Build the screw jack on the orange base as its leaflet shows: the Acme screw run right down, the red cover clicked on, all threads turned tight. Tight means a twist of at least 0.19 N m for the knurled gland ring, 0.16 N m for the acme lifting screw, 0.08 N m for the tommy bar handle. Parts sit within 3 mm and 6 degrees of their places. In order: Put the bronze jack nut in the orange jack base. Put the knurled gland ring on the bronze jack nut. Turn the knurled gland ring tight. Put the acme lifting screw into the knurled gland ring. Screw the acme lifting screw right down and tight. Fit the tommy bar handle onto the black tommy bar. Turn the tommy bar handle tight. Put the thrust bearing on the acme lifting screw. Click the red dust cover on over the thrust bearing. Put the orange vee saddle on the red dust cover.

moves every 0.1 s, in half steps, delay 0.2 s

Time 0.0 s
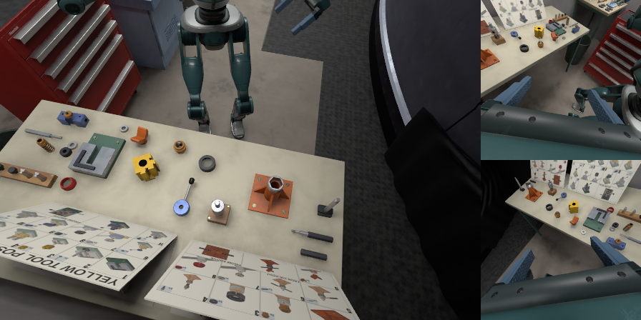C562 R399607447536567435413498450110e343635494 L535622446425559470464500593110e605629519

hold
R500494500 L500494500
R500480500e500480500 L500480500e500482500
R500468500e503468499 L500468500e501464503
R500466500e503468499 L500466500e501460503
R500476500e500476500 L500476500e500474500
Le500488500
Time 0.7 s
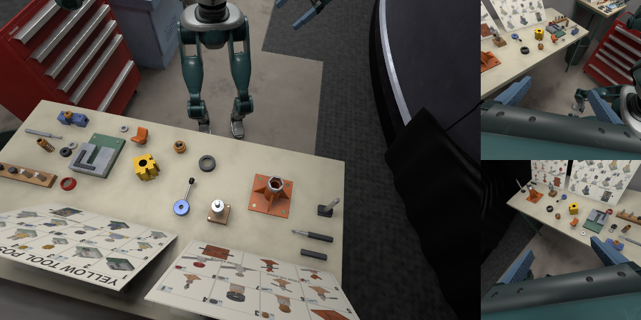C562 R399602447536567435413498450110e343630494 L535617446425558470464500593110e605625519

hold
hold
hold
B502501500
B508505499
B516509497
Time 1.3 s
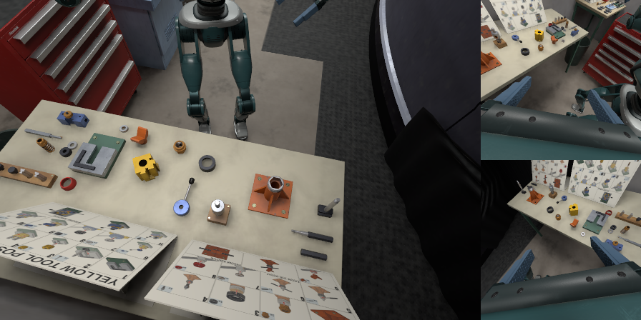C562 R399600447536567435413498450110e343627494 L535615446425559470464500593110e605622519

B523513496
B530517496
B537521495
B542524493
B547527492
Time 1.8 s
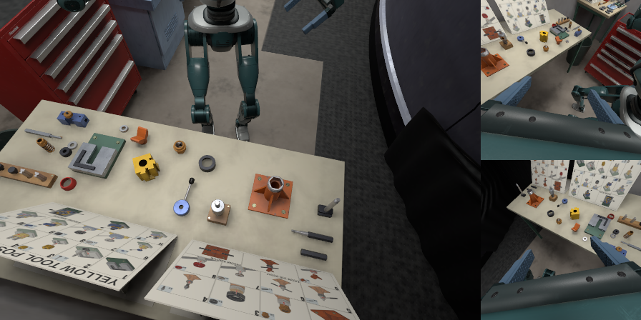C562 R406600437535567434413498451110e350627486 L542614435424559471465500594110e611622509

B552529492
B556531492
B558532491
B560533491
B561534491
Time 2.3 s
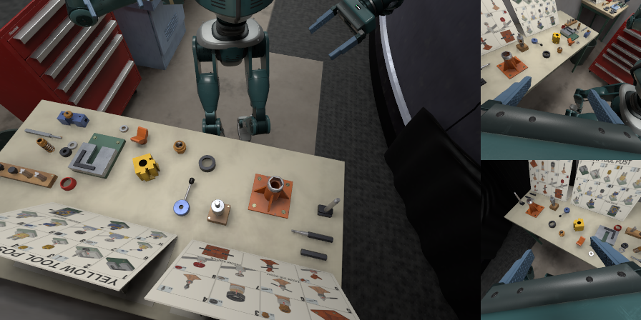C562 R422600413533567433411498454110e366627465 L558615407423559474468500595110e629622481

B560534491
B560534491
B558533491
B556531491
B552529492
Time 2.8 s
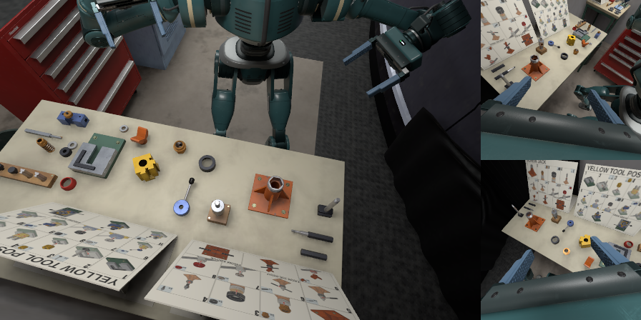C562 R441600384531567432410498457110e386627438 L576615373422559476471500596110e649622445

B548527493
B543524493
B537521494
B530517495
B524514497
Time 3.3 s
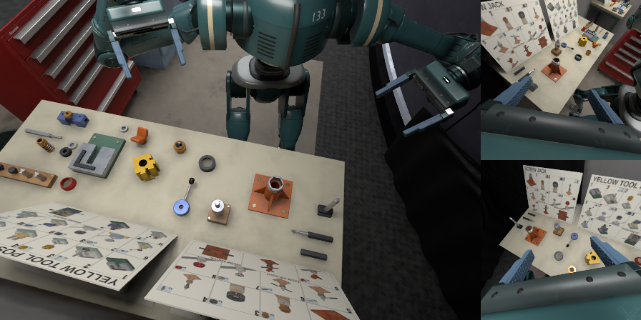C562 R455600361529567432409498460110e403627415 L590615345422559479474500597110e665622414

B517510498
B510506498
hold
hold
hold
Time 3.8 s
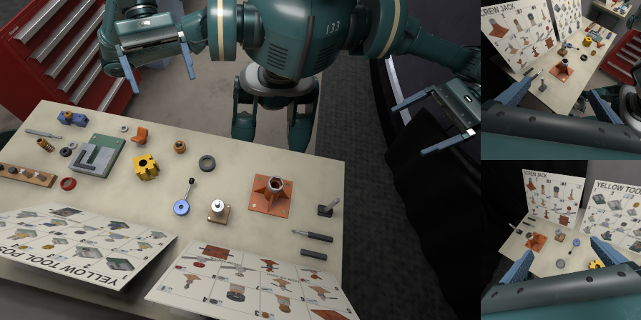C562 R460600351528567431408498461110e409627405 L595615335422559480475500597110e672622400

hold
hold
hold
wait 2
R504502498501498503500
R507502497501494503500
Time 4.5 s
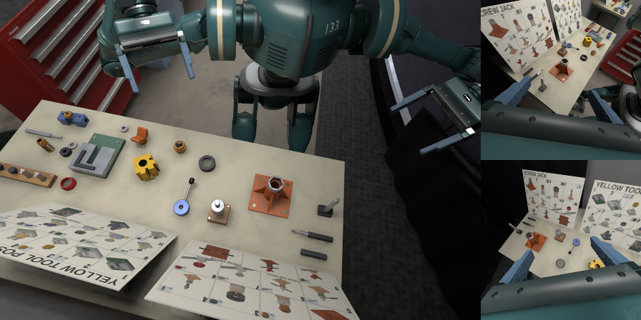C562 R460600352528567431408498461110e409627405 L595615335422559479475500597110e672622400

R510504495501492506500
R513506491503490507500e498488496
R516508489503488509500e497484493
R519508489502484511500e497482493
R521512490504482512500e497476498
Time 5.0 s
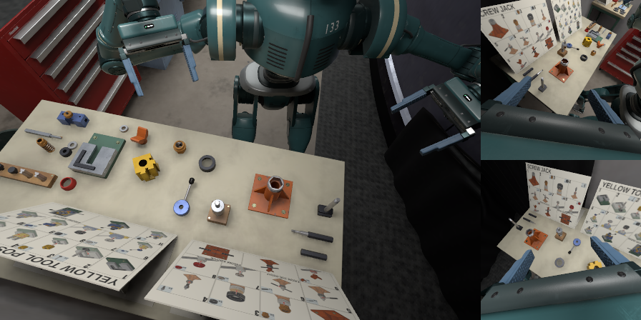C562 R462601350529569434411494454110e409625405 L595615335422559479475500597110e672622400

R522516488506480513500e496474500
R523518486505478515500e496472500
R523522486506478516500e495472497
R522526488507478514500
R519530489507476514500e497470505
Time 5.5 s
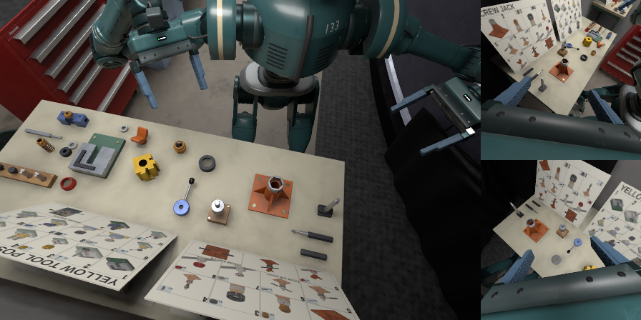C562 R468605347531576443423486438110e408619404 L595615335422559479475500597110e672622400

R516536489509476515500e496468507
R514538490509476515500e496462509
R510540492510478514500e494466513
R503546495511478512500
R498548496511480512500e500468519
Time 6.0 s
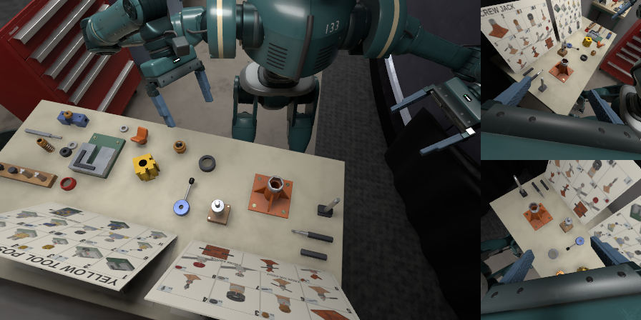C562 R473615344531585457441482421110e406610406 L595615335422559479475500597110e672622400

R492550497511482509500e498462522
R487552501512484508500e498464525
R481552504511486505500e500470529
R475554505509488504500e503468533
R472556510509490504500e503474533
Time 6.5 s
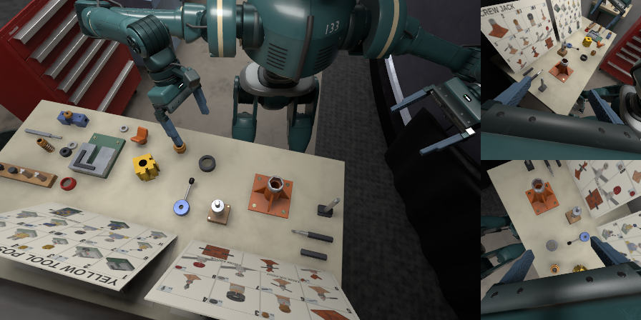C562 R472629344529591472458486410110e406601411 L595615335422559479475500597110e672622400

R469556516511492502500e503476535
R465552518508494498500e506478539
R463552521507496497500e507482540
R463550524506498499500e508486536
R464550527507498497500e507488538
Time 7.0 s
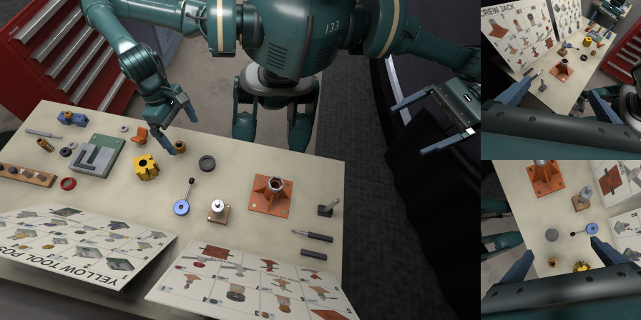C562 R464643348530594482466493406110e407593421 L595615335422559479475500597110e672622400

R464548527503500495500e509490537
R466544528503502495500e508492539
R469542530502502497500e508494539
R473540530500502496500e509496537
R476536530499504494500e512496534
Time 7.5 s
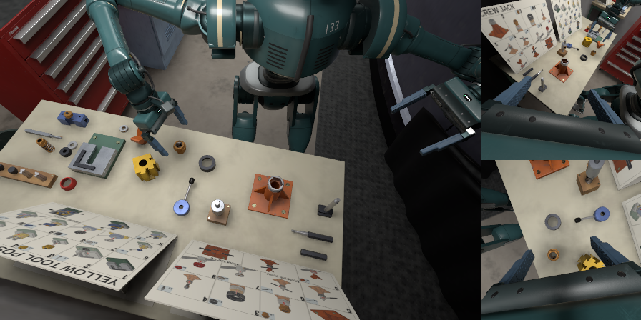C562 R454656355534593486466498406110e409590431 L595615335422559479475500597110e672622400

R477532528500504496500e509500530
R480530528500504496500e509502527
R485528524500504496500e507502526
R489524521498504496500e509502520
R490520520499502497500e507502519
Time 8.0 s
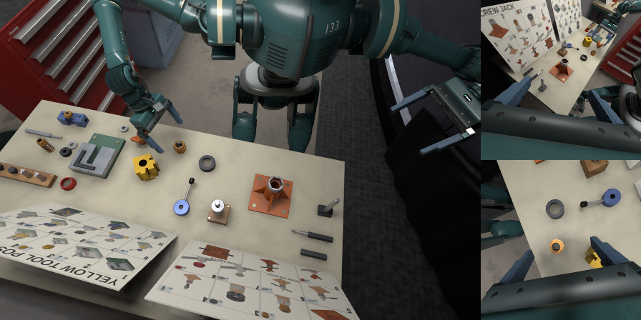C562 R448665362538591485463500407110e412590440 L595615335422559479475500597110e672622400

R492516516499502497500e506502513
R495512511e504502512
R497506508
R500504504
hold
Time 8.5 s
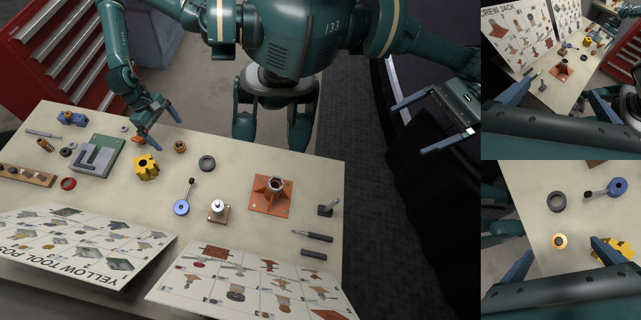C562 R446670366540590483461500408110e413590445 L595615335422559479475500597110e672622400

R500500500
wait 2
R510524499501500498460
R519548500501500498460
R520554499500502500460
R518550497499500502464
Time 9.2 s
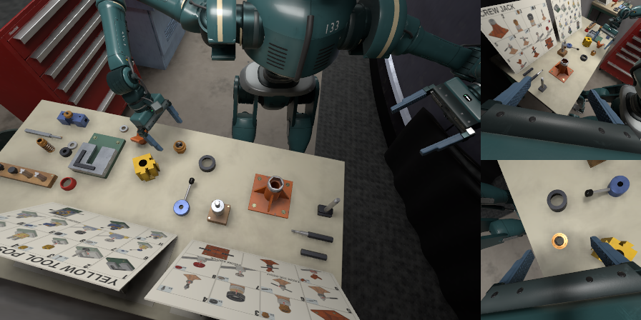C562 R447672367540590483461500408109e413591444 L595615335422559479475500597110e672622400

R515544495
R509536497
R506520499
hold
hold
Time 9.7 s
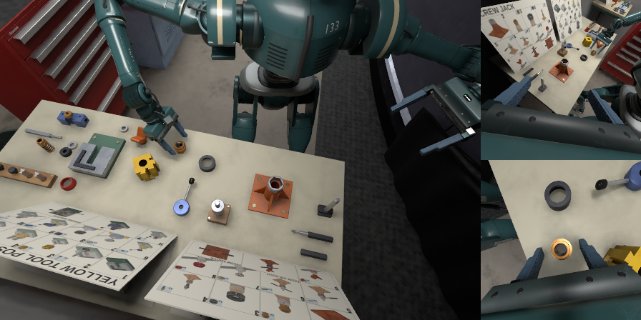C562 R451685366540590483461500408064e410593436 L595615335422559479475500597110e672622400

hold
hold
R500500500500500500460
R500500500500500500460
R500500500500500500460
hold
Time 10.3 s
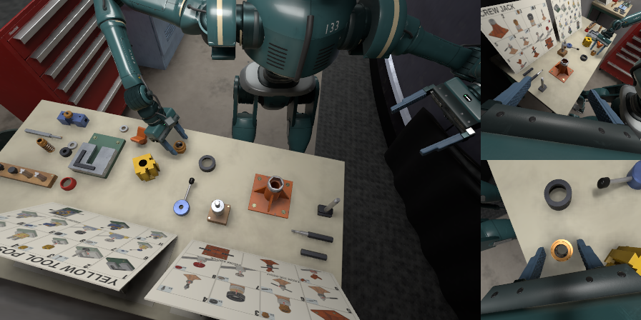C562 R452686366540590483461500408057e410593435 L595615335422559479475500597110e672622400

hold
hold
hold
hold
R500484496500502500500
R502456489
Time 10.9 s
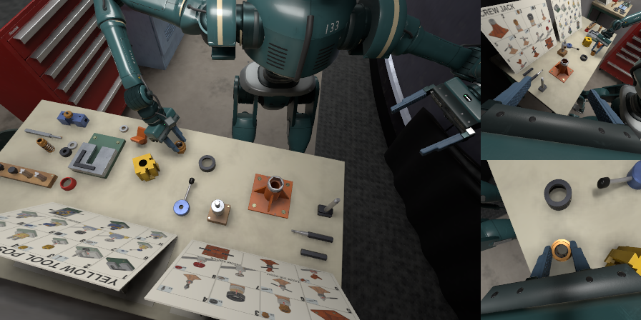C562 R452686366540590483461500408035e410593435 L595615335422559479475500597110e672622400

R513428480500504500500e506496523
R531410470500508500500e504504512
R545404463498510499500e499510497
R553406458499510497500
R562416455501510498500
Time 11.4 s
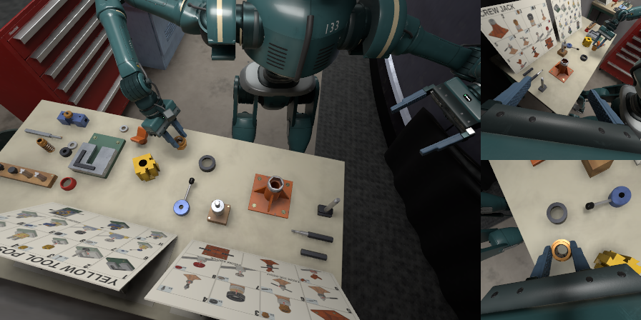C562 R456669361539590481457500410035e411593438 L595615335422559479475500597110e672622400

R573432449500512500500
R582450446498512499500
R592466442498512499500
R596478443500512500500
R598490444501512498500e519552348
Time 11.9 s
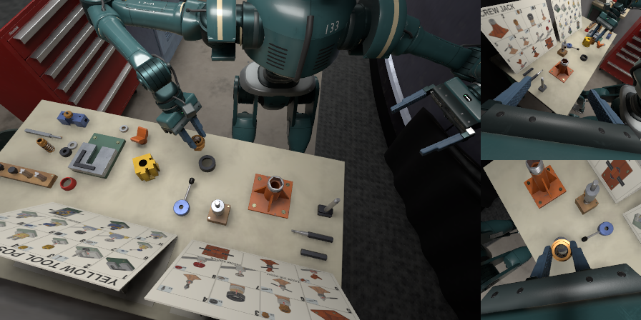C562 R475651348537590478448500414035e406600422 L595615335422559479475500597110e672622400

R598496444499512497500e535544356
R600500448498510499500e552540360
R601502451500510500500e567532367
R601504451500510500500e578524379
R600508452498510499500e580520397
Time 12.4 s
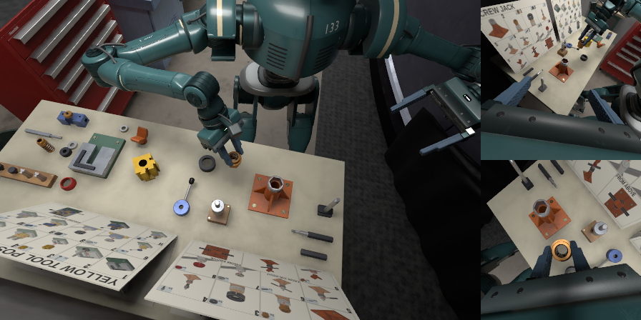C562 R502649334535590474440500420035e413613382 L595615335422559479475500597110e672622400

R599516457498510499500
R584520466498510499500
R559522478
R534518491501502498500
R513508499501502498500
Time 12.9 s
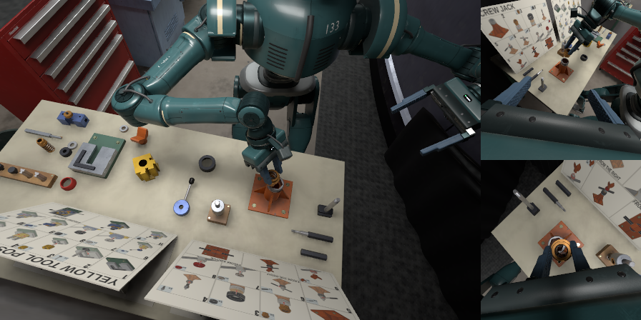C562 R527653323532590470433500426035e435619355 L595615335422559479475500597110e672622400

hold
hold
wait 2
R501500503
R501504506500498500500
R501506510
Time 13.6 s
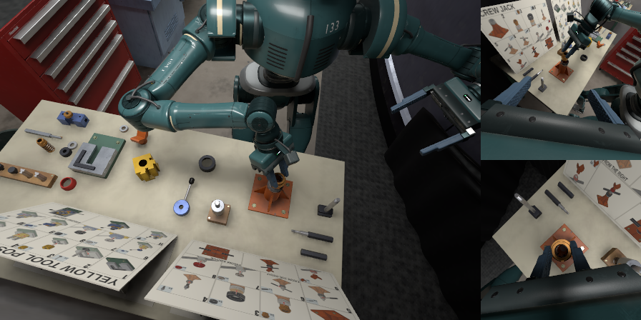C562 R530655322532590470432500427035e439621353 L595615335422559479475500597110e672622400

R499506509
R500508504
R500510500
R500510500
R500508500
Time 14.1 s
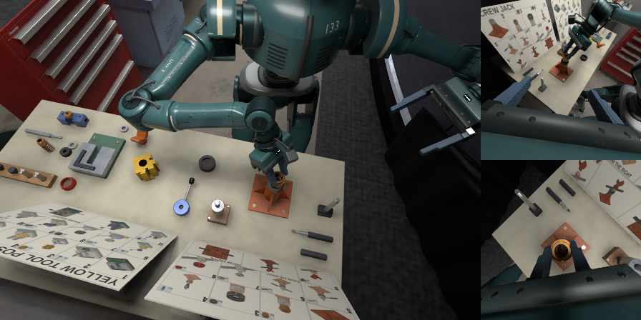C562 R530656324533590471432500426035e439622353 L595615335422559479475500597110e672622400

R500508500
R500510500
R500510500
R498510499
R500510500
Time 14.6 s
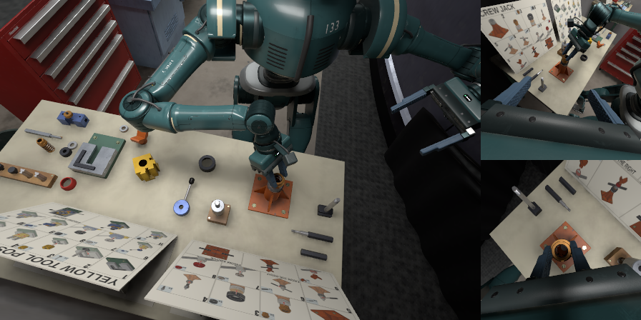C562 R530659324533590471433501426035e439623354 L595615335422559479475500597110e672622400

R500510500499500502500
R498510499
R498510499
R498510499
R498508499
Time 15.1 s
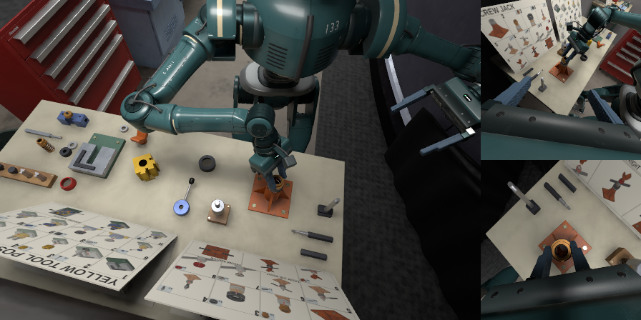C562 R530662324532590471433500426035e439625354 L595615335422559479475500597110e672622400

hold
hold
hold
R500500500500500500500
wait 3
R500500500500500500540
R500500500500500500540
R500500500500500500540
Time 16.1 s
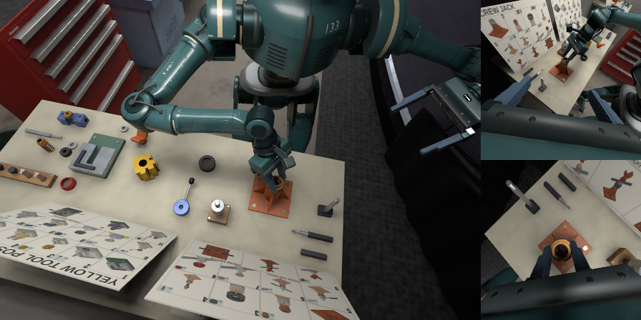C562 R530663324533590470433500426035e439625354 L595615335422559479475500597110e672622400

R500500500500500500532
hold
hold
hold
hold
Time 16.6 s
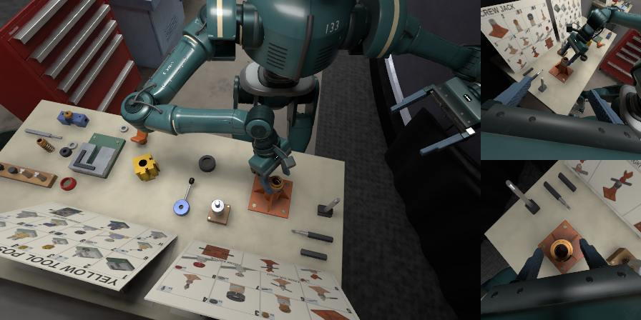C562 R530663324533590470433500426075e439625354 L595615335422559479475500597110e672622400

R499496502
R494476506502500501500
R482462512503500502500
R455482526507500507500
R426512538511500512500
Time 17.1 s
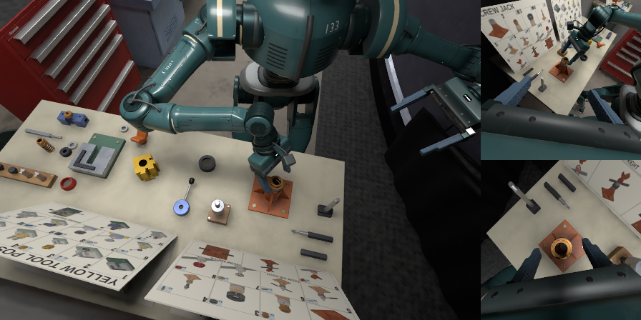C562 R529660325532590471433500426080e438624354 L595615335422559479475500597110e672622400

R413530544515500514500
R413538546515500514500
R413542546515500517500
R411542545515500517500
R413540544515502517500
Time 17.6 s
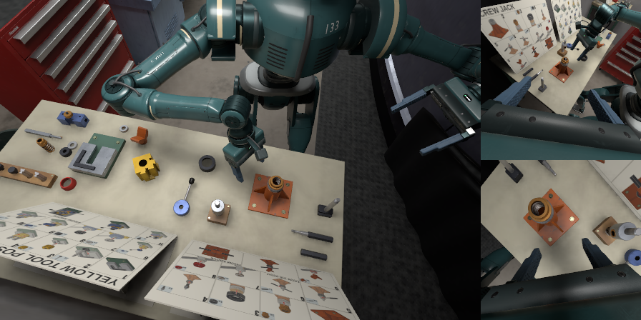C562 R509665335521596481432501426080e426622365 L595615335422558479475500597110e672622400

R411540545515502517500
R413538544515500514500
R415536543515500514500
R430532536513500513500
R447524528510500511500
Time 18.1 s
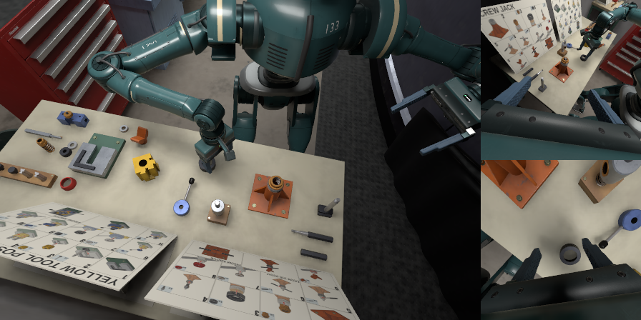C562 R484676347507600494432501427080e414619382 L595615335422558479475500597110e672622400

R471512515
hold
hold
hold
hold
R502520501
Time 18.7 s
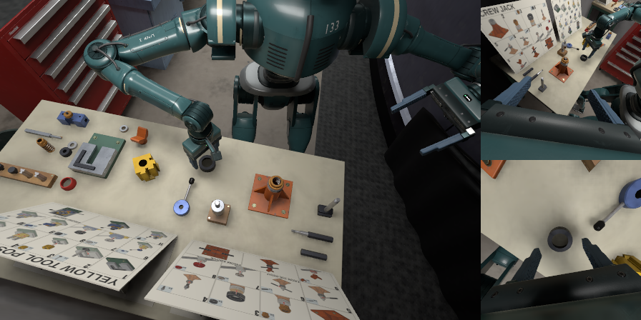C562 R475680352501600500432500427080e410617391 L595615335422559479475500597110e672622400

R501538503
R501542503
R500538500499500502500e505508492
R500536500
R500530500
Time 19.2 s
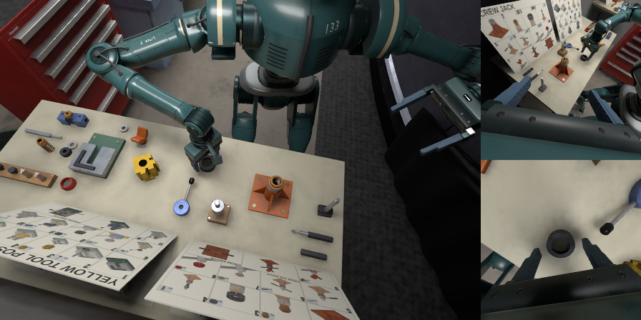C562 R475687352501600500432500427080e411619390 L595615335422559479475500597110e672622400

R499520502
hold
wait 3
R500500500500500500463
hold
hold
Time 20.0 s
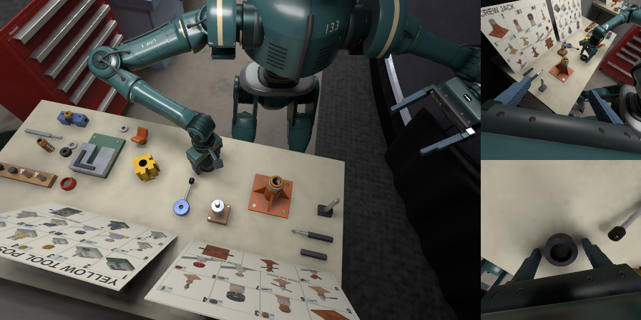C562 R475693352500600500432500427080e411620389 L595615335422559479475500597110e672622400

hold
hold
hold
R501484498500496500500
R504456498500486500500
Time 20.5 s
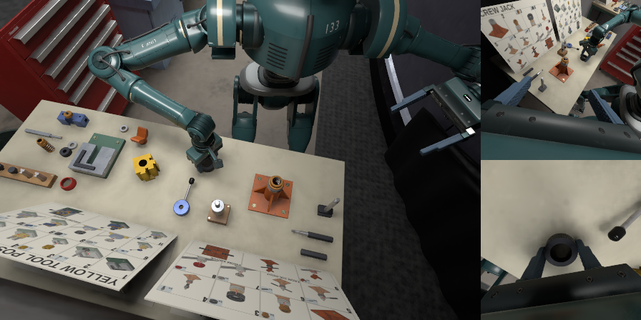C562 R475693352500600500432500427057e411620389 L595615335422559479475500597110e672622400

R514428493500460500500
R525412487503422499500
R534410484503398499500
R537414483502390501500
R541420481500388500500e523480446
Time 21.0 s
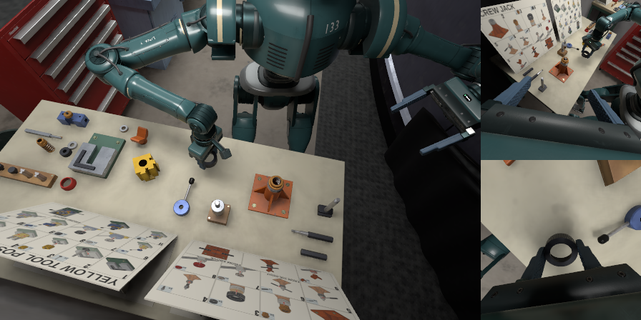C562 R478679350500600500459500409057e412617387 L595615335422559479475500597110e672622400

R547432475501390498500e529482440
R556448472503390499500e541486429
R564460467502388501500
R571474463500388500500
R579486458500390500500
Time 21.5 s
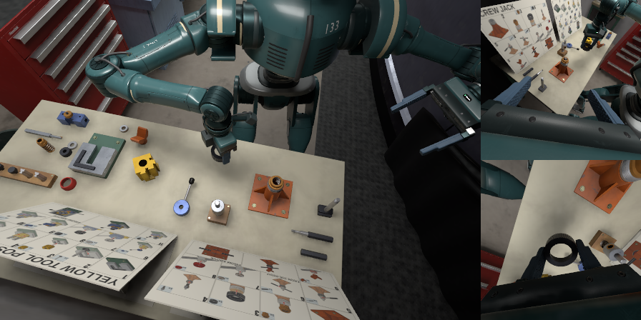C562 R490659345500600500558500418057e419613371 L595615335422559479475500597110e672622400

R584494454500390500500
R586500455500388500500
R586502455498388499500
R586504455498390499500
R575508460500404500500
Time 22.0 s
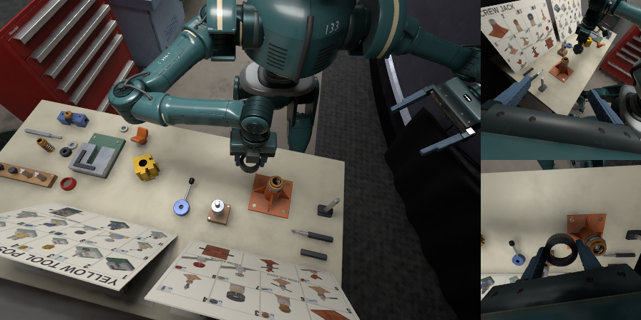C562 R512656334500600500600500510057e439614351 L595615335422559479475500597110e672622400

R556514469500428500500
R532514483498456499500
hold
R501500498501496498500
hold
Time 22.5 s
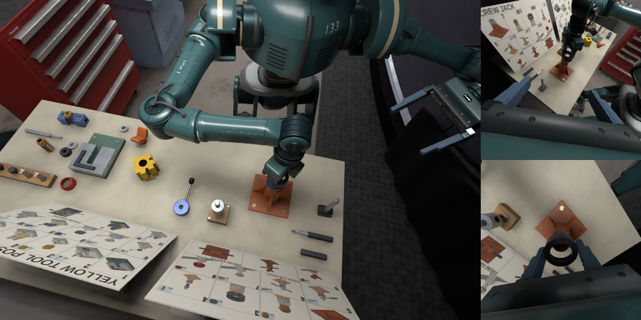C562 R529658325500600500565500576057e456614342 L595615335422559479475500597110e672622400

R500500500500500500500
hold
hold
hold
R500500500
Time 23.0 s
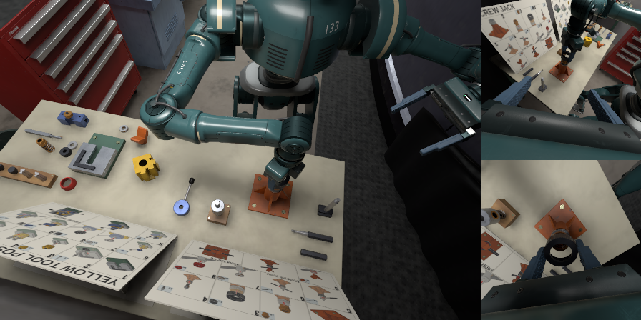C562 R529659325500600500564500577057e456614342 L595615335422559479475500597110e672622400

R497506501501500498500
R496510500502500497500
R498510499
R500508500
R500510500
R500510500
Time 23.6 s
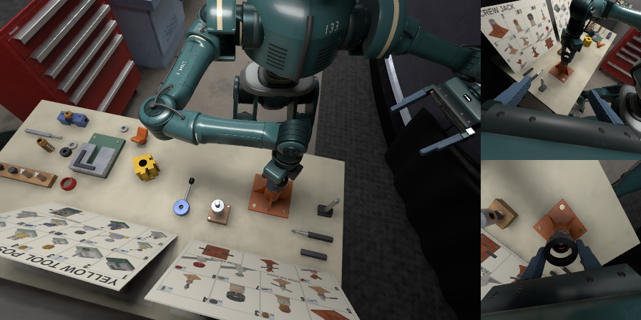C562 R529661325502600501564498577057e455615343 L595615335422559479475500597110e672622400

R500510500
R500510500
R500510500
R500510500
R500510500
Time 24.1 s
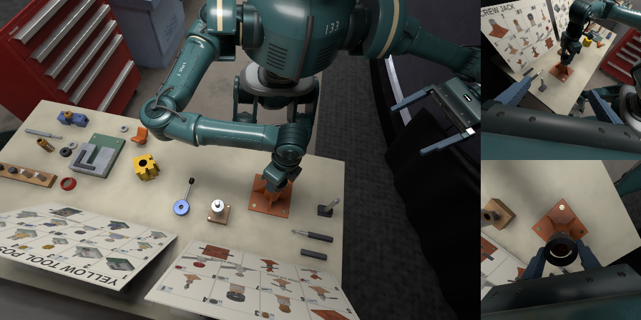C562 R529664325502600501564498577057e455617343 L595615335422559479475500597110e672622400

R500510500
R500510500
R500508500
hold
R500500500
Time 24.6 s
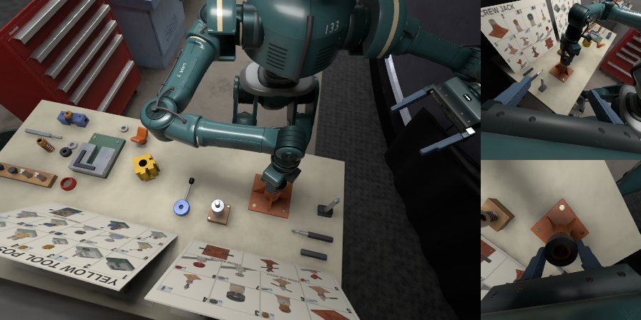C562 R529666325502600501564498577057e455618343 L595615335422559479475500597110e672622400

hold
hold
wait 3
R500500500500548500500
R500500500500594500500
R500500500500612500500
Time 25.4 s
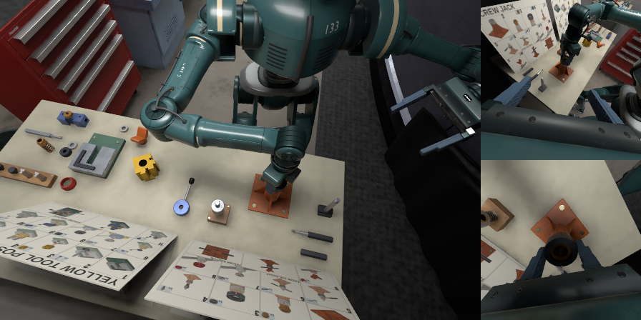C562 R529666325502600501564498577057e455618343 L595615335422559479475500597110e672622400

R500500500500612500500
R500500500500614500500
R500500500500614500500
R500500500500614500500
R500500500500612500500
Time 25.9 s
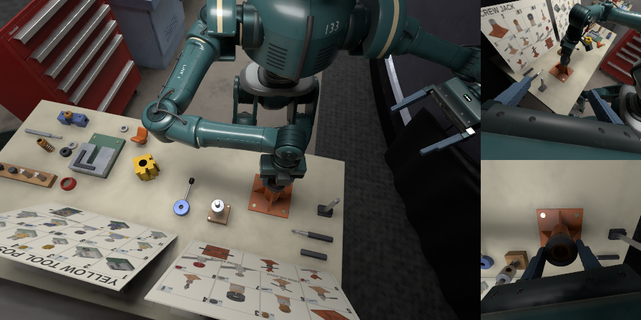C562 R529666325502600499599498490057e455620344 L595615335422559479475500597110e672622400

R500500500500614500500
R500500500500614500500e503502499
R500500500500614500500e501494498
R500500500500612500500
R500500500500612500500
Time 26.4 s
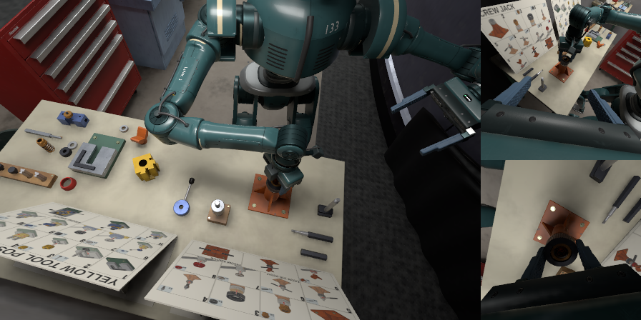C562 R529666325501600499539498408057e456622344 L595615335422559479475500597110e672622400

R500500500500614500500e501496498
R500500500500612500500e499486497
R500500500500612500500
R500500500500614500500
R500500500500614500500
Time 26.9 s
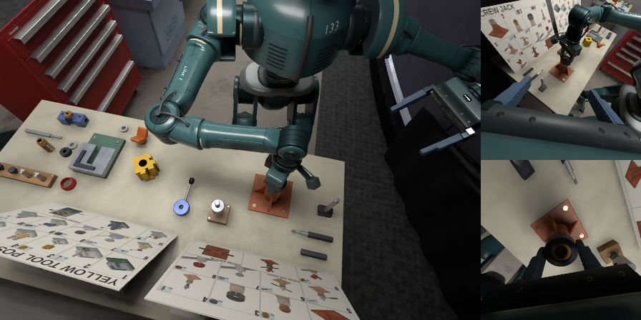C562 R529666325500600499439499421057e456621343 L595615335422559479475500597110e672622400

R500500500500614500500e497486498
R500500500500614500500
R500500500500614500500
R500500500500614500500
R500500500500614500500
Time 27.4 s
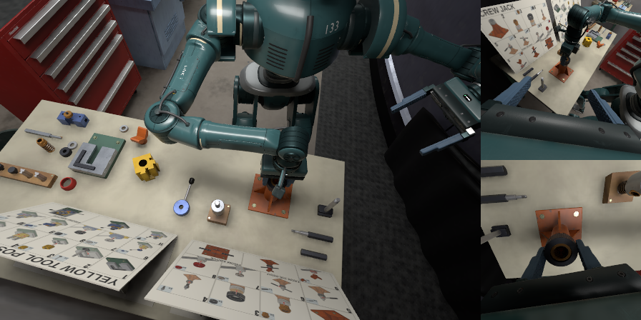C562 R529666325500600501401500515057e456621343 L595615335422559479475500597110e672622400

R500500500500612500500
R500500500500612500500
R500500500500606500500
R500500500500568500500
hold
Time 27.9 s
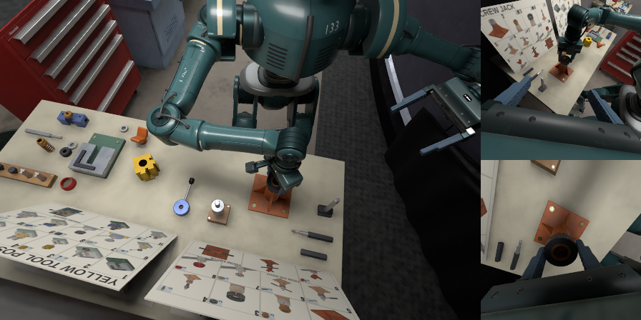C562 R529667325501600501465499594057e456624344 L595615335422559479475500597110e672622400

hold
R500500500500500500500
R500502500500492500510
R500502500500454500509
R500502500500412500500
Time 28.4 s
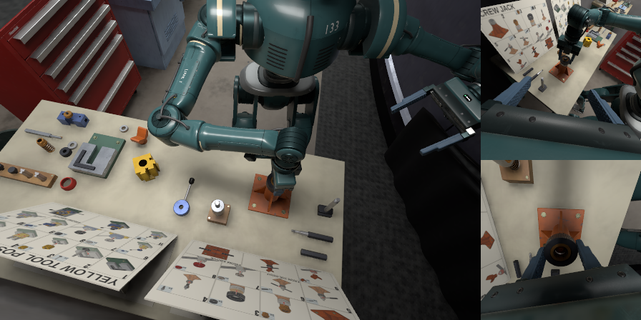C562 R529667325501600501494499600057e457626344 L595615335422559479475500597110e672622400

R500500500500390500500
R500498500500388500500
R500498500500386500500
R500500500498386499500
R500500500498386499500
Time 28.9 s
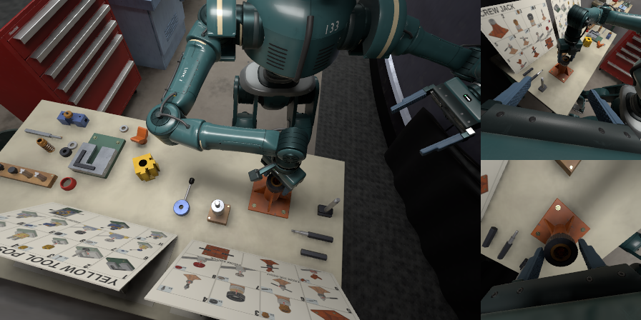C562 R529667325500600501426499568066e456623344 L595615335422559479475500597110e672622400

R500498500500388500500
R500498500501388498500
R500500500501386498500
R500500500501386498500
R501498498500388500500
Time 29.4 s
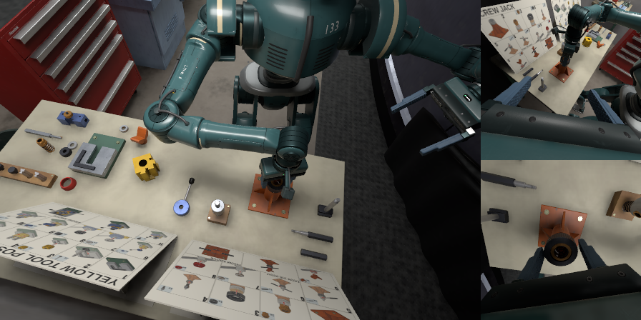C562 R529666325500600500405500469066e456620343 L595615335422559479475500597110e672622400

R501500498498388499500
R500500500500388500500
R500500500500386500500
R500500500500386500500
R500500500500386500500
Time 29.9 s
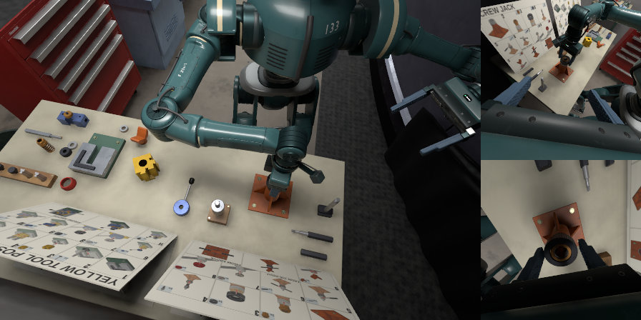C562 R529667325500600500482500402066e455617343 L595615335422559479475500597110e672622400

R500500500500388500500
R500500500500388500500
R500500500500386500500
R500500500500388500500
R500500500500394500500
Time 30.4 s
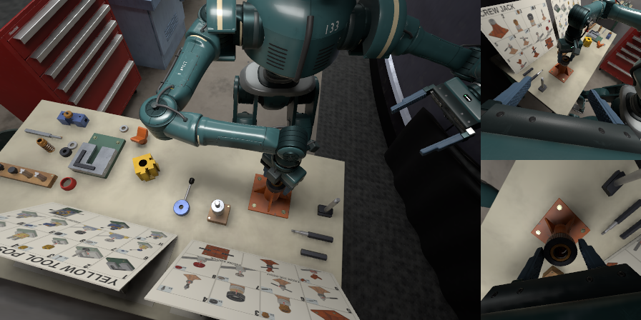C562 R529667325501600500577499436066e455615343 L595615335422559479475500597110e672622400

R500500500500434500500
R500500500500476500500
hold
hold
R500500500500502500479
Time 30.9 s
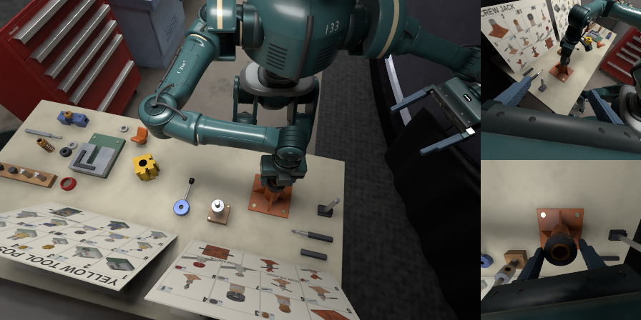C562 R529667325501600500600499503066e455614343 L595615335422559479475500597110e672622400

hold
hold
hold
R500500500500508500500
R500500500500546500500
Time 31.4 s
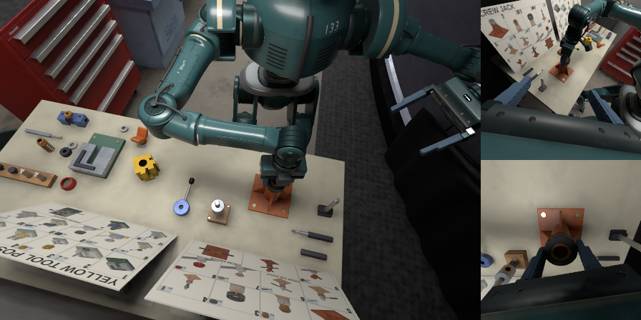C562 R529667325501600500600499503057e455614343 L595615335422559479475500597110e672622400

R500500500500588500500
R500500500500608500500
R500500500500614500500e500500500
R500500500500614500500
R500500500500614500500
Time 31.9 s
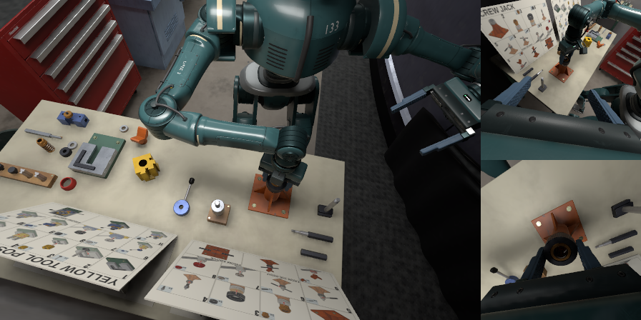C562 R529667325501600500587499450057e455615343 L595615335422559479475500597110e672622400

R500500500500614500500
R501500498500612500500
R501500498500612500500
R501500498500614500500
R501500498500614500500
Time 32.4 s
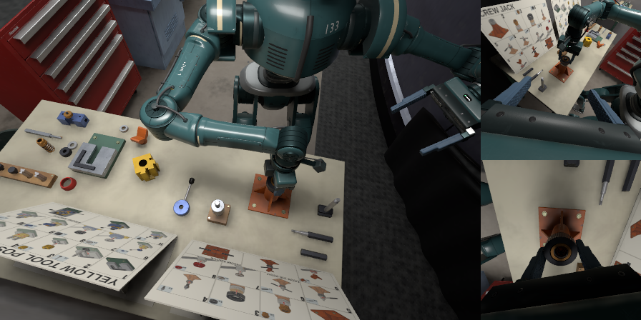C562 R529667325500600500499500400057e455617343 L595615335422559479475500597110e672622400

R501500498500614500500
R501500498500614500500
R499500497500614500500
R498500499500614500500
R498500499500614500500
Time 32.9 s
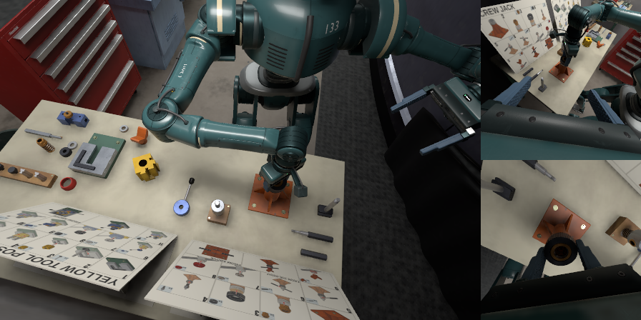C562 R529667325500600500412501453057e455619343 L595615335422559479475500597110e672622400

R498502499500614500500
R498502499500612500500
R498502499500614500500
R498502499500614500500
R498502499499614502500
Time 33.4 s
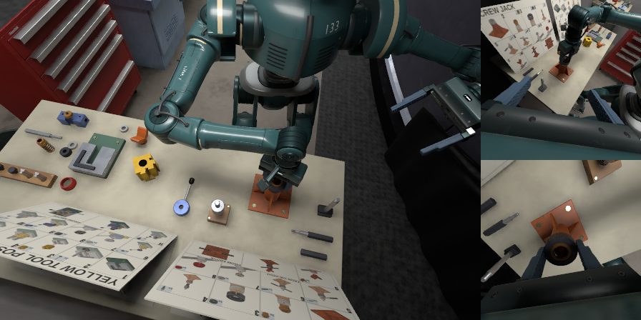C562 R529667325501600501416501554057e456622344 L595615335422559479475500597110e672622400

R497502501499606502500
R497502501500566500500
hold
hold
hold
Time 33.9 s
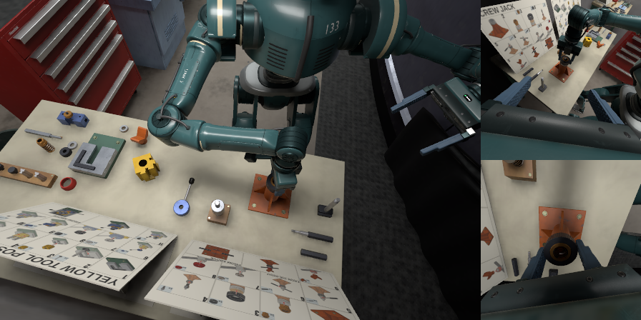C562 R529667325501600500492500600057e456626344 L595615335422559479475500597110e672622400

R500500500500500500500
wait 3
R497500501500452500510
R497500501500404500509
R497500501500386500500
R500500500500386500500
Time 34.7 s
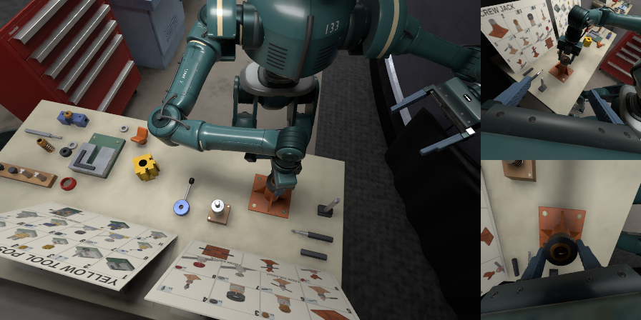C562 R529667325501600500480500598057e456625344 L595615335422559479475500597110e672622400

R500500500500386500500
R501500498500386500500
R500500500500384500500
R500500500500386500500
R500498500500386500500
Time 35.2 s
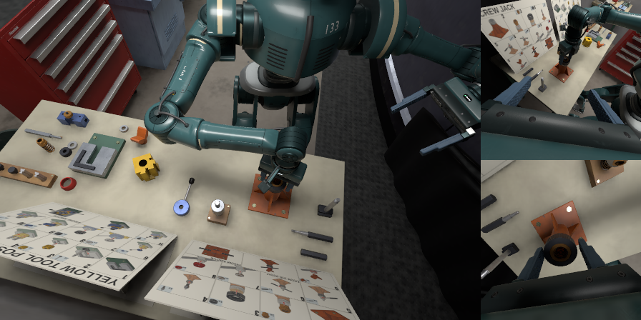C562 R529667325501600500405500530066e456622344 L595615335422559479475500597110e672622400

R500500500500386500500
R500500500501384498500
R500500500501386498500
R500500500500386500500
R500500500500386500500
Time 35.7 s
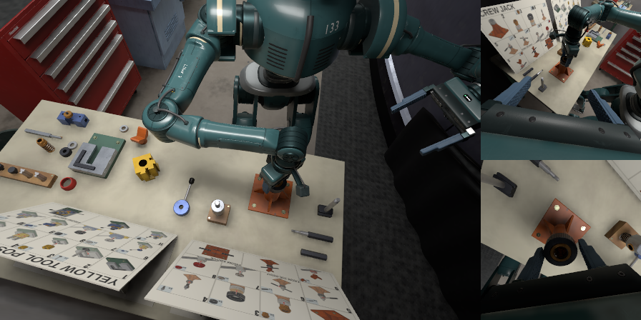C562 R529667325501600500428501430066e455619343 L595615335422559479475500597110e672622400

R501500498500386500500
R501500498500386500500
R500500500500384500500
R500500500501386498500
R500498500501388498500
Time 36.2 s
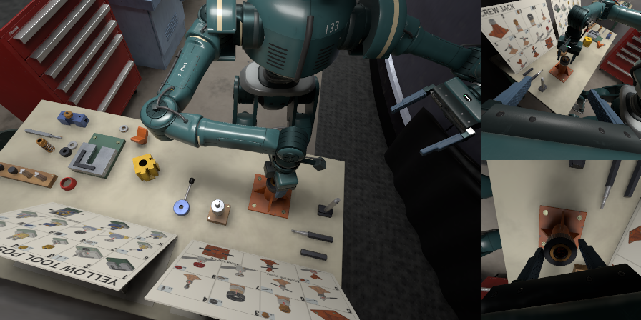C562 R529667325500600500527500404066e455617343 L595615335422559479475500597110e672622400

R500498500500386500500
R500500500500386500500
R500500500500394500500
R500500500500432500500
R500500500500476500500
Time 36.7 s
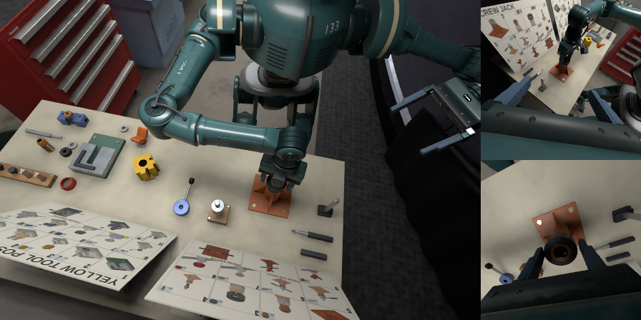C562 R529667325501600500597499478066e455615343 L595615335422559479475500597110e672622400

hold
hold
R500500500500502500479
hold
R500500500500500500500
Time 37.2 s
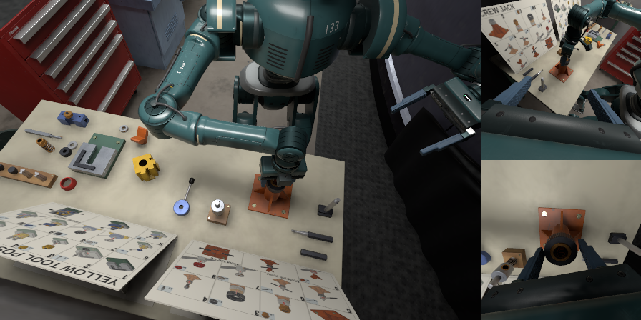C562 R529667325501600500600499508066e455614343 L595615335422559479475500597110e672622400

hold
R500500500500508500500
R500500500500548500500
R500500500500590500500
R500502500500610500500
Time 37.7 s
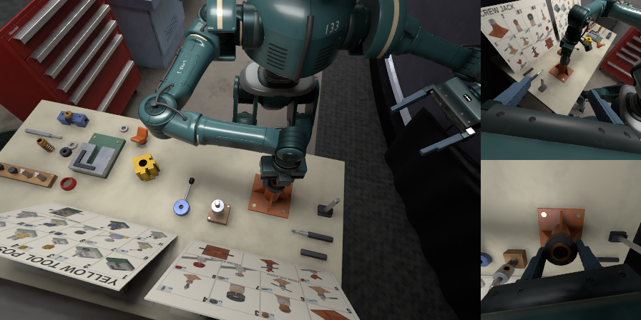C562 R529667325501600500600499500057e455614343 L595615335422559479475500597110e672622400

R500502500500614500500
R500502500500614500500
R500502500500614500500
R502502501500614500500
R502502501500614500500e500502500
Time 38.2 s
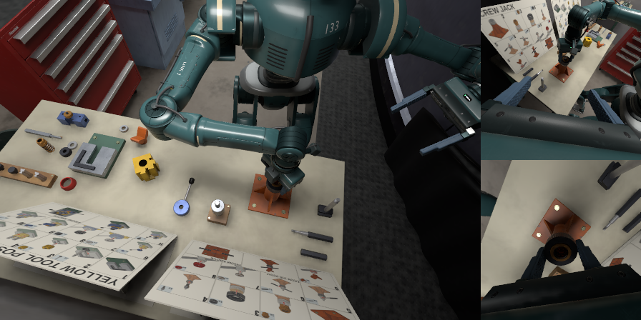C562 R529667325501600500552500415057e455616343 L595615335422559479475500597110e672622400

R502502501500614500500
R500502500500614500500
R500502500500614500500
R501502498500614500500
R501502498500614500500
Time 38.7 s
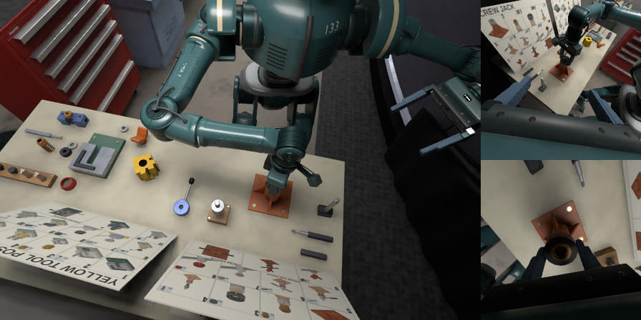C562 R529667325501600500450500414057e455618343 L595615335422559479475500597110e672622400

R501502498500616500500
R501502498500616500500
R501502498500614500500
R498502499500614500500
R498502499500614500500
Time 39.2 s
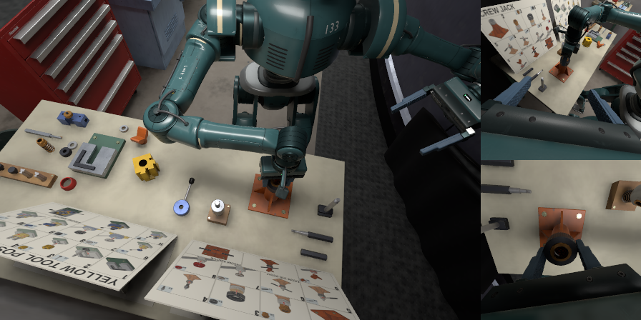C562 R529667325501600500400501503057e455621344 L595615335422559479475500597110e672622400

R498502499500614500500
R498502499500616500500
R498502499500614500500
R498502499500606500500
R498502499500568500500
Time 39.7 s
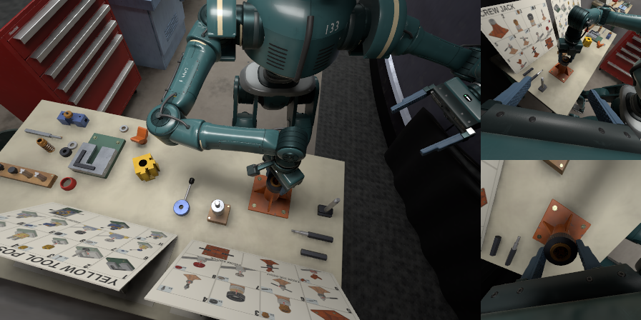C562 R529667325501600500455500589057e456624344 L595615335422559479475500597110e672622400

hold
R497502501500504500500
hold
hold
R497502501500452500510
R497502501500404500509
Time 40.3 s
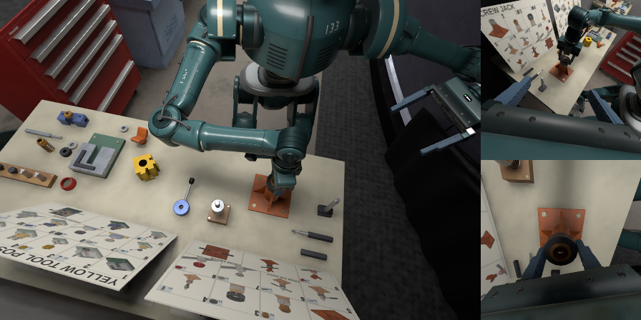C562 R529667325501600500494500600057e457626344 L595615335422559479475500597110e672622400

R500502500500384500500
R503500499500382500500
R500500500500382500500
R500498500500384500500
R500498500500384500500
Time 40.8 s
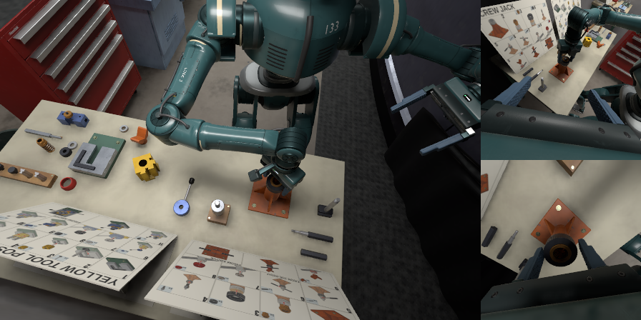C562 R529668325500600500425500566066e456624344 L595615335422559479475500597110e672622400

R500500500501384498500
R500500500501384498500
R500500500500384500500
R500500500500382500500
R500500500500384500500
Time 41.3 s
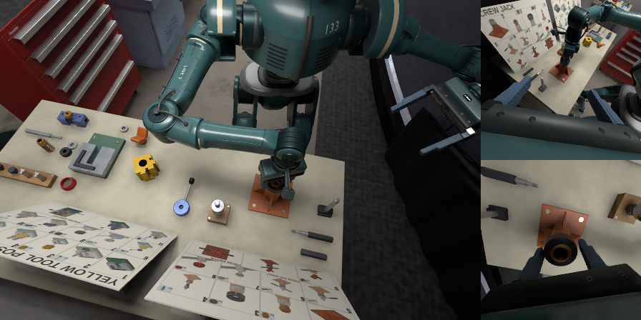C562 R529668325501600500406501465066e455620344 L595615335422559479475500597110e672622400

R500500500500384500500
R501500498500384500500
R501500498500384500500
R500500500500384500500
R500500500500384500500
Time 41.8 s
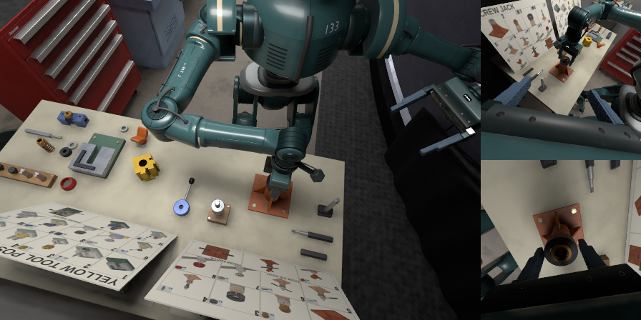C562 R529668325501600500488500401066e455618343 L595615335422559479475500597110e672622400

R500500500500384500500
R500500500500384500500
R500500500500386500500
R500498500500386500500
R500498500500392500500
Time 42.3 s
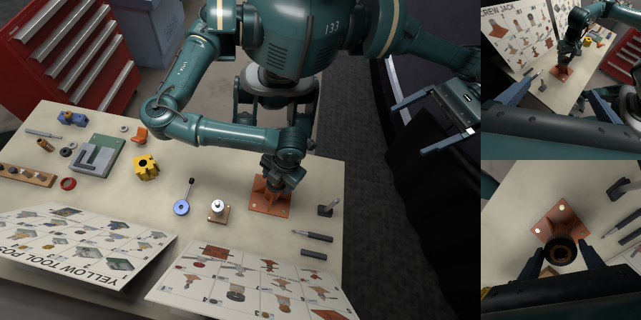C562 R529668325501600500583499444066e455616343 L595615335422559479475500597110e672622400

R500500500500432500500
R500500500502476501500
R500500500
R500500500500500500500
R500500500500500500479
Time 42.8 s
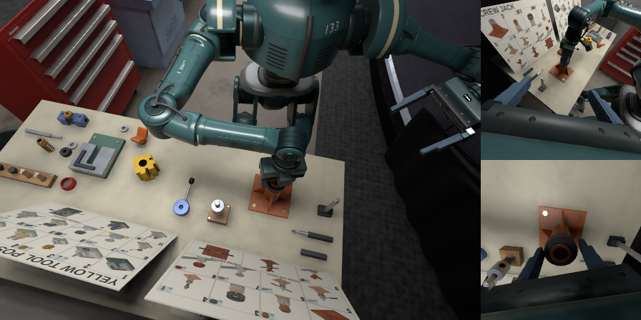C562 R529668325501600500599499514066e455614343 L595615335422559479475500597110e672622400

hold
hold
hold
R500500500500510500500
R500502500500548500500
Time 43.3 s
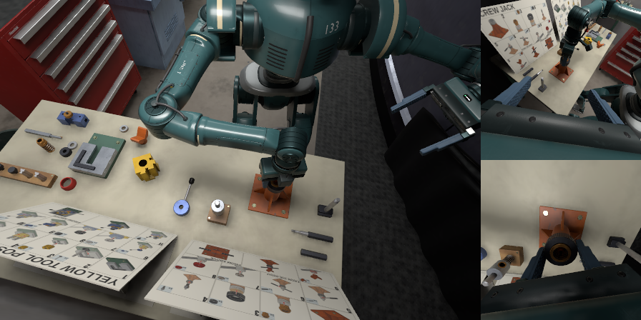C562 R529667325500600500599499515057e455614343 L595615335422559479475500597110e672622400

R500502500500590500500
R500502500500610500500
R500502500500614500500
R500502500500612500500
R500502500500614500500
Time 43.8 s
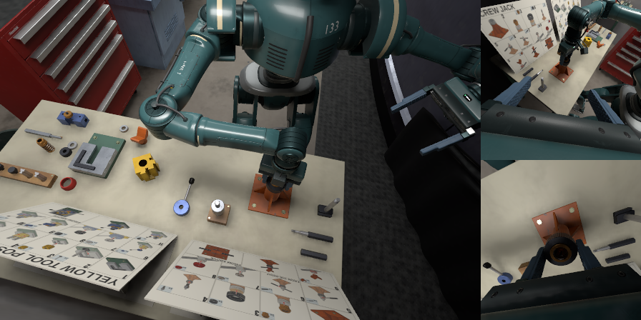C562 R529668325501600501591500459057e455615343 L595615335422559479475500597110e672622400

R500502500500614500500e500500500
R500502500500614500500
R500502500500614500500
R500502500500614500500
R501502498500614500500
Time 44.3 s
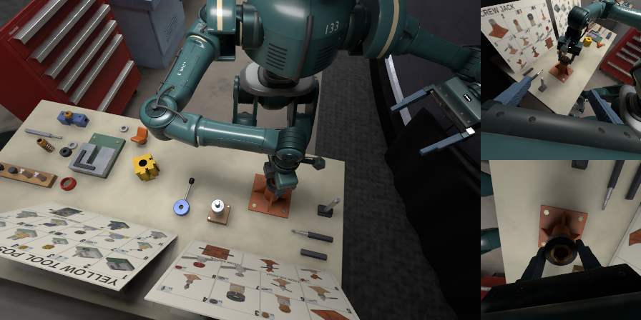C562 R529668325501600500509500400057e455617343 L595615335422559479475500597110e672622400

R501502498500612500500
R501502498500614500500
R500502500500614500500
R500502500500614500500
R498502499500614500500
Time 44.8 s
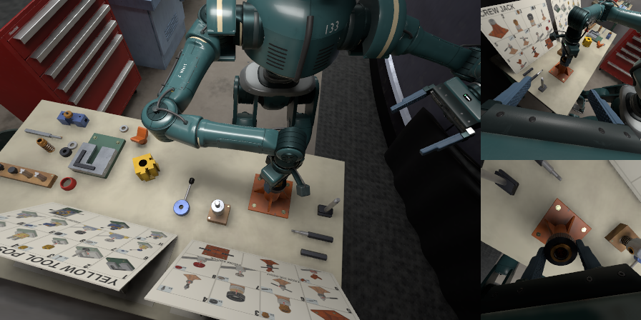C562 R529668325501600500417501444057e455619344 L595615335422559479475500597110e672622400

R498502499500614500500
R498502499500614500500
R498502499500614500500
R498502499500610500500
R498502499500588500500
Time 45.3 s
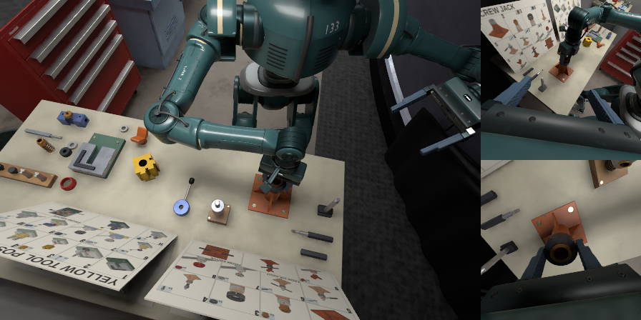C562 R529668325501600500411501545057e455622344 L595615335422558479475500597110e672622400

R498502499500564500500
R500502500500536500500
hold
R500502500500506500500
hold
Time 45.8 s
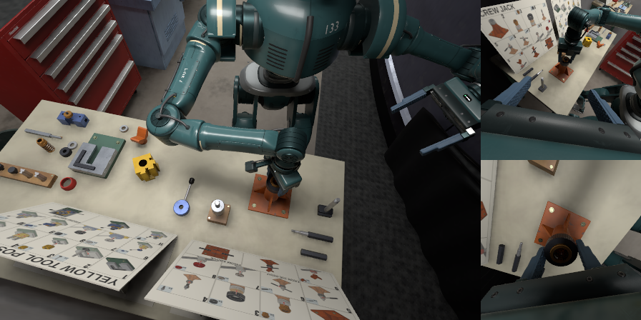C562 R529668325501600500459500591058e456625344 L595615335422559479475500597110e672622400

R500502500500504500512
hold
hold
hold
R500494500500500500500
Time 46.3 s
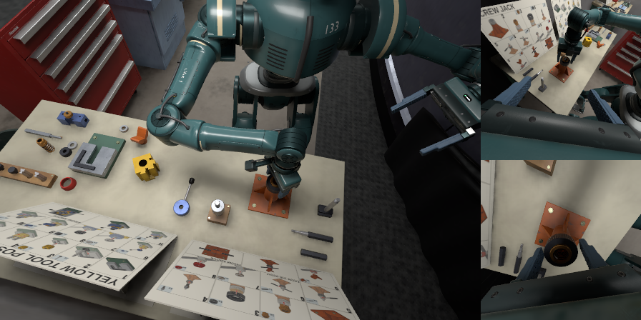C562 R529668325501600500461500592069e456625344 L595615335422559479475500597110e672622400

R498470499500494500500
R494444498500480500500e493452493
R484440495500446500500e484440495
R472448489500410500500e473436502
R464462486501394498500e469450508
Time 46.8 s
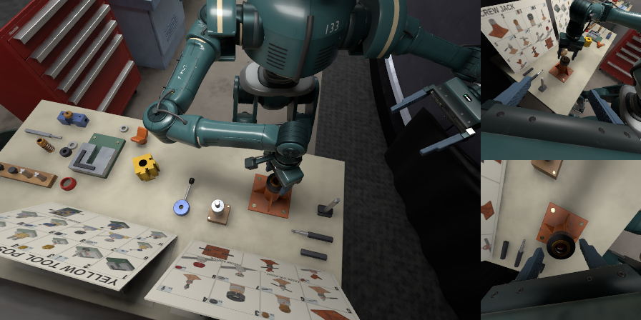C562 R528660324500600500451500587069e456620344 L595615335422559479475500597110e672622400

R460472484500392500500
R458482485500390500500
R456488484500390500500
R453492484500390500500
R451496483500390500500
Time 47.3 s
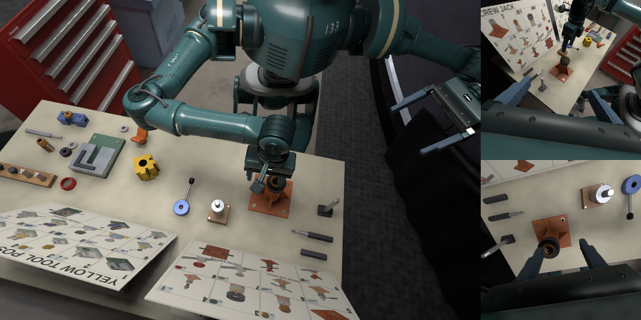C562 R517652320501600500400501507069e448610346 L595615335422558479475500597110e672622400

R451498483500390500500
R451500483500390500500
R453504481499390502500
R453506481499390502500
R453508481500390500500
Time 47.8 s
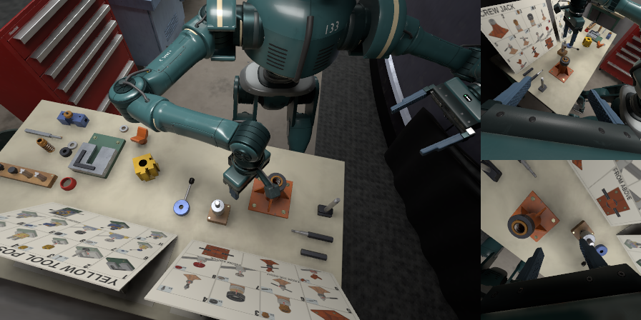C562 R504651315501600500443501418069e439609351 L595615335422559479475500597110e672622400

R454510482500390500500
R456516484500390500500e479500518
R458520485500392500500e478500519
R463522488500404500500e483500515
R472520492499424502500e488504511
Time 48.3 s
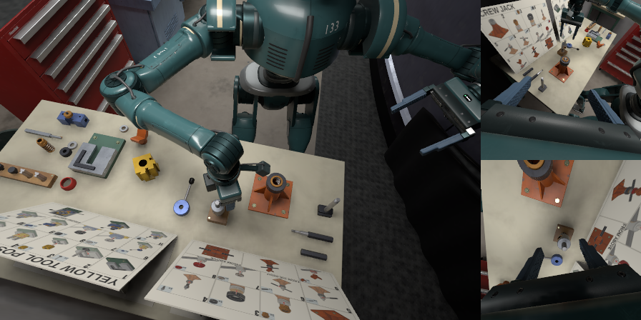C562 R492655310501600500541500409069e433610356 L595615335422559479475500597110e672622400

R485510493499456502500
hold
R500500500500498500500
hold
hold
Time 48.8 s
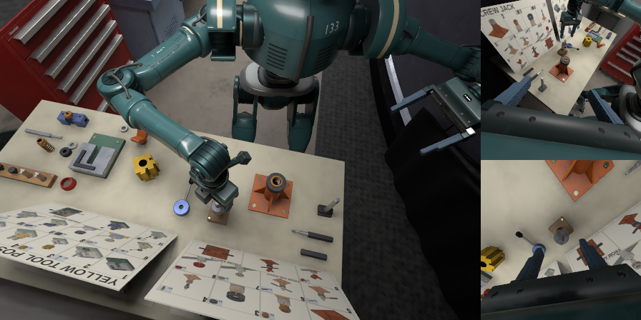C562 R487658308500600500577500437069e430611358 L595615335422559479475500597110e672622400

R501522498500500500497
R499544497
R499550497
R499546497
R500542500
R500540500
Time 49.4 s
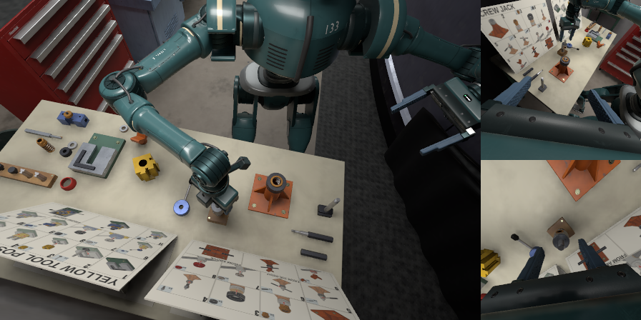C562 R487665308500600500577500437066e430614359 L595615335422559479475500597110e672622400

R500540500
R500538500
R500522500
hold
hold
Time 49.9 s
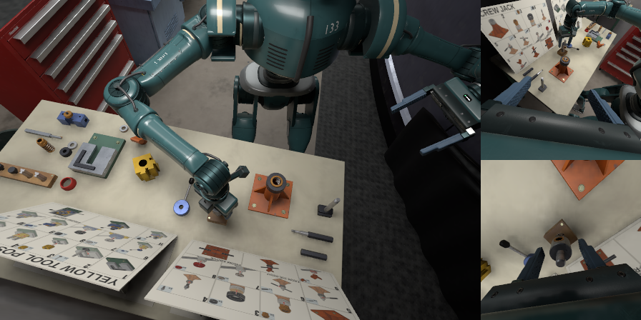C562 R487676308500600500577500437066e431618359 L595615335422559479475500597110e672622400

hold
hold
R500500500500500500460
R500500500500500500460
R500500500500500500461
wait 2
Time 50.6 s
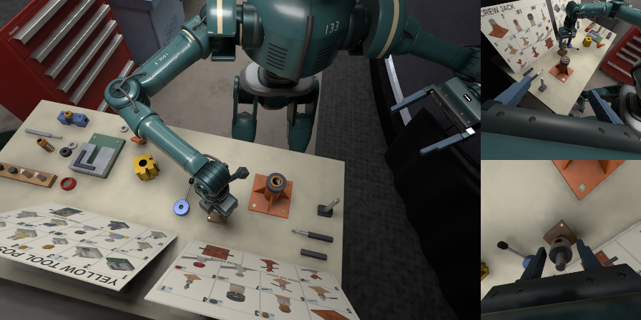C562 R487677308500600500577499437054e431618359 L595615335422559479475500597110e672622400

hold
hold
hold
R500486500
R500462500
R504434500500504500500
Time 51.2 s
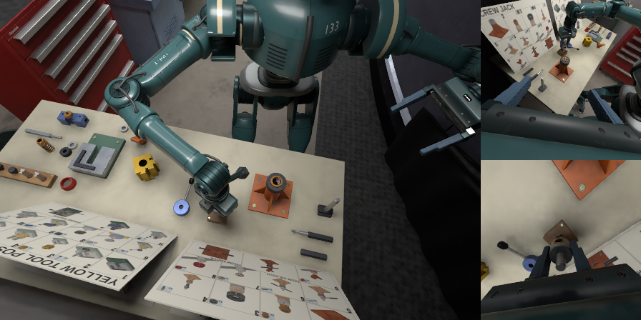C562 R487677308500600500577500437037e431618359 L595615335422559479475500597110e672622400

R509418504500510500500
R516408505500522500500
R523400508500534500500
R533396512500542500500
R540400516498546499500e521452482
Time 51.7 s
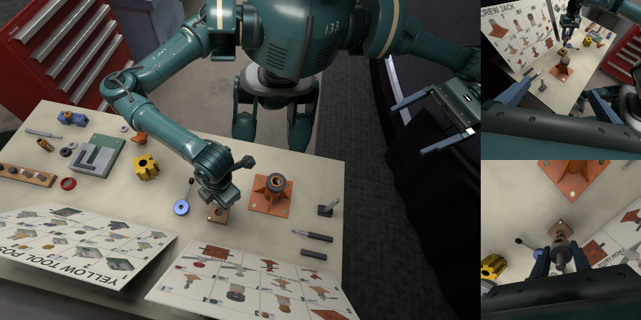C562 R489658309500600500569500428037e431612358 L595615335422559479475500597110e672622400

R555414521498548499500e527440480
R573432528498550499500e536434478
R588458533501550498500e545444474
R596484536501548498500e552464471
R598506537500546500500
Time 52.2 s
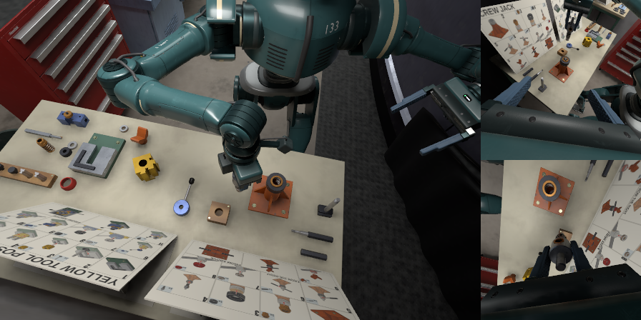C562 R504636315500600499531499405037e438598352 L595615335422559479475500597110e672622400

R592524535498544499500
R573534528498536499500
R546534518501524498500
R525526509501514498500
R509512504
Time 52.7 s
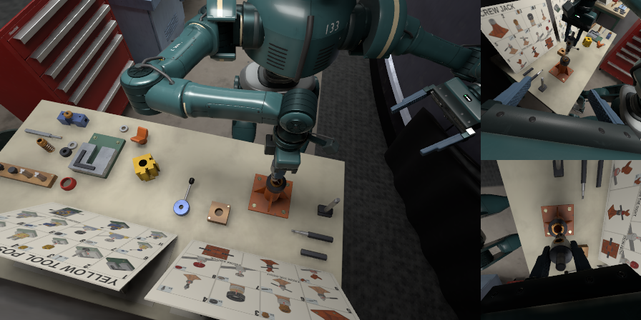C562 R527641324500600499494499400037e453594344 L595615335422559479475500597110e672622400

R500500500500502500500
hold
hold
hold
R500500500500502500500
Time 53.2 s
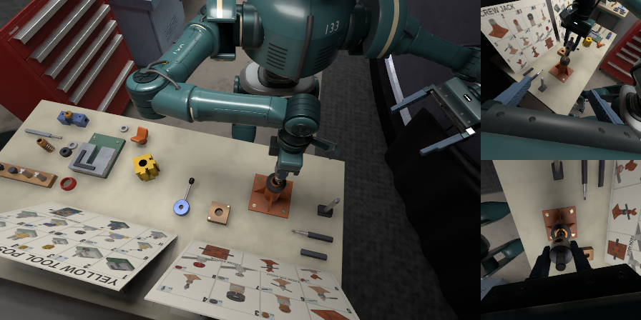C562 R529644325501600500489500401037e455596343 L595615335422559479475500597110e672622400

R498504499500506500500
R497506498502506501500
R497508498
R500508500
R500508500
R500508500
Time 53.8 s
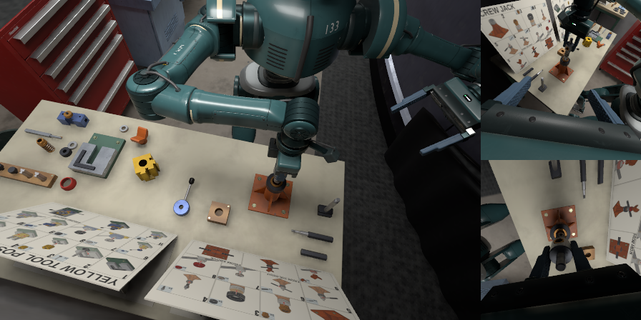C562 R528645324500600500486500401037e455597343 L595615335422559479475500597110e672622400

R499508502
R499508502
R500508500
R500508500
R502508501
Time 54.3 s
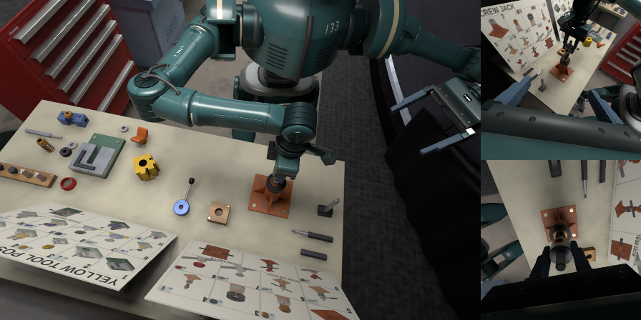C562 R528648324500600500486500401037e454598343 L595615335422559479475500597110e672622400

R500508500
R500508500
R498506499
R500498500
hold
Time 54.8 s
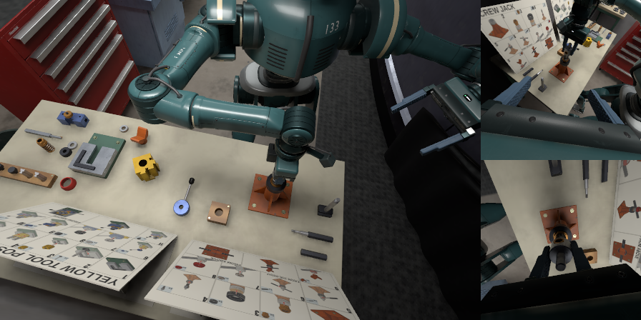C562 R529651325500600500486500401037e454599343 L595615335422559479475500597110e672622400

hold
hold
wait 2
R500498500500546500500
R500498500500592500500
R500498500500610500500
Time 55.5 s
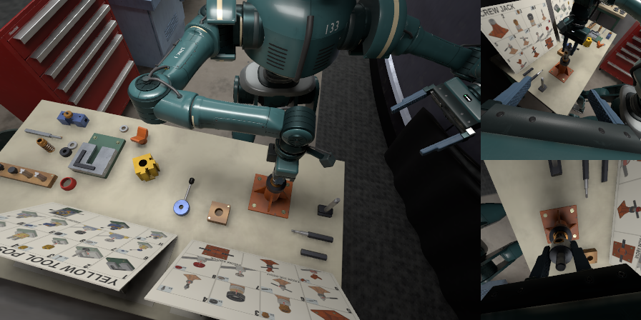C562 R529651325500600500486500401037e454599343 L595615335422559479475500597110e672622400

R500498500500612500500
R500498500500612500500
R500498500499610502500
R500498500499612502500
R498498499497612501500e499488502
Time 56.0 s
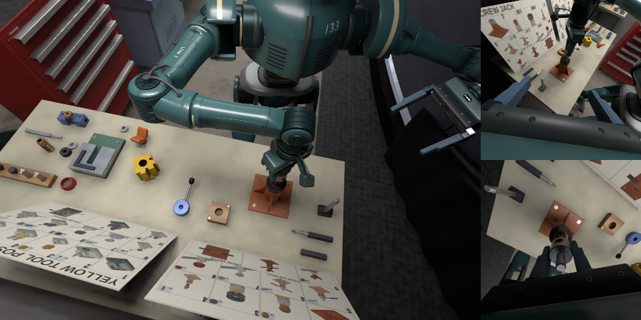C562 R529651325500600501411501455037e454599343 L595615335422559479475500597110e672622400

R498498499498612499500
R499498497499612502500
R499498497499612502500
R498498499499612502500e502488501
R498498499499612502500
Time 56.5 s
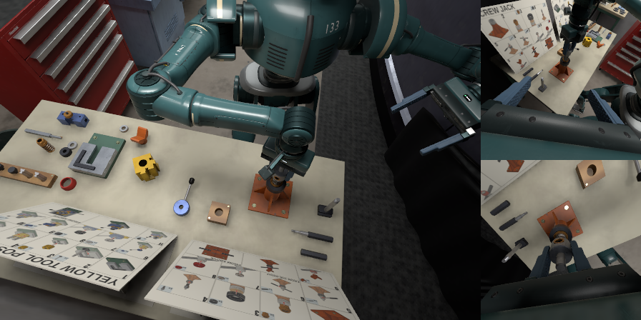C562 R529651325500600501416500554037e455597343 L595615335422559479475500597110e672622400

R498498499499606502500
R498496499499566502500
hold
R498496499
hold
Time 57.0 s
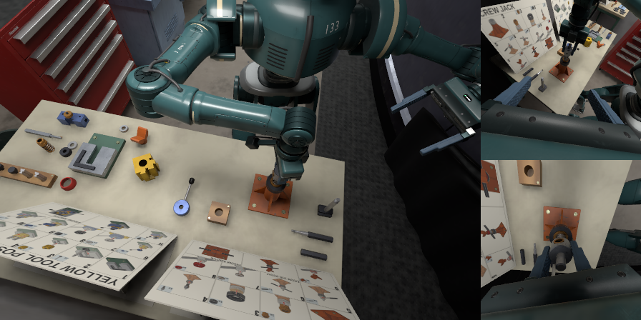C562 R529651325500600501492499600037e455595343 L595615335422559479475500597110e672622400

R498498499499492502510
R498498499499454502509
R500500500500414500500
R500500500500394500500
R497494501500392500500e500500500
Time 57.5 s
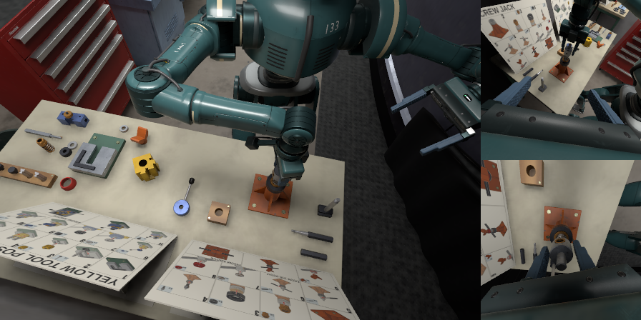C562 R529651324500600500479500598046e455595343 L595615335422559479475500597110e672622400

R499492502500390500500
R500492500500390500500
R500492500500390500500
R500492500500390500500
R500492500500390500500
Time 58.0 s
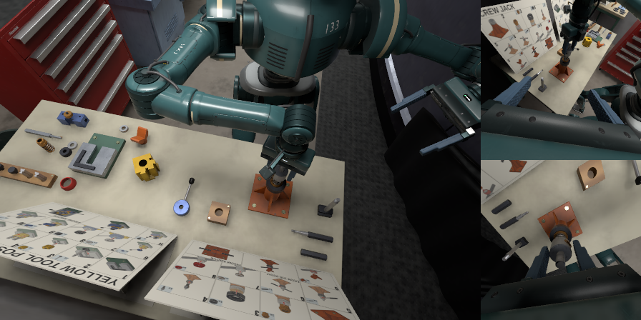C562 R528650324500600500406500534046e454596343 L595615335422559479475500597110e672622400

R500492500500390500500
R500492500500390500500
R500492500500392500500
R500496500500390500500e503500499
R500500500500390500500
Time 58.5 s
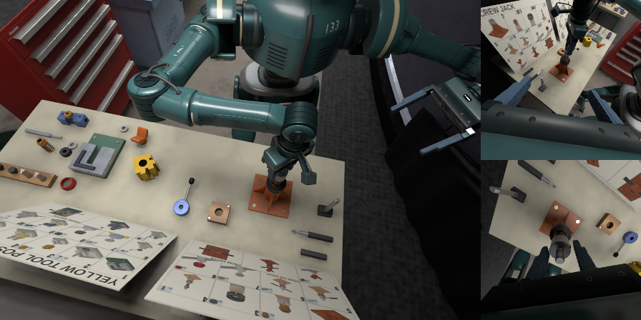C562 R528647324500600500422501437046e455598343 L595615335422559479475500597110e672622400

R500500500500390500500
R500500500500390500500
R500500500500392500500
R500500500500392500500
R500500500500390500500
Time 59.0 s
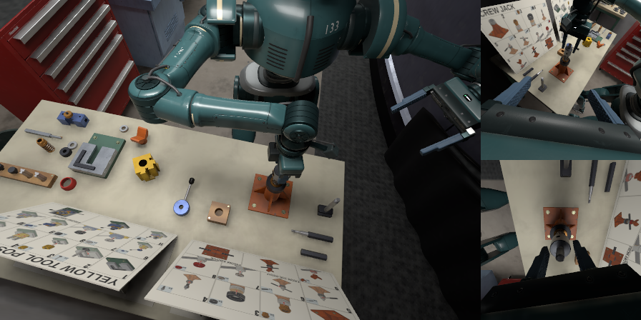C562 R528647324500600500514500401046e455599343 L595615335422559479475500597110e672622400

R499500502500390500500
R499500502500392500500e500500500
R500500500500390500500
R500500500500392500500
R500502500502390501500
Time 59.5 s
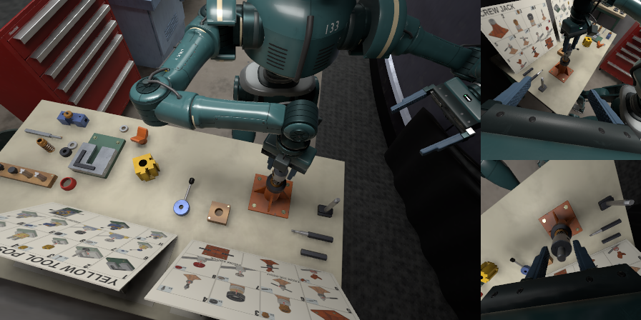C562 R528647325500600500592500461046e455601342 L595615335422559479475500597110e672622400

R500500500502390501500
R501500498500398500500
R500500500500436500500
R500500500500476500500
hold
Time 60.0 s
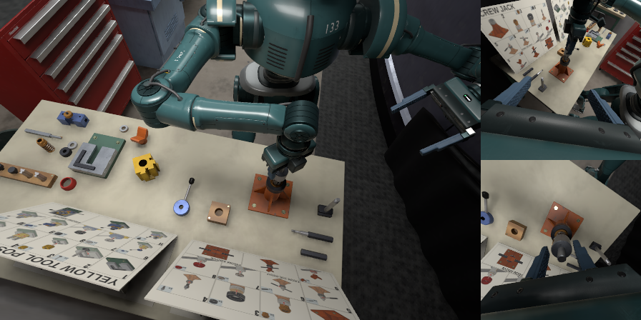C562 R529647324500600500583500556046e455602342 L595615335422559479475500597110e672622400

hold
R500500500500502500479
hold
hold
hold
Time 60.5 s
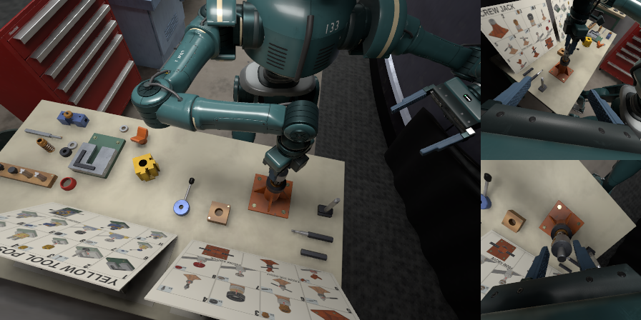C562 R529647324500600500576500565045e455602342 L595615335422559479475500597110e672622400

R498500499500508500500
R498500499500546500500
R498500499500586500500
R498500499500606500500e496490502
R498502499500610500500
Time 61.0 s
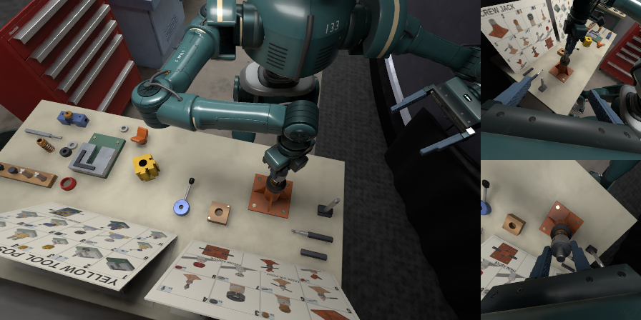C562 R529647325500600500585500553037e455602342 L595615335422559479475500597110e672622400

R498500499500610500500
R498500499499610502500
R498500499499610502500
R498500499499610502500
R497500498499610502500
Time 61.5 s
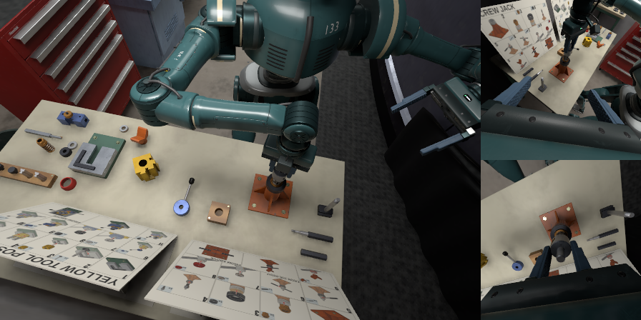C562 R529647325500600501590500456037e455601342 L595615335422559479475500597110e672622400

R497500498499612502500
R497500498499610502500
R498500499499610502500e499484502
R498500499499610502500
R498500499499610502500
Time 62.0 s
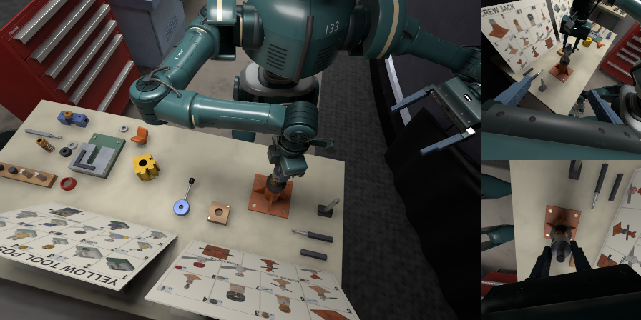C562 R529647325500600501509501400037e455600343 L595615335422558479475500597110e672622400

R498500499499610502500
R498500499499610502500
R498500499499610502500
R498500499499610502500
R498500499500610500500
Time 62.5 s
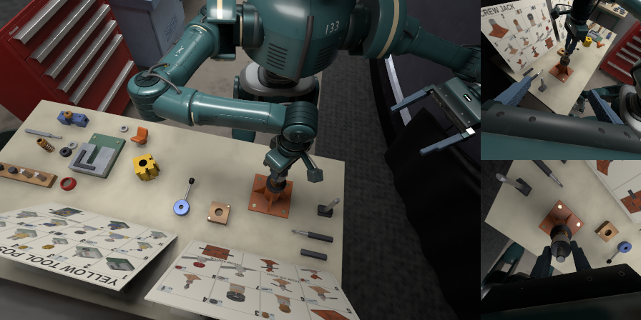C562 R529648325500600501419501441037e455597343 L595615335422559479475500597110e672622400

R498500499500610500500
R498500499501610503500
R498500499501610503500e502486501
R497500501499610502500
R497500501499610502500
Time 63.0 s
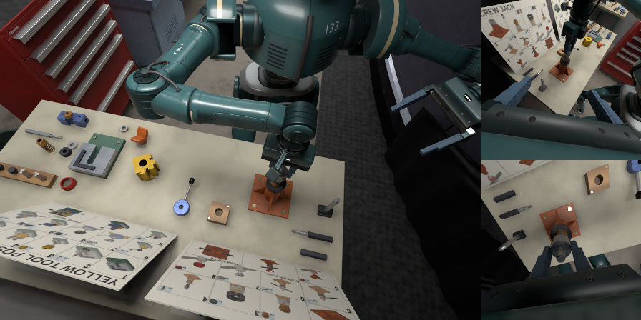C562 R529648325501600501408500539037e455596343 L595615335422559479475500597110e672622400

R498500499502610501500
R500500500502602501500
R500500500502564501500
R500498500500522500500
R500498500500504500500
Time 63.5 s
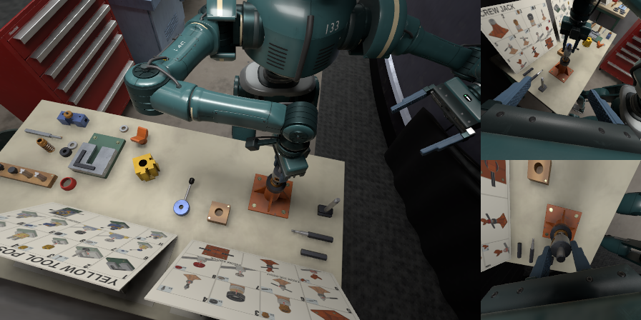C562 R529648325500600500483500599037e455593344 L595615335422559479475500597110e672622400

hold
R500498500500492500510
R500498500500454500500
R497500501500414500500
R498502499500394500500e500502500
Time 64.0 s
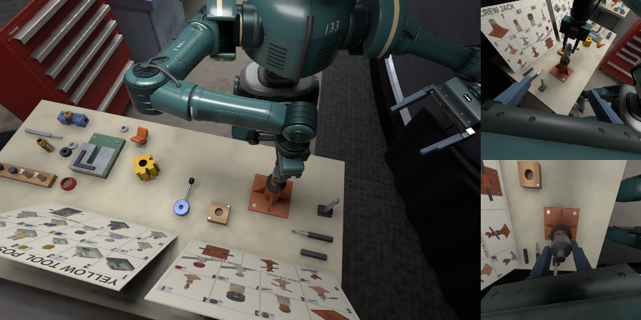C562 R529648325500600500491500600042e455593344 L595615335422559479475500597110e672622400

R500502500500392500500
R502500501500390500500
R500500500500390500500
R500500500500390500500
R500500500500392500500
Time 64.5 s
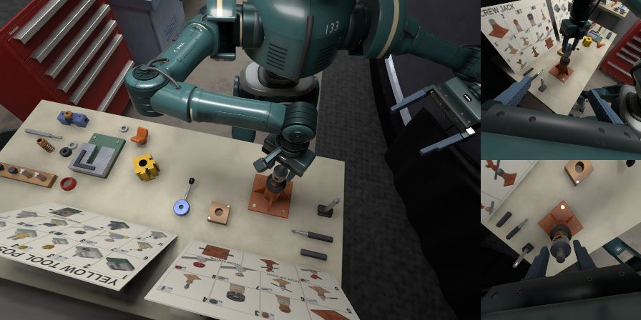C562 R528648324500600500415500553047e454595343 L595615335422559479475500597110e672622400

R500500500500390500500
R500502500500390500500
R500502500500390500500
R500500500500392500500
R500500500500392500500
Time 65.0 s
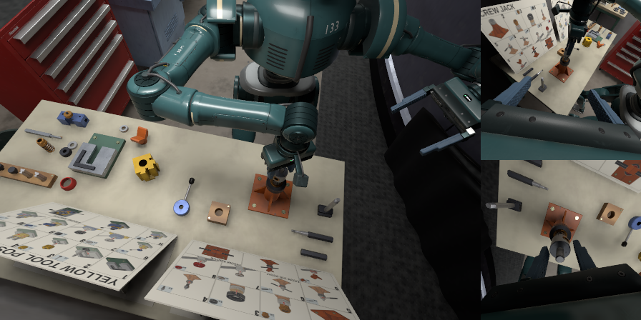C562 R528648324500600501411500454047e455598343 L595615335422559479475500597110e672622400

R500500500500390500500e500500500
R500500500500390500500
R500500500500390500500
R500500500501390498500
R500500500501390498500
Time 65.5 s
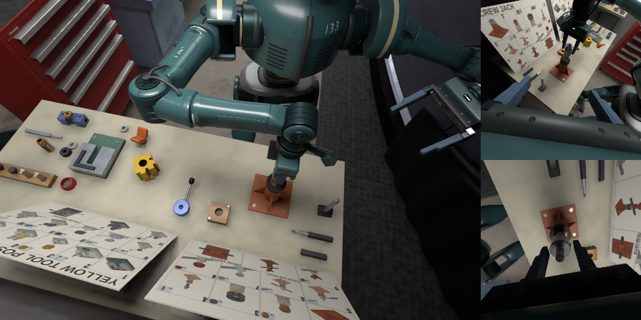C562 R528648324500600500493500400047e455599343 L595615335422559479475500597110e672622400

R500500500500392500500
R500500500500392500500
R500500500500390500500
R500500500500390500500
R500500500500392500500e500498500
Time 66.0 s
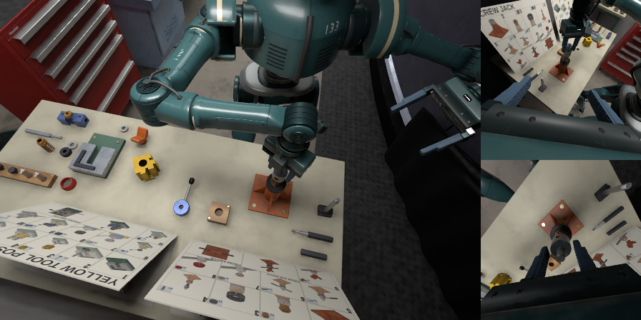C562 R529648324500600501582500442047e455601342 L595615335422559479475500597110e672622400

R500500500500390500500
R500500500500390500500
R500500500500398500500
R500500500500436500500
hold
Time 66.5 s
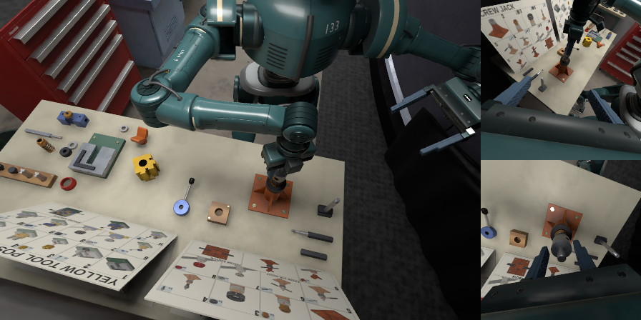C562 R529648324500600500591500541047e455602342 L595615335422559479475500597110e672622400

hold
hold
R500500500500500500479
hold
hold
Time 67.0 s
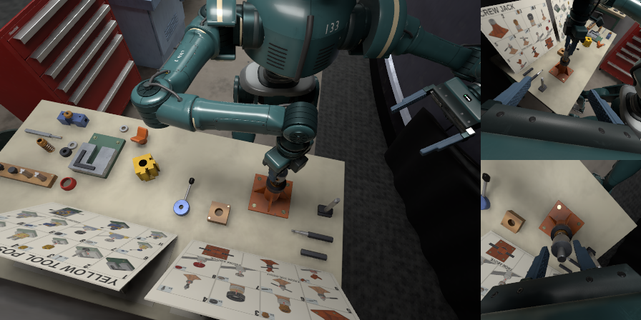C562 R529648324500600500577500564047e455603342 L595615335422559479475500597110e672622400

hold
R498500499500526500500
R498502499500574500500
R498502499500608500500
R498502499500618500500
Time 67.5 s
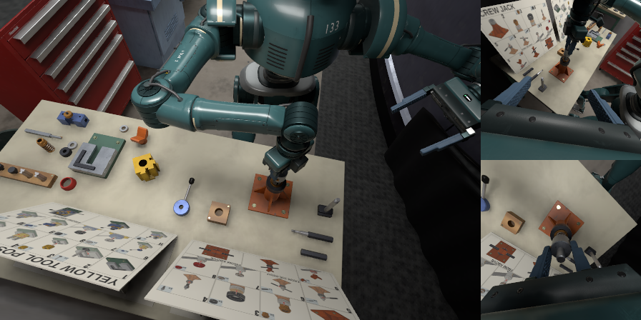C562 R529648325500600500581500559037e455603342 L595615335422559479475500597110e672622400

R498502499500620500500
R498502499500620500500e496488502
R499502497499620502500
R497502498499620502500
R497500498499620502500
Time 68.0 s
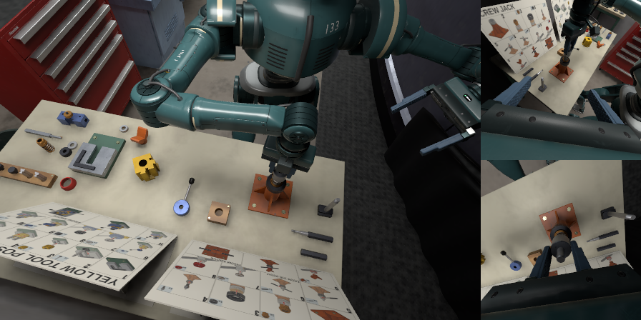C562 R529648325500600501591500458037e455601342 L595615335422559479475500597110e672622400

R497500498499620502500
R497500498499620502500
R497500498499620502500
R497500498499620502500
R497500498499620502500
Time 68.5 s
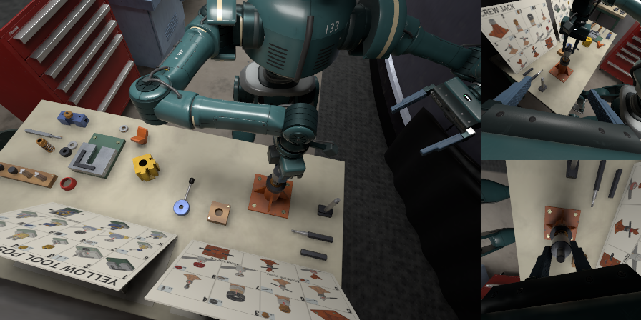C562 R529648325501600501503501400037e455600343 L595615335422559479475500597110e672622400

R497500498499620502500e499486502
R497500498499620502500
R497500498501618503500
R497500498501618503500
R497500501499620502500
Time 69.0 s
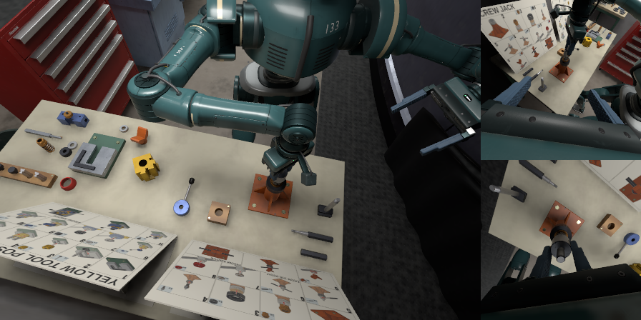C562 R529649325501600501411501454037e454598343 L595615335422558479475500597110e672622400

R497500501499620502500
R498500499501618503500
R498500499501618503500e502486501
R497500501501620503500
R497500501500620500500
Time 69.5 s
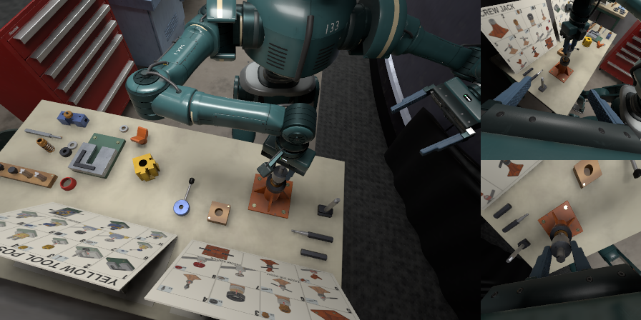C562 R529649324501600501419500559037e454596343 L595615335422559479475500597110e672622400

R498500499500592500500
R498500499502544501500
R498500499502512501500
hold
hold
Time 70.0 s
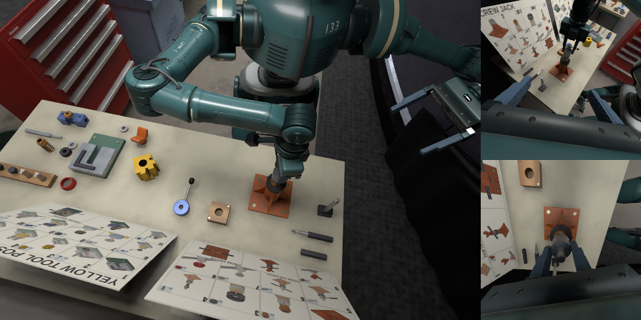C562 R529649325500600500492500600037e454594343 L595615335422559479475500597110e672622400

R498500499500454500510
R498500499500408500500
R500500500502390501500
R500500500500390500500
R500500500500390500500e500502500
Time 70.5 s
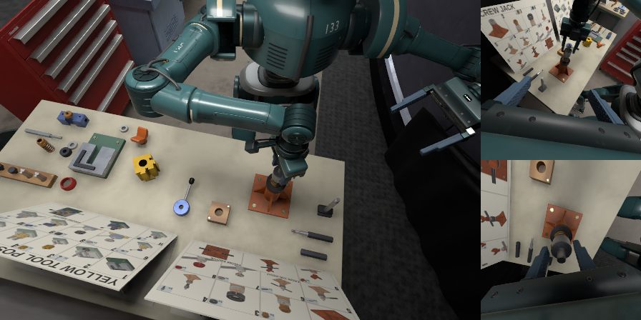C562 R528649324500600500461500592047e454595343 L595615335422559479475500597110e672622400

R500500500500390500500
R500500500500390500500
R500500500500392500500
R500500500500390500500
R502500501500390500500
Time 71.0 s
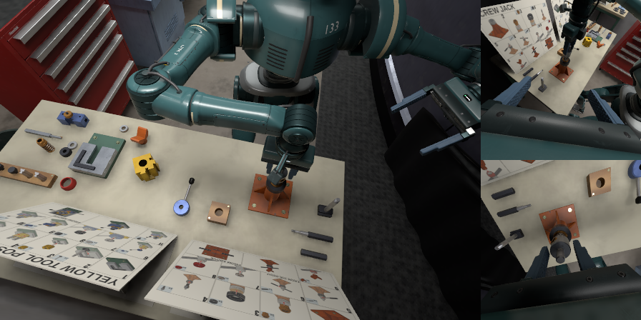C562 R528649324500600501401500514047e455597343 L595615335422559479475500597110e672622400

R500500500500390500500
R500500500501390498500
R500500500501392498500e497502501
R500502500500390500500
R500500500500390500500
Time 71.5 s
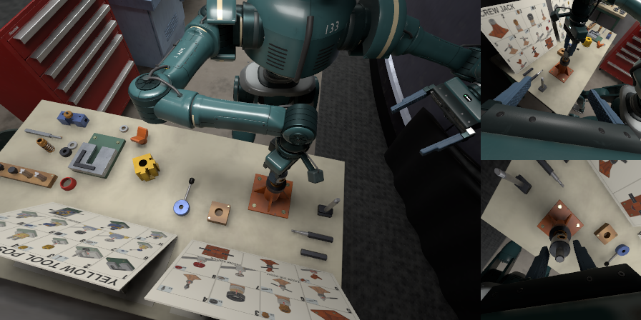C562 R528649324500600501437501422047e455599343 L595615335422559479475500597110e672622400

R500500500500390500500
R500500500500390500500
R499500502500390500500
R500500500501392498500
R500500500501390498500
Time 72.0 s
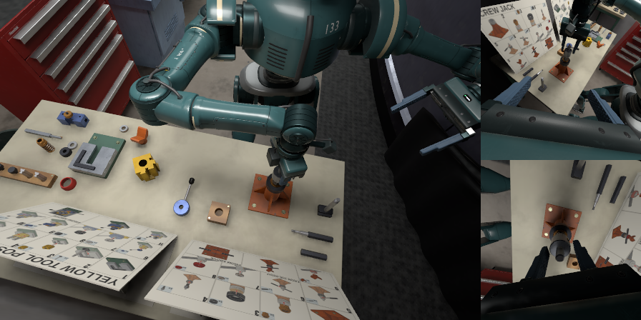C562 R528649324500600500534500406047e455601343 L595615335422559479475500597110e672622400

R500500500500390500500
R500500500500390500500e500498500
R500500500500390500500
R498500499500390500500
R500500500500390500500
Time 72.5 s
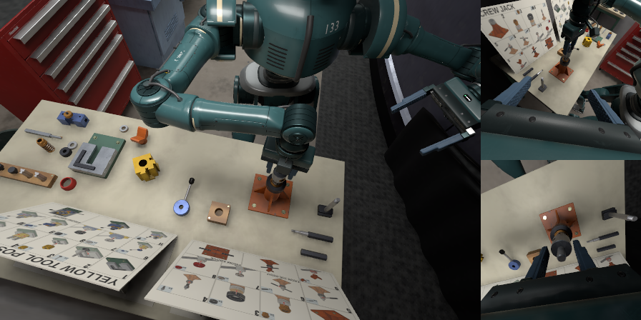C562 R528649325500600501598500481047e455602342 L595615335422559479475500597110e672622400

R500500500500398500500
R500500500500438500500
R500500500500476500500
hold
hold
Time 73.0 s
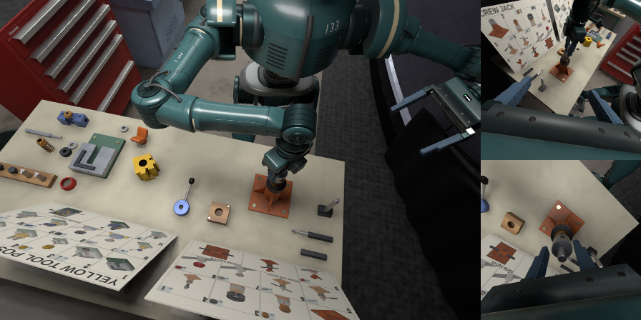C562 R528649324500600500577500564047e455603342 L595615335422559479475500597110e672622400

R500500500500502500479
hold
hold
hold
R497500498500508500500
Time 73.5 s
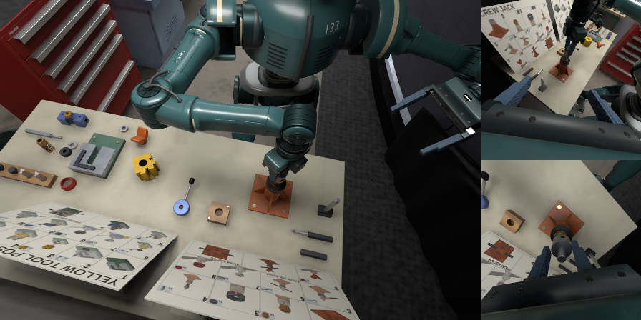C562 R529649325500600500576499565038e455603342 L595615335422559479475500597110e672622400

R498502499500546500500
R498502499499588502500
R498502499499608502500
R498502499500610500500e496490502
R497502498500610500500
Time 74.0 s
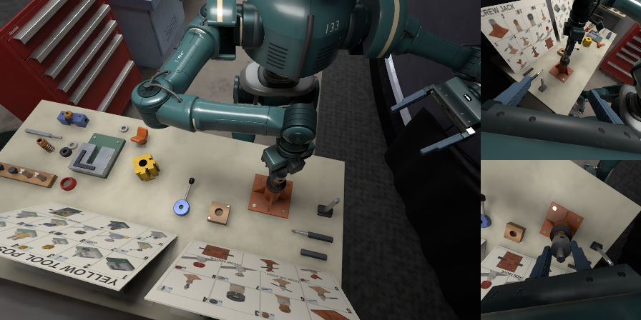C562 R529649325500600500593500537037e455603342 L595615335422559479475500597110e672622400

R497502498499610502500
R498502499499612502500
R497502498499612502500
R497502498499610502500
R497502498499612502500
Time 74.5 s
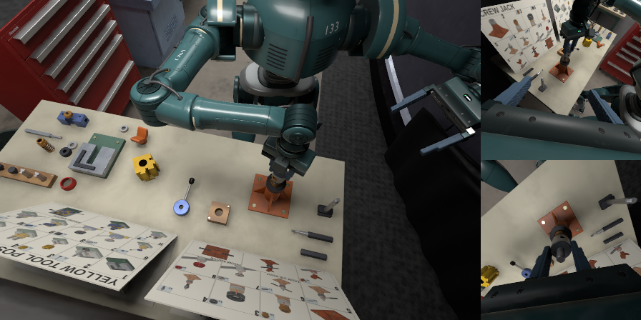C562 R529649325500600501580500440037e455601343 L595615335422558479475500597110e672622400

R497502498499612502500
R497502498499612502500
R497502498499610502500
R497500498499610502500
R497500498499610502500e499486502
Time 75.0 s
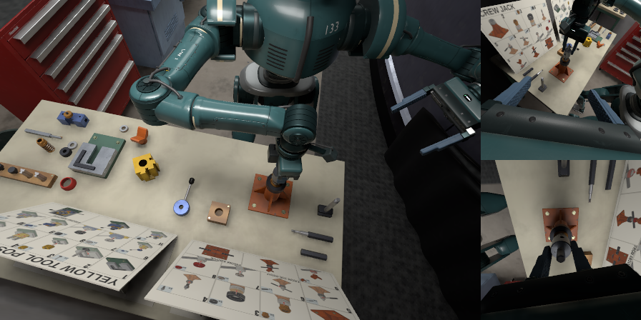C562 R529650325500600500489501401037e455601343 L595615335422558479475500597110e672622400

R497500498499610502500
R497500498499612502500
R497500498499612502500
R497500498499610502500
R498500499501610503500
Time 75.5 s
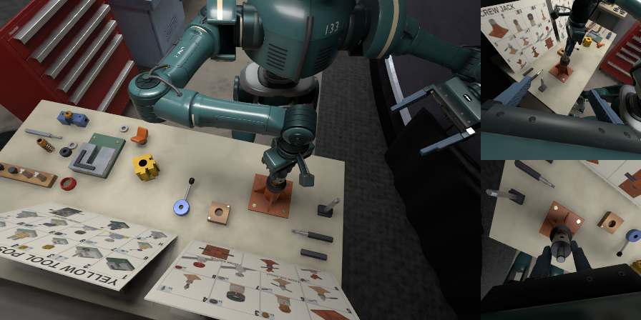C562 R529650325500600500409501458037e455598343 L595615335422559479475500597110e672622400

R498500499501612503500
R498500499499612502500
R498500499500610500500
R498500499500608500500
R498500499499610502500
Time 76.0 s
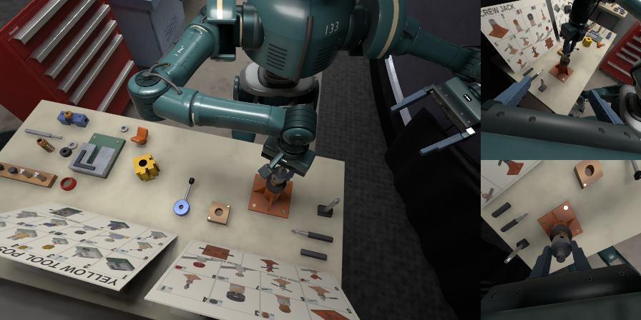C562 R529650324500600500418500557037e455597343 L595615335422559479475500597110e672622400

R498500499499604502500e502486501
R498500499500564500500
R498500499500522500500
hold
hold
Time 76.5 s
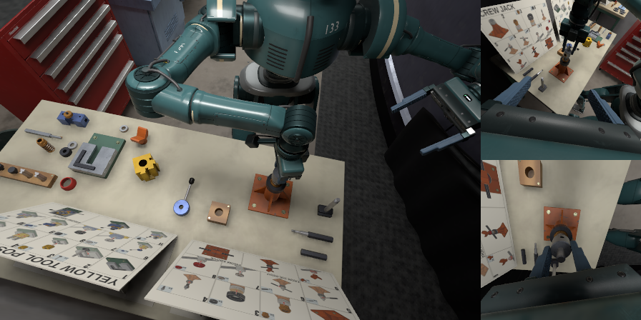C562 R529650325500600500492500600037e454595343 L595615335422559479475500597110e672622400

R499500497500454500510
R499500497500408500500
R498500499500390500500
R500500500500390500500
R502500501500390500500
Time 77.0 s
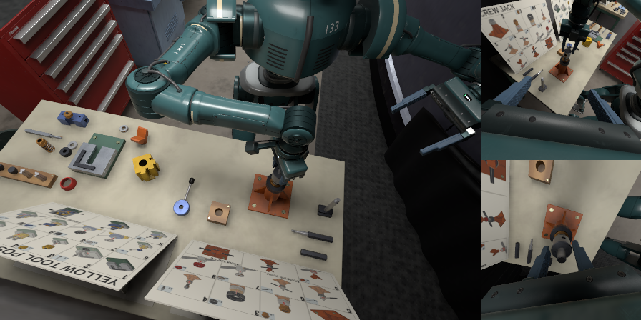C562 R528650324500600501461499592047e454596343 L595615335422559479475500597110e672622400

R502500501500390500500
R500500500500390500500e500498500
R500500500500390500500
R500500500500390500500
R500500500500390500500
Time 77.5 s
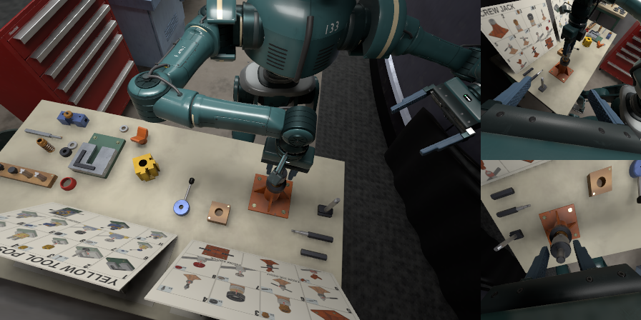C562 R528650324500600501401500514047e455598343 L595615335422559479475500597110e672622400

R500500500500390500500
R499502502500390500500
R500502500501390498500
R500500500501390498500
R500500500500392500500
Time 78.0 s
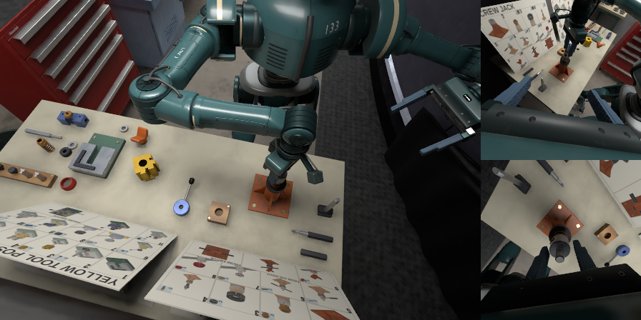C562 R528650324500600500437500422047e455600343 L595615335422559479475500597110e672622400

R500500500500390500500
R500500500500390500500
R500500500500390500500e500500500
R500500500500390500500
R500500500500390500500
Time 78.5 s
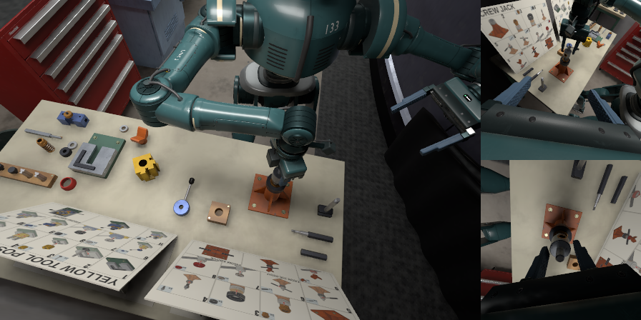C562 R528650324500600500534500406047e455602342 L595615335422559479475500597110e672622400

R500500500500392500500
R500500500502390501500
R500500500502390501500
R500500500500390500500
R500500500501390498500
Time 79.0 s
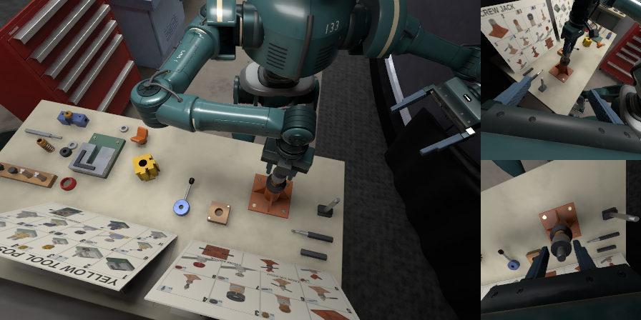C562 R528650324500600500598500482047e455603342 L595615335422559479475500597110e672622400

R500500500500398500500
R500500500500438500500e503494499
R500500500500476500500
hold
hold
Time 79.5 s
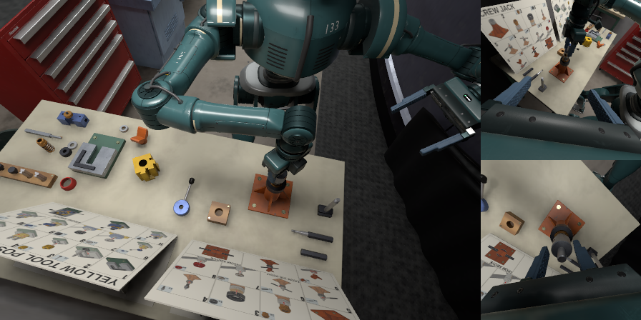C562 R529650324500600500576500564047e455603342 L595615335422559479475500597110e672622400

R500500500500502500479
hold
hold
hold
R497500498500508500500
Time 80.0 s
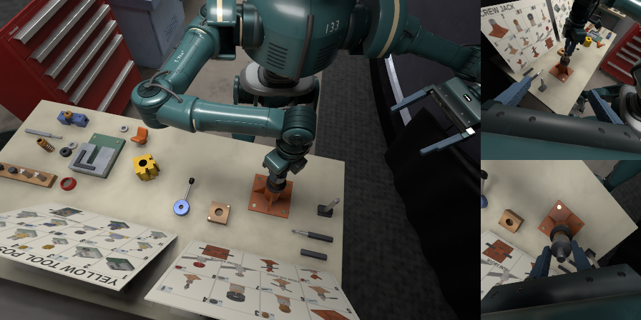C562 R529650325500600500575500566037e455603342 L595615335422559479475500597110e672622400

R498500499500546500500
R498500499499588502500
R497500498499606502500
R497500498500610500500
R497500498500612500500
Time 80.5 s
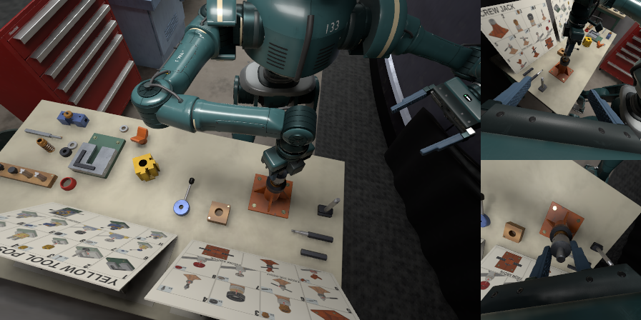C562 R529650325500600500592500538037e455603342 L595615335422559479475500597110e672622400

R497500498499614502500
R497500498499612502500
R497500498499612502500e499488502
R497500498499612502500
R497500498499612502500
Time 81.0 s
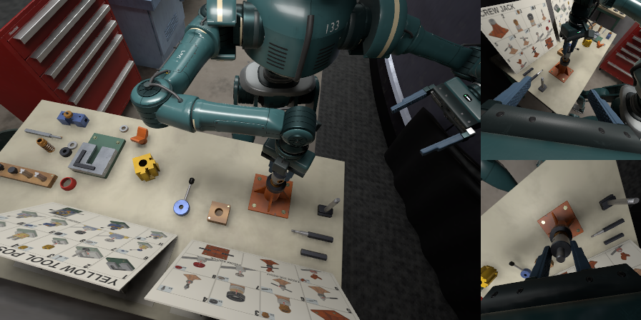C562 R529651325501600501581500441037e455603342 L595615335422559479475500597110e672622400

R497500498499612502500
R497500498499614502500
R497500498499612502500
R497500498499612502500
R497500498501612503500
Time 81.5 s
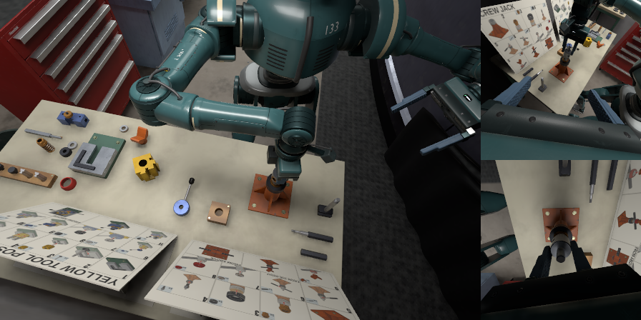C562 R529651325501600501490501401037e454601343 L595615335422558479475500597110e672622400

R497500498501612503500
R497500498499612502500
R497500498499612502500
R497500498501614503500e503488499
R498500499501614503500
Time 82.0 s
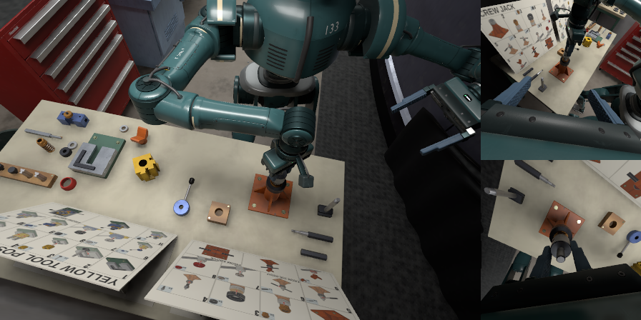C562 R529651325501600501410501457037e454600343 L595615335422558479475500597110e672622400

R498500499499612502500
R498500499499610502500
R497500498499610502500
R498500499499612502500
R498500499502612501500e502488501
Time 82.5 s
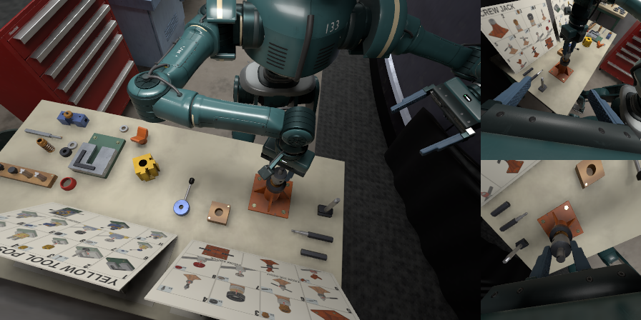C562 R529651325501600500417500556037e454598343 L595615335422559479475500597110e672621401

R498500499502604501500
R498500499499564502500
hold
R498498499500504500500
hold
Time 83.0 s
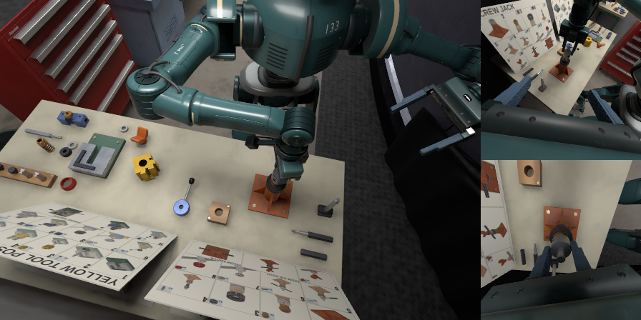C562 R529651325500600500492500600037e455596343 L595615335422559479475500597110e672622400

R498498499499492502510
R498500499499454502500
R498500499502412501500
R500500500502392501500
R502500501500390500500
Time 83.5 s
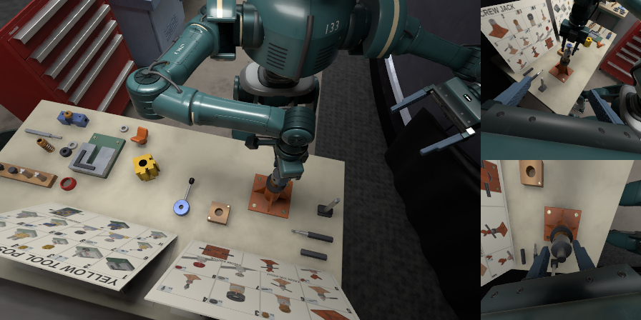C562 R528651324500600500480500598047e454596343 L595615335422559479475500597110e672622400

R500500500500390500500
R498500499500388500500
R500500500500388500500
R500500500500390500500
R500500500500390500500e500500500
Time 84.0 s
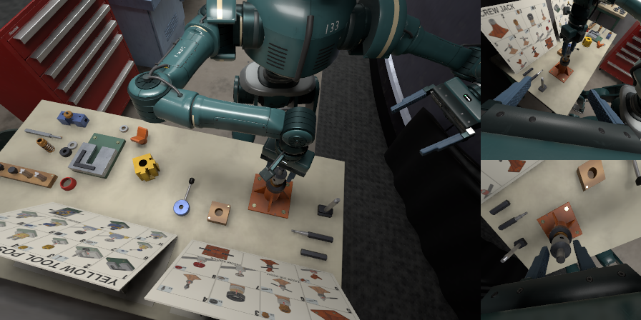C562 R528651324500600500406500534047e455599343 L595615335422559479475500597110e672622400

R500500500501392498500
R500500500500390500500
R500502500500390500500
R500500500500390500500
R500500500500390500500
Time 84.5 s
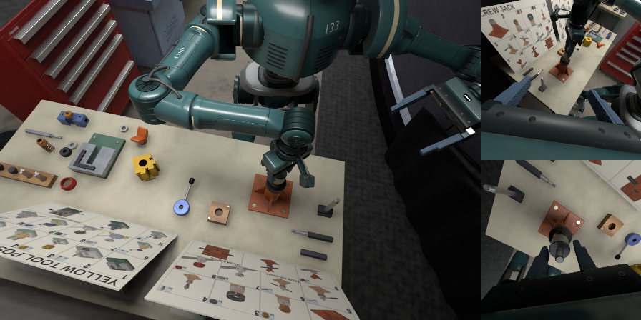C562 R528651324500600500423500437047e454600343 L595615335422559479475500597110e672622400

R500500500500390500500
R500500500502390501500
R500500500502388501500
R500500500500388500500e503498499
R500500500501390498500
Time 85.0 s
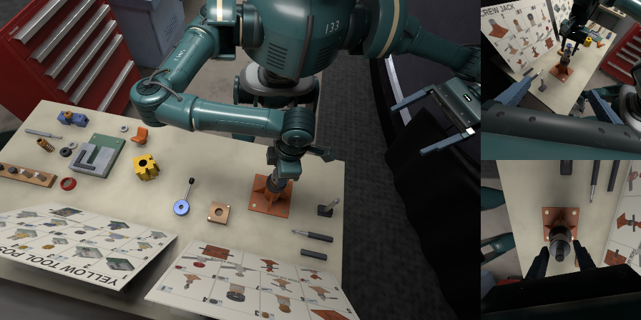C562 R528651324500600500515500401047e455602342 L595615335422559479475500597110e672622400

R500500500501390498500
R500500500500390500500
R499500502500392500500
R500500500500390500500
R500500500500390500500
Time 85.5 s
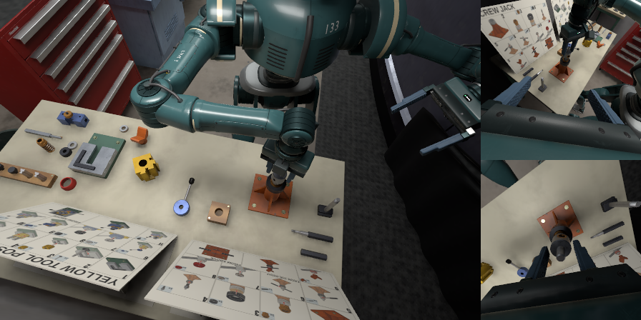C562 R528651324500600500593500463047e455603342 L595615335422559479475500597110e672622400

R500500500500390500500
R500500500500398500500
R500500500500436500500
R500500500500476500500
hold
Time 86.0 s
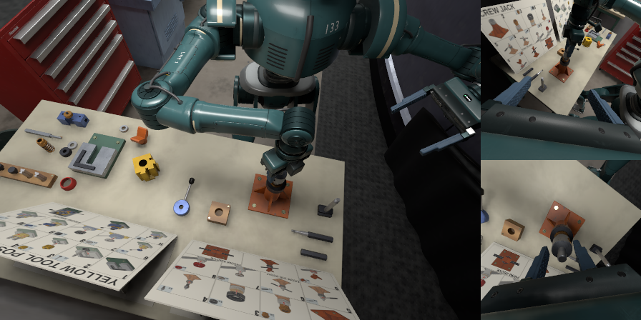C562 R528651324500600500581500559047e455604342 L595615335422559479475500597110e672622400

hold
R500500500500502500479
hold
hold
hold
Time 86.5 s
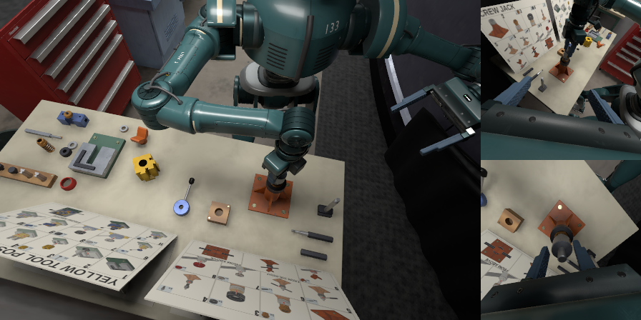C562 R528651324500600500574500567042e455604342 L595615335422559479475500597110e672622400

R497500498500508500500
R498500499499546502500e503490499
R498502499499588502500
R497502498500606500500
R498502496500610500500
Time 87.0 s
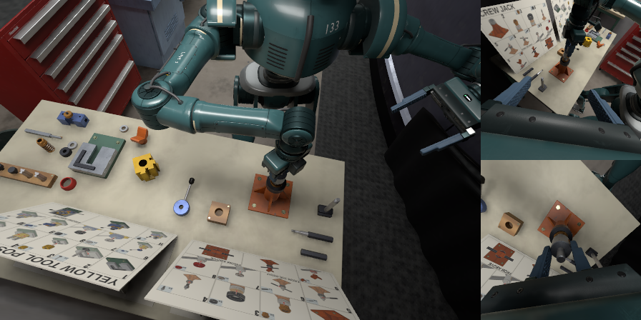C562 R529651325500600500583500556037e455604342 L595615335422558479475500597110e672622400

R498502496499612502500
R497502498499612502500
R497502498499612502500
R497502498499612502500
R498502496499612502500e503488499
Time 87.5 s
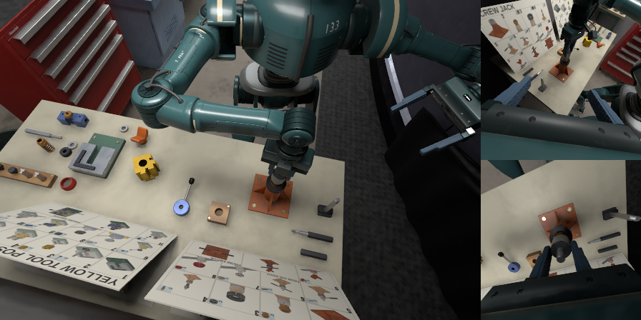C562 R529651325500600501591500460037e455603342 L595615335422559479475500597110e672622400

R498502496499612502500
R497502498499612502500
R497500498499612502500
R497500498499612502500
R497500498499612502500
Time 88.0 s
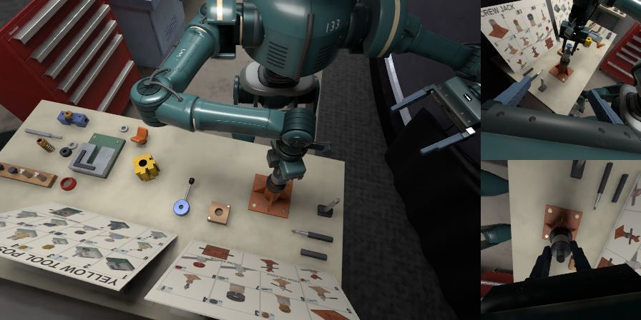C562 R529652325500600501512501401037e455602342 L595615335422558479475500597110e672621401

R497500498499612502500
R497500498501612503500
R497500498501612503500e502486501
R497500498499612502500
R497500498499612502500
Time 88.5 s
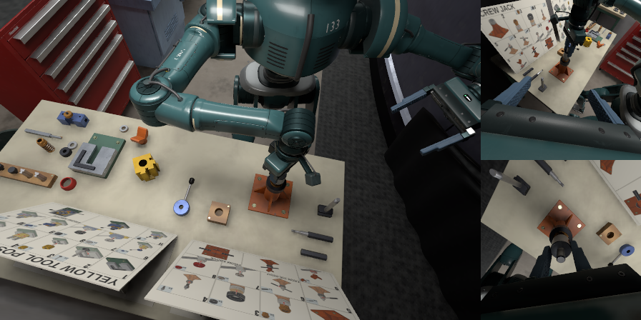C562 R529652324501600501421501439037e455601343 L595615335422559479475500597110e672621401

R497500498499612502500
R497500498501612503500
R497500498501612503500
R497500498499610502500
R497500498499610502500
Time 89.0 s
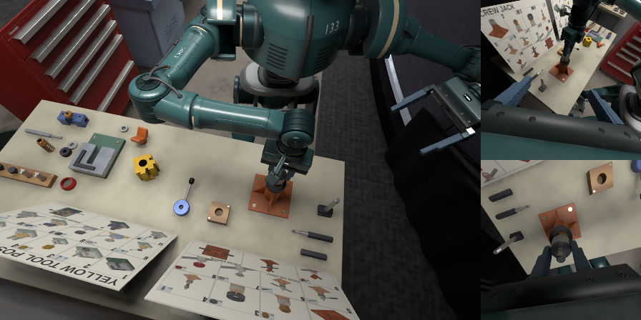C562 R529652324501600501407500538037e454599343 L595615335422559479475500597110e672622400

R498500499501612503500
R498500499501606503500
R498500499499566502500
R497500498499524502500
hold
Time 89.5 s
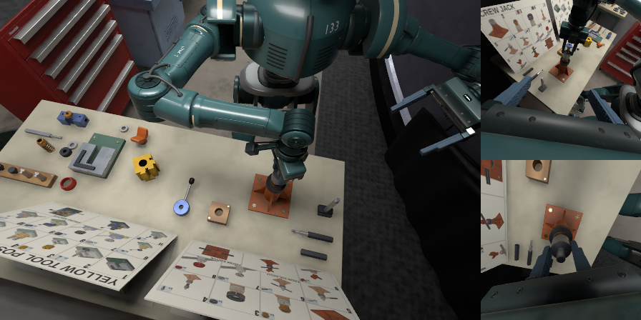C562 R529652325500600501483499598037e454598343 L595615335422559479475500597110e672622400

hold
R497500498500456500510
R498500496500410500500
R499500497499390502500e503496499
R502500501499390502500
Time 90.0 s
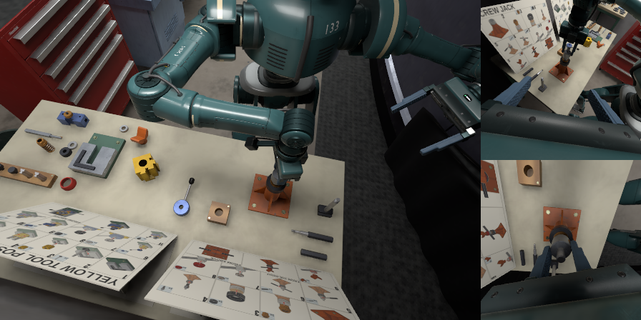C562 R528652325501600501480500598040e454598343 L595615335422559479475500597110e672622400

R502500501500390500500
R500500500502390501500
R500500500500390500500
R502500501500388500500
R499500502500390500500
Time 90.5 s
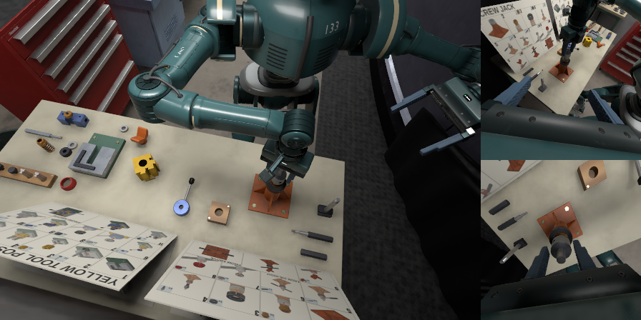C562 R528652324500600501406499534047e455599343 L595615335422559479475500597110e672622400

R500500500500390500500
R500500500500390500500
R500500500500390500500
R500500500503390499500
R500500500503390499500e500498500
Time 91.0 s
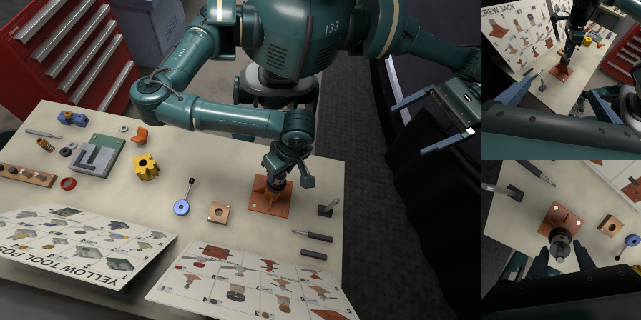C562 R528652324500600500423500436047e455601343 L595615335422559479475500597110e672622400

R500500500500390500500
R500500500500390500500
R500502500500390500500
R500500500501390498500
R500500500501390498500
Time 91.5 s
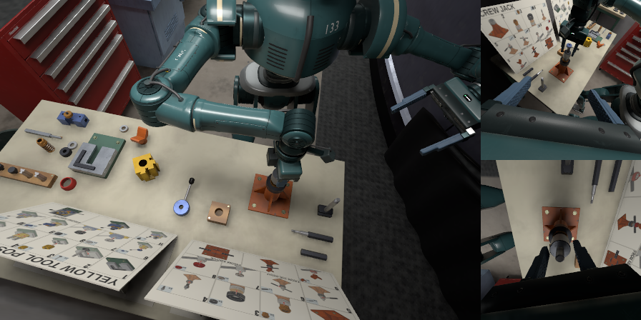C562 R528652324499600501516501401047e455602342 L595615335422559479475500597110e672622400

R500500500500390500500
R500500500500390500500
R500500500500390500500
R498500499500390500500
R498500499502390501500e500496500
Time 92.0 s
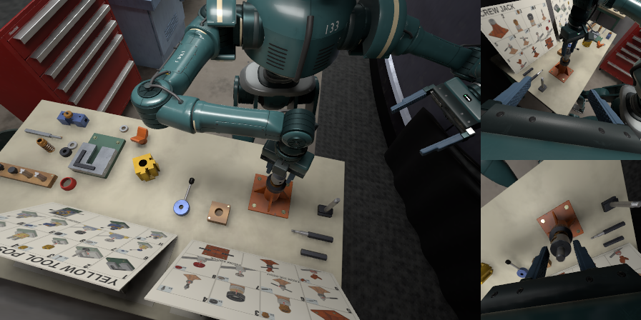C562 R529652324500600500593500463047e455603342 L595615335422559479475500597110e672622400

R500500500502390501500
R502500501500396500500
R500500500500436500500
R500500500500478500500
R500500500
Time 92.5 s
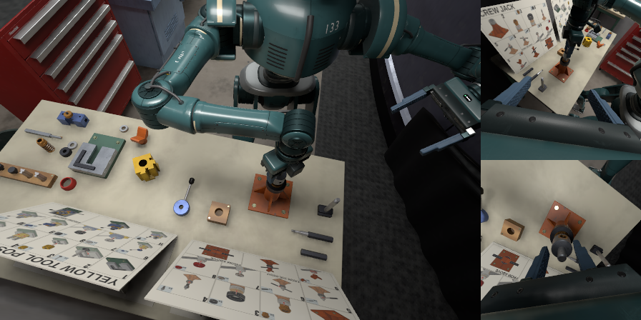C562 R529652324500600501580500560047e455604342 L595615335422559479475500597110e672622400

hold
R500500500500500500479
hold
hold
hold
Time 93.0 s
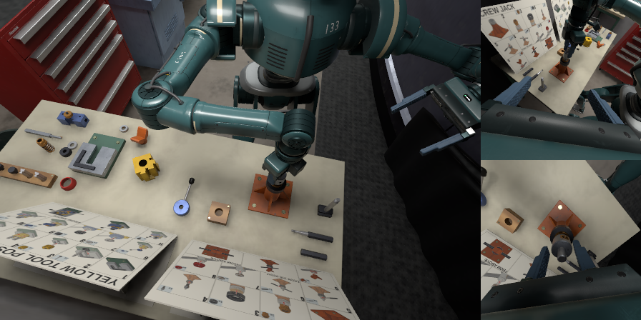C562 R528652324500600500574500568042e455604342 L595615335422559479475500597110e672622400

R498500499500508500500
R498500499500548500500
R498500499500588500500
R498500499499606502500
R497500498499612502500
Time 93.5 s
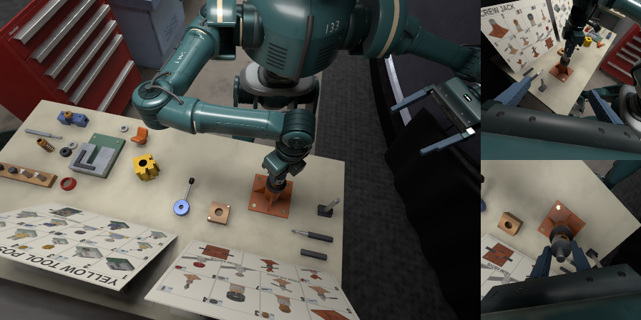C562 R529652325500600501583500556037e455604342 L595615335422559479475500597110e672622400

R497500498499612502500
R497500498499612502500
R497500498499612502500e500492500
R497500498499610502500 Le500502500
R497500498499610502500
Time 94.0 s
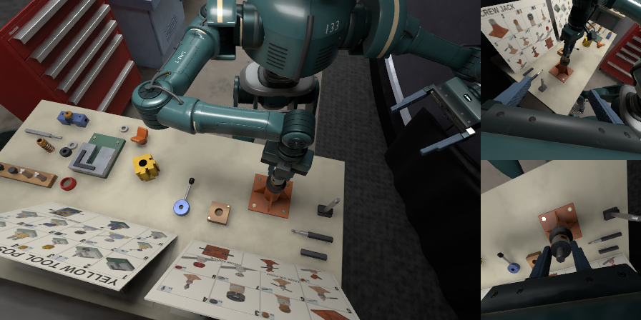C562 R529653325500600501591500459037e455604342 L595615335422559479475500597110e672622400

R498500499499612502500e500494500
R498500499499612502500
R498500499499612502500
R497500498499612502500
R497500498499612502500e499488502
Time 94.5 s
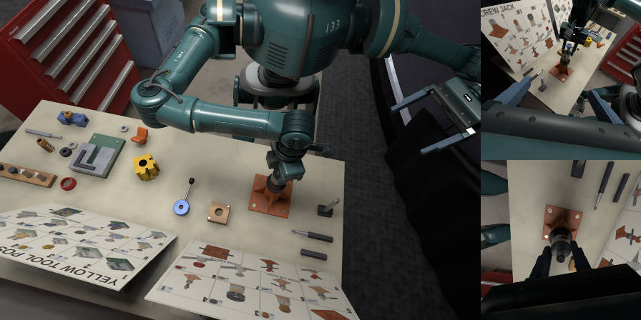C562 R529653325501600501512501401037e455602342 L595615335422558479475500597110e672621401

R497500498499612502500
R498500499499612502500
R498500499499612502500
R498500499499610502500
R497500498499610502500
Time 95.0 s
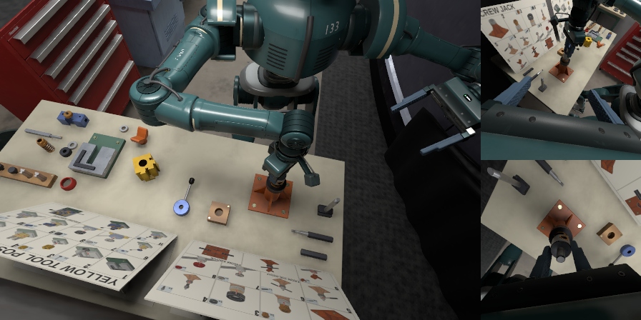C562 R529653325501600501420501439037e454601343 L595615335422559479475500597110e672622400

R497500498499612502500
R497500498499612502500
R498500499499612502500
R498500499501612503500
R498500499501610503500
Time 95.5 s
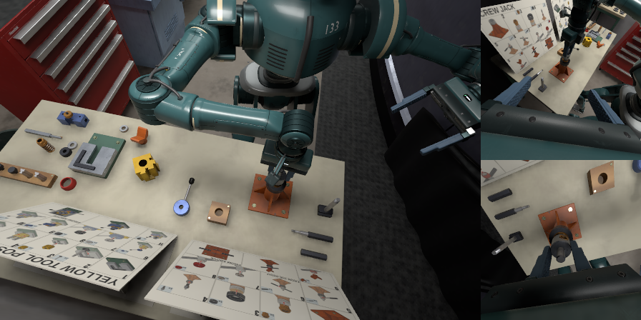C562 R529653325501600500407501537037e454600343 L595615335422558479475500597110e672622400

R498500499499610502500e503490499
R498500499499604502500
R498500499500566500500
hold
R498500499500504500500
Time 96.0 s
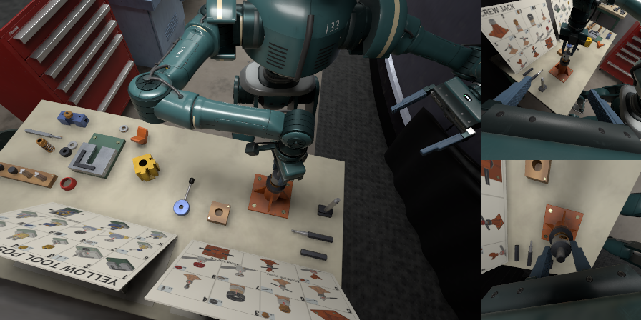C562 R529654325500600500483500599037e455599343 L595615335422559479475500597110e672622400

hold
R498500499500492500510
R498500499500454500500
R498500499500412500500
R500500500500392500500
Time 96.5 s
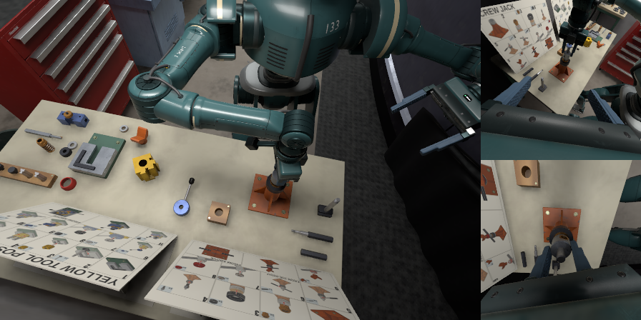C562 R529654324500600500491500600041e454599343 L595615335422559479475500597110e672622400

R500500500500390500500
R500500500500390500500
R500500500500390500500e503500499
R502500501500390500500
R500500500500390500500
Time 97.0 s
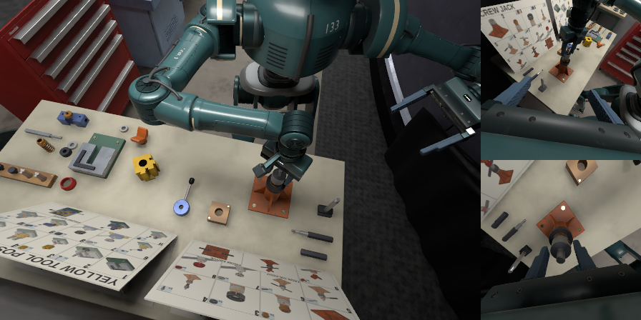C562 R528653324500600500414500552047e454600343 L595615335422559479475500597110e672622400

R500500500500388500500
R500500500500388500500
R500500500500388500500
R500500500500390500500
R500500500500390500500
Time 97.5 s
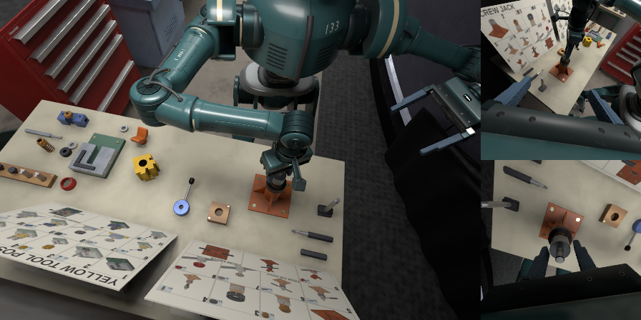C562 R528653324500600500412500452047e455601343 L595615335422559479475500597110e672622400

R500500500500388500500e503496499
R500500500500390500500
R500500500500390500500
R500500500502388501500
R500500500502388501500
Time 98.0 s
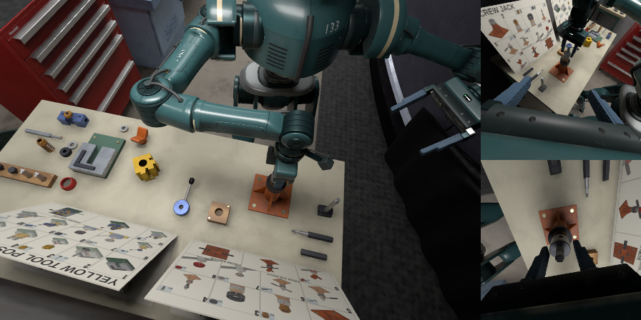C562 R528653324500600500496500400047e455602343 L595615335422559479475500597110e672622400

R500500500501390498500
R500500500501390498500
R500500500500388500500
R500500500500388500500
R500500500500388500500
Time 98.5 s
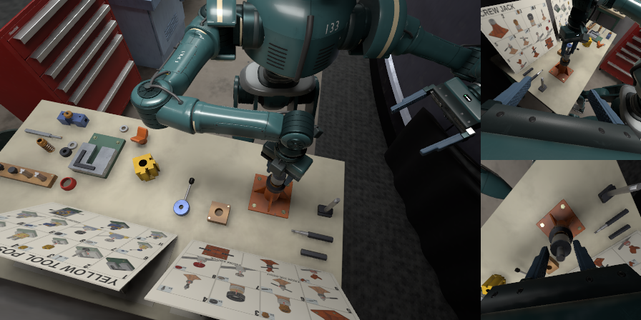C562 R528653324500600501584500446047e455603342 L595615335422559479475500597110e672622400

R498500499500390500500
R500500500500390500500e503496499
R500500500500398500500
R500500500500436500500
R500500500500476500500
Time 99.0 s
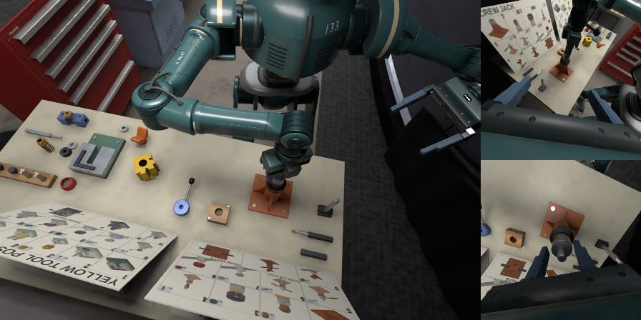C562 R528653324500600500589500546047e455604342 L595615335422559479475500597110e672622400

hold
hold
R500500500500502500479
hold
hold
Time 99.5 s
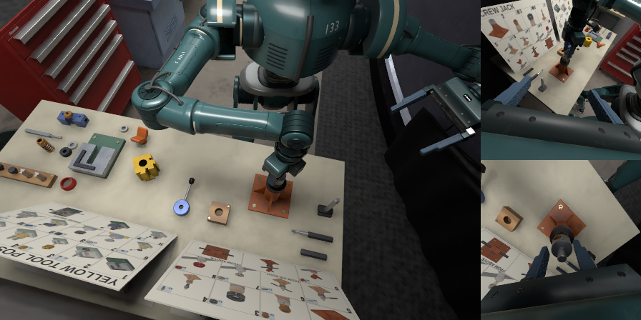C562 R529653324500600500572500569047e455604342 L595615335422559479475500597110e672622400

hold
R497500498500508500500
R497500498500546500500
R498500499499588502500
R498500499499608502500
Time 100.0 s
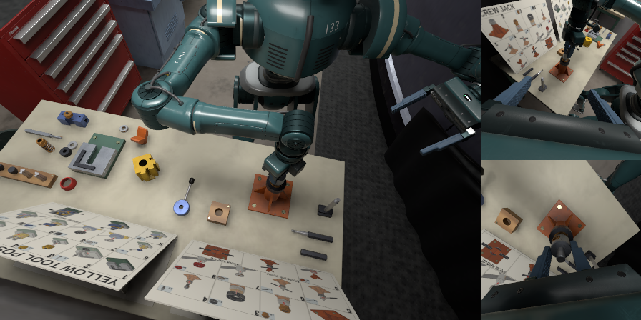C562 R529653325500600500577499564037e455604342 L595615335422559479475500597110e672622400

R497500498500612500500
R497500498500614500500
R497500498499614502500
R497500498499612502500e503490499
R497500498499612502500
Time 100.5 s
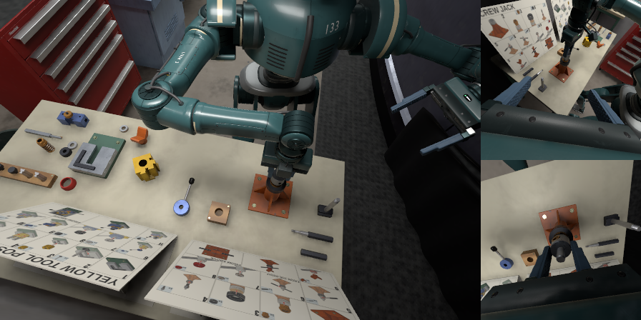C562 R529654325500600501596500471037e455604342 L595615335422559479475500597110e672622400

R497500498499612502500
R497500498499614502500
R497500498499614502500
R497500498499612502500
R498500499499612502500
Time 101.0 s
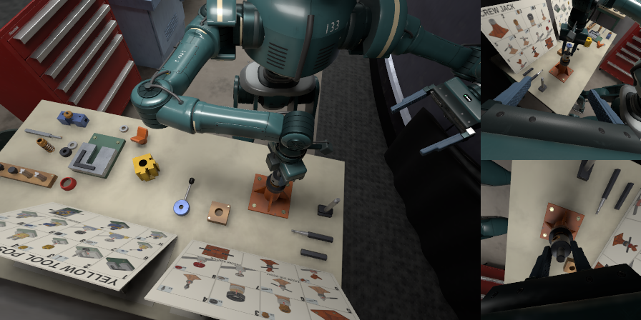C562 R529654325500600501523501403037e455603342 L595615335422559479475500597110e672622400

R498500499499614502500e503490499
R498500499499612502500
R497500498499614502500
R497500498501612503500
R497500498501612503500
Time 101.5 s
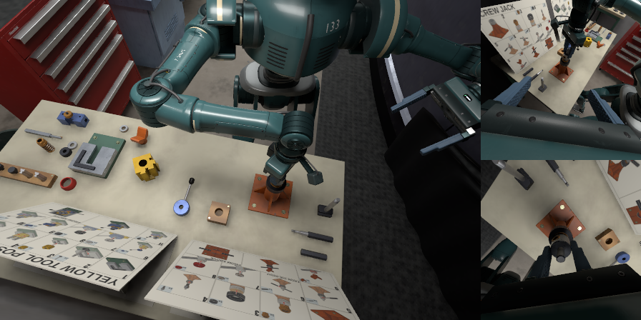C562 R529654325501600501428501431037e454602343 L595615335422558479475500597110e672621401

R498500499499612502500
R498500499499612502500e499488502
R498500499499612502500
R498500499501612503500
R497500498501612503500
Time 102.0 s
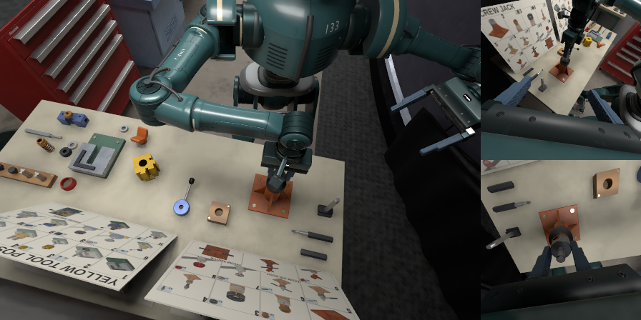C562 R529654325501600501404500527037e454601343 L595615335422559479475500597110e672622400

R497500498499612502500
R497500498499610502500
R498500499501604503500
R498500499501566503500
hold
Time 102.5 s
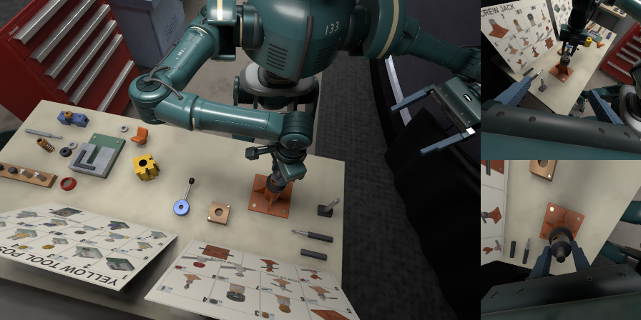C562 R529655325501600501474500597037e454600343 L595615335422558479475500597110e672622400

R498500499500504500500
hold
hold
R498500499500452500510
R498500499500406500500
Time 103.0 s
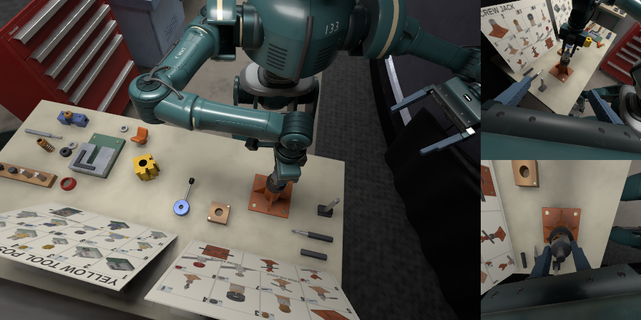C562 R529655325501600500494500600037e454600343 L595615335422559479475500597110e672622400

R498500499502388501500
R500500500499388502500
R502500501500388500500
R500500500500390500500e500498500
R500500500500390500500
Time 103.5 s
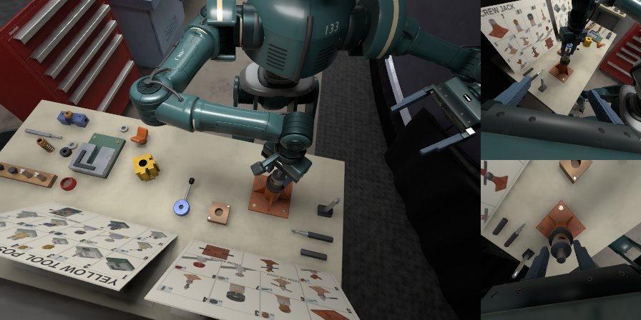C562 R528655324500600500420500560047e455601343 L595615335422559479475500597110e672622400

R500500500500390500500
R500500500500388500500
R500500500500388500500
R500500500501388498500
R500500500503388499500
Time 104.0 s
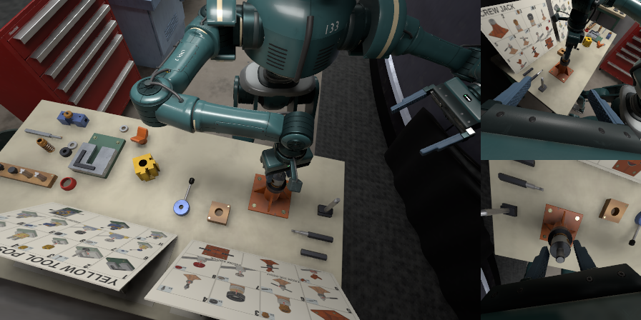C562 R528654324500600500408500461047e455602343 L595615335422559479475500597110e672622400

R500500500500388500500
R500500500500388500500
R498500499500388500500e503496499
R500500500500388500500
R500500500500390500500
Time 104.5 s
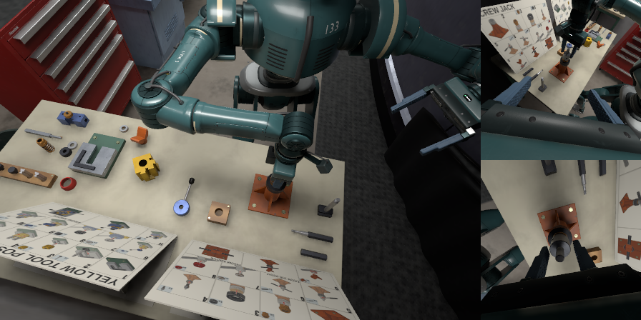C562 R528654324500600501488501401047e455603342 L595615335422559479475500597110e672622400

R500500500500388500500
R500500500501388498500
R500500500503388499500
R500500500502388501500
R500500500500390500500
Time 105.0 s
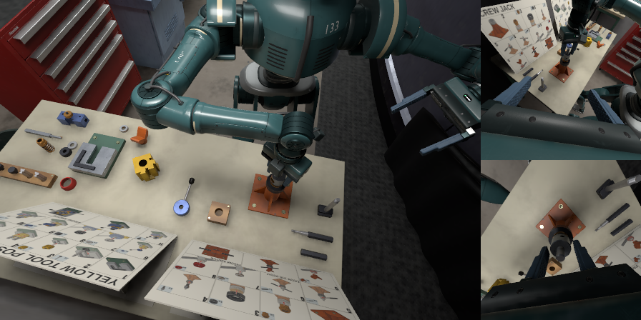C562 R528654324500600501580500440047e455604343 L595615335422559479475500597110e672622400

R500500500500390500500
R500500500500390500500e500498500
R500500500500388500500
R500500500500396500500
R500500500500436500500
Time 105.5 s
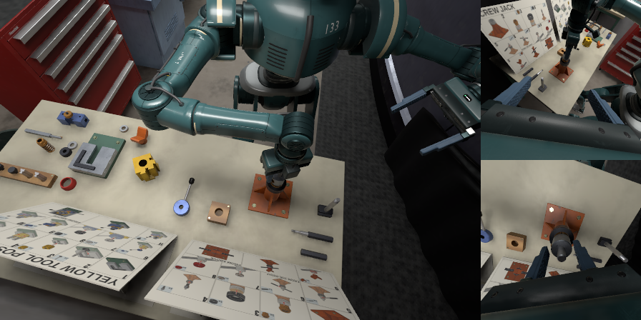C562 R528654324500600500592500539047e455604342 L595615335422559479475500597110e672622400

R500500500500476500500
hold
hold
R500500500500502500479
hold
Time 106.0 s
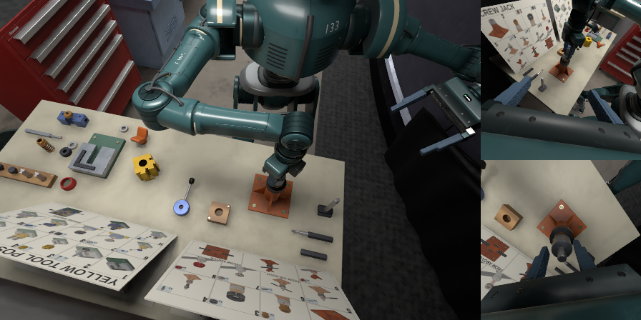C562 R528654324500600500570500572047e455605342 L595615335422559479475500597110e672622400

hold
hold
R497500498500508500500
R498500499500546500500
R498502499500588500500
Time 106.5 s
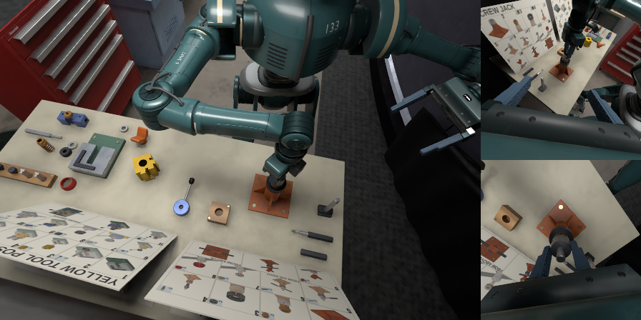C562 R529654325500600500570500571037e455605342 L595615335422559479475500597110e672622400

R498502499500610500500
R497502498500614500500e503492499
R497502498500612500500
R497502498499612502500
R497502498499614502500
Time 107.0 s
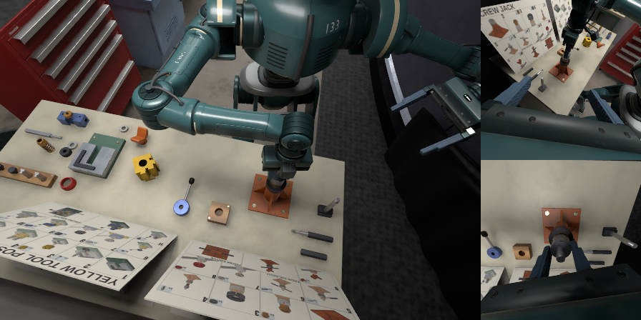C562 R529655325500600501600500494037e455604342 L595615335422558479475500597110e672622400

R497500498499614502500
R497500498499614502500
R497500498499612502500
R497500498499612502500
R497500498499614502500e496490502
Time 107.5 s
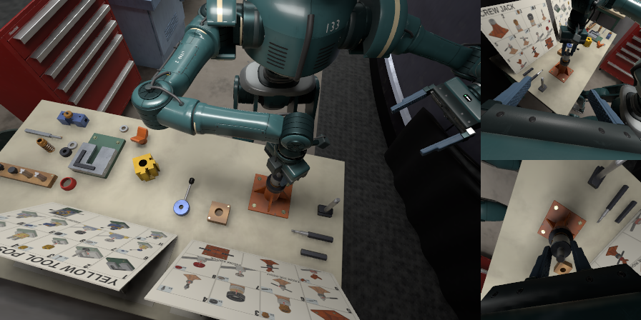C562 R529655325500600501545501411037e455604342 L595615335422559479475500597110e672621401

R497500498499614502500
R497500498499612502500
R497500498499612502500
R497500498499614502500
R497500498501614503500
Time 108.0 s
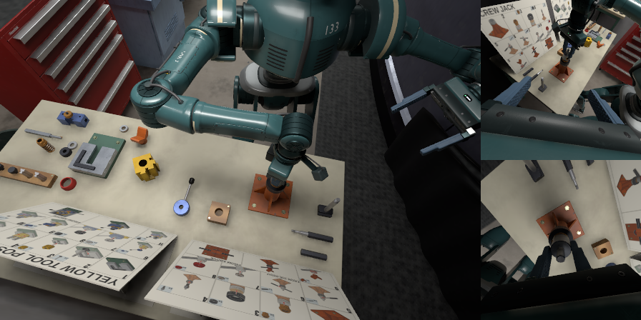C562 R529655325501600501445501416037e454603343 L595615335422559479475500597110e672623400

R497500498501612503500
R498500499501612503500
R497500498499614502500
R498500499499614502500
R498500499501612503500
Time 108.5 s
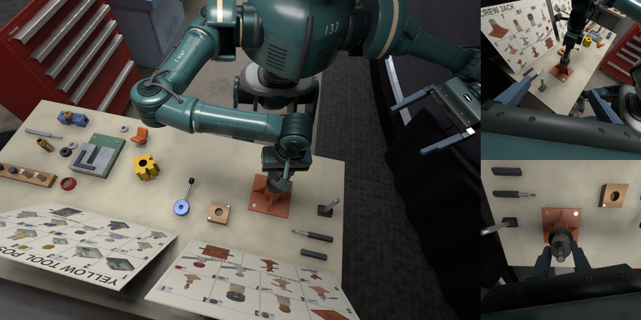C562 R529655325501600501400501506037e454602343 L595615335422559479475500597110e672623400

R498500499501612503500
R498500499501612503500e500490500
R497500498501612503500
R498500499501604503500
R498500499502566501500
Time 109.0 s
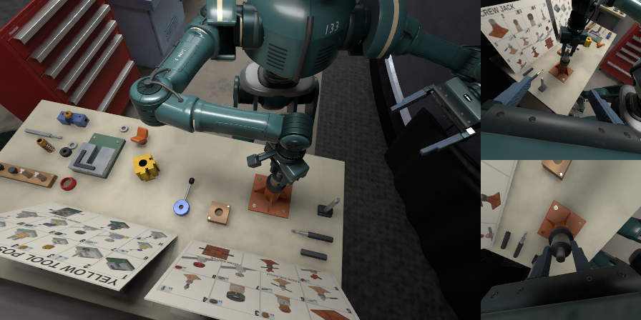C562 R529656325501600500455500590037e454601343 L595615335422559479475500597110e672622400

hold
R498500499502504501500
hold
hold
R498500499500454500510
R498500499502406501500
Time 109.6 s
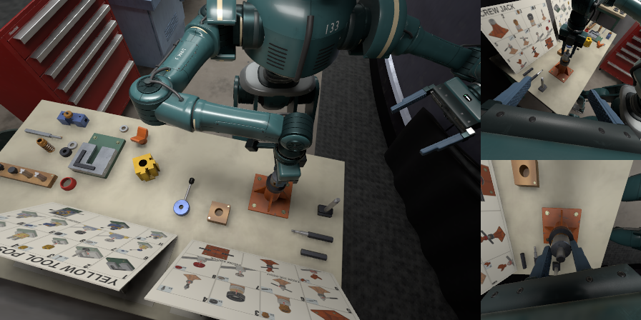C562 R529656325500600500494500600037e454601343 L595615335422559479475500597110e672622400

R500500500502388501500
R500500500500388500500
R499500502500388500500
R499500502500388500500e503498499
R500500500500386500500
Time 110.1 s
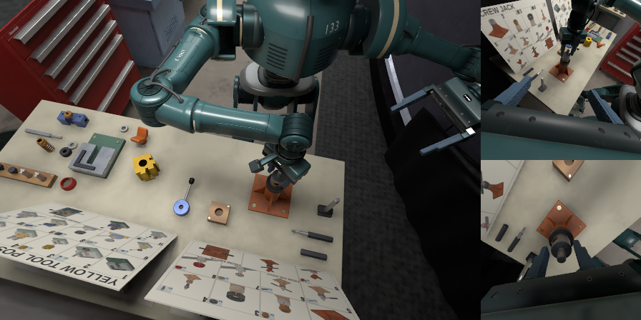C562 R528656324500600500427500568047e454602343 L595615335422559479475500597110e672622400

R500500500500388500500
R500500500500388500500
R500500500500388500500
R500500500500388500500
R500502500502388501500
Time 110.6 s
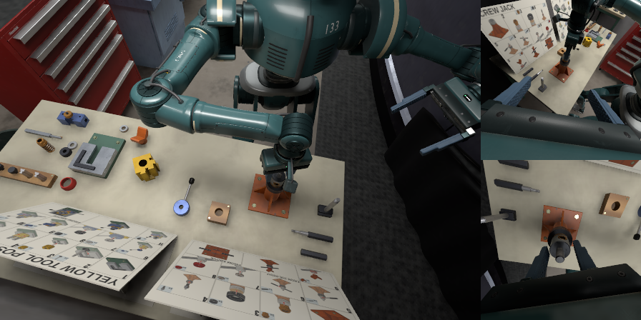C562 R528656324500600500405500470047e454602343 L595615335422559479475500597110e672622400

R500502500502388501500
R501500498501388498500
R500498500501388498500e500496500
R498500499500388500500
R500500500500388500500
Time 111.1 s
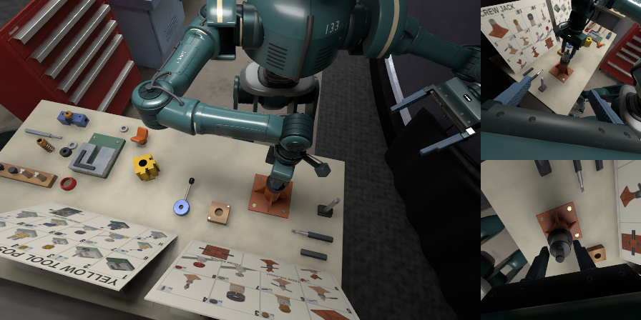C562 R529656324500600501479501402047e455604342 L595615335422559479475500597110e672622400

R500502500501388498500
R500500500501388498500
R500500500500388500500
R500500500500388500500
R500500500500388500500
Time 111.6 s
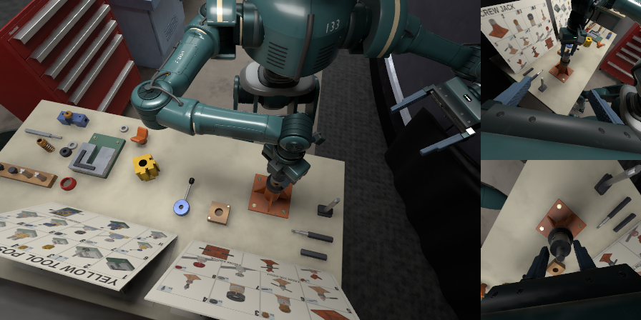C562 R528656324500600501574500433047e454604343 L595615335422559479475500597110e672621401

R500500500500388500500
R500500500500388500500
R500500500500388500500
R500500500500396500500
R500500500500434500500
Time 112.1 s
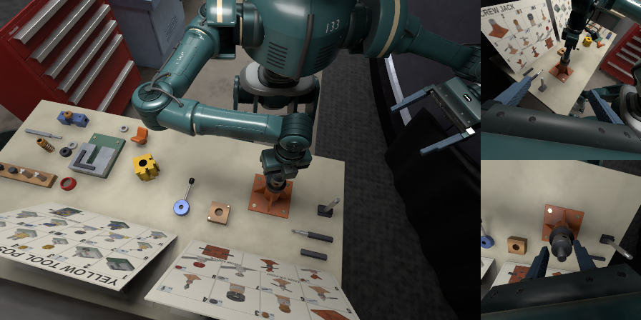C562 R528656324500600500595500532047e455605342 L595615335422559479475500597110e672621401

R500500500500476500500
hold
hold
R500500500500502500479
hold
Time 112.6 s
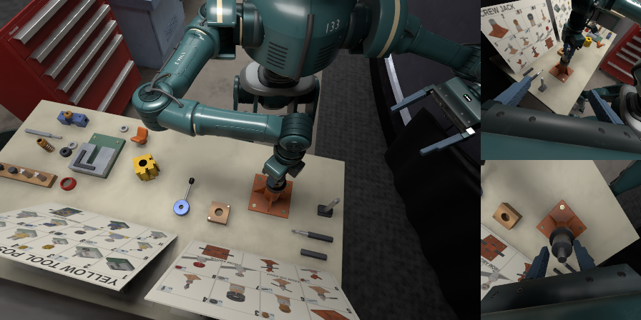C562 R528656324500600500567500574047e454605342 L595615335422559479475500597110e672621401

hold
hold
R498500499500508500500
R498500499500546500500
R498500499499586502500e502492501
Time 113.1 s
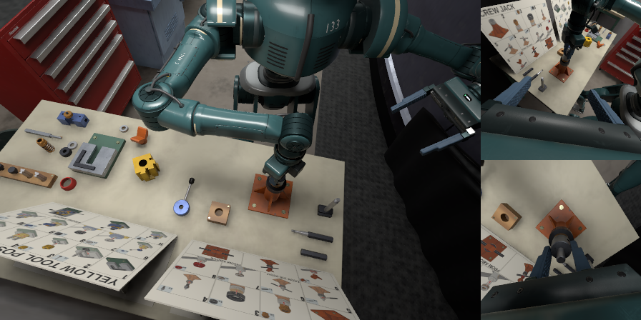C562 R529656325500600500568499574037e455605342 L595615335422559479475500597110e672621401

R498500499499606502500
R498500496500610500500
R497500498500612500500
R497500498499610502500
R497500498499612502500
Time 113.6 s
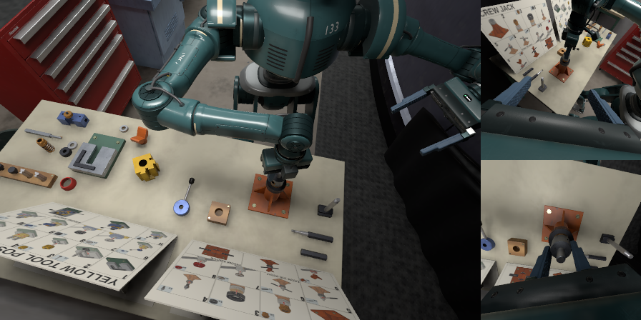C562 R529656325500600501600500509037e455605342 L595615335422559479475500597110e672622400

R497500498499610502500
R497500498499610502500
R497500498499612502500
R497500498499612502500e503490499
R497500498499610502500
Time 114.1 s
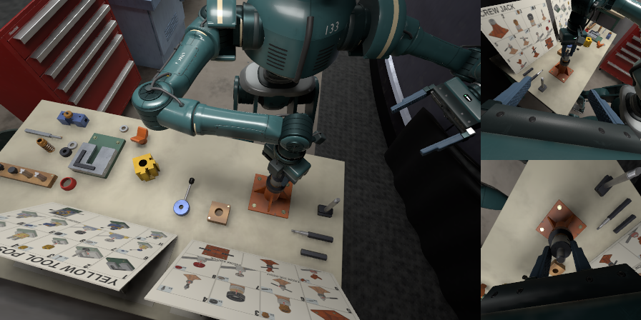C562 R529656325501600501559500420037e455605342 L595615335422558479475500597110e672622400

R497500498501610503500
R497500498501610503500
R497500498498612503500
R497500498499612502500
R497500498501610503500
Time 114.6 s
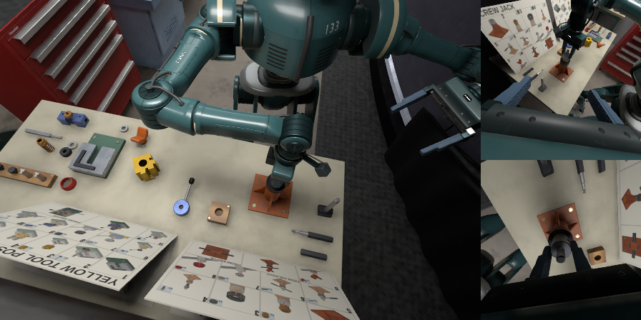C562 R529656325501600501462501408037e455604342 L595615335422559479475500597110e672622400

R497500498501610503500
R497500498501610503500
R498500499499610502500e503490499
R498500499499610502500
R498500499501610503500
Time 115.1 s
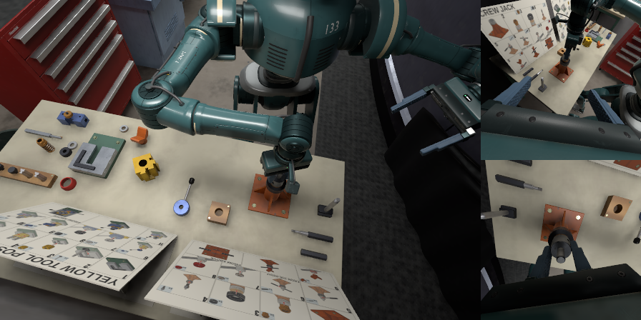C562 R529657324501600501401501485037e455604343 L595615335422559479475500597110e672622400

R497500498501610503500
R497500498499606502500
R497500498499588502500
R500500500502564501500
R502500501502534501500
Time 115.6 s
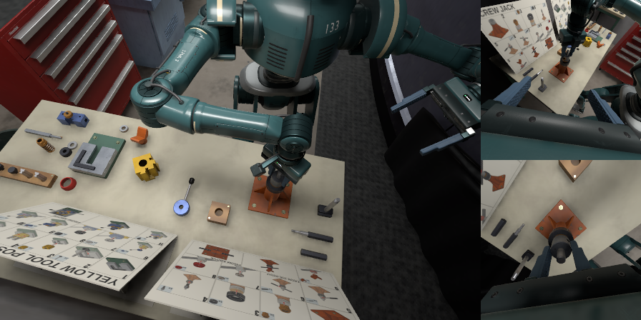C562 R528657324500600500434500575038e454602343 L595615335422559479475500597110e672622400

R501500498500516500500
hold
hold
R501500498500504500512
hold
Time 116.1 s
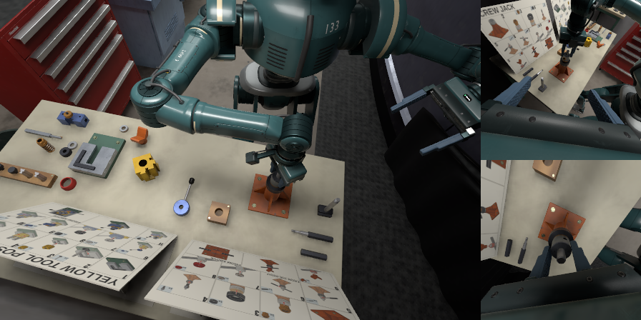C562 R528657325500600501458499591037e455602343 L595615335422559479475500597110e672622400

R500500500
hold
R500486500
R500460500
R504440493499490497500
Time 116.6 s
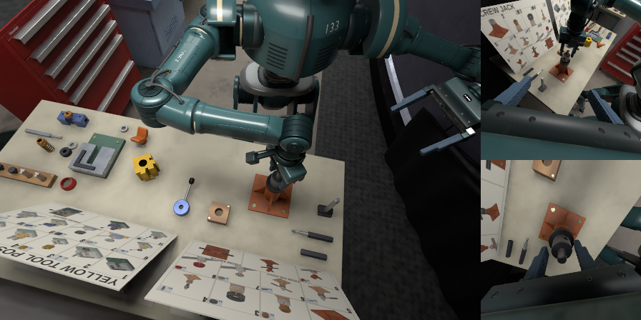C562 R528657324500600501459499591049e455602343 L595615335422559479475500597110e672622400

R512434477499474494500
R525440454497450491500
R537460428493426486500
R542478413489412484500
R545492408485408483500
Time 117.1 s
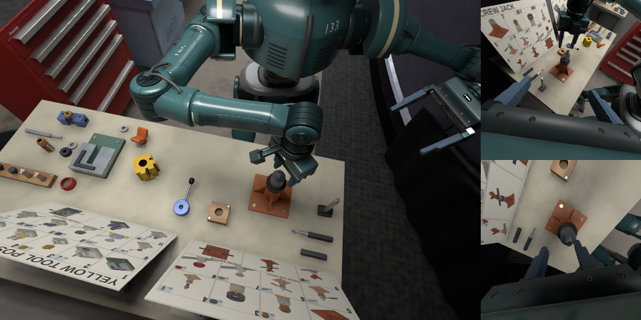C562 R531643319504600500442502581049e457597342 L595615335422559479475500597110e672622400

R546506410479408484500
R542524416475406484500
R536544426472404484500
R531562437468404487500
R525576450465406487500
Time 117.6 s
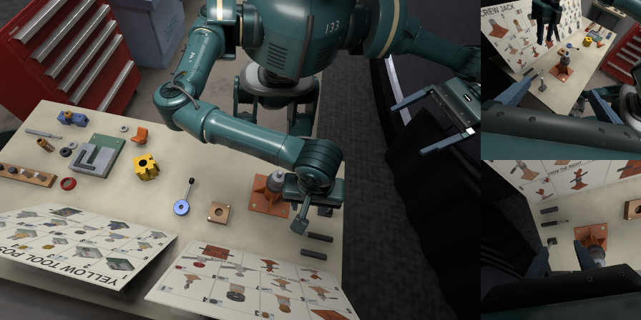C562 R543641296521598496403522509049e469601338 L595615335422559479475500597110e672622400

R522588459460408488500
R519594467459412490500
R516596472459416490500
R512588477462426492500
R509572482466442494500
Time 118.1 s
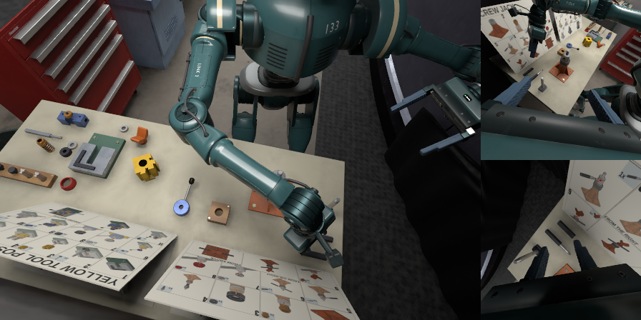C562 R551662282539592491436520426049e473615338 L595615335422559479475500597110e672622400

R505548489476462497500
R502522497489482498500
R501504498
hold
hold
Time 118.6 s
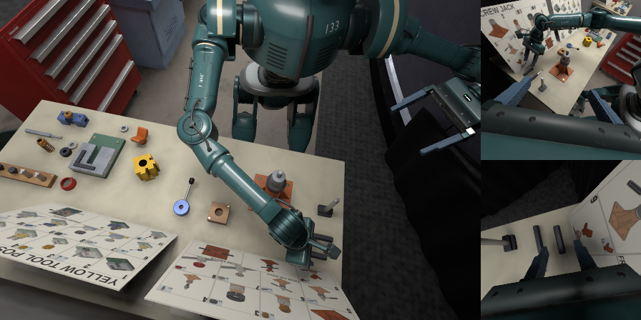C562 R553678279548587489477501403049e474625340 L595615335422559479475500597110e672622400

hold
R511522502500498500491
R519544503500496500500
R522552502
R519548500497498501500
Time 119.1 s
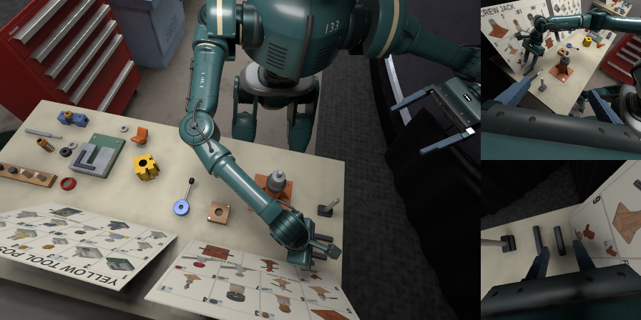C562 R555681279549587490478501402041e476626340 L595615335422559479475500597110e672622400

R513542499
R510534499500500500500
R506518499
hold
hold
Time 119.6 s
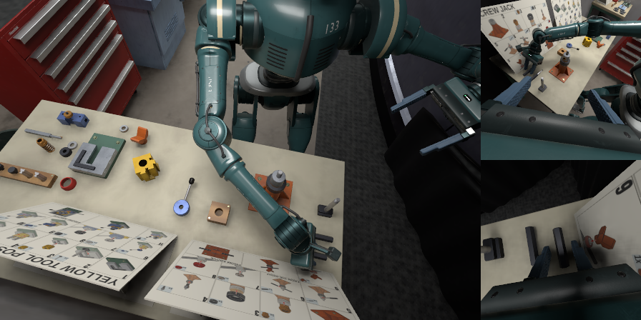C562 R559692279549587490479500402040e483631341 L595615335422559479475500597110e672622400

hold
hold
R500500500500500500467 L506512468500504496460
L512524434499508490460
L502528411499512487460
L489526403500514486460
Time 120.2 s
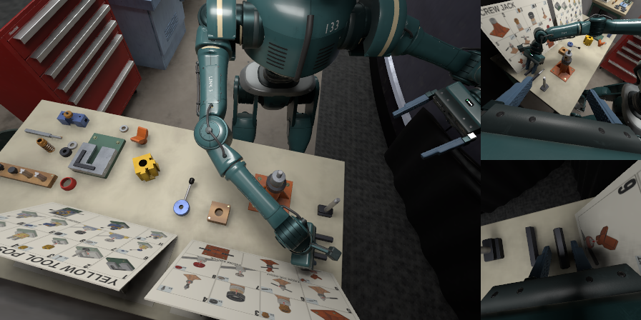C562 R559692279549587489479500402034e483631341 L596616331423560481477501597101e671623397

L474520400501514484460
L460516403499512483461
L447522412498514484500
R498496499 L444534421498514484500
R494474498 L446558437499516483500
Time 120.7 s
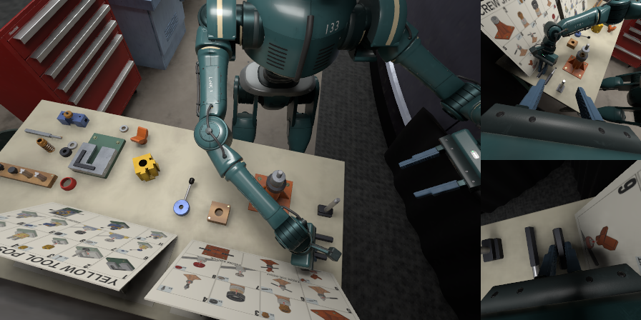C562 R559692279549587490479500402017e483631341 L590622305430570490490503599056e655627369

R484452495 L449578453500516486500
R457442489 L455594471500516486500
R430444483 L463602483500514486500
R414448483 L468606491500514488500
R410450488 L470606495500514488500
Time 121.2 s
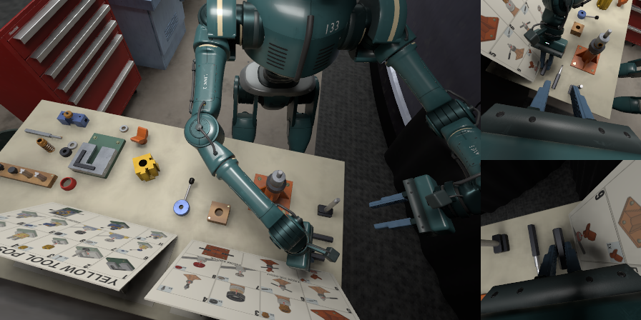C562 R552682277548587489479500402017e478628340 L576642291440580501506503600040e639627354

R411454505 L471606498500514488500
R410458521 L472602499502514489500
R415468540 L477586499501512491500
R418476554 L482568498500508493500
R425482566 L489536498500504496500
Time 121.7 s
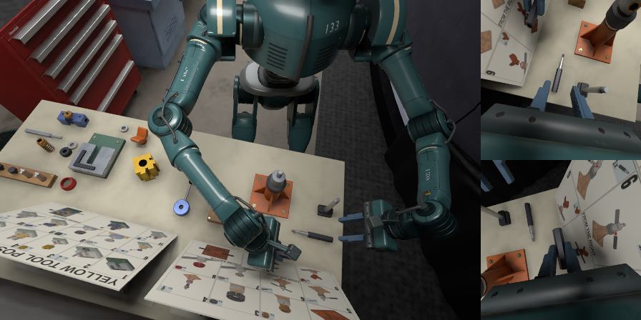C562 R528670277548587489479500402017e458623343 L568670290449585510520500598040e630635351

R432484573501502498500 L498510499
R444484583
R456484591502500501500
R472484596502500501500
R485484597e446484558
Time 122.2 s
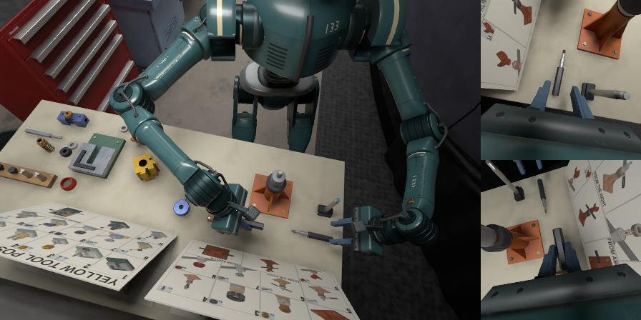C562 R509665297549587489478500402017e433621358 L566677290452587512523500597040e626637351

R501482598e455480552
R515482595
R519486581
R518490561
R511494531
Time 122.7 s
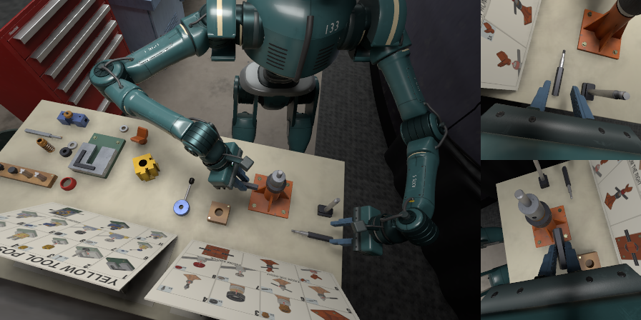C562 R507660323549587489478500403017e419617372 L566677290451587512523500597040e626637351

hold
hold
R500500500
hold
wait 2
L486522500
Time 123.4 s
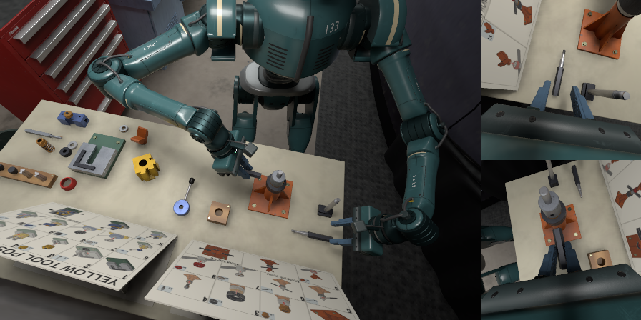C562 R509659329549587489478501402017e417616375 L566677290452587512523500597040e626637351

L473544502
L470552502
L475550503
L482544503
L487534501
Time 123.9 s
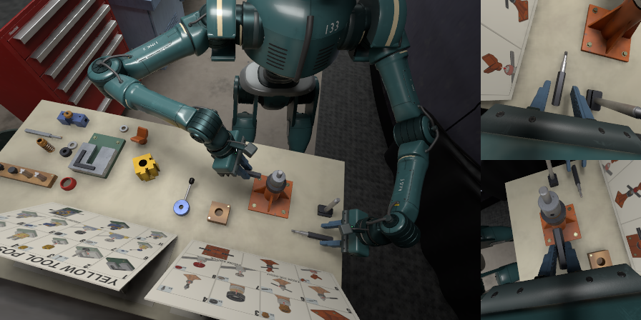C562 R509659329549587489478501402017e417616375 L561686290451587512523499597040e622639351

L493520503
hold
hold
hold
hold
L500500500499500502467
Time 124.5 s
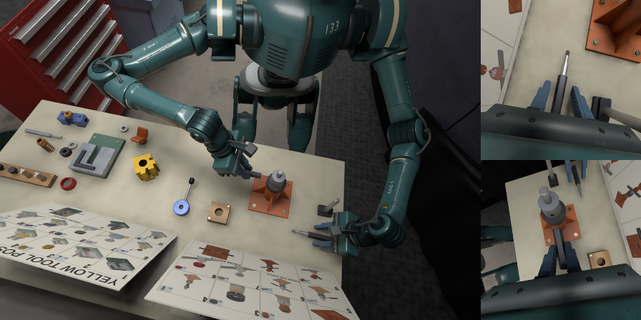C562 R509659329549587489478501402017e417616375 L559692291451587512522500597040e620642351

hold
L500500500500500500500
hold
hold
hold
L500486500
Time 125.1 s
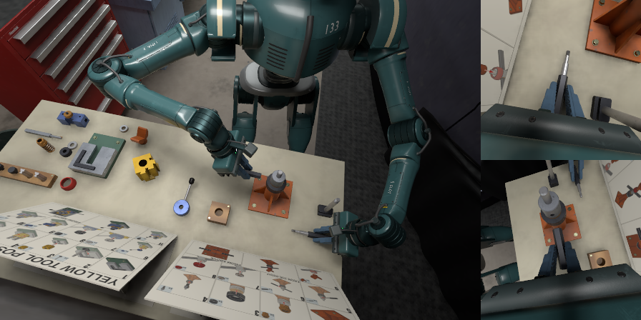C562 R509659329549587489478501402017e417616375 L559692291451586511523500597018e620642351

L500460500
L500430504e510484495
L497410512
L495402518500502500500
L496400521
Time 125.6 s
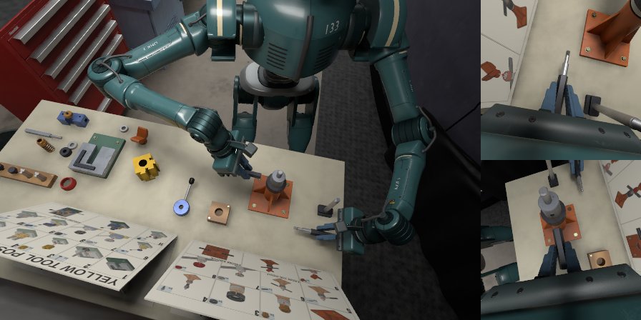C562 R509659329549587490478501402017e417616375 L559681292451587511522500597017e621640351

L493406533
L488416549
L484442566
L480480582502502501500
L481508581
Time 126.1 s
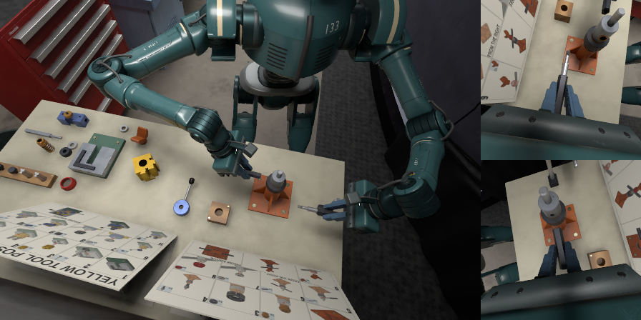C562 R509659329549587490478501402017e417616375 L556657301452587511523501597017e627633350

L486518562
L491516537
L496508514
L498502503
hold
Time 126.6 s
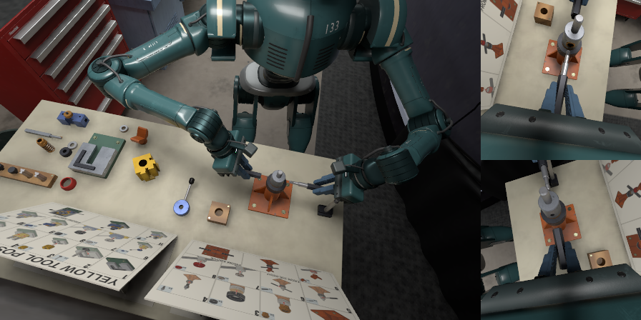C562 R509659329549587489478501402017e417616375 L553658317451587512524500597017e633638355

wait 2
L497500501
L494498501
L491498503
L489498502
L489500502
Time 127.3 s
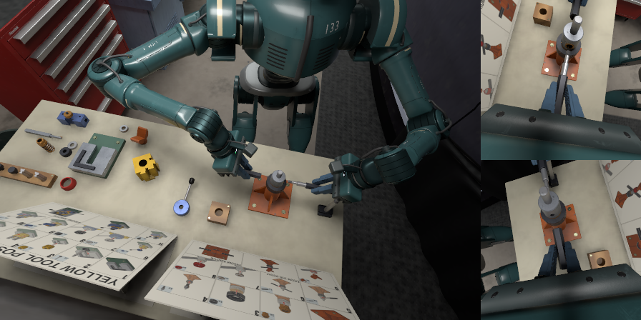C562 R509659329549587489478501402017e417616375 L552658318451586512524500597017e633638355

L489500502
L491498503
L491498503
L489498502
L488498504
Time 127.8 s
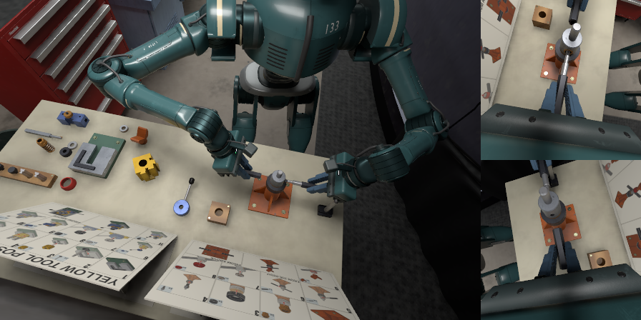C562 R509659329549587489478501402017e417616375 L549658318451587512524500597017e631638354

L489498502
L489500502
L489500502
L491500503
L491498503
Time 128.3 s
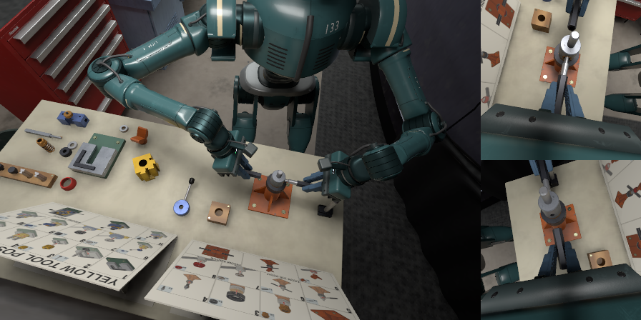C562 R509659329549587489478501402017e417616375 L546658319451586512524500597017e629639353

L489498502
L489498502
L489500502
L489500502
L491498503
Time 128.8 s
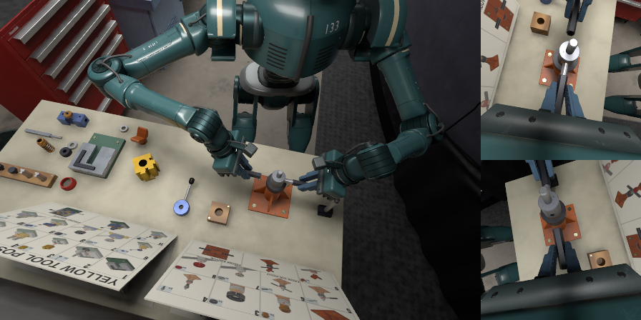C562 R509659329549587489478501402017e417616375 L543658320451587512524500597017e627639352

L491498503
L488498504e488508500
L489498502
L489500502
L489500502
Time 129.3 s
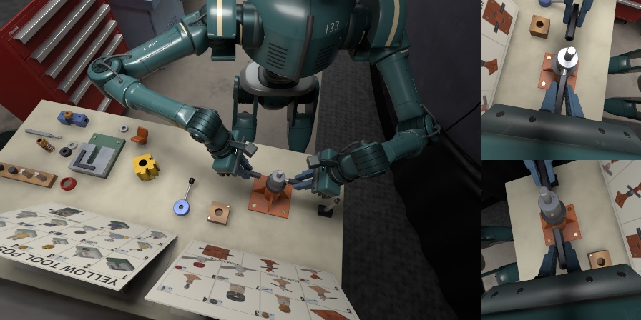C562 R509659329549587489478501402017e417616375 L540658321451586512524500597017e625639352

L489500502
L493498503
L496498502
hold
hold
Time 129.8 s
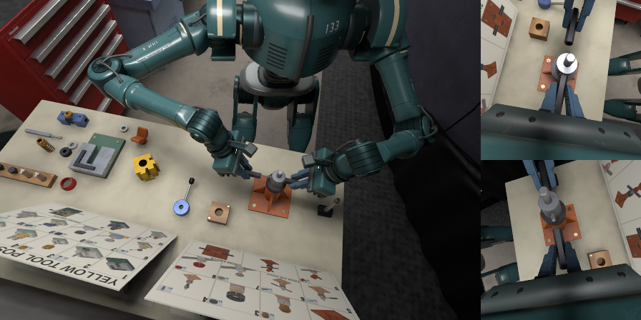C562 R509659329549587490478501402017e417616375 L537658321451587512524500597017e623640351

hold
R504498500
R509496504
R511496502
R510498499
R508500498
R508500498
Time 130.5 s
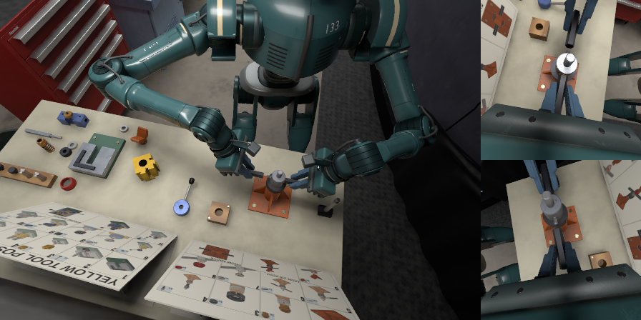C562 R511659329549587489478501402017e418616374 L537658321452587512524500597017e623640351

R508500498498502499500
R509500497
R510498499
R508498498
R508498498
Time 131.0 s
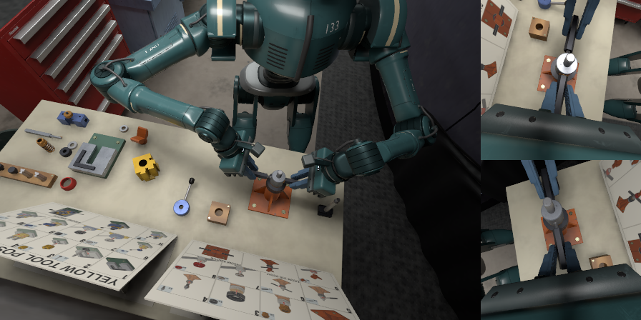C562 R513659329549586489477500403017e420617372 L537658321452587512524500597017e623640351

R508500498
R500500500500500500500 L500498500
hold
hold
hold
hold
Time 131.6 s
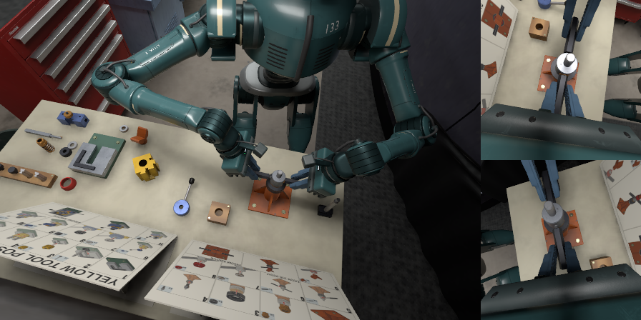C562 R514659328549586489477500403017e420617370 L538658321452587512524500597017e623640351

hold
R500500500503500499500
R499500502515500495500
R499500502529500492500
R502500501534500491500
R501498503536500492500
R501498503536500492500
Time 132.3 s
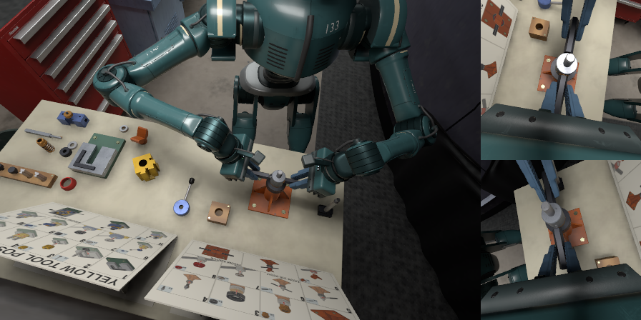C562 R514659328552585502478515404017e421618369 L537658321452587512524500597017e623640351

R502498501534500491500
R502498501535500489500 L500500500
R502498501535500489500
R502498501534500491500
R501498503534500491500
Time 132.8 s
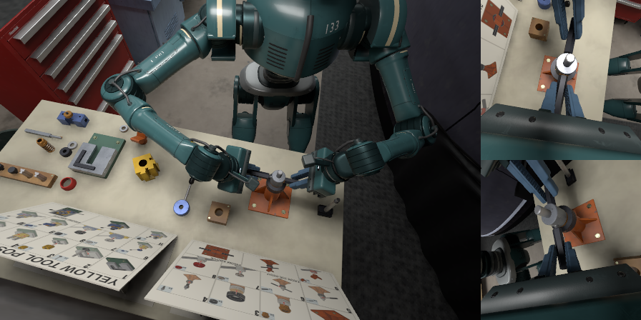C562 R514659329558576530480548415017e426621365 L537658321452587512524500597017e623640351

R501498503535500489500
R502498501533500490500
R502498501519500493500
R502498501507500497500
hold
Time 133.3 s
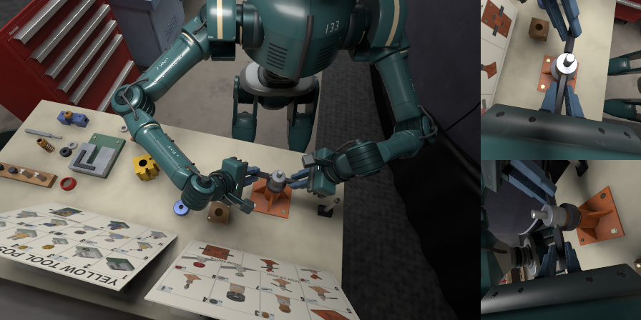C562 R514659329563559551485574434017e431625360 L538658321451587513524500597017e623640351

hold
R500500500500500500517
hold
hold
hold
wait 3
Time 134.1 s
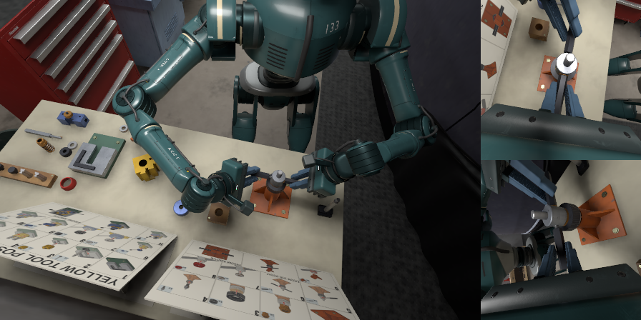C562 R514658329563558552485574435023e432626360 L538658321451587512524499597017e623640351

hold
R500500500497506493500
R502502501496518483500
R503502502495530475500
R502502501492536469500
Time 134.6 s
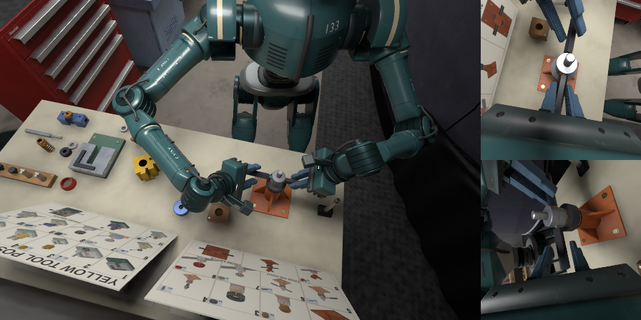C562 R514658329565557550485574435034e431626361 L538658321452587512524500597017e623640351

R502500501490536467500
R501500498492536469500
R501500498493536467500
R500500500493536467500
R500500500492536469500
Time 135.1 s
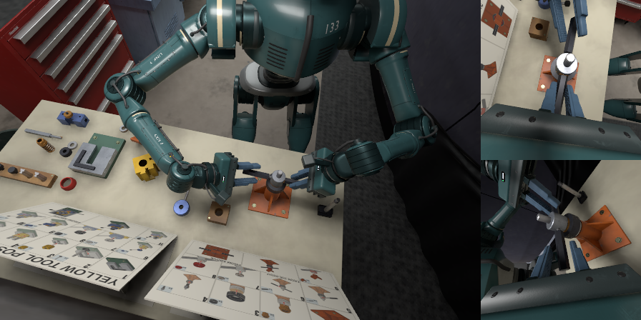C562 R515659329590538522485574435034e420631377 L537658321452587512524500597017e623640351

R498500499490538467500
R497500498492534469500
R497498498494530472500
R498500499474520485500e500520533
R499500502435508506500
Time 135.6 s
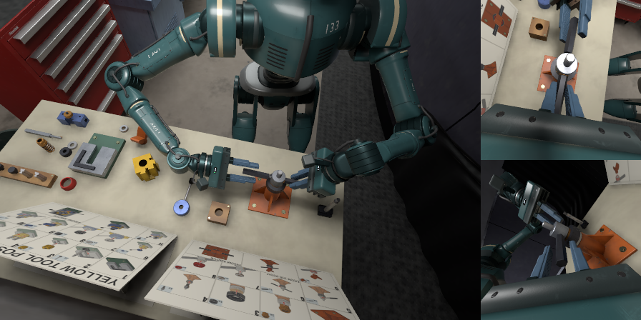C562 R515658329599508487485574435034e415636393 L537658321452587512524500597017e623640351

R502500501406500520500
R502500501397498524500
R502500501398498525500
R502502501398498525500
R502500501397498524500
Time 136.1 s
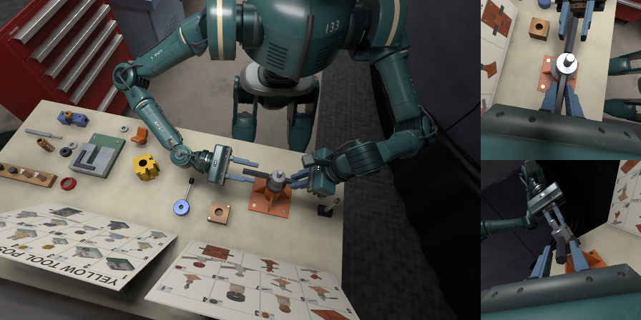C562 R514658328597499478478522405034e416642400 L537658321452587512524500597017e623640351

R500500500398500525500e515528514
R500500500422500519500
R500500500463500509500
R500502500492500502500
hold
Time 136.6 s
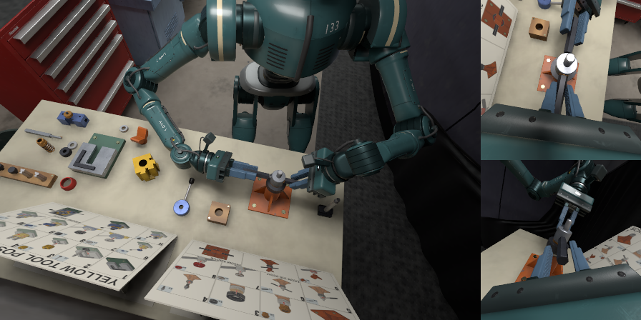C562 R514658328597500477482436425034e420650404 L537658321452587512524500597017e623640351

hold
hold
R498496499501500498475
R497494498501502498500
hold
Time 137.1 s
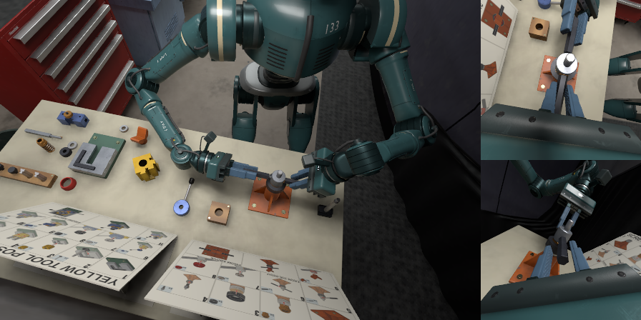C562 R514658328597499477483433428034e421650404 L537658321452587512524500597017e623640351

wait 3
R500500500500500500493
hold
hold
R500500500546500487500
R500500500594500475500
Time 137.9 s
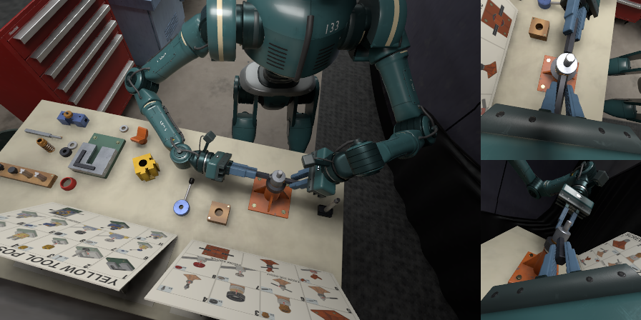C562 R514657328597499476482433428015e421650404 L537658321452587512524500597017e623640351

R500500500610500473500
R498500499611500472500e481462481
R498500499611500472500
R498498499611500472500
R498498499611500472500
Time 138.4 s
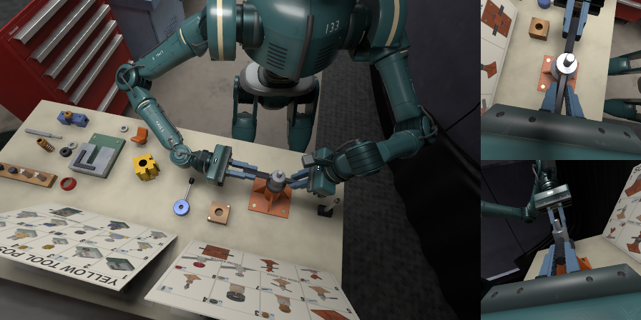C562 R514658328597498477477517404015e417644401 L537658321452587512524500597017e623640351

R498498499611500472500
R498498499611500472500
R498498499611502472500
R498498499612502470500
R498498499612502470500e493472486
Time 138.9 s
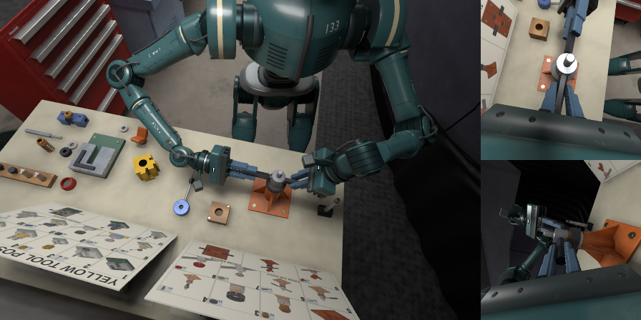C562 R514658328597499477494595469015e414636397 L537658321451586512524500597017e623640351

R497498498611500472500
R497498498609500470500
R497498498612502470500
R497496498611502472500
R497496498612502470500
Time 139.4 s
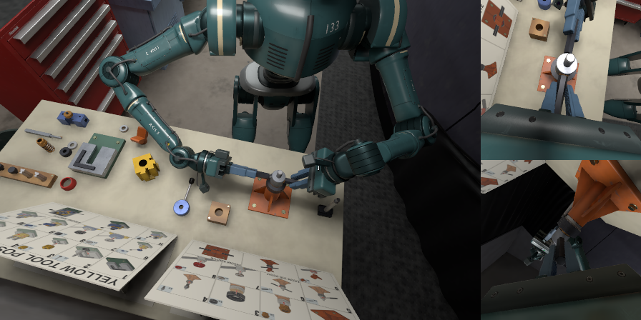C562 R514658328597499477517572567015e413630393 L537658321451586512524500597017e623640351

R497496498610502469500
R497496498610502469500
R497496498610502469500
R497496498610502469500
R496496495610502469500
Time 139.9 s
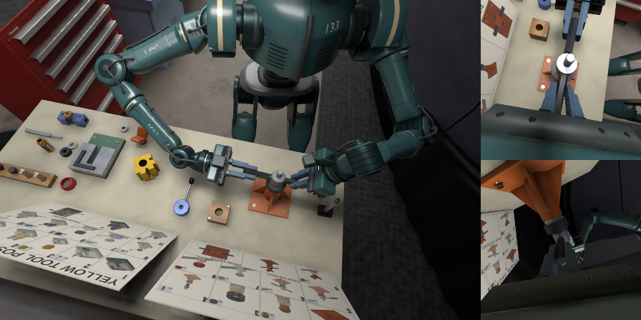C562 R514658328597499477522471593015e413626390 L537658321451586512524500597017e623640351

R496496495610502469500e500484488
R496496495610502469500
R498496496610502469500
R497496498610502469500
R498496496612502467500
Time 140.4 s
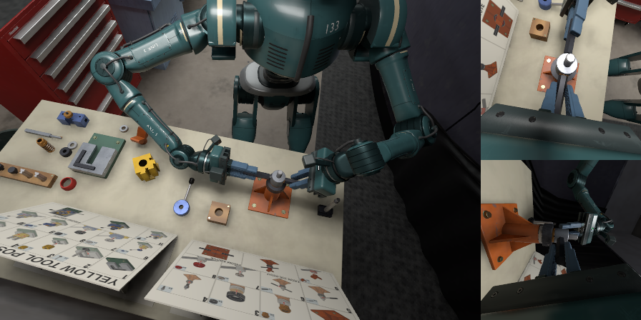C562 R515658328597500477504402519015e413622387 L537658321451586512523500597017e623640351

R498496496603500469500e500482488
R498496496563500479500
R497496498523502491500
hold
hold
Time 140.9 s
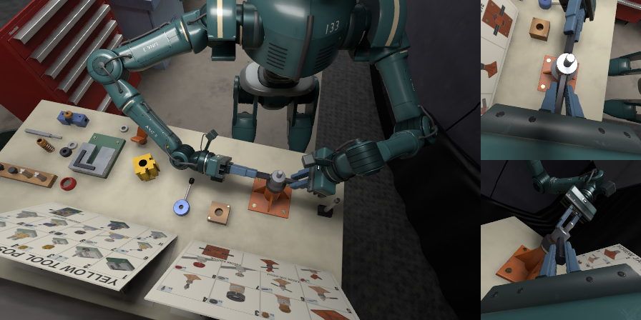C562 R515658328597500477486420441015e413618384 L537658321451587512523500597017e623640351

R500500500500500500500
hold
hold
hold
R498496499457502508516
R497496498417502518500
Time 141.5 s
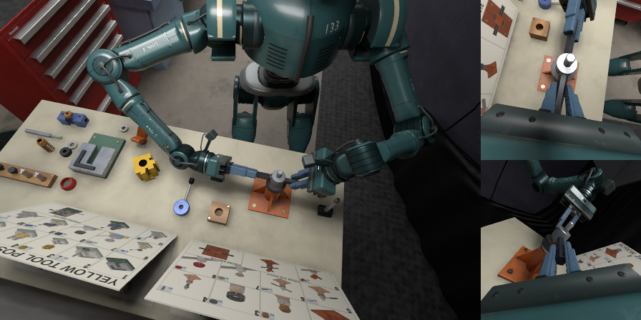C562 R515658328597500477486421440015e413618384 L537658321451586512524500597017e623640351

R497498498401502524500
R500498500394502527500
R500500500391502530500
R499500502388500530500
R499500502388500530500
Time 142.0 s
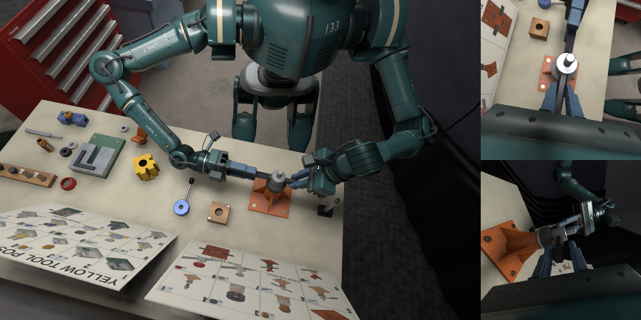C562 R514657328597498476500400506031e412621387 L537658321451587512524500597017e623640351

R502500501388502530500
R502500501388502530500
R499500502388500530500
R499502502389500528500
R500502500389502528500
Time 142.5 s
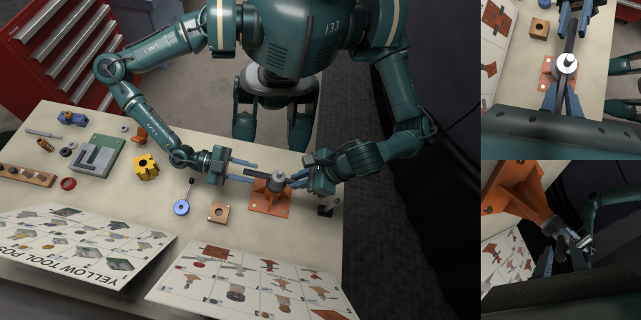C562 R514657328597499476521459589031e412625390 L537658321451587512524500597017e623640351

R500500500389502528500e500510507
R500500500388502530500
R500500500388500530500
R502500501389500528500
R502500501388502530500
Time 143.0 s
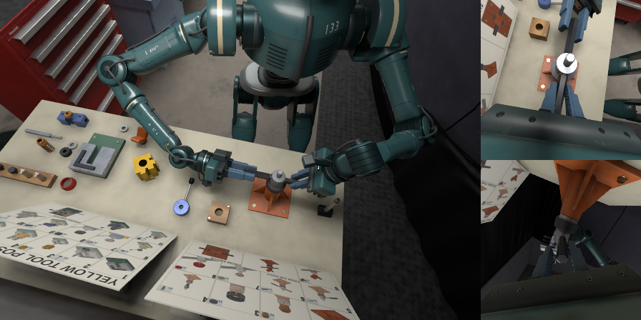C562 R514658328597498476520562576031e413629392 L537658321451587512524500597017e623640351

R499500502388502530500
R499500502386500529500
R502500501389500528500
R502500501389500528500
R502500501386500529500
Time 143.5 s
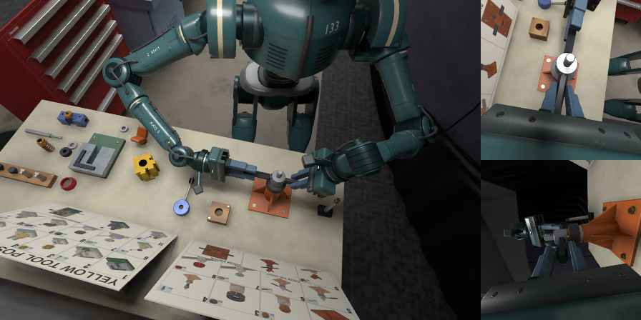C562 R514657328597499476497598482031e414634396 L537658321452587512524500597017e623640351

R500502500386500529500
R500502500389500528500
R500500500418500521500e508516510
R500500500463500509500
hold
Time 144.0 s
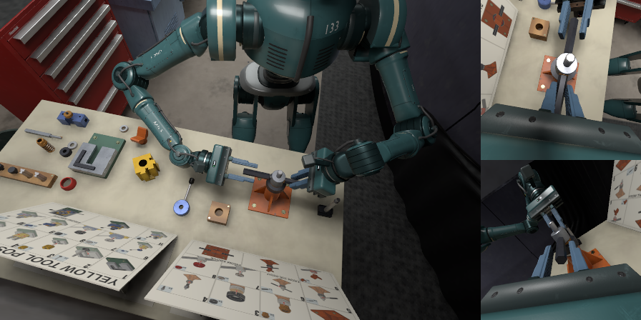C562 R514658328597499476478529407031e416642400 L537658321452587512524500597017e623640351

hold
R500500500501500498478
hold
hold
hold
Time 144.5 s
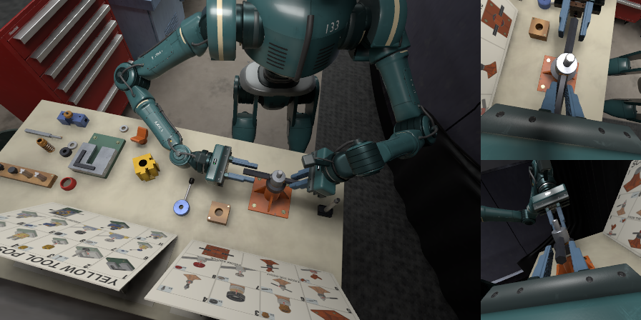C562 R514658328597498476477512404028e416642400 L537658321451587512524500597017e623640351

hold
R500500500530500493500
R500498500574500481493
R500498500603500473500
R500498500611500472500
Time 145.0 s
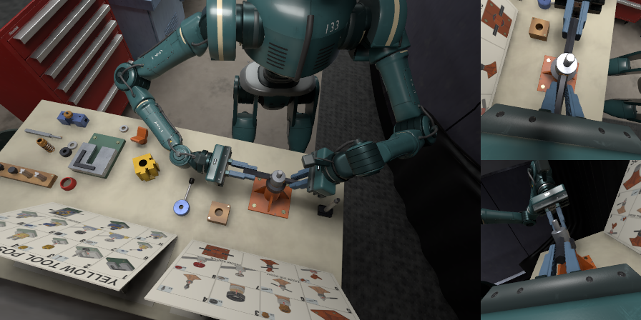C562 R514658328597498477478521405015e416642400 L537658321451587512524500597017e623640351

R500498500613500473500
R498498499612500470500
R498498499612500470500
R498498499612500470500e494474484
R498498499612500470500
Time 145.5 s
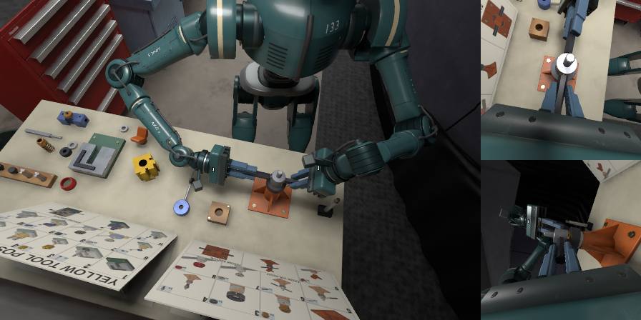C562 R514658328597499477494595470015e414635396 L537658321451586513524500597017e623640351

R498498499612500470500
R498498499612500470500
R498498499610502469500
R498496499610502469500
R499496497610500469500
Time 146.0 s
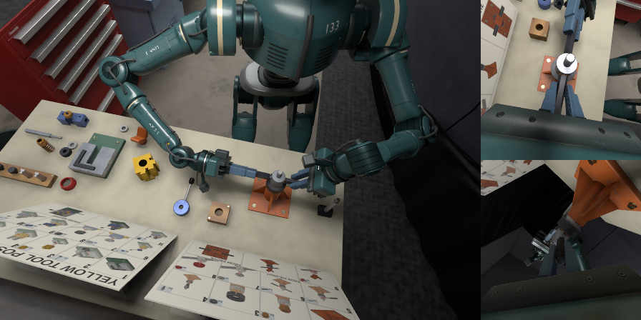C562 R514658328597499477517570569015e413629393 L537658321451586512524500597017e623640351

R498496496610500469500
R498496496612502467500
R498496496612502467500e498480489
R498496496613502468500
R498496496610502469500
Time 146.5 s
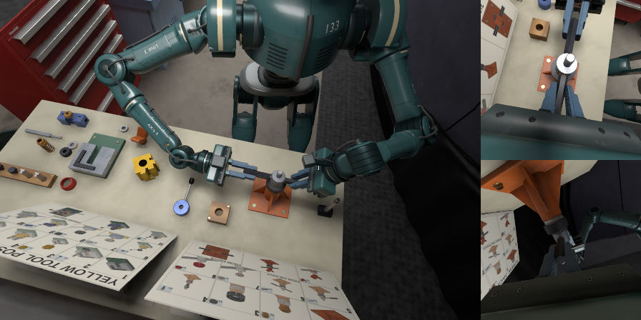C562 R514658328597499477521470593015e413626390 L537658321451586512524500597017e623640351

R498496496610502469500
R498496496612502470500
R499496497610500469500
R499496497612500467500
R499496497612502467500
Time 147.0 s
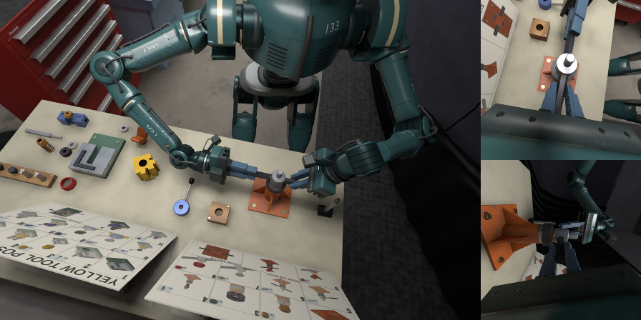C562 R514658328597500477504401516015e412621387 L537658321451586512523500597017e623640351

R499496497583502475500
R498494496535502487500
hold
R499494497499502497500
hold
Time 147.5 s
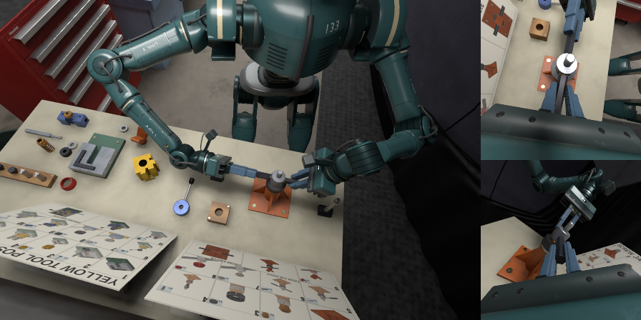C562 R514658328597500477486421441015e413618385 L537658321451586512524500597017e623640351

R499496497498502496500
hold
R500500500500500500500
hold
hold
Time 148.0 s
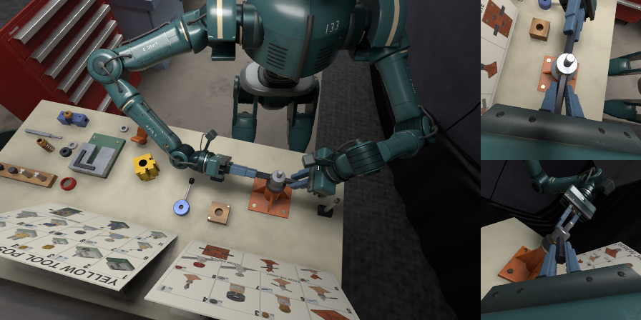C562 R514658328597500477486421440015e413618385 L537658321451586512524500597017e623640351

hold
hold
R498496499460502507516
R498496499421502516500
R498498499404502524500
R500500500397502527500
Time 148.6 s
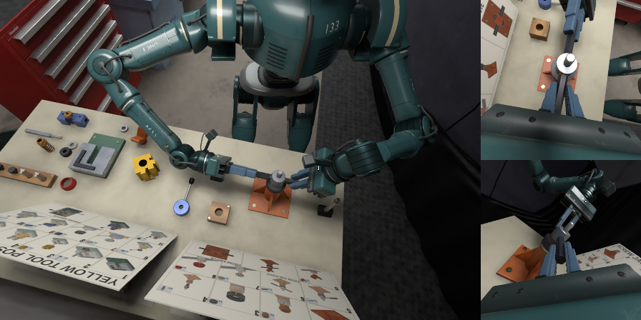C562 R514658328597500477487415449020e413619385 L537658321451586512524500597017e623640351

R500500500391502530500
R499500502388500530500
R499500502388500530500
R500500500388502530500
R502500501389502528500
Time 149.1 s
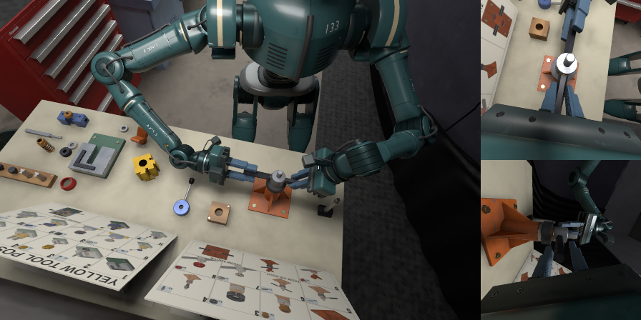C562 R514657328597498476509410543031e412623388 L537658321451587512524500597017e623640351

R501500503388500530500
R499502502388502530500
R500500500389502528500
R500500500388500530500
R500500500388502530500e500508507
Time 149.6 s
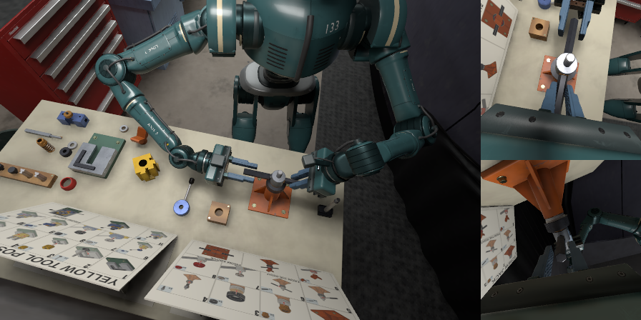C562 R514658328597498476524498597031e412627392 L537658321451587512524500597017e623640351

R500502500388502530500
R500500500388502530500
R502500501388500530500
R502500501389500528500
R502500501389500528500
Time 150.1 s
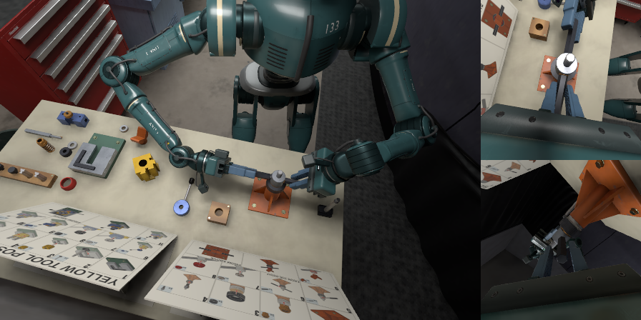C562 R514658328597498476513588546031e413631394 L537658321451587512524500597017e623640351

R499502502388500530500
R499500502386500529500
R502500501387500527500
R502500501389500528500
R502500501389500528500
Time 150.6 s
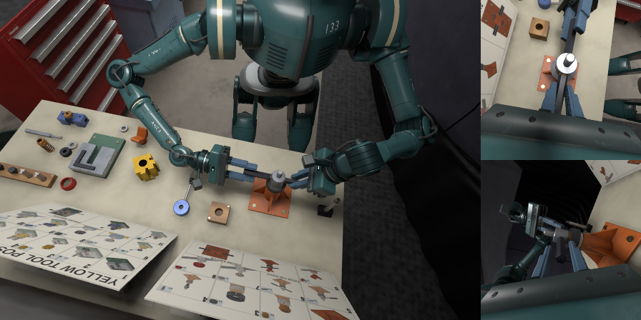C562 R514657328597499477488583445031e414637398 L537658321451587512524500597017e623640351

R500500500413500520500
R500502500457500511500
hold
hold
R500498500501500498478
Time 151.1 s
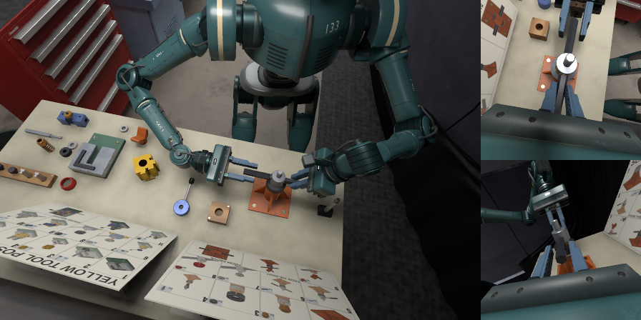C562 R514658328597499476477513404031e417644401 L537658321451587512524500597017e623640351

hold
hold
hold
hold
hold
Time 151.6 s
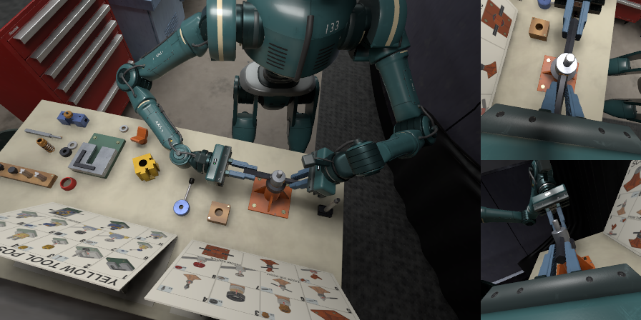C562 R514657328597498476477513404016e417644401 L537658321451587512524500597017e623640351

R500500500508500498493
R500500500545500489500
R500500500588500478500
R500500500608500472500e488468482
R500498500611500472500
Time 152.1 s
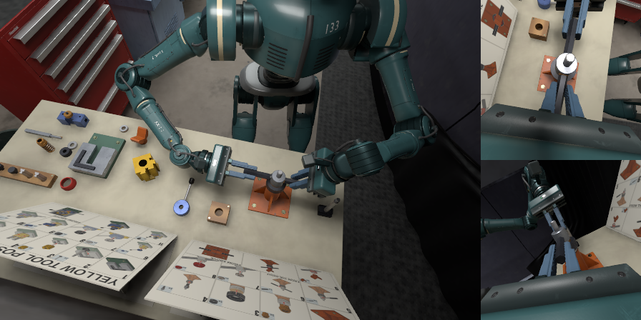C562 R514657328597498476479537410015e417643401 L537658321452587513524500597017e623640351

R500498500611500472500
R500498500612500470500
R498498499612500470500
R498496499612500470500
R498496499610500469500
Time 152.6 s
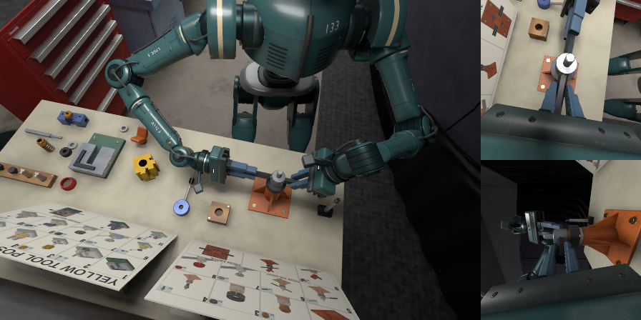C562 R514658328597499476499599489015e414635396 L537658321452587513525500597017e623640351

R498496499610500469500
R499496497610500469500
R499496497610500469500e497480486
R499496497610502469500
R499496497610502469500
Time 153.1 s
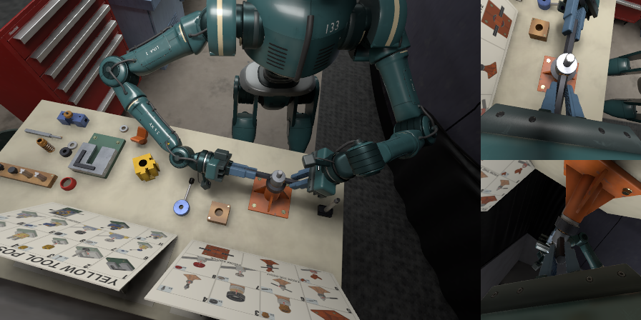C562 R514658328597499477520556581015e413630393 L537658321451586513524500597017e623640351

R498496496610502469500
R498494496610502469500
R498494496612502467500
R498496496609502468500
R498496496609502468500
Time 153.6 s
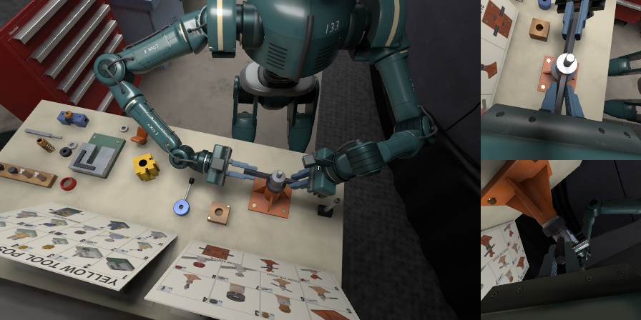C562 R514658328597500477520452586015e412625390 L537658321451586512524500597017e623640351

R498496496612502467500e500484488
R498496496610502469500
R498496496610500469500
R498496496610500469500
R498496496605500470500
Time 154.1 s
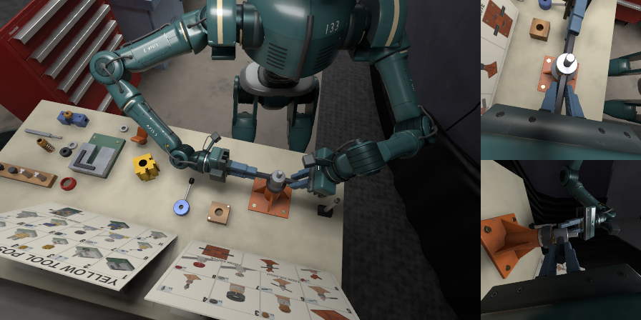C562 R514658328597499477499400500015e412621387 L537658321451586512523500597017e623640351

R498496496563502479500
R498496496522502488500
hold
R498496496498502496500
R500500500500500500500
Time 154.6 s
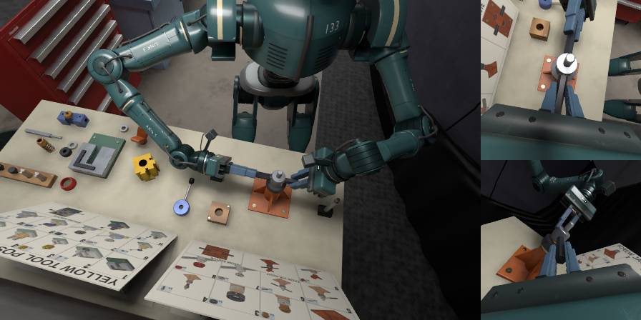C562 R514658328597500477486420442015e413619385 L537658321451587512523500597017e623640351

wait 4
R500500500500500500500
hold
hold
hold
R498498499463502505516
R499496497429502514500
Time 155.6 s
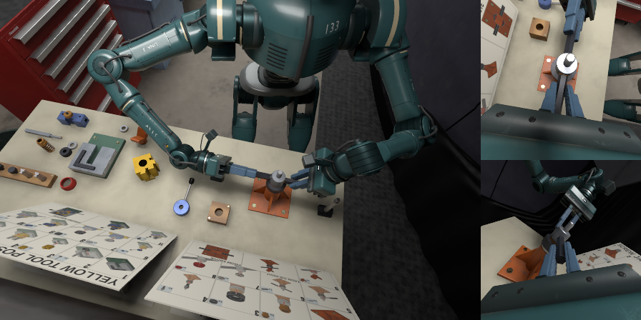C562 R514658328597500477486420441015e413619385 L537658321451586512523500597017e623640351

R498496496416502520500
R498498499403502525500
R499500502393502529500
R501500503388502530500
R499500502388502530500
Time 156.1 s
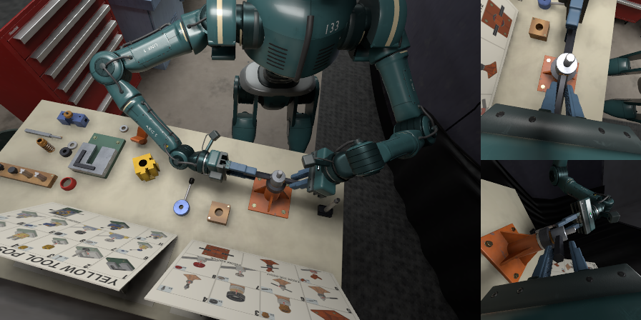C562 R514657328597498476498400499031e412622387 L537658321451587512524500597017e623640351

R500500500388502530500
R500500500390500531500
R502502501388500530500
R501502503388502530500
R499500502388502530500
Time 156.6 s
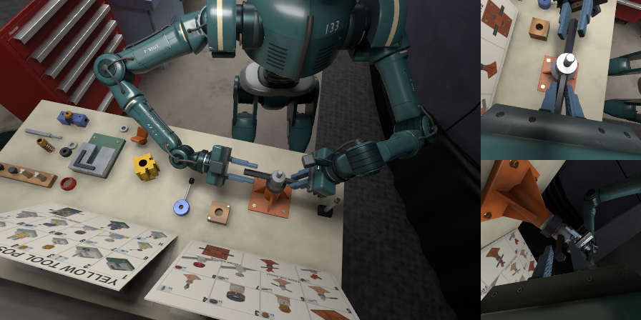C562 R514657328597498476520452585031e412626390 L537658321451587512524500597017e623640351

R500500500389502528500
R500500500389500528500
R500500500388500530500e500508507
R500500500388502530500
R502500501388502530500
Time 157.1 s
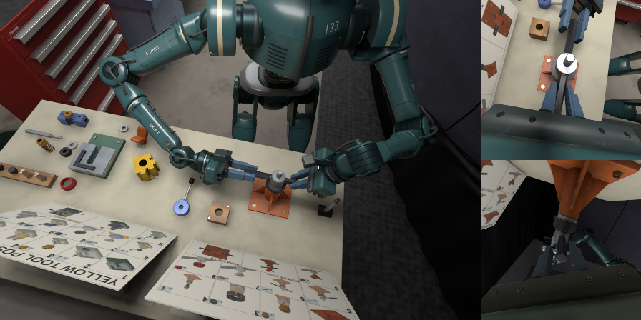C562 R514657328597498476521556580031e413631393 L537658321451587512524500597017e623640351

R501502503389502528500
R502500501389500528500
R500500500389500528500
R500500500388500530500
R502502501389502528500
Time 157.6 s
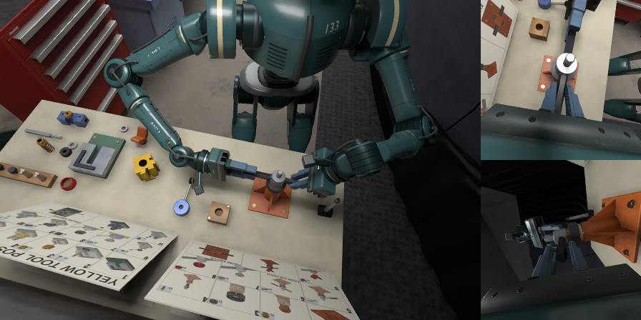C562 R514657328597498476499599489031e414635396 L537658321451587512524500597017e623640351

R502500501387500527500
R502500501389500528500
R500500500403502525500
R499500502444500514500
hold
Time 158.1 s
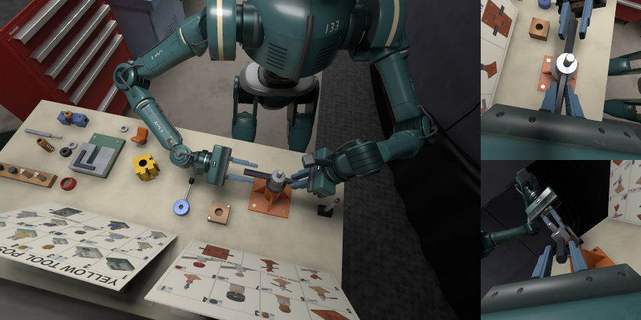C562 R514657328597498476478536409031e417643401 L537658321451587512524500597017e623640351

R500500500
hold
R500500500500500500478
hold
hold
hold
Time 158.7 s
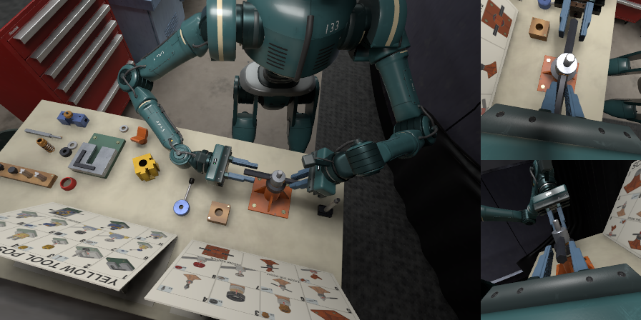C562 R514657328597498476477511403031e418645402 L537658321451587512524500597017e623640351

hold
hold
R500500500514500497493
R500500500556500486500
R501500498594500475500
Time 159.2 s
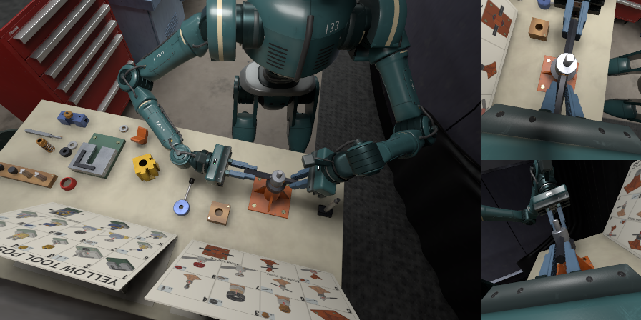C562 R514657328597498476477512403015e418645402 L537658321451587513524500597017e623640351

R501500498611500472500e486466481
R500498500613500473500
R498498499611500472500
R499498497611500472500
R499498497611500472500
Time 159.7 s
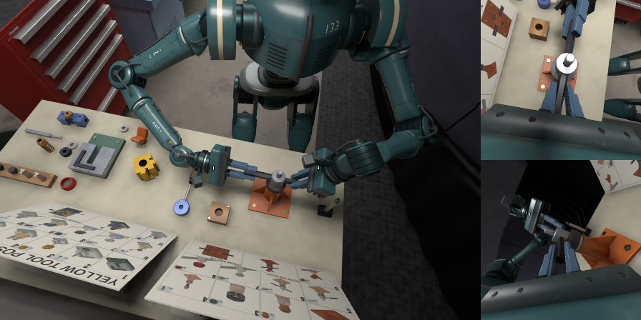C562 R514658328597498476490587452015e415638398 L537658321451586513524500597017e623640351

R498498499611502472500
R498500499612502470500
R498498499612502470500
R499498497612502470500
R499498497609502470500
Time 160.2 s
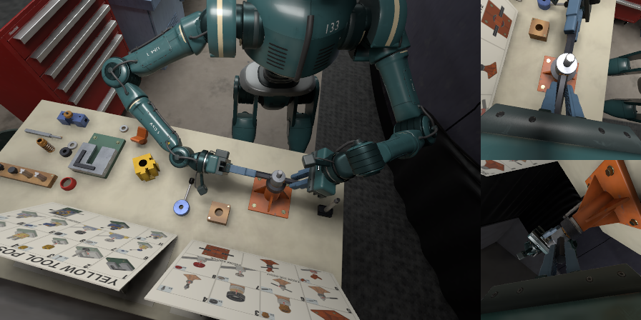C562 R514658328597499477514584553015e413632394 L537658321451586513524500597017e623640351

R499498497610502469500e497480486
R499498497610502469500
R499496497612502470500
R499496497612502470500
R498496496610502469500
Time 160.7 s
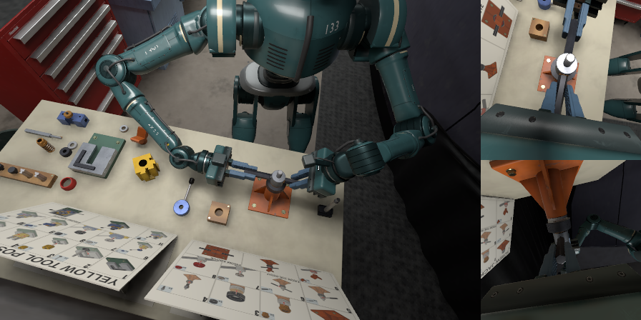C562 R514658328597499477523491597015e413627391 L537658321451586512524500597017e623640351

R498496496612502467500
R498496496612502467500
R498496496612502470500
R499496497612502470500
R499496497610502469500e500482488
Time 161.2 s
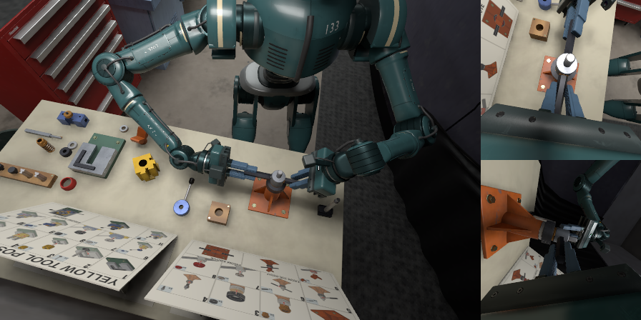C562 R514658328597499477508408537015e412624388 L537658321451586512523500597017e623640351

R498496496610500469500
R498496496598500470500
R499496497554502482500
R499496497517502492500
hold
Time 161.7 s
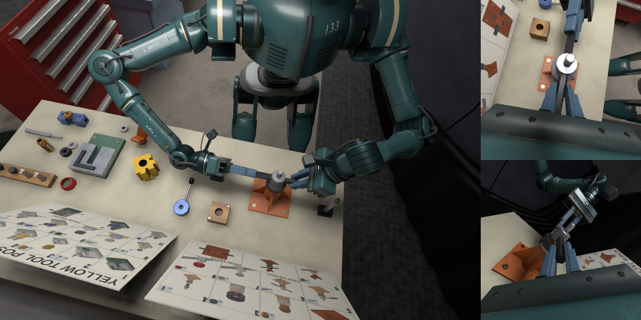C562 R514658328597500477487417445015e413619385 L537658321451587512523500597017e623640351

hold
R500500500500500500500
hold
hold
hold
hold
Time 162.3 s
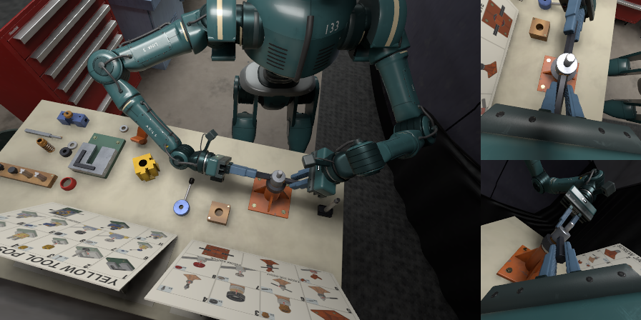C562 R514658328597500477486420442015e413619385 L537658321451586512524500597017e623640351

R498498499457502508516
R499496497414502519500
R498496496397502524500
R498496496393502526500
R497498498392504528500
R497498498390504527500
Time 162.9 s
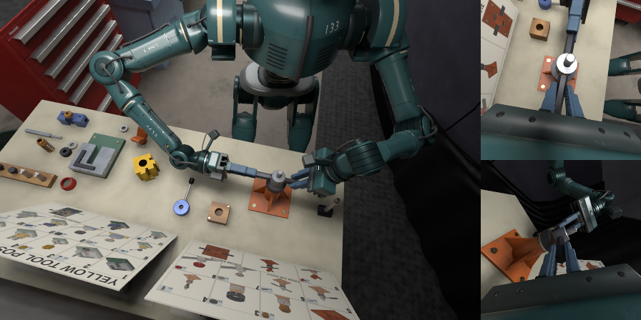C562 R514658328597499477496401488015e413621387 L537658321451586512523500597017e623640351

R500500500392502528500
R502500501392502528500
R502500501392500528500
R500502500391500530500
R500500500393502529500
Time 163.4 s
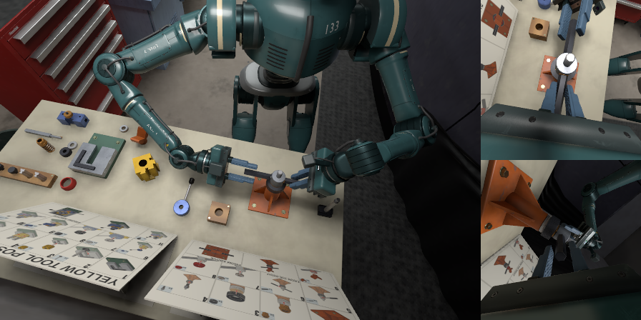C562 R514658328597498476518439578031e412625390 L538658321451587512524500597017e623640351

R499500502393502529500
R499500502392502528500
R500500500394500527500
R500500500393500529500e503512507
R500500500392502528500
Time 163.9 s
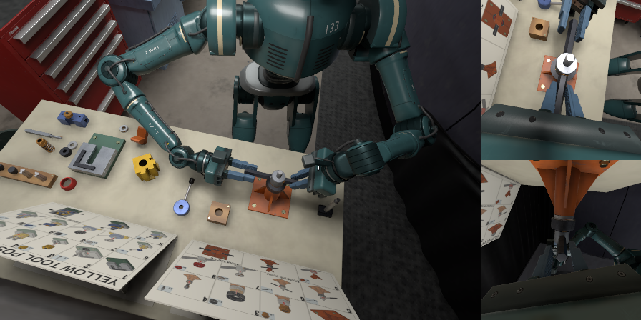C562 R514658328597498476523539589031e413630393 L538658321451587512524500597017e623640351

R502500501392502528500
R502502501393500529500
R502500501394500527500
R500500500396500526500
R500500500429500518500
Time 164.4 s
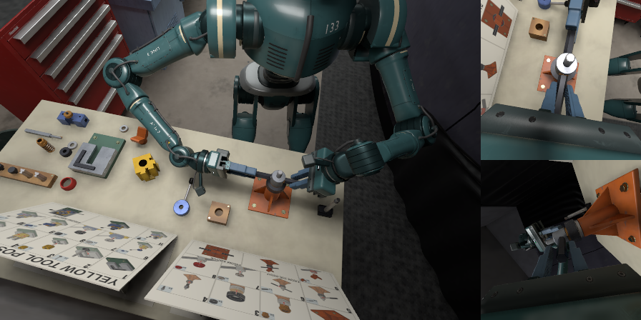C562 R514658328597499476504599511031e414634396 L537658321451587512524500597017e623640351

R500500500471500508500
hold
hold
R500500500500500500478
hold
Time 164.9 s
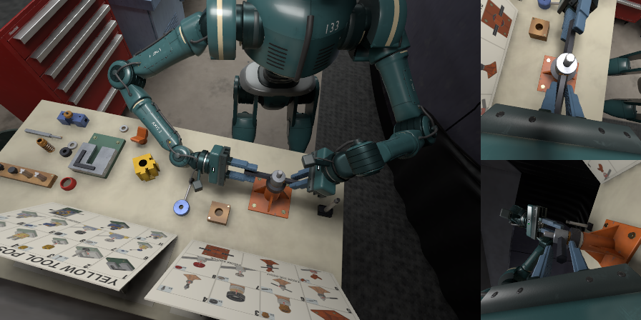C562 R514657328597498476492591460031e415638398 L537658321451587512524500597017e623640351

hold
hold
hold
hold
R500500500518500495500
R500500500555500485500
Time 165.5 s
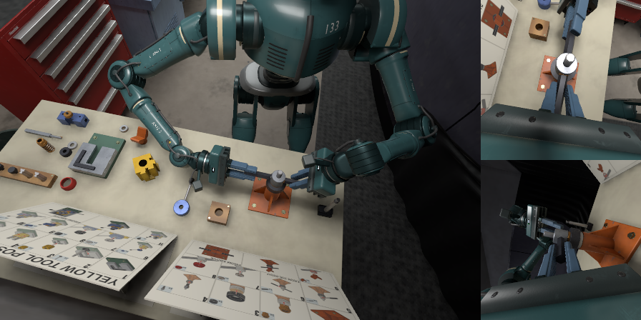C562 R514658328597499476492591460017e415638397 L537658321451586512524500597017e623640351

R500500500586500477500e493476486
R500498500600500474500
R500498500603500473500
R500498500601500472500
R500498500601500472500
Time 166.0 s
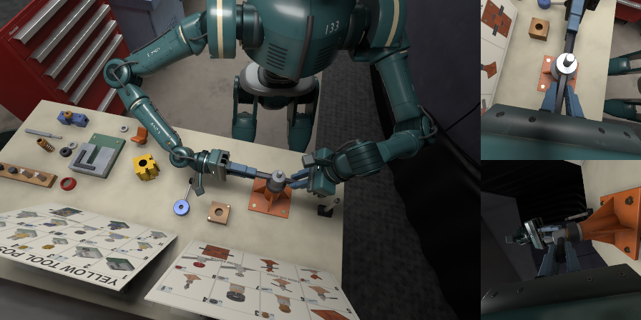C562 R514658328597499476505599515017e413634395 L537658321451587513524500597017e623640351

R498498499601500472500
R498498499599500471500
R498498499600500469500
R498496499602502471500
R498496499601502472500
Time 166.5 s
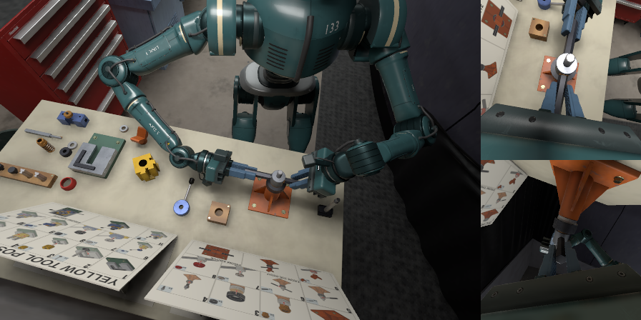C562 R514658328597499477521542588017e413629392 L537658321451586512524500597017e623640351

R499498497601502472500
R498500496601502472500
R498498499601502472500e499482490
R498498499601502472493
R498498499593502474500
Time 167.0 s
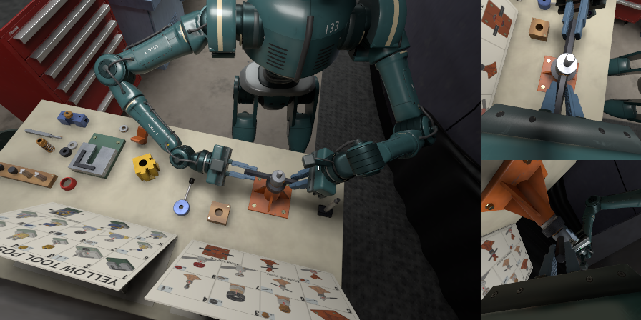C562 R514658328597499477519446582015e412626390 L537658321451586512524500597017e623640351

R498498499571500479500
R498498499545500486500
R498498499522502492500
hold
hold
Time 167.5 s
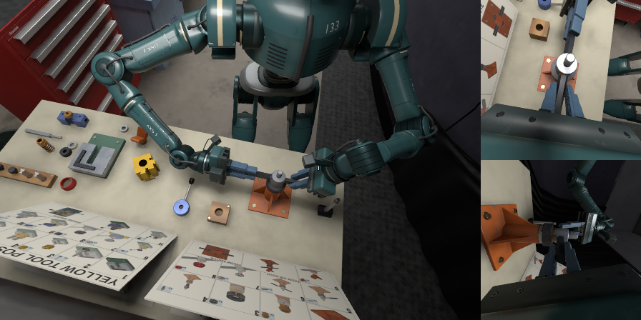C562 R514658328597499477505403524015e412623388 L537658321451586512524499597017e623640351

R498498499530502491500
R498498499560500481500
R498498499559500483500
R498496499542502487500
R498496499523502491500
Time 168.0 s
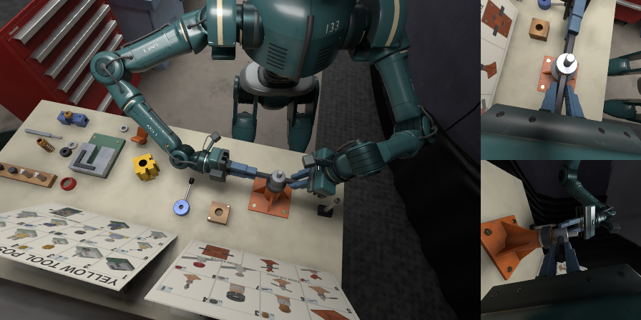C562 R514658328597499477499400499015e413622387 L537658321451586513524499597017e623640351

hold
hold
R498498499461502508516
R498498499424502518500
R499500502409502523500
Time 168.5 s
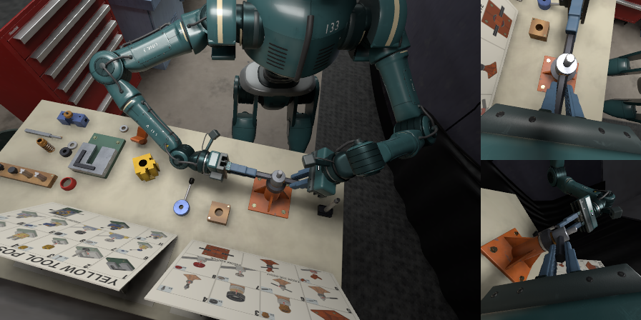C562 R514658328597500477495402479015e413621387 L537658321451586513524500597017e623640351

R500500500409502523500
R500500500409500523500
R499500502417500522500
R499500502448500514500
hold
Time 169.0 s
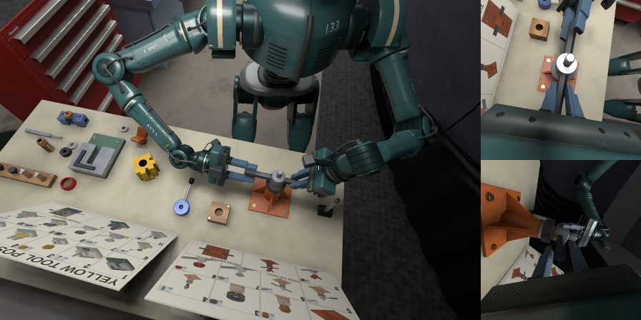C562 R514658328597498476512417555031e412624389 L537658321451586512524500597017e623640351

R501500498497500501500
hold
R500500500500500500478
hold
hold
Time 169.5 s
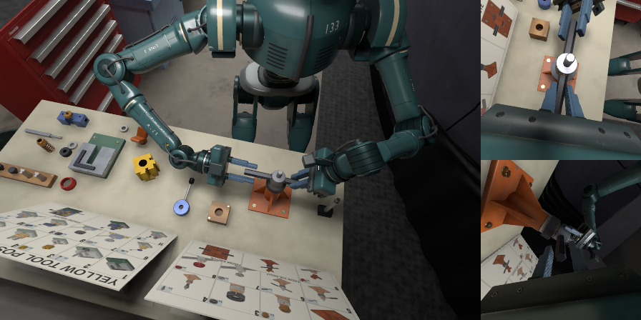C562 R514658328597498476517433572031e412625390 L537658321451586512524500597017e623640351

hold
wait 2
R500500500506502499493
R500500500533500490500
R500500500560500484500e499486490
R500498500557500485500
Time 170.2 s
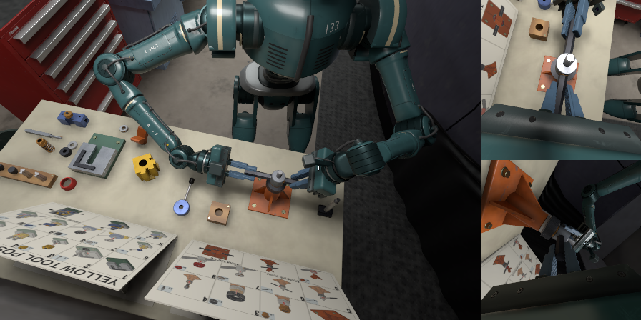C562 R514658328597498476516432571015e412625390 L537658321451586512524500597017e623640351

R500498500541500488500
R500498500522500492500
hold
hold
L500500500500500500500
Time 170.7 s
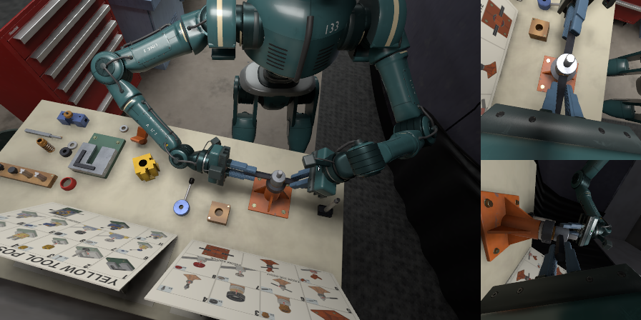C562 R514658328597499476509409540015e412623388 L537658321451586513524499597015e622640351

hold
hold
hold
L500498500500500500500
hold
hold
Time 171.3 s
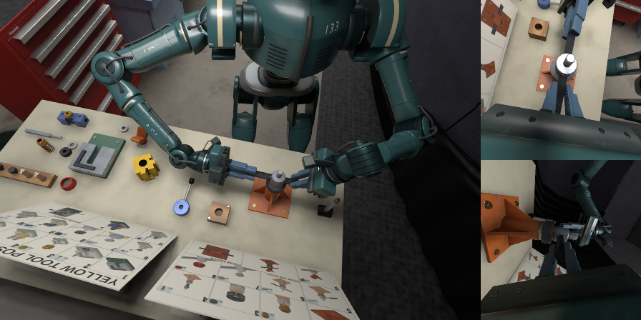C562 R514658328597499476509408539015e412623388 L538658321452586514524497597015e622640350

L500500500
R500500500501500498538 L500500500499500502525
hold
hold
hold
hold
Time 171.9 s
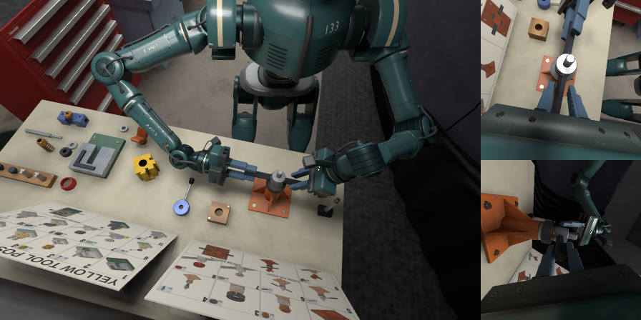C562 R514658328597498476508408538027e412623388 L537658321451586514523497597031e622640351

hold
hold
R485500505 L507486497496500500500
R465500511 L518462495
R451500514 L538446489498486496500
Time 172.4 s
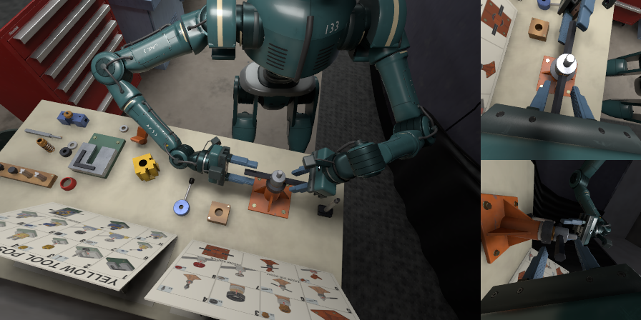C562 R514658328597498476508408538053e412623388 L537658321451586514523497597040e622640351

R451500514 L565446480501462491500
R466500509 L585450471500442488500
L596456469499432490500
L599458468499428494500
L600458467498426496500
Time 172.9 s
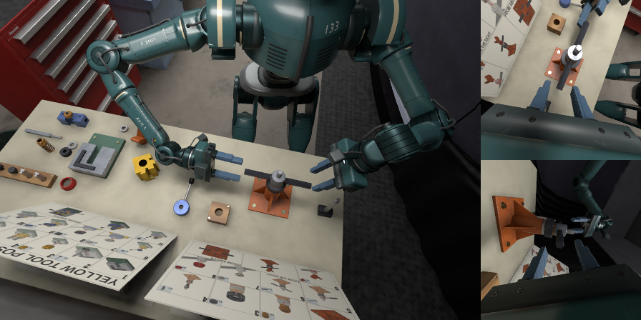C562 R503658331597498476508408538053e409619395 L551645317455589500498499600040e631633351

R500500500 L600458467496426500500
L599460468494426506500
L590464470493434507500e542490534
L573470475493448507500
L546480484496466507500
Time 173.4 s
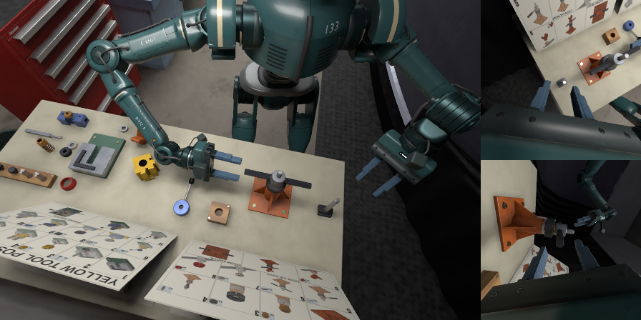C562 R503658331597498476508408538053e409619395 L578634308467589469434501576040e648626360

L520490494
hold
hold
L498500499
hold
R481500511491502513500
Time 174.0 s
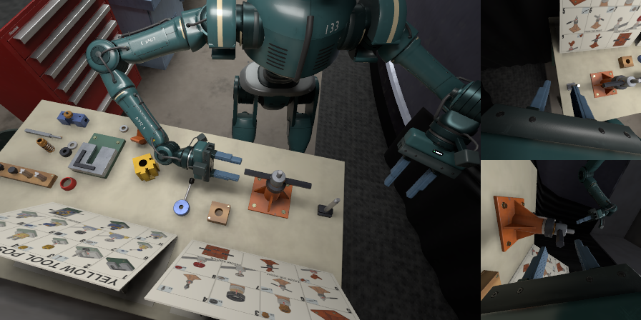C562 R503658331597498476508408538053e409619395 L589629305472587458417500555040e653625365

R451498528476506534500
R427496543465508551500
R417496551460506558500
R413500551460500562500
R410502551462496566500
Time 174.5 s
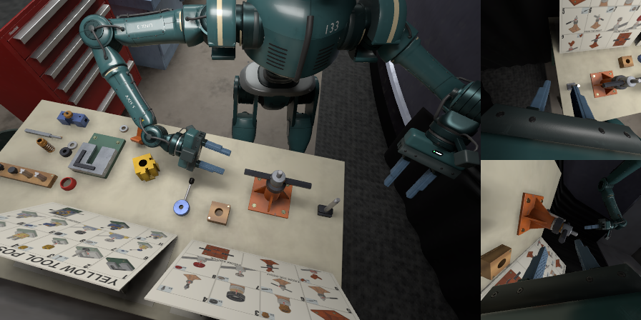C562 R491657337593519470533423554053e406610407 L589629305472587458417500556040e653625365

R409504553465492565500e521438601
R408506555468488568500e530440593
R405506555471482567500
R405508555476478568500
R403508554480476568500
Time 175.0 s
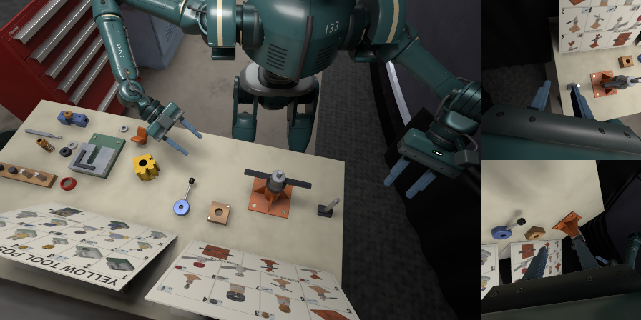C562 R466658351571559461560477577053e410592436 L589629305472587458417500556040e653625365

R405508555483472567500e544452557
R404508557487468568500e544458550
R403510554493468567500e542458539
R403514554497466567500
R405520555503464566500
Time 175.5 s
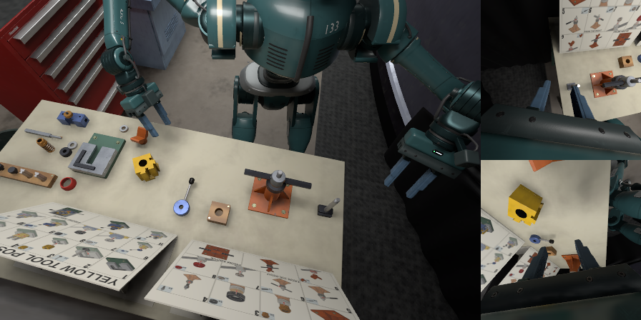C562 R440660366534586462536526590053e422578453 L589629305472587458417500556040e653625364

R408526555508462565500
R409530553513462565500e516458482
R414534549516464560500e502474478
R420538546519466555500e488512497
R427540543522470550500e478540512
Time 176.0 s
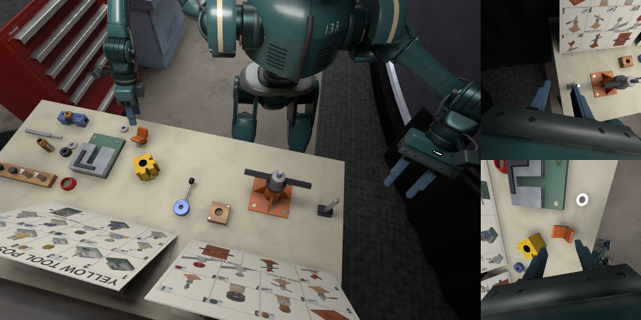C562 R414667380490595470483528595053e430566454 L589629305472587458417500556040e653625365

R437538538521474545500
R454530527516480534500
R476516511510490518500
hold
hold
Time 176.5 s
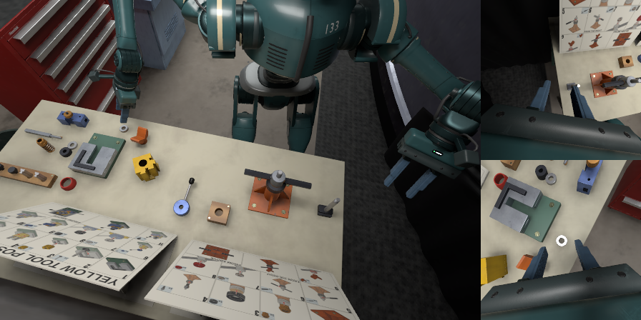C562 R399676389460589478454501589053e426573455 L589629305472587458417500556040e653625365

hold
hold
R496526495
R491550492
R489558488
R488552490
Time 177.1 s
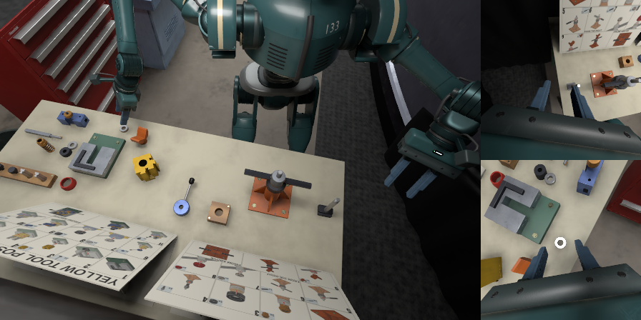C562 R398680389460589479454500589053e424575454 L589629305472587458417500556040e653625365

R490542494
R492534495
R495520497
hold
hold
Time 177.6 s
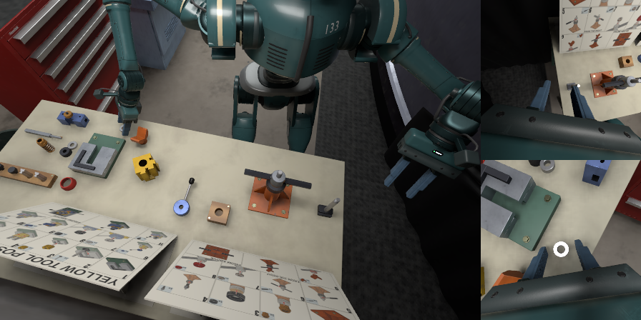C562 R395692387460589479454500589053e417586449 L589629305472587458417500556040e653625365

hold
hold
R500500500500500500462
hold
hold
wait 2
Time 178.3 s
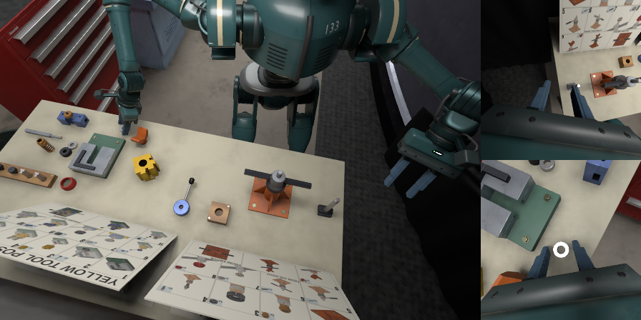C562 R395692387460589479454500589039e416586448 L589629305472587458417500556040e653625365

hold
R499484494
R500456486501496498500
R510430473504488498500
R529414462507478497500
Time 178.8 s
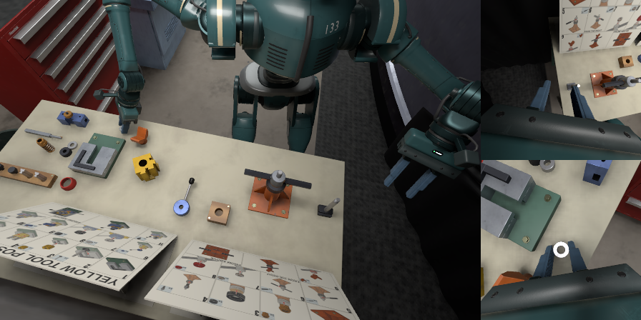C562 R395691386460589479454500589028e416586448 L589629305472587458417500556040e653625365

R543408456508470495500
R545406455509468494500
R548408455506468494500
R553410455506466494500
R559414452506464494500
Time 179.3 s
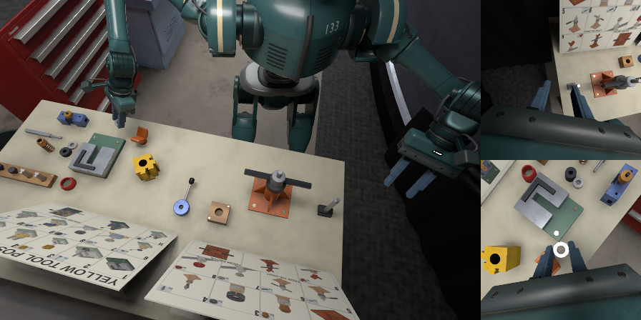C562 R403669377468592477436497577028e423570448 L589629305473587458417500556040e653625365

R568424449504464493500e504500505
R578438448504464493500e483526501
R584450447504462493500e470530483
R591464444503462495500
R597478441500464496500
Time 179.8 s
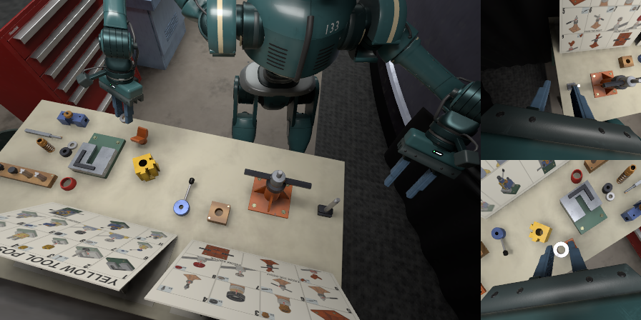C562 R420647364480594473415497552028e426566449 L589629305472587458417500556040e653625365

R601490443500466496500
R601496446500466496500
R593500451499468497500e461538409
R581500459499474497500e470538414
R570500464497478498500e479534422
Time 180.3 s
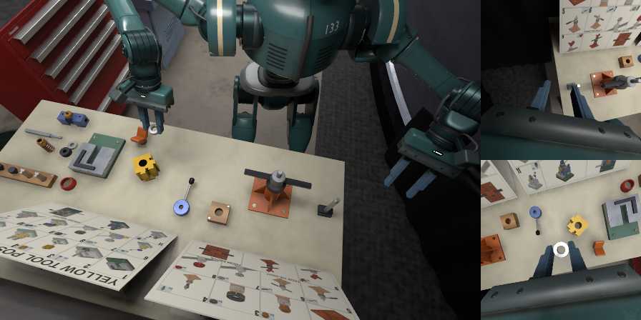C562 R446641349493595471402499520028e415574431 L589629305473587458417500556040e653625365

R567498467497478498500e498498430
R570498469497478498500e524448437
R575498468497476498500e537428438
R584498466497474498500e541438429
R598498463495470497500e550444418
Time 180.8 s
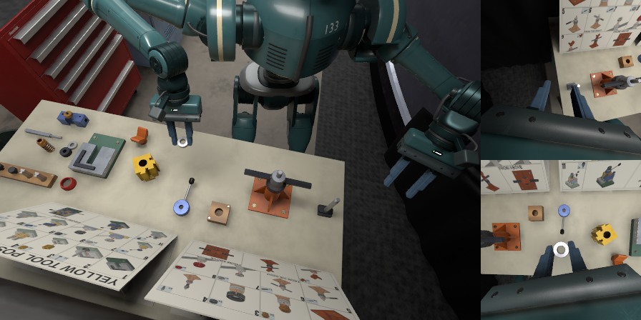C562 R465641340501595469400501499028e413574410 L589629305473587458417500556040e653625365

R610500462495466497500e563444412
R616500463493466496500e572452413
R620498465493466496500e562480411
R620498468492464497500e547514404
R618498469491466496500e542532406
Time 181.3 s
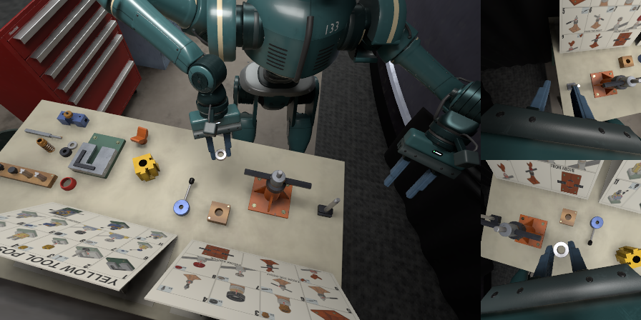C562 R491641331512594467404502472028e428559388 L589629305473587458417500556040e653625364

R615496469491468496500e554522416
R608498477491470496500e560512432
R586504489492476497500e548516448
R554508497494486498500e526528460
R526504500e510522478
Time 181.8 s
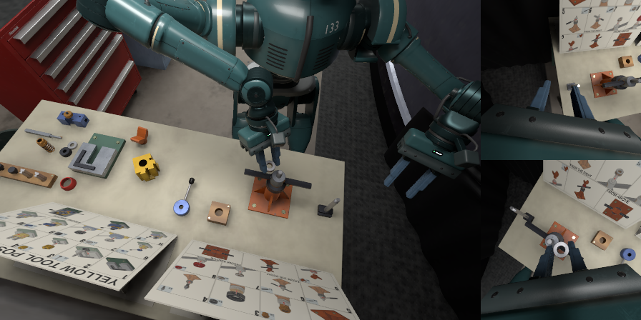C562 R522641324524591466417501445028e443563364 L589629305473587458417500556040e653625365

hold
hold
L500500500
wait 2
R498502499
R494504498498500499500
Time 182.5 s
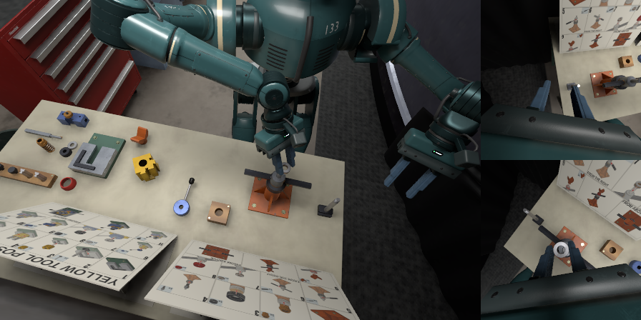C562 R529641323527590465420500440028e446567359 L589629305472587458417500556040e653625364

R491504499498500496500
R491504499498500496500
R493506500
R496508500
R500510500
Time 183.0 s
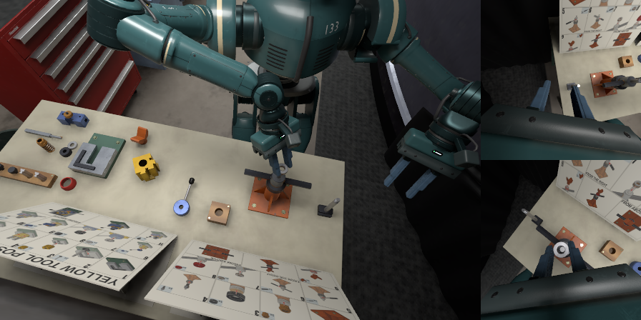C562 R527642323529589464420501440028e444568360 L589629305472587458417500556040e653625364

R500512500
R500512500
R500510500
R500510500
R500510500
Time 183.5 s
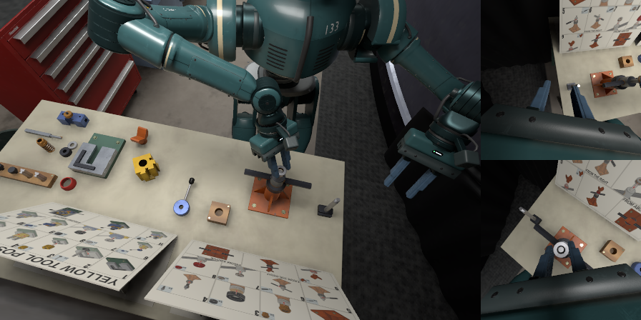C562 R527645323528589464420501440028e444569359 L589629305472587458417500556040e653625364

R500510500
R498512499
R500512500
R500510500
R498510499
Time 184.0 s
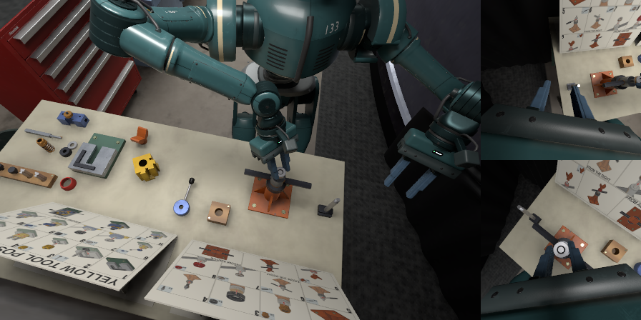C562 R527648323529589464420502440028e444570358 L589629305472587458417500556040e653625365

R498510499
R498510499
R498510499
R498512499
R500512500
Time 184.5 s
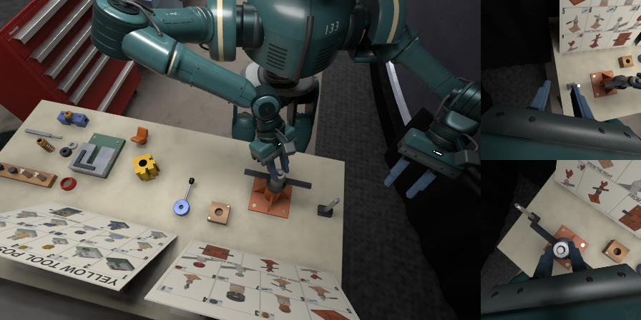C562 R527651323529589464420501440028e445571357 L589629305472587458417500556040e653625365

R500508500
R500500500
hold
hold
hold
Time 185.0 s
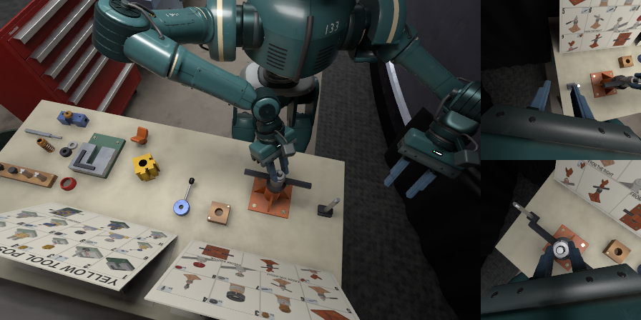C562 R527652323528589464420501440028e446571356 L589629305472587458417500556040e653625364

hold
hold
R500500500500500500539
hold
hold
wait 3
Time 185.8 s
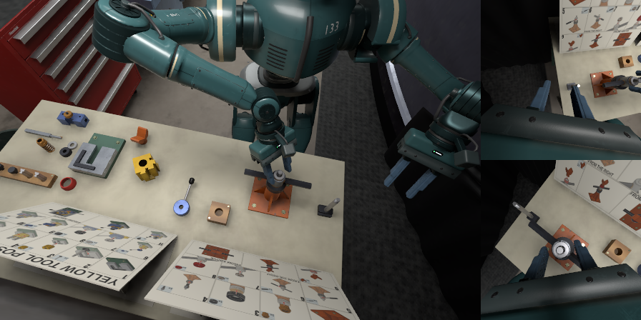C562 R527652323528589464420501440054e446571356 L589629305472587458417500556040e653625364

R500498500
R495478497
R488452492
R465452499500504500500
R436470511502510501500
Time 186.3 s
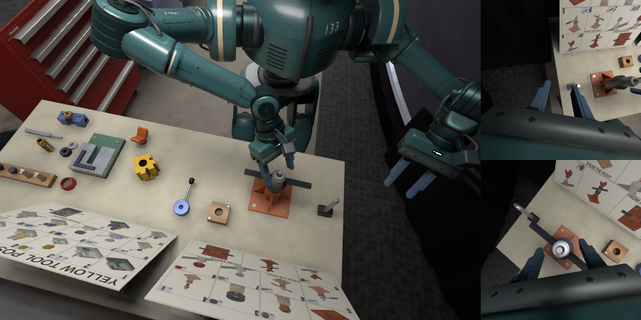C562 R527649323528589464420501440067e445570357 L589629304472587458417500556040e653625364

R413496520502516501500e429516554
R403514525501518503500e424532558
R397522524501520503500e422540566
R393522522501520503500e425548576
R393524519501520503500e428560582
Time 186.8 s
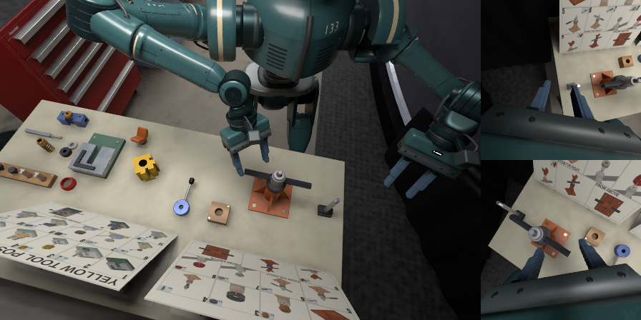C562 R506646327523589461413501450067e429572371 L589629305472587458417500556040e653625365

R392524516501520503500e433574590
R391524513501520503500e441584595
R391524513501520503500e453598598
R392524509501520503500
R392524509501520503500
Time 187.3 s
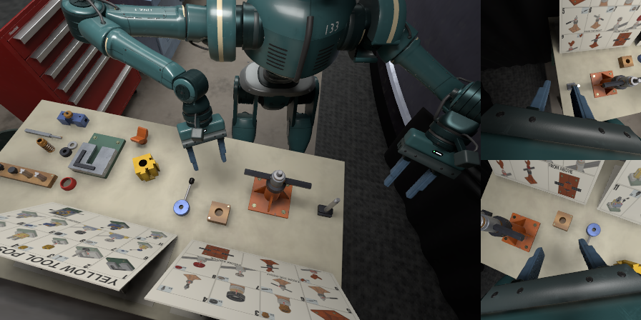C562 R478652332515589458406500467067e410590394 L589629305472587458417500556040e653625365

R392524509501520503500
R392524509499520502500e511592579
R391524511499520502500
R391524513499520502500
R393524512499520502500
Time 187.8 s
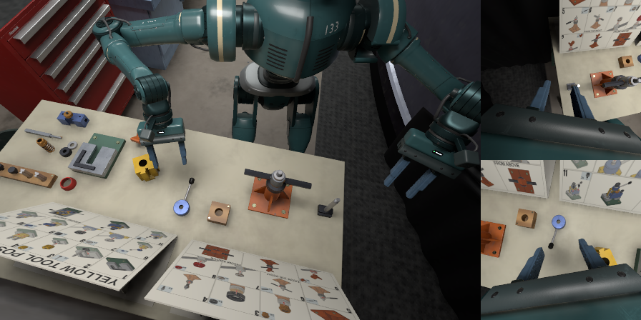C562 R449658334506589455401499485067e407619419 L589629305472587458417500556040e653625364

R394524513497520501500e524538548
R394524513496520502500e521528545
R396522514496520502500e519522534
R397522512496520502500e514518523
R395522508497520501500
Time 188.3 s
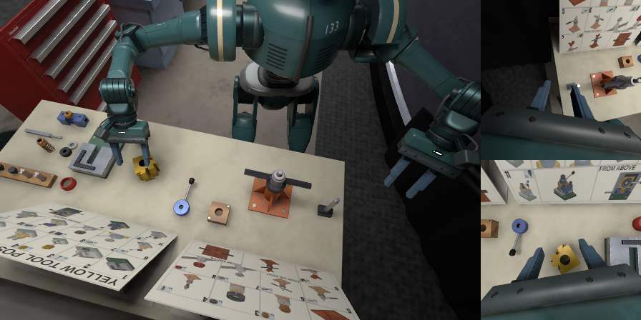C562 R421665338497588453400498503067e413633434 L589629305472587458417500556040e653625365

R398522503496520500500
R398520499494520501500
R398520496494520501500
R400520493494518501500
R402520487494518501500
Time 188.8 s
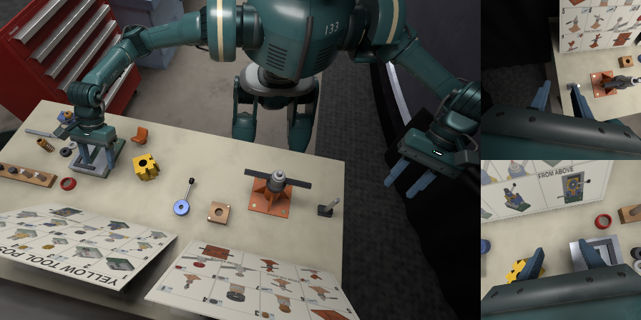C562 R392671339488586451402498522067e415636437 L589629305472587458417500556040e653625364

R405518484494518501500
R418516488494516501500
R434512491494514501500
R461506494
hold
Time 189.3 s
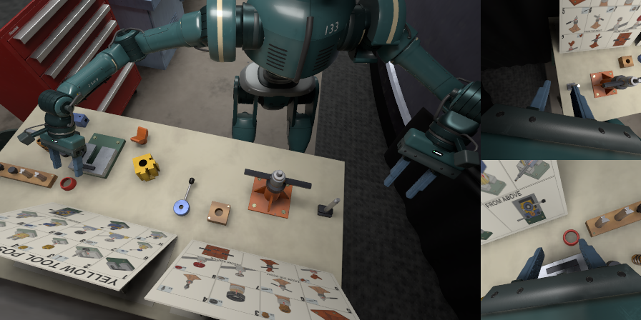C562 R367677336480584450407500537067e413635430 L589629305472587458417500556040e653625364

hold
hold
hold
R492522495
R485546490500502500500
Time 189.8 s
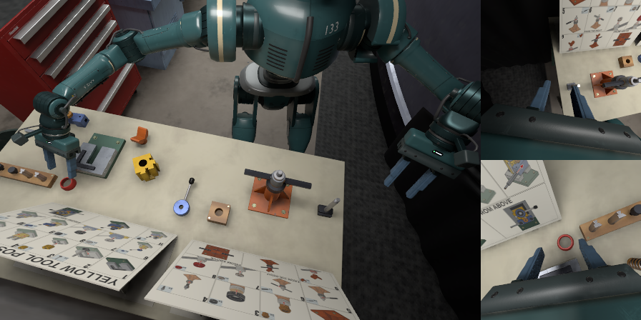C562 R364677336479584449408500539067e412634428 L589629305472587458417500556040e653625364

R483552489
R486546489
R490538489
R494532491499500502500
R497518493
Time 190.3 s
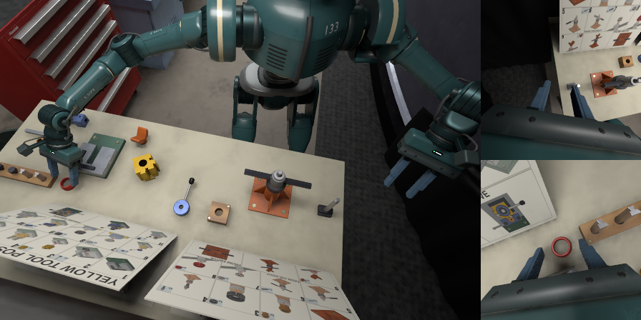C562 R361689333478584450408500539067e412635424 L589629305472587458417500556040e653625364

hold
hold
R500500500
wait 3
R500500500500500500463
hold
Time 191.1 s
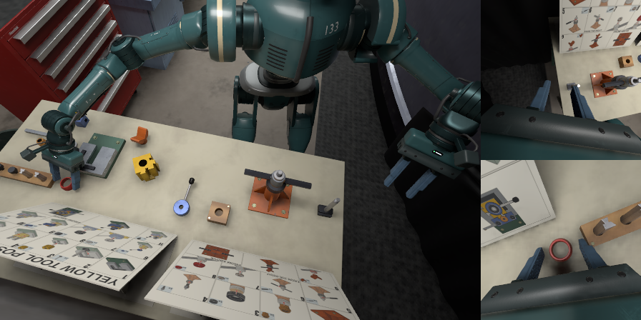C562 R361692332478583449408500539067e412635422 L589629305472587458417500556040e653625364

hold
hold
hold
hold
R507486497
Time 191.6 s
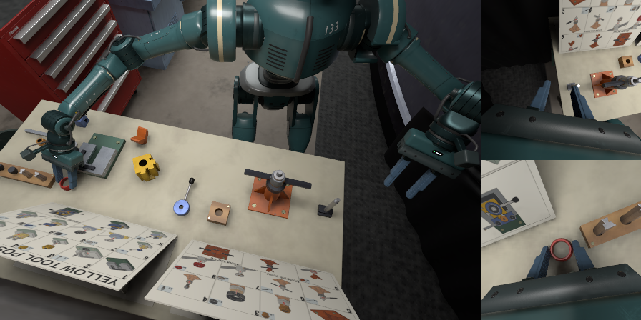C562 R361692332478583449408500539043e412635422 L589629305472587458417500556040e653625364

R516464494501498498500
R540454483503492499500
R571462467503486499500
R593472460503482499500
R600474459504482500500
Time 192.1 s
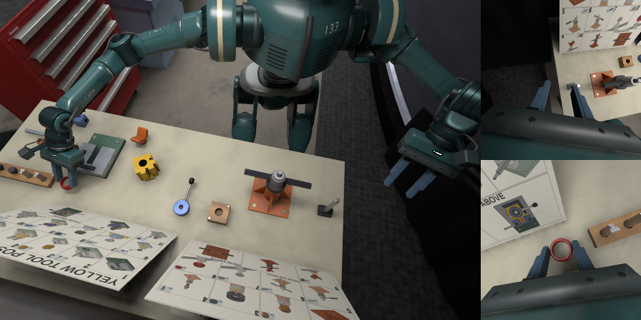C562 R367685329480584449407499536043e411633423 L589629305472587458417500556040e653625364

R600472462504482500500
R603472469504480498500
R604470474504480498500
R606472480503480499500e493476486
R608472484503480499500e492472483
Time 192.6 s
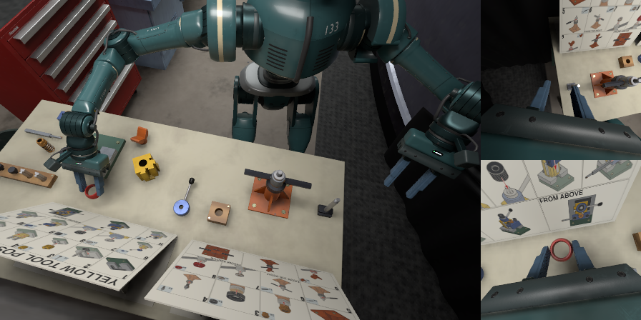C562 R394677319489586450402499519043e409629421 L589629305472587458417500556040e653625364

R607472488501482498500e492472483
R607470493501482498500
R609470494501480498500
R608470491501480498500
R608470491501480498500
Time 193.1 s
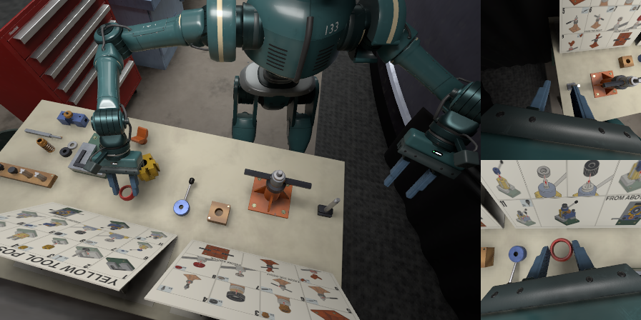C562 R424669316498587450400499501043e407622417 L589629305472587458417500556040e653625364

R605470492500482500500
R608468491500482500500
R610470492499480497500
R612470491499480497500
R611470493499480497500
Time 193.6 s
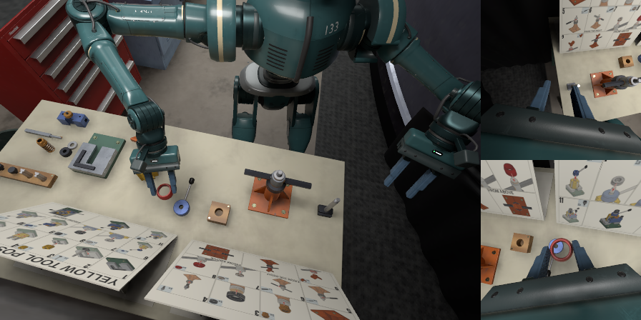C562 R453661314507587451401499483043e408595402 L589629305473587458417500556040e653625364

R613470494499480497500
R611470498497480498500
R612468503497480498500
R610470506498480499500
R611470512498480499500
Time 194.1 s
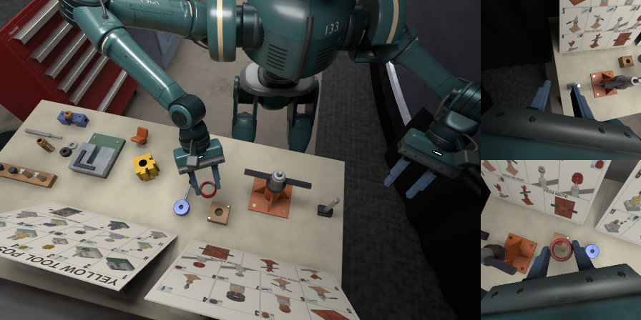C562 R483653314517586453406500466043e420574384 L589629305473587458417500556040e653625364

R610470518497480498500e551472454
R605472525497480498500e540492457
R602474530498482496500e543494459
R603478533498482496500e545500455
R585494526497484498500e541504458
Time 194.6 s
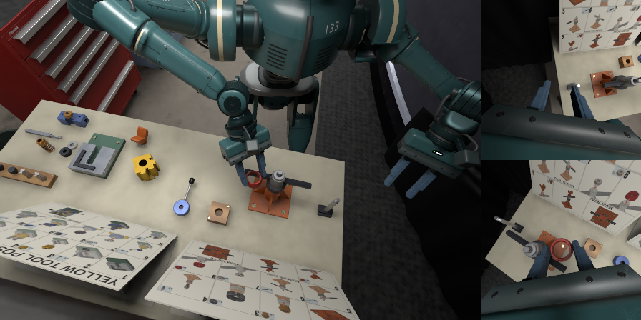C562 R512644318527585455414500449043e434565370 L589629305473587458417500556040e653625364

R550522515498490499500e533512464
R520530506
R506518502
R500504500
hold
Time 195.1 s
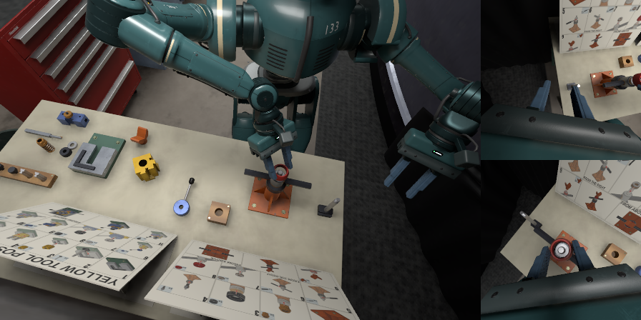C562 R527646323532584457419500442043e444567360 L589629304472587458417500556040e653625364

hold
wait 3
R500504500499500497500
R499508502498500496500
R499510502
R500510500
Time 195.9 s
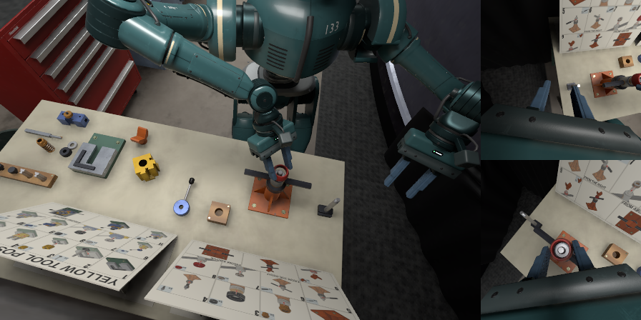C562 R527647323533584456419501442043e444567360 L589629305472587458417500556040e653625365

R501510498
R500510500
R500510500
R500510500
R500510500
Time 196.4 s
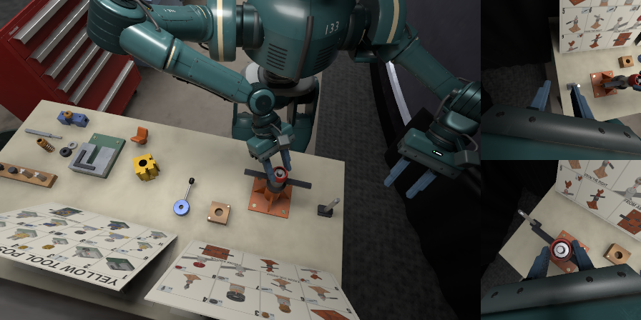C562 R527650323533583456419501442043e444569359 L589629305472587458417500556040e653625365

R500510500
R500510500
R498512499
hold
R500500500
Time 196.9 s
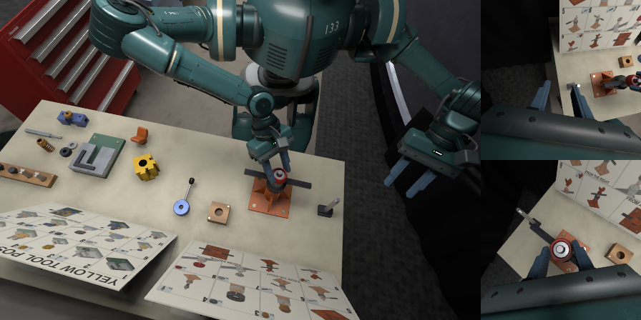C562 R527652324533583456419501442043e444570358 L589629305472587458417500556040e653625365

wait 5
R500504500
R500508500
R500512500
R500516500
R500518500
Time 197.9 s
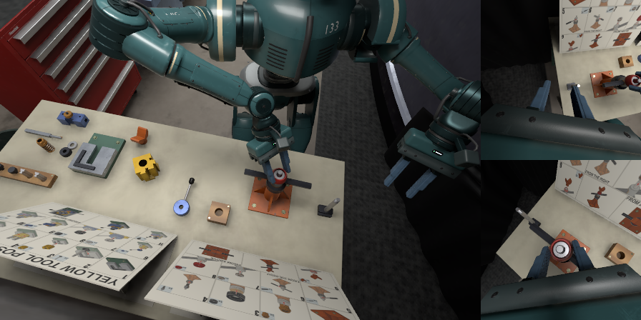C562 R527653323533583455419501442043e444571357 L589629305472587458417500556040e653625365

R500522500
R500526500
R500530500
R500534500
R500536500
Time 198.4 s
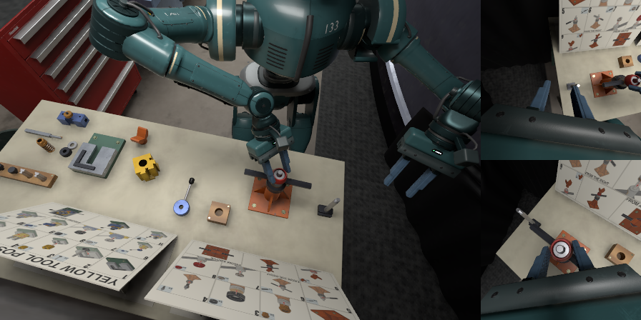C562 R527653323534582454419501442043e444571357 L589629305472587458417500556040e653625365

hold
hold
hold
hold
hold
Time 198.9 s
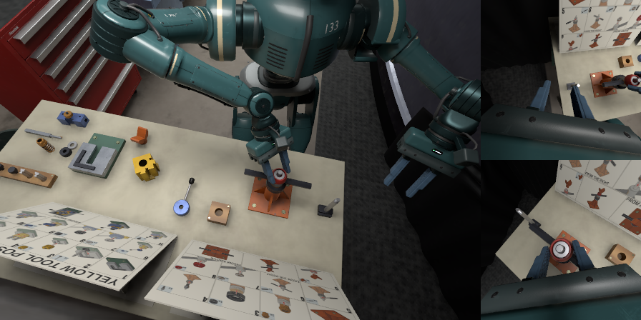C562 R527653324534582453419501442044e444572357 L589629305472587458417500556040e653625365

R500520500
R500512500
R500504500
R500498500
hold
hold
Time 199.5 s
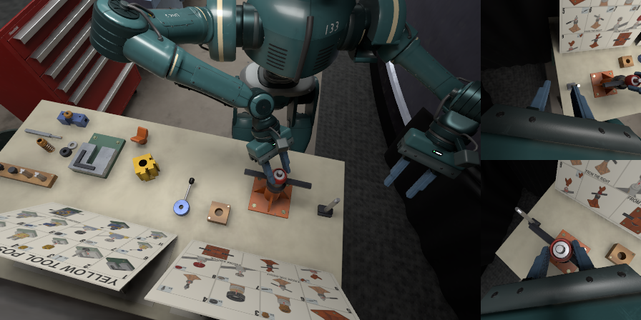C562 R527654323533583455419501442044e445572357 L589629305472587458417500556040e653625365

hold
hold
hold
R500498500500500500516
hold
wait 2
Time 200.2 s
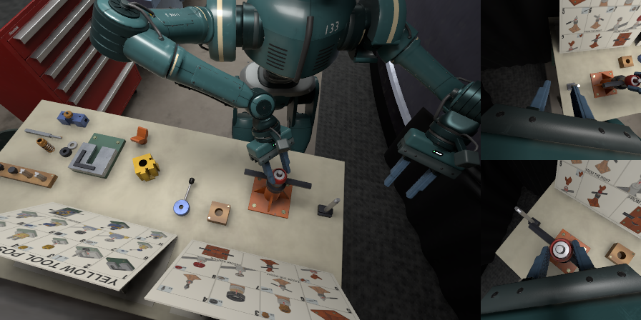C562 R527653323533583456419501442045e445571357 L589629305472587458417500556040e653625364

hold
hold
R491484496
R479456489
R453450489501504498500
R419472500504512500500
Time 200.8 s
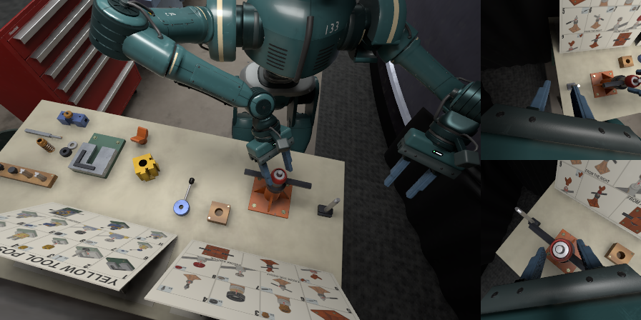C562 R527652323533583456419501442059e444570358 L589629304472587458417500556040e653625365

R394498513506518502500
R384514518506522502500
R377520521508524503500e415556584
R375518524508524503500
R375514529506524502500
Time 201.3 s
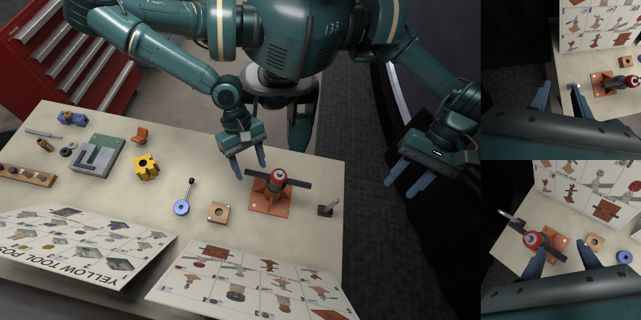C562 R505646324528585455412503452059e426572376 L589629305472587458417500556040e653625365

R380510532505524503500
R382508536507526504500
R385506538505526503500e478668605
R388506542505524503500e504672598
R389506547505524503500e527640584
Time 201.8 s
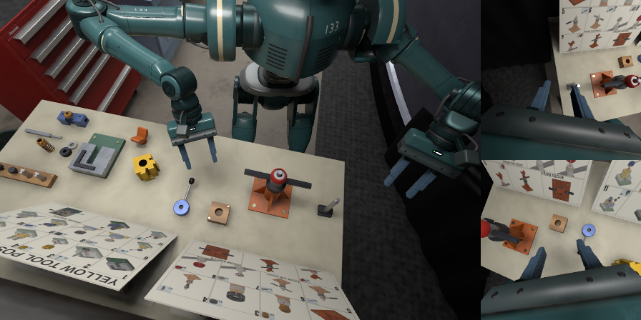C562 R473650332517588455404504472059e407599405 L589629305472587458417500556040e653625365

R393506548505526503500
R394512553505528503500
R402520560503528502500
R407528566502528504500e553560580
R415540569502528504500e559548583
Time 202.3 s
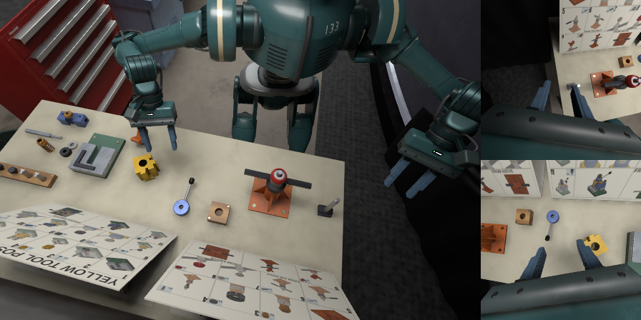C562 R444651344506589455400504495059e413637428 L589629305472587458417500556040e653625365

R423550572502528504500e569544585
R431560574501526503500e579538584
R441568576501526503500
R457566575501524503500
R475556569500520504500
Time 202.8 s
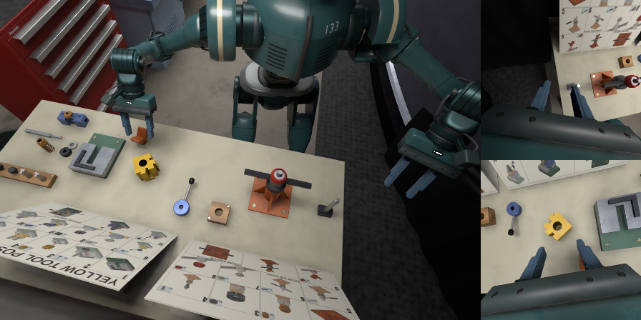C562 R423663362493590456402502519059e431651451 L589629305472587458417500556040e653625365

R488538552501512503500
R497516524
R500504504500502500500
hold
hold
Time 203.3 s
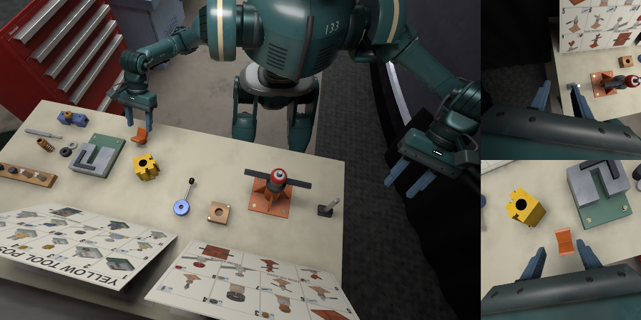C562 R416675377485589457406500533059e449655464 L589629305472587458417500556040e653625365

hold
R492520495
R484540492500502500500
R485546490
R490542489
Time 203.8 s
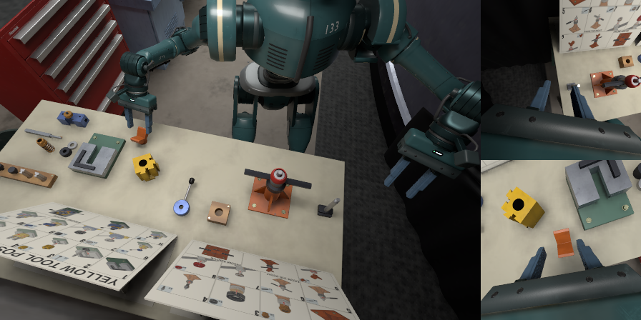C562 R415678377485589458406500534059e450655464 L589629305472587458417500556040e653625365

R495538490
R497532491
R499520494
R499506497
hold
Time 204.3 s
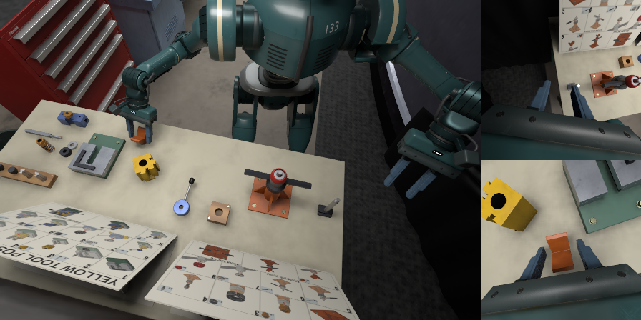C562 R413688374485589457406500534059e451658463 L589629305472587458417500556040e653625365

hold
hold
R500500500500500500460
hold
hold
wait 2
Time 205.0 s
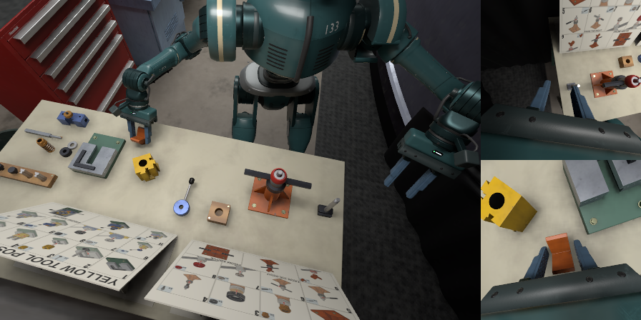C562 R413689374485589457406500535045e451658462 L589629305472587458417500556040e653625365

hold
hold
hold
R501486498
R502458497502496501500
R514430490503488502500
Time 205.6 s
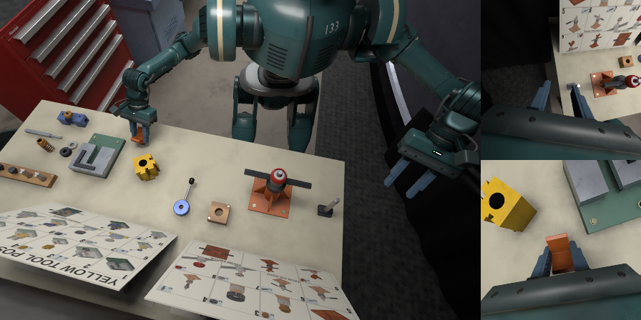C562 R413688374485589458406500535034e451658462 L589629305472587458417500556040e653625365

R530412483506478502500
R540404478509470501500
R546402477509466501500
R550402475509464501500
R552404474509464501500e415444443
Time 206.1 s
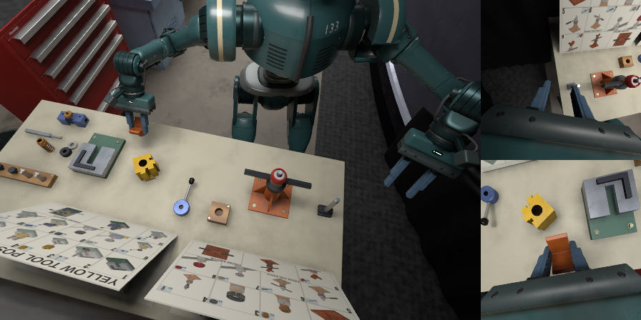C562 R420668370491591461401498517034e439653458 L589629305472587458417500556040e653625365

R559410471507464500500e418428443
R567420469507462500500e427428432
R578430464506460499500e437432421
R585444460506460499500
R594458458504460498500
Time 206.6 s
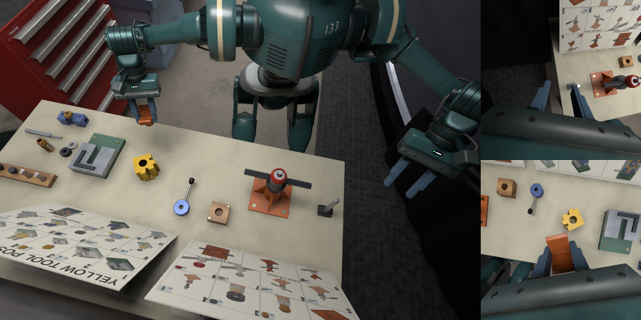C562 R436645363503594467402497482034e417637442 L589629305472587458417500556040e653625364

R597472456501462498500
R600484455501462498500
R603492454500464496500
R601496453499466494500
R603496454499466494500
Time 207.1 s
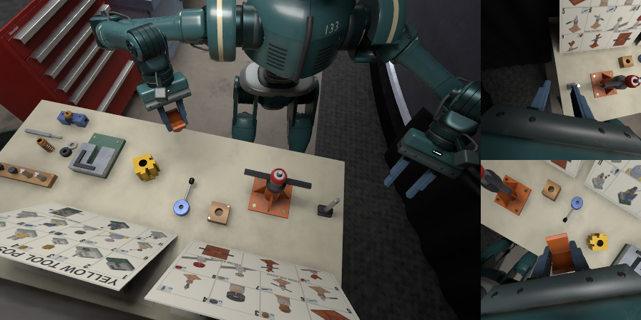C562 R461637351515595474415499448034e406615419 L589629305473587458417500556040e653625364

R605496456499464494500
R605498456497464493500
R603498454497466493500e544428405
R605498456495466492500e556438405
R606498454495464492500e565442411
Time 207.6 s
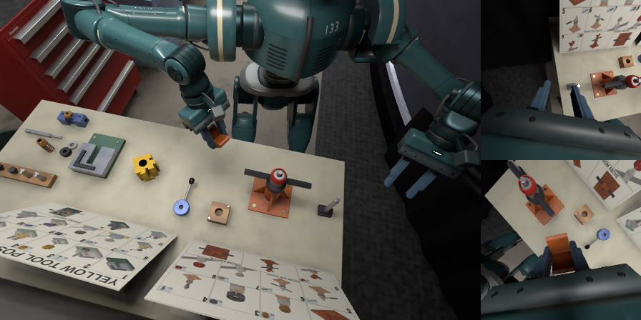C562 R489638340527594481436503423034e410589394 L589629304473587458417500556040e653625364

R605498456494466491500e572442421
R604498457494466491500
R601498458494466491500
R586502462494472491500
R562508473494482494500
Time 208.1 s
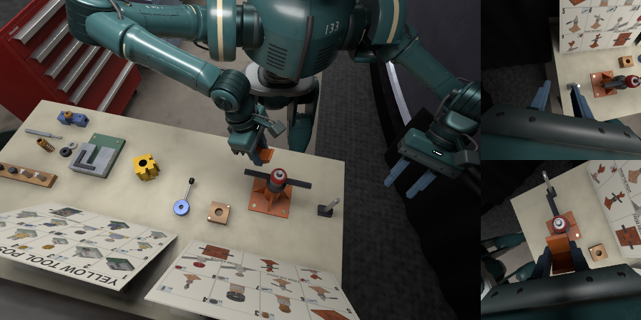C562 R517638329538592488464503407034e428574370 L589629305473587458417500556040e653625364

R537506483495488497500
R515500491
hold
hold
hold
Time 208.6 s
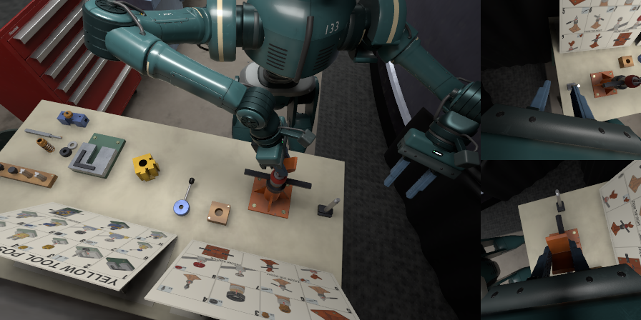C562 R528640324542590490477501403034e440573360 L589629304472587458417500556040e653625364

R500498500
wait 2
R500500500499502497500
R499504497500502496500
R499508497502502497500
R499508497
R500508500
R500508500
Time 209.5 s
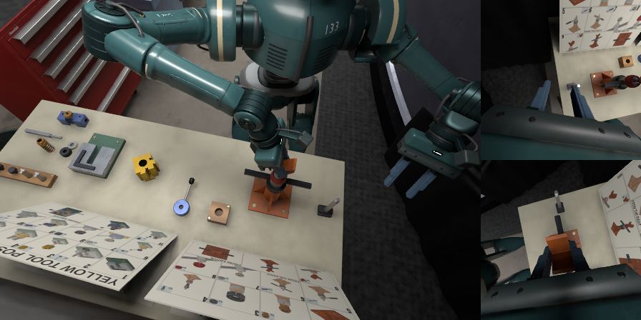C562 R528641323544589490475501403034e439574360 L589629305472587458417500556040e653625365

R502508501
R500508500
R499508502
R499508502
R500508500
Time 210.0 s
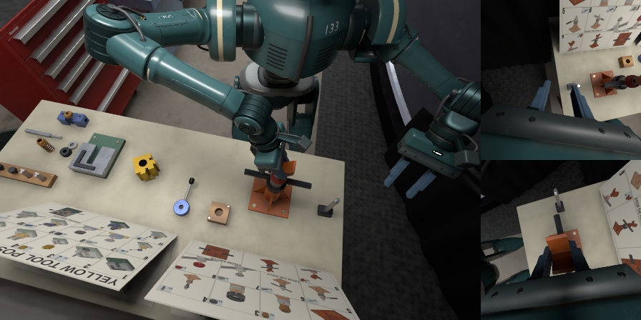C562 R529644323544589490475502403034e439575359 L589629304472587458417500556040e653625365

R500508500e498510496
R500508500
R500508500
R500504500
R499502502
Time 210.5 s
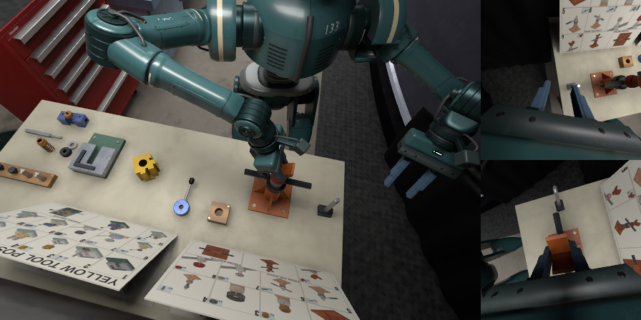C562 R529646323544589490475502403034e439577358 L589629304472587458417500556040e653625365

hold
hold
R500498500500500500500
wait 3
R500500500500500500512
hold
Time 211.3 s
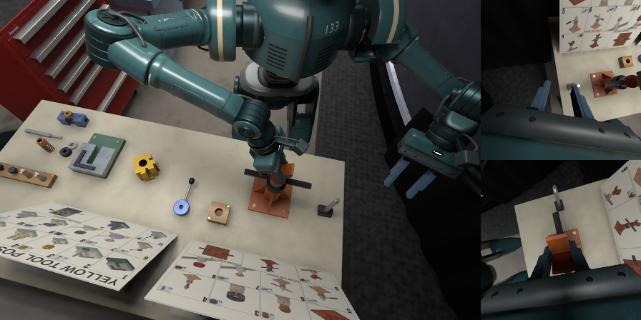C562 R529647323544589490475501403034e439577358 L589629305472587458417500556040e653625365

hold
hold
R497492501
R494468501
R482452503502504501500
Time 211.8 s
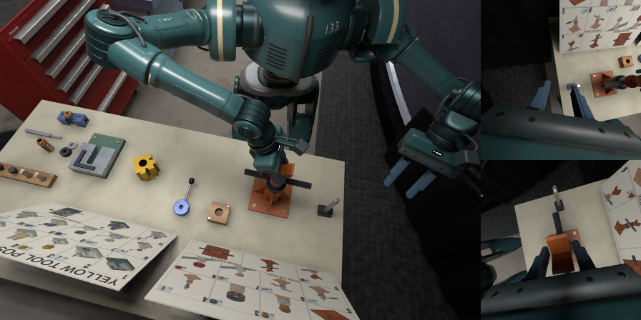C562 R528647323544589490475501403046e439577358 L589629305472587458417500556040e653625365

R457454501501516503500
R433468497500528504500
R411488495501538506500e447502556
R399502494501544506500e439516561
R394506494501548503500
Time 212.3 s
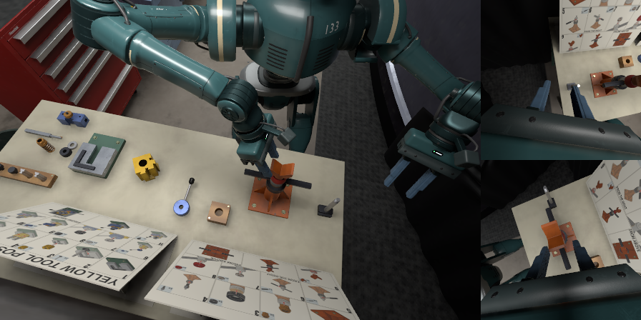C562 R517637323540590484461501408046e433573366 L589629305472587458417500556040e653625365

R394506494499548502500
R396506495496546502500
R396504492496546502500e453542565
R396504492496546500500e456554565
R394506494495546497500e462560566
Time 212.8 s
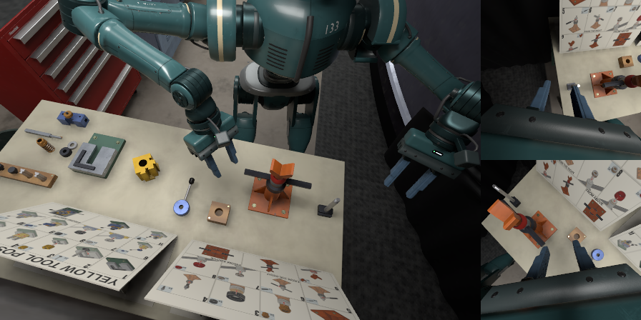C562 R489638322528590468425499433046e417579384 L589629305472587458417500556040e653625365

R396506495493546496500e468568565
R405504496492542497500
R419502496492534497500
R440502497495524497500
R471500498498514499500
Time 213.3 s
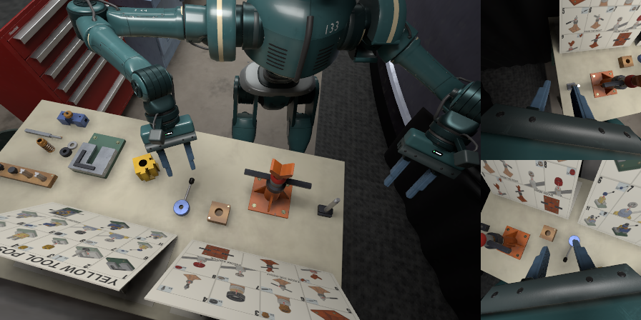C562 R462640320515587454405500469046e407596402 L589629305472587458417500556040e653625365

hold
hold
hold
hold
hold
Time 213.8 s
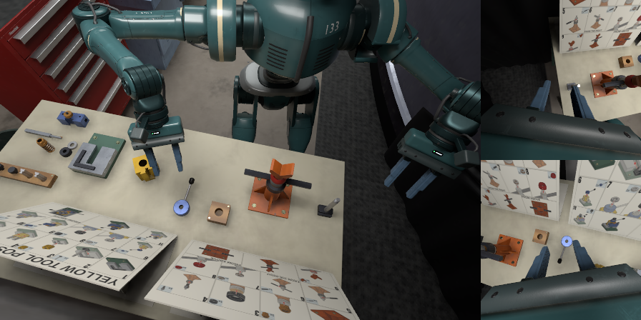C562 R457640320512587451403500477046e406601406 L589629305472587458417500556040e653625365

hold
hold
hold
hold
hold
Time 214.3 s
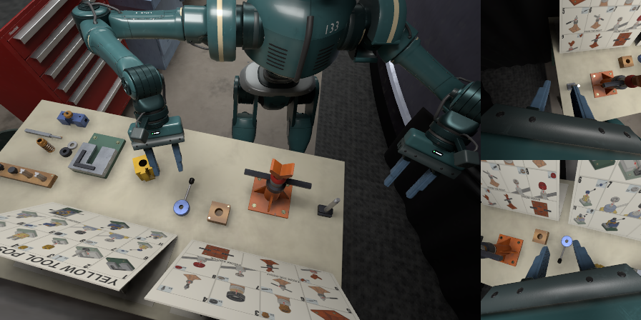C562 R457640320512587451403500477046e406601406 L589629305472587458417500556040e653625365

hold
hold
hold
hold
hold
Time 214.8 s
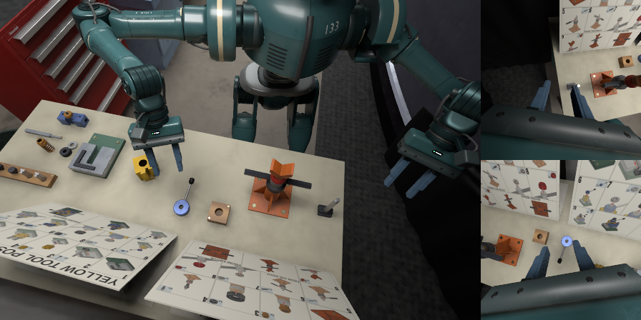C562 R457640320512587451403500477046e406601406 L589629305472587458417500556040e653625365

done
